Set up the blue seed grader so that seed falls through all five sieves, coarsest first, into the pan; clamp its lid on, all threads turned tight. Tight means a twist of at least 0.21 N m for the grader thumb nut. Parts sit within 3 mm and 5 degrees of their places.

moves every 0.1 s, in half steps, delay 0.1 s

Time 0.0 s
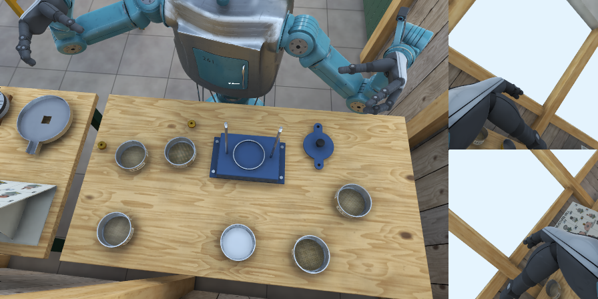C567 R408615358560500420420504440096t515488623i521606624m504606625e368679425 L569632340404509474476524594096t515512623i521394624m504394625e612708382

hold
R501494502 L501496502
R502482504e504484503 L502482504e502484504
R502466504e506470506 L502466504e500468509
R501452506498500501500e508458510 L500454504498500501500e502456512
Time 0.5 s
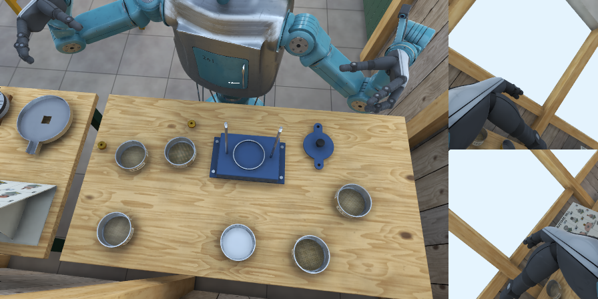C567 R408611359560500420420503440096t515488623i521606624m504606625e369675425 L570628341404508474476524594096t515512623i521394624m504394625e613704383

R500446504e508452502 L499448503e508448511
R499450498e509454500 L500448500e509448509
R499456498e508458502 L502456499e505454509
R500460500e507464505 L500460500e502460508
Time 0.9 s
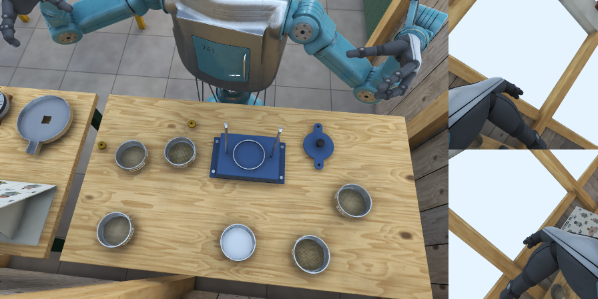C567 R409600359560500420420503440096t515488623i521606624m504606625e371665426 L570617341404508474477524594096t515512623i521394624m504394625e614693385

R500462500e507466505 L499462498e500460509
R501460497e508462502 L499460498e502456508
R499460498e508464502 L501460497e502458508
R499462498e510466501 L499462498e502458508
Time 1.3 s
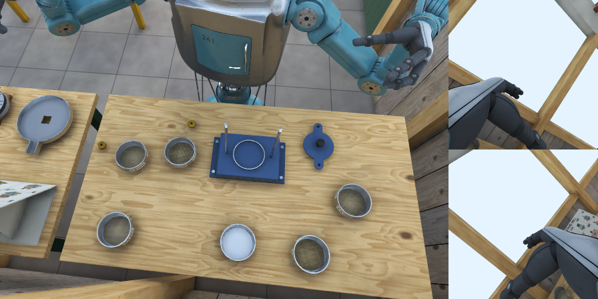C567 R409592359560500420420503440096t515488623i521606624m504606625e372657426 L570609341404508474477524594096t515512623i521394624m504394625e615684387

R498468496e510470501 L499468498e498464508
R500480496502500499500e509480504 L498478496502500499500e493474508
R498492496e507492501
R499500498
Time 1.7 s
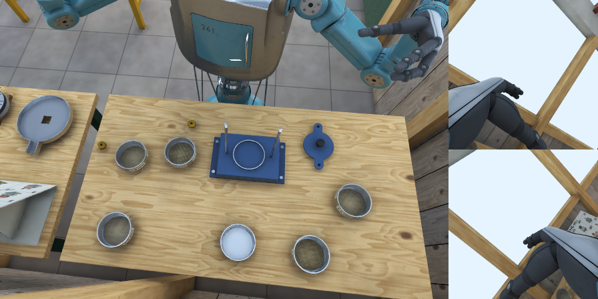C567 R408587359560501420420503440096t515488623i521606624m504606625e374653427 L569604340404508474477524594096t515512623i521394624m504394625e614678388

L499502498
hold
hold
R503518494504494511500t500503501i500497501m500497500 L491518487498504492500t500497501i500503501m500503500
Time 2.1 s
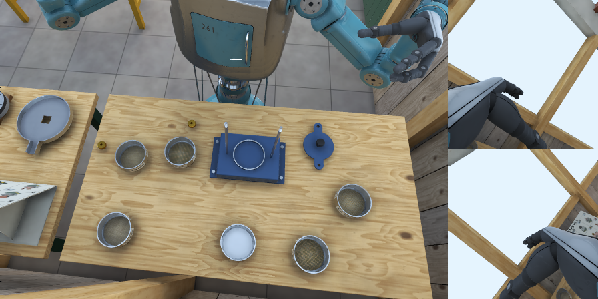C567 R408587358560501420420503440096t515488623i521606624m504606625e374653426 L569604340404509474477524594096t515512623i521394624m504394625e614679388

R506542485510488526500t500508501i500492501m500491500 L478542469498508483500t500492501i500508501m500509500
R510564476517480539500t500512501i500489501m500488500 L468562454496510477500t500489501i500511501m500512500
R512578473519474547500t500511500i500488500m500488500 L461574446495512473500t500489500i500512500m500512500
R514588472516470550500t500511500i500489500m500488500 L457582442494514472500t500489500i500511500m500512500
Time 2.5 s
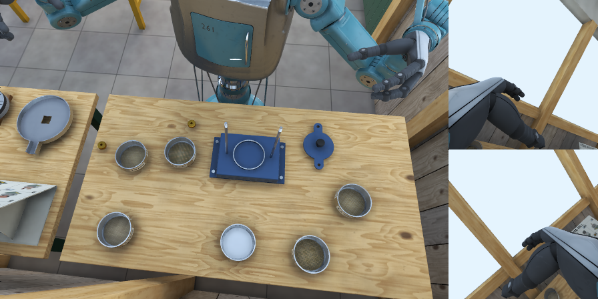C567 R411601354567525430430491430080t515499624i521594626m504595625e374657430 L563617332405523481488529595080t515501624i521406626m504405625e611682388

R515592469513466550500t500512500i500489500m500488500 L454584441493514470500t500488500i500511500m500512500
R517594468511464549500t500513500i500488500m500488500 L455584443493512470500t500487500i500512500m500512500
R517594468510462547500t500512500i500489500m500488500 L456584444493510470500t500488500i500511500m500512500
R518596470506462545500t500511500i500488500m500488500 L456584444493510470500t500489500i500512500m500512500
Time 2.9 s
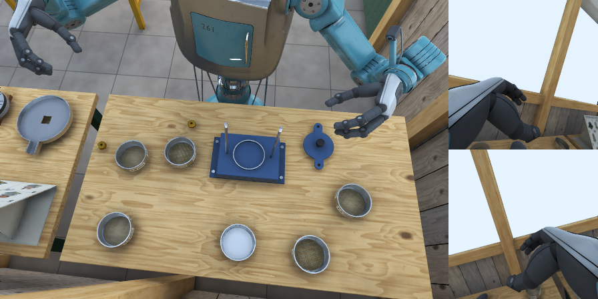C567 R414622348568555451457477413052t515513624i521580626m504580625e374661432 L553636319410542488504535594052t515487624i521420626m504420625e609684388

R518598470503460544500t500510500i500488500m500488500 L456584444491512471500t500490500i500512500m500512500
R518598470500458541500t500509500i500494500m500495500 L456584444491512471500t500491500i500506500m500505500
R519598472498458538500t500502500i500495500m500495500 L454584445488510470500t500498500i500505500m500505500
R518598474495458537500t500503500 L453584448488510470500t500497500
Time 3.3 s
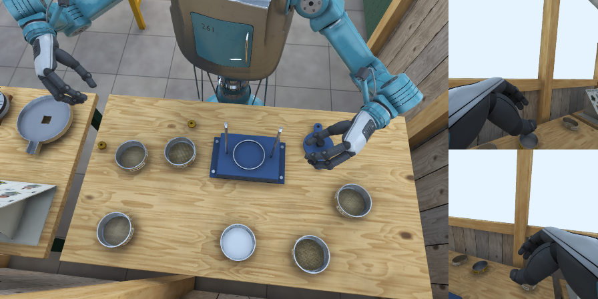C567 R418643343561574472493470405032t515523624i521570626m504570625e377667430 L544654308421560492520539590032t515477624i521430626m504430625e607684383

R517600477493458533500t500502499i500496499 L453586448487512468500t500498499i500504499
R518600479489458531500t501514497i500490498m500495499 L453586448487512468500t501485496i500510497m500505498
R517602481489458529500t500502500i500499500m500499500 L453586448485512469500t500499500i500501500m500501500
R517602481486458528500t501509498i500495499m500497499 L452586449483514468500t500492499i500504499m500503499
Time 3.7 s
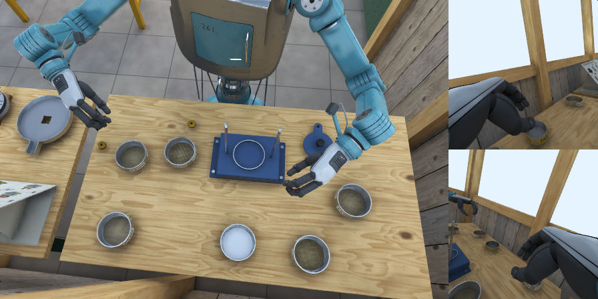C567 R421665339549586483529466411018t516531623i521562624m504566625e382673427 L534674297436576492538540583018t516469622i521438624m504434624e601684376

R517602481485460527500t499495501i500505501m500502500 L453586451483514468500t499505502i500494502m500498501
R517602481482460526500 L453586451482512467500i500496501
R516602484481460524500i500505501 L453586451482512467500
R515600485479462520500t500497501 L451586452481512465500
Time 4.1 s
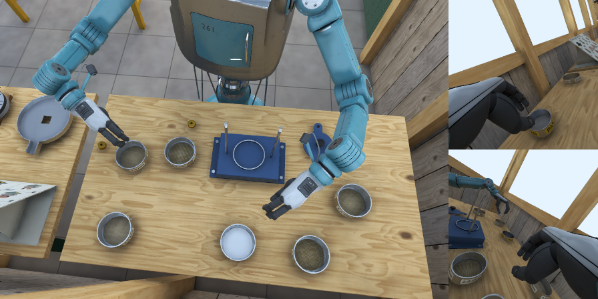C567 R424688335537592485560464428025t515527624i521567625m504568625e388679423 L525693286455588487556539573025t515473624i521433626m504433625e590685369

R515596485480466518500 L454582452479512466500
R512578489484472516500 L461568462482512471500
R510558492486480512500 L472550474486508478500
R504530495492490507500 L486526487491504487500
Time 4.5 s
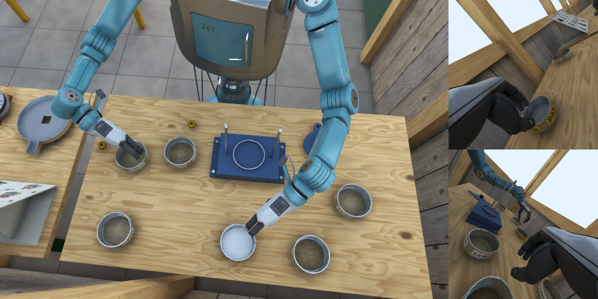C567 R427705332531593481577464447027t515525624i521568625m504568625e393684421 L517708277473594479569534563026t515474624i521432626m504433625e580685363

hold
L500500500
hold
hold
L495518496
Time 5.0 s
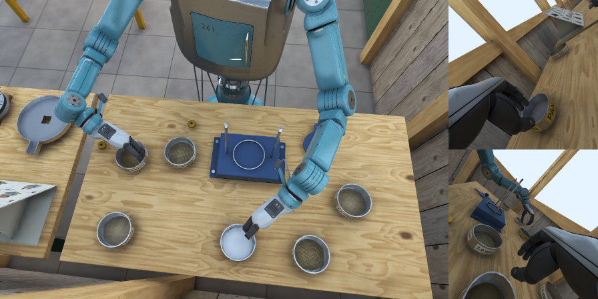C567 R427706332530593481578464449027t515525624i521568625m504568625e393684420 L517709277475594477570534562026t515474624i521432626m504433625e580685363

L492536489502500499500
L492550489
L494552494502500499500t500496500i500504500m500503500
R501500502 L497550499t500494500i500506500m500505500
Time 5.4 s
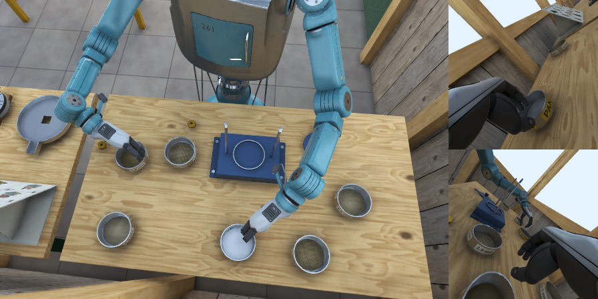C567 R427706332530593481578464449027t515525624i521568625m504568625e393684420 L515717275475594478571533563026t515474624i521432626m504433625e576687363

L500538500i500506500m500505500
L500522500t500495500i500506500m500505500
L500508500t500496500i500506500m500505500
Lt500496500i500506500m500505500
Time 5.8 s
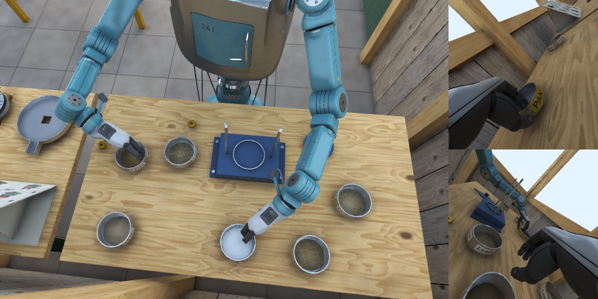C567 R427706332530593481578464449027t515525624i521568625m504568625e393684420 L515724275475595478571533563013t515467624i521439626m504439625e574688364

L500500500t500496500i500506500m500505500
Lt500495500i500507500m500505500
Lt500497500m500505500
Lt500501500i500504499m500505500
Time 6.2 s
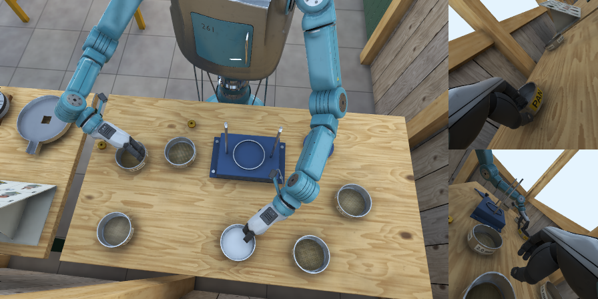C567 R427706332530593481578464449027t515525624i521568625m504568625e393684420 L515724275476595478571533563002t515463625i521446626m504444626e574688364

Lt501494498i499506498m500502499
Lt502484494i499510495m500503497
Lt503476490i499514494m500505496
Lt503476490i499515493m500506496
hold
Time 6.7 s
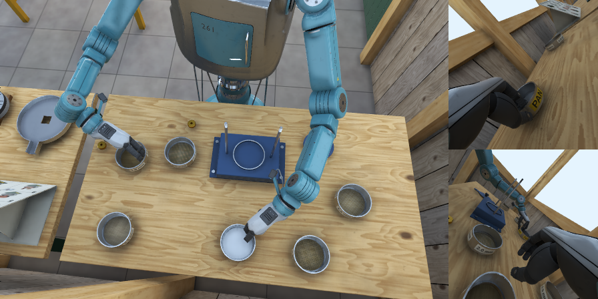C567 R427706332530593481578464449027t515525624i521568625m504568625e393684420 L515724275476595479571532563000t515461624i523449625m504446625e574688364

Lm501507497
Li493511494m501508496
hold
hold
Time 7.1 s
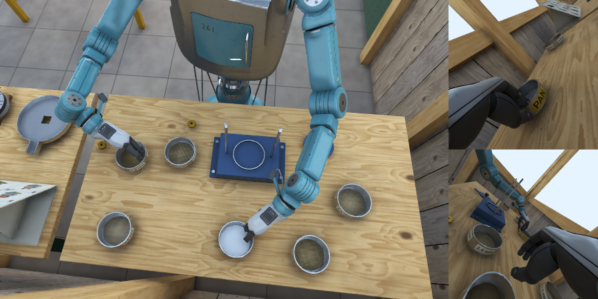C567 R427706332530593481578464449027t515525624i521568625m504568625e393684420 L515724275476595479571532563000t515461624i522450625m505445625e574688364

L500480500i501515494
L500460500
L501456497
L503468496
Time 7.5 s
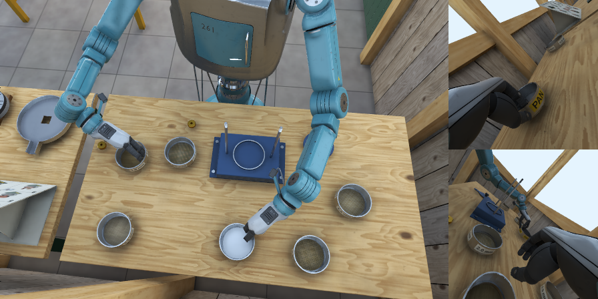C567 R427706332530593481578464449027t515525624i521568625m504568625e393684420 L515719275476595478571533563000t514461624i526451625m505445625e575687363

L504482498
L502492499t505477490m500509495
hold
hold
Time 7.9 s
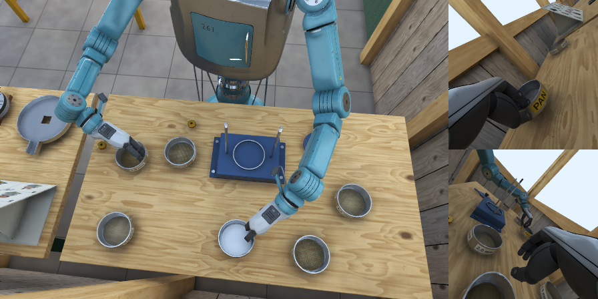C567 R427706332530593481578464449027t515525624i521568625m504568625e393684420 L516716274476595479571532563000t514462624i526452625m505445625e576686362

Lt506477490 B500500501
B497497509
Lt507477490i493513493 B491491523
B486485539
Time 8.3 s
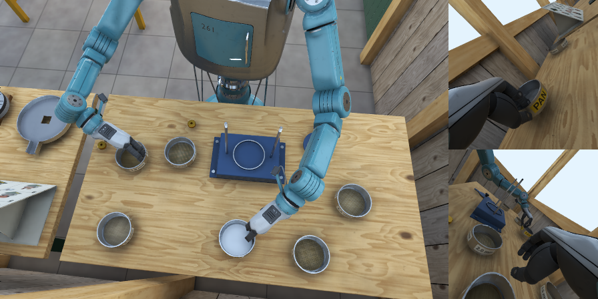C567 R429706332531593481579464450027t515525624i521568625m504568625e393684419 L518716275476595478570532564000t514462624i526452625m505445625e578686366

B481480552
B478477562
B476475567
B476474569
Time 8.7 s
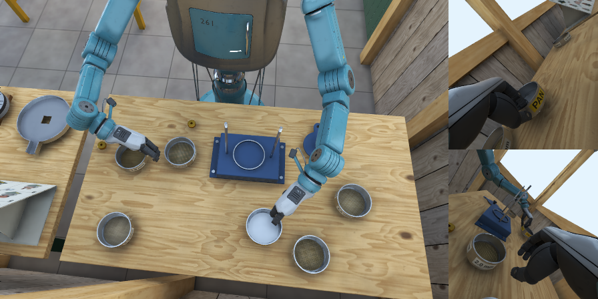C567 R443706332533593487586464464027t515525624i521568625m504568625e394684411 L541716291480595475558532575000t514461623i522450625m505445625e585686392

B477475565
B479478558
Lt508478491 B483482547
B489488533
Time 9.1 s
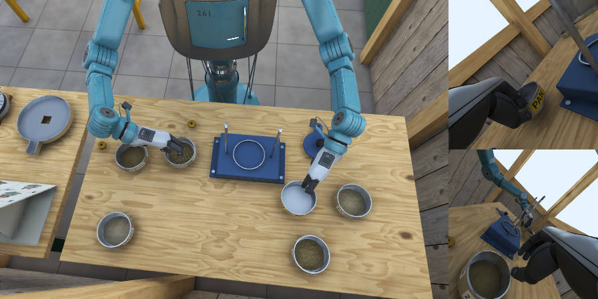C567 R460706335535593493591464481027t515525624i521568625m504568625e396684404 L563716313485595471543533584000t514461623i522450625m505445625e587686419

B495494517
hold
hold
hold
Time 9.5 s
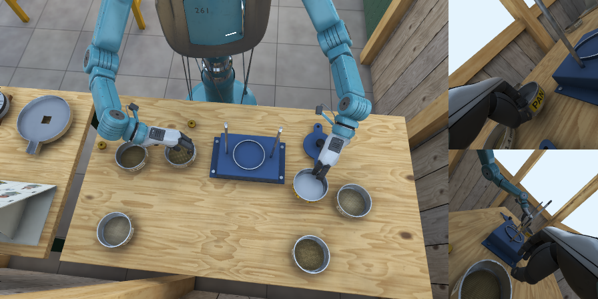C567 R464706335535593495592464485027t515525624i521568625m504568625e397684402 L568716319486595470539533586000t514461624i522449625m505445625e587686424

Lt509478490i498515493m500509495
hold
hold
R485500490500508500500 L488492520i502514494m500507496
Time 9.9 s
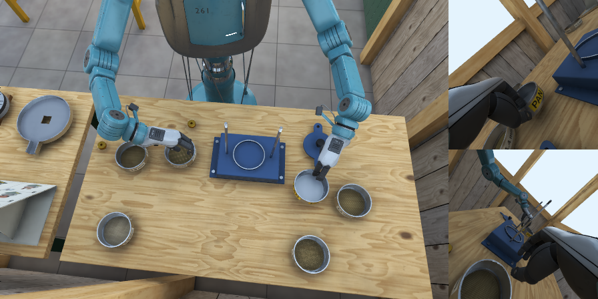C567 R464706335536593495592464485027t515525624i521568625m504568625e397684402 L568716318487595471539532586000t516460624i517448625m505448624e587686423

R471500477500518500500 L474484544t506478491m500504498
R456500465500526500500 L469476569
R445500457501532502500 L474470585t501479491i500517492
R440502453499534503500 L475470596
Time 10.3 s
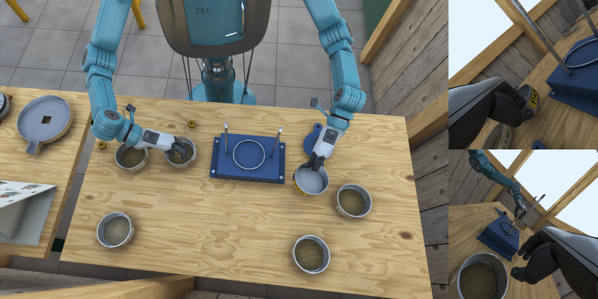C567 R457706330534593490589464472027t515525624i521568625m504568625e394684404 L563712329487595470539533586000t520460624i521447626m505448623e593690435

R440502453499536503500 L472474599
R443502454501536502500 L465480599500502500500t500480491
R443502454501536502500 L458484594
R443502454498536501500 L445488583501504502500
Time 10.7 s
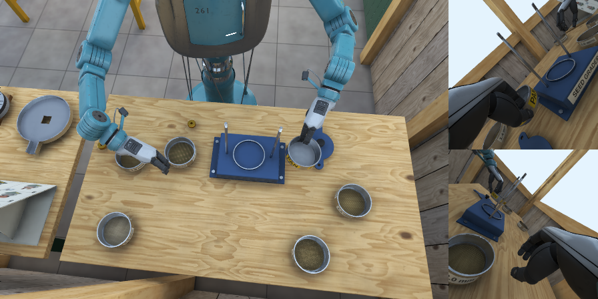C567 R444706319529594482579466449027t515525624i521568625m504568625e390682405 L557707350487595470539533586000t519459623i518447626m505449623e599692450

R443502454498536501500 L430490568t499480491m500503499
R443502454500536500500 L414494547
R443500454500536500500 L405496522500502500500
R443502454500536500500 L406498494
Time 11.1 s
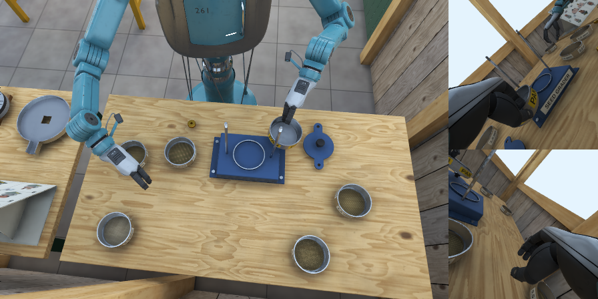C567 R431707309523594475563466430027t515525624i521568625m504568625e389681405 L541705363486594470540533585000t519459623i518447626m505449624e593697452

R445502453498536501500 L412498473t498480491i501518492
R445500453498536501500 L429498450
R446500455498536501500 L448500435500498500500
R449502457498534501500 L467504436t497480491i496516493m500507496
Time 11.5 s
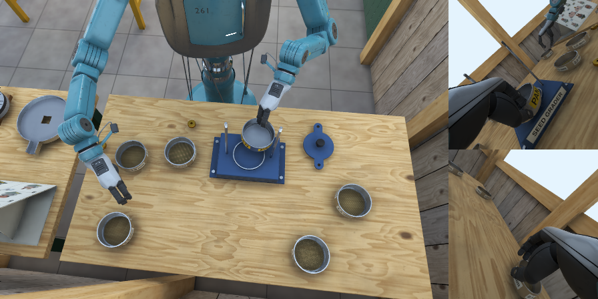C567 R419707299516594470543466416027t515525624i521568625m504568625e390679402 L524705355486595471541532585000t518460624i524449625m505445625e580701438

R453504460500532500500 L482506451t498479491i495514494m500508496
R463510470500526500500 L494504472
R477512478498518501500
R488508491
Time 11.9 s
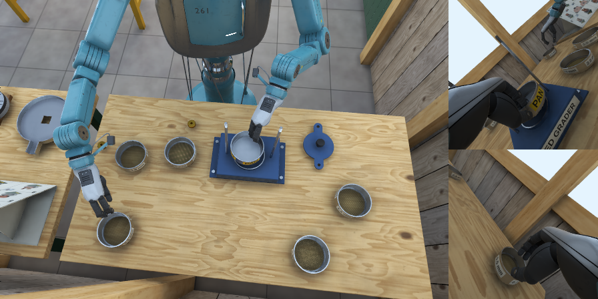C567 R410709291510594467524466409027t515525624i521568625m504568625e393678400 L520706346486595471540532586000t516461624i523449626m505445625e576700433

R496502497
hold
hold
R500500500 L505502497502498499500
L509506495
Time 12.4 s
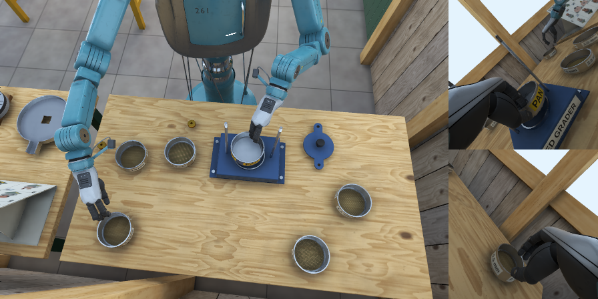C567 R409709290508594466522465409027t515525624i521568625m504568625e393678399 L520706346486595471540532586000t516461624i523449626m505445625e576700433

L509508495502500499500
L505510497502500499500
L504512498502500499500
L500516500
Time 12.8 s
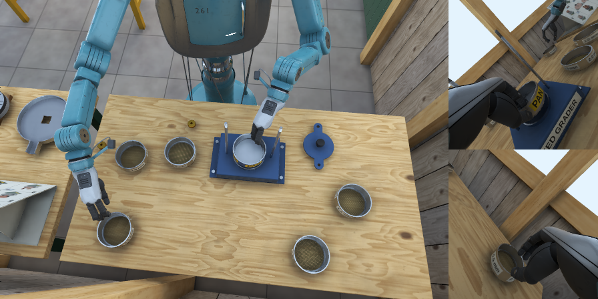C567 R409709290508594466522465409027t515525624i521568625m504568625e393678399 L522708346487595472540530587000t516461624i523449626m505445625e576700433

L501518502
L501516502
L500512500
L500510500
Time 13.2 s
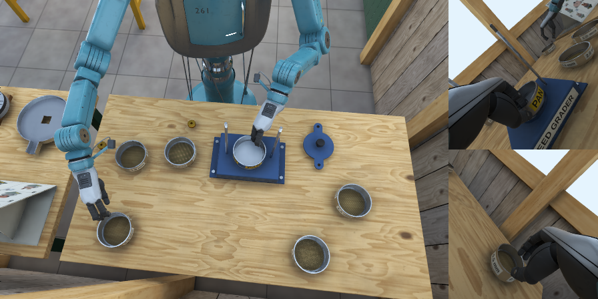C567 R409709290508594466522465409027t515525624i521568625m504568625e393678399 L522712346488595473540530587000t516461624i523449626m505445625e576701435

hold
hold
hold
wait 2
R503518494503500501500 Lt500489496i498507497m500505498
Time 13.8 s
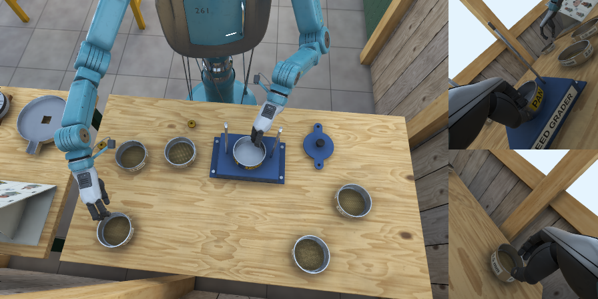C567 R409709290508594466522465409027t515525624i521568625m504568625e393678399 L522713346488595473540530587000t516460624i523449626m505445625e576701435

R506536490505500502500 Lt500501500i500501500m500501500
R506550490507502501500 Li500499500m500499500
R502554495505502502500t500503500i500497500m500498500 Lt500501500i501499500m500498500
R501548497t500506500i500495500m500496500 L500500500t500501500i500498500m500497500
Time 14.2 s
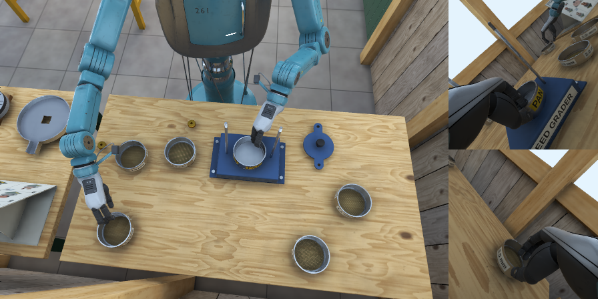C567 R410719289507595470522470407027t515526624i521567626m504567625e398678397 L522713346488595473540530587002t516463624i523447626m505444625e576701435

R502536499i500494500m500496500 L500496500t500502500i500497500m500497500
R500520500t500505500i500494500m500496500 L500480500t500510500i501487499m500492500
R500508500t500504500i500494500m500496500 L502464499t500512500i499485499m500490499
R500502500t500504500i500494500m500496500 L506458499500498500500t500509501i499488500m499492500
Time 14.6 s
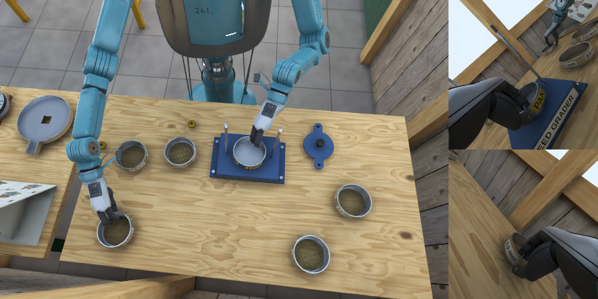C567 R410724289507595471522470407014t515532624i521560626m504562625e400679396 L522709346487595473540530587017t516470624i523438625m505437625e576700433

Rt500504500i500494500m500495500 L515462499500496500500t500504500
Rt500505500i500494500m500495500 L538476498498490501500i499499500
Rt500505500i500494500m500495500 L562490496496484502500
Rt500505500m500495500 L582502487496478502500
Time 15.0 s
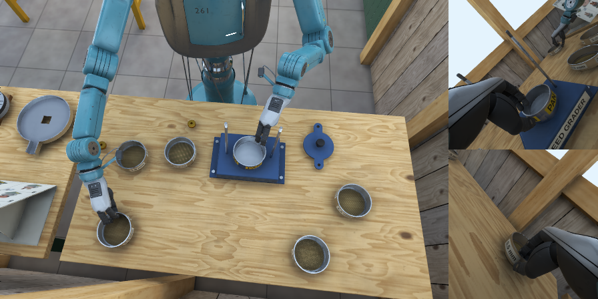C567 R410724289507595470522470407004t515537625i521554626m504557625e400679396 L530703345489595471533531589026t516474624i522432625m504433625e580699434

Rt500500499i500498499m500495500 L593508474496476500500
Rt500499499m500495500 L605510459497474499500m499497500
Rt501511497i499491497m500499499 L595510453500476500500
Rt502521493i499489496m500498498 L591506450498476501500
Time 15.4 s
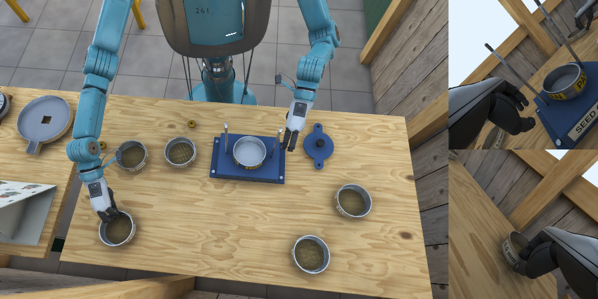C567 R410724289507595471522470407002t515534625i521550625m504553626e400679396 L550705338494594467518533593026t516474624i521432625m504432625e585697436

Rt503529489i499487494m500496496 L589504449498476501500
Rt504526489m500493496 L589506447500478500500
Rt504525490i498487494 L589506447499478498500
Rt503524491m501491496 L589504447499478498500
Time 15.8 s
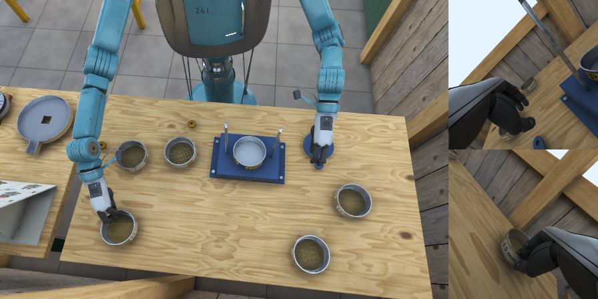C567 R410724289507595471522470407000t515538624i525549625m504555625e400679396 L569706326499594466502534594026t516474624i521432625m504432625e586693432

L588504448499478498500
L586506449499478498500
L581508451499482498500
Rt504524490i493487494m500490495 L562512464498486501500
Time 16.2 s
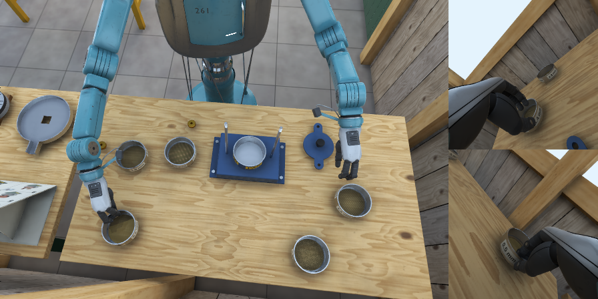C567 R410724289507595471522470407000t515538625i526549625m505556626e400679396 L588708315505594467488534593026t516474624i521432625m504432625e586688424

L541514475498490501500
L520510487
hold
Rt505524490i493486494
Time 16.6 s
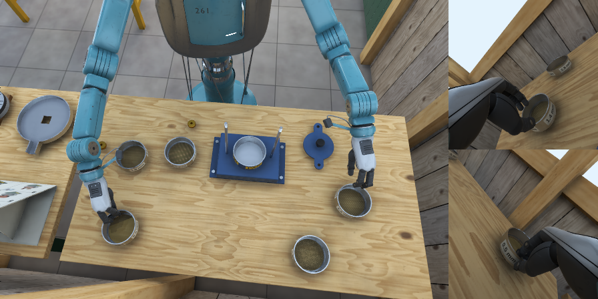C567 R410724289507595471522470407000t515538625i527548625m504555626e400679396 L594709312505594466484534593026t516474624i521432625m504432625e585686422

hold
R500496500
R508474502t507522491i501488495m501492496
R521450505t508521492i503490496m500494497
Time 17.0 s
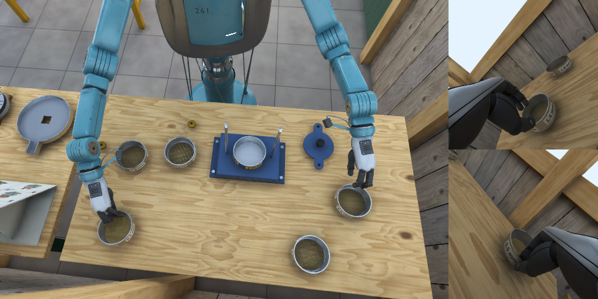C567 R410722289507595471522470407000t513538625i518550625m504553625e399679396 L594709312506594466484534593026t516474624i521432625m504432625e585686422

R547436511m500495497
R571434518t506521492i499490496
R589438522t504520492i498487495
R596444525t504519493
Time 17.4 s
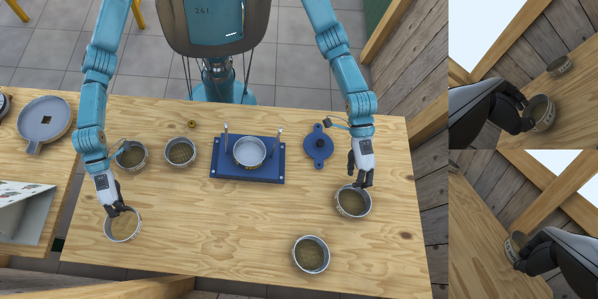C567 R424709292507595471522470407000t516538625i521552626m504553625e399680398 L593709312506594466484534593026t516474624i521432625m504432625e585686422

R598450526
R600454525
R602454524i500489496e537498484
R600454525
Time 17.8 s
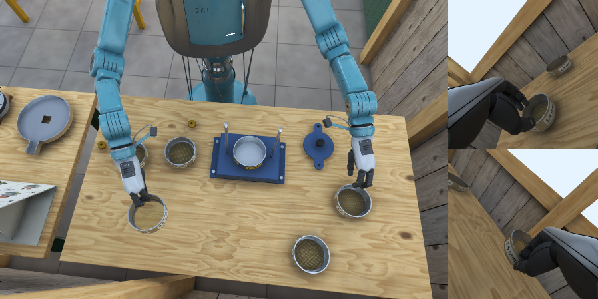C567 R445699297507595471522470407000t515538625i520551626m504553624e405682396 L594709312506594466484534593026t516474624i521432625m504432625e585686422

R600454525
R600454525
R599452523
R598454526
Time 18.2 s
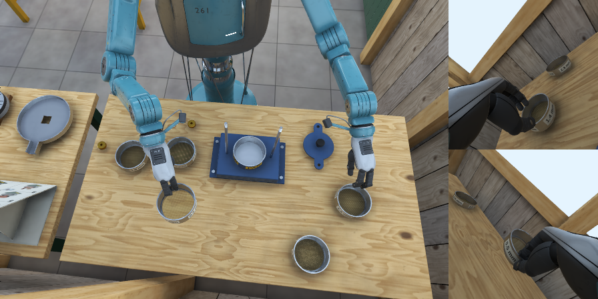C567 R464690302507595471522470407000t516538625i521551626m504553624e414681393 L594709312506594466484534593026t516474624i521432625m504432625e585686422

R598452526e555472475
R599452528500502500500e549462473
R598456529e557464480
R599460535e567472489
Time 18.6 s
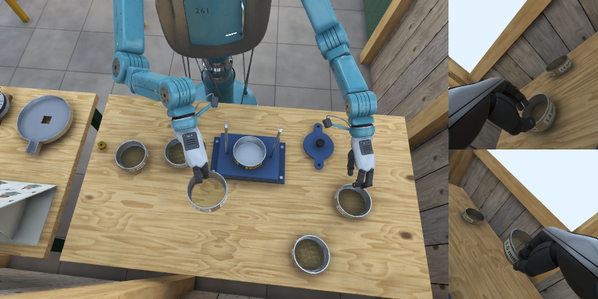C567 R487679308506595471521470407000t516538625i521551626m504553624e429673387 L593709312506594466484534593026t516474624i521432625m504432625e585686422

R595472544e566482496 L501500502
R589486554
R572510565
R557528576e518524515
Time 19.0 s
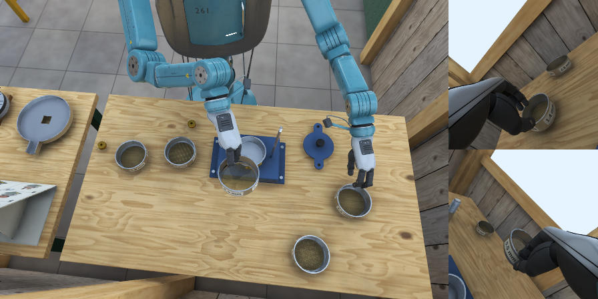C567 R506676320506595470521470407000t516538625i521551626m504553624e441672388 L594710312506594466484534593026t516474624i521432625m504432625e585686422

R540550581500498500500e495532516
R524562582e487542523
R514572584502498499500e485554531
R509572579502496499500
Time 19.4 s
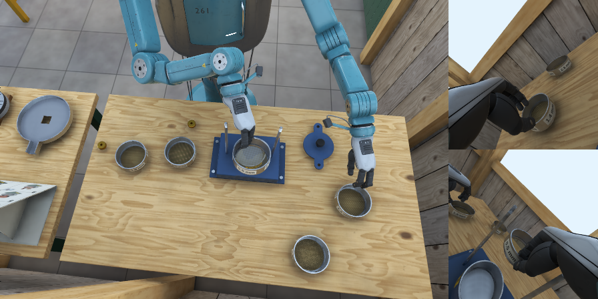C567 R512689337507595470522470407000t516538625i521551626m504553624e439681393 L594709312506594466484534593026t516474624i521432625m504432625e585686422

R504562562
R501546543500498500500
R501524522
Rt503519493m501495498
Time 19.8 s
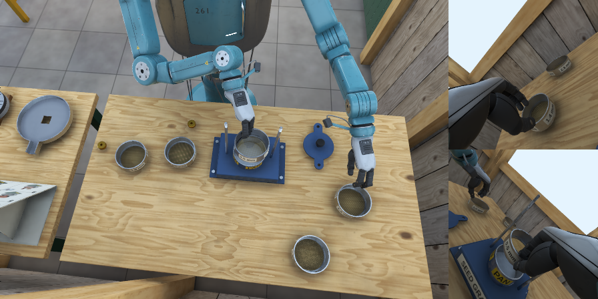C567 R513699347508595471523470408000t516538625i521551626m504553624e437689398 L594709312506594466484534593026t516474624i521432625m504432625e585686422

R500500500
hold
hold
R498502496504500500500
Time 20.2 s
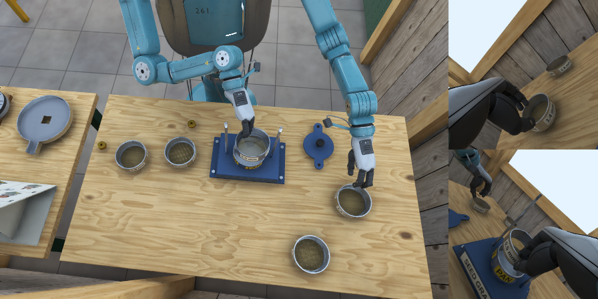C567 R513699347508595471523470408000t515538625i521551626m505554625e437689398 L594709312506594466484534593026t516474624i521432625m504432625e585686422

R497504495511500499500
R495504496513500500500
R495502496513500500500
R498502496
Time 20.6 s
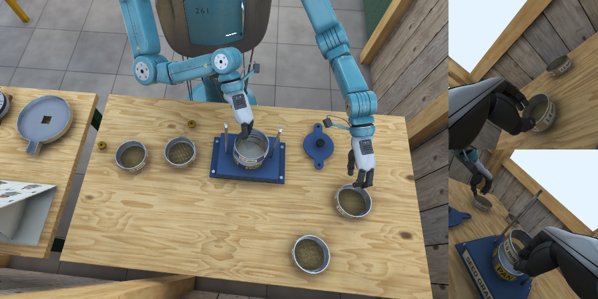C567 R512700347508598480523478405000t515538625i521551626m505554625e438688398 L594709312506594466484534593026t516474624i521432625m504432625e585686422

hold
hold
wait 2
R498502501
R496506500
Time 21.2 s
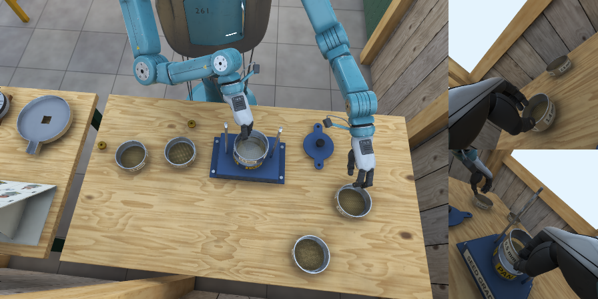C567 R512700346508598481523479405000t515538625i521551626m505554625e438688398 L594709312506594466484534593026t516474624i521432625m504432625e585686422

R496512500
R498516501
R500518500
R500516500
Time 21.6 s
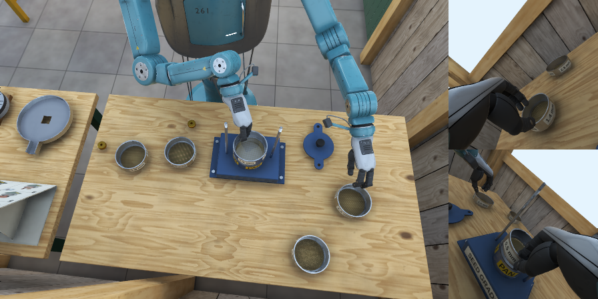C567 R512704346508598480523479405000t515538625i521551626m505554625e437690399 L594709312506594466484534593026t516474624i521432625m504432625e585686422

R500512500
R500508500
hold
hold
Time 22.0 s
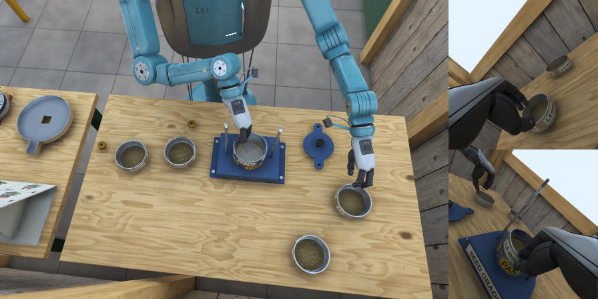C567 R512705346508598480523479405000t515538625i521551626m505554625e436690399 L594709312506594466484534593026t516474624i521432625m504432625e585686422

hold
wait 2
R498500501t504519492i499490496
R498496501
hold
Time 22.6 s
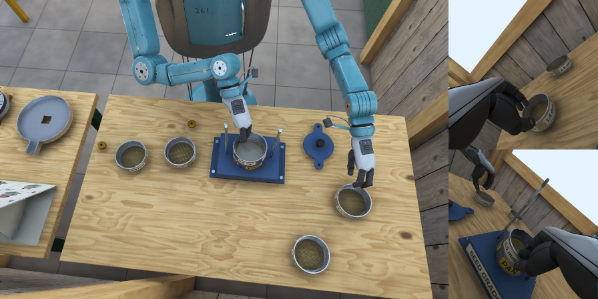C567 R511705347508598481523479405000t515537625i522550625m505554625e436690399 L594710312506594466484534593026t516474624i521432625m504432625e585686422

R500498500
R500502500
R500504500
Rt505520493i498492497m499495497
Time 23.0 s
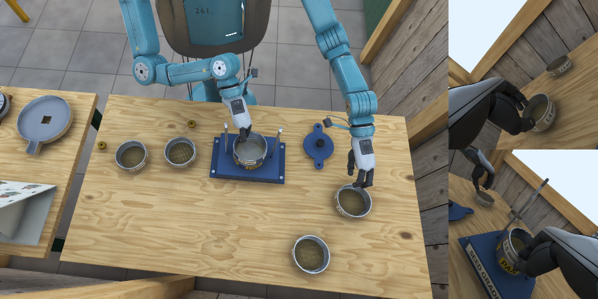C567 R511705347508598480523479405000t515537625i522549625m505553625e436690399 L594709312506594466484534593026t516474624i521432625m504432625e585686422

hold
hold
hold
hold
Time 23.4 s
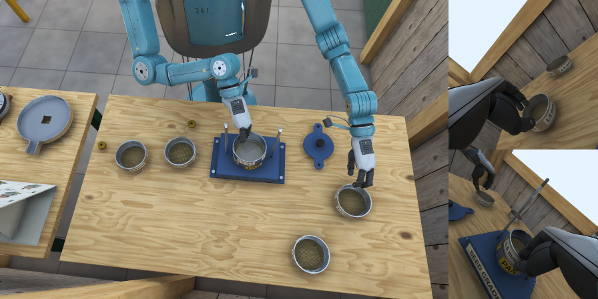C567 R511705347508598480523479405000t515538625i520550626m504553624e436690399 L594709312506594466484534593026t516474624i521432625m504432625e585686422

R499500498
R499496498
hold
R499498498
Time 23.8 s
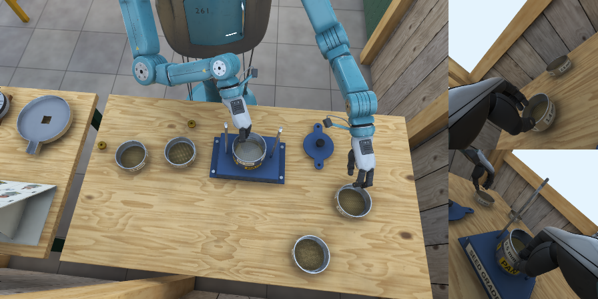C567 R511705346508598481523479405000t515538625i520550626m504553624e436690399 L594710312506594466484534593026t516474624i521432625m504432625e585686422

R500502500
R500504500
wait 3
Rt504520492i500492497
hold
hold
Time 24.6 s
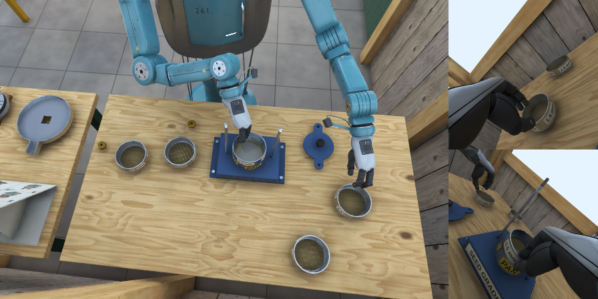C567 R511705346508598480523479405000t515538625i521550626m503554624e436690399 L594709312506594466484534593026t516474624i521432625m504432625e585686422

R502500499
R502496499
R503496501
R503498501
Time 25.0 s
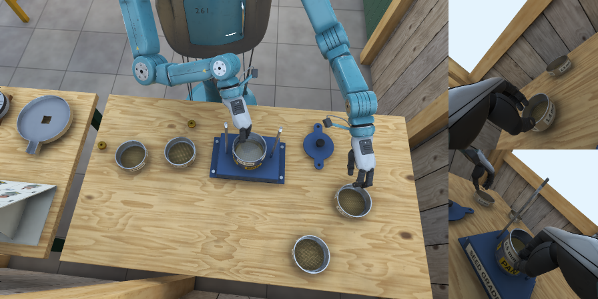C567 R511705346508598481523479405000t515538625i521550626m503554625e436690399 L594710312506594466484534593026t516474624i521432625m504432625e585686422

R503502501
R502504499
hold
hold
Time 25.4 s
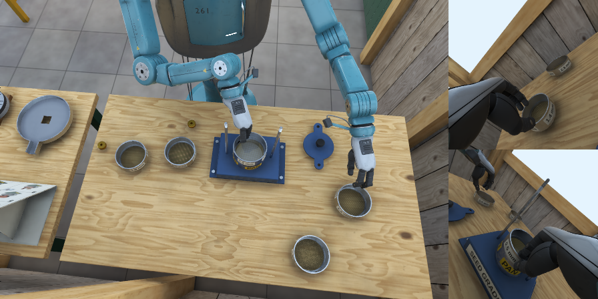C567 R512705346508598480523479405000t515538625i521550626m504554624e437690399 L594709312506594466484534593026t516474624i521432625m504432625e585686422

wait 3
R500492500496502500500
R499480503491502500500
R501468502487500500500e495490491
R499466503485500501500
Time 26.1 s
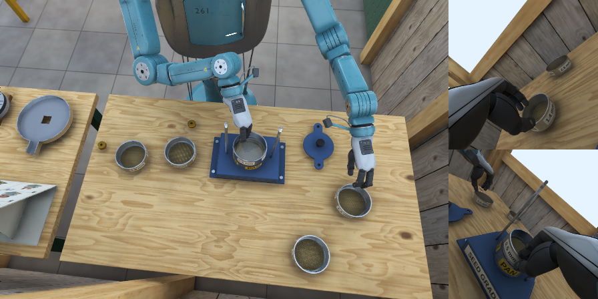C567 R512704346508597478522476405000t515538625i521550626m504554624e437690399 L594710312506594466484534593026t516474624i521432625m504432625e585686422

R498478501
R501492502496500500500
hold
hold
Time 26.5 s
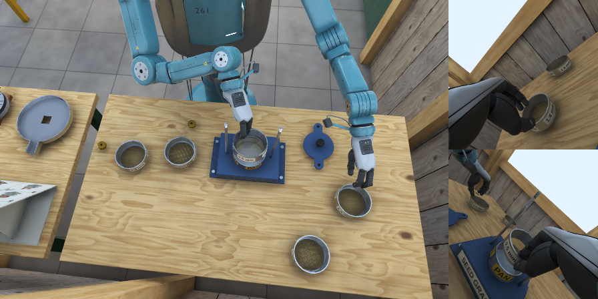C567 R512699347507595471523470407000t515538625i521550626m504554624e436689398 L594709312506594466484534593026t516474624i521432625m504432625e585686422

hold
R501502497506500499500
R501504497511500496500
R503504496514500497500
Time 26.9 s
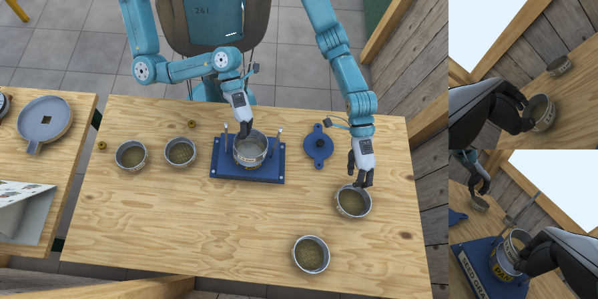C567 R512699346508596475522474406000t515538625i521550626m504554624e437689398 L594709312506594466484534593026t516474624i521432625m504432625e585686422

R503504496512500498500
R501502497508500498500
hold
hold
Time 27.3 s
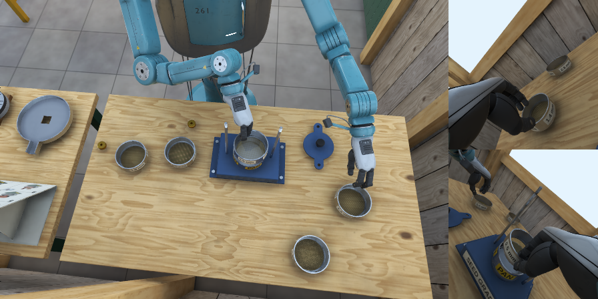C567 R512700346509598481522479405000t515538625i521550626m504554624e438688398 L594709312506594466484534593026t516474624i521432625m504432625e585686422

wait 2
R499502503
R497506504
R496512502
R500516500
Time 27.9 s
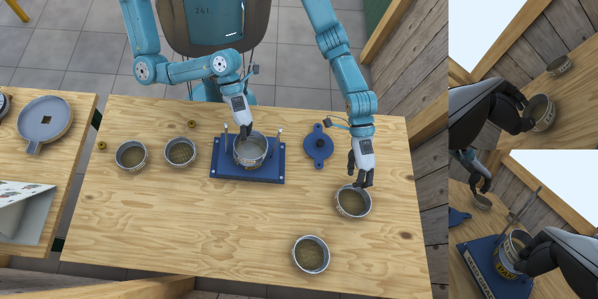C567 R512701346510598481522479405000t515538625i521550626m504554624e437689398 L594709312506594466484534593026t516474624i521432625m504432625e585686422

R500518500
R500516500
R500512500
R500508500
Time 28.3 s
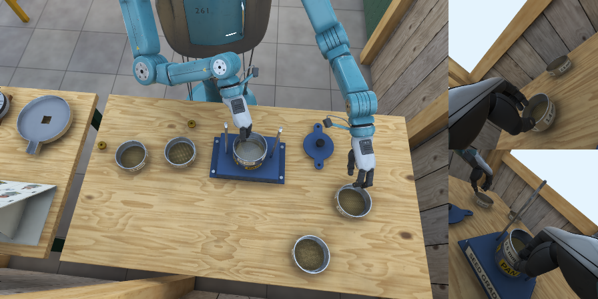C567 R512705346509598481522479405000t515538625i521550626m504554624e436690399 L594709312506594466484534593026t516474624i521432625m504432625e585686422

R500506500
hold
hold
hold
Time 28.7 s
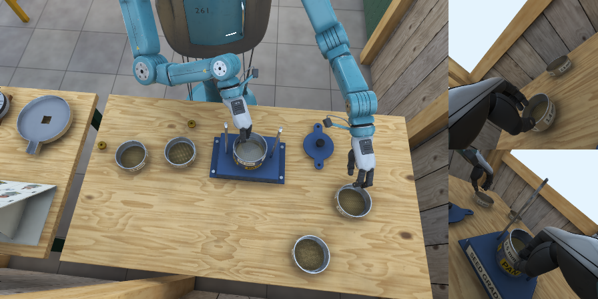C567 R512705346510598481522479405000t515538625i521550626m504553624e436690400 L594709312506594466484534593026t516474624i521432625m504432625e585686422

hold
R498500501
R498496501
hold
R500498500
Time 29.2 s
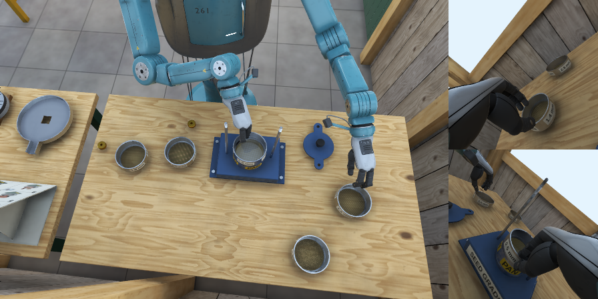C567 R512705347509598481522479405000t515538625i521550626m504553624e436690399 L594710312506594466484534593026t516474624i521432625m504432625e585686422

R501502502
R500504500t503520492i499491497
hold
hold
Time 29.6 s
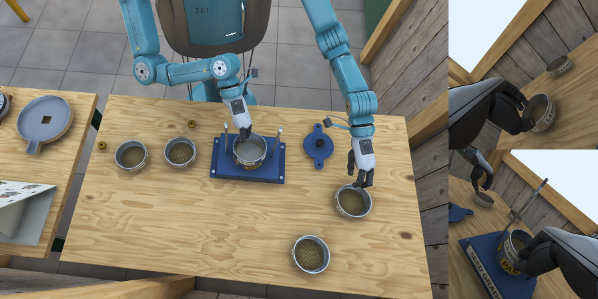C567 R512705347510598481522479405000t515538624i521551626m503554624e436691400 L594709312506594466484534593026t516474624i521432625m504432625e585686422

R498502501
hold
hold
hold
Rt501510497i499495499m501497499
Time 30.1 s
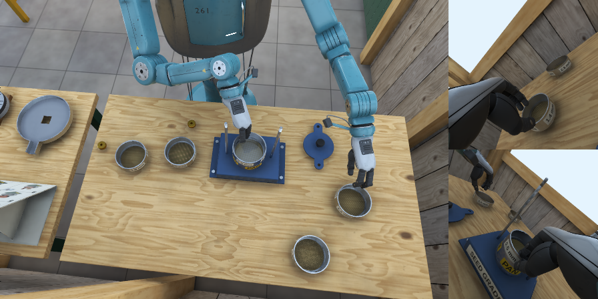C567 R512705347509598481522479405000t515538624i521551626m503554625e436691400 L594709312506594466484534593026t516474624i521432625m504432625e585686422

Rt500499500i500501500m500499500
Rm500501500
Rt500499500i500502500m499502500
Rt500499500i500504501m500503500
R500498500t501498500i500505501m500503500
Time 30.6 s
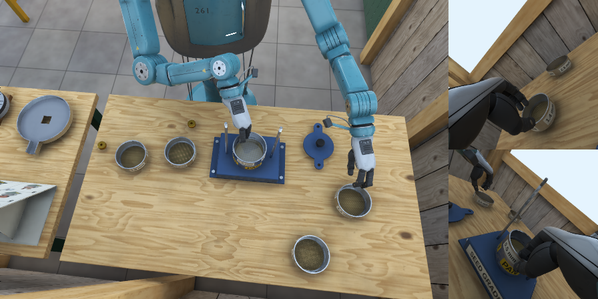C567 R512705347510598481522479405003t515535625i521551626m503555625e436691400 L594709312506594466484534593026t516474624i521432625m504432625e585686422

R500482500t501493499i500515499m500508500
R500464500t501487499i500521498m500512500
R495458503t500491500i500518499m500509501
R485462506497502499500t500496500i500507499
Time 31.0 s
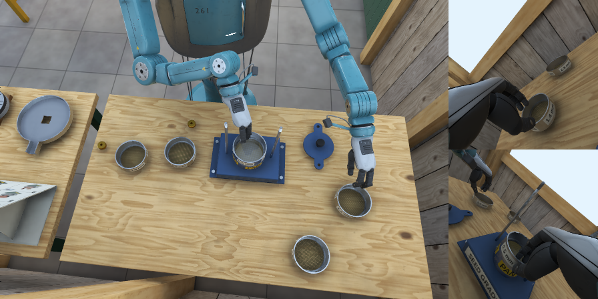C567 R511701347510598481522479405024t516527624i521566625m503565625e437689398 L594709312506594466484534593026t516474624i521432625m504432625e585686422

R460474510496506500500i500499500m501501500e472500495
R435488515493510499500e449510503
R414502517491512500500e431520515
R402510517494512501500e420522525
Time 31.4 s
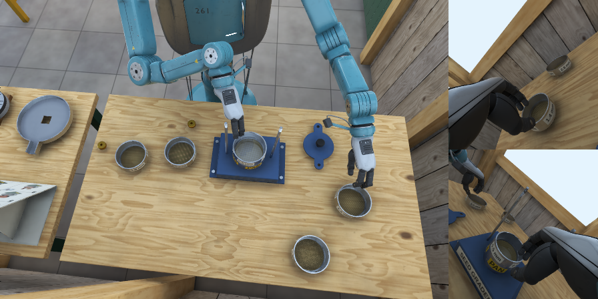C567 R501696349509597476517475405028t515525624i521569625m504567625e427691399 L594710312506594466484534593026t516474624i521432625m504432625e585686422

R395514512496514502500e415518528
R395516507496514502500e413512529
R394516503499514503500
R395514500501512502500
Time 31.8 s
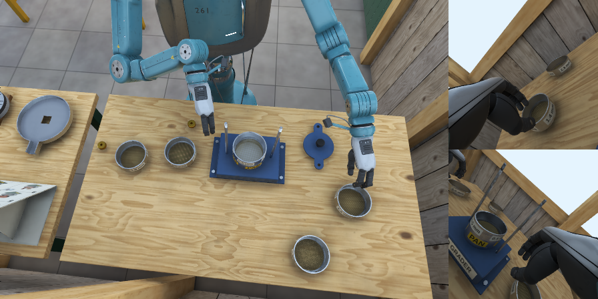C567 R479699352506596472508472404028t515525624i521568625m504567625e409694406 L594710312506594466484534593026t516474624i521432625m504432625e585686422

R396514497501512502500
R396516497498514501500
R396516497496514502500e415482544
R397516499497514504500e414474547
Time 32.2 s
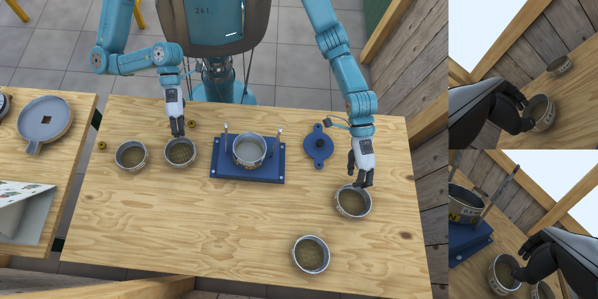C567 R457702351503596471499471404028t515525624i521568625m504567625e390692415 L594709312506594466484534593026t516474624i521432625m504432625e585686422

R397516499496516502500e420470550
R397518499496516502500
R399518498495516503500
R405518497495516503500
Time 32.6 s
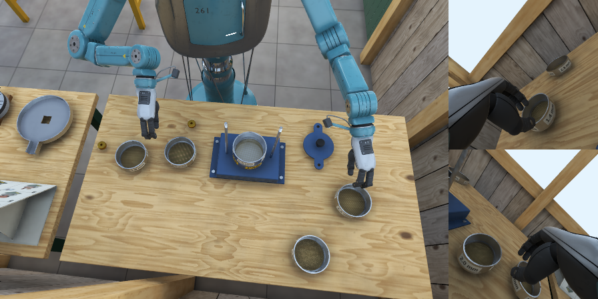C567 R434706351498595469489469406028t515525624i521568625m504567625e374685427 L594709312506594466484534593026t516474624i521432625m504432625e585686422

R427520499496514502500
R450520500498510501500
R474514498
R490504499499502503500
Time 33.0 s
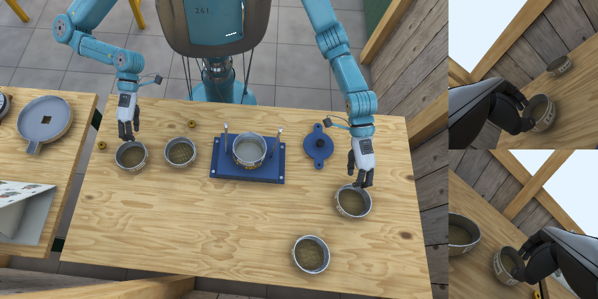C567 R420709351494594467482466408028t515525624i521568625m504567625e368680433 L594709312506594466484534593026t516474624i521432625m504432625e585686422

hold
R503500501
hold
hold
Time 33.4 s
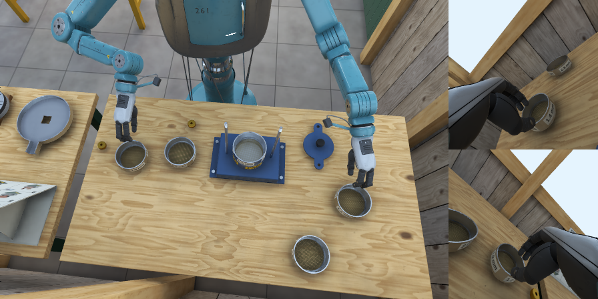C567 R420710351493594467481466408028t515525624i521568625m504567625e368681433 L594709312506594466484534593026t516474624i521432625m504432625e585686422

R500500500
hold
R500502500
R500518496504500498500
R500536491505500497500
R498548492506500499500
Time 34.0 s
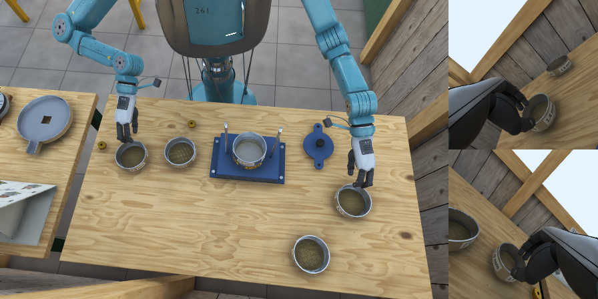C567 R420713350494595468481468407028t515525624i521568625m504567625e369682433 L594709312506594466484534593026t516474624i521432625m504432625e585686422

R500552496t500502500i500499500m500498500e506510503
R501548497t500505500i500496500m500496500e506510506
R499536498m500496500
R500520500502500499500t500504500i500496500m500496500
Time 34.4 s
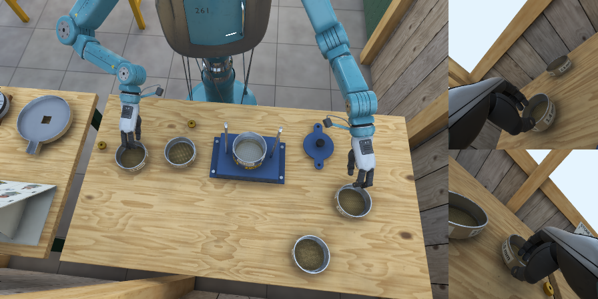C567 R420723349494595470481469407021t516529624i521565625m504564625e370684434 L594709312506594466484534593026t516474624i521432625m504432625e585686422

R500508500t500504500i500496500m500496500
Ri500496500m500496500
Rt499504500i500496500m500496500
Rt499504500i500496500m500496500
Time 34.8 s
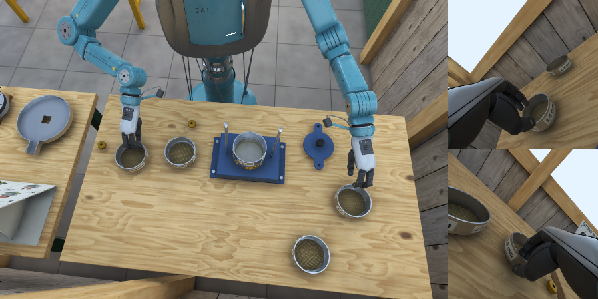C567 R420724349494595471481470406013t516533624i521561625m504560625e371685434 L594709312506594466484534593026t516474624i521432625m504432625e585686422

Rt500504500i500496500m500496500
Rt500504500i500496500m500495500
Rt500499500i500496500m500495500
Ri500496500m500495500
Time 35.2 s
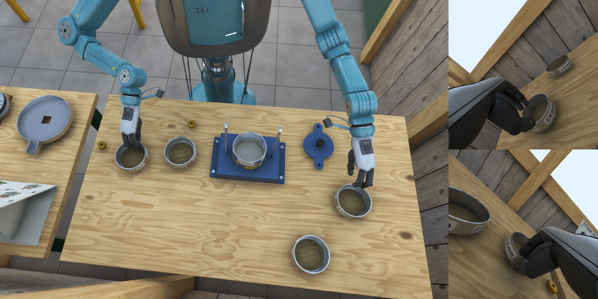C567 R420724349494595471481470406004t515536624i521556625m504555625e371685434 L594709312506594466484534593026t516474624i521432625m504432625e585686422

Ri500496500m499500500
Ri500495500m500501500
Rt500506499i500498499m500498499
Rt501514496i500494497m500494498
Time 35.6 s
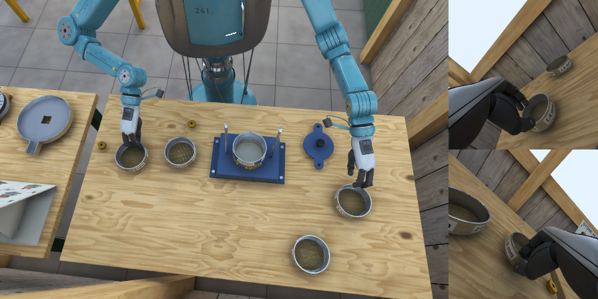C567 R420724349494595471481470406003t515535624i521552625m504554625e371685434 L594709312506594466484534593026t516474624i521432625m504432625e585686422

Rt502522492i499489494m500492496
Rt502521492i499488494m500492496
Ri499488494m501492496
R500496500
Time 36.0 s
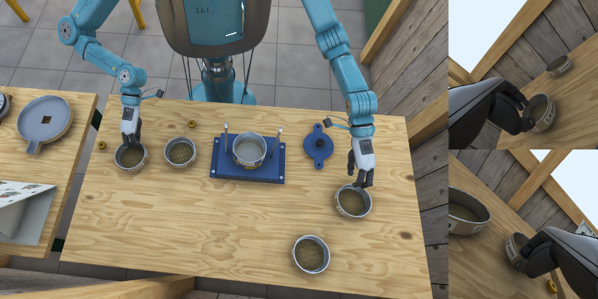C567 R420724349494595471481470406000t515538624i521552624m503552625e371685434 L594709312506594466484534593026t516474624i521432625m504432625e585686422

R508474498
R519448494
R541430484498498501500
R565424478500496500500
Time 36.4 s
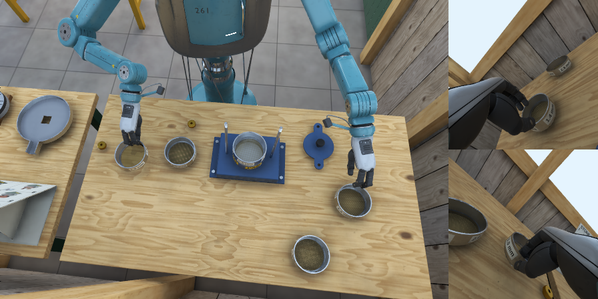C567 R422717348494595471481470406000t515539624i521552624m504552625e371684432 L594709312506594466484534593026t516474624i521432625m504432625e585686422

R582428471500494500500
R589434467500492500500
R592440468500490500500e577506419
R592442468498490501500e579496423
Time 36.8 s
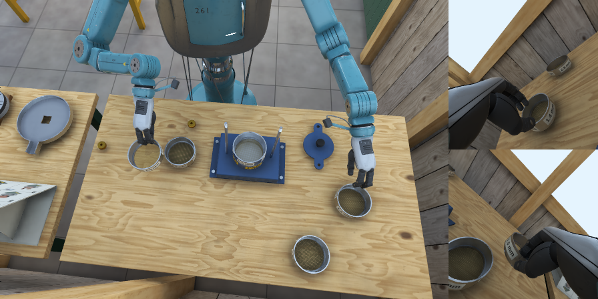C567 R442701341496596471487471405000t515539624i521552624m504552625e388689413 L594709312506594466484534593026t516474624i521432625m504432625e585686422

R594442467498490501500e582488428
R594442467499488498500e582482433
R592442468499486498500e578474439
R591442466500486500500
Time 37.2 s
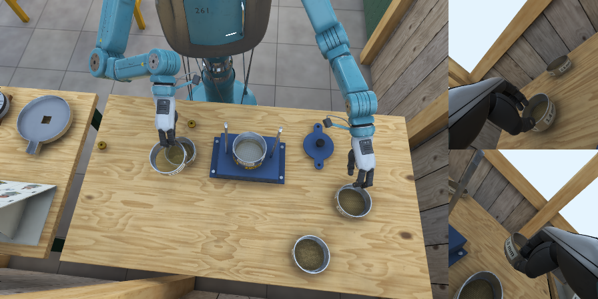C567 R462689334498595470495470405000t515539624i521552624m504552625e405685399 L594710312506594466484534593026t516474624i521432625m504432625e585686422

R591440466498486501500
R592442468497486499500
R592444468499486498500i499488495m500491495
R593446470499486498500
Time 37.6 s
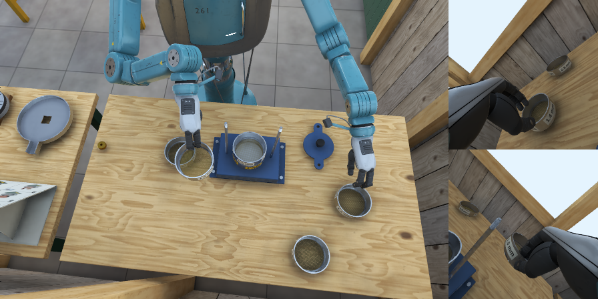C567 R482677327501595470505470405000t515539624i521552624m504552625e423677389 L594709312506594466484534593026t516474624i521432625m504432625e585686422

R593454479499484498500
R590466490497484499500
R579488507497486499500e547478495
R564512526499486498500
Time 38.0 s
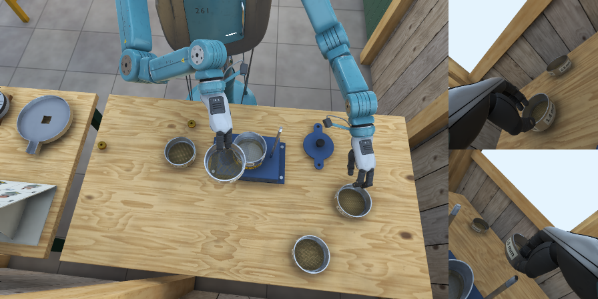C567 R501670325504595470515470406000t515539624i521552625m503552625e437669385 L594709312506594466484534593026t516474624i521432625m504432625e585686422

R552538549499486498500
R541560567500488500500
R532572576500488500500
R522574574500490500500
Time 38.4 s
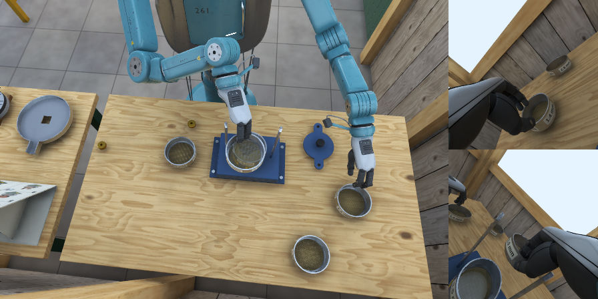C567 R511681337507595471524470408000t515539624i521552625m503552625e438677390 L594710312506594466484534593026t516474624i521432625m504432625e585686422

R512564560500492500500
R505548543e487528518
R504526523500498500500
hold
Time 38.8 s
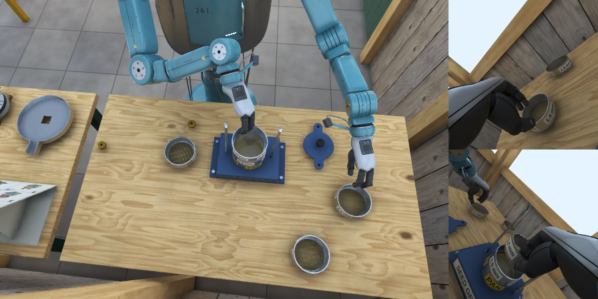C567 R512692347508595471527470409000t515539624i521552625m503552625e436684395 L594709312506594466484534593026t516474624i521432625m504432625e585686422

hold
hold
hold
hold
R503506501
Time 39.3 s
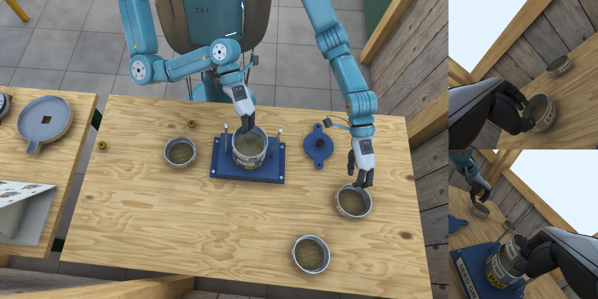C567 R513692347508595471527470409000t515539624i521552625m503552625e436684394 L594709312506594466484534593026t516474624i521432625m504432625e585686422

R505514504
R505518504
R501520502t501519492m502490495
R500518500
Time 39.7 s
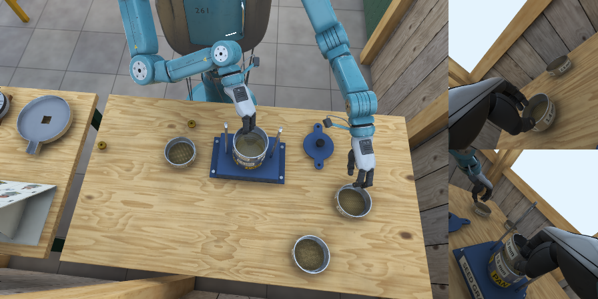C567 R513694348509595471527470409000t515539624i521552625m503552625e436685395 L594709312506594466484534593026t516474624i521432625m504432625e585686422

R499516498
R500512500
R500508500
R500504500
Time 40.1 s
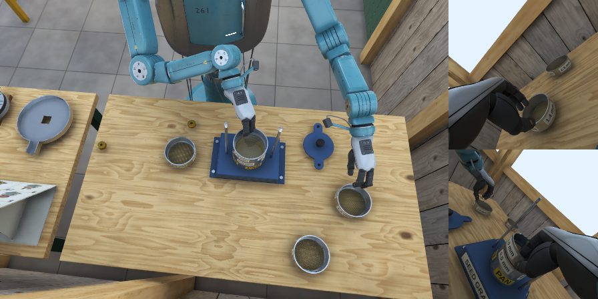C567 R513698347508595471527470409000t515539624i521552625m504551625e435687397 L594709312506594466484534593026t516474624i521432625m504432625e585686422

hold
hold
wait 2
Rt500510497i499494498m500495498 L499518494504500500500
Rt499500500i500499500m500499500 L500536487507500501500
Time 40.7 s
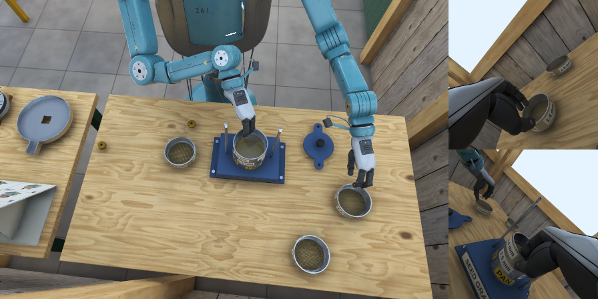C567 R513698347508595471527470409000t515539624i521552625m504551625e435687397 L594710312506594466484534593026t516474624i521432625m504432625e585686421

Rt500499500i500501500m500501500 L500548487
R500500500t500499500i500502500m500502500 L500552491503500501500t500498500i500502500m500502500
Rt500499499i500502499m500503499 L500550496t500496500i500504500m500505500
R500496500t500498500i500503500m500503500 L499536498i500504500
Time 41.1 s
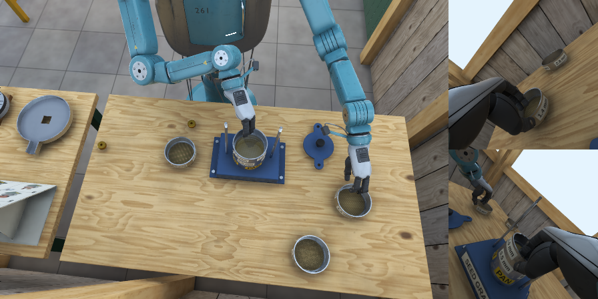C567 R513698347508595471527470409002t515536624i521554625m504553625e435687397 L593720310505595470484530594025t516473624i521433625m504433625e582686419

R500482500t500491500i500510500m500511500 L500520500t499497500i500504500m500505500
R498464501t500488500i500512500m500513500 L500510500t499497500i500504500m500505500
R494458501t500492500i500510500 L500502500i500504500m500505500
R485464501500502500500 Lt500497500i500505500m500505500
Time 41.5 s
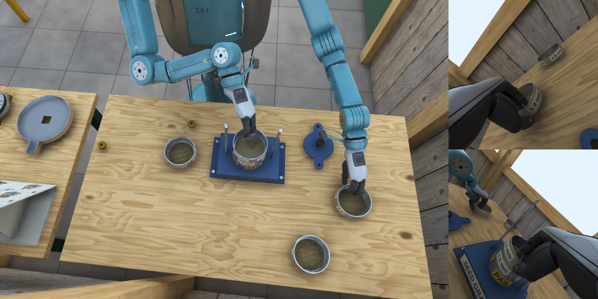C567 R513693348509595471527470409022t515528624i521564625m504564625e436685395 L593724310505595470484530594015t515469624i521438625m504439625e581686419

R463482504500504500500 Lt500497500i500505500m500505500
R439502508500506500500e449512503 Lt500497500i500505500m500505500
R417522511497508499500e425522513 Lt500497500i500505500m500505500
R404534512497510499500e411528526 Lt500497500i500505500m500505500
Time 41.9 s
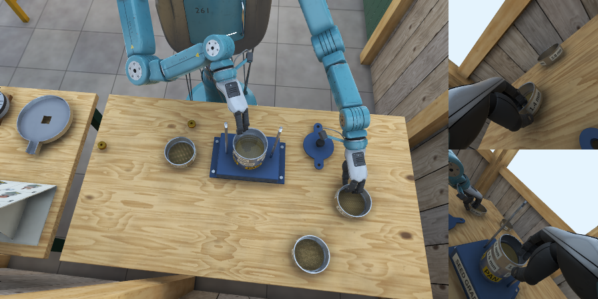C567 R503691349508595470524469408026t515526624i521567625m504567625e427687396 L593724310505595470484530594006t515466624i521444625m504445625e581686419

R398538513497512499500e407528535 Lt500496500i500505500m500504500
R398538514498512501500e408522541 Lt500496499i499503499m500501499
R398538513498512501500e409516545 Lt501488495i499507496m500503497
R399538512498512501500e409508550 Lt502480492i499512494m501506496
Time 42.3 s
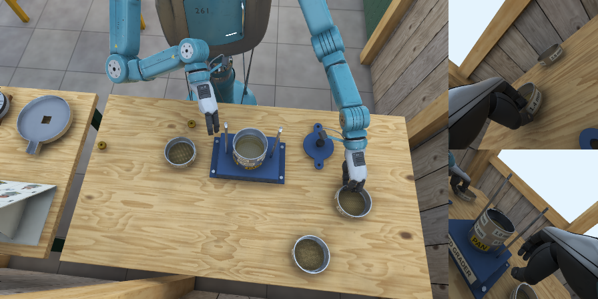C567 R482698352506594467517467407027t515526624i521567625m504567625e407692405 L593724310505595470484530594001t515464624i521448626m504447626e581686419

R402538512498514501500e411502553 Li499512494
R406536512498512501500e417494552 Lm501507497
R428536510500510500500 Lt501488496i499508497m500505498
R453530505500508500500
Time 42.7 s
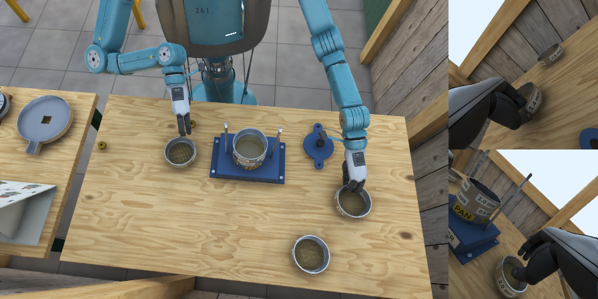C567 R461706354503594466508466406027t515526624i521567625m504567625e389692416 L593724310505595470484530594000t515462623i521448625m505448625e581686419

R479518503
R494508501
hold
hold
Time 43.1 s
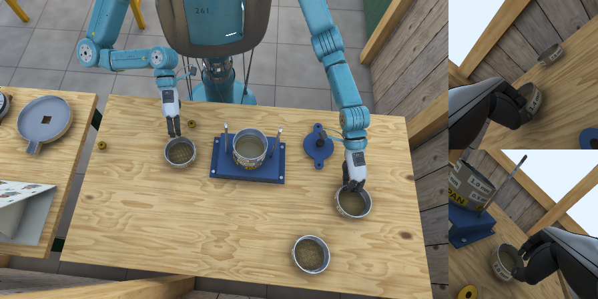C567 R457710355502594466506466406027t515526624i521567625m504567625e387692418 L593724310505595470484530594000t515462623i522448625m505448625e581686419

L494476501
L486448503500502500500
L468428504500506500500
L449418507500512500500
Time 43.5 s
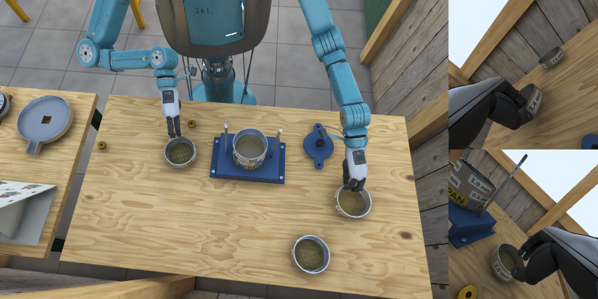C567 R457710355502594466506466406027t515526624i521567625m504567625e387692418 L591717310505595470485530594000t515462623i522448625m505447625e582686419

L434418509500514500500t502486495i498510496m500506497
L425424509500516500500t502483494i498511495m500507496
L421428509500516500500t503481493i498513494m500508496
L420428507500516500500
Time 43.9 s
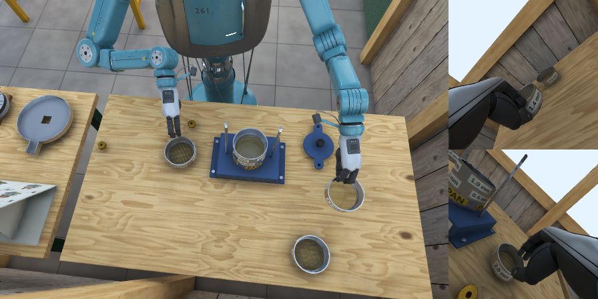C567 R457710355502594466506466406027t515526624i521567625m504567625e387692418 L577701312502595470495530595000t515462623i520448625m504448625e582684418

L420428507500516500500i500513494
L418430508501516502500t502482493
L419432510501516502500
L417434511500516500500
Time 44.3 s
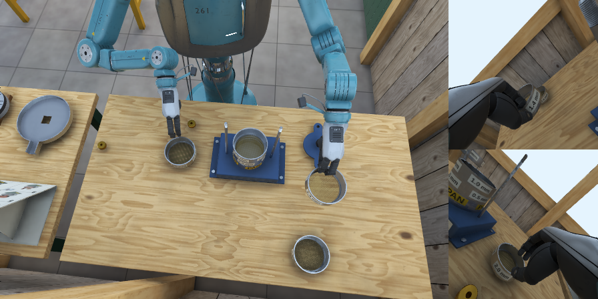C567 R457710355502594466506466406027t515526624i521567625m504567625e387692418 L559686314498595470506530595000t516462624i521448625m504448625e578681412

L414438513500514500500
L413442516500514500500
L409452520500514500500
L408462527500514500500
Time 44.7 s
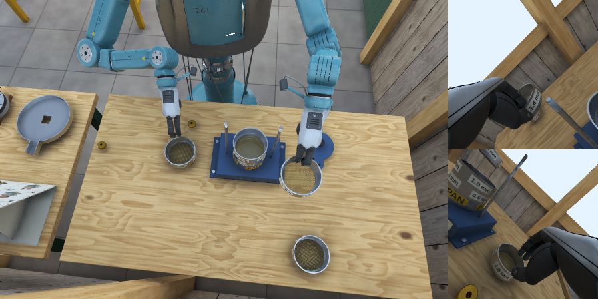C567 R457710355502594466506466406027t515526624i521567625m504567625e387692418 L541673317495595471516530594000t515462624i521448625m504448625e571677406

L415478540500514500500
L428496551498512501500
L444518565500508500500
L459534575501506502500
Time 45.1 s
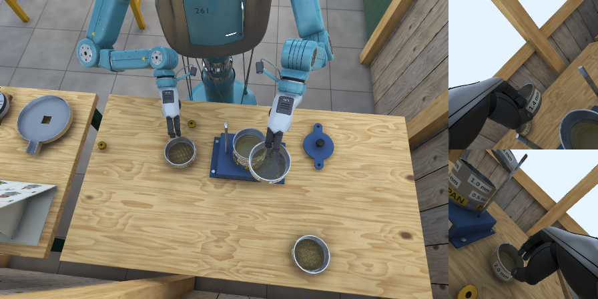C567 R457710355502594466506466406027t515526624i521567625m504567625e387692418 L524670326493595470524530592000t515462624i521448625m504448625e567680407

L473548581501504502500
L487554580500504500500
L494548565
L497538545
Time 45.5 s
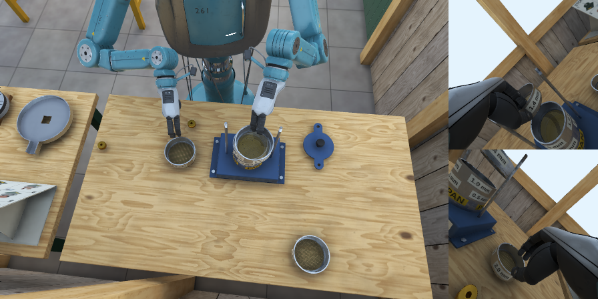C567 R457710355502594466506466406027t515526624i521567625m504567625e387692418 L519680343492595471527530591000t515462624i521448625m504448625e569691417

L499522523
hold
hold
hold
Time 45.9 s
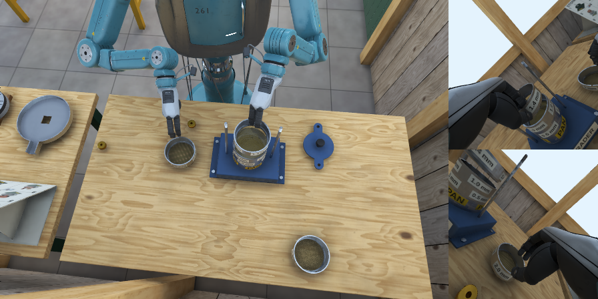C567 R457710355502594466506466406027t515526624i521567625m504567625e387692418 L519684347492595471527530591000t515462624i521448625m504448625e570693420

hold
hold
L499506498
L496516497
L497520499t500482492i499512494
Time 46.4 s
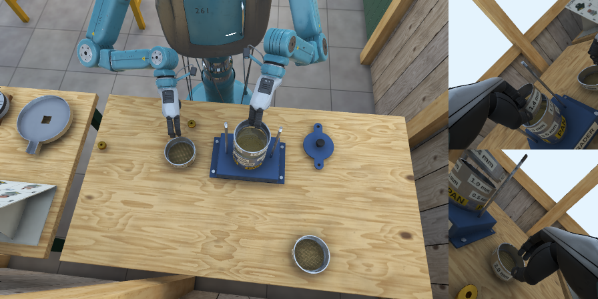C567 R457710355502594466506466406027t515526624i521567625m504567625e387692418 L518685347492595471527530591000t515462624i521448625m504448625e570694420

L500520500
L500518500
L500516500
L500512500
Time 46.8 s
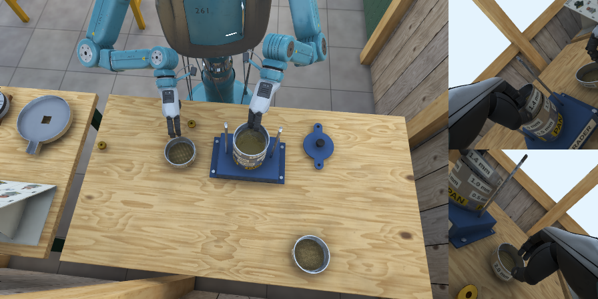C567 R457710355502594466506466406027t515526624i521567625m504567625e387692418 L518689347492595471527530591000t515462623i521448625m504448625e570696423

L500510500
hold
hold
hold
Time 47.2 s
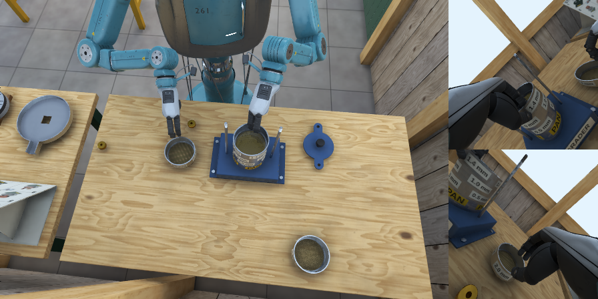C567 R457710355502594466506466406027t515526624i521567625m504567625e387692418 L518691347492595471527530591000t515462623i521448624m504448625e570696423

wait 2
R501516493503500501500 L501498502
R502534487504500500500 Lt500487495i499509496m500505497
R501550490506500499500 L501500502t500495499i500503499m500502499
R501554493504500500500t500502500i500499500m500498500 L499498503t500501500i500499500m500499500
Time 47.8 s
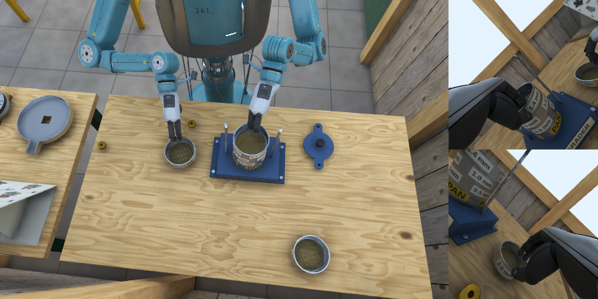C567 R457716353502595469506469405027t515526624i521567625m504567625e388693419 L518691347492595471527530591000t515462623i521448625m504448625e570696423

R501548497503500501500t500504500i500497500m500496500 Lt500501500i500499500m500499500
R502536499m500496500 L500498500t500501500i500498500m500498500
R500520500t500504500i500497500m500496500 Lt500502500i500498500m500498500
R500508500i500496500m500496500 L500498500t500506500i500493500m500493500
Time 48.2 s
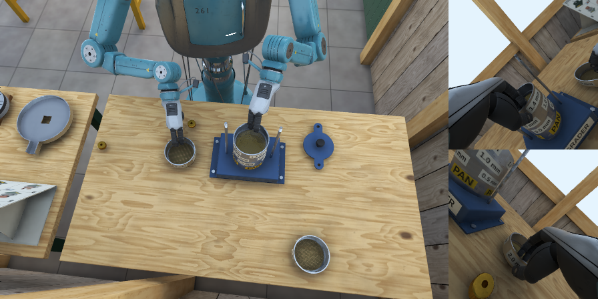C567 R458724353502595470506470405019t515530624i521564625m504563625e388695421 L518690347492595471527530591004t515464624i521445625m504446625e570696423

Rt500503500m500496500 L499482498t500512500i500488500m500487500
Rt500503500i500496500m500495500 L501466497t500510500m500488500
Rt500503500i500496500m500495500 L507456501t500505500
Rt500503500i500496500m500495500 L515458506i500497500
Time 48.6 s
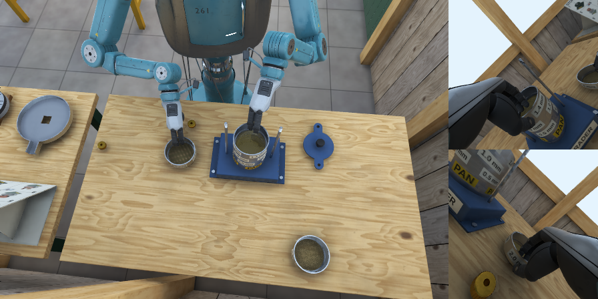C567 R458724353502595470506470405011t515533624i521560625m504558625e389695421 L519684347492595471527530591026t515475624i521434625m504433625e570693420

Rt500503500i500496500m500495500 L538474516498500501500t500499501
Rt500503500i500496500m500495500 L564492525t500500501
R500500500t500503500i500496500m500495500 L588502532496500502500
Rt500499500i500496500 L600504537496500502500
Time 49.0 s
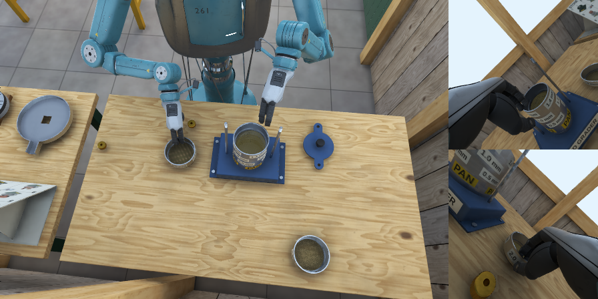C567 R458724353502595470506470405004t515535624i521556625m504553625e388695421 L528681351491595470527531591026t515474624i521433625m504432625e575693422

Ri500496500m501500499 L605506538496502502500
Rt500504499i500498499m501498499 L602506537496504500500
Rt501514496i499494497m501496498 L585506531496502500500
Rt502521493i499490495m500492497 L563504523
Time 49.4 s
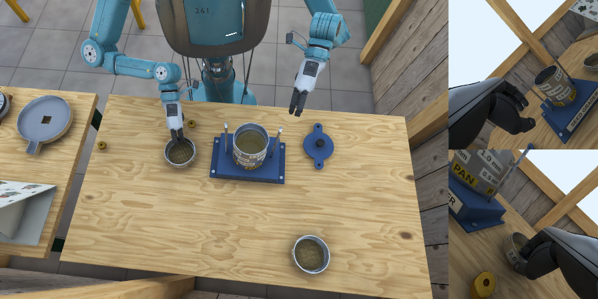C567 R458724353502595470506470405000t515537624i521552625m504552625e388695421 L552682359489593466528536589027t515475625i521433625m504432625e594693442

Rt501515495i499493497m500493497 L532504512
Rt501513496i500492497 L511502503500500500500
hold
hold
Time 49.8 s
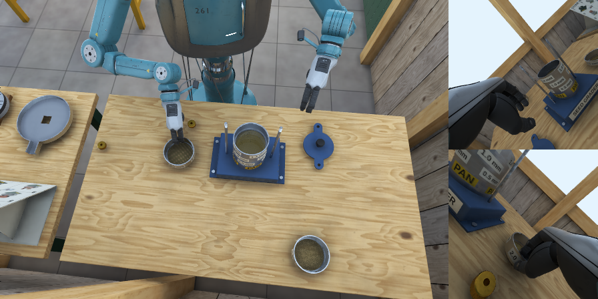C567 R457724353502595470506470405000t516538624i522552625m504551625e388695421 L556682361489593466528536589027t515475625i521433625m504432625e596693446

Rt501513495
hold
R502486499t501512496i499493497e497492490
R505464497500498500500t500511496
R512438489500496500500i499494497m501495497
R527418478500494500500i499493497m501494497
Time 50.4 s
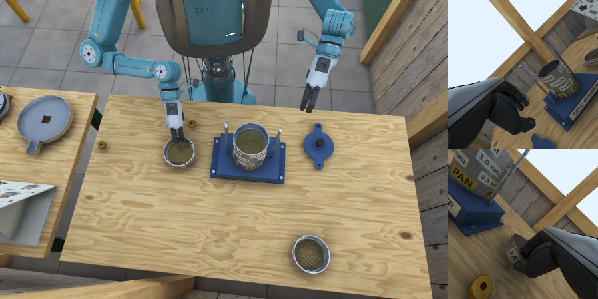C567 R458719352502595470507470405000t516538624i521552625m504551626e389693418 L556682361489593466528536589027t515475625i521433625m504432625e596693446

R538412470500492500500t501512496i499492497
R547412465500490500500t501513495i499491496m500493496e542474436 L500500500
R549414460500488500500t501514495i499490496e546468434
R549414460500488500500e548464437
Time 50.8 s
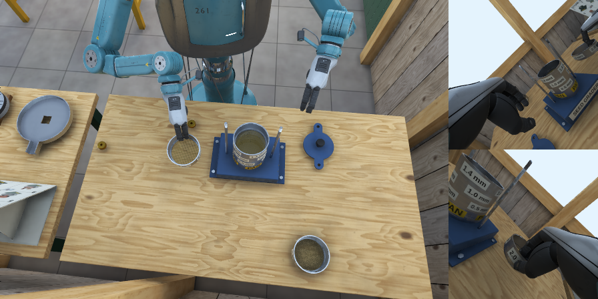C567 R467701345504595470513470405000t516538624i521552625m504551625e398688404 L556682361489593466528536589027t515475625i521433625m504432625e596693446

R550416462499488498500e550460441
R550414462497488499500
R551416461497486499500
R557418462500486500500
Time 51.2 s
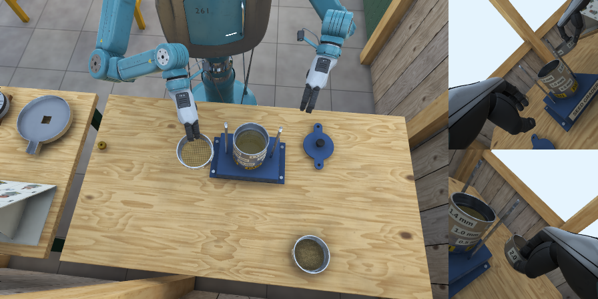C567 R477683337507595470521470407000t516538624i521552625m504551625e409678392 L556682361489593466528536589027t515475625i521433625m504432625e596693446

R563424466500486500500
R572432470499484498500
R577446478497480499500
R575464491497480499500
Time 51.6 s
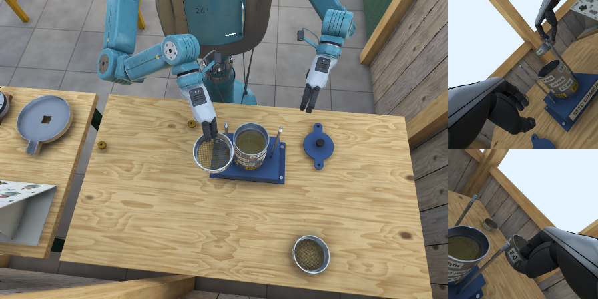C567 R492668330510595472532470410000t516538624i521552625m504551625e422668385 L556682361489593466528536589027t515475625i521433625m504432625e596693446

R567484507500482500500
R555506525500482500500t500513495i500491496
R542526543499482498500
R531544561499482498500
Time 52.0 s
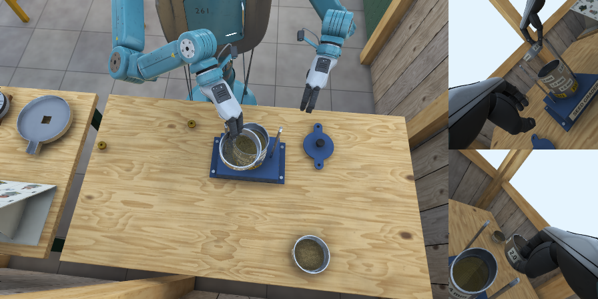C567 R505666333514596474544470415000t516538624i521552625m504551625e429668384 L556682361489593466528536589027t515475625i521433625m504432625e596693446

R521548564499484498500e486536517
R510544552500490500500
R504530532500494500500
R501514515
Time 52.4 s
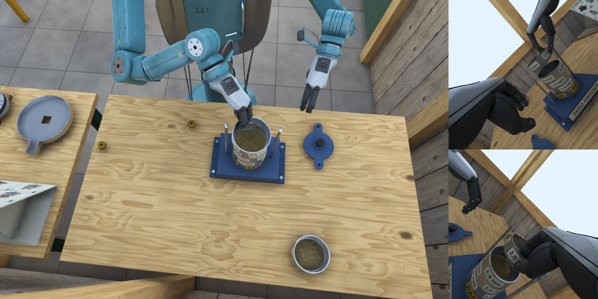C567 R509676344516595475552470420000t516538624i522552625m504551625e426675388 L556682361489593466528536589027t515475625i521433625m504432625e596693446

hold
hold
hold
hold
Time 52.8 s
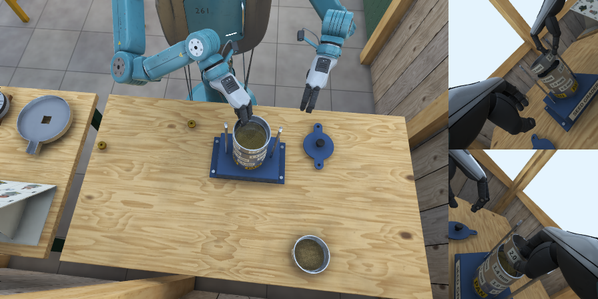C567 R509677345517595475553470420000t516538624i522552625m504551625e426675388 L556682361489593466528536589027t515475625i521433625m504432625e596693446

hold
R502506504497500499500
R504514507496500497500
R503520505496500497500
R500520500
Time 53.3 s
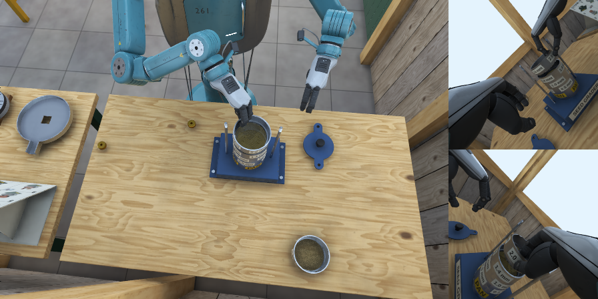C567 R510678346517595474552468421000t516538624i522552625m504551625e426677389 L556682361489593466528536589027t515475625i521433625m504432625e596693446

R500520500
R500516500
R500512500
R499508498
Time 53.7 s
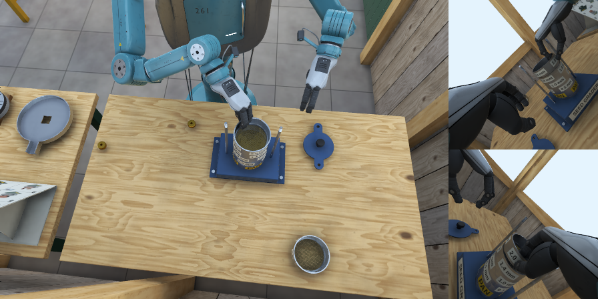C567 R510682346518595473552467421000t516538624i522552625m504551625e425679390 L556682361489593466528536589027t515475625i521433625m504432625e596693446

R500506500
R500502500
hold
hold
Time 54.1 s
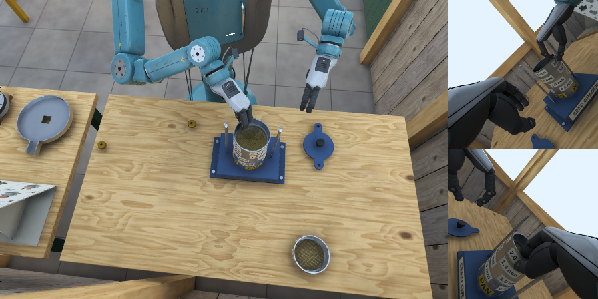C567 R510683346518595473552467421000t516538624i522552624m504551625e424680390 L556682361489593466528536589027t515475625i521433625m504432625e596693446

hold
hold
R498498501
R498498501500502500500t500510497i499494498m500494497
R498498501t500503499i500498499m500498499
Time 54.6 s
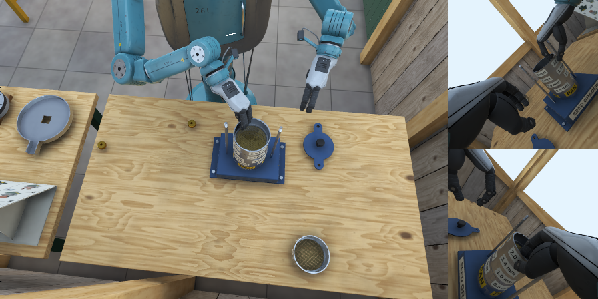C567 R510683346518595473552468421000t516538624i522552625m504551625e424680391 L556682361489593466528536589027t515475625i521433625m504432625e596693446

Rt500499500i500501500m500501500
Rt500499500
R498498501t500498500i500502500m500502500
Rt500498500i500502500m500502500
R500496500
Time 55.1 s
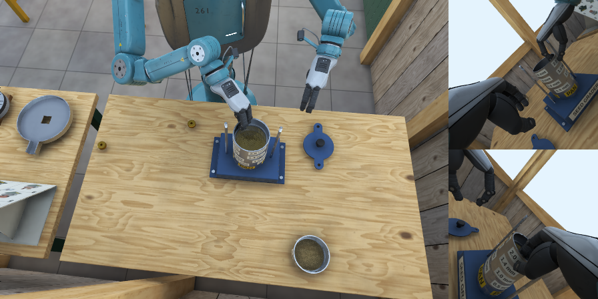C567 R509683346518595473552468421003t516536624i522554625m504553626e424680390 L556682361489593466528536589027t515475625i521433625m504432625e596693446

R502482499t500493500i500508500m500510499
R502466499500498500500t500487500i500514500m500515499
R496458502t500482500i500518500m500516499
R486460508t500487500i499515500m500515500
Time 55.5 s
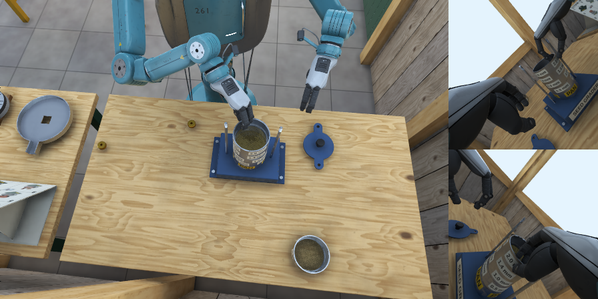C567 R510678346518595473552467421023t516527624i522564625m504564625e426677389 L556682361489593466528536589027t515475625i521433625m504432625e596693446

R463472516t500493500
R440486519
R420496512500502500500
R409502497e418502517
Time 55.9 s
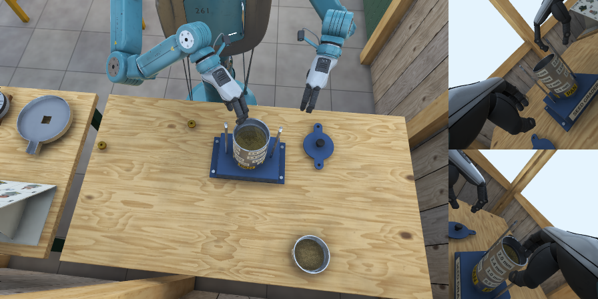C567 R500673349518594473552467421044t515517624i521576625m504576625e416677390 L556682361489593466528536589027t515475625i521433625m504432625e596693446

R404500479500502500500
R401500465500504500500m500501501
R402500458500506500500
R404502457500506500500
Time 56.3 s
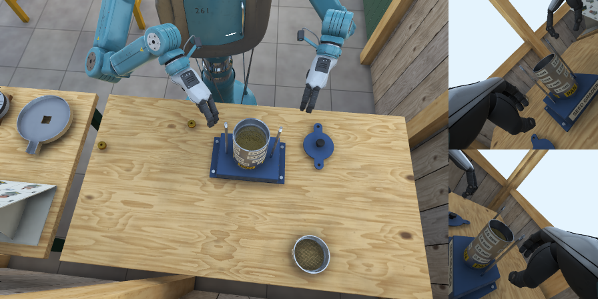C567 R480673344518594472550467420045t515517624i521576625m504577625e399676395 L556682361489593466528536589027t515475625i521433625m504432625e596693446

R406502458499508498500
R411502458500508500500
R427502467500508500500
R445502478
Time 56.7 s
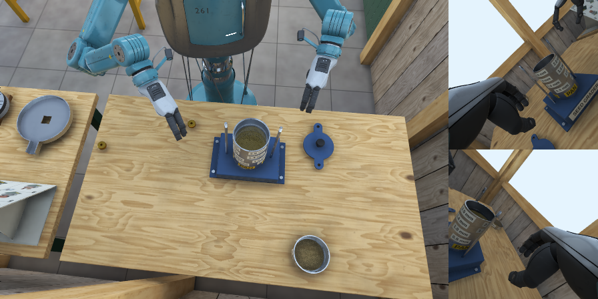C567 R460673335516594471546467418045t515517624i521576625m504577626e387674401 L556682361489593466528536589027t515475625i521433625m504432625e596693446

R469502489
hold
hold
hold
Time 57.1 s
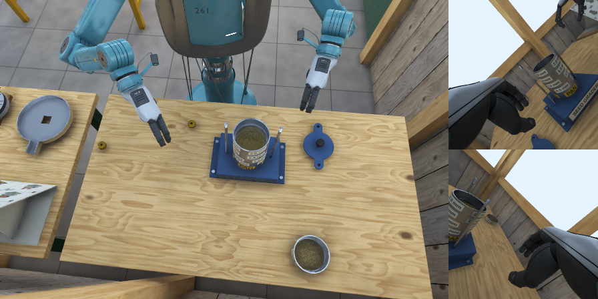C567 R455674334516594471545466417045t515517624i521576625m504577626e384674403 L556682361489593466528536589027t515475625i521433625m504432625e596693446

hold
B501501499
B503507494
B508519486
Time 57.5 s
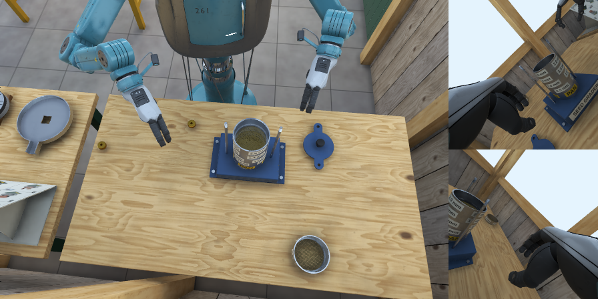C567 R454674333516594470544466417045t515517624i521576625m504577626e385674403 L556682360489593466529536589027t515475625i521433625m504432625e597693445

B514533477
B519544469
B522551463
B524553461
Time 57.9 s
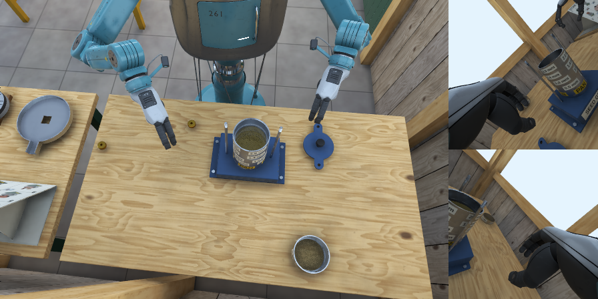C567 R460674331514594469538466414045t515517624i521576625m504577626e393674406 L563682350487593467535536586027t515475625i521433625m504432625e607693435

B524552462
B521547466
B517538472
B512527480
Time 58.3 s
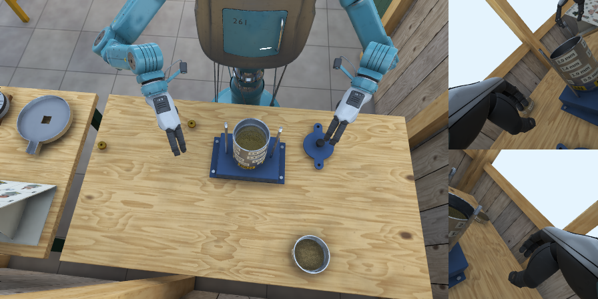C567 R468674326510594468527466410045t515517624i521576625m504577626e412674409 L572683333483593469545536582027t515475625i521433625m504432625e628693409

B506514489
hold
hold
hold
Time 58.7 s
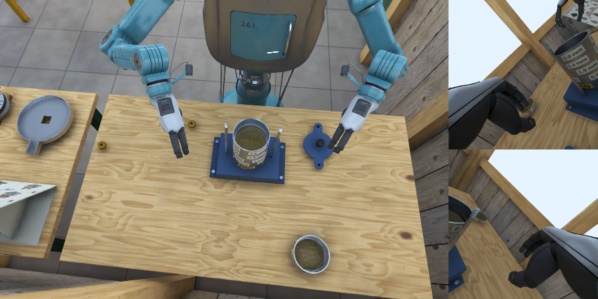C567 R468674326509594468525466409045t515517624i521576625m504577626e414674409 L573682331482593469547536581027t515475625i521433625m504432625e630693405

hold
hold
hold
L498502496
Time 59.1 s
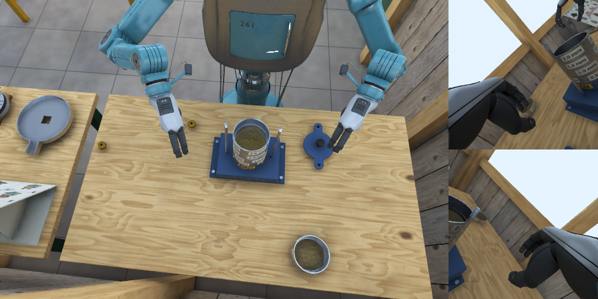C567 R468674326509594468525466409045t515517624i521576625m504577626e414674409 L573682331482593469547536581027t515475625i521433625m504432625e630693405

L497510479500498500500
L494518455502496499500
L489528431502494499500
L488536415502494499500
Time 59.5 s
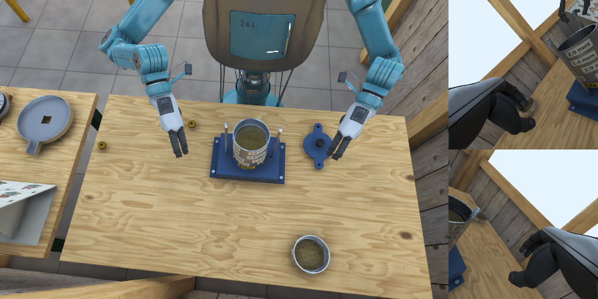C567 R468674326509594468525466409045t515517624i521576625m504577626e414674409 L571686322483594470545535582027t515475625i521433625m504432625e627693401

L487540409502494499500
L488540406500494500500
L487540405499494498500
L487540405
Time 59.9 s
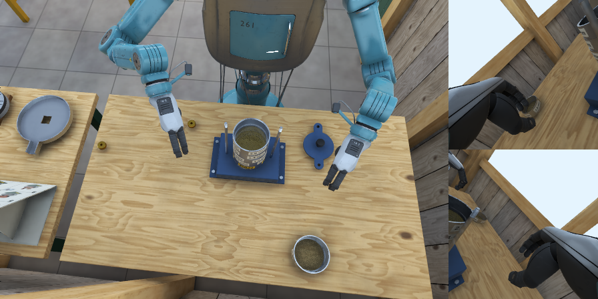C567 R468674326509594468525466409045t515517624i521576625m504577626e414674409 L569695302485594470542533585027t515475625i521433625m504432625e618692391

L487540405500496500500
L489542406498494501500
L489540408497492499500
L488540415497490499500
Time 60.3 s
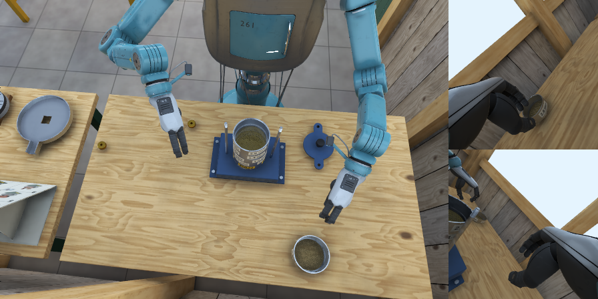C567 R468674326509594468525466409045t515517624i521576625m504577626e414674409 L566703282486594470539533586027t515475625i521433625m504432625e607687381

L490536435497490499500
L495530457
L498518480498496501500
L501506493
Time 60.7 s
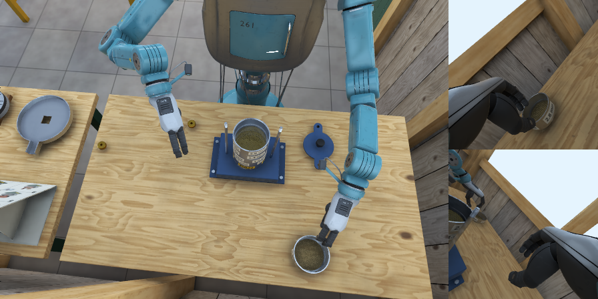C567 R468674326509594468525466409045t515517624i521576625m504577626e414674409 L565709272488594469535534588027t515475625i521433625m504432625e600683376

hold
hold
hold
L494516494502500499500
L492534489505500497500
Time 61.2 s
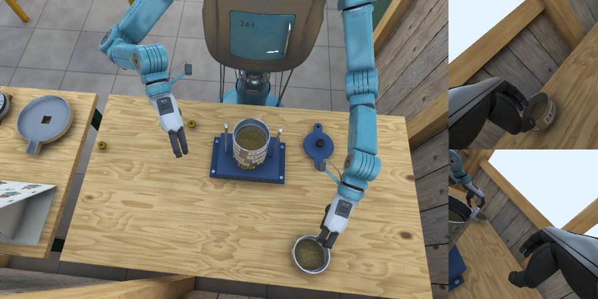C567 R468674326509594468525466409045t515517624i521576625m504577626e414674409 L564711272488594469534533588027t515475625i521433625m504432625e599683376

L490550490505500497500
L493554492504500498500t500496500i500501501m500503500
L498548496t500494500i500503501m500505500
L501534497i500504500
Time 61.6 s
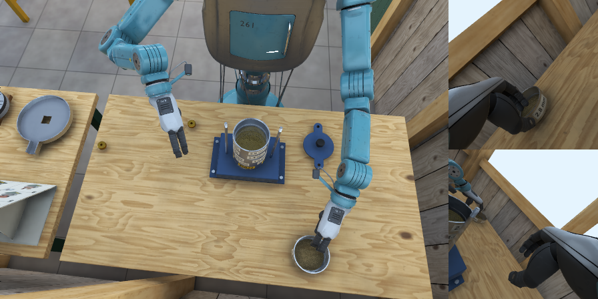C567 R468674326509594468525466409045t515517624i521576625m504577626e414674409 L563721270489595472535530589022t515472625i521433626m504435625e595682374

L500520500t500495500i500506500m500505500
L498508501t500495500i500506500m500505500
Lt500495500i500505500m500505500
L500502500t500495500i500506500m500505500
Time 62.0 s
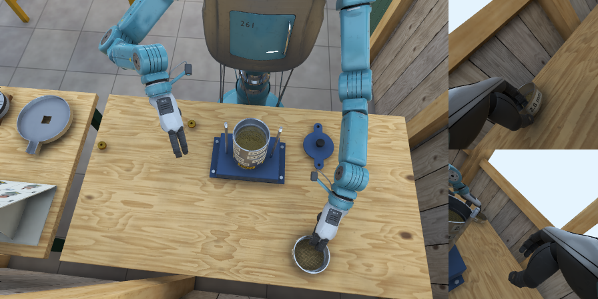C567 R468674326509594468525466409045t515517624i521576625m504577626e414674409 L563724270489595472535530589010t515466625i521440626m504441625e594682374

Lt500497500i500506500m500505500
Lt500501500i500506500m500505500
Li500506500m500505500
Lt500495498i500503498m501501499
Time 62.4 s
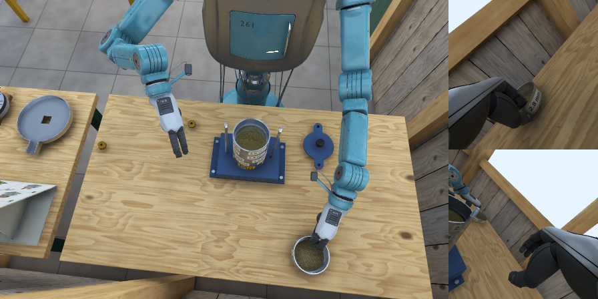C567 R468674326509594468525466409045t515517624i521576625m504577626e414674409 L563724270489595472535530589003t515465625i521446626m504446626e594682374

Lt501486496i500508496m501503498
Lt502478492i499511494m501505497
Lt502478491i499513494m500507496
Lt502480492
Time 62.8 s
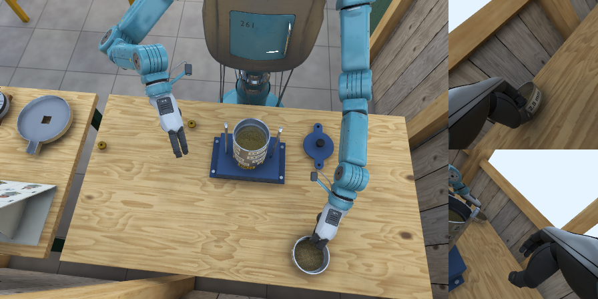C567 R468674326509594468525466409045t515517624i521576625m504577626e414674409 L563724270489595472535530589000t515461624i521447625m504446625e594682374

L500498500i499514494
hold
hold
hold
L496472505
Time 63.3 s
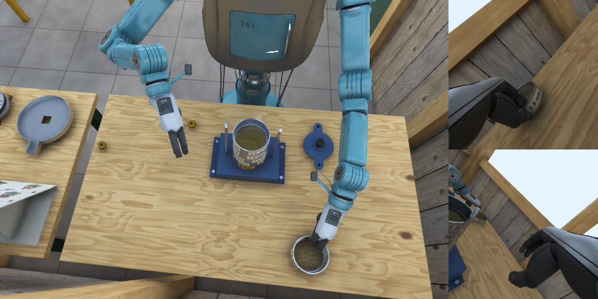C567 R468674326509594468525466409045t515517624i521576625m504577626e414674409 L563724270489595472535530589000t515461624i523448625m504446625e594682374

L489444513500502500500
L476424531500506500500
L463418550500508500500
L452418563500510500500
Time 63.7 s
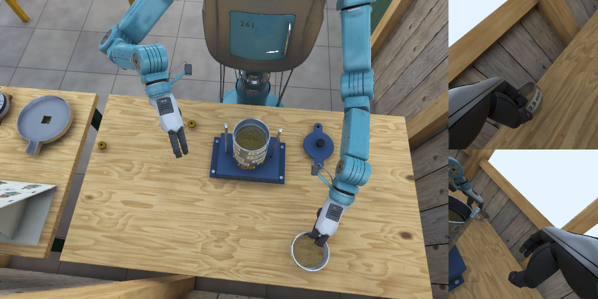C567 R468674326509594468525466409045t515517624i521576625m504577626e414674409 L559712275489595472537530588000t515461624i523448625m504446625e598684377

L448426567500512500500
L445430571500514500500
L444430572501516502500
L444428572503516501500
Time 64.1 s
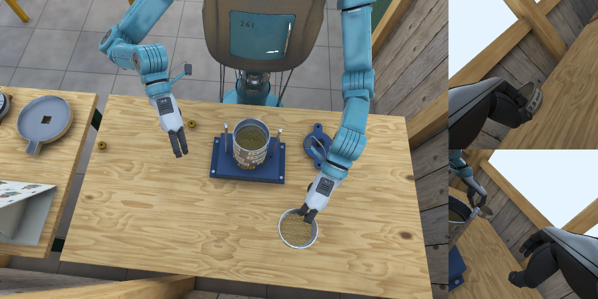C567 R468674326509594468525466409045t515517624i521576625m504577626e414674409 L548696289486595473545531584000t515461624i523448625m504446625e599687379

L444428572502514499500t503480492m501508496
L444428574500514500500
L444430574501512502500
L445432575501510502500
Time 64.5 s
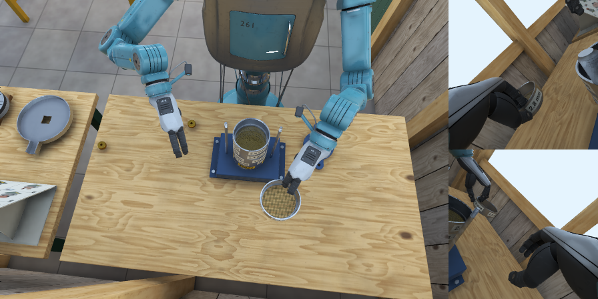C567 R468674326509594468525466409045t515517624i521576625m504577626e414674409 L537681305484595475553530579000t516461624i523448625m504446625e596686378

L446434577500510500500
L453442585500510500500e492476481
L460454595500512500500e499480485
L476476602502512499500
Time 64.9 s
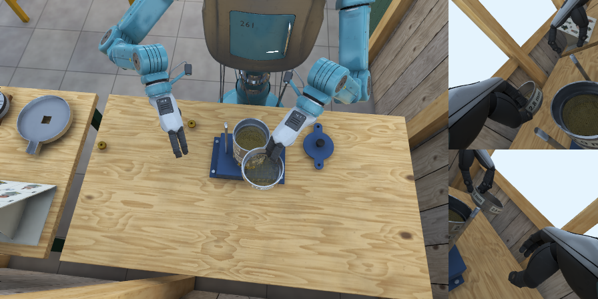C567 R468674326509594468525466409045t515517624i521576625m504577626e414674409 L526669322482595475558530576000t516461624i523448625m505446625e594682374

L486494603503512501500
L495508587501510502500
L501516561500508500500
L504514532502506499500
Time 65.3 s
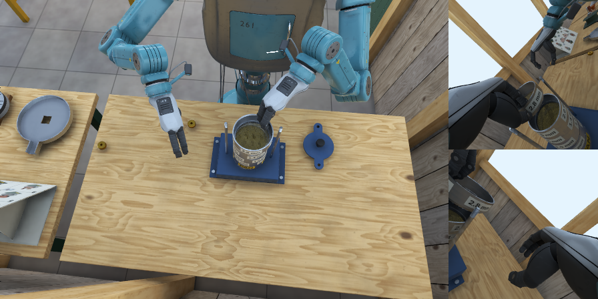C567 R468674326509594468525466409045t515517624i521576625m504577626e414674409 L524668342480595477563531571000t516461624i523448625m505446625e594686377

hold
hold
hold
hold
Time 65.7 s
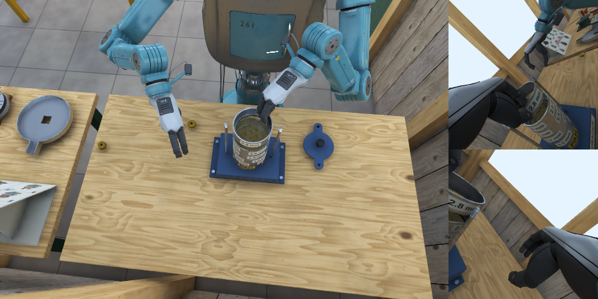C567 R468674326509594468525466409045t515517624i521576625m504577626e414674409 L524669344480596478565530570000t516461624i523448625m505446625e595687378

L501506502502500499500t504480492
L502514504504500498500
L504520503
L503518501
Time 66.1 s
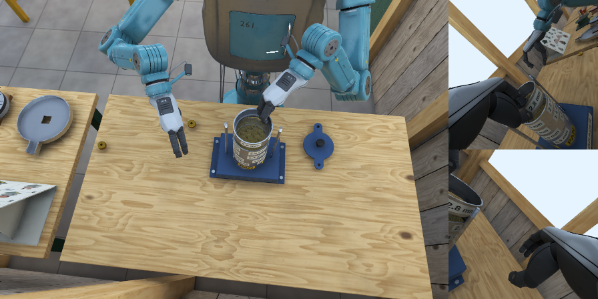C567 R468674326509594468525466409045t515517624i521576625m504577626e414674409 L525672345481596480565528571000t516461624i523448625m505446625e595688379

L501516502
L498516501
L500512500
L500512500
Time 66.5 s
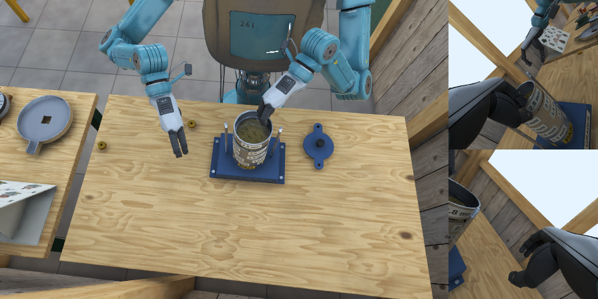C567 R468674326509594468525466409045t515517624i521576625m504577626e414674409 L525674345481596479565529570000t516461624i523448625m505446625e597690381

L499514498
hold
hold
hold
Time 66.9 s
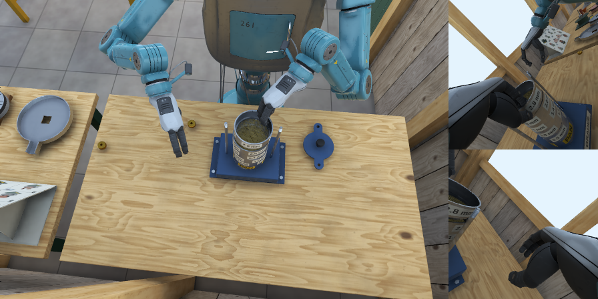C567 R468674326509594468525466409045t515517624i521576625m504577626e414674409 L525674345480596479565529570000t516461624i523448625m505446625e597690381

hold
L500502500
L500490500500500500500
L499476498498500501500
L500466500496500502500
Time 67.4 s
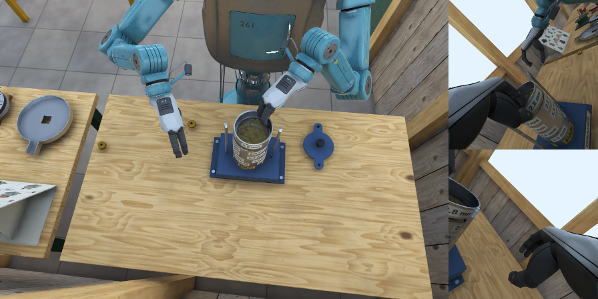C567 R468674326509594468525466409045t515517624i521576625m504577626e414674409 L525672345480596479565529570000t516461624i523448625m505446625e596688379

L501476502
hold
hold
hold
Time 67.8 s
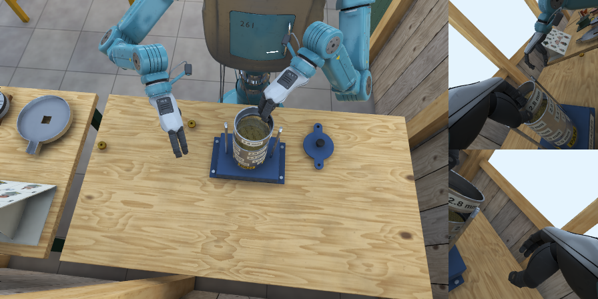C567 R468674326509594468525466409045t515517624i521576625m504577626e414674409 L525669345480595478565530570000t516461624i523448625m505446625e595687378

hold
L498506496504500495500
L497514495510500492500
L498518496
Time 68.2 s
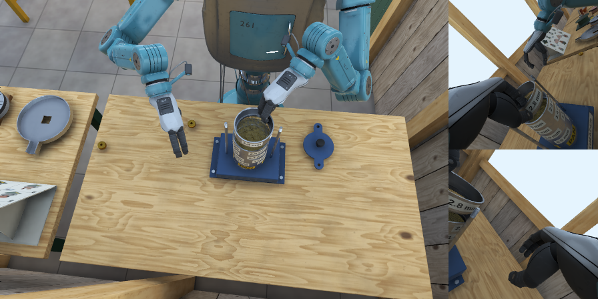C567 R468674326509594468525466409045t515517624i521576625m504577626e414674409 L525671344483597481566526571000t516461624i523448625m505446625e594686377

L499520498
L500518500
L500514500
L500512500
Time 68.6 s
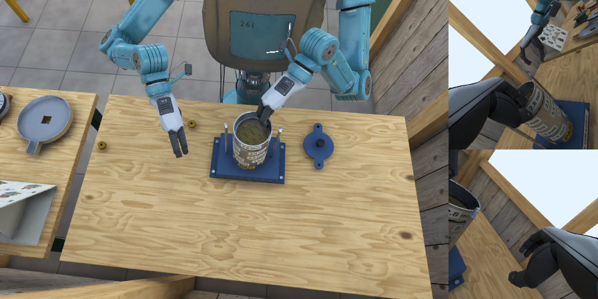C567 R468674326509594468525466409045t515517624i521576625m504577626e414674409 L525674344483597482566525571000t516461624i523448625m505446625e595688379

L500514500
hold
hold
hold
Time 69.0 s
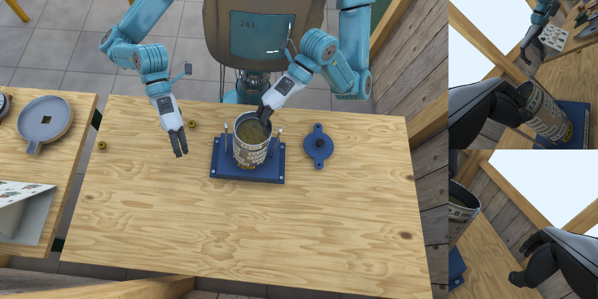C567 R468674326509594468525466409045t515517624i521576625m504577626e414674409 L525674344483597481566526571000t516461624i523448625m505446625e596688379

hold
hold
L500502500500500500500
L500492500498500501500
L500478500496500505500
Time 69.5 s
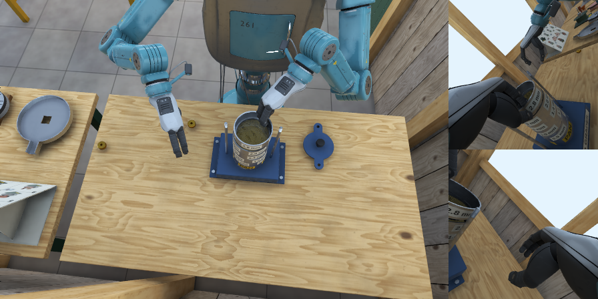C567 R468674326509594468525466409045t515517624i521576625m504577626e414674409 L525674344483597481566526571000t516461624i523448625m505446625e595688379

L501466502492500507500
L501474502
hold
hold
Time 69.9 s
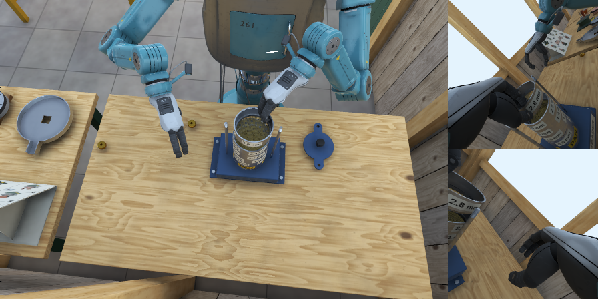C567 R468674326509594468525466409045t515517624i521576625m504577626e414674409 L525669344480595478565530570000t516461624i523448625m505446625e595687378

hold
hold
L500508500505500497500
L498516501508500493500
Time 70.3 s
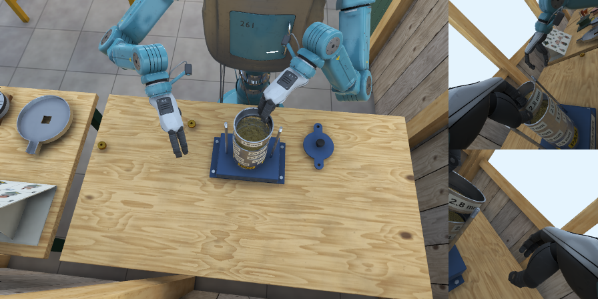C567 R468674326509594468525466409045t515517624i521576625m504577626e414674409 L525670344481596479565528570000t516461624i523448625m505446625e595687378

L498518501
L500518500
L502518499500500500500
L500516500
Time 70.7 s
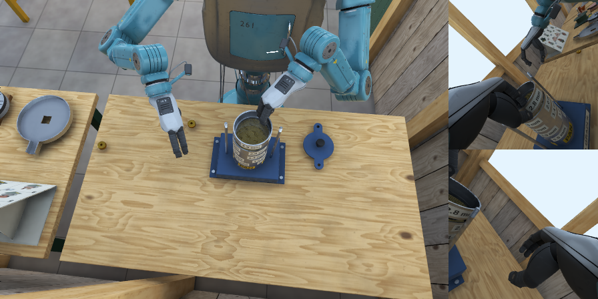C567 R468674326509594468525466409045t515517624i521576625m504577626e414674409 L525674344483597481566525571000t516461624i523448625m505446625e595688379

L500514500
L500514500
hold
hold
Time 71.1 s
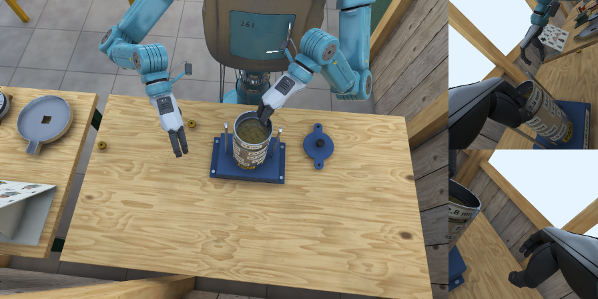C567 R468674326509594468525466409045t515517624i521576625m504577626e414674409 L525674344482596480566526571000t516461624i523448625m505446625e596689380

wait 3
L499502498500500500500
L500492500498500501500
L500478500496500505500
L498466501494500506500
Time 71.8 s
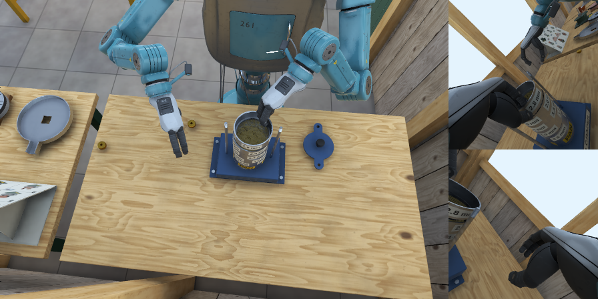C567 R468674326509594468525466409045t515517624i521576625m504577626e414674409 L525673344482596480565527571000t516461624i523448625m505446625e596688379

L499474503
hold
hold
hold
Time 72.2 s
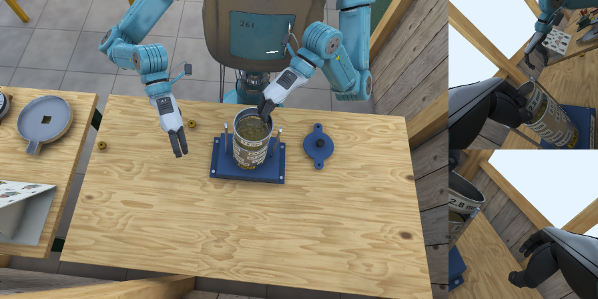C567 R468674326509594468525466409045t515517624i521576625m504577626e414674409 L525669344480595478565530570000t516461624i523448625m505446625e595687378

hold
L499506498504500495500
L501514497510500492500
L499518498
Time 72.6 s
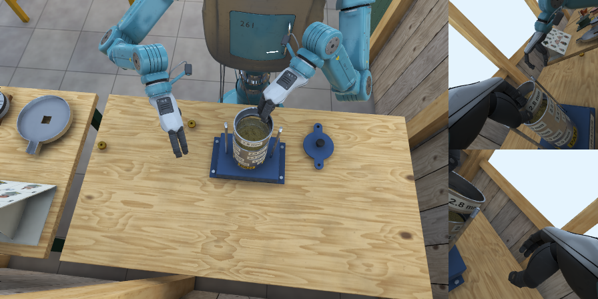C567 R468674326509594468525466409045t515517624i521576625m504577626e414674409 L525670344482596480565527571000t516461624i523448625m505446625e594686377

L500520500
L500518500
L500516500500500500500
L500512500
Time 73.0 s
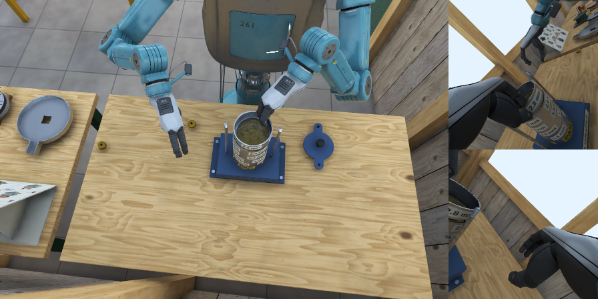C567 R468674326509594468525466409045t515517624i521576625m504577626e414674409 L525674344483597482566525571000t516461624i523448625m505446625e595688379

L500514500
hold
hold
hold
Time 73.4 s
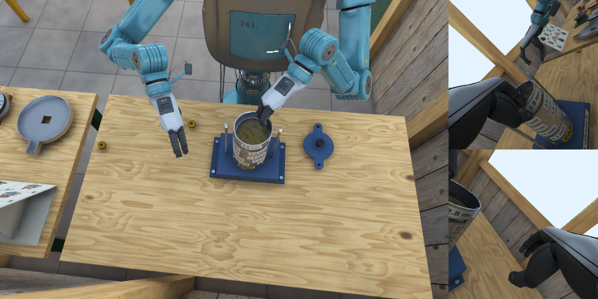C567 R468674326509594468525466409045t515517624i521576625m504577626e414674409 L525674344483597481566525571000t516461624i523448625m505446625e596688379

hold
hold
L500502500500500500500
L500490500496500502500
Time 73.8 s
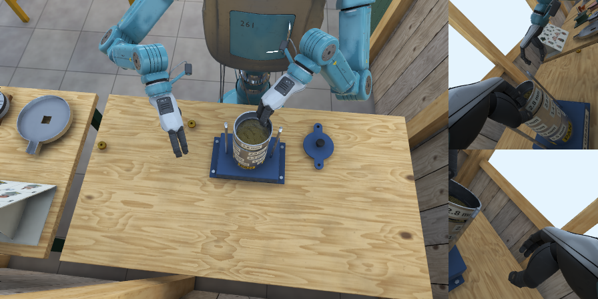C567 R468674326509594468525466409045t515517624i521576625m504577626e414674409 L525674344483597481566525571000t516461624i523448625m505446625e596688379

L500478500496500505500
L501468502494500506500t503479491i497515493
L501476502
L500488500496500502500
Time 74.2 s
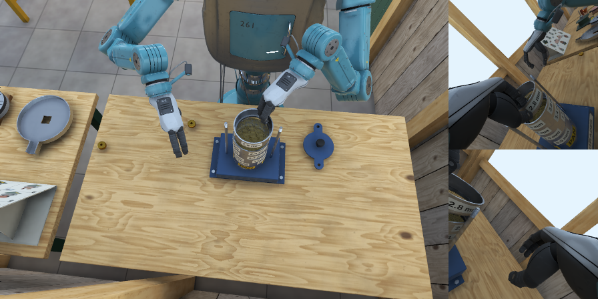C567 R468674326509594468525466409045t515517624i521576625m504577626e414674409 L525669344480596478565530570000t516461624i523448625m505446625e595687378

hold
hold
hold
L499508498
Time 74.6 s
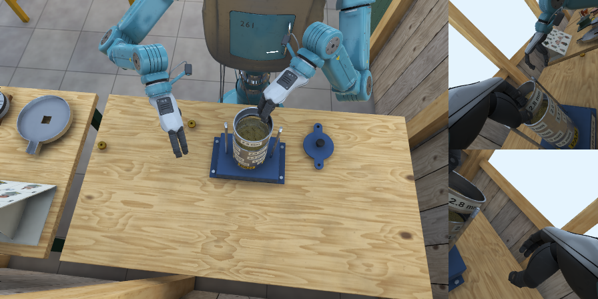C567 R468674326509594468525466409045t515517624i521576625m504577626e414674409 L525669344480595477565530570000t516461624i523448625m505446625e595687378

L496516497
L496518497
L499518498
L500518500
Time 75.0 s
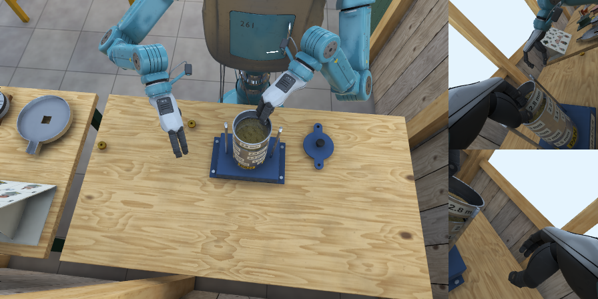C567 R468674326509594468525466409045t515517624i521576625m504577626e414674409 L524673344480595478565530570000t516461624i523448625m505446625e596689380

L500516500
L500512500
L500510500
hold
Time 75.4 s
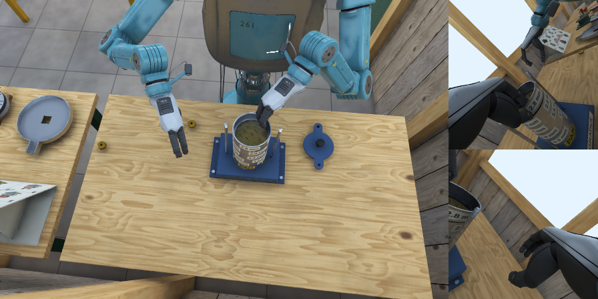C567 R468674326509594468525466409045t515517624i521576625m504577626e414674409 L524675344480595478565530570000t516461624i523448625m505446625e597690382

hold
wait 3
L503498501500498500500
L504498503500496500500t503484494i497512495m500506497
Lt501494498i499504498m500502499
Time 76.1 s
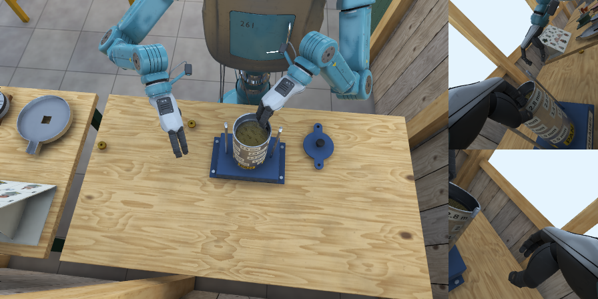C567 R468674326509594468525466409045t515517624i521576625m504577626e414674409 L525675344480595477564530571000t516461624i523448625m505446625e597690382

Lt500501500i500499500m500499500
L502498499t500501500i500499500m500499500
Lt500502500i500498500m500498500
Lt500502500i500498500m500498500
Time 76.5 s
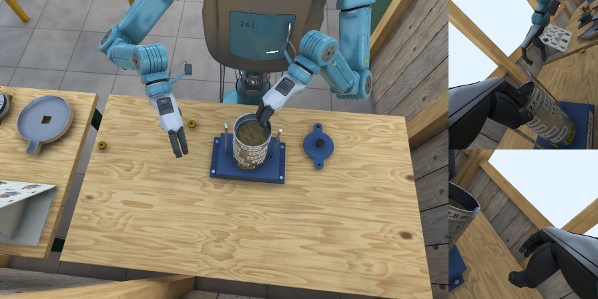C567 R468674326509594468525466409045t515517624i521576625m504577626e414674409 L525675344480595477564530571003t516463624i523446625m504444625e597690382

L500498500
L497482499500502500500t500507500i500491500m500493500
L496466500500504500500t499513500i499486500m500487500
L497462499t499517500i499482500m500483500
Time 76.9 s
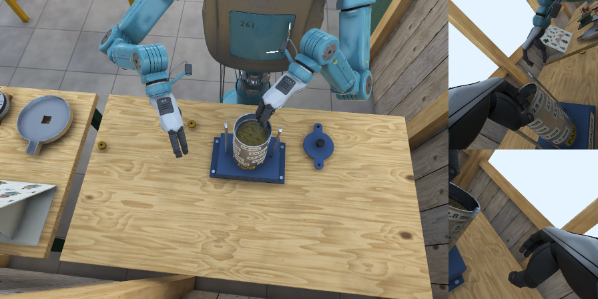C567 R468674326509594468525466409045t515517624i521576625m504577626e414674409 L524672344480595477564530570017t516470624i523438625m504437625e596688379

L498464501t499512500i498487500
L500472500
L499482498
L499490498
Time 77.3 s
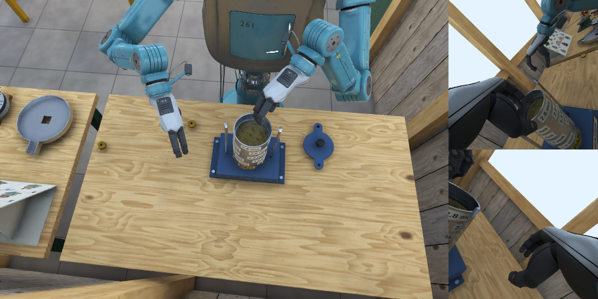C567 R468674326509594468525466409045t515517624i521576625m504577626e414674409 L524666344480595477565530570041t515481624i521425625m504425625e594684376

hold
hold
hold
R500496500 L500496500498500501500
R500486500e504488503 L501486502e503488505
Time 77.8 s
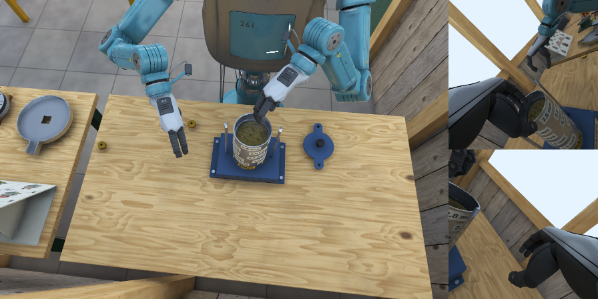C567 R468673326509594468525466409045t515517624i521576625m504577626e414674409 L524665344480595477565531570041t515482624i521425625m504425625e593684376

R501470502e507476505 L501472502e507470508
R499458503e507464505 L499460503e508454507
R499450503e508458502 L499450503e506446503
R500444500e507454501 L500444500e503442501
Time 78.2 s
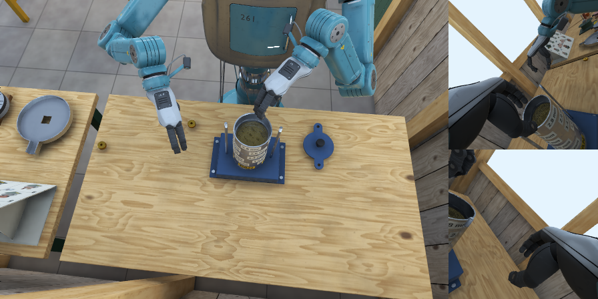C567 R468665326509594468525466409045t515517624i521576625m504577626e416667409 L524656344479595477565531570041t515482624i521425625m504425625e594675376

R502450499e505454502 L502450499e505448504
R500458500e505458504 L502458499e507454508
R500460500e506460506 L500462500e507456508
R500460500e506460506 L500460500e505456509
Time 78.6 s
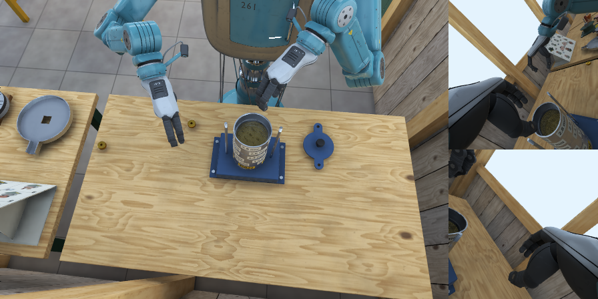C567 R468655326509594468525466409045t515517624i521576625m504577626e417657410 L524646344479595477565531570041t515482624i521425625m504425625e595664378

R500460500e506460506 L500460500e505456509
R499458498e505458504 L499458498e506454506
R499460498e505460504 L499458498e506454506
R500460500e505460504 L499458498e506454506
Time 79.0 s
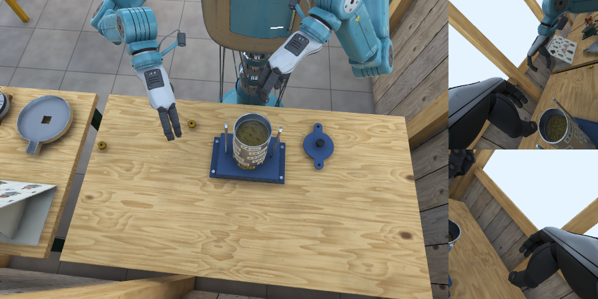C567 R468646326509594468525466409045t515517624i521576625m504577626e418648411 L524637344479595477565531570041t515482624i521425625m504425625e596654379

R500460500e505460504 L500460500e506456506
R500464500e505462504 L500466500e507460508
R502476499e507470508 L500476500e508468511
R501490497e506486506 Le507482508
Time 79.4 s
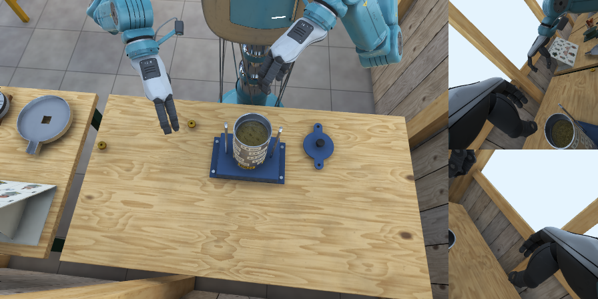C567 R468639326509594468525466409045t515517624i521576625m504577626e419640412 L524630344479595477565531570041t515482624i521425625m504425625e598646381

hold
hold
hold
hold
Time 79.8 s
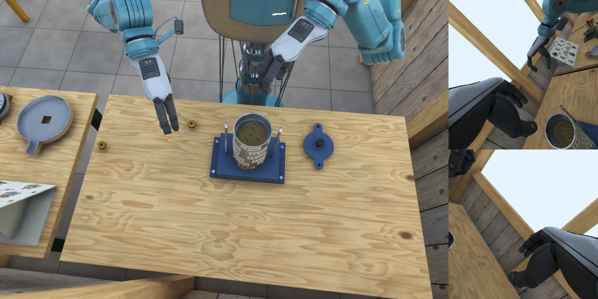C567 R468639326509594468525466409045t515517624i521576625m504577626e420640412 L524630344479595477565531570041t515482624i521425625m504425625e598645381

R500518516 L515516499501510502500
R497542529 L531538499501520502500
R498566542503502501500 L547562499500530500500
R498578551 L556576499498536501500
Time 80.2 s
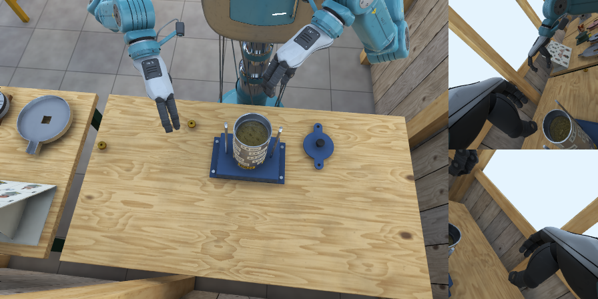C567 R467647331509594468525467409045t515517624i521576625m504577626e417644419 L530638344476595480573531561041t515482624i521425625m504425625e607650387

R497586557 L563584498499538503500
R497588557 L563582498499538503500
R497590557 L560580497500538500500
R497590557 L557578496500540500500
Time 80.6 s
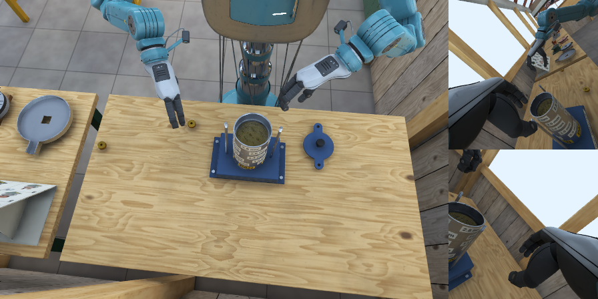C567 R467665343509594468525467409045t515517624i521576625m504577626e414651435 L542655343470595487587532538041t515482624i521425625m504425625e622654399

R497588557503502501500 L555576497502540499500e522504524
R497588557 L555572497499540498500
R497588557503502501500 L554572498499540498500
R497588557503504501500 L553572496499540498500
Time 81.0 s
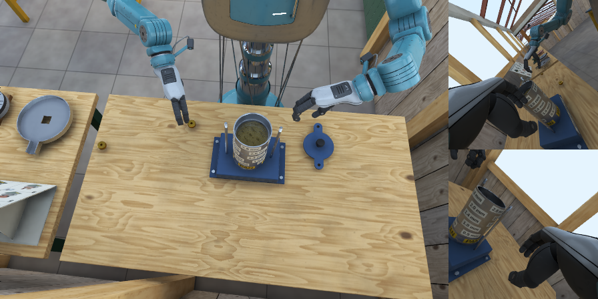C567 R466684355508595470523468408045t515517624i521576625m504577626e413655451 L554671343468595496594532511041t515482624i521425625m504425625e626655403

R497588557505506502500 L551572497500540500500
R498588556508506502500 L551570497500540500500
R497588554511508503500 L551568497499540498500
R497584549511510503500 L551568497500540496500
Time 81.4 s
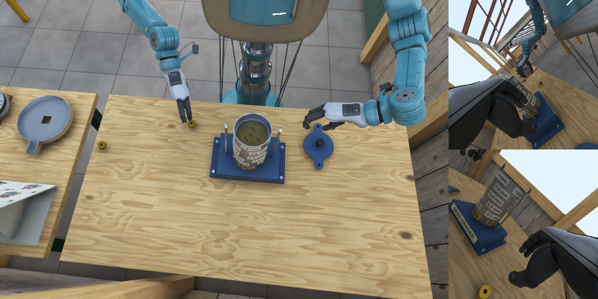C567 R466703367506596474519474406045t515517624i521576625m504577626e418659463 L565686343468595506593532484041t515482624i521425625m504425625e623653399

R498568538510508501500 L549568498499540494500
R500550525508506502500 L549566498496538493500
R500528512 L547564499496538493500
L544562501497536490500
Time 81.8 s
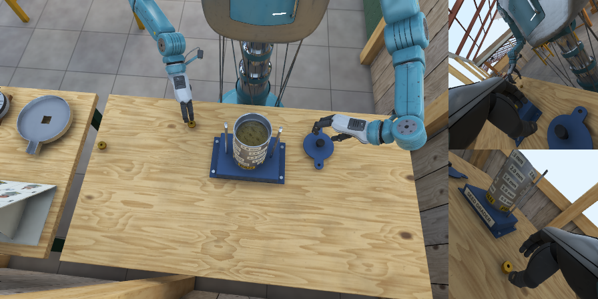C567 R465714374503598479515479403045t515517624i521576625m504577626e422662468 L576700343474596513586529457041t515482624i521425625m504425625e617649391

L534554500496530493500
R500500500 L525544500496520493500
L514526501497510495500
hold
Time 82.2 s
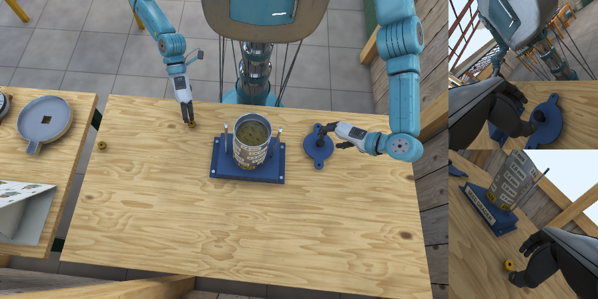C567 R465715374503598479515479403045t515517624i521576625m504577626e422662468 L582709343480597514579524444041t515482624i521425625m504425625e609646385

hold
L499500498500500500500
hold
hold
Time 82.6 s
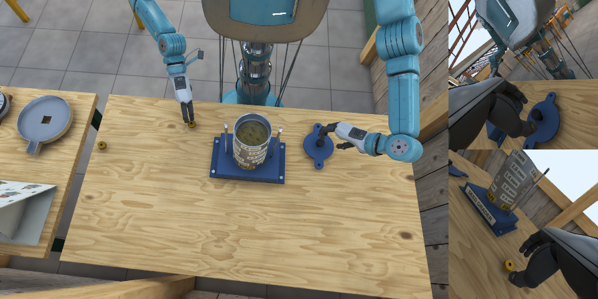C567 R465715374503598479515479403045t515517624i521576625m504577626e422662468 L582710343480597514579524443041t515482624i521425625m504425625e609645384

hold
L494508506496500493500
L488514511491500487500
L483520514489500483500
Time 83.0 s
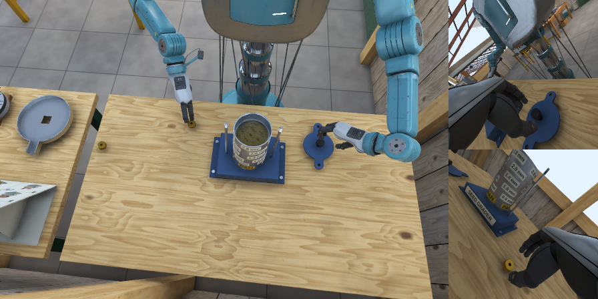C567 R465715373503598479515479403045t515517624i521576625m504577626e422662468 L580711344485598511580518442041t515482624i521425625m504425625e612648387

L481526515486500483500
L480536513487500484500
L485544510488500486500
L492546507492500490500
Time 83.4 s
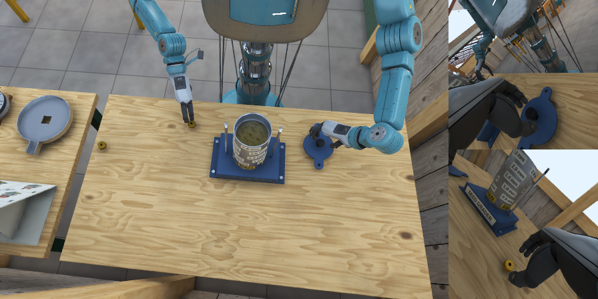C567 R465715374503598479515479403045t515517624i521576625m504577626e422662468 L577719346497600502581503441041t515482624i521425625m504425625e614653393

L497542504496500493500t500497500i500503500m500503500
L500526500t500495500i500505500m500505500
Lt500495500i500505500m500505500
L502504499t500496500i500505500m500505500
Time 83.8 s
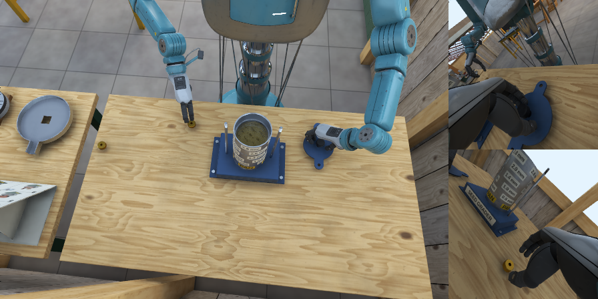C567 R465715374503598479515479403045t515517624i521576625m504577626e422662468 L577724347500600500581500441034t515478624i521429625m504429625e612654393

Lt500496500i500505500m500505500
L502504499t500496500i500505500m500505500
Lt500496500i500506500m500505500
Lt500496500i500506500m500505500
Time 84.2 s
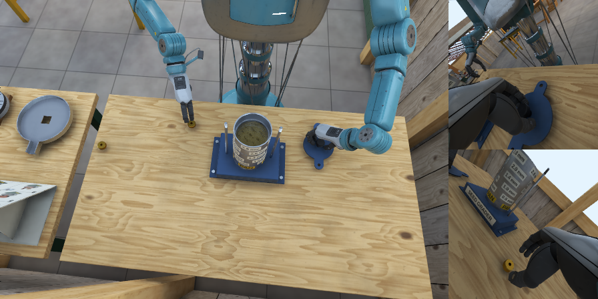C567 R465715374503598479515479403045t515517624i521576625m504577626e422662468 L577724347500600500581500441026t515474624i522432626m505434625e612654393

Lt500496500i500507500m500505500
Lt500496500i500507499m500505500
Lt500496500i499508499m500505500
Lt499500500i499507499m500505500
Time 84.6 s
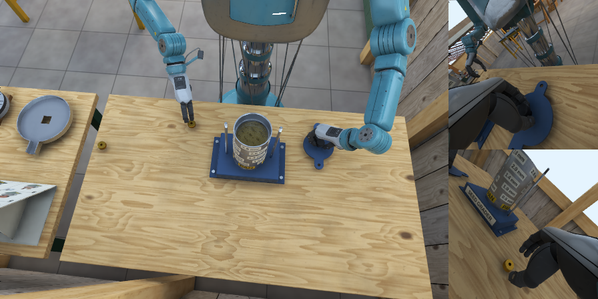C567 R465715374503598479515479403045t515517624i521576625m504577626e422662468 L577724347500600500581500441017t516471625i522437626m505440626e612654393

Lt500497499i499503499m500501499
Lt500492498i500505498m500501499
Lt501485496i500507497m500501498
Lm500503498
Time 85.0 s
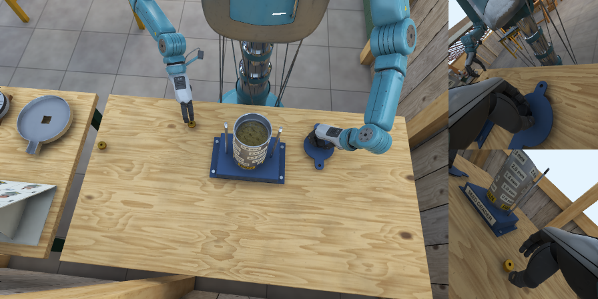C567 R465715374503598479515479403045t515517624i521576625m504577626e422662468 L577724347500600500581500441014t515470624i521439625m504441625e612654393

Li499508497m500504498
L501498502
L496478502500496500500i499509498
L492452502500490500500
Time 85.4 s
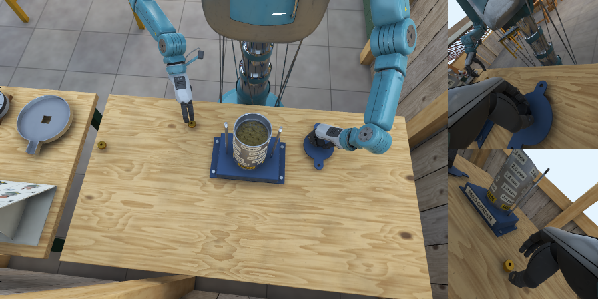C567 R465715373503598479515479403045t515517624i521576625m504577626e422662468 L577723347501600500581499442013t515469624i521439625m504441625e613654393

L481432503501480502500
L471424505501472502500
L464428506500466500500
L461436508500464500500
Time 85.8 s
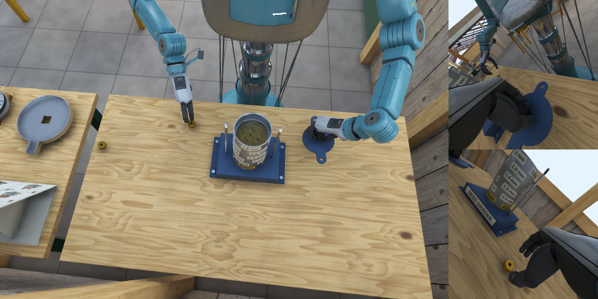C567 R465715374503598479515479403045t515517624i521576625m504577626e422662468 L571708348501600500591499458013t515469624i521440625m504441625e620655398

L458442507501464502500e523500517
L455442506501462502500
L455440506501462502500
L454438507500462500500
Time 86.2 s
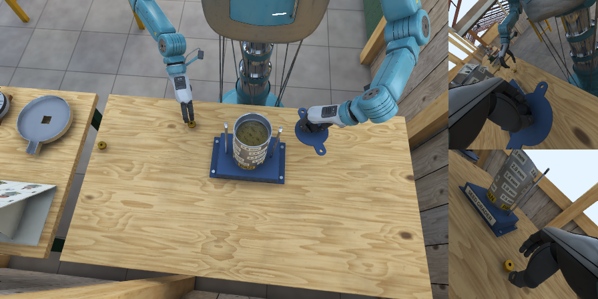C567 R465715373503598479515479403045t515517624i521576625m504577626e422662468 L562695349500600500599500485013t515469624i521440625m504441625e623655401

L450434509500462500500
L447432508500464500500
L447430506501464502500
L445428507501462502500
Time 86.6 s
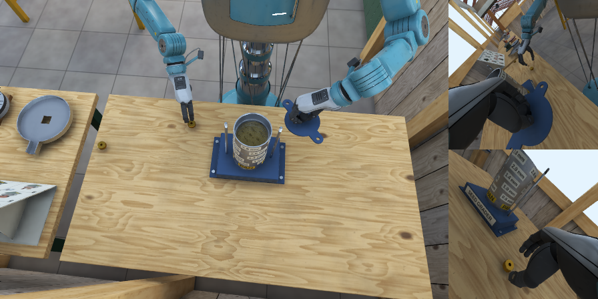C567 R465715374503598479515479403045t515517624i521576625m504577626e422662468 L551681351500600500599500512013t515469624i521440625m504441625e622655399

L443428508500462500500
L444430506500462500500
L445434503501462502500
L444440498501464502500
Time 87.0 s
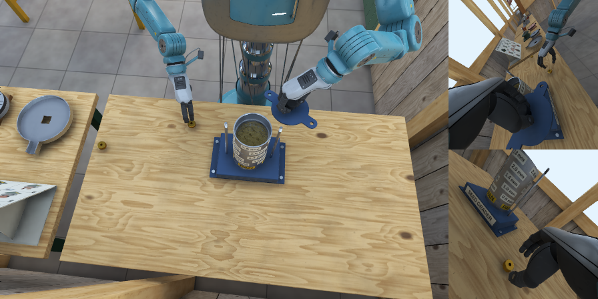C567 R465715374503598479515479403045t515517624i521576625m504577626e422662468 L539666352500600500592500539013t515469624i521440625m504441625e614654393

L444448489500464500500
L444456481500462500500
L444466469500462500500
L444478460500464500500
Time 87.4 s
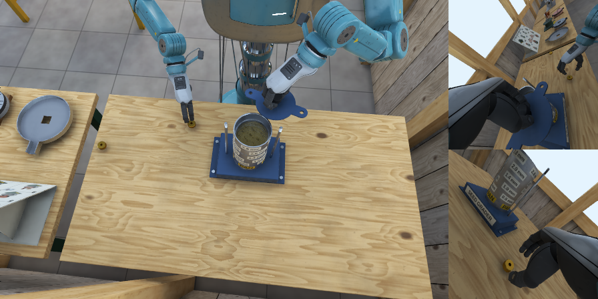C567 R465715374503598479515479403045t515517624i521576625m504577626e422662468 L527657348500600500578500562013t515469624i521440625m504441625e600651385

L446490452500464500500
L449500448500466500500e454472475
L462510455498474501500e476468477
L475516466498482501500t503488496m500503499e493476483
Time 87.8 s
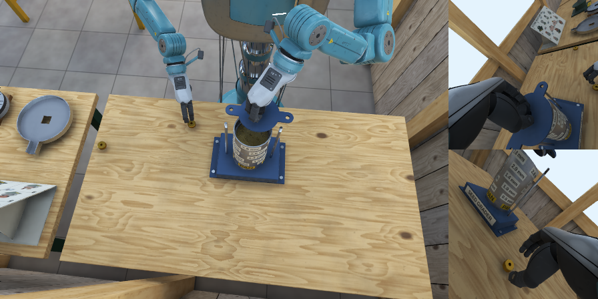C567 R465715373503598479515479403045t515517624i521576625m504577626e422662468 L517657338500600500561499579013t515469624i521440625m504441625e590645380

L488514482e498488492
Le501496497
hold
Lt501488497m500501500
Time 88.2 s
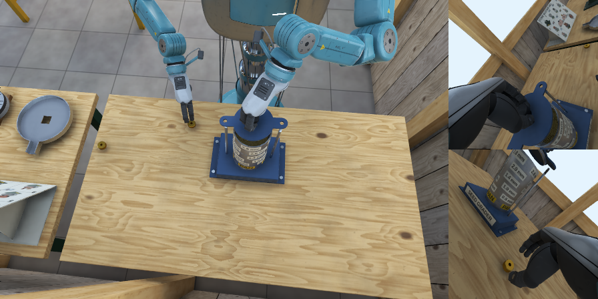C567 R465715374503598479515479403045t515517624i521576625m504577626e422662468 L515659336500600500558500581012t516469624i521439626m504443624e590643379

hold
hold
L500500500
L502506499499500503500
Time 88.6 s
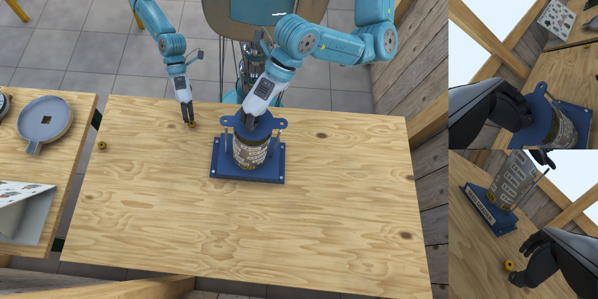C567 R465715374503598479515479403045t515517624i521576625m504577626e422662468 L515659336500600500558500581013t516469624i521439626m504442625e590643379

L504510498500502504500
L504510498
L502510499501502502500
L500510500
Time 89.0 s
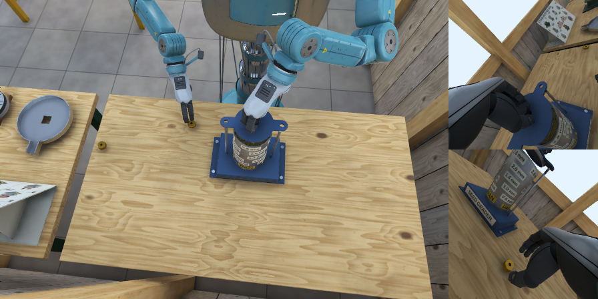C567 R465715374503598479515479403045t515517624i521576625m504577626e422662468 L516661335498600500559501581013t516469624i521439626m504442625e591645380

L500510500
L500512500
L500512500
L500510500
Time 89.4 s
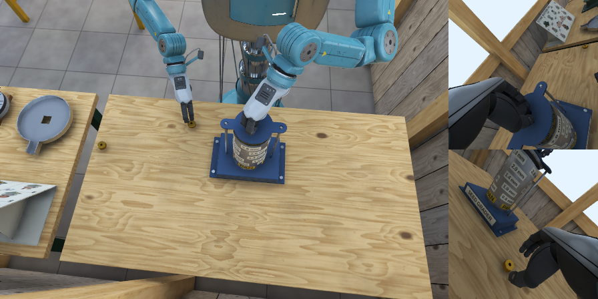C567 R465715374503598479515479403045t515517624i521576625m504577626e422662468 L515664335497600501560501580013t516469624i521439626m504442625e592646381

L500510500
L500510500
L500510500
L500510500
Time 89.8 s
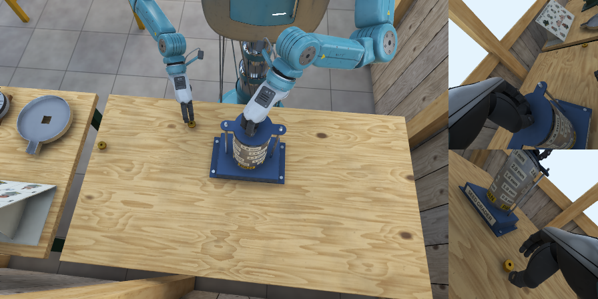C567 R465715374503598479515479403045t515517624i521576625m504577626e422662468 L515666335497600500560501580013t516469624i521439626m504442625e592647382

L500512500
L498510501
L499506503
hold
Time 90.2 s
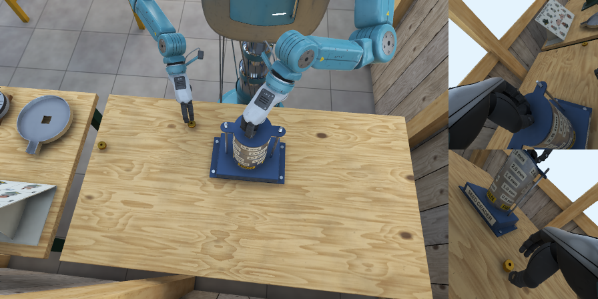C567 R465715374503598479515479403045t515517624i521576625m504577626e422662468 L515668335497600500560501580013t515469624i521439626m504442625e592648382

hold
Lt500488497
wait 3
L501502497
hold
L499506498
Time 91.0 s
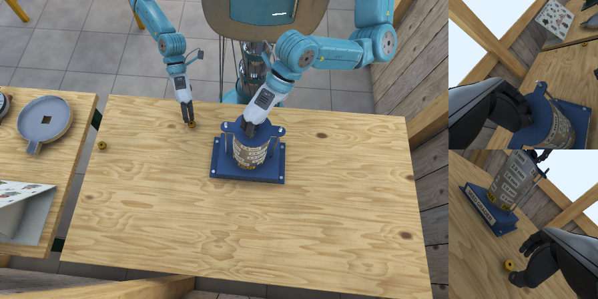C567 R465715374503598479515479403045t515517624i521576625m504577626e422662468 L515668335497600501560501580013t515469624i521439626m504442625e592648382

L499508498
L499510498
L499512498
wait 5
R502504492507500501500 Lt500493498i500506498m500501499
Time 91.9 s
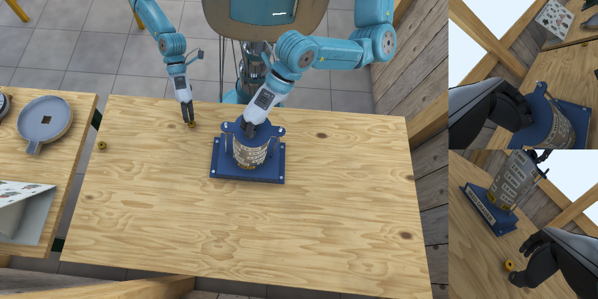C567 R465715374503598479515479403045t515517624i521576625m504577626e422662468 L515668335497600501560501580013t515469624i521439626m504442625e592648382

R503508485514500501500 Lt500499500i500501500m500501500
R503514480519500501500 Lt500501500i500499500m500499500
R503522480520500503500 L502510499t500502500i500498500m500498500
R505532484520500503500 Lt500502500i500497500m500497500
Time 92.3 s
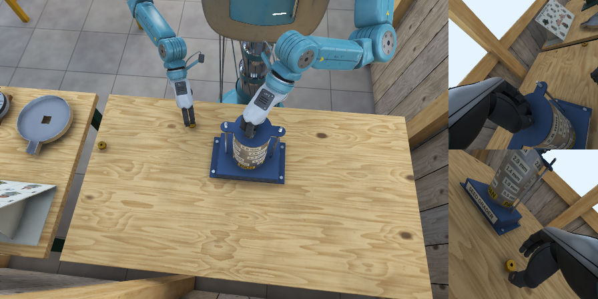C567 R466718371502600491515491402045t515517624i521576625m504577626e422664460 L515668335497600500560501580015t515470624i521438626m504441625e592648382

R502538487517500502500 L502508499t500501500i500499500m500499500
R501540493510500501500 L504490495498500501500t500505500i500494500m500494500
R500536496505500502500t500503501i500498501m500496500 L510468490495500503500t500512501i499487500m500485500
R502522499t500505501i500496501m500494500 L524456478488498507500t500517500i499482499m500483499
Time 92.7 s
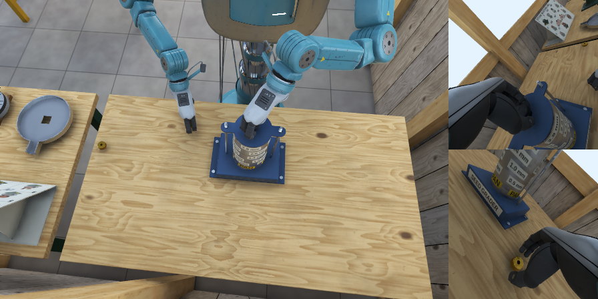C567 R466726369500600500515500401044t515517624i521576625m504576626e425666455 L516665334496600499560503580027t515475624i521432626m504434625e593647382

R503508501t500505500 L541462466483498511500i499488499m500486500
Rt500506500i500494500m500494500 L565476453480496513500t500504500i500496500m500495500
Rt500505500i500493500m500494500 L583486448476496515500t500498500i501502500m500500501
Rt500505500i500493500m500494500 L594492446476496515500t500496500
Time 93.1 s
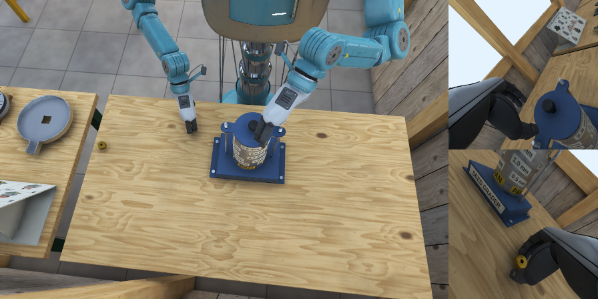C567 R467727369500600500516500401030t516524625i521570626m504569626e426666455 L528659324487598484557520580048t515485624i521422625m504422625e605648385

R498500501t499505500i500493500m500494500 L596496450480496513500i500502500
Rt499505500i500493500m500494500 L594498451484496509500
Rt500501500i500493500m500497500 L590500453488498507500
Rt500505499i500496499m500498499 L574500460489498506500
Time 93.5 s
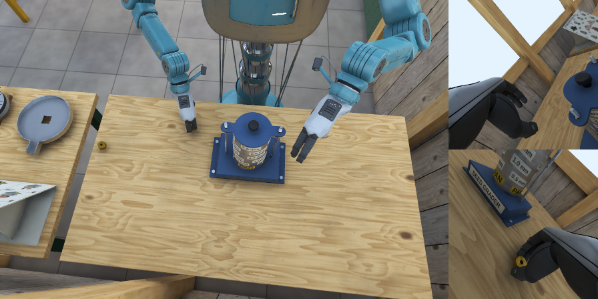C567 R466727369500600500516500401022t515526625i521563626m504564626e426666455 L548658313481594472553534578044t515483624i521424625m504423626e620648391

Rt501511497i500495498m500497498 L553500469493498504500
R500502500t502514496i500495497 L527500483496498502500
Rt501511497i500496498
Rt501511497i499493498m500495498
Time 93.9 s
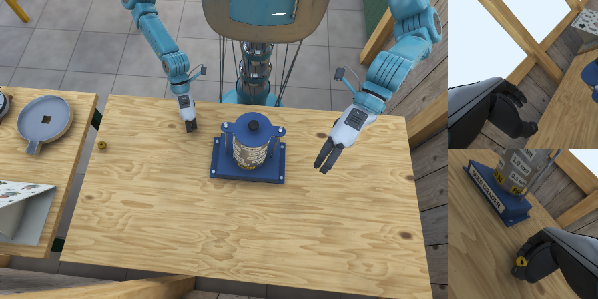C567 R466727370500600500516500401020t516528624i522563625m504564626e426666455 L556658309479593469551538577044t515483624i521424625m504423626e624647393

hold
hold
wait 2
L498500501
hold
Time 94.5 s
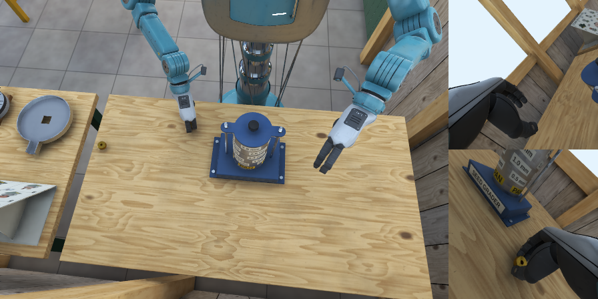C567 R466727369500600500516500401020t516528624i521562626m503564625e426666455 L555658309479593469551538577044t515483624i521424625m504423626e624647393

hold
hold
R504472498
R511444496500498500500e483488486
R528418489500496500500
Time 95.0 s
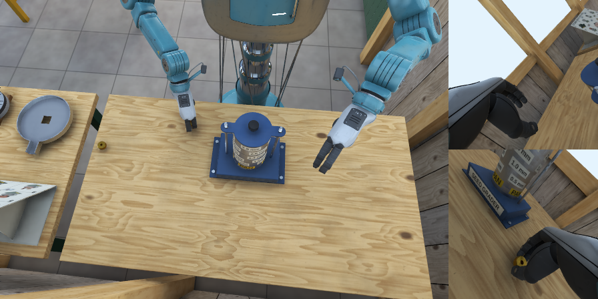C567 R467721369500600500516500401020t516528624i521562626m503564625e424665454 L555658309479593469551538577044t515483624i521424625m504423626e624647393

R544408485500496500500
R555404479500494500500t500513497i500492498
R563408477500492500500t500514496i500491497m501494498
R566410475502492499500t500515496
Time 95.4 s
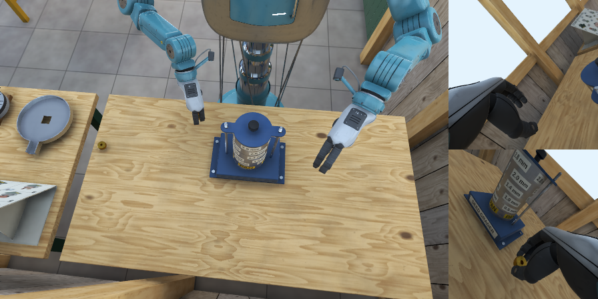C567 R477704366500600500520500402020t515528624i521562626m503564625e425665448 L555658309479593469551538577044t515483624i521424625m504423626e624647393

R566410475502494499500
R566410475500494500500
R567412473500494500500
R568414470500494500500
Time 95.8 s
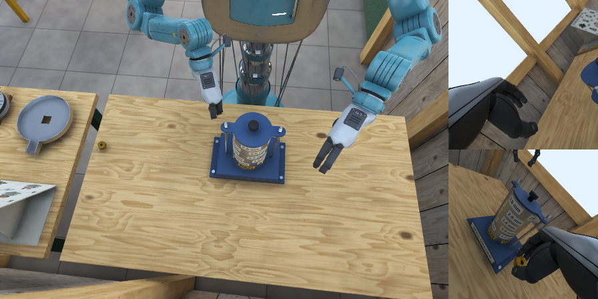C567 R492683360500600500525500403020t515528624i522562625m504564626e437666427 L555658309479593469551538577044t515483624i521424625m504423626e624647393

R570416469500496500500
R574422464500496500500
R576428456499496498500e560452413
R580438450499494498500e541430412
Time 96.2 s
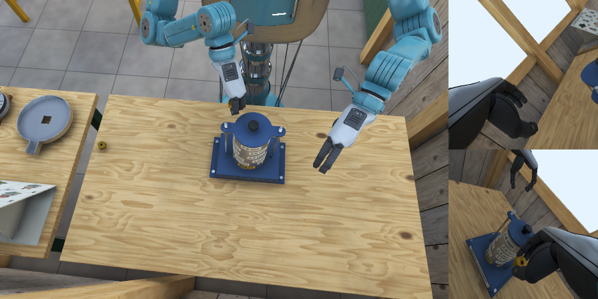C567 R508666352500600500528500404020t515528624i522562625m504564626e451659408 L555658309479593469551538577044t515483624i521424625m504423626e624647393

R580448443e533416414
R580464434500496500500t502515497m500493498e533412423
R576480431500496500500e541424441
R561494441499496498500e544452467 L500500500
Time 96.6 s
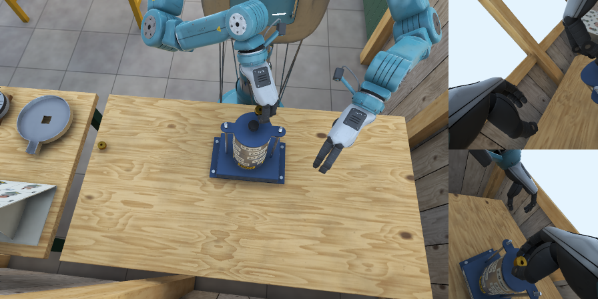C567 R525658338499600501531501405020t515528625i522562625m504563626e459641392 L555658309479593469551538577044t515483624i521424625m504423626e624647393

R545504457e537478484
R523506476
hold
Rt501513496i499493498m501494498
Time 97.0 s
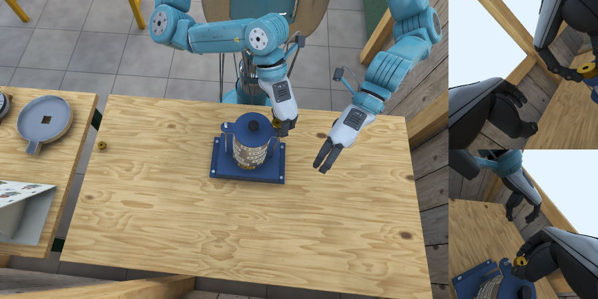C567 R531658332500600501532501405019t516528625i522562625m504563626e465638389 L555658309479593469551538577044t515483624i521424625m504423626e624647393

Rt501511497i499494499m501495498
hold
Ri499494498
hold
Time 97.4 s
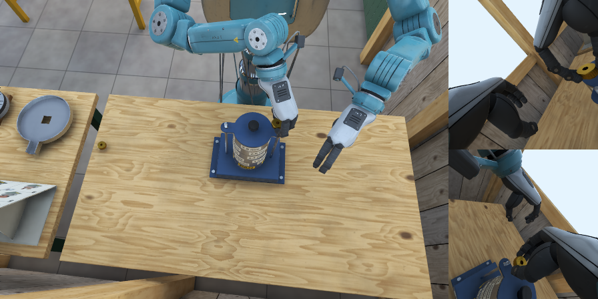C567 R531658332500600500532500405020t516528625i521562626m504564626e464638389 L555658309479593469551538577044t515483624i521424625m504423626e624647393

hold
R503502501
R505504502
R510506501
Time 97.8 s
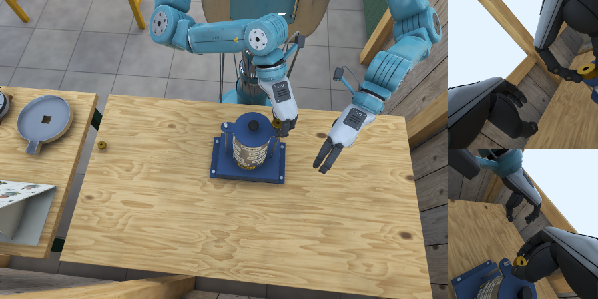C567 R531659333500600500532500405020t516528625i521562626m504563626e465638390 L555658309479593469551538577044t515483624i521424625m504423626e624647393

R510506501
R510504501
R510504501
R510506501
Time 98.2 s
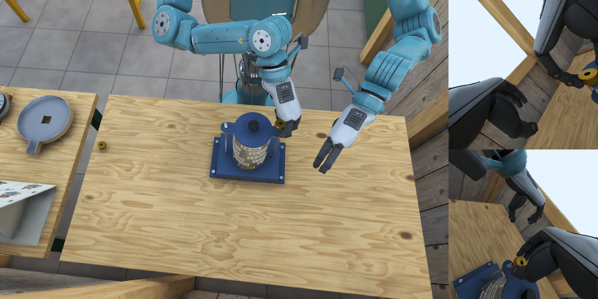C567 R534660333500600500532500405020t516528625i521562626m504563626e466639390 L555658309479593469551538577044t515483624i521424625m504423626e624647393

R507508501
R503508501t501513497i500492498m500494498
R500508500t501514496
R500510500t501515495i499491497
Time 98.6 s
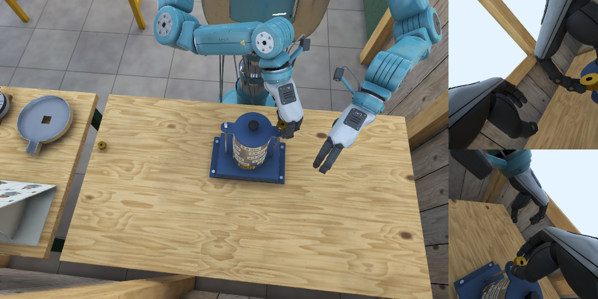C567 R534662333500600500532500405020t516528625i521562626m504563626e467639390 L555658309479593469551538577044t515483624i521424625m504423626e624647393

R500512500
R500512500t501514496m501493497
R498516501
R499512498
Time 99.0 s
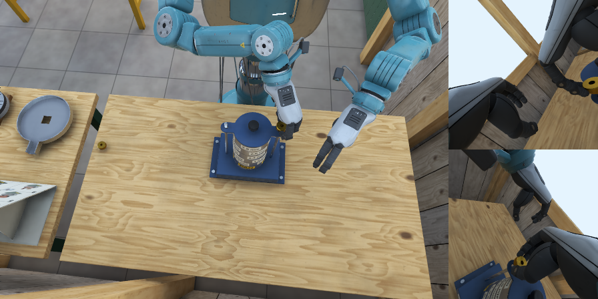C567 R534664333500600500532500405020t516528624i521562625m504563626e467641391 L555658309479593469551538577044t515483624i521424625m504423626e624647393

R499510498
R500512500
R500510500
hold
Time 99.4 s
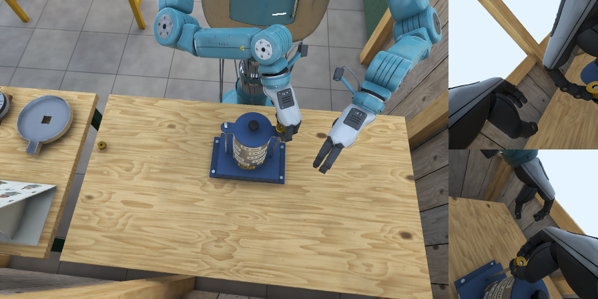C567 R535666333500600500532500405020t516527624i521561625m504563625e467642391 L555658309479593469551538577044t515483624i521424625m504423626e624647393

R499502498
hold
hold
Rt499515496i500493498m500495498
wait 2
Rt500508498i500496499m500497499
R499500498t501500500i499500500m501500500
Rt500499500i500501500m500501500
Rt500499500i500502500m500502500
Rt500499500i500502500m500502500
R498498501t500498500i500503500m500503500
R489486501t499492500i500510500m500509500
R476474502497502499500t499490500i500512500m500511500
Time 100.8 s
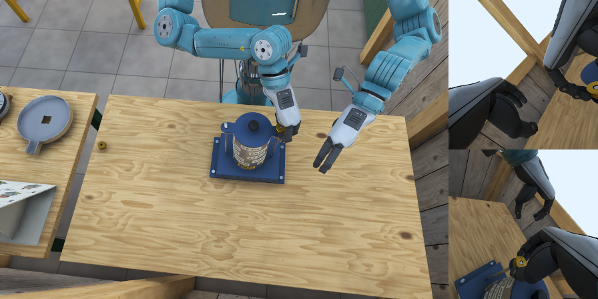C567 R534666333500600500532500405027t517524625i521565626m504566625e466641391 L555658309479593469551538577044t515483624i521424625m504423626e624647393

R449476507492504498500t499494500
R424486512489504497500
R405500513489506497500
R396510514488508495500
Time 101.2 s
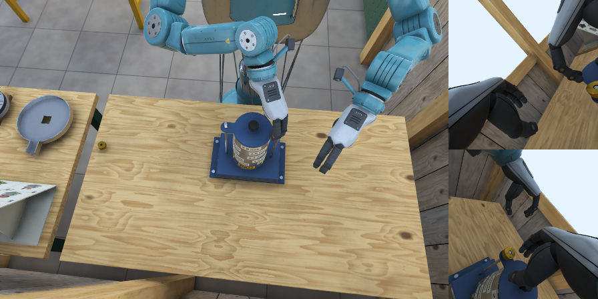C567 R522662335502600494529494405045t516517625i521576626m504576625e453645395 L555658309479593469551538577044t515483624i521424625m504423626e624647393

R396518514488510495500
R396522514487510498500e409518559
R396526514487512498500e412512564
R398530513487514498500
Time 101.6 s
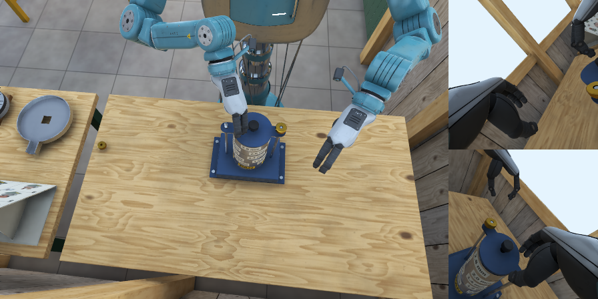C567 R499665337504599484522484404045t516517625i521576626m504576625e433649408 L555658309479593469551538577044t515483624i521424625m504423626e624647393

R400534513490518499500
R400536513490520499500
R402538512488522500500
R403542514488524500500
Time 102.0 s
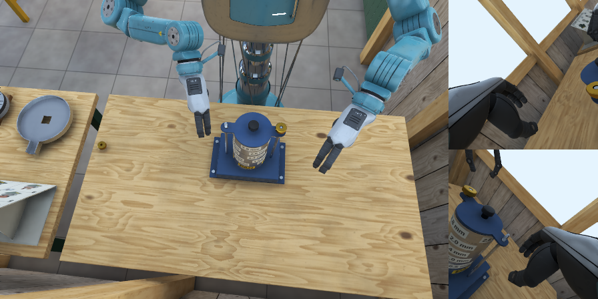C567 R478673340503597476509475403045t516517625i521576626m504576625e419651424 L555658309479593469551538577044t515483624i521424625m504423626e624647393

R403544514491526500500
R405544513494528501500e466494559
R406546511494530501500
R406546511496532502500
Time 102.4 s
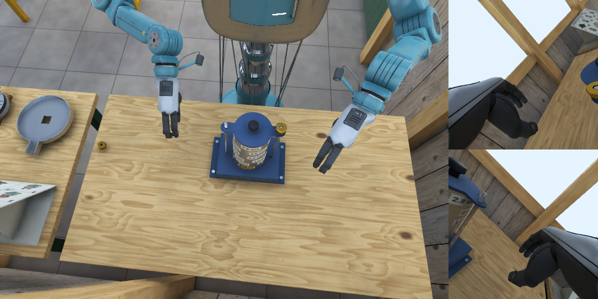C567 R457682342498595469490469405045t516517625i521576626m504576625e412651438 L555658309479593469551538577044t515483624i521424625m504423626e624647393

R405546513498534501500
R404544512498536501500
R406546511500536500500
R406546511502536499500e498500517
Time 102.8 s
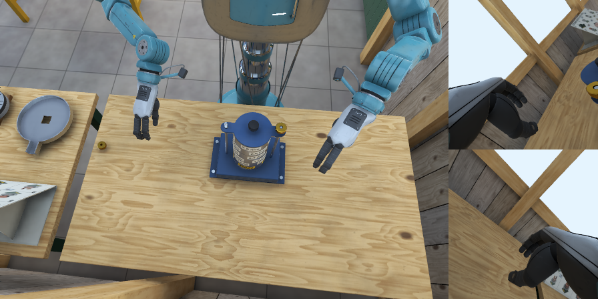C567 R436691345490595469467468411045t516517625i521576626m504576625e411652445 L555658309479593469551538577044t515483624i521424625m504423626e624647393

R406546512504536500500e497500511
R406544511504534500500e501502506
R406546511505534497500e504504503
R406544511506534494500e504504495
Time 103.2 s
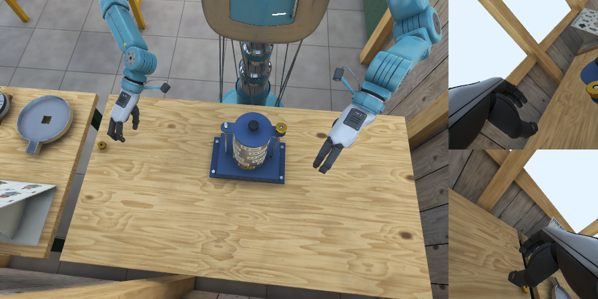C567 R416701348484596476445471422045t516517625i521576626m504576625e411652447 L555658309479593469551538577044t515483624i521424625m504423626e624647393

R407546510508532493500e506506490
R413544508508530493500e506506485
R431540508506522494500e507506485
R453532505504516498500e509506488
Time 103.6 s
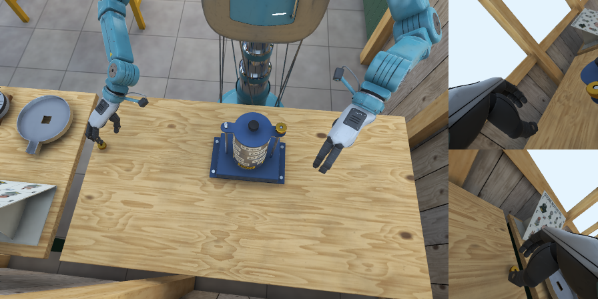C567 R397711350484598485427478435045t516517625i521576626m504576625e412653444 L555658309479593469551538577044t515483624i521424625m504423626e624647393

R476518502502508499500
hold
R500500500
hold
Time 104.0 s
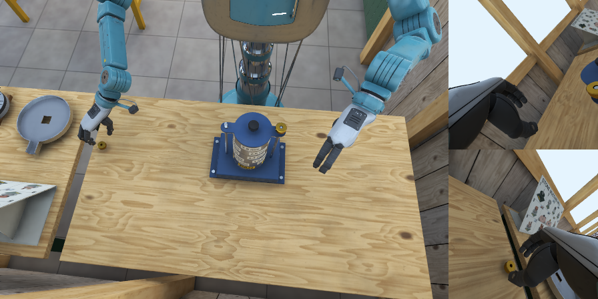C567 R392715351485598487424480438045t516517625i521576626m504576625e413653443 L555658309479593469551538577044t515483624i521424625m504423626e624647393

hold
R494504497504500495500
R487508493509500491500
R485514490513500486500
R485522490514500483500
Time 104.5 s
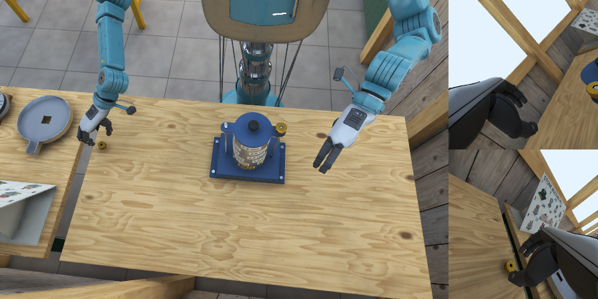C567 R391716350489599491423486438045t516517625i521576626m504576625e413652440 L555658309479593469551538577044t515483624i521424625m504423626e624647393

R488532491510500485500
R492540493509500488500
R496540497507500492500
R497534499t500505500i500497500m500497500
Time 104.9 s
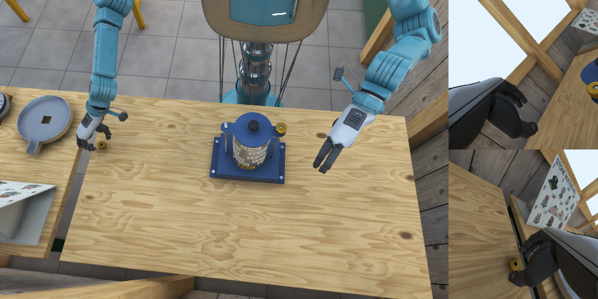C567 R389723349499600499422499437045t516517625i521576626m504576625e416653434 L555658309479593469551538577044t515483624i521424625m504423626e624647393

R498522501t500507500i500495500m500495500
R500508500500500500500i500495500m500495500
Rt499505500i500494500m500495500
Rt499505500i500494500m500495500
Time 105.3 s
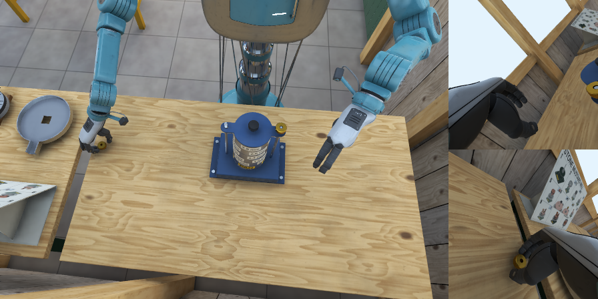C567 R389727349500600500422500437034t516523625i521572626m504572625e417654433 L555658309479593469551538577044t515483624i521424625m504423626e624647393

Rt500505500i500494500m500495500
Rt500505500i500494500m500495500
R500502500t500505500i500494500m500495500
Rt500500499i500499500m500494500
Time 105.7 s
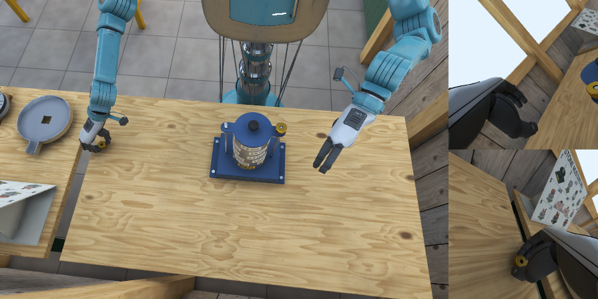C567 R389727349500600500422500437023t515528625i521565626m504566626e417654433 L555658309479593469551538577044t515483624i521424625m504423626e624647393

Rt500504499i500497499m500499499
Rt501510497i500495498m500499498
Rt501514496i500493497m500499498
Rt501511497i500495498m500498499
Ri499494499
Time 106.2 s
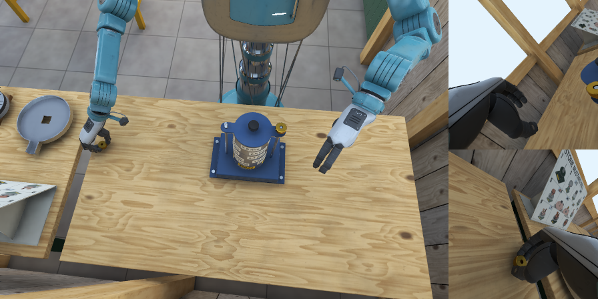C567 R389727349500600500422500437021t515529624i522564625m504565625e417654433 L555658309479593469551538577044t515483624i521424625m504423626e624647393

Rm500496499
R500494500i499493498 L497500504
R506474499500498500500t501510498 L481498519507498496500
R517450498500494500500i500492498 L462496539515496490500
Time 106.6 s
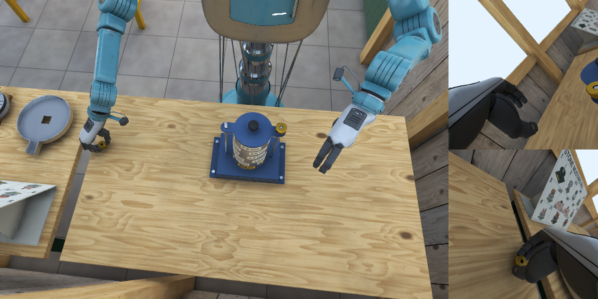C567 R389726349500600500422500437021t515529624i521564625m504565625e416653434 L555658310479593469551537578044t515483624i521424625m504423626e623647393

R541434496500486500500 L442492557524496485500
R564430492500480500500t501512497 L431492570529496482500
R582432492502474499500t501513496i499492497 L430494572531496481500
R590438490502470499500m500496499e484482504 L434496568529496482500
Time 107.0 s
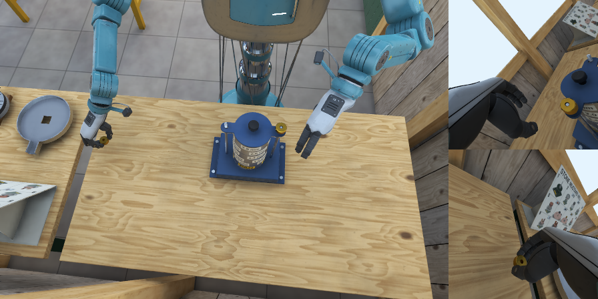C567 R399712347500600499430499429021t515529624i522564626m504565625e412650438 L542657323491599486552517584044t515483624i521424625m504423626e612646385

R594444489502468499500e489486497 L452504549522498486500
R596446488499468498500i500491498e495492491 L469514531514498492500e472494486
R599446489499468498500e500494487 L486526517507500496500
R597446490500466500500 L498532505
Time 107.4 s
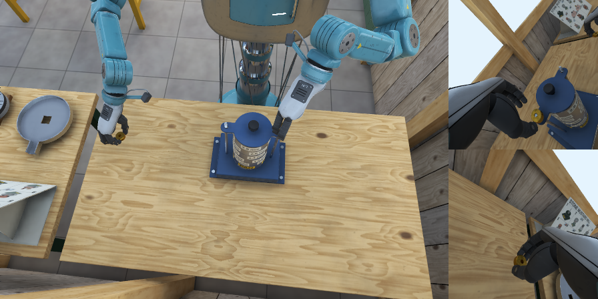C567 R419700345500600500448500414020t515530624i521564625m504565625e410648436 L533659333500600499551501586044t515483624i521424625m504423626e605645382

R596446488502466499500 L502532499
R596446488502466499500 L500528500
R596446488500466500500 L500520500
R597446490499466498500 L500512500
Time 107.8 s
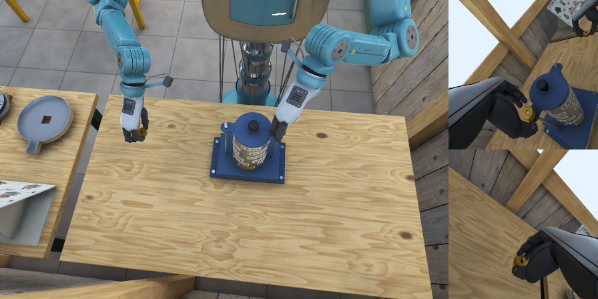C567 R440689343500600500471500404020t515530624i522564626m504565625e413648430 L533665334500600500551500586044t515483624i521424625m504423626e606647384

R595446491501466497500
R594444489502466499500
R596444488500468500500
R596446488500468500500
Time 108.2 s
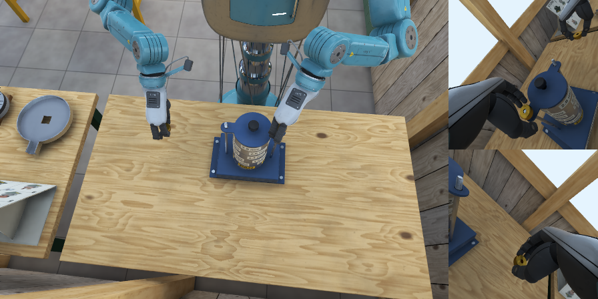C567 R460677341500600500496500400020t515530624i522564626m504565625e419647420 L533666334500600500551500586044t515483624i521424625m504423626e606647384

R594446489500468500500
R594446489500470500500
R594448489499472498500e545478441
R590450490501474497500
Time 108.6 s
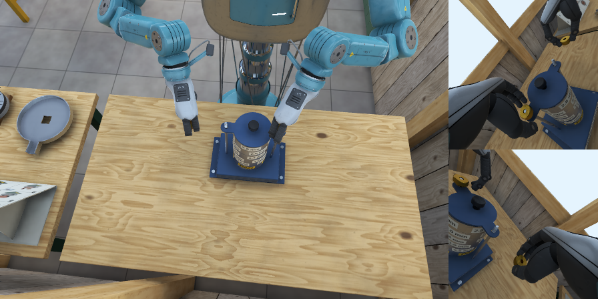C567 R481666338500600500519500402020t515530624i522564626m504565625e428644407 L533666334500600500551500586044t515483624i521424625m504423626e606647384

R573462492502478499500
R554478495500484500500
R530490497
R511496499499498498500 L500500500
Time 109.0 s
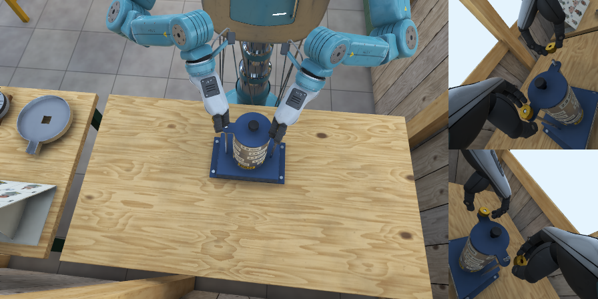C567 R495659337500600500533500405020t515530624i522564626m504565625e435641400 L534666333500600500551500586044t515483624i521424625m504423626e606647384

R500500500
hold
hold
hold
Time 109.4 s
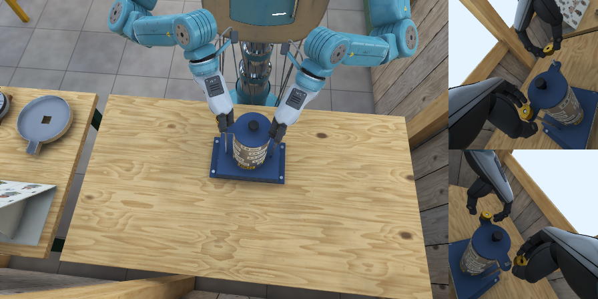C567 R496659337501600500533500406020t515530624i522564626m504565625e435641400 L534666333500600500551500586044t515483624i521424625m504423626e606647384

hold
R500500500
R503502501
R507506501
R510506501
R510506501t501512497i499490497m501495498
R510506501
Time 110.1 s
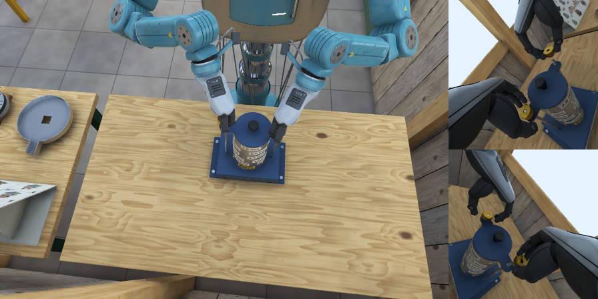C567 R497660337501600500533500406020t515530624i522564626m504565625e436642400 L534666333500600500551500586044t515483624i521424625m504423626e606647384

R507508501
R503508501
R500510500
R500510500
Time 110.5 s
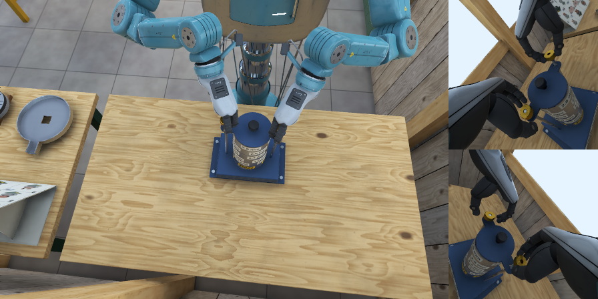C567 R498661337501600500533500406020t515529624i522563626m505565625e437643400 L534666333500600500551500586044t515483624i521424625m504423626e606647384

R500512500
R500512500
R500512500
R500510500
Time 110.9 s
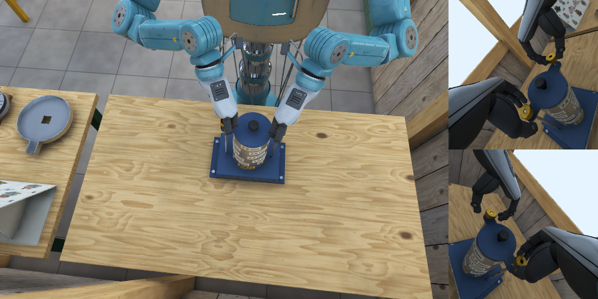C567 R498664337501600500533500406020t515529624i522563626m505565625e437644401 L534666333500600500551500586044t515483624i521424625m504423626e606647384

R500510500
R500512500
hold
R499504498
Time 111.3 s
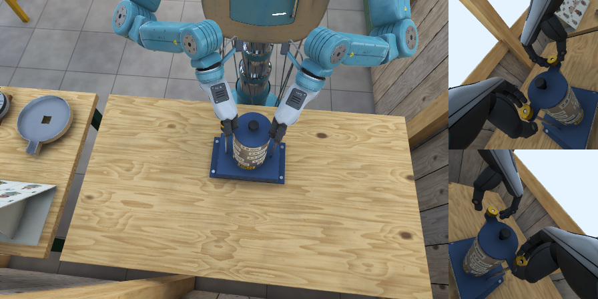C567 R498666337501600500533500406020t515529624i522563625m505565625e437645402 L534666333500600500551500586044t515483624i521424625m504423626e606647384

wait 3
Rt501509498i499494498m500498499
Rt500503500i500498500m500499500
Rt500499500i500501500m500501500
Rt500499500i500502500m500502500
Rt500499500i500502500m500502500
Rt500498500i500503500m500503500
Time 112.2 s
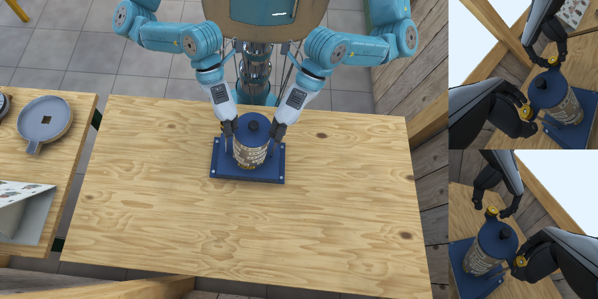C567 R498667337501600500533500406025t515526625i522565626m505566625e437645402 L534666333500600500551500586044t515483624i521424625m504423626e606647384

Rt500494500i500507500m500506500
Rt500489499i500511500m500510500
Rt500492500
Rt500496500
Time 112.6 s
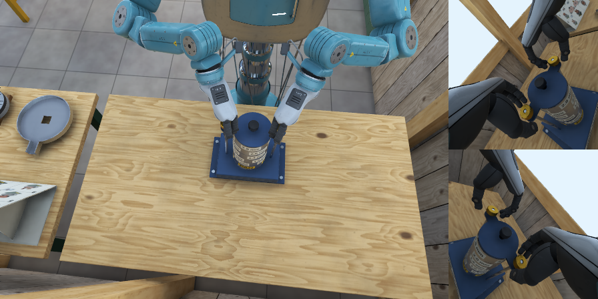C567 R498667337501600500533500406042t515518624i522575626m505575625e437645402 L534666333500600500551500586044t515483624i521424625m504423626e606647384

hold
hold
hold
Ri499500500
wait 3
R498498501
R497496499
hold
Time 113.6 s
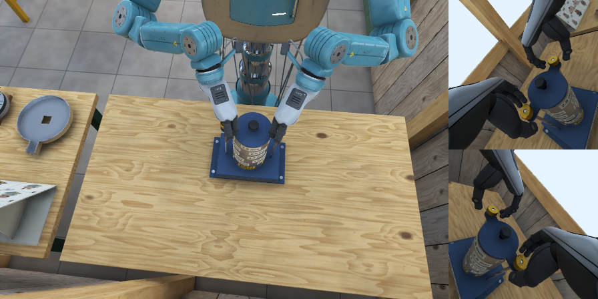C567 R498666337501600500533500406045t515517625i521577626m505577625e436645402 L534666333500600500551500586044t515483624i521424625m504423626e606647384

hold
R501500497 L498500496
R504500486 L492500486
R510500476 L488500474502500499500
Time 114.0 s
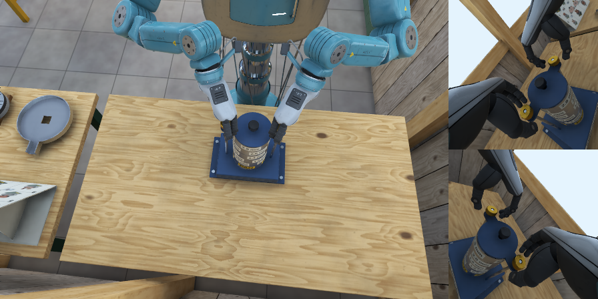C567 R498666336501600500533500406045t515517625i521577626m505577625e437645401 L533666333500600500551500586044t515483624i521424625m504423626e605647384

R519500481 L496500472
R522500490 L507500476
R524500489t501505499 L509500475
R522500481t502507499 L503500471t499493500
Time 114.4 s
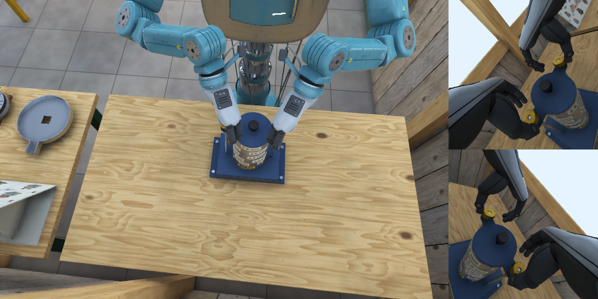C567 R501666333501600500533500406050t514512625i521577626m505577625e441644399 L533666328501600501551499586049t516488624i521424625m504423626e603645382

R511500474t502509499 L490500474t499491500
R498500471t500511499 L480500479t500490500
R486500474t498510499 L472500490t503489500
R480500479t496508499 L469500501t505490500
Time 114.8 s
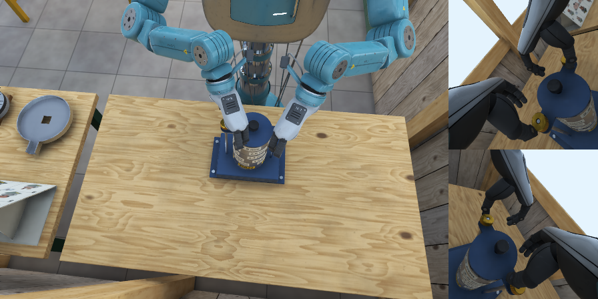C567 R504666329501600501533500406045t520516624i521577626m505577625e444643397 L532666323501600501551499586046t510485624i521424625m504423626e600644381

R470500487t493505500 L471500514t508493500
R467502498t492501500 L474502523t510497500
R472502511t492497501 L484502529t510503501
R479502520t493493501 L498504530t509508501
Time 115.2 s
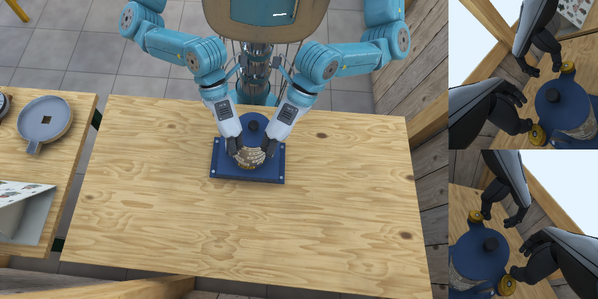C567 R499666326501600500532500405034t516528623i521577626m505577625e441642398 L527666325500600500552500586032t514471623i521424625m504423626e598645381

R489504526t496490501 L513504527t505511501
R497504529t499488501 L520504521t501513501
R510502526t502487501 L526504511t497513501
R519502522t504489501 L528502501t495511501
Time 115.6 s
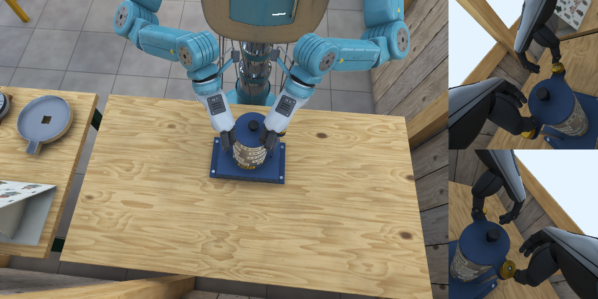C567 R497666331501600500533500405041t508521623i521577626m505577625e438644400 L528666330500600500551500586041t523479624i521424625m504423626e601646382

R527502512t507493501 L526500490t493507500
R529500503t508498501 L520500482t493502500
R523500492t507502501 L510502476t494499500
R516502484t505504501 L500502475t496496500
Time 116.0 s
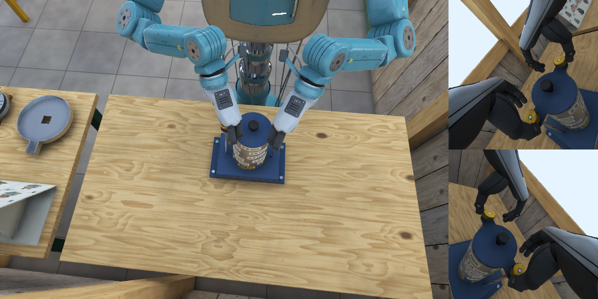C567 R502666333501600500533500406052t514509625i521577626m505577625e441644399 L533666328500600500551500586051t516490624i521424625m504423626e603646382

R508502477t502506500 L489500479t497495500
R500500475t500508500 L481500483t499492500
R489500476t498509499 L475500491t502492500
R480500479t495509499 L470500500t505490500
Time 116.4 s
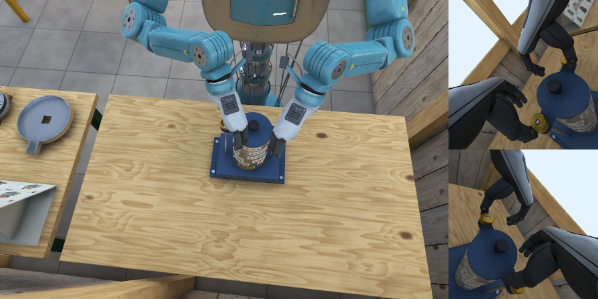C567 R504666329501600500533500406049t521513625i521577626m505577625e444643397 L532666324500600501551499586050t509489624i521424625m504423626e600644381

R472500486t492508499 L470500512t508490500
R465500494t490507499 L475502521t510493500
R465502508t488501500 L479500528t515493501
R472504520t489496500 L484500534t518495501
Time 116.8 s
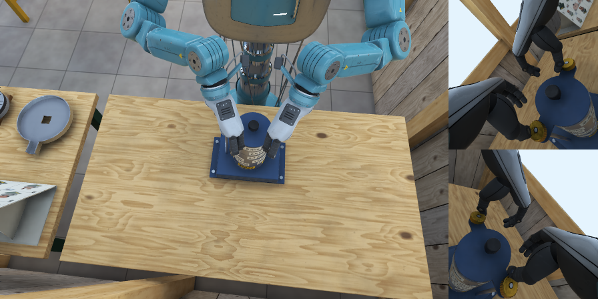C567 R500666326501600500532500405035t520527623i521577626m505577625e441643398 L529666324501600500551499586042t502481623i521424625m504423626e599645381

R481504528t491491501 L492500536t520497502
R493504533t495487501 L499500535t522501502
R504502532t499485502 L503502530t523506502
R514502529t503486502 L507502521t524512503
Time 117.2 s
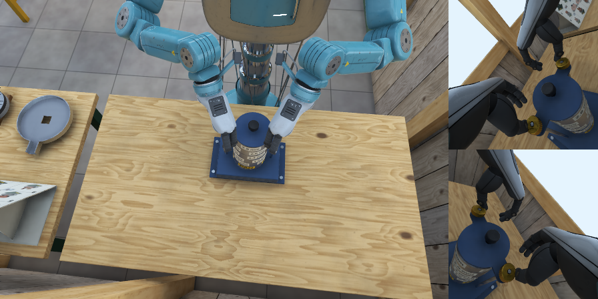C567 R497666330500600500532500405038t507524623i521577626m505577625e439644400 L531666327501600499552500586029t503468621i521424625m504423626e602646382

R522500520t507490501 L508502511t525517503
R528500510t510494501 L506502506t527521503
R526498497500500500500t511500501 L496502497t527520501
R518498488t510505501 L488502486t523512499
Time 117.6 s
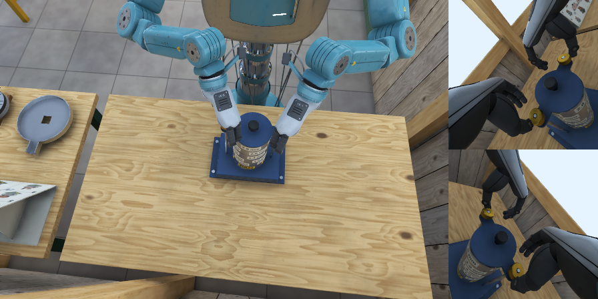C567 R502667333500600500533500406054t510507624i521577626m505577625e442644399 L534666327501600500552499586046t518485625i521424625m504423626e604646383

R508502477t506507500 L481504481
R499502473t503508500 L477502483t508494499
R489500476t500509500 L474500489t502488500
R481502478t496510499 L474500494t497484501
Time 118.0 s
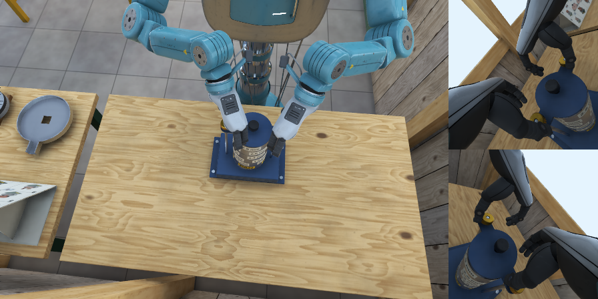C567 R504666330500600501533500406052t521510625i521577626m505577625e444643397 L532667325500600501552499585061t537500623i521424625m504423626e601645381

R473502485t494509499 L477500504t494483501
R467504493t492507499e476494506 L483502514t491485501
R466502505t490502500 L489502522t490491501
R471502518t487496501 L498500526t488499501
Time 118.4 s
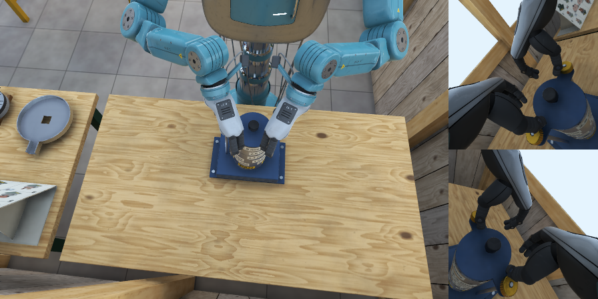C567 R501666326501600500532500405037t525525623i521577626m505577625e442642397 L528667325500600501551499586044t533483624i521424625m504423626e598645381

R483504527t487491501 L508500523t486503501
R494506531t489485502 L517500518
R501504522t495483502 Lt491503500
Rt500485502 L508500502t492502499
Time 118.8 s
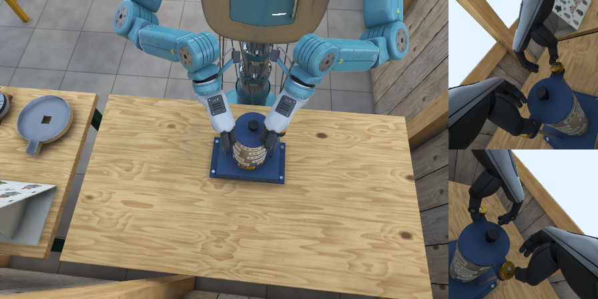C567 R497666331500600500533500405039t508523623i521577626m505577625e438643400 L528667330500600500551500586043t520481625i521424625m504423626e600647383

Rt503490501 Lt492502499
Rt506500500
R500502500t506504500 Lt493500499
R503502501t505505500
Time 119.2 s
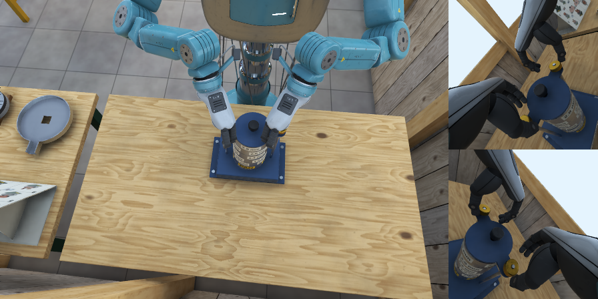C567 R497667332500600500533500406049t511513624i521577626m505577625e438644400 L529667331500600501551499586046t516485624i521424625m504423626e601647383

R510500506t504505500 L513500495
R517500511t504505500 L523500492t495498500
R525500509 L525498484t495497500
R530500502t505506500 L520498478t496495500
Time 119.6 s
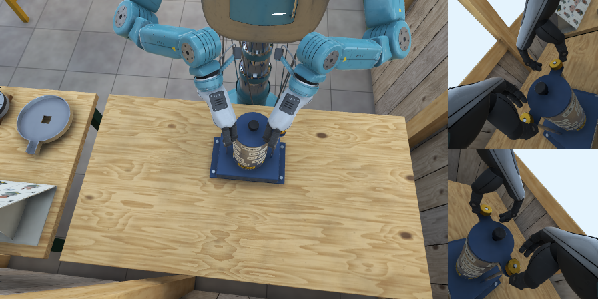C567 R498667333500600500533500406048t512514624i521577626m505577625e439644400 L531667330500600501551499586048t513487624i521424625m504423626e603647383

R528500489t506507500 L509500475t499494500
R522500481t505509500 L499502473t501494500
R509500475t502510499 L489502476t503495500
R501500472t499510499 L481500483t504496500
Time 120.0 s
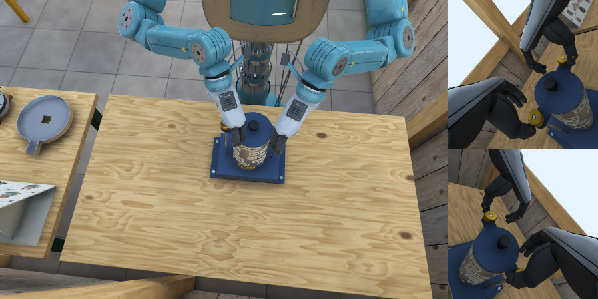C567 R504667332500600501533501406047t519515625i521577626m505577625e443644398 L533667325500600501551499586044t510483624i521424625m504423626e602645382

R488500474t497507499 L474500494t505496500
R481500481t495504499 L471500502t506496500
R473498488t494501499 L471500514t509497500
R470498498t493498500 L474500523t512499501e493502499
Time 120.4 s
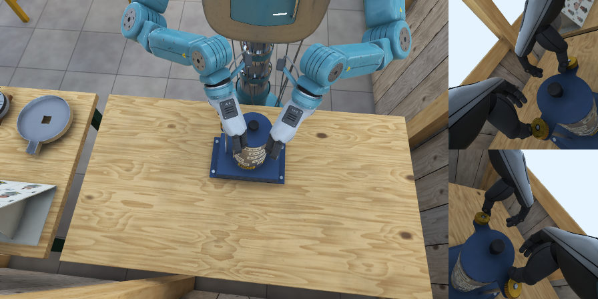C567 R502667327500600501533500406037t520525624i521577626m505577625e443642397 L530667323500600500551500586040t507479623i521424625m504423626e598645381

R472500511t493495501 L481502533t513504501e502504504
R478502521t494492501 L496504534t512510502
R489502526t496489501 L512506530t508514502
R502504529t499487502 L522504520t502514502
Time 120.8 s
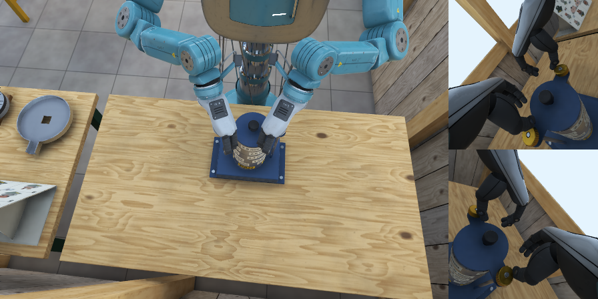C567 R496667329500600500533500405035t512526623i521577626m505577625e439643399 L526666328500600500552500586036t521475623i521424625m504423626e599646382

R512502526t501487502 L525502509t499510501
R517502523t504490501 L525502504t497506500
R510500526t507494501 L523500513t495503500
R497500529t506499500 L520500521t494498500
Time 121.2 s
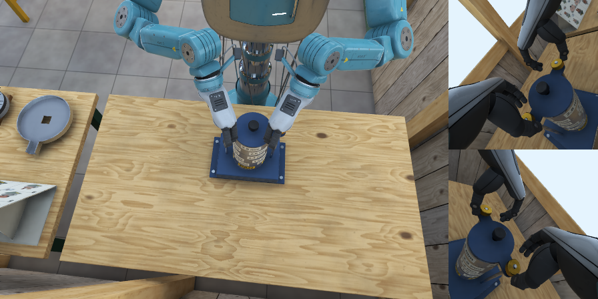C567 R499667334500600500533500406050t511512625i521577626m505577625e438645401 L532667331500600500551500586049t521487625i521424625m504423626e604647383

R492500518t503503500 L511500517t495496500
R497500506t501506500 Lt497495500
hold
hold
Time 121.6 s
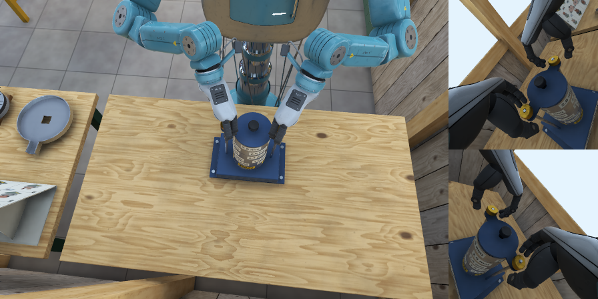C567 R498667337500600500533500406047t515515625i521577626m505577625e437645402 L534667333500600500551500586045t516484625i521424625m504423626e606647384

hold
hold
L492498489
R500500500 L487498475
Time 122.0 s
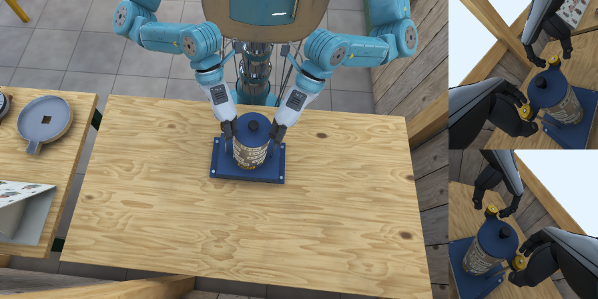C567 R498667337500600500533500406045t515517625i521577626m505577625e437645402 L533667332500600500551499586044t515483625i521424625m504423626e605647384

L495500473
L505500477
L509500475t499496499
L501500472t498494499
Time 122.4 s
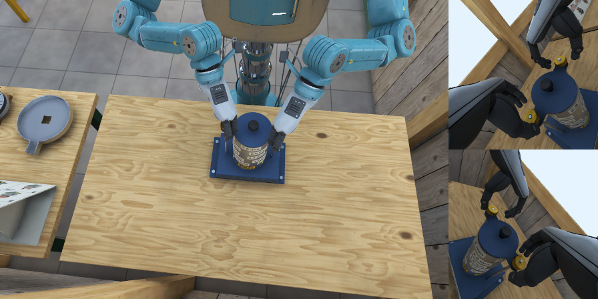C567 R498667337500600500533500406045t515517625i521577626m505577625e437645402 L533667328501600501551499586050t516489625i521424625m504423626e603646383

L489500476t498492499
L479498482t501490499
L473498492t503489499
L469498501t506489499
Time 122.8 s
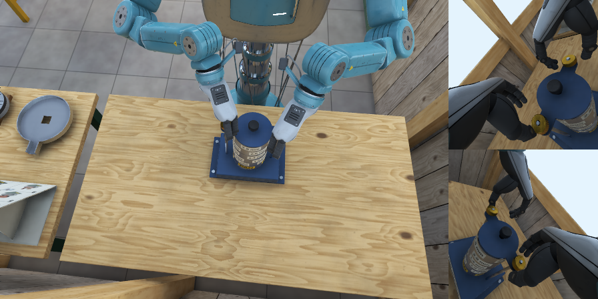C567 R498667337500600500533500406045t515517625i521577626m505577625e437645402 L531667323501600501551499586045t509484624i521424625m504423626e600644381

L473500513t508493500
L476500522t511495500
L484500529t513501501
L498504530t510507502
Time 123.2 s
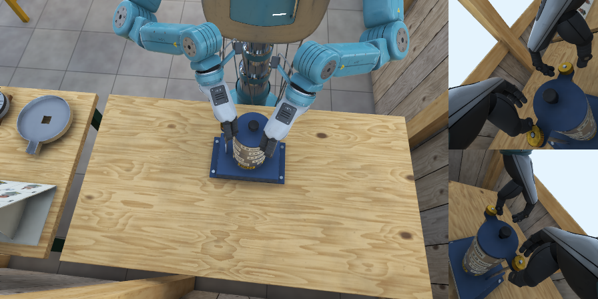C567 R498667337500600500533500406045t515517625i521577626m505577625e437645402 L526666326500600500552500586032t516471622i521424625m504423626e598645381

L513506527t506510502
L522504520t501511502
L525502509t497510501
L524502503t495508501
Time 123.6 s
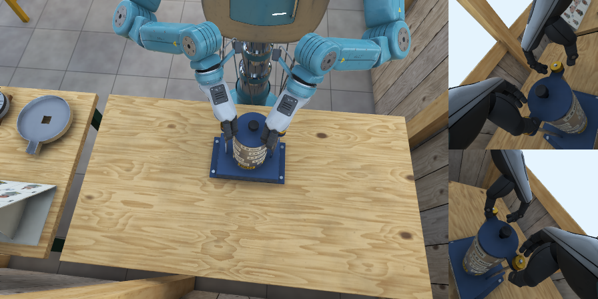C567 R498667337500600500533500406045t515517625i521577626m505577625e437645402 L530667330500600500551500586043t523482624i521424625m504423626e601647383

L524500510t494505500
L519500519t493502500
L511500517t496498500
Lt498497500
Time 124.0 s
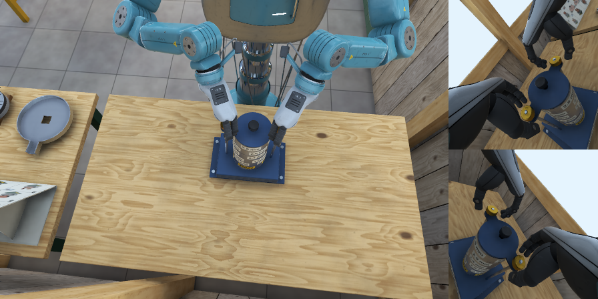C567 R498667337500600500533500406045t515517625i521577626m505577625e437645402 L534667333500600500551500586047t516486625i521424625m504423626e606648385

hold
hold
hold
hold
L492500489
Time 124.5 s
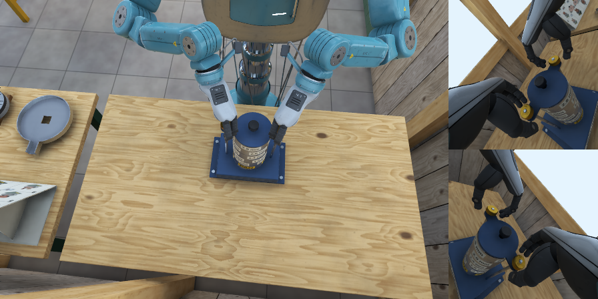C567 R498667337500600500533500406045t515517625i521577626m505577625e437645402 L534667333500600500551499586045t516484625i521424625m504423626e605648385

L487500475
L495500473
L505500477
L509500475t499496499
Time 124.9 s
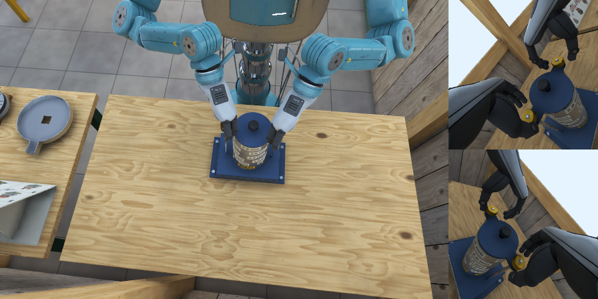C567 R498667337500600500533500406045t515517625i521577626m505577625e437645402 L532667329500600501551499586049t516488625i521424625m504423626e603646383

L501500472t499493499
L489500476t499491499
L479500482t500490499
L473498492t503489500
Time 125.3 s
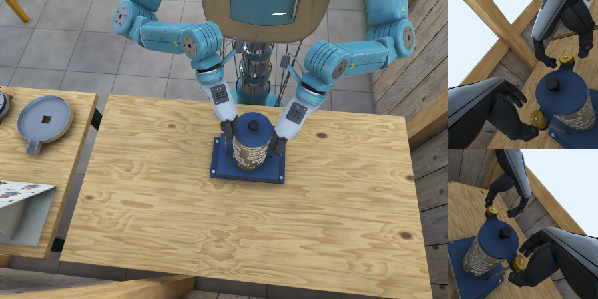C567 R498667337500600500533500406045t515517625i521577626m505577625e437645402 L533667324501600501551499586049t511488624i521424625m504423626e601645381

L469498501t506489500
L473500513t508493500
L476500522t511495500
L484500529t512501501
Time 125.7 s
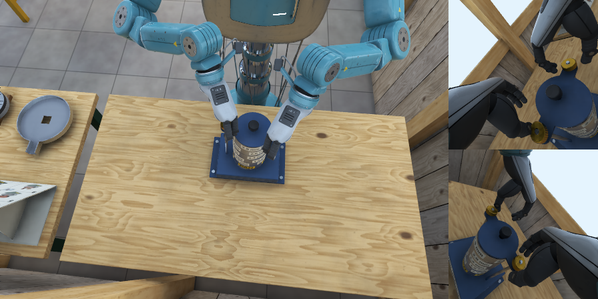C567 R498667337500600500533500406045t515517625i521577626m505577625e437645402 L528667324500600500552500586034t510473623i521424625m504423626e598645381

L498504530t509507502
L512504526t505510502
L522504520t502512502
L526504511t498512501
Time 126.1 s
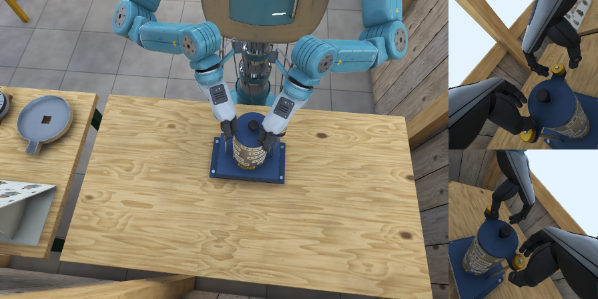C567 R498667337500600500533500406045t515517625i521577626m505577625e437645402 L528667329500600500551500586037t522476624i521424625m504423626e600647382

L527502504t495509501
L525500509t494506500
L519500519t493503500
L510500518t496498499
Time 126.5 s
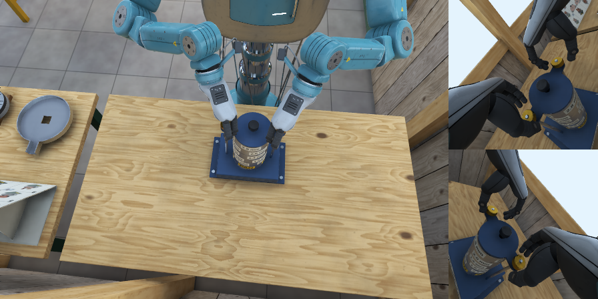C567 R498667337500600500533500406045t515517625i521577626m505577625e437645402 L533667332500600500551500586048t518486625i521424625m504423626e605648384

L502500508t498496500
hold
hold
hold
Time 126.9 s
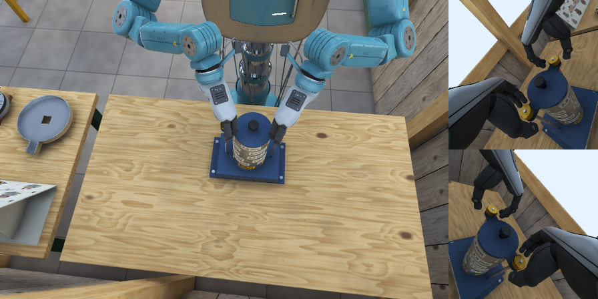C567 R498667337500600500533500406045t515517625i521577626m505577625e437645402 L534667333500600500551500586045t516483625i521424625m504423626e605648385

hold
L493500488
R500502500 L488500477
L497500474
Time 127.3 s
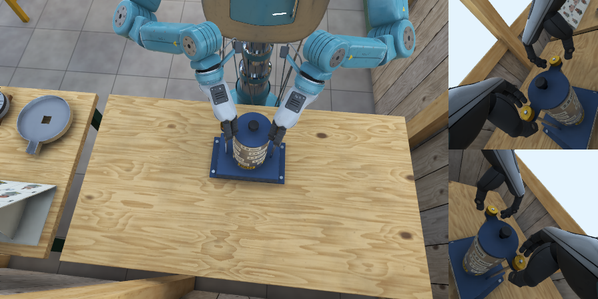C567 R498667337500600500533500406045t515517625i521577626m505577625e437645402 L532667331500600501551499586044t516483625i521424625m504423626e603647384

L508500477
L509500475t499497499
L501500472t499495499
L489500472t499493499
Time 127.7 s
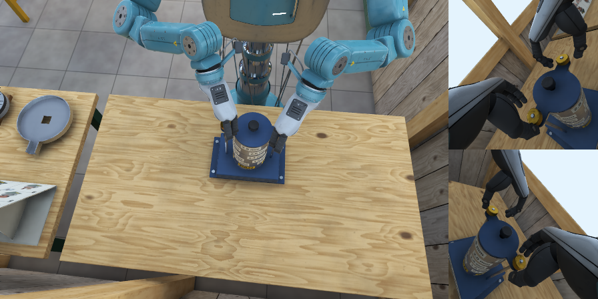C567 R498667337500600500533500406045t515517625i521577626m505577625e437645402 L534667326501600501551499586050t515488625i521424625m504423626e603646383

L480498479t500491499
L470498491t502491499
L467498502t505491500
L471500514t507494500
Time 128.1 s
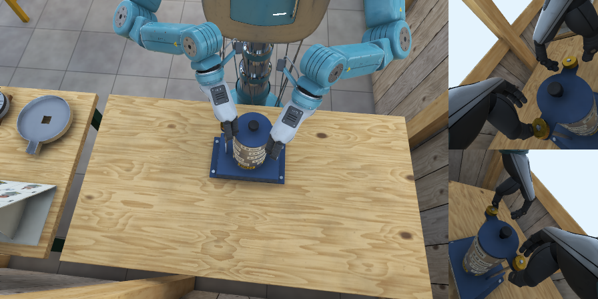C567 R498667337500600500533500406045t515517625i521577626m505577625e437645402 L530667323501600501551499586043t507481623i521424625m504423626e599645381

L474500523t511496501e494502501
L483500532t512502501
L499502532t509507501
L513506527t505509501
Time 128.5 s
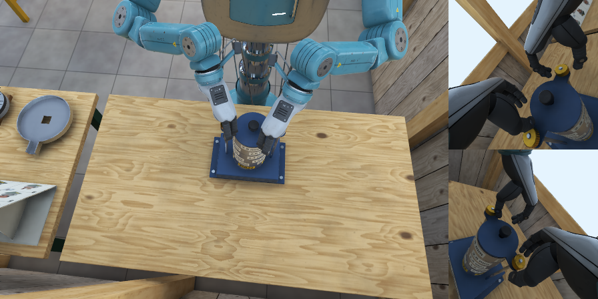C567 R498667337500600500533500406045t515517625i521577626m505577625e437645402 L526667328500600500552499586036t519474623i521424625m504423626e598645381

R503500496 L521504518t501509501
R506500485 L527500508t499508501
R510500476 L527500499t497506501
R520500482 L526500488t495504501
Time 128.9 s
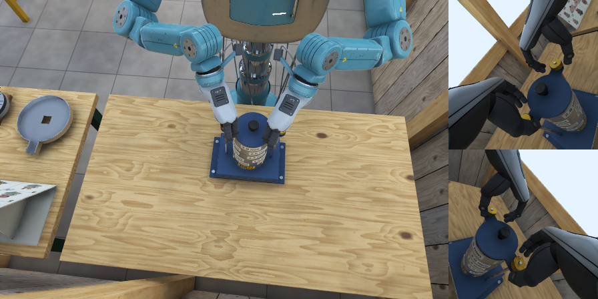C567 R499667334500600500533500406045t515516625i521577626m505577625e438645401 L531667330500600500551500586046t521485625i521424625m504423626e603647383

R527498492 L521500480t494501500
R529498491t501505499 L511500474t494499500
R524500485 L500500470
R513500477t501507499 L487500475t497496500
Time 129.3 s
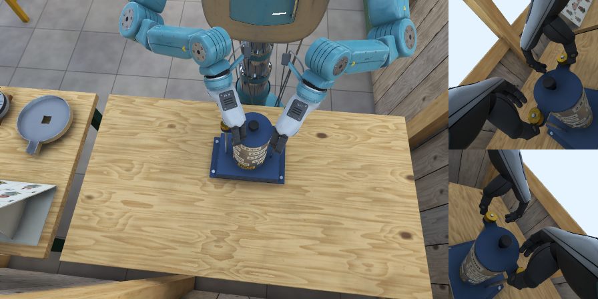C567 R504667332500600500533500406047t516515624i521577626m505577625e443644398 L534667326500600500551499586049t514488625i521424625m504423626e603645382

R499500473t500506499 L479500482t499494499
R484500475 L471500493t501494499
R472500479t497503500 L467500502t504493499
R465500485t495502500 L466500514t507494500
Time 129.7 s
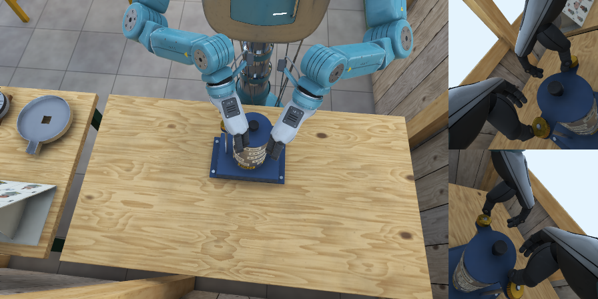C567 R503667327500600500533500406040t520522624i521577626m505577625e444643397 L530667323501600500551499586045t506484623i521424625m504423626e599644381

R461502496t493498501 L470500525t511495501
R465504510t492495501 L478502535t513500501
R473502522t494492501 L493504538t513506502
R489500526t497492501 L511506533t509511502
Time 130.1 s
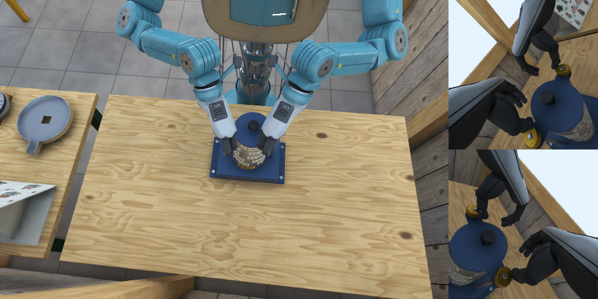C567 R496667328500600500533500405041t512521624i521577626m505577625e439643399 L526667328500600500552499586035t518474623i521424625m504423626e598646381

R503500526t500495500 L525504521t504510502
R514502522t502498500 L529502507t499506501
R516502521t504499500 L522500502t495503500
R494500515t506500500 L501500515t494501500
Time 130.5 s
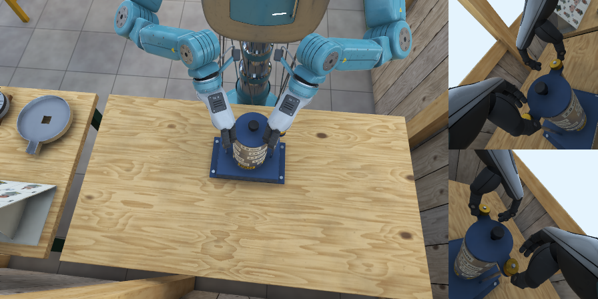C567 R497667333500600500533500406046t510516624i521577626m505577625e438645401 L531667331500600500551500586046t521484625i521424625m504423626e602647383

R473498505t507501500 L483500527t493499499
R478500485t504502500 L474500507
R503500471t500501500 L479500478t499499500
R518500483 L500502475
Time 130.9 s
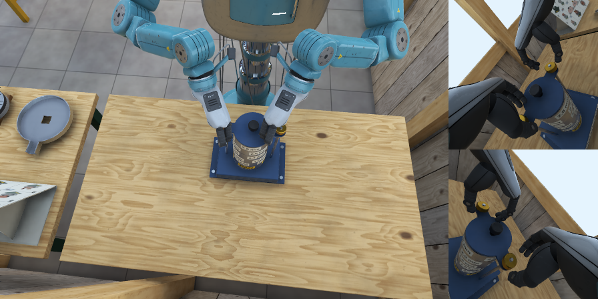C567 R495667331501600500533500406045t517517624i521577626m505577625e437644401 L527667332500600500551499586045t515483624i521424625m504423626e599647383

R521500509e504498495 L520500491
R523500522t501502500 L530500497t499498500
R528500519t504502500 L532500492
R533500507t505502500 L527500478t496498499
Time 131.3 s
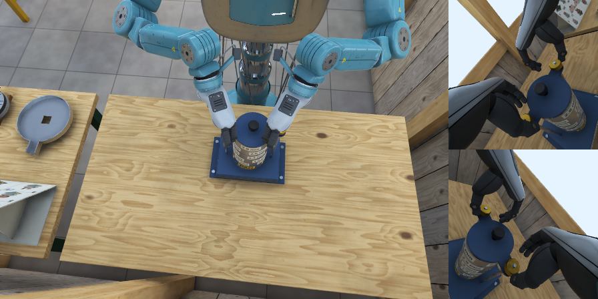C567 R498667333500600500533500406047t511514624i521577626m505577625e439644400 L531667330500600501551499586046t519485625i521424625m504423626e602647383

R534500500t506504500 L524500473t494496499
R524500510t506507500 L527500487
R504502523t504508500 L525500512t496492499
R462502514t501503500 L483500536t500497500
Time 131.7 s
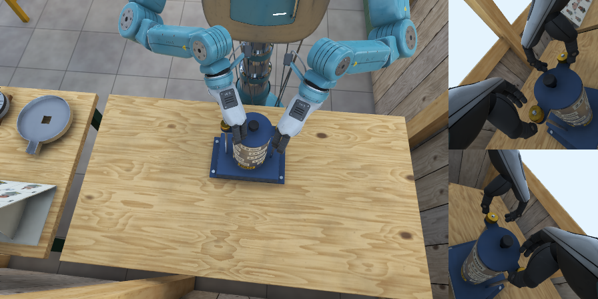C567 R503667335500600500533500406044t517518624i521577626m505577625e441645400 L536668328500600501551499586043t513482624i521424625m504423626e606647384

R431498490t499500500 L445500546t502500500
R445498482t498498500 L450500530
R476502490 L480500509t502502500
R501500497 Le503496496
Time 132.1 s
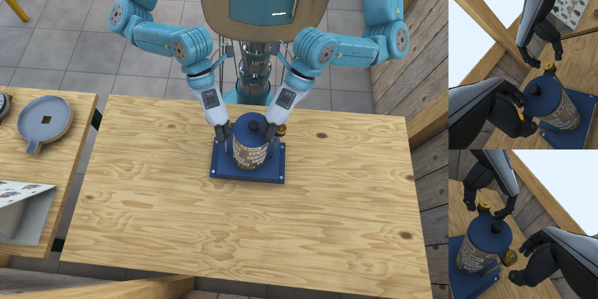C567 R493667334501600500533500406044t516518624i521577626m505577625e434644403 L528667335500600500551499586043t515482624i521424625m504423626e601649384

hold
hold
hold
hold
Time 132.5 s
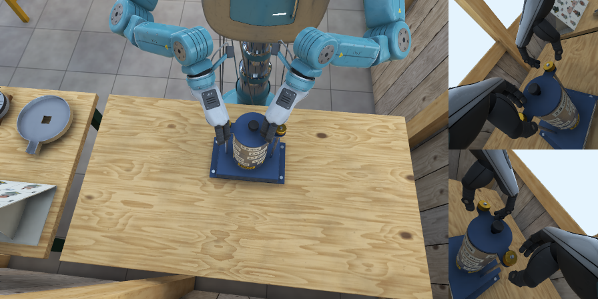C567 R493667334500600500533500406044t516517624i521577626m505577625e434644403 L528667335500600500551499586044t515483624i521424625m504423626e602648384

R511500483 L493502483
R518500470 L489502467
R518500483 L502500474
R518502508 L518500490
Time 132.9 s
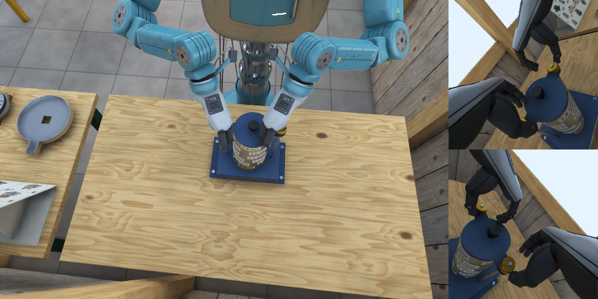C567 R496667330500600501533500406046t514516624i521577626m505577625e438643400 L527668330500600501551499586045t517484624i521424625m504423626e600647382

R522500520 L529500495t498499500
R528500519t503502500 L534500491t496499500
R533500507t505502500 L528500480t494498500
R534500500t506504500 L522502474t493496500
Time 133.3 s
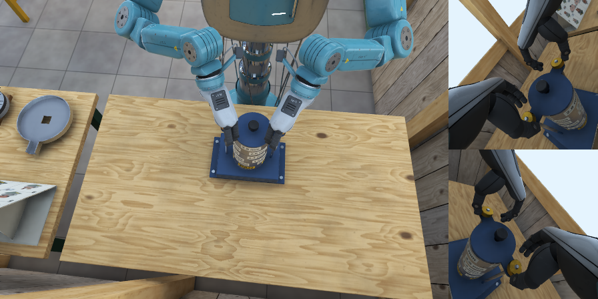C567 R500667333500600500533500406049t511512624i521577626m505577625e440644400 L532668329500600501551499586049t518488625i521424625m504423626e603647383

R525500512t507507500 L526500490t494493500
R507502526t505509500 L529500511t496492500
R481502524t501504500 L505500529t500497500
R462498509t498500500 L480500534t502500500
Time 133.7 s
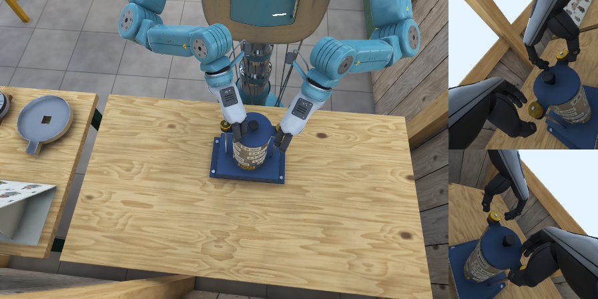C567 R502667337500600500533500406042t518519624i521577626m505577625e439646401 L537668330500600500551500586042t512481625i521424625m504423626e607647385

R470498498 L478500523t503502500
R487502498t498498500
L502500499
hold
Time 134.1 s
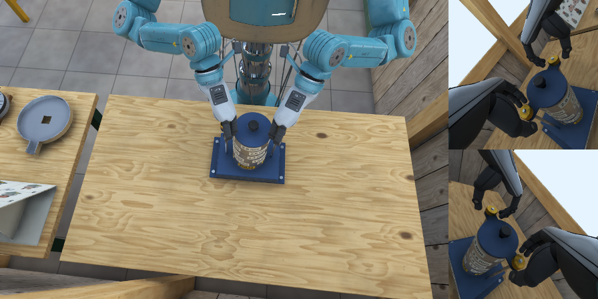C567 R498667337500600500533500406044t515518624i521577626m505577625e437646402 L534668333500600500551499586044t515483625i521424625m504423626e606648385

hold
hold
hold
hold
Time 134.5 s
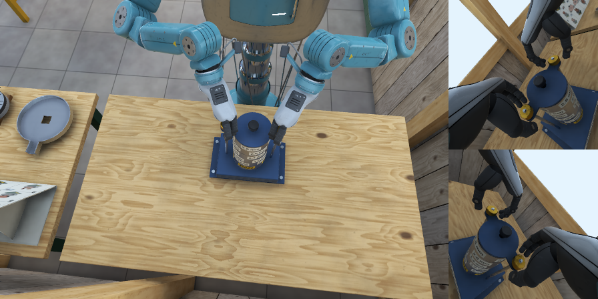C567 R498667337500600500533500406044t515518624i521577626m505577625e437646402 L534668333500600500551499586044t515483625i521424625m504423626e606648385

hold
hold
R500500500500462500500t500501500i500499500 L500500500500492500500t500499500m500501500
R500500500500426500500t500505499i500496499m500499500 L500500500500486500500t500494499i500503500m500502499
R497500499500410500500t500502500i500497500m500498500 L498502501500486500500t500497500i500502500m500503500
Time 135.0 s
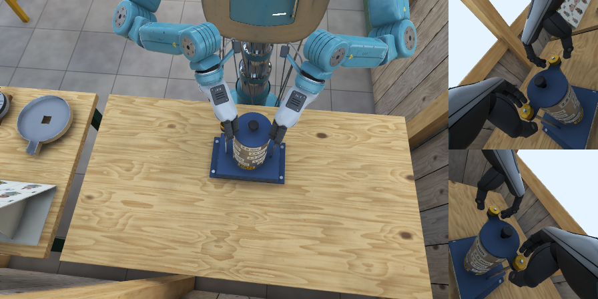C567 R498667337500600501549501413044t515518624i521576626m505577625e434644402 L534668333500600500548499588043t515483625i521424625m504424626e605648385

R499500498500408500500t500503500i500498500m500499500 L497500499500486500500t500497500m500502500
R499500498500408500500t500507499i500495499m500498499 L500500500500484500500t501493499i500504500m500503500
R502498499500408500500t499500500i500499500m499500500 L502500499500484500500t500499500i500501500m500501500
R500498500500408500500t500504499i500496499m500498500 L502500499500484500500t500502500
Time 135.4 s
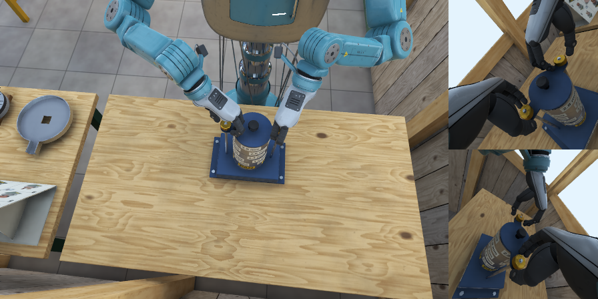C567 R498667337499600501593501462035t516523624i521571625m505575625e436637397 L534668333500600500538500593034t516476624i521427625m504427625e603649385

R501500502500412500500t500500501i500499501m500499501 L500500500500484500500t499500500i500502500m500503500
R500500500500432500500t500502501i500496501m500496501 L499500503500478500500t500497500i500504500m500505500
R500500500500456500500t500502501i500497501m500496501 L501500502500474500500t500496500m500505500
R498500501500478500500t500504500i500494500m500495500 L501500502500482500500t500496500i500504500m500505500
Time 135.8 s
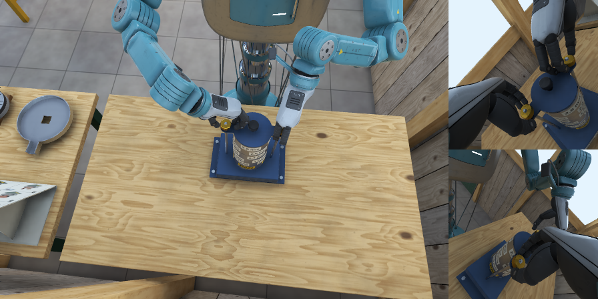C567 R498667337500600501599500517031t515524624i521569626m504572626e445631390 L534668333500600501524500597030t515476624i521430625m504430625e600650385

Rt500505500i500493500m500494500 Lt500497500i500504500m500505500
Rt500505500i500496500m500494500 Lt500497500i500504500m500505500
Rt500499500i500499499m500494500 L500500500500500500500t500497500i500499500m500505500
Rm500494500 Lt500497500m500505500
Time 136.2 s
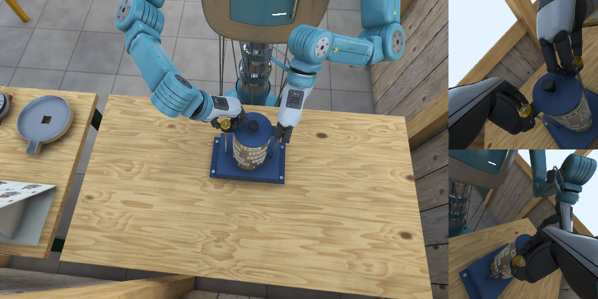C567 R498667337500600501597500523023t515527625i521566626m504566626e445631390 L534668333500600500519500598023t515473624i521433625m504436626e599650385

Rm500494499 Lt500499500i500502500m500501500
Rt500505499i500495499m500499499 Lt500494498i500506499m500502498
Rt500511497i500492498m500498498 Lt500493498i500507499
Rt501518495i500487497m500495497 Lt501489497i500508498m501504498
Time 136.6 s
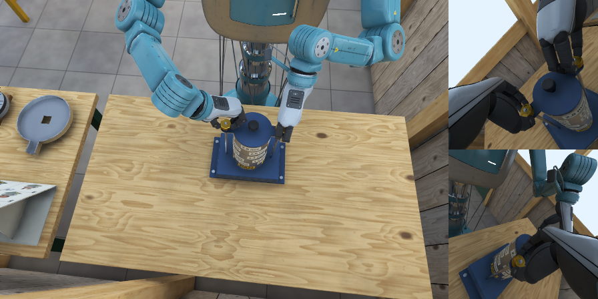C567 R498667337500600500597500523022t515527624i521565625m504563626e445631390 L534668333500600500519500598021t515471624i521433625m504437625e599650385

Rt502527491i499481494m500491496 Lt502481494i500514496m501507497
R500500500500502500500t503529489i499479492m500489495 L500500500500502500500t503472489i499519493m501510496
R500500500500516500500t503530489i499479492 L499500498500516500500t503471489i499520493
R500500500500532500500t503531488i498478492 L499500498500532500500t503470488i499521492m500510496
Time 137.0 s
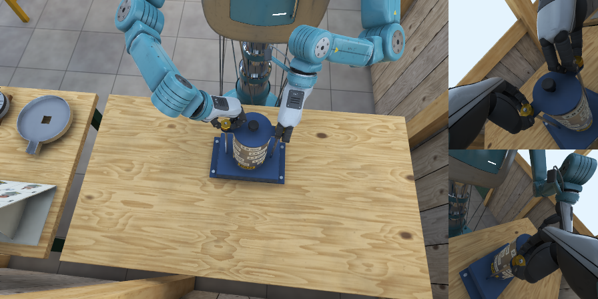C567 R498667337500600501598500521019t515529624i522564625m503562625e444632391 L534668333500600500520500598018t515470624i521434625m504438625e600650385

R498500501500538500500t504532487i498479492 L499500498500538500500t504469487i499521492m500510496
R499500498500540500500i498479491 L500500500500540500500i498522492
R499500498500540500500t507536483i499476489m501488495 L500500500500540500500t504468486e527486499
R499500498499536498500t508539481i497473488m501486494 L499500498500536500500i499523491m501510496
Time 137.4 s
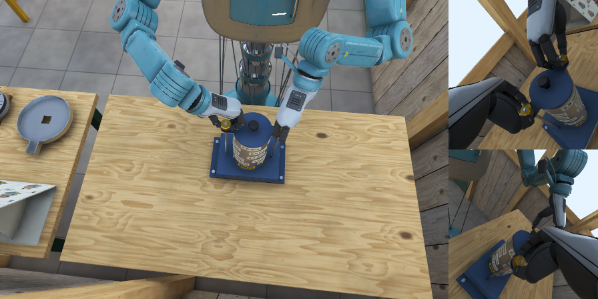C567 R498667337499600501600501493018t513529624i523563625m503563625e439636395 L534668333500600500547500588017t515469624i520434625m504439624e606648385

R500500500499522498500 L499500498500522500500t504467485i500524491
Rt509539481i494474488 Lt504465484i500525490m501511496
R500500500500502500500m502487494 Lt504463482i499527489m501512495
L498500501
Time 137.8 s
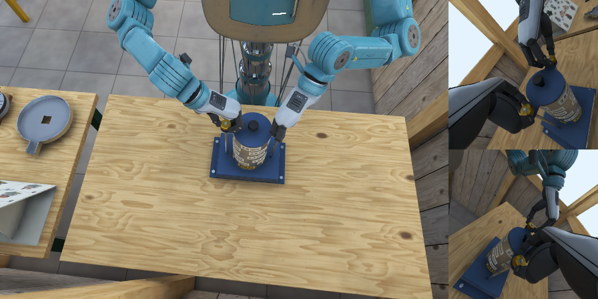C567 R498667337500600501598500480017t512530624i523563625m502562625e437637397 L534668333500600500558500581017t516469624i521434625m504439625e607647385

L498500501t505462481
R499500498500502500500 L496500502500504500500
R500500500500516500500 L496500502500516500500t511464482
R500500500500530500500 L498500501500530500500
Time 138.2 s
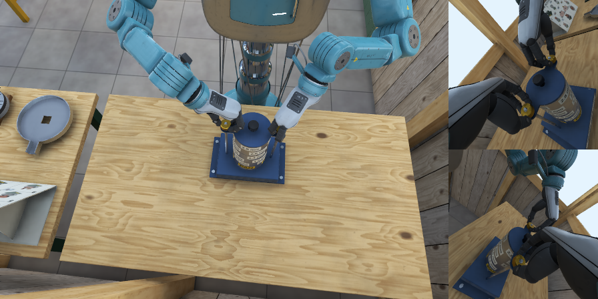C567 R498667337500600501598500478018t513530624i522563625m503562625e436637397 L534668333500600500560500580013t509467623i529438625m504440625e608647385

R500500500500538500500t510540480i498472487 L498500501500538500500t514464482i491524489
R500500500500540500500 L496500502502540499500
R499500498500540500500 L496500502502540499500t514464482i491526488
R499500498500540500500 L496500502502540499500
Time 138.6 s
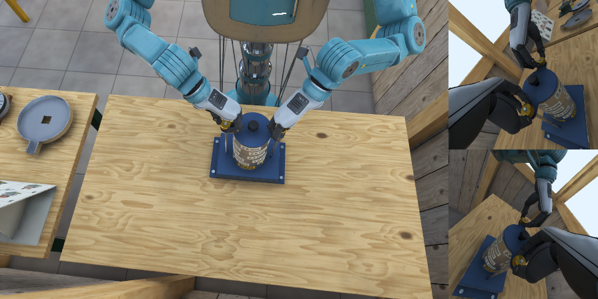C567 R498667337500600501588500452018t515529624i520563625m503561625e433639400 L534668332500600500579500561014t512468623i527436625m504440624e610644384

R498500501500540500500m502489495 L497500504500538500500t513463481m501510495
R498500501500536500500 L497500504501536502500
R498500501500524500500 L498500505502524499500
L497500506502510499500i494529486m500508496
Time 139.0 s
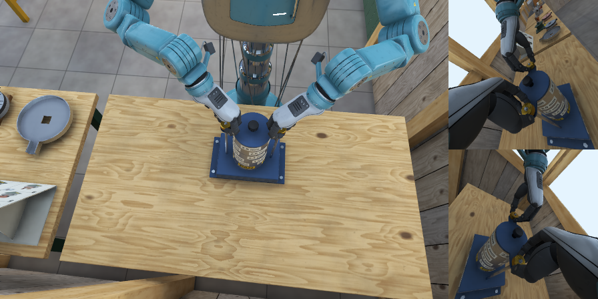C567 R498667337500600501572500431018t517529624i520564625m504561624e432641402 L534668332500600500592500538015t518469624i525435626m504442624e610642382

hold
hold
Rt505540480m501489496
hold
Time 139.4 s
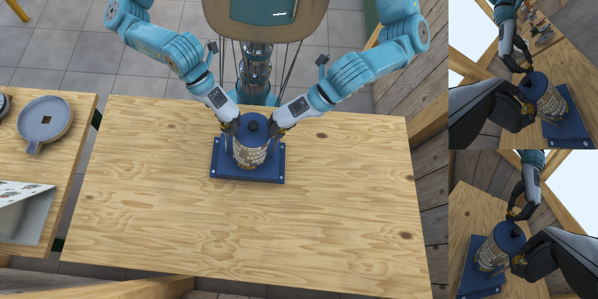C567 R498667337500600501571500430018t518529624i520564625m504561624e432641402 L534668332500600500593500536015t518469624i525434625m503443624e609642382

R497500504
hold
Rt503539480
hold
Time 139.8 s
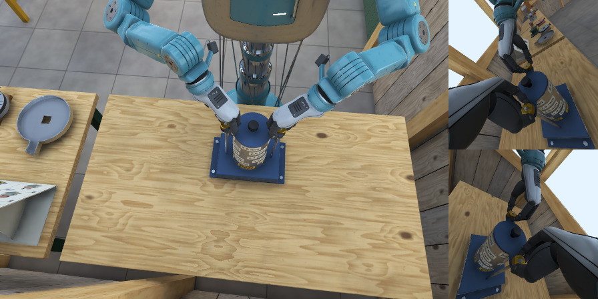C567 R498667337500600501571500430018t518530624i520564625m504561625e432641402 L534668332500600500593500536015t518469624i525434625m503443624e609642382

hold
R499500503500508500500 L497500506500516500500t507463481i495531486
R499500503500516500500 L497500506500532500500
R499500503500520500500 L497500506502538499500
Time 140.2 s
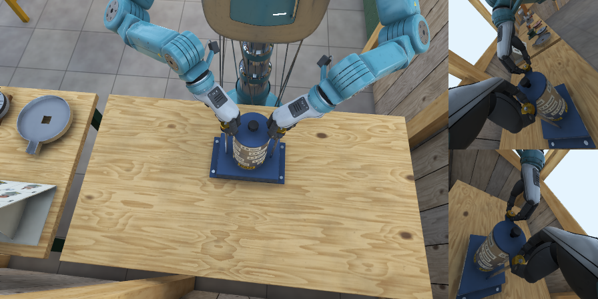C567 R498667337500600501567500426018t517530624i520564625m504562625e432642402 L534668332499600500597501526015t519469624i523434626m503443624e609641381

R499500503500520500500 L497500506501540497500
R497500504500520500500 L498500508501540497500t504463481i498531486m502505497
R496500502500520500500 L498500508502540499500
R498500501500520500500 L498500508502540499500
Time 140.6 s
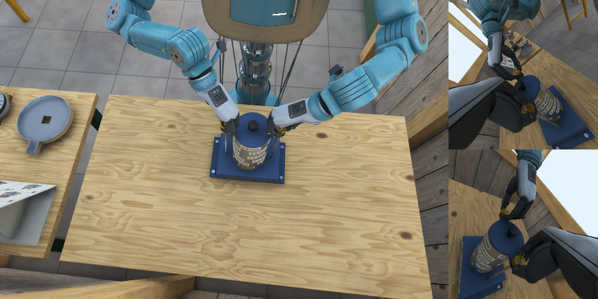C567 R498667337501600501556500417018t515530624i520564625m504562625e433643403 L534668332500600500600500498014t522468623i520433626m504444623e605638378

R498500501500520500500e501498497 L499500510501538497500t500463481i500530486m501503498
R496500502500514500500 L499500510501526497500
Lt498464482i501530487m500503499
hold
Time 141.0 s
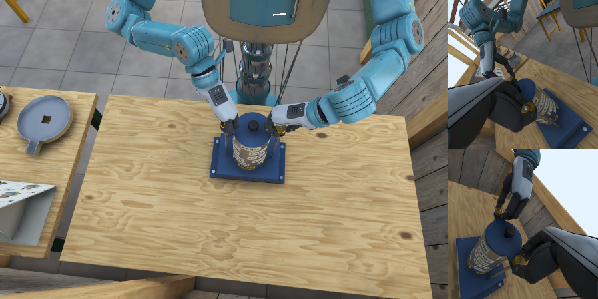C567 R498667337501600500548500412018t515530624i520564625m504562625e433643403 L534668331500600500598500480014t523468623i518433625m504444623e601636376

Lt497464482
R498500501501502502500
R498500501501510502500 Lt496465482i504529488m501504498
R498500501500520500500
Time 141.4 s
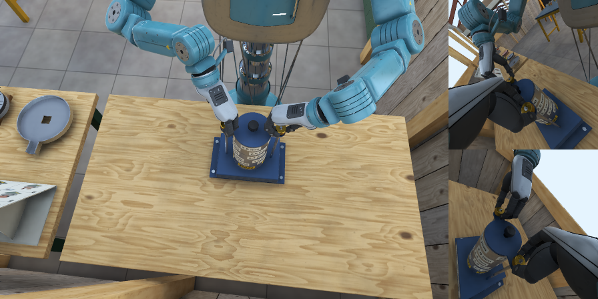C567 R498667337500600501546500411018t515530624i520564625m504562625e433643402 L534668332500600500598500480014t522468623i515433625m503444624e601636376

R498500501500526500500
R496500502500526500500 Lt495465482
R496500502500516500500
hold
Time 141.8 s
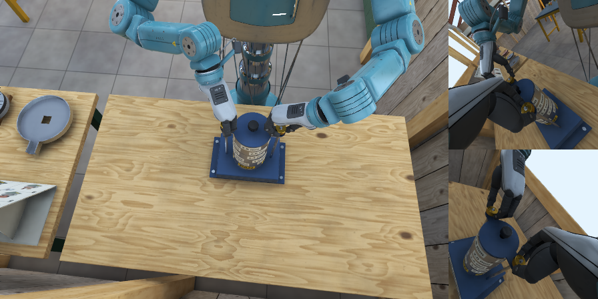C567 R498667337501600500531500405018t515530624i520564625m504562625e435644402 L534668332500600500598500480014t521468623i515433625m503444624e601636376

Lt494465483i505530488
hold
R498500501501504502500
R498500501501518502500
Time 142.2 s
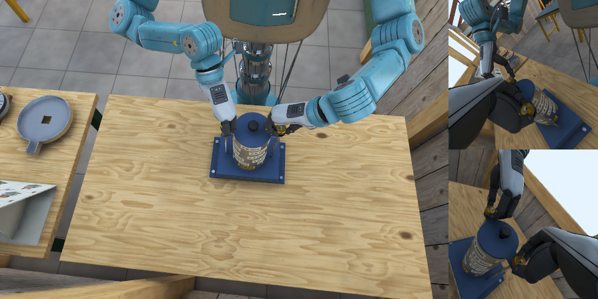C567 R498667337501600500530500405018t515530624i520564625m504562625e436644402 L534668332500600500598500480015t512468623i522434625m504440625e601636376

R498500501500532500500 Li498529487m501509496
R496500502500538500500
R496500502500536500500 L502500504t507466484m501510496
R499500503500524500500
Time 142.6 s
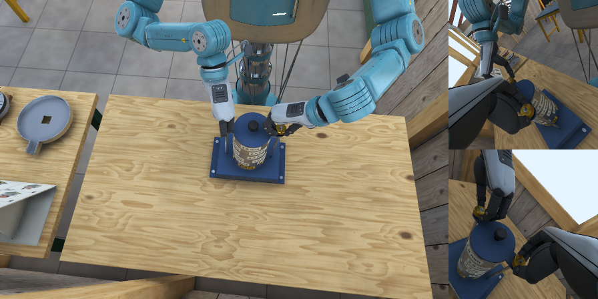C567 R498667337501600500507500400019t512530624i520564625m505563626e440646401 L534668332500600500598500480015t508467623i521435625m504439625e601636376

Lt509466483
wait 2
Rt506521493i500484494m500493497 Lt505481494i499515495m501505498
R498498501t500499500i500499500m500499500 L502498504t499500500i500501500m500501500
Ri500501500m500501500 Lt500501500i500499500m500499500
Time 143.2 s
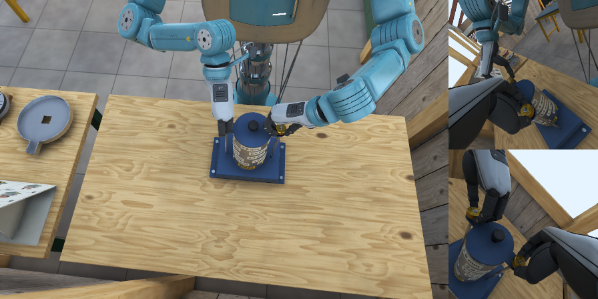C567 R498667337501600499502499400019t511529624i520564625m505563626e440646401 L534668332500600500598500480016t509468623i521434625m504439625e601636376

Rt500499500i500502500m500501500 Lt500501500i500499500m500498500
R499498503t500499500i499502500m500502500 Lt500501500i500498500m500498500
Rt500498500i499502500m500503500 Lt500502500i500498500m500498500
Rt502493500i500508499m500508499 Lt503510500i499492499m500491499
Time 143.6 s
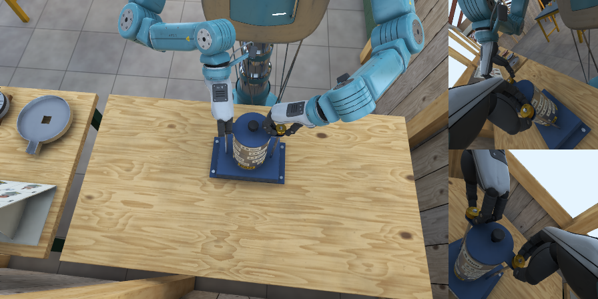C567 R498667337501600500502500400025t511527624i519568626m505566626e440646401 L534667333500600500598500480022t509471623i522431626m503436626e601636376

Rt503493500i501510499m500508499 Lt505510500i499492499m501488499
Rt503495500i502507499m499506499 L500500500t505508501i500495500
Rt503498500i501500500m499502500 Lt503503501i500500501m501497501
Lt502500501i500503501
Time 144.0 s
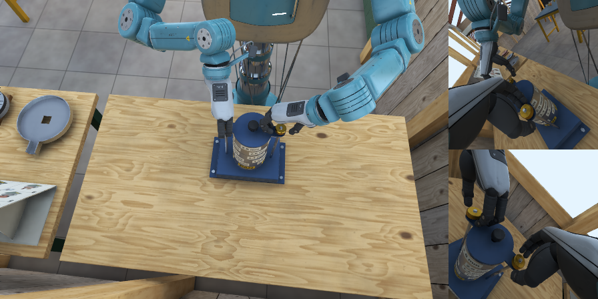C567 R498667337501600500502500400039t514521624i521576625m504574625e440646401 L534667333501600500598500480040t514480624i521424625m504425625e601636376

hold
Lm500501500
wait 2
R502500499
hold
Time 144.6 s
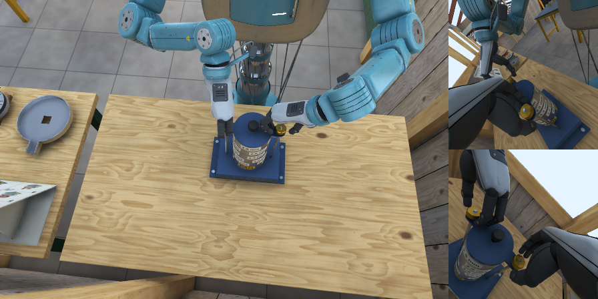C567 R498667337501600500502500400038t515520624i521573625m504574625e441646400 L534667333501600500598499480037t515480625i521427626m504426626e601636376

hold
hold
R500500500501460502500 L500500500500482500500
R500500500501422502500 L500500500500464500500
R497500499500406500500 L500500500500456500500
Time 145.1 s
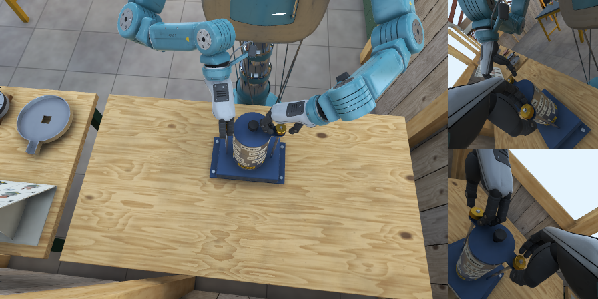C567 R498667337500600500521501402038t515520624i521573625m504574625e436644401 L534667333501600500599499488037t515480625i521427626m504426626e604638378

R498500501501402497500 L500500500500456500500
R500500500501402497500 L500500500500456500500
R501498497499408498500t500502501i500498501m500497500 L500500500498458501500t501497500i500505500m500503500
R499500498500430500500t500504501i500496501m500495500 L500500500498460501500t501495500i500507500m500505500
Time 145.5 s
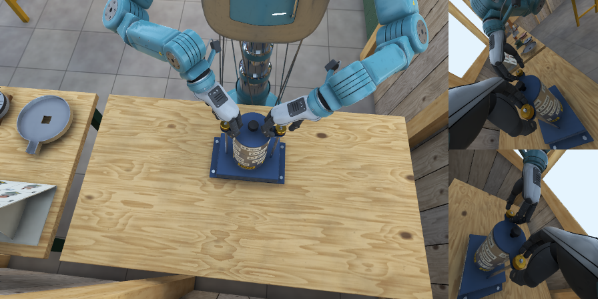C567 R498667337500600501579501439038t515520624i521573625m504574625e432639400 L534667333501600500598499521037t515480625i521427626m504426626e608641381

R500500500500454500500i500495500m500495500 L501500502498466501500t500495500i500507500m500505500
R498500501500478500500t500505500i500493500m500495500 L501500502500480500500t500495500i500507500m500506500
Rt500506500i500493500m500495500 L501500502500494500500t500495500i500502499m500506500
R500502500500498500500i500494500m500495500 Lt500495500i500502499m500506500
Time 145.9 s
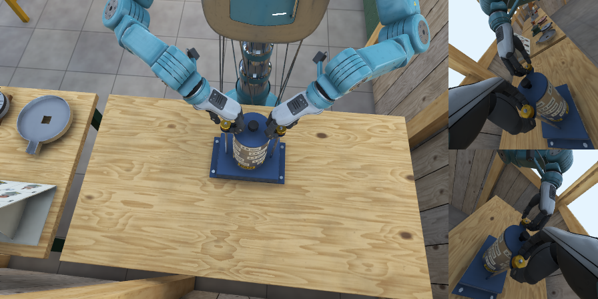C567 R498667337500600501593500464027t515525625i521567626m504568625e434637398 L534667333500600500592500540025t515474625i521433626m504433626e610642382

Rt500505500i500499499m500495500 Lt500495500m500506500
Rt500500499m500495500 Lt500498499i500504499m500501499
Rt500503499i500496499m500499500 Lt500494498i500508498m500503498
Rt500508498i500491499m500498499 Lt501490497i499511498m500504498
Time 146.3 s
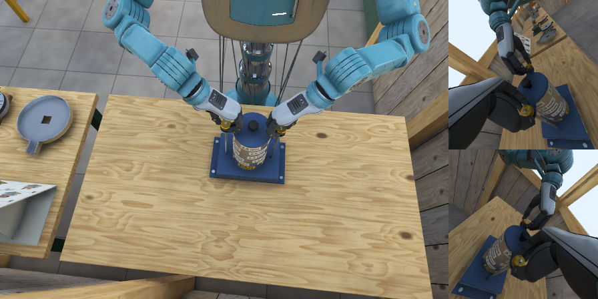C567 R498667337500600501594500465023t515527625i521566625m504564626e434637398 L534667333500600499592500539022t515471624i521433626m504436626e610642382

Rt501513497i500488498m500497498 Li499509498
R498500501t502519495i500486496m500494497 Lt501486496i499512497m500505498
Rt503530488i499478491m501490495 L502500499t502475491i499519493m500509496
R498500501500504500500t505540481i498471487m501487494 L502500499500502500500t504462482i499528488m501514494
R498500501500516500500t505540480i498471487m501487494 L502500499500516500500t505462481i499529487
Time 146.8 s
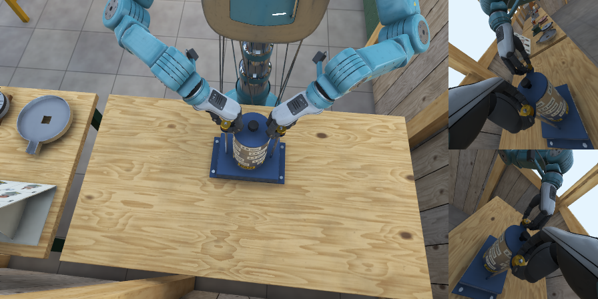C567 R498667337500600501593500464019t514530624i522564626m504563625e434637398 L534667333500600500592500539018t515470624i520435626m504437625e610642382

R500500500500530500500m501486494 L501500497500530500500t505461481m501514494
R500500500500538500500t507539481 L503500496500538500500
R499500498500538500500i497471487 L502498499500536500500t502462481i502530487
R499500498500524500500 L500498500500524500500
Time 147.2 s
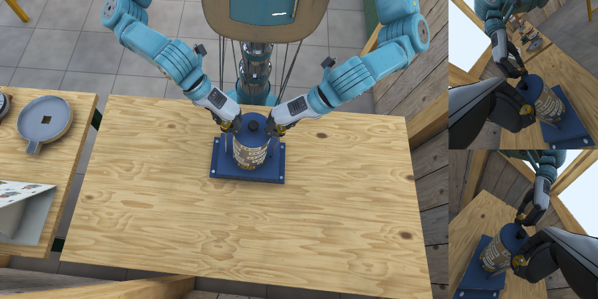C567 R498667337501600501582500443018t510531624i522563626m505564625e432639401 L534667333500600500599500516017t520469624i518434626m504439625e608640380

R499500498t512539481
hold
Rt514539480m500485493 Lt498462482m501512495
R499500498498504501500 L501500502500504500500
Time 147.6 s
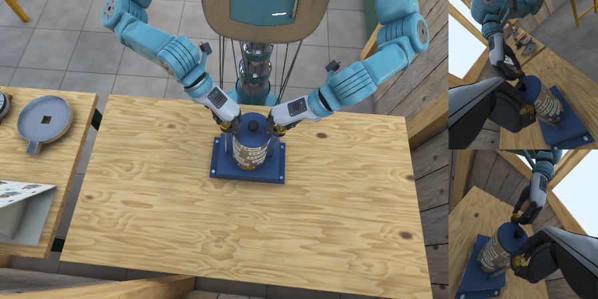C567 R498667337501600501580500440018t509530624i523563626m505563625e432639401 L534667333500600500599500512017t519469624i520435626m504438625e607640380

R499500498498516501500 L501500502500516500500
R499500498500530500500t515539480 L500500500499530498500
R499500498501538502500 L500500500499538498500t498462481
R499500498501538502500 L500500500500538500500
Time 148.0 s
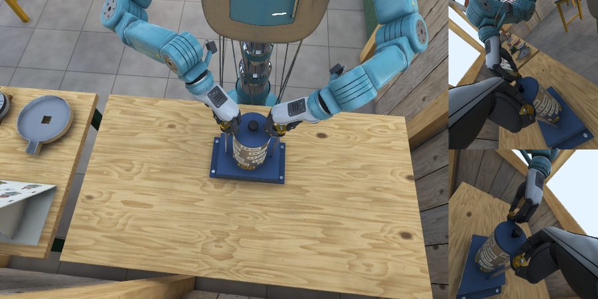C567 R498667337500600501568500427017t511531624i523562626m504564625e432641402 L534667333500600499600500494017t518469624i520435626m504438625e604638378

R498500496500526500500t515539480 L500500500500526500500
hold
Rt517540479
hold
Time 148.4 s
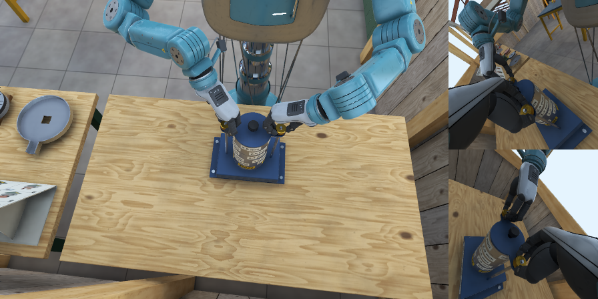C567 R498667338501600500560500420017t510530624i523561625m504564625e432641402 L534667333500600499599500483018t517469624i520435626m504438625e602637377

L500500500500504500500t498463481m501513494
L500500500500516500500
Rt518540479 L500498500500528500500
L500500500502534499500
L500500500500534500500
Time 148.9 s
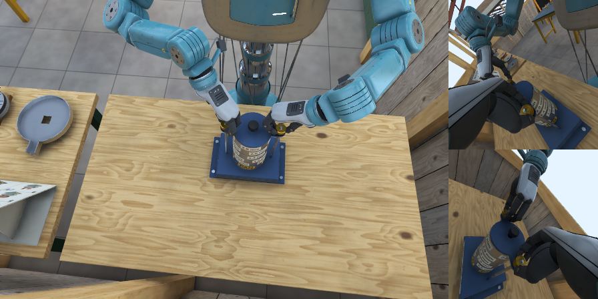C567 R498667338501600501560500420018t512530624i523561625m504564625e432641402 L534667333500600499595500470018t516469624i520435626m504438625e599634375

L500498500500522500500
hold
hold
R495498496t514531487i497479491m501488495 Lt498471488i500523492m501510496
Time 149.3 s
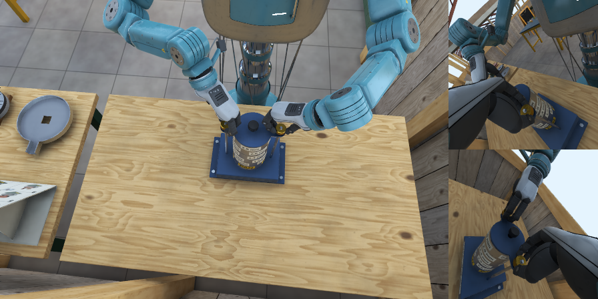C567 R498667337501600501560500420018t513530624i524561625m504564625e432641402 L534667333499600500591500459018t516469624i521435626m504437625e596633374

Rt505511497i498493497m500496498 Lt499490497i500508498m500504499
Rt500499500i500501500m500501500 Lt500501500i500499500m500499500
R496498497t500499500 L500498500t500501500i499499500m500499500
Rt500499500i500502500m500502500 Lt500502500i499498500m500498500
Rt500498500i500502500m500502500 Li500499500m500498500
Rt501494500i499505500m500505500 Lt499506499i500495499m500495499
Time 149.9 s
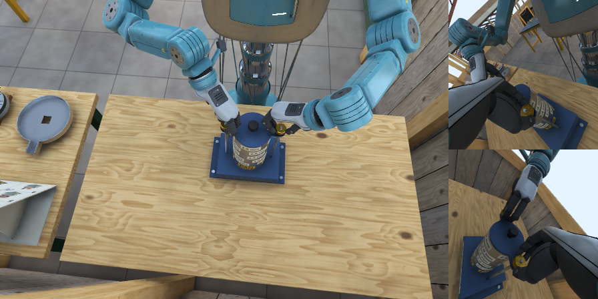C567 R498667337501600501559500419023t512527624i524564626m504566625e432641402 L534667333499600500591500458023t516472624i520432626m504435626e596633374

Rt502491500i498510499m500509500 Lt499509500i500492499m501490499
Rt502493500i497510499m500506500 Lt499507500i501494499m501492499
Rt502497500i498506500m500503500 Li501499500m500496500
Ri499501500
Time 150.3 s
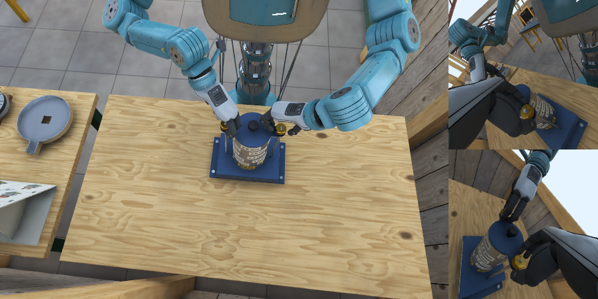C567 R498667337501600500559500419040t514519624i522574625m504574625e432641402 L534667333500600500591500458039t515479624i521425625m504426625e596633374

Rt501501500
Ri500498500 L500500500500494500500
L500500500500460500500
L502500499500424500500
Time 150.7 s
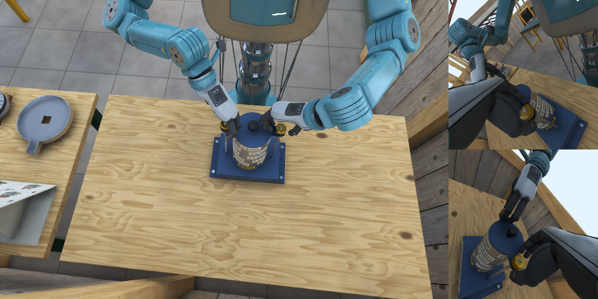C567 R498667337501600500559500419039t515520624i521574625m504574625e432641402 L534667333500600500593500463038t515480624i521427625m504426625e599635375

L503500501500406500500
L501500502500408500500t500497500i500503500m500502500
L498500501501430502500t500495500i500505500m500505500
L498502501501454502500i500505500e520508512
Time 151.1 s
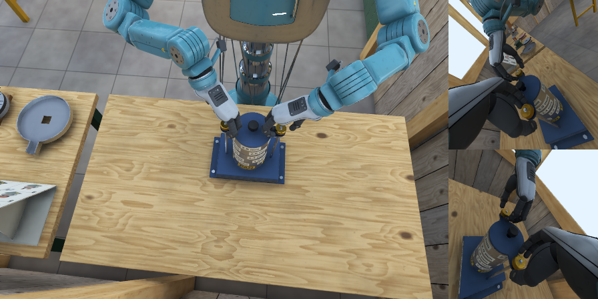C567 R498667337501600500559500419038t515520624i521573625m504574625e432641402 L534667333500600499597500525036t515479624i521428625m504427625e609641381

L500502500500478500500t500496500i500505500m500505500
Lt500497500i500505500m500505500
Lt500497500i500501500m500505500
L500500500500500500500t500497500m500505500
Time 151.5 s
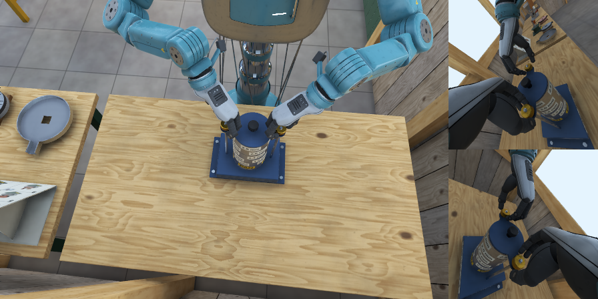C567 R498667337501600500559500419038t515520624i521573625m504574625e432641402 L534667333500600499592500539026t515474624i521432626m504434625e611641382

Lt500497500i500499499m500505500
Lt500497500m501500500
Lt500501500i500502500m500501500
Lt500496499i499506500m500503499
Lt500490497i499509498m500505498
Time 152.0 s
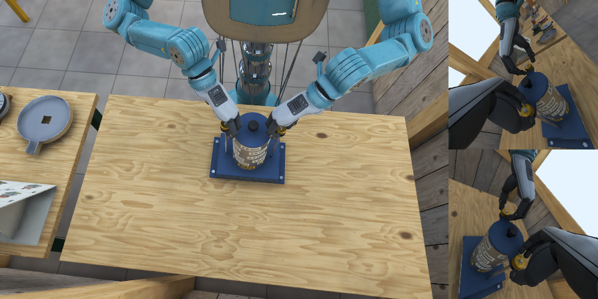C567 R498667337501600500559500419038t515520624i521573625m504574625e432641402 L534667333500600499592500539022t516472624i521433626m504436626e611641382

Lt501489497i499509498
Lt502479493i500515495m501508497
Lt504469487i499522492m501511495
L500500500500508500500t503474490i499519493m501510496
L501500502500524500500t503471488i499522492m500510496
L499500503500536500500t502475490i500519493m500509496
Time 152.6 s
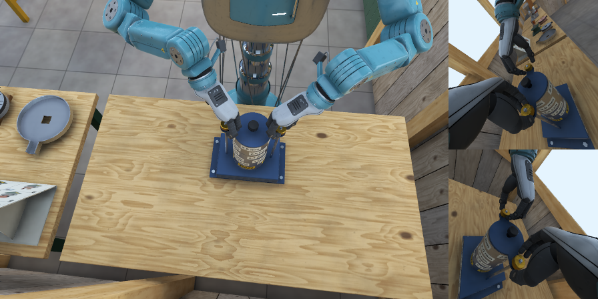C567 R498667337501600500559500419038t515520624i521573625m504574625e432641402 L534667333500600499594500535018t516469623i521434625m504438625e610641381

L499500503500540500500t502473489i499521492
L499500503500532500500t501469486i499523491m501509496
Lt501466484i498525490m501511495
Lt500464483i499527489
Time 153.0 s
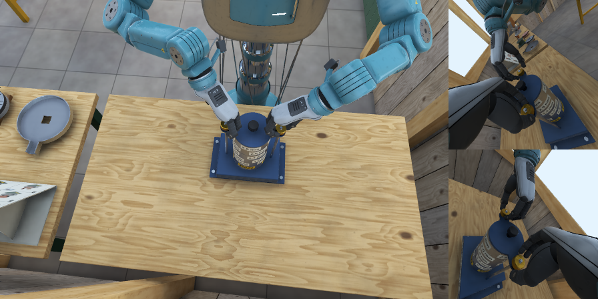C567 R498667337501600500559500419038t515520624i521573625m504574625e432641402 L534667333500600499599500512017t519469623i521434625m503439625e608639380

hold
Lt499467485i500525490
L500500500502510499500t500465483i500527489m502511495
L500500500502524499500t499465483
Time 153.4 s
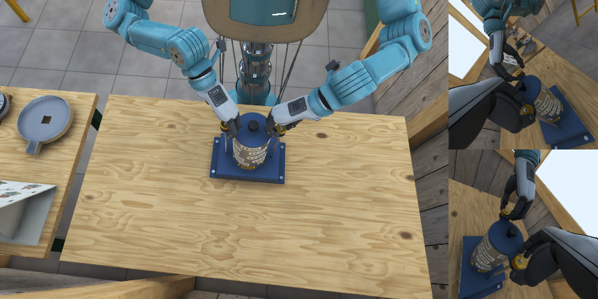C567 R498667337501600500559500419038t515520624i521573625m504574625e432641402 L534667333500600499600500510017t519469623i522434625m503439624e608639379

L500500500500536500500
L498498501498540501500i489517492m502513494
L498498501500532500500
hold
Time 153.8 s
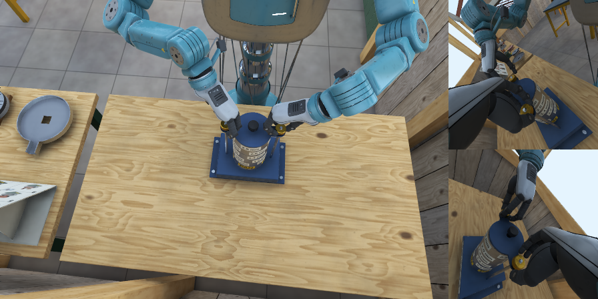C567 R498667337500600500559500419038t515520624i521573625m504574625e432641402 L534667333500600500599500485015t517468623i525438624m503436625e603636377

L498500496500504500500i495521491m502516493
hold
hold
L498500492498514501500
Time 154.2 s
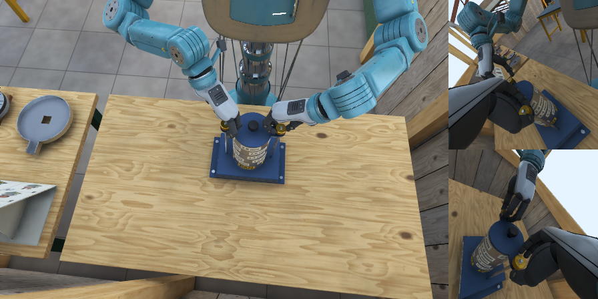C567 R498667337500600500559500419038t515520624i521573625m504574625e432641402 L534667334500600500598500482016t516468623i523438624m503435626e603636377

L498500492498528501500
L498498492500534500500
L498498492499532498500
L498498492499520498500
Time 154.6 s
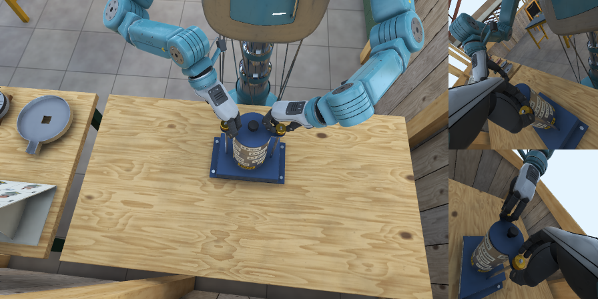C567 R498667337500600500559500419038t515520624i521573625m504574625e432641402 L534667334500600500592500461016t519468623i522438624m504436625e598633374

L499498494
L499500494498500501500
hold
hold
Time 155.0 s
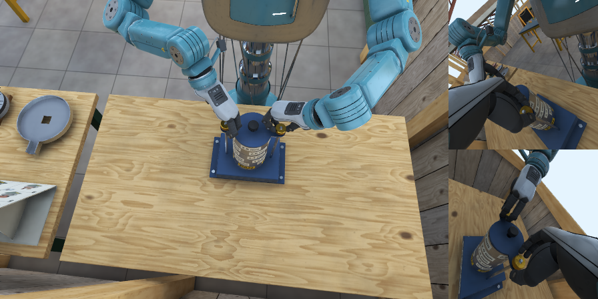C567 R498667337500600500559500419038t515520624i521573625m504574625e432641402 L534667334500600500591500458016t520468623i522438625m504436625e597633374

L499498494t498473489i498516494m501512495
Lt498490497i499506498m500504498
Lt500501500i500499500m500499500
Lt500501500i500499500
L500498496t499502500i500499500m500498500
L500498496t499502500i500499500m500498500
Lt498506500i500495500m500494500
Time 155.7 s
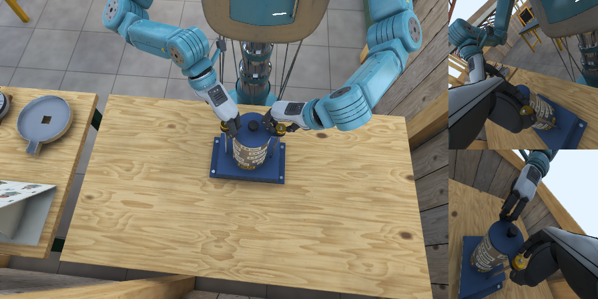C567 R498667337501600500559500419038t515520624i521573625m504574625e432641402 L534667333500600500591500458021t521471624i522435625m503434626e597632374

Lt496510500i499490500m501492500
Lt495508501i499489500m501494500
Li499495500
Lt498501500i499501500
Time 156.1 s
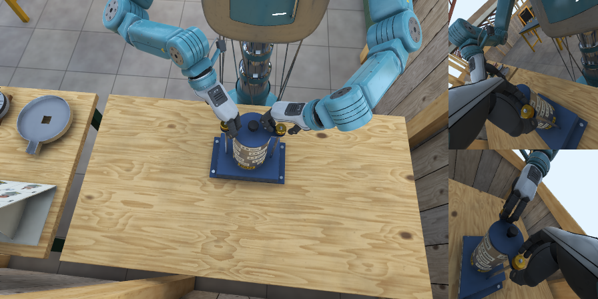C567 R498667337501600500559500419038t515520624i521573625m504574625e432641402 L534667333500600500591500458039t517480624i522424625m504427626e597632374

hold
Lt499499500
hold
hold
L503500501
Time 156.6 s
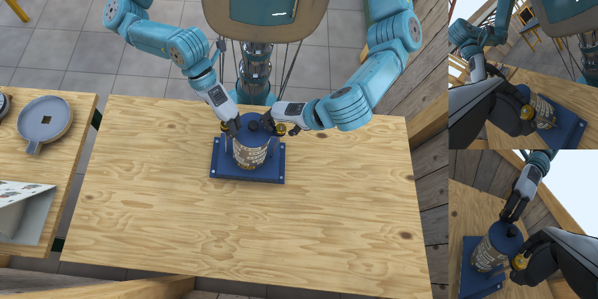C567 R498667337501600500559500419038t515520624i521573625m504574625e432641402 L534667333500600500591500458038t515480624i521427625m504427626e597632374

hold
hold
hold
L499500498500460500500
L499500498500420500500
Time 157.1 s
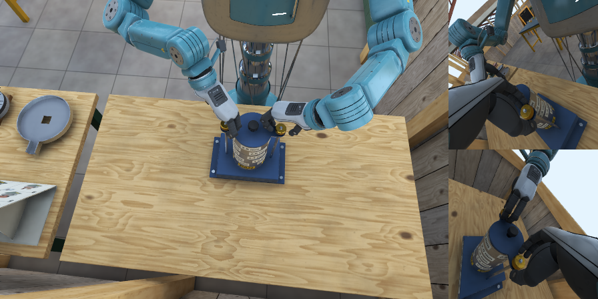C567 R498667337501600500559500419038t515520624i521573625m504574625e432641402 L534667333500600500592500461037t515480624i521427625m504427626e599634375

L503500501500404500500
L501500502500408500500t500497500i500502500m500504500
L498500501501430502500t500495500i500504500m500506500
L498502501501454502500t500495500i500504500
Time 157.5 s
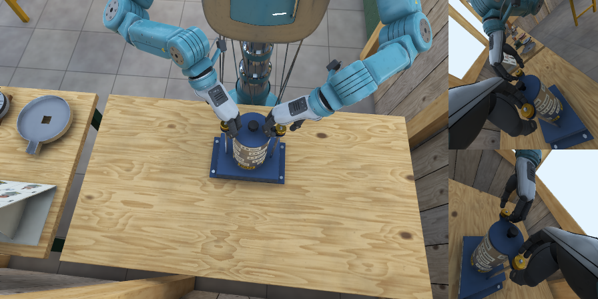C567 R498667337501600500559500419038t515520624i521573625m504574625e432641402 L534667333501600499597500525035t515478624i521428625m504428626e610640381

L501502502501478502500t500495500i500504500m500506500
Lt500496500i500504500m500506500
L500500500t500496500i500504500m500506500
L500500500500500500500t500495500i500499500m500501499
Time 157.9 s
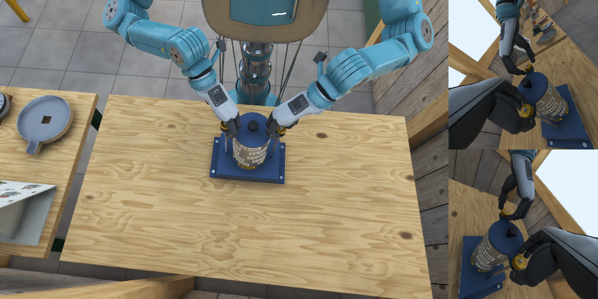C567 R498667337501600500559500419038t515520624i521573625m504574625e432641402 L534667333499600500592501539024t515473625i521432625m504435626e611641382

Lt500495500i500499500
Lt500495498i500504499m500504498
L500500500t501492497i500509498m500507498
Lt501488496i500512497m500509498
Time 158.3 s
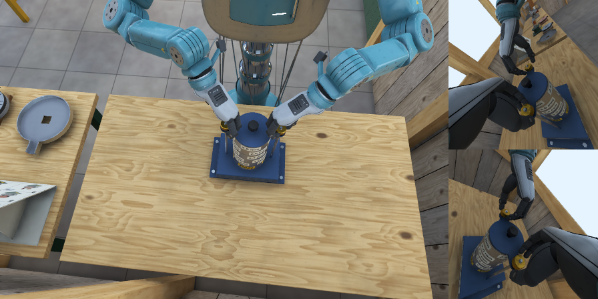C567 R498667337500600500559500419038t515520624i521573625m504574625e432641402 L534667333499600500592501539022t515470624i521431625m504435626e611641382

Lt501483495i499513496m500509497
Lt503471488i499520493m501511495
L500500500499502498500t505462482i499526490m501514494
L500500500499516498500t505462481
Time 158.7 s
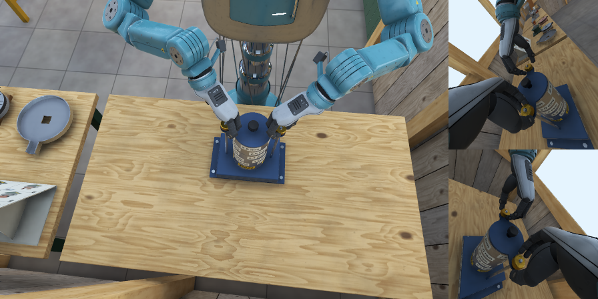C567 R498667337501600500559500419038t515520624i521573625m504574625e432641402 L534667333500600499592500539018t515469624i522434625m504438625e611641382

L500500500500530500500t504468486i498523492m500513495
L499500503501538502500t504466484i496524490
L499498503500538500500t504463482i497527489m501513494
L501500502502524499500t503463481
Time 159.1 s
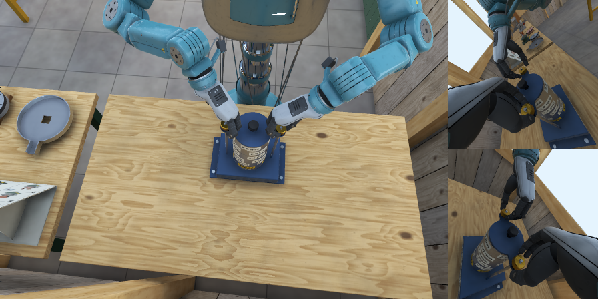C567 R498667337500600500559500419038t515520624i521573625m504574625e432641402 L534667332500600499599501516017t518468624i521433625m503440625e609639380

L499500503i499528488
L500498504500502500500i491524489
hold
Lt502465482m501516492
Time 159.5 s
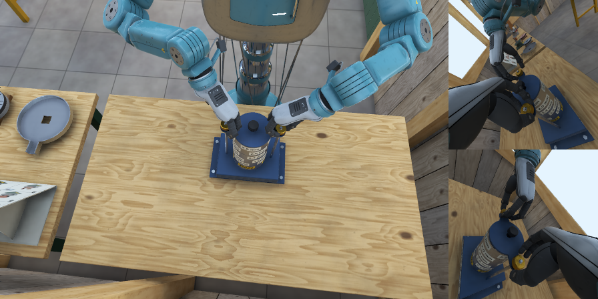C567 R498667337500600500559500419038t515520624i521573625m504574625e432641402 L535667333500600500599500512014t517467623i529438624m503437625e608639380

L497498499500502500500
L497500499500516500500
L497500499500532500500
L497498499499538498500t504465482i492525488m503516493
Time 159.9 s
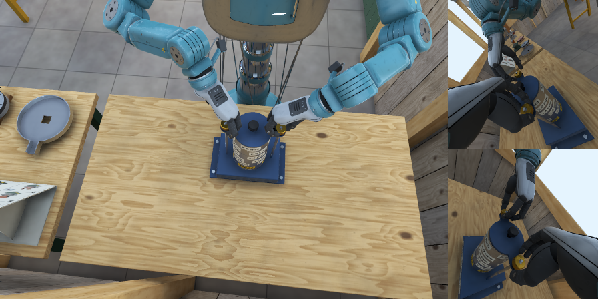C567 R498667337500600500559500419038t515520624i521573625m504574625e432641402 L534667333499600500600501501014t518467623i527436625m502439625e607638379

L498498501499538498500
L499498503500524500500t501465482i491526488m502514494
hold
L498498505i488525487
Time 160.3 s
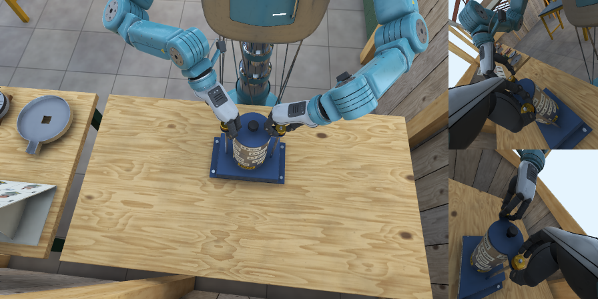C567 R498667337500600500559500419038t515520624i521573625m504574625e432641402 L534667333500600499599500483014t520467623i527436625m502439625e603636377

Li493527488m503515493
L497500499502504499500t501466483m504516492
L497500499500514500500
L498498501500528500500
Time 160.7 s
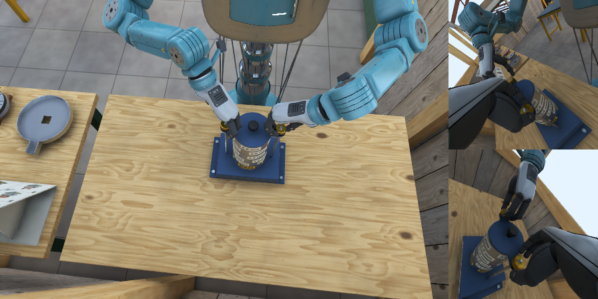C567 R498667337501600500559500419038t515520624i521573625m504574625e432641402 L534667333499600500598501479015t520468623i520433625m501441625e602635376

L501498502499534498500t498464482i500528488m504513493
L501498502499534498500
L501498502500520500500
L502500504502508499500t494464482i497528487m501513493
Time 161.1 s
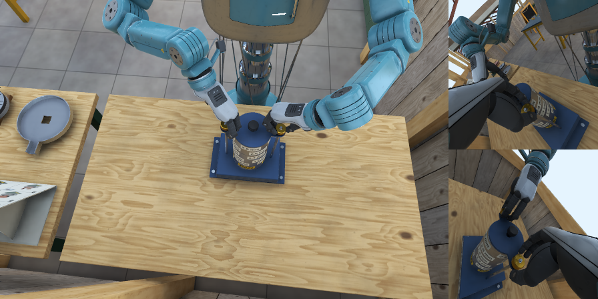C567 R497667337501600501559500419038t515520624i521573625m504574625e432641402 L534667332499600499591501459016t523468624i524435625m505440625e597632374

Lm500512494
hold
Lt495472488i501521492m501510495
L503498501t499490497i502508498m501504498
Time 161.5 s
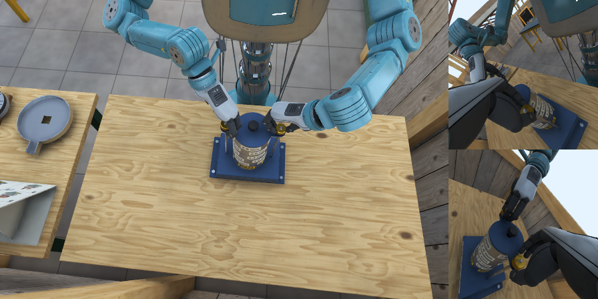C567 R498667337501600500559500419038t515520624i521573625m504574625e432641402 L534667333499600500591500458017t521468624i519434625m504438625e597632374

Lt501500500i502500500m501500500
L503498501t501501500i500499500m501500500
Lt500502500i500498500m501499500
Lt500502500i500498500m501498500
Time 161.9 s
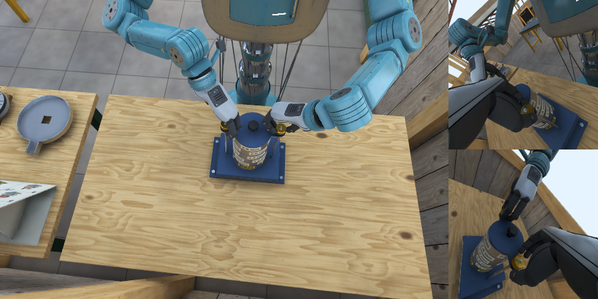C567 R498667337501600500559500419038t515520624i521573625m504574625e432641402 L534667332500600500591500458021t523470624i521432625m504436626e597632374

Lt499507500i500495500m500494500
Lt496509500i500491500m500489499
Lt494508501i500493500m500489499
Lt494504500i500498500m500494499
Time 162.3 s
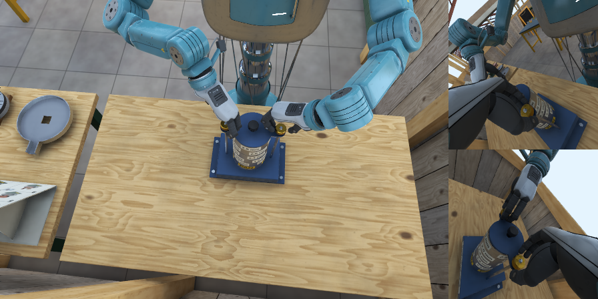C567 R498667337501600500559500419038t515520624i521573625m504574625e432641402 L534667333500600500591500458038t520478624i521424625m505427625e597632374

Li500502500m500499500
Lt498500500i500503500m500502500
hold
L500500500500494500500
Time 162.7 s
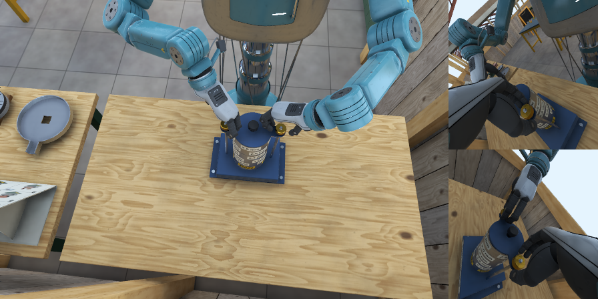C567 R498667337501600500559500419038t515520624i521573625m504574625e432641402 L534667333500600500591500458038t516480624i521426625m505426625e597632374

L500500500500460500500
L500500500499424498500
L501500502500406500500
L501500502501408502500t499498500i500503500m499502500
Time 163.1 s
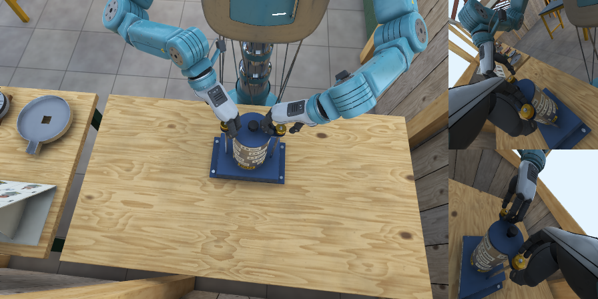C567 R498667337501600500559500419038t515520624i521573625m504574625e432641402 L534667333501600499600499503038t516480624i521426625m505426625e606638378

L498500501501430502500t499495500i500505500m499504500e538514520
L498500501501454502500i500505500m500504500
L500500500500476500500t500495500i500505500m500504500
Lt500496500i500505500m500504500
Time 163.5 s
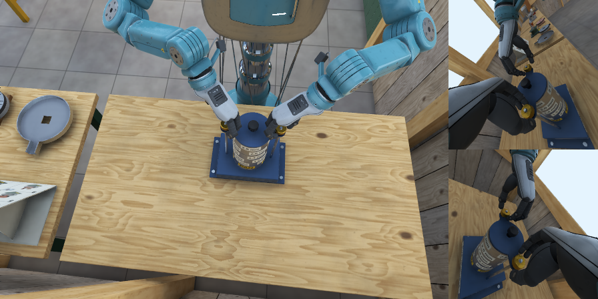C567 R498667337501600500559500419038t515520624i521573625m504574625e432641402 L534667333500600500592500539029t515475624i521431626m504431625e612640381

L500502500500500500500t500496500i500501500m500504500
Lt500496500m500504501
Lt500496500m500504501
Lt500501500m500505500
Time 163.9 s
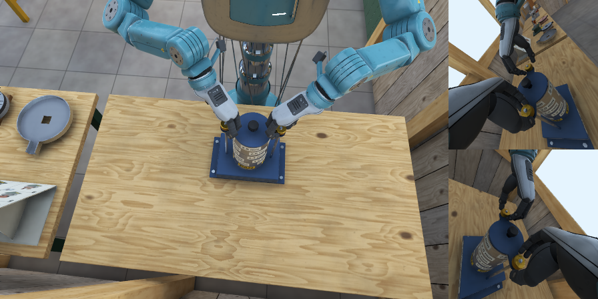C567 R498667337501600500559500419038t515520624i521573625m504574625e432641402 L534667333500600500592500539023t515471625i521432626m504435626e612640381

Lt500499500i500502500m500501500
Lt500494499i500505499m500502499
Lt501487497i500509498m500504498
Lt502478493i500514496m500507497
L500500500500502500500t503470488i499520493m501510495
L500500500500516500500t503470487i499521492m501511495
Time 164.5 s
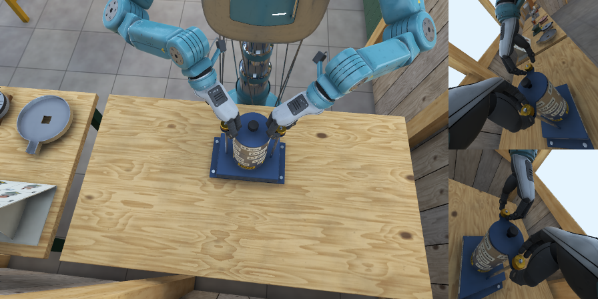C567 R498667337501600500559500419038t515520624i521573625m504574625e432641402 L534667333500600500592500539019t515469624i521433625m504437625e612640381

L500500500500530500500t503470487i499522492
L500500500500538500500
L500500500500538500500t502470487m501511496
L498498501500524500500t501467485i498524491m501512496
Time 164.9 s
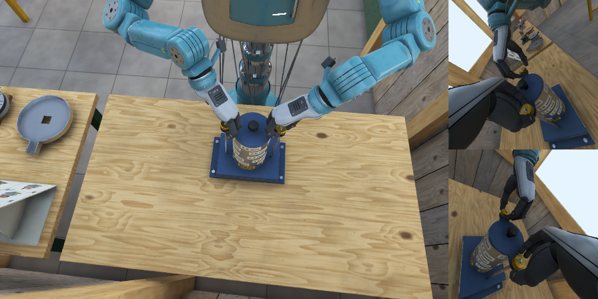C567 R498667337500600500559500419038t515520624i521573625m504574625e432641402 L534667333500600500599500516017t519468624i522434625m504438625e609638380

Lt500463482i498527489m501512495
L499500503500502500500t499461480i498528488m501512494
hold
hold
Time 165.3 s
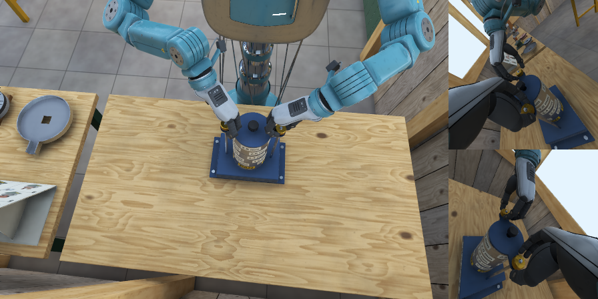C567 R498667337501600500559500419038t515520624i521573625m504574625e432641402 L534667333500600500599500512016t520468624i523434625m504438625e609638379

L499500503500512500500
L499500503500522500500
L499500503500526500500
L499498503500526500500
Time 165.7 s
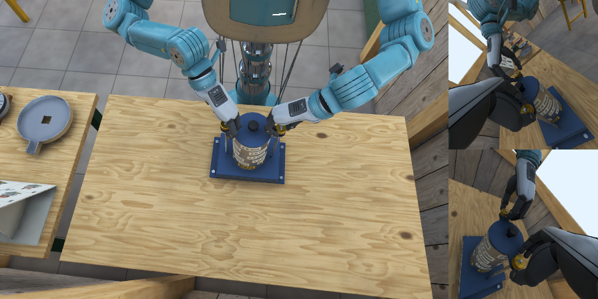C567 R498667337501600501559500419038t515520624i521573625m504574625e432641402 L534667332499600500600501500016t520468624i522434625m504439625e607637378

Lt497462480
L499500503500508500500
hold
hold
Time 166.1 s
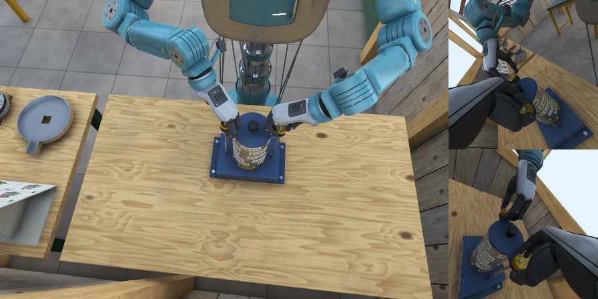C567 R498667337501600500559500419038t515520624i521573625m504574625e432641402 L534667332499600500600501493016t520468624i522434625m504439625e606636377

L499498503499512498500t496462481
L499498503499522498500
L499500503502518499500
Lt495462480
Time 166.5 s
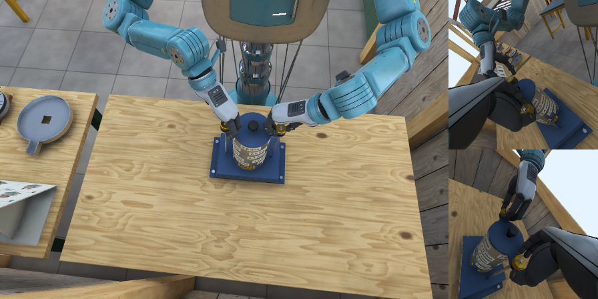C567 R498667337501600501559500419038t515520624i521573625m504574625e432641402 L534667332500600500599500483016t520468624i522434625m504439625e604635376

hold
hold
L499498503500518500500t494462481
L499498503500530500500
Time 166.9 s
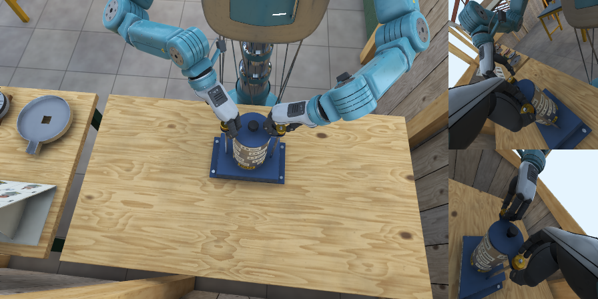C567 R498667337501600500559500419038t515520624i521573625m504574625e432641402 L534667332500600500598500479016t520468624i522434625m504438625e602635376

L499498503500524500500
hold
hold
Lt498471487i498522492m501510496
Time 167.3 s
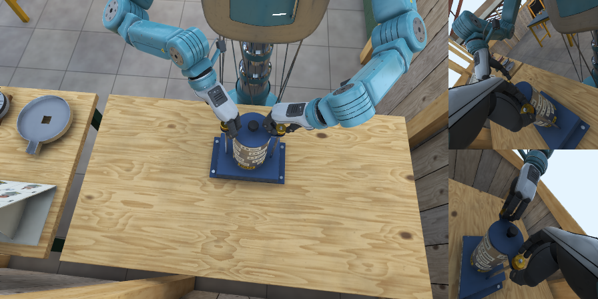C567 R498667337501600501559500419038t515520624i521573625m504574625e432641402 L534667332499600500595501469017t519468624i522434625m504438625e600633375

Lt497490497i499508498m500503499
Lt500501500i500499500m500499500
Lt500501500i501499500
L501498502t500501500i501498500m501498500
L501498502t499501500i500498500m500498500
Lt498506500i500495500m500494500
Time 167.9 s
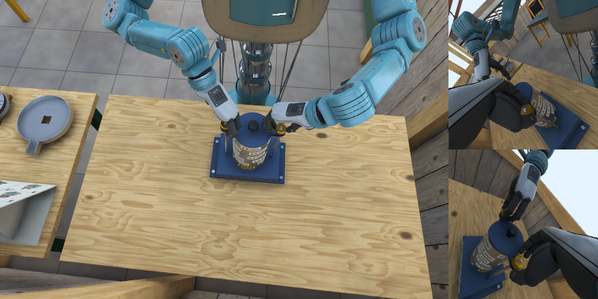C567 R498667337501600500559500419038t515520624i521573625m504574625e432641402 L534667333499600500595501469023t520471624i522431626m504435625e600633375

Lt496511500i499492500m500490500
Lt496509500i499495500m501490500
Lt497505500i499499500m501495500
Lt498501500i500502500
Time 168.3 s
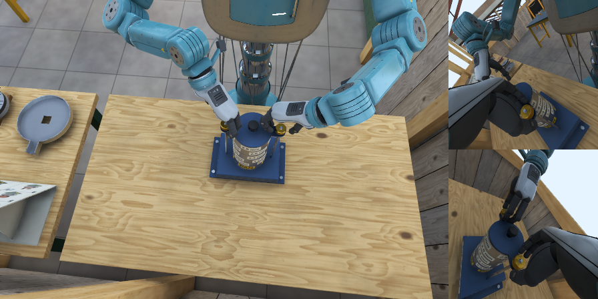C567 R498667337501600500559500419038t515520624i521573625m504574625e432641402 L534667333500600500595500469040t516480625i521425626m504425625e600633375

Lt499499500m500501500
R500496500t500497500i500503500m500503500 L500496500t500502500i500498500m500498500
R498476501t500491500i500509500m500508500 L502478499500498500500t500508500i500492500m500493500
R496456500497500499500t500489500i500511500m500510500 L504458498499494503500t500510500i500490500m500490500
R488448500494500497500 L506452499501488506500
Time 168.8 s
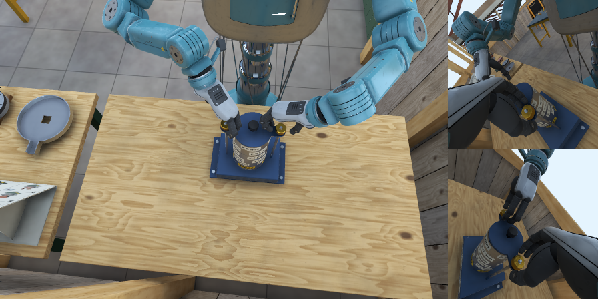C567 R497663337501600500559500419048t515516624i521578625m504579625e431639401 L534664333499600500595501470047t515484625i521422626m504422625e601632374

R482454501489500492500 L509458500502484508500
R470468500484500488500 L512470498504478511500t500502500
R459482500482498487500 L514480497503472514500
R443486497481500485500 L518490495502468517500
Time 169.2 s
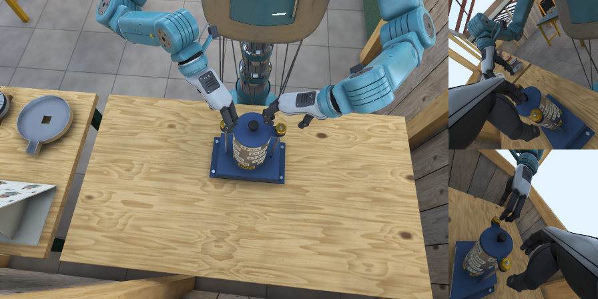C567 R493655337507599491559488420060t515509624i521584625m504584625e425639406 L536656332492600501598508483059t515490625i521416626m504416625e607633376

R436486496480500484500 L519494494500468516500
R441486496483500486500 L527496495500468516500
R451490497485500490500 L530494493500468513500
R471494497 L536494492500468512500
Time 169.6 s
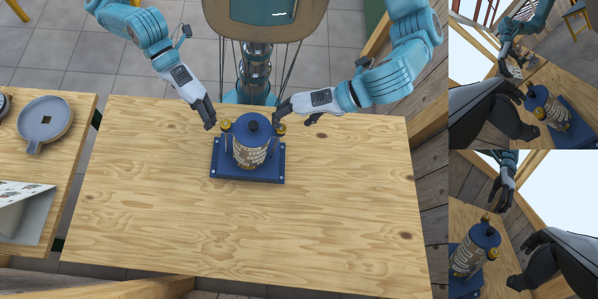C567 R481652335517596478557472423060t515509624i521584625m504584625e415640417 L540654331481598498598520507059t515491625i521416626m504416625e617638382

L540492490498468513500
L543492490497468511500
L540494490498470508500e545502532
L530494493498476508500
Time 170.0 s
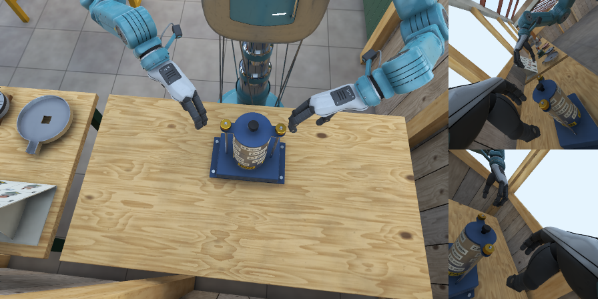C567 R478651335518595475556469423060t515509624i521584625m504584625e415640418 L549652329474596491592528529059t515491625i521416626m504416625e627640389

L520496496498482505500
L510498497499490503500
hold
hold
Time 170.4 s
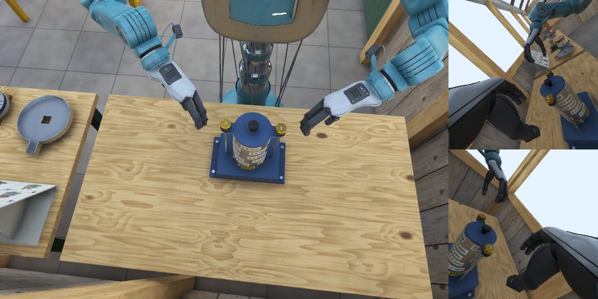C567 R478652335518595476556469423060t515509624i521584625m504584625e415640418 L552652327472595487587531539059t515491625i521416626m504416625e630640392

hold
L481506506503500494500t500495500i500505500m500505500
L458512511506498485500
L438516516509496479500t500495500m500505500
L428518519512496475500t500496500i500504500m500504500
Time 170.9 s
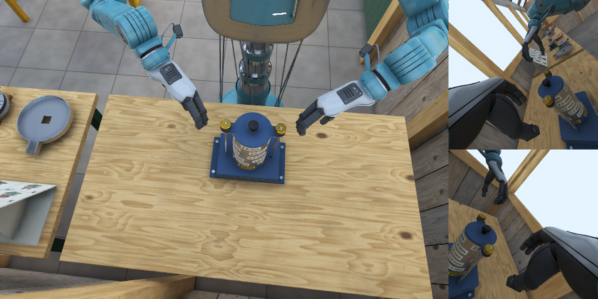C567 R479651335518595476556470423060t515509624i521584625m504584625e415640418 L547653329479597490588524541051t515487625i521420626m504420625e624639388

L436516517512498475500m500501500
L451514511510498476500t501483497i499512498m500506499
L467518507508498482500t500498500i500502500m500501500
L480524504507498487500i500499500m500501500
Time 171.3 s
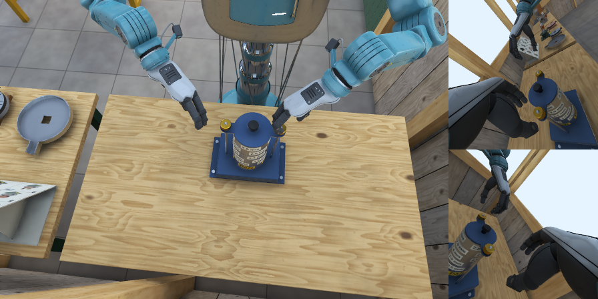C567 R478651335518595476556470423060t515509624i521584625m504584625e415640418 L535657332496600497590505544036t516478624i521428625m504424625e613637380

L492530502
L498532501502500499500i500497500
L500530500
L500526500t500498500i500502500m500502500
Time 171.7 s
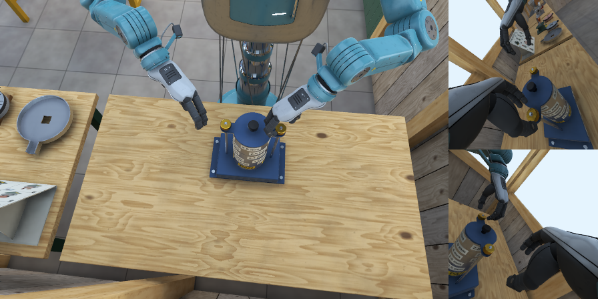C567 R478651335518595476556469423060t515509624i521584625m504584625e415640418 L534663333500600500590500544043t515482625i521424625m504424625e611639381

L500520500t500495499i500503500m500501500
L500512500t501485497i500509498m500504499
L500506500t500497500i500502500m500501500
Lt500503500i500499500m500501500
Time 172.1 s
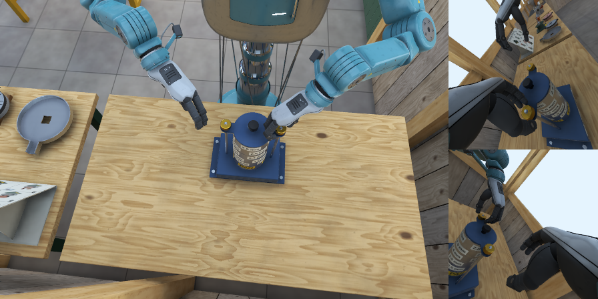C567 R478651335518595476556469423060t515509624i521584625m504584625e415640418 L534667333500600500590500544031t516474623i521430624m504426625e611640382

Lt499507501
L500500500
Lt500499500i500502500m500502500
L503500501t500495500i500504500m500504500
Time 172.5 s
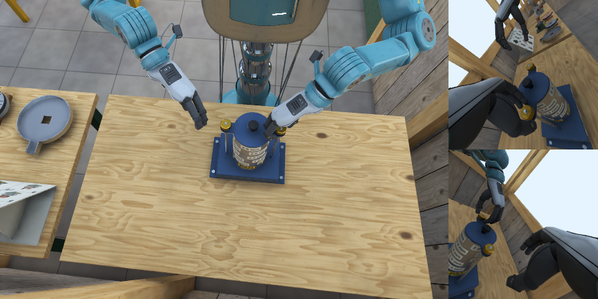C567 R478651335518595476556469423060t515509624i521584625m504584625e415640418 L534667333500600500590500544037t515479624i521427625m504427625e611640382

Lm500504500
Li500504500m500504500
Lt500497500i500504500m500504500
Lt500497500i500504500m500504500
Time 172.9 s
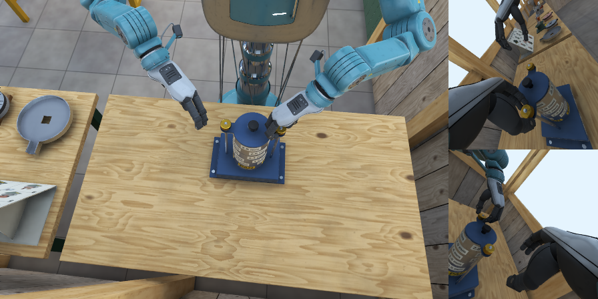C567 R478651335518595476556469423060t515509624i521584625m504584625e415640418 L534667333500600500590500544027t515474624i521432625m504432625e612640382

Li500504500m500504500
Lt500497500i500499500m500504500
Lt500497500m500504500
Lt500501500m500504500
Lt500498500i500503500m500500499
Lt500492498i500507499m500502499
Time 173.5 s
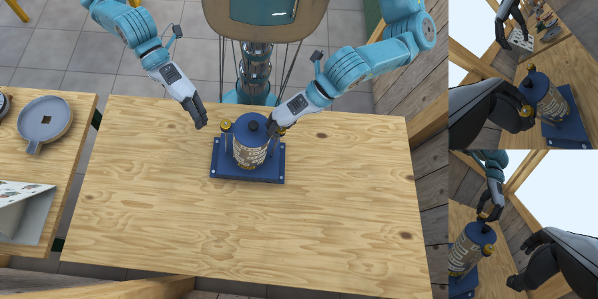C567 R478651335518595476556469423060t515509624i521584625m504584625e415640418 L534667333500600500590500544021t515471624i521434625m504436625e612640382

Lt501490498i500508499
Lt500493498i500505499
Lt501492498i499506498m500503499
hold
Lt501491498i499507498m500504499
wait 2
Lt501483495i500512497m500506498
L500500500500504500500t502474490i499518494m500509496
L500500500500516500500t503472489i499519493m501510496
L500500500500530500500t503472489i499519493
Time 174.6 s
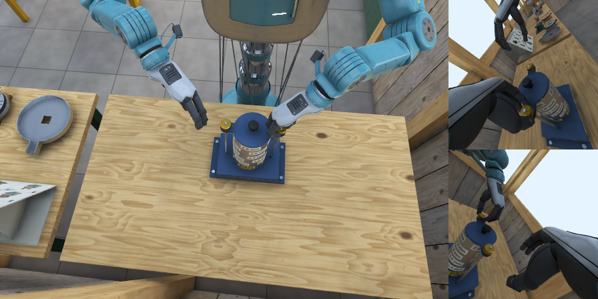C567 R478651335518595476556469423060t515509624i521584625m504584625e415640418 L534667333500600500592500540018t516470624i521435625m504438625e611640381

L499500498500538500500
L500500500500538500500t501471488i499521492
L499500503500524500500t499467485i499524491m500510496
Lt499463482i499526489m500511495
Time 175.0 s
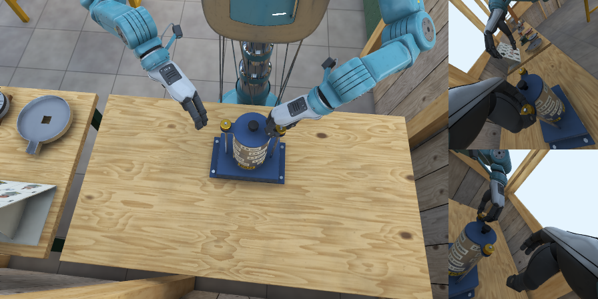C567 R478652335518595476556470423060t515509624i521584625m504584625e415640418 L534667333500600500598500517017t520470624i520435625m504439624e609638380

Lt498462481i500528488
hold
L500498500500502500500t497465484i503527490
L500498500500512500500t495471488i504522492m502508497
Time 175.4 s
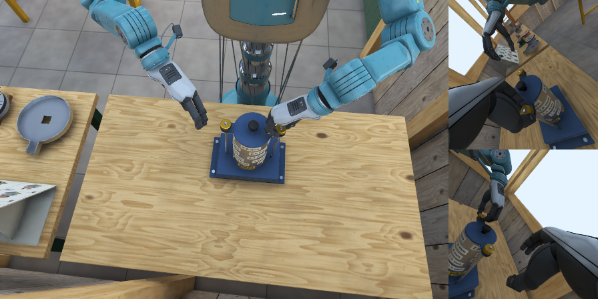C567 R478651335518595476556469423060t515509624i521584625m504584625e415640418 L534667333500600500599500516017t519469624i516434625m503439624e609638380

L500500500500520500500t494473489i504521493m502507497
L500500500500526500500t494469487i502524491m502508497
L498500501500526500500t495466484i500526490m501510496
L497500504500518500500t497462481i498528488m501510495
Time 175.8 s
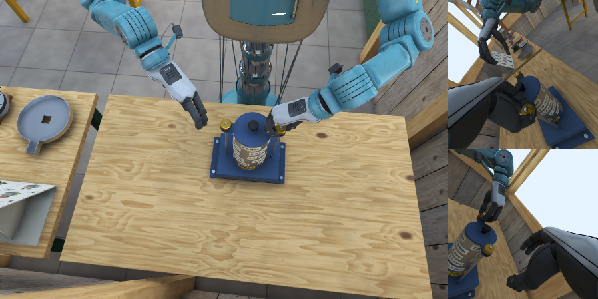C567 R478652335518595476556470423060t515509624i521584625m504584625e415640418 L534667332500600500600500501016t516469624i522434626m504441624e607637378

hold
hold
Lt502463482i489520491m501511495
L496498502500504500500t504465482i488517492m502514493
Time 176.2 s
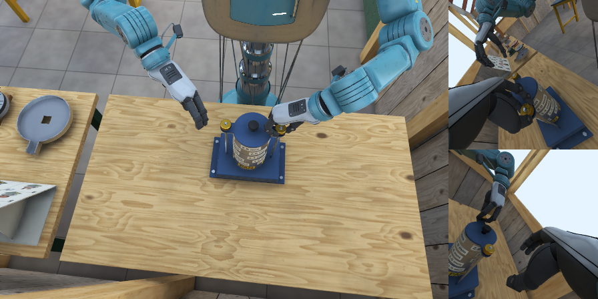C567 R479651335518595476556470423060t515509624i521584625m504584625e415640418 L534667333500600500600500498012t513467623i531441624m503438625e606637378

L496498500500518500500i489519491
L496500497500530500500t506465483i493525489m503515493
L496498500500522500500i496528488m502514494
hold
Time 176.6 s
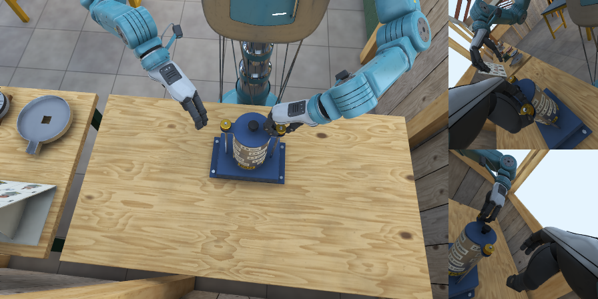C567 R478652335518595476556470423060t515509624i521584625m504584625e415640418 L534667332500600500599500484016t516468624i523434625m503440624e604635376

Li497529487m502511495
L497498504500502500500
hold
L497500504500504500500
L497498504500518500500
L497498504500528500500
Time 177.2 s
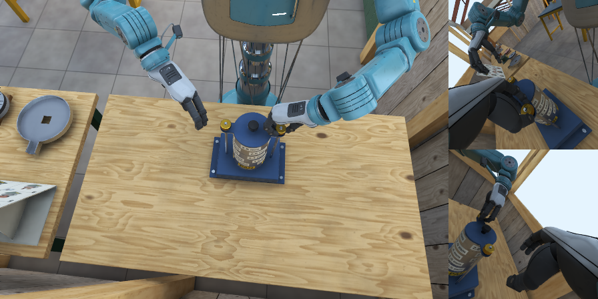C567 R478651335518595476556470423060t515509624i521584625m504584625e415640418 L534667332499600500598500482015t517468624i524434625m503440624e602634376

L497498504500522500500
Lt499464482i496530487
hold
hold
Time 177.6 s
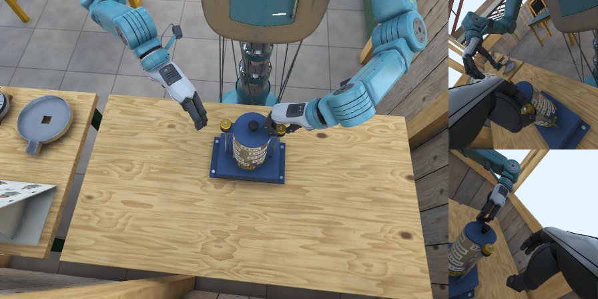C567 R478652335518595476556470423060t515509624i521584625m504584625e415640418 L534667332499600500596501471015t519468624i523434626m503441624e600633375

L498498505499516498500
L498498505499528498500
L498498505502522499500t496464482m502509496
hold
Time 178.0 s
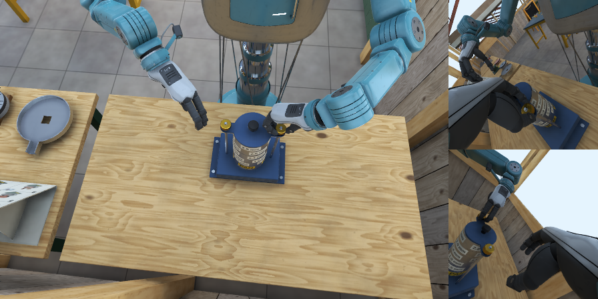C567 R478652335518595476556470423060t515509624i521584625m504584625e415640418 L534667332500600500592500460016t520469624i522434625m503440624e597631374

hold
Lt496471488i498523491m502508496
Lt498490497i499508498m501503499
Lt500501500i500499500m500499500
L501498502t500501500
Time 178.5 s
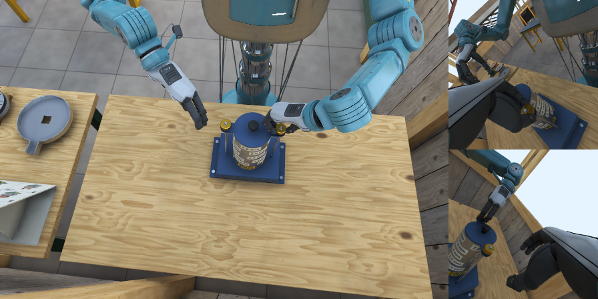C567 R478652335518595476556470423060t515509624i521584625m504584625e415640418 L534667332500600500591500459019t520471624i521434626m503439625e597631374

Lt500501500i501498500m500498500
Lt499501500i500498500m500498500
Lt499505500i500495500m500493500
Lt496510500i500492500m500488500
Lt496508500i500495500m501487500
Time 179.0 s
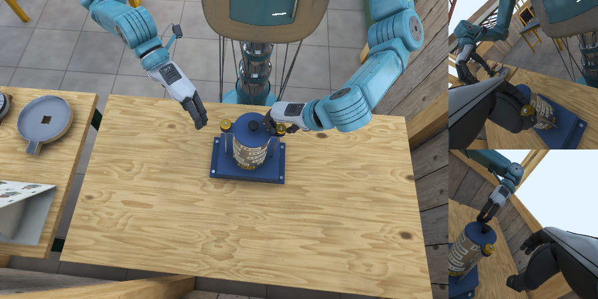C567 R478651335518595476556469423060t515509624i521584625m504584625e415640418 L534667333500600500591500458027t520474624i522429626m503434625e597631374

Lt496504500i500499500m501494500
Lm501500500
hold
L500496500t500502500i499498500m500499500
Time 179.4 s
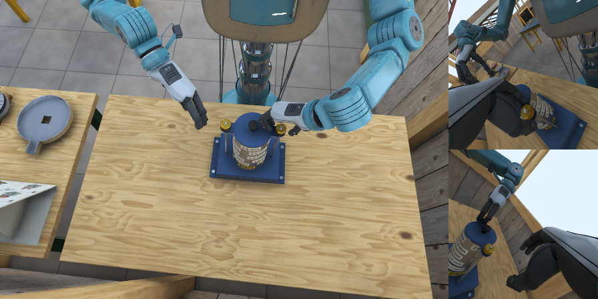C567 R478651335518595476556469423060t515509624i521584625m504584625e415640418 L534667333500600500591500458039t516480624i522427626m504426625e597631374

L502476499500498500500t500508500i499492500m500492500
L504454498499494503500t500511500i500489500m500489500
L506450499502486508500m500492500
L511458499504480511500t500505500
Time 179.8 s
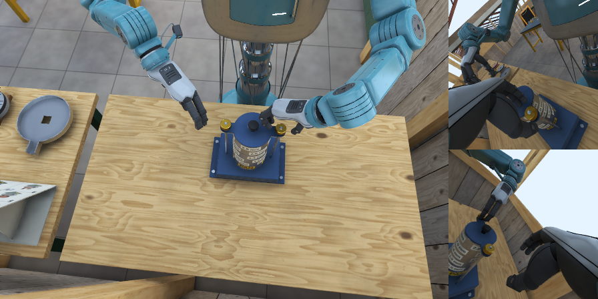C567 R478651335518595476556469423060t515509624i521584625m504584625e415640418 L534661332499600500592501461054t515488624i521418626m504418625e599629373

L514472497505472513500
L518484495505466513500
L520492496504464516500
L522494495502466517500e554522528
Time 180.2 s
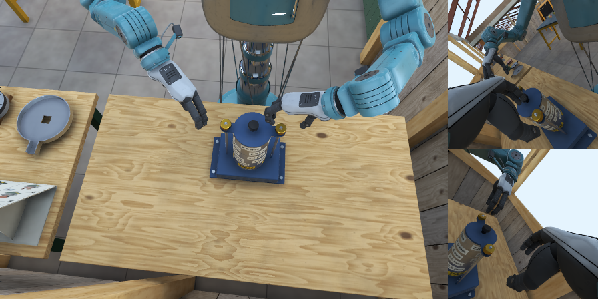C567 R478651335518595476556469423060t515509624i521584625m504584625e415640418 L537655332489599502598512482060t515491624i521416626m504416625e608633377

L528496494501466515500
L532496492500464513500
L534494491500462512500
L536494492499462510500
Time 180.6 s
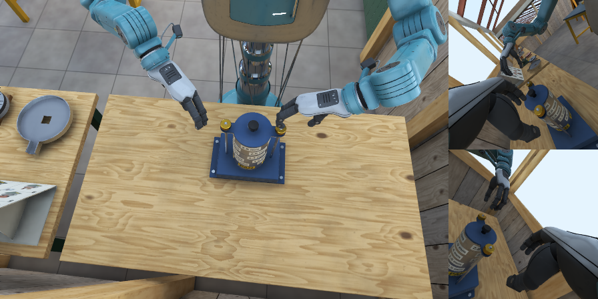C567 R478651335518595476556469423060t515509624i521584625m504584625e415640418 L542654330479598499598521505060t515491624i521416626m504416625e616636381

L538494491499464510500
L538494491498466508500
L530494493497472506500
L519496497497478506500
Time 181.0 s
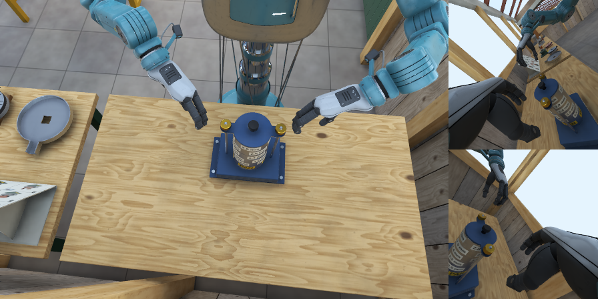C567 R478651335518595476556469423060t515509624i521584625m504584625e415640418 L550652328473596490590529533060t515491624i521416626m504416625e628639390

L508498498
hold
L500500500500500500500
hold
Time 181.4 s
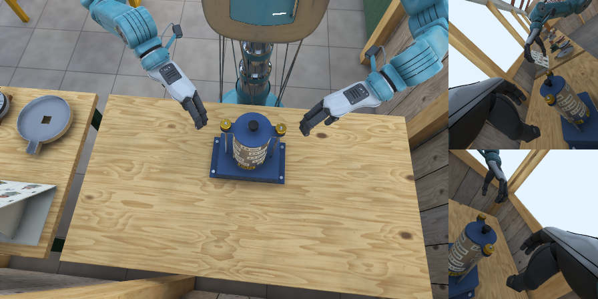C567 R478652335518595476556469423060t515509624i521584625m504584625e415640418 L552652327472595487587531539060t515491624i521416626m504416625e630640392

L500500500
hold
hold
hold
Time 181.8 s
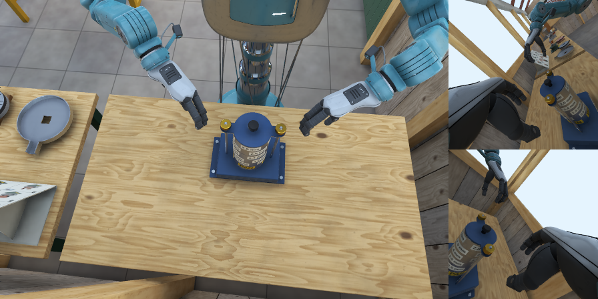C567 R478651335518595476556469423060t515509624i521584625m504584625e415640418 L552652327472595487587531539060t515491624i521416626m504416625e630640392

hold
hold
hold
hold
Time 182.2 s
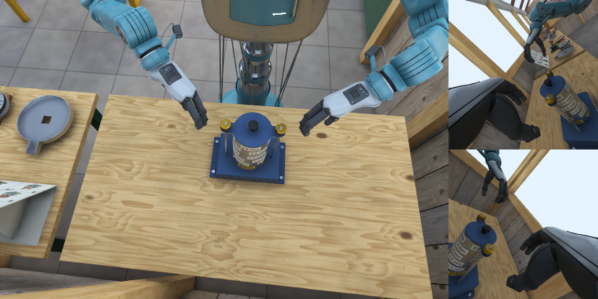C567 R478651335518595476556469423060t515509624i521584625m504584625e415640418 L552652327472595487587531539060t515491624i521416626m504416625e630640392

done
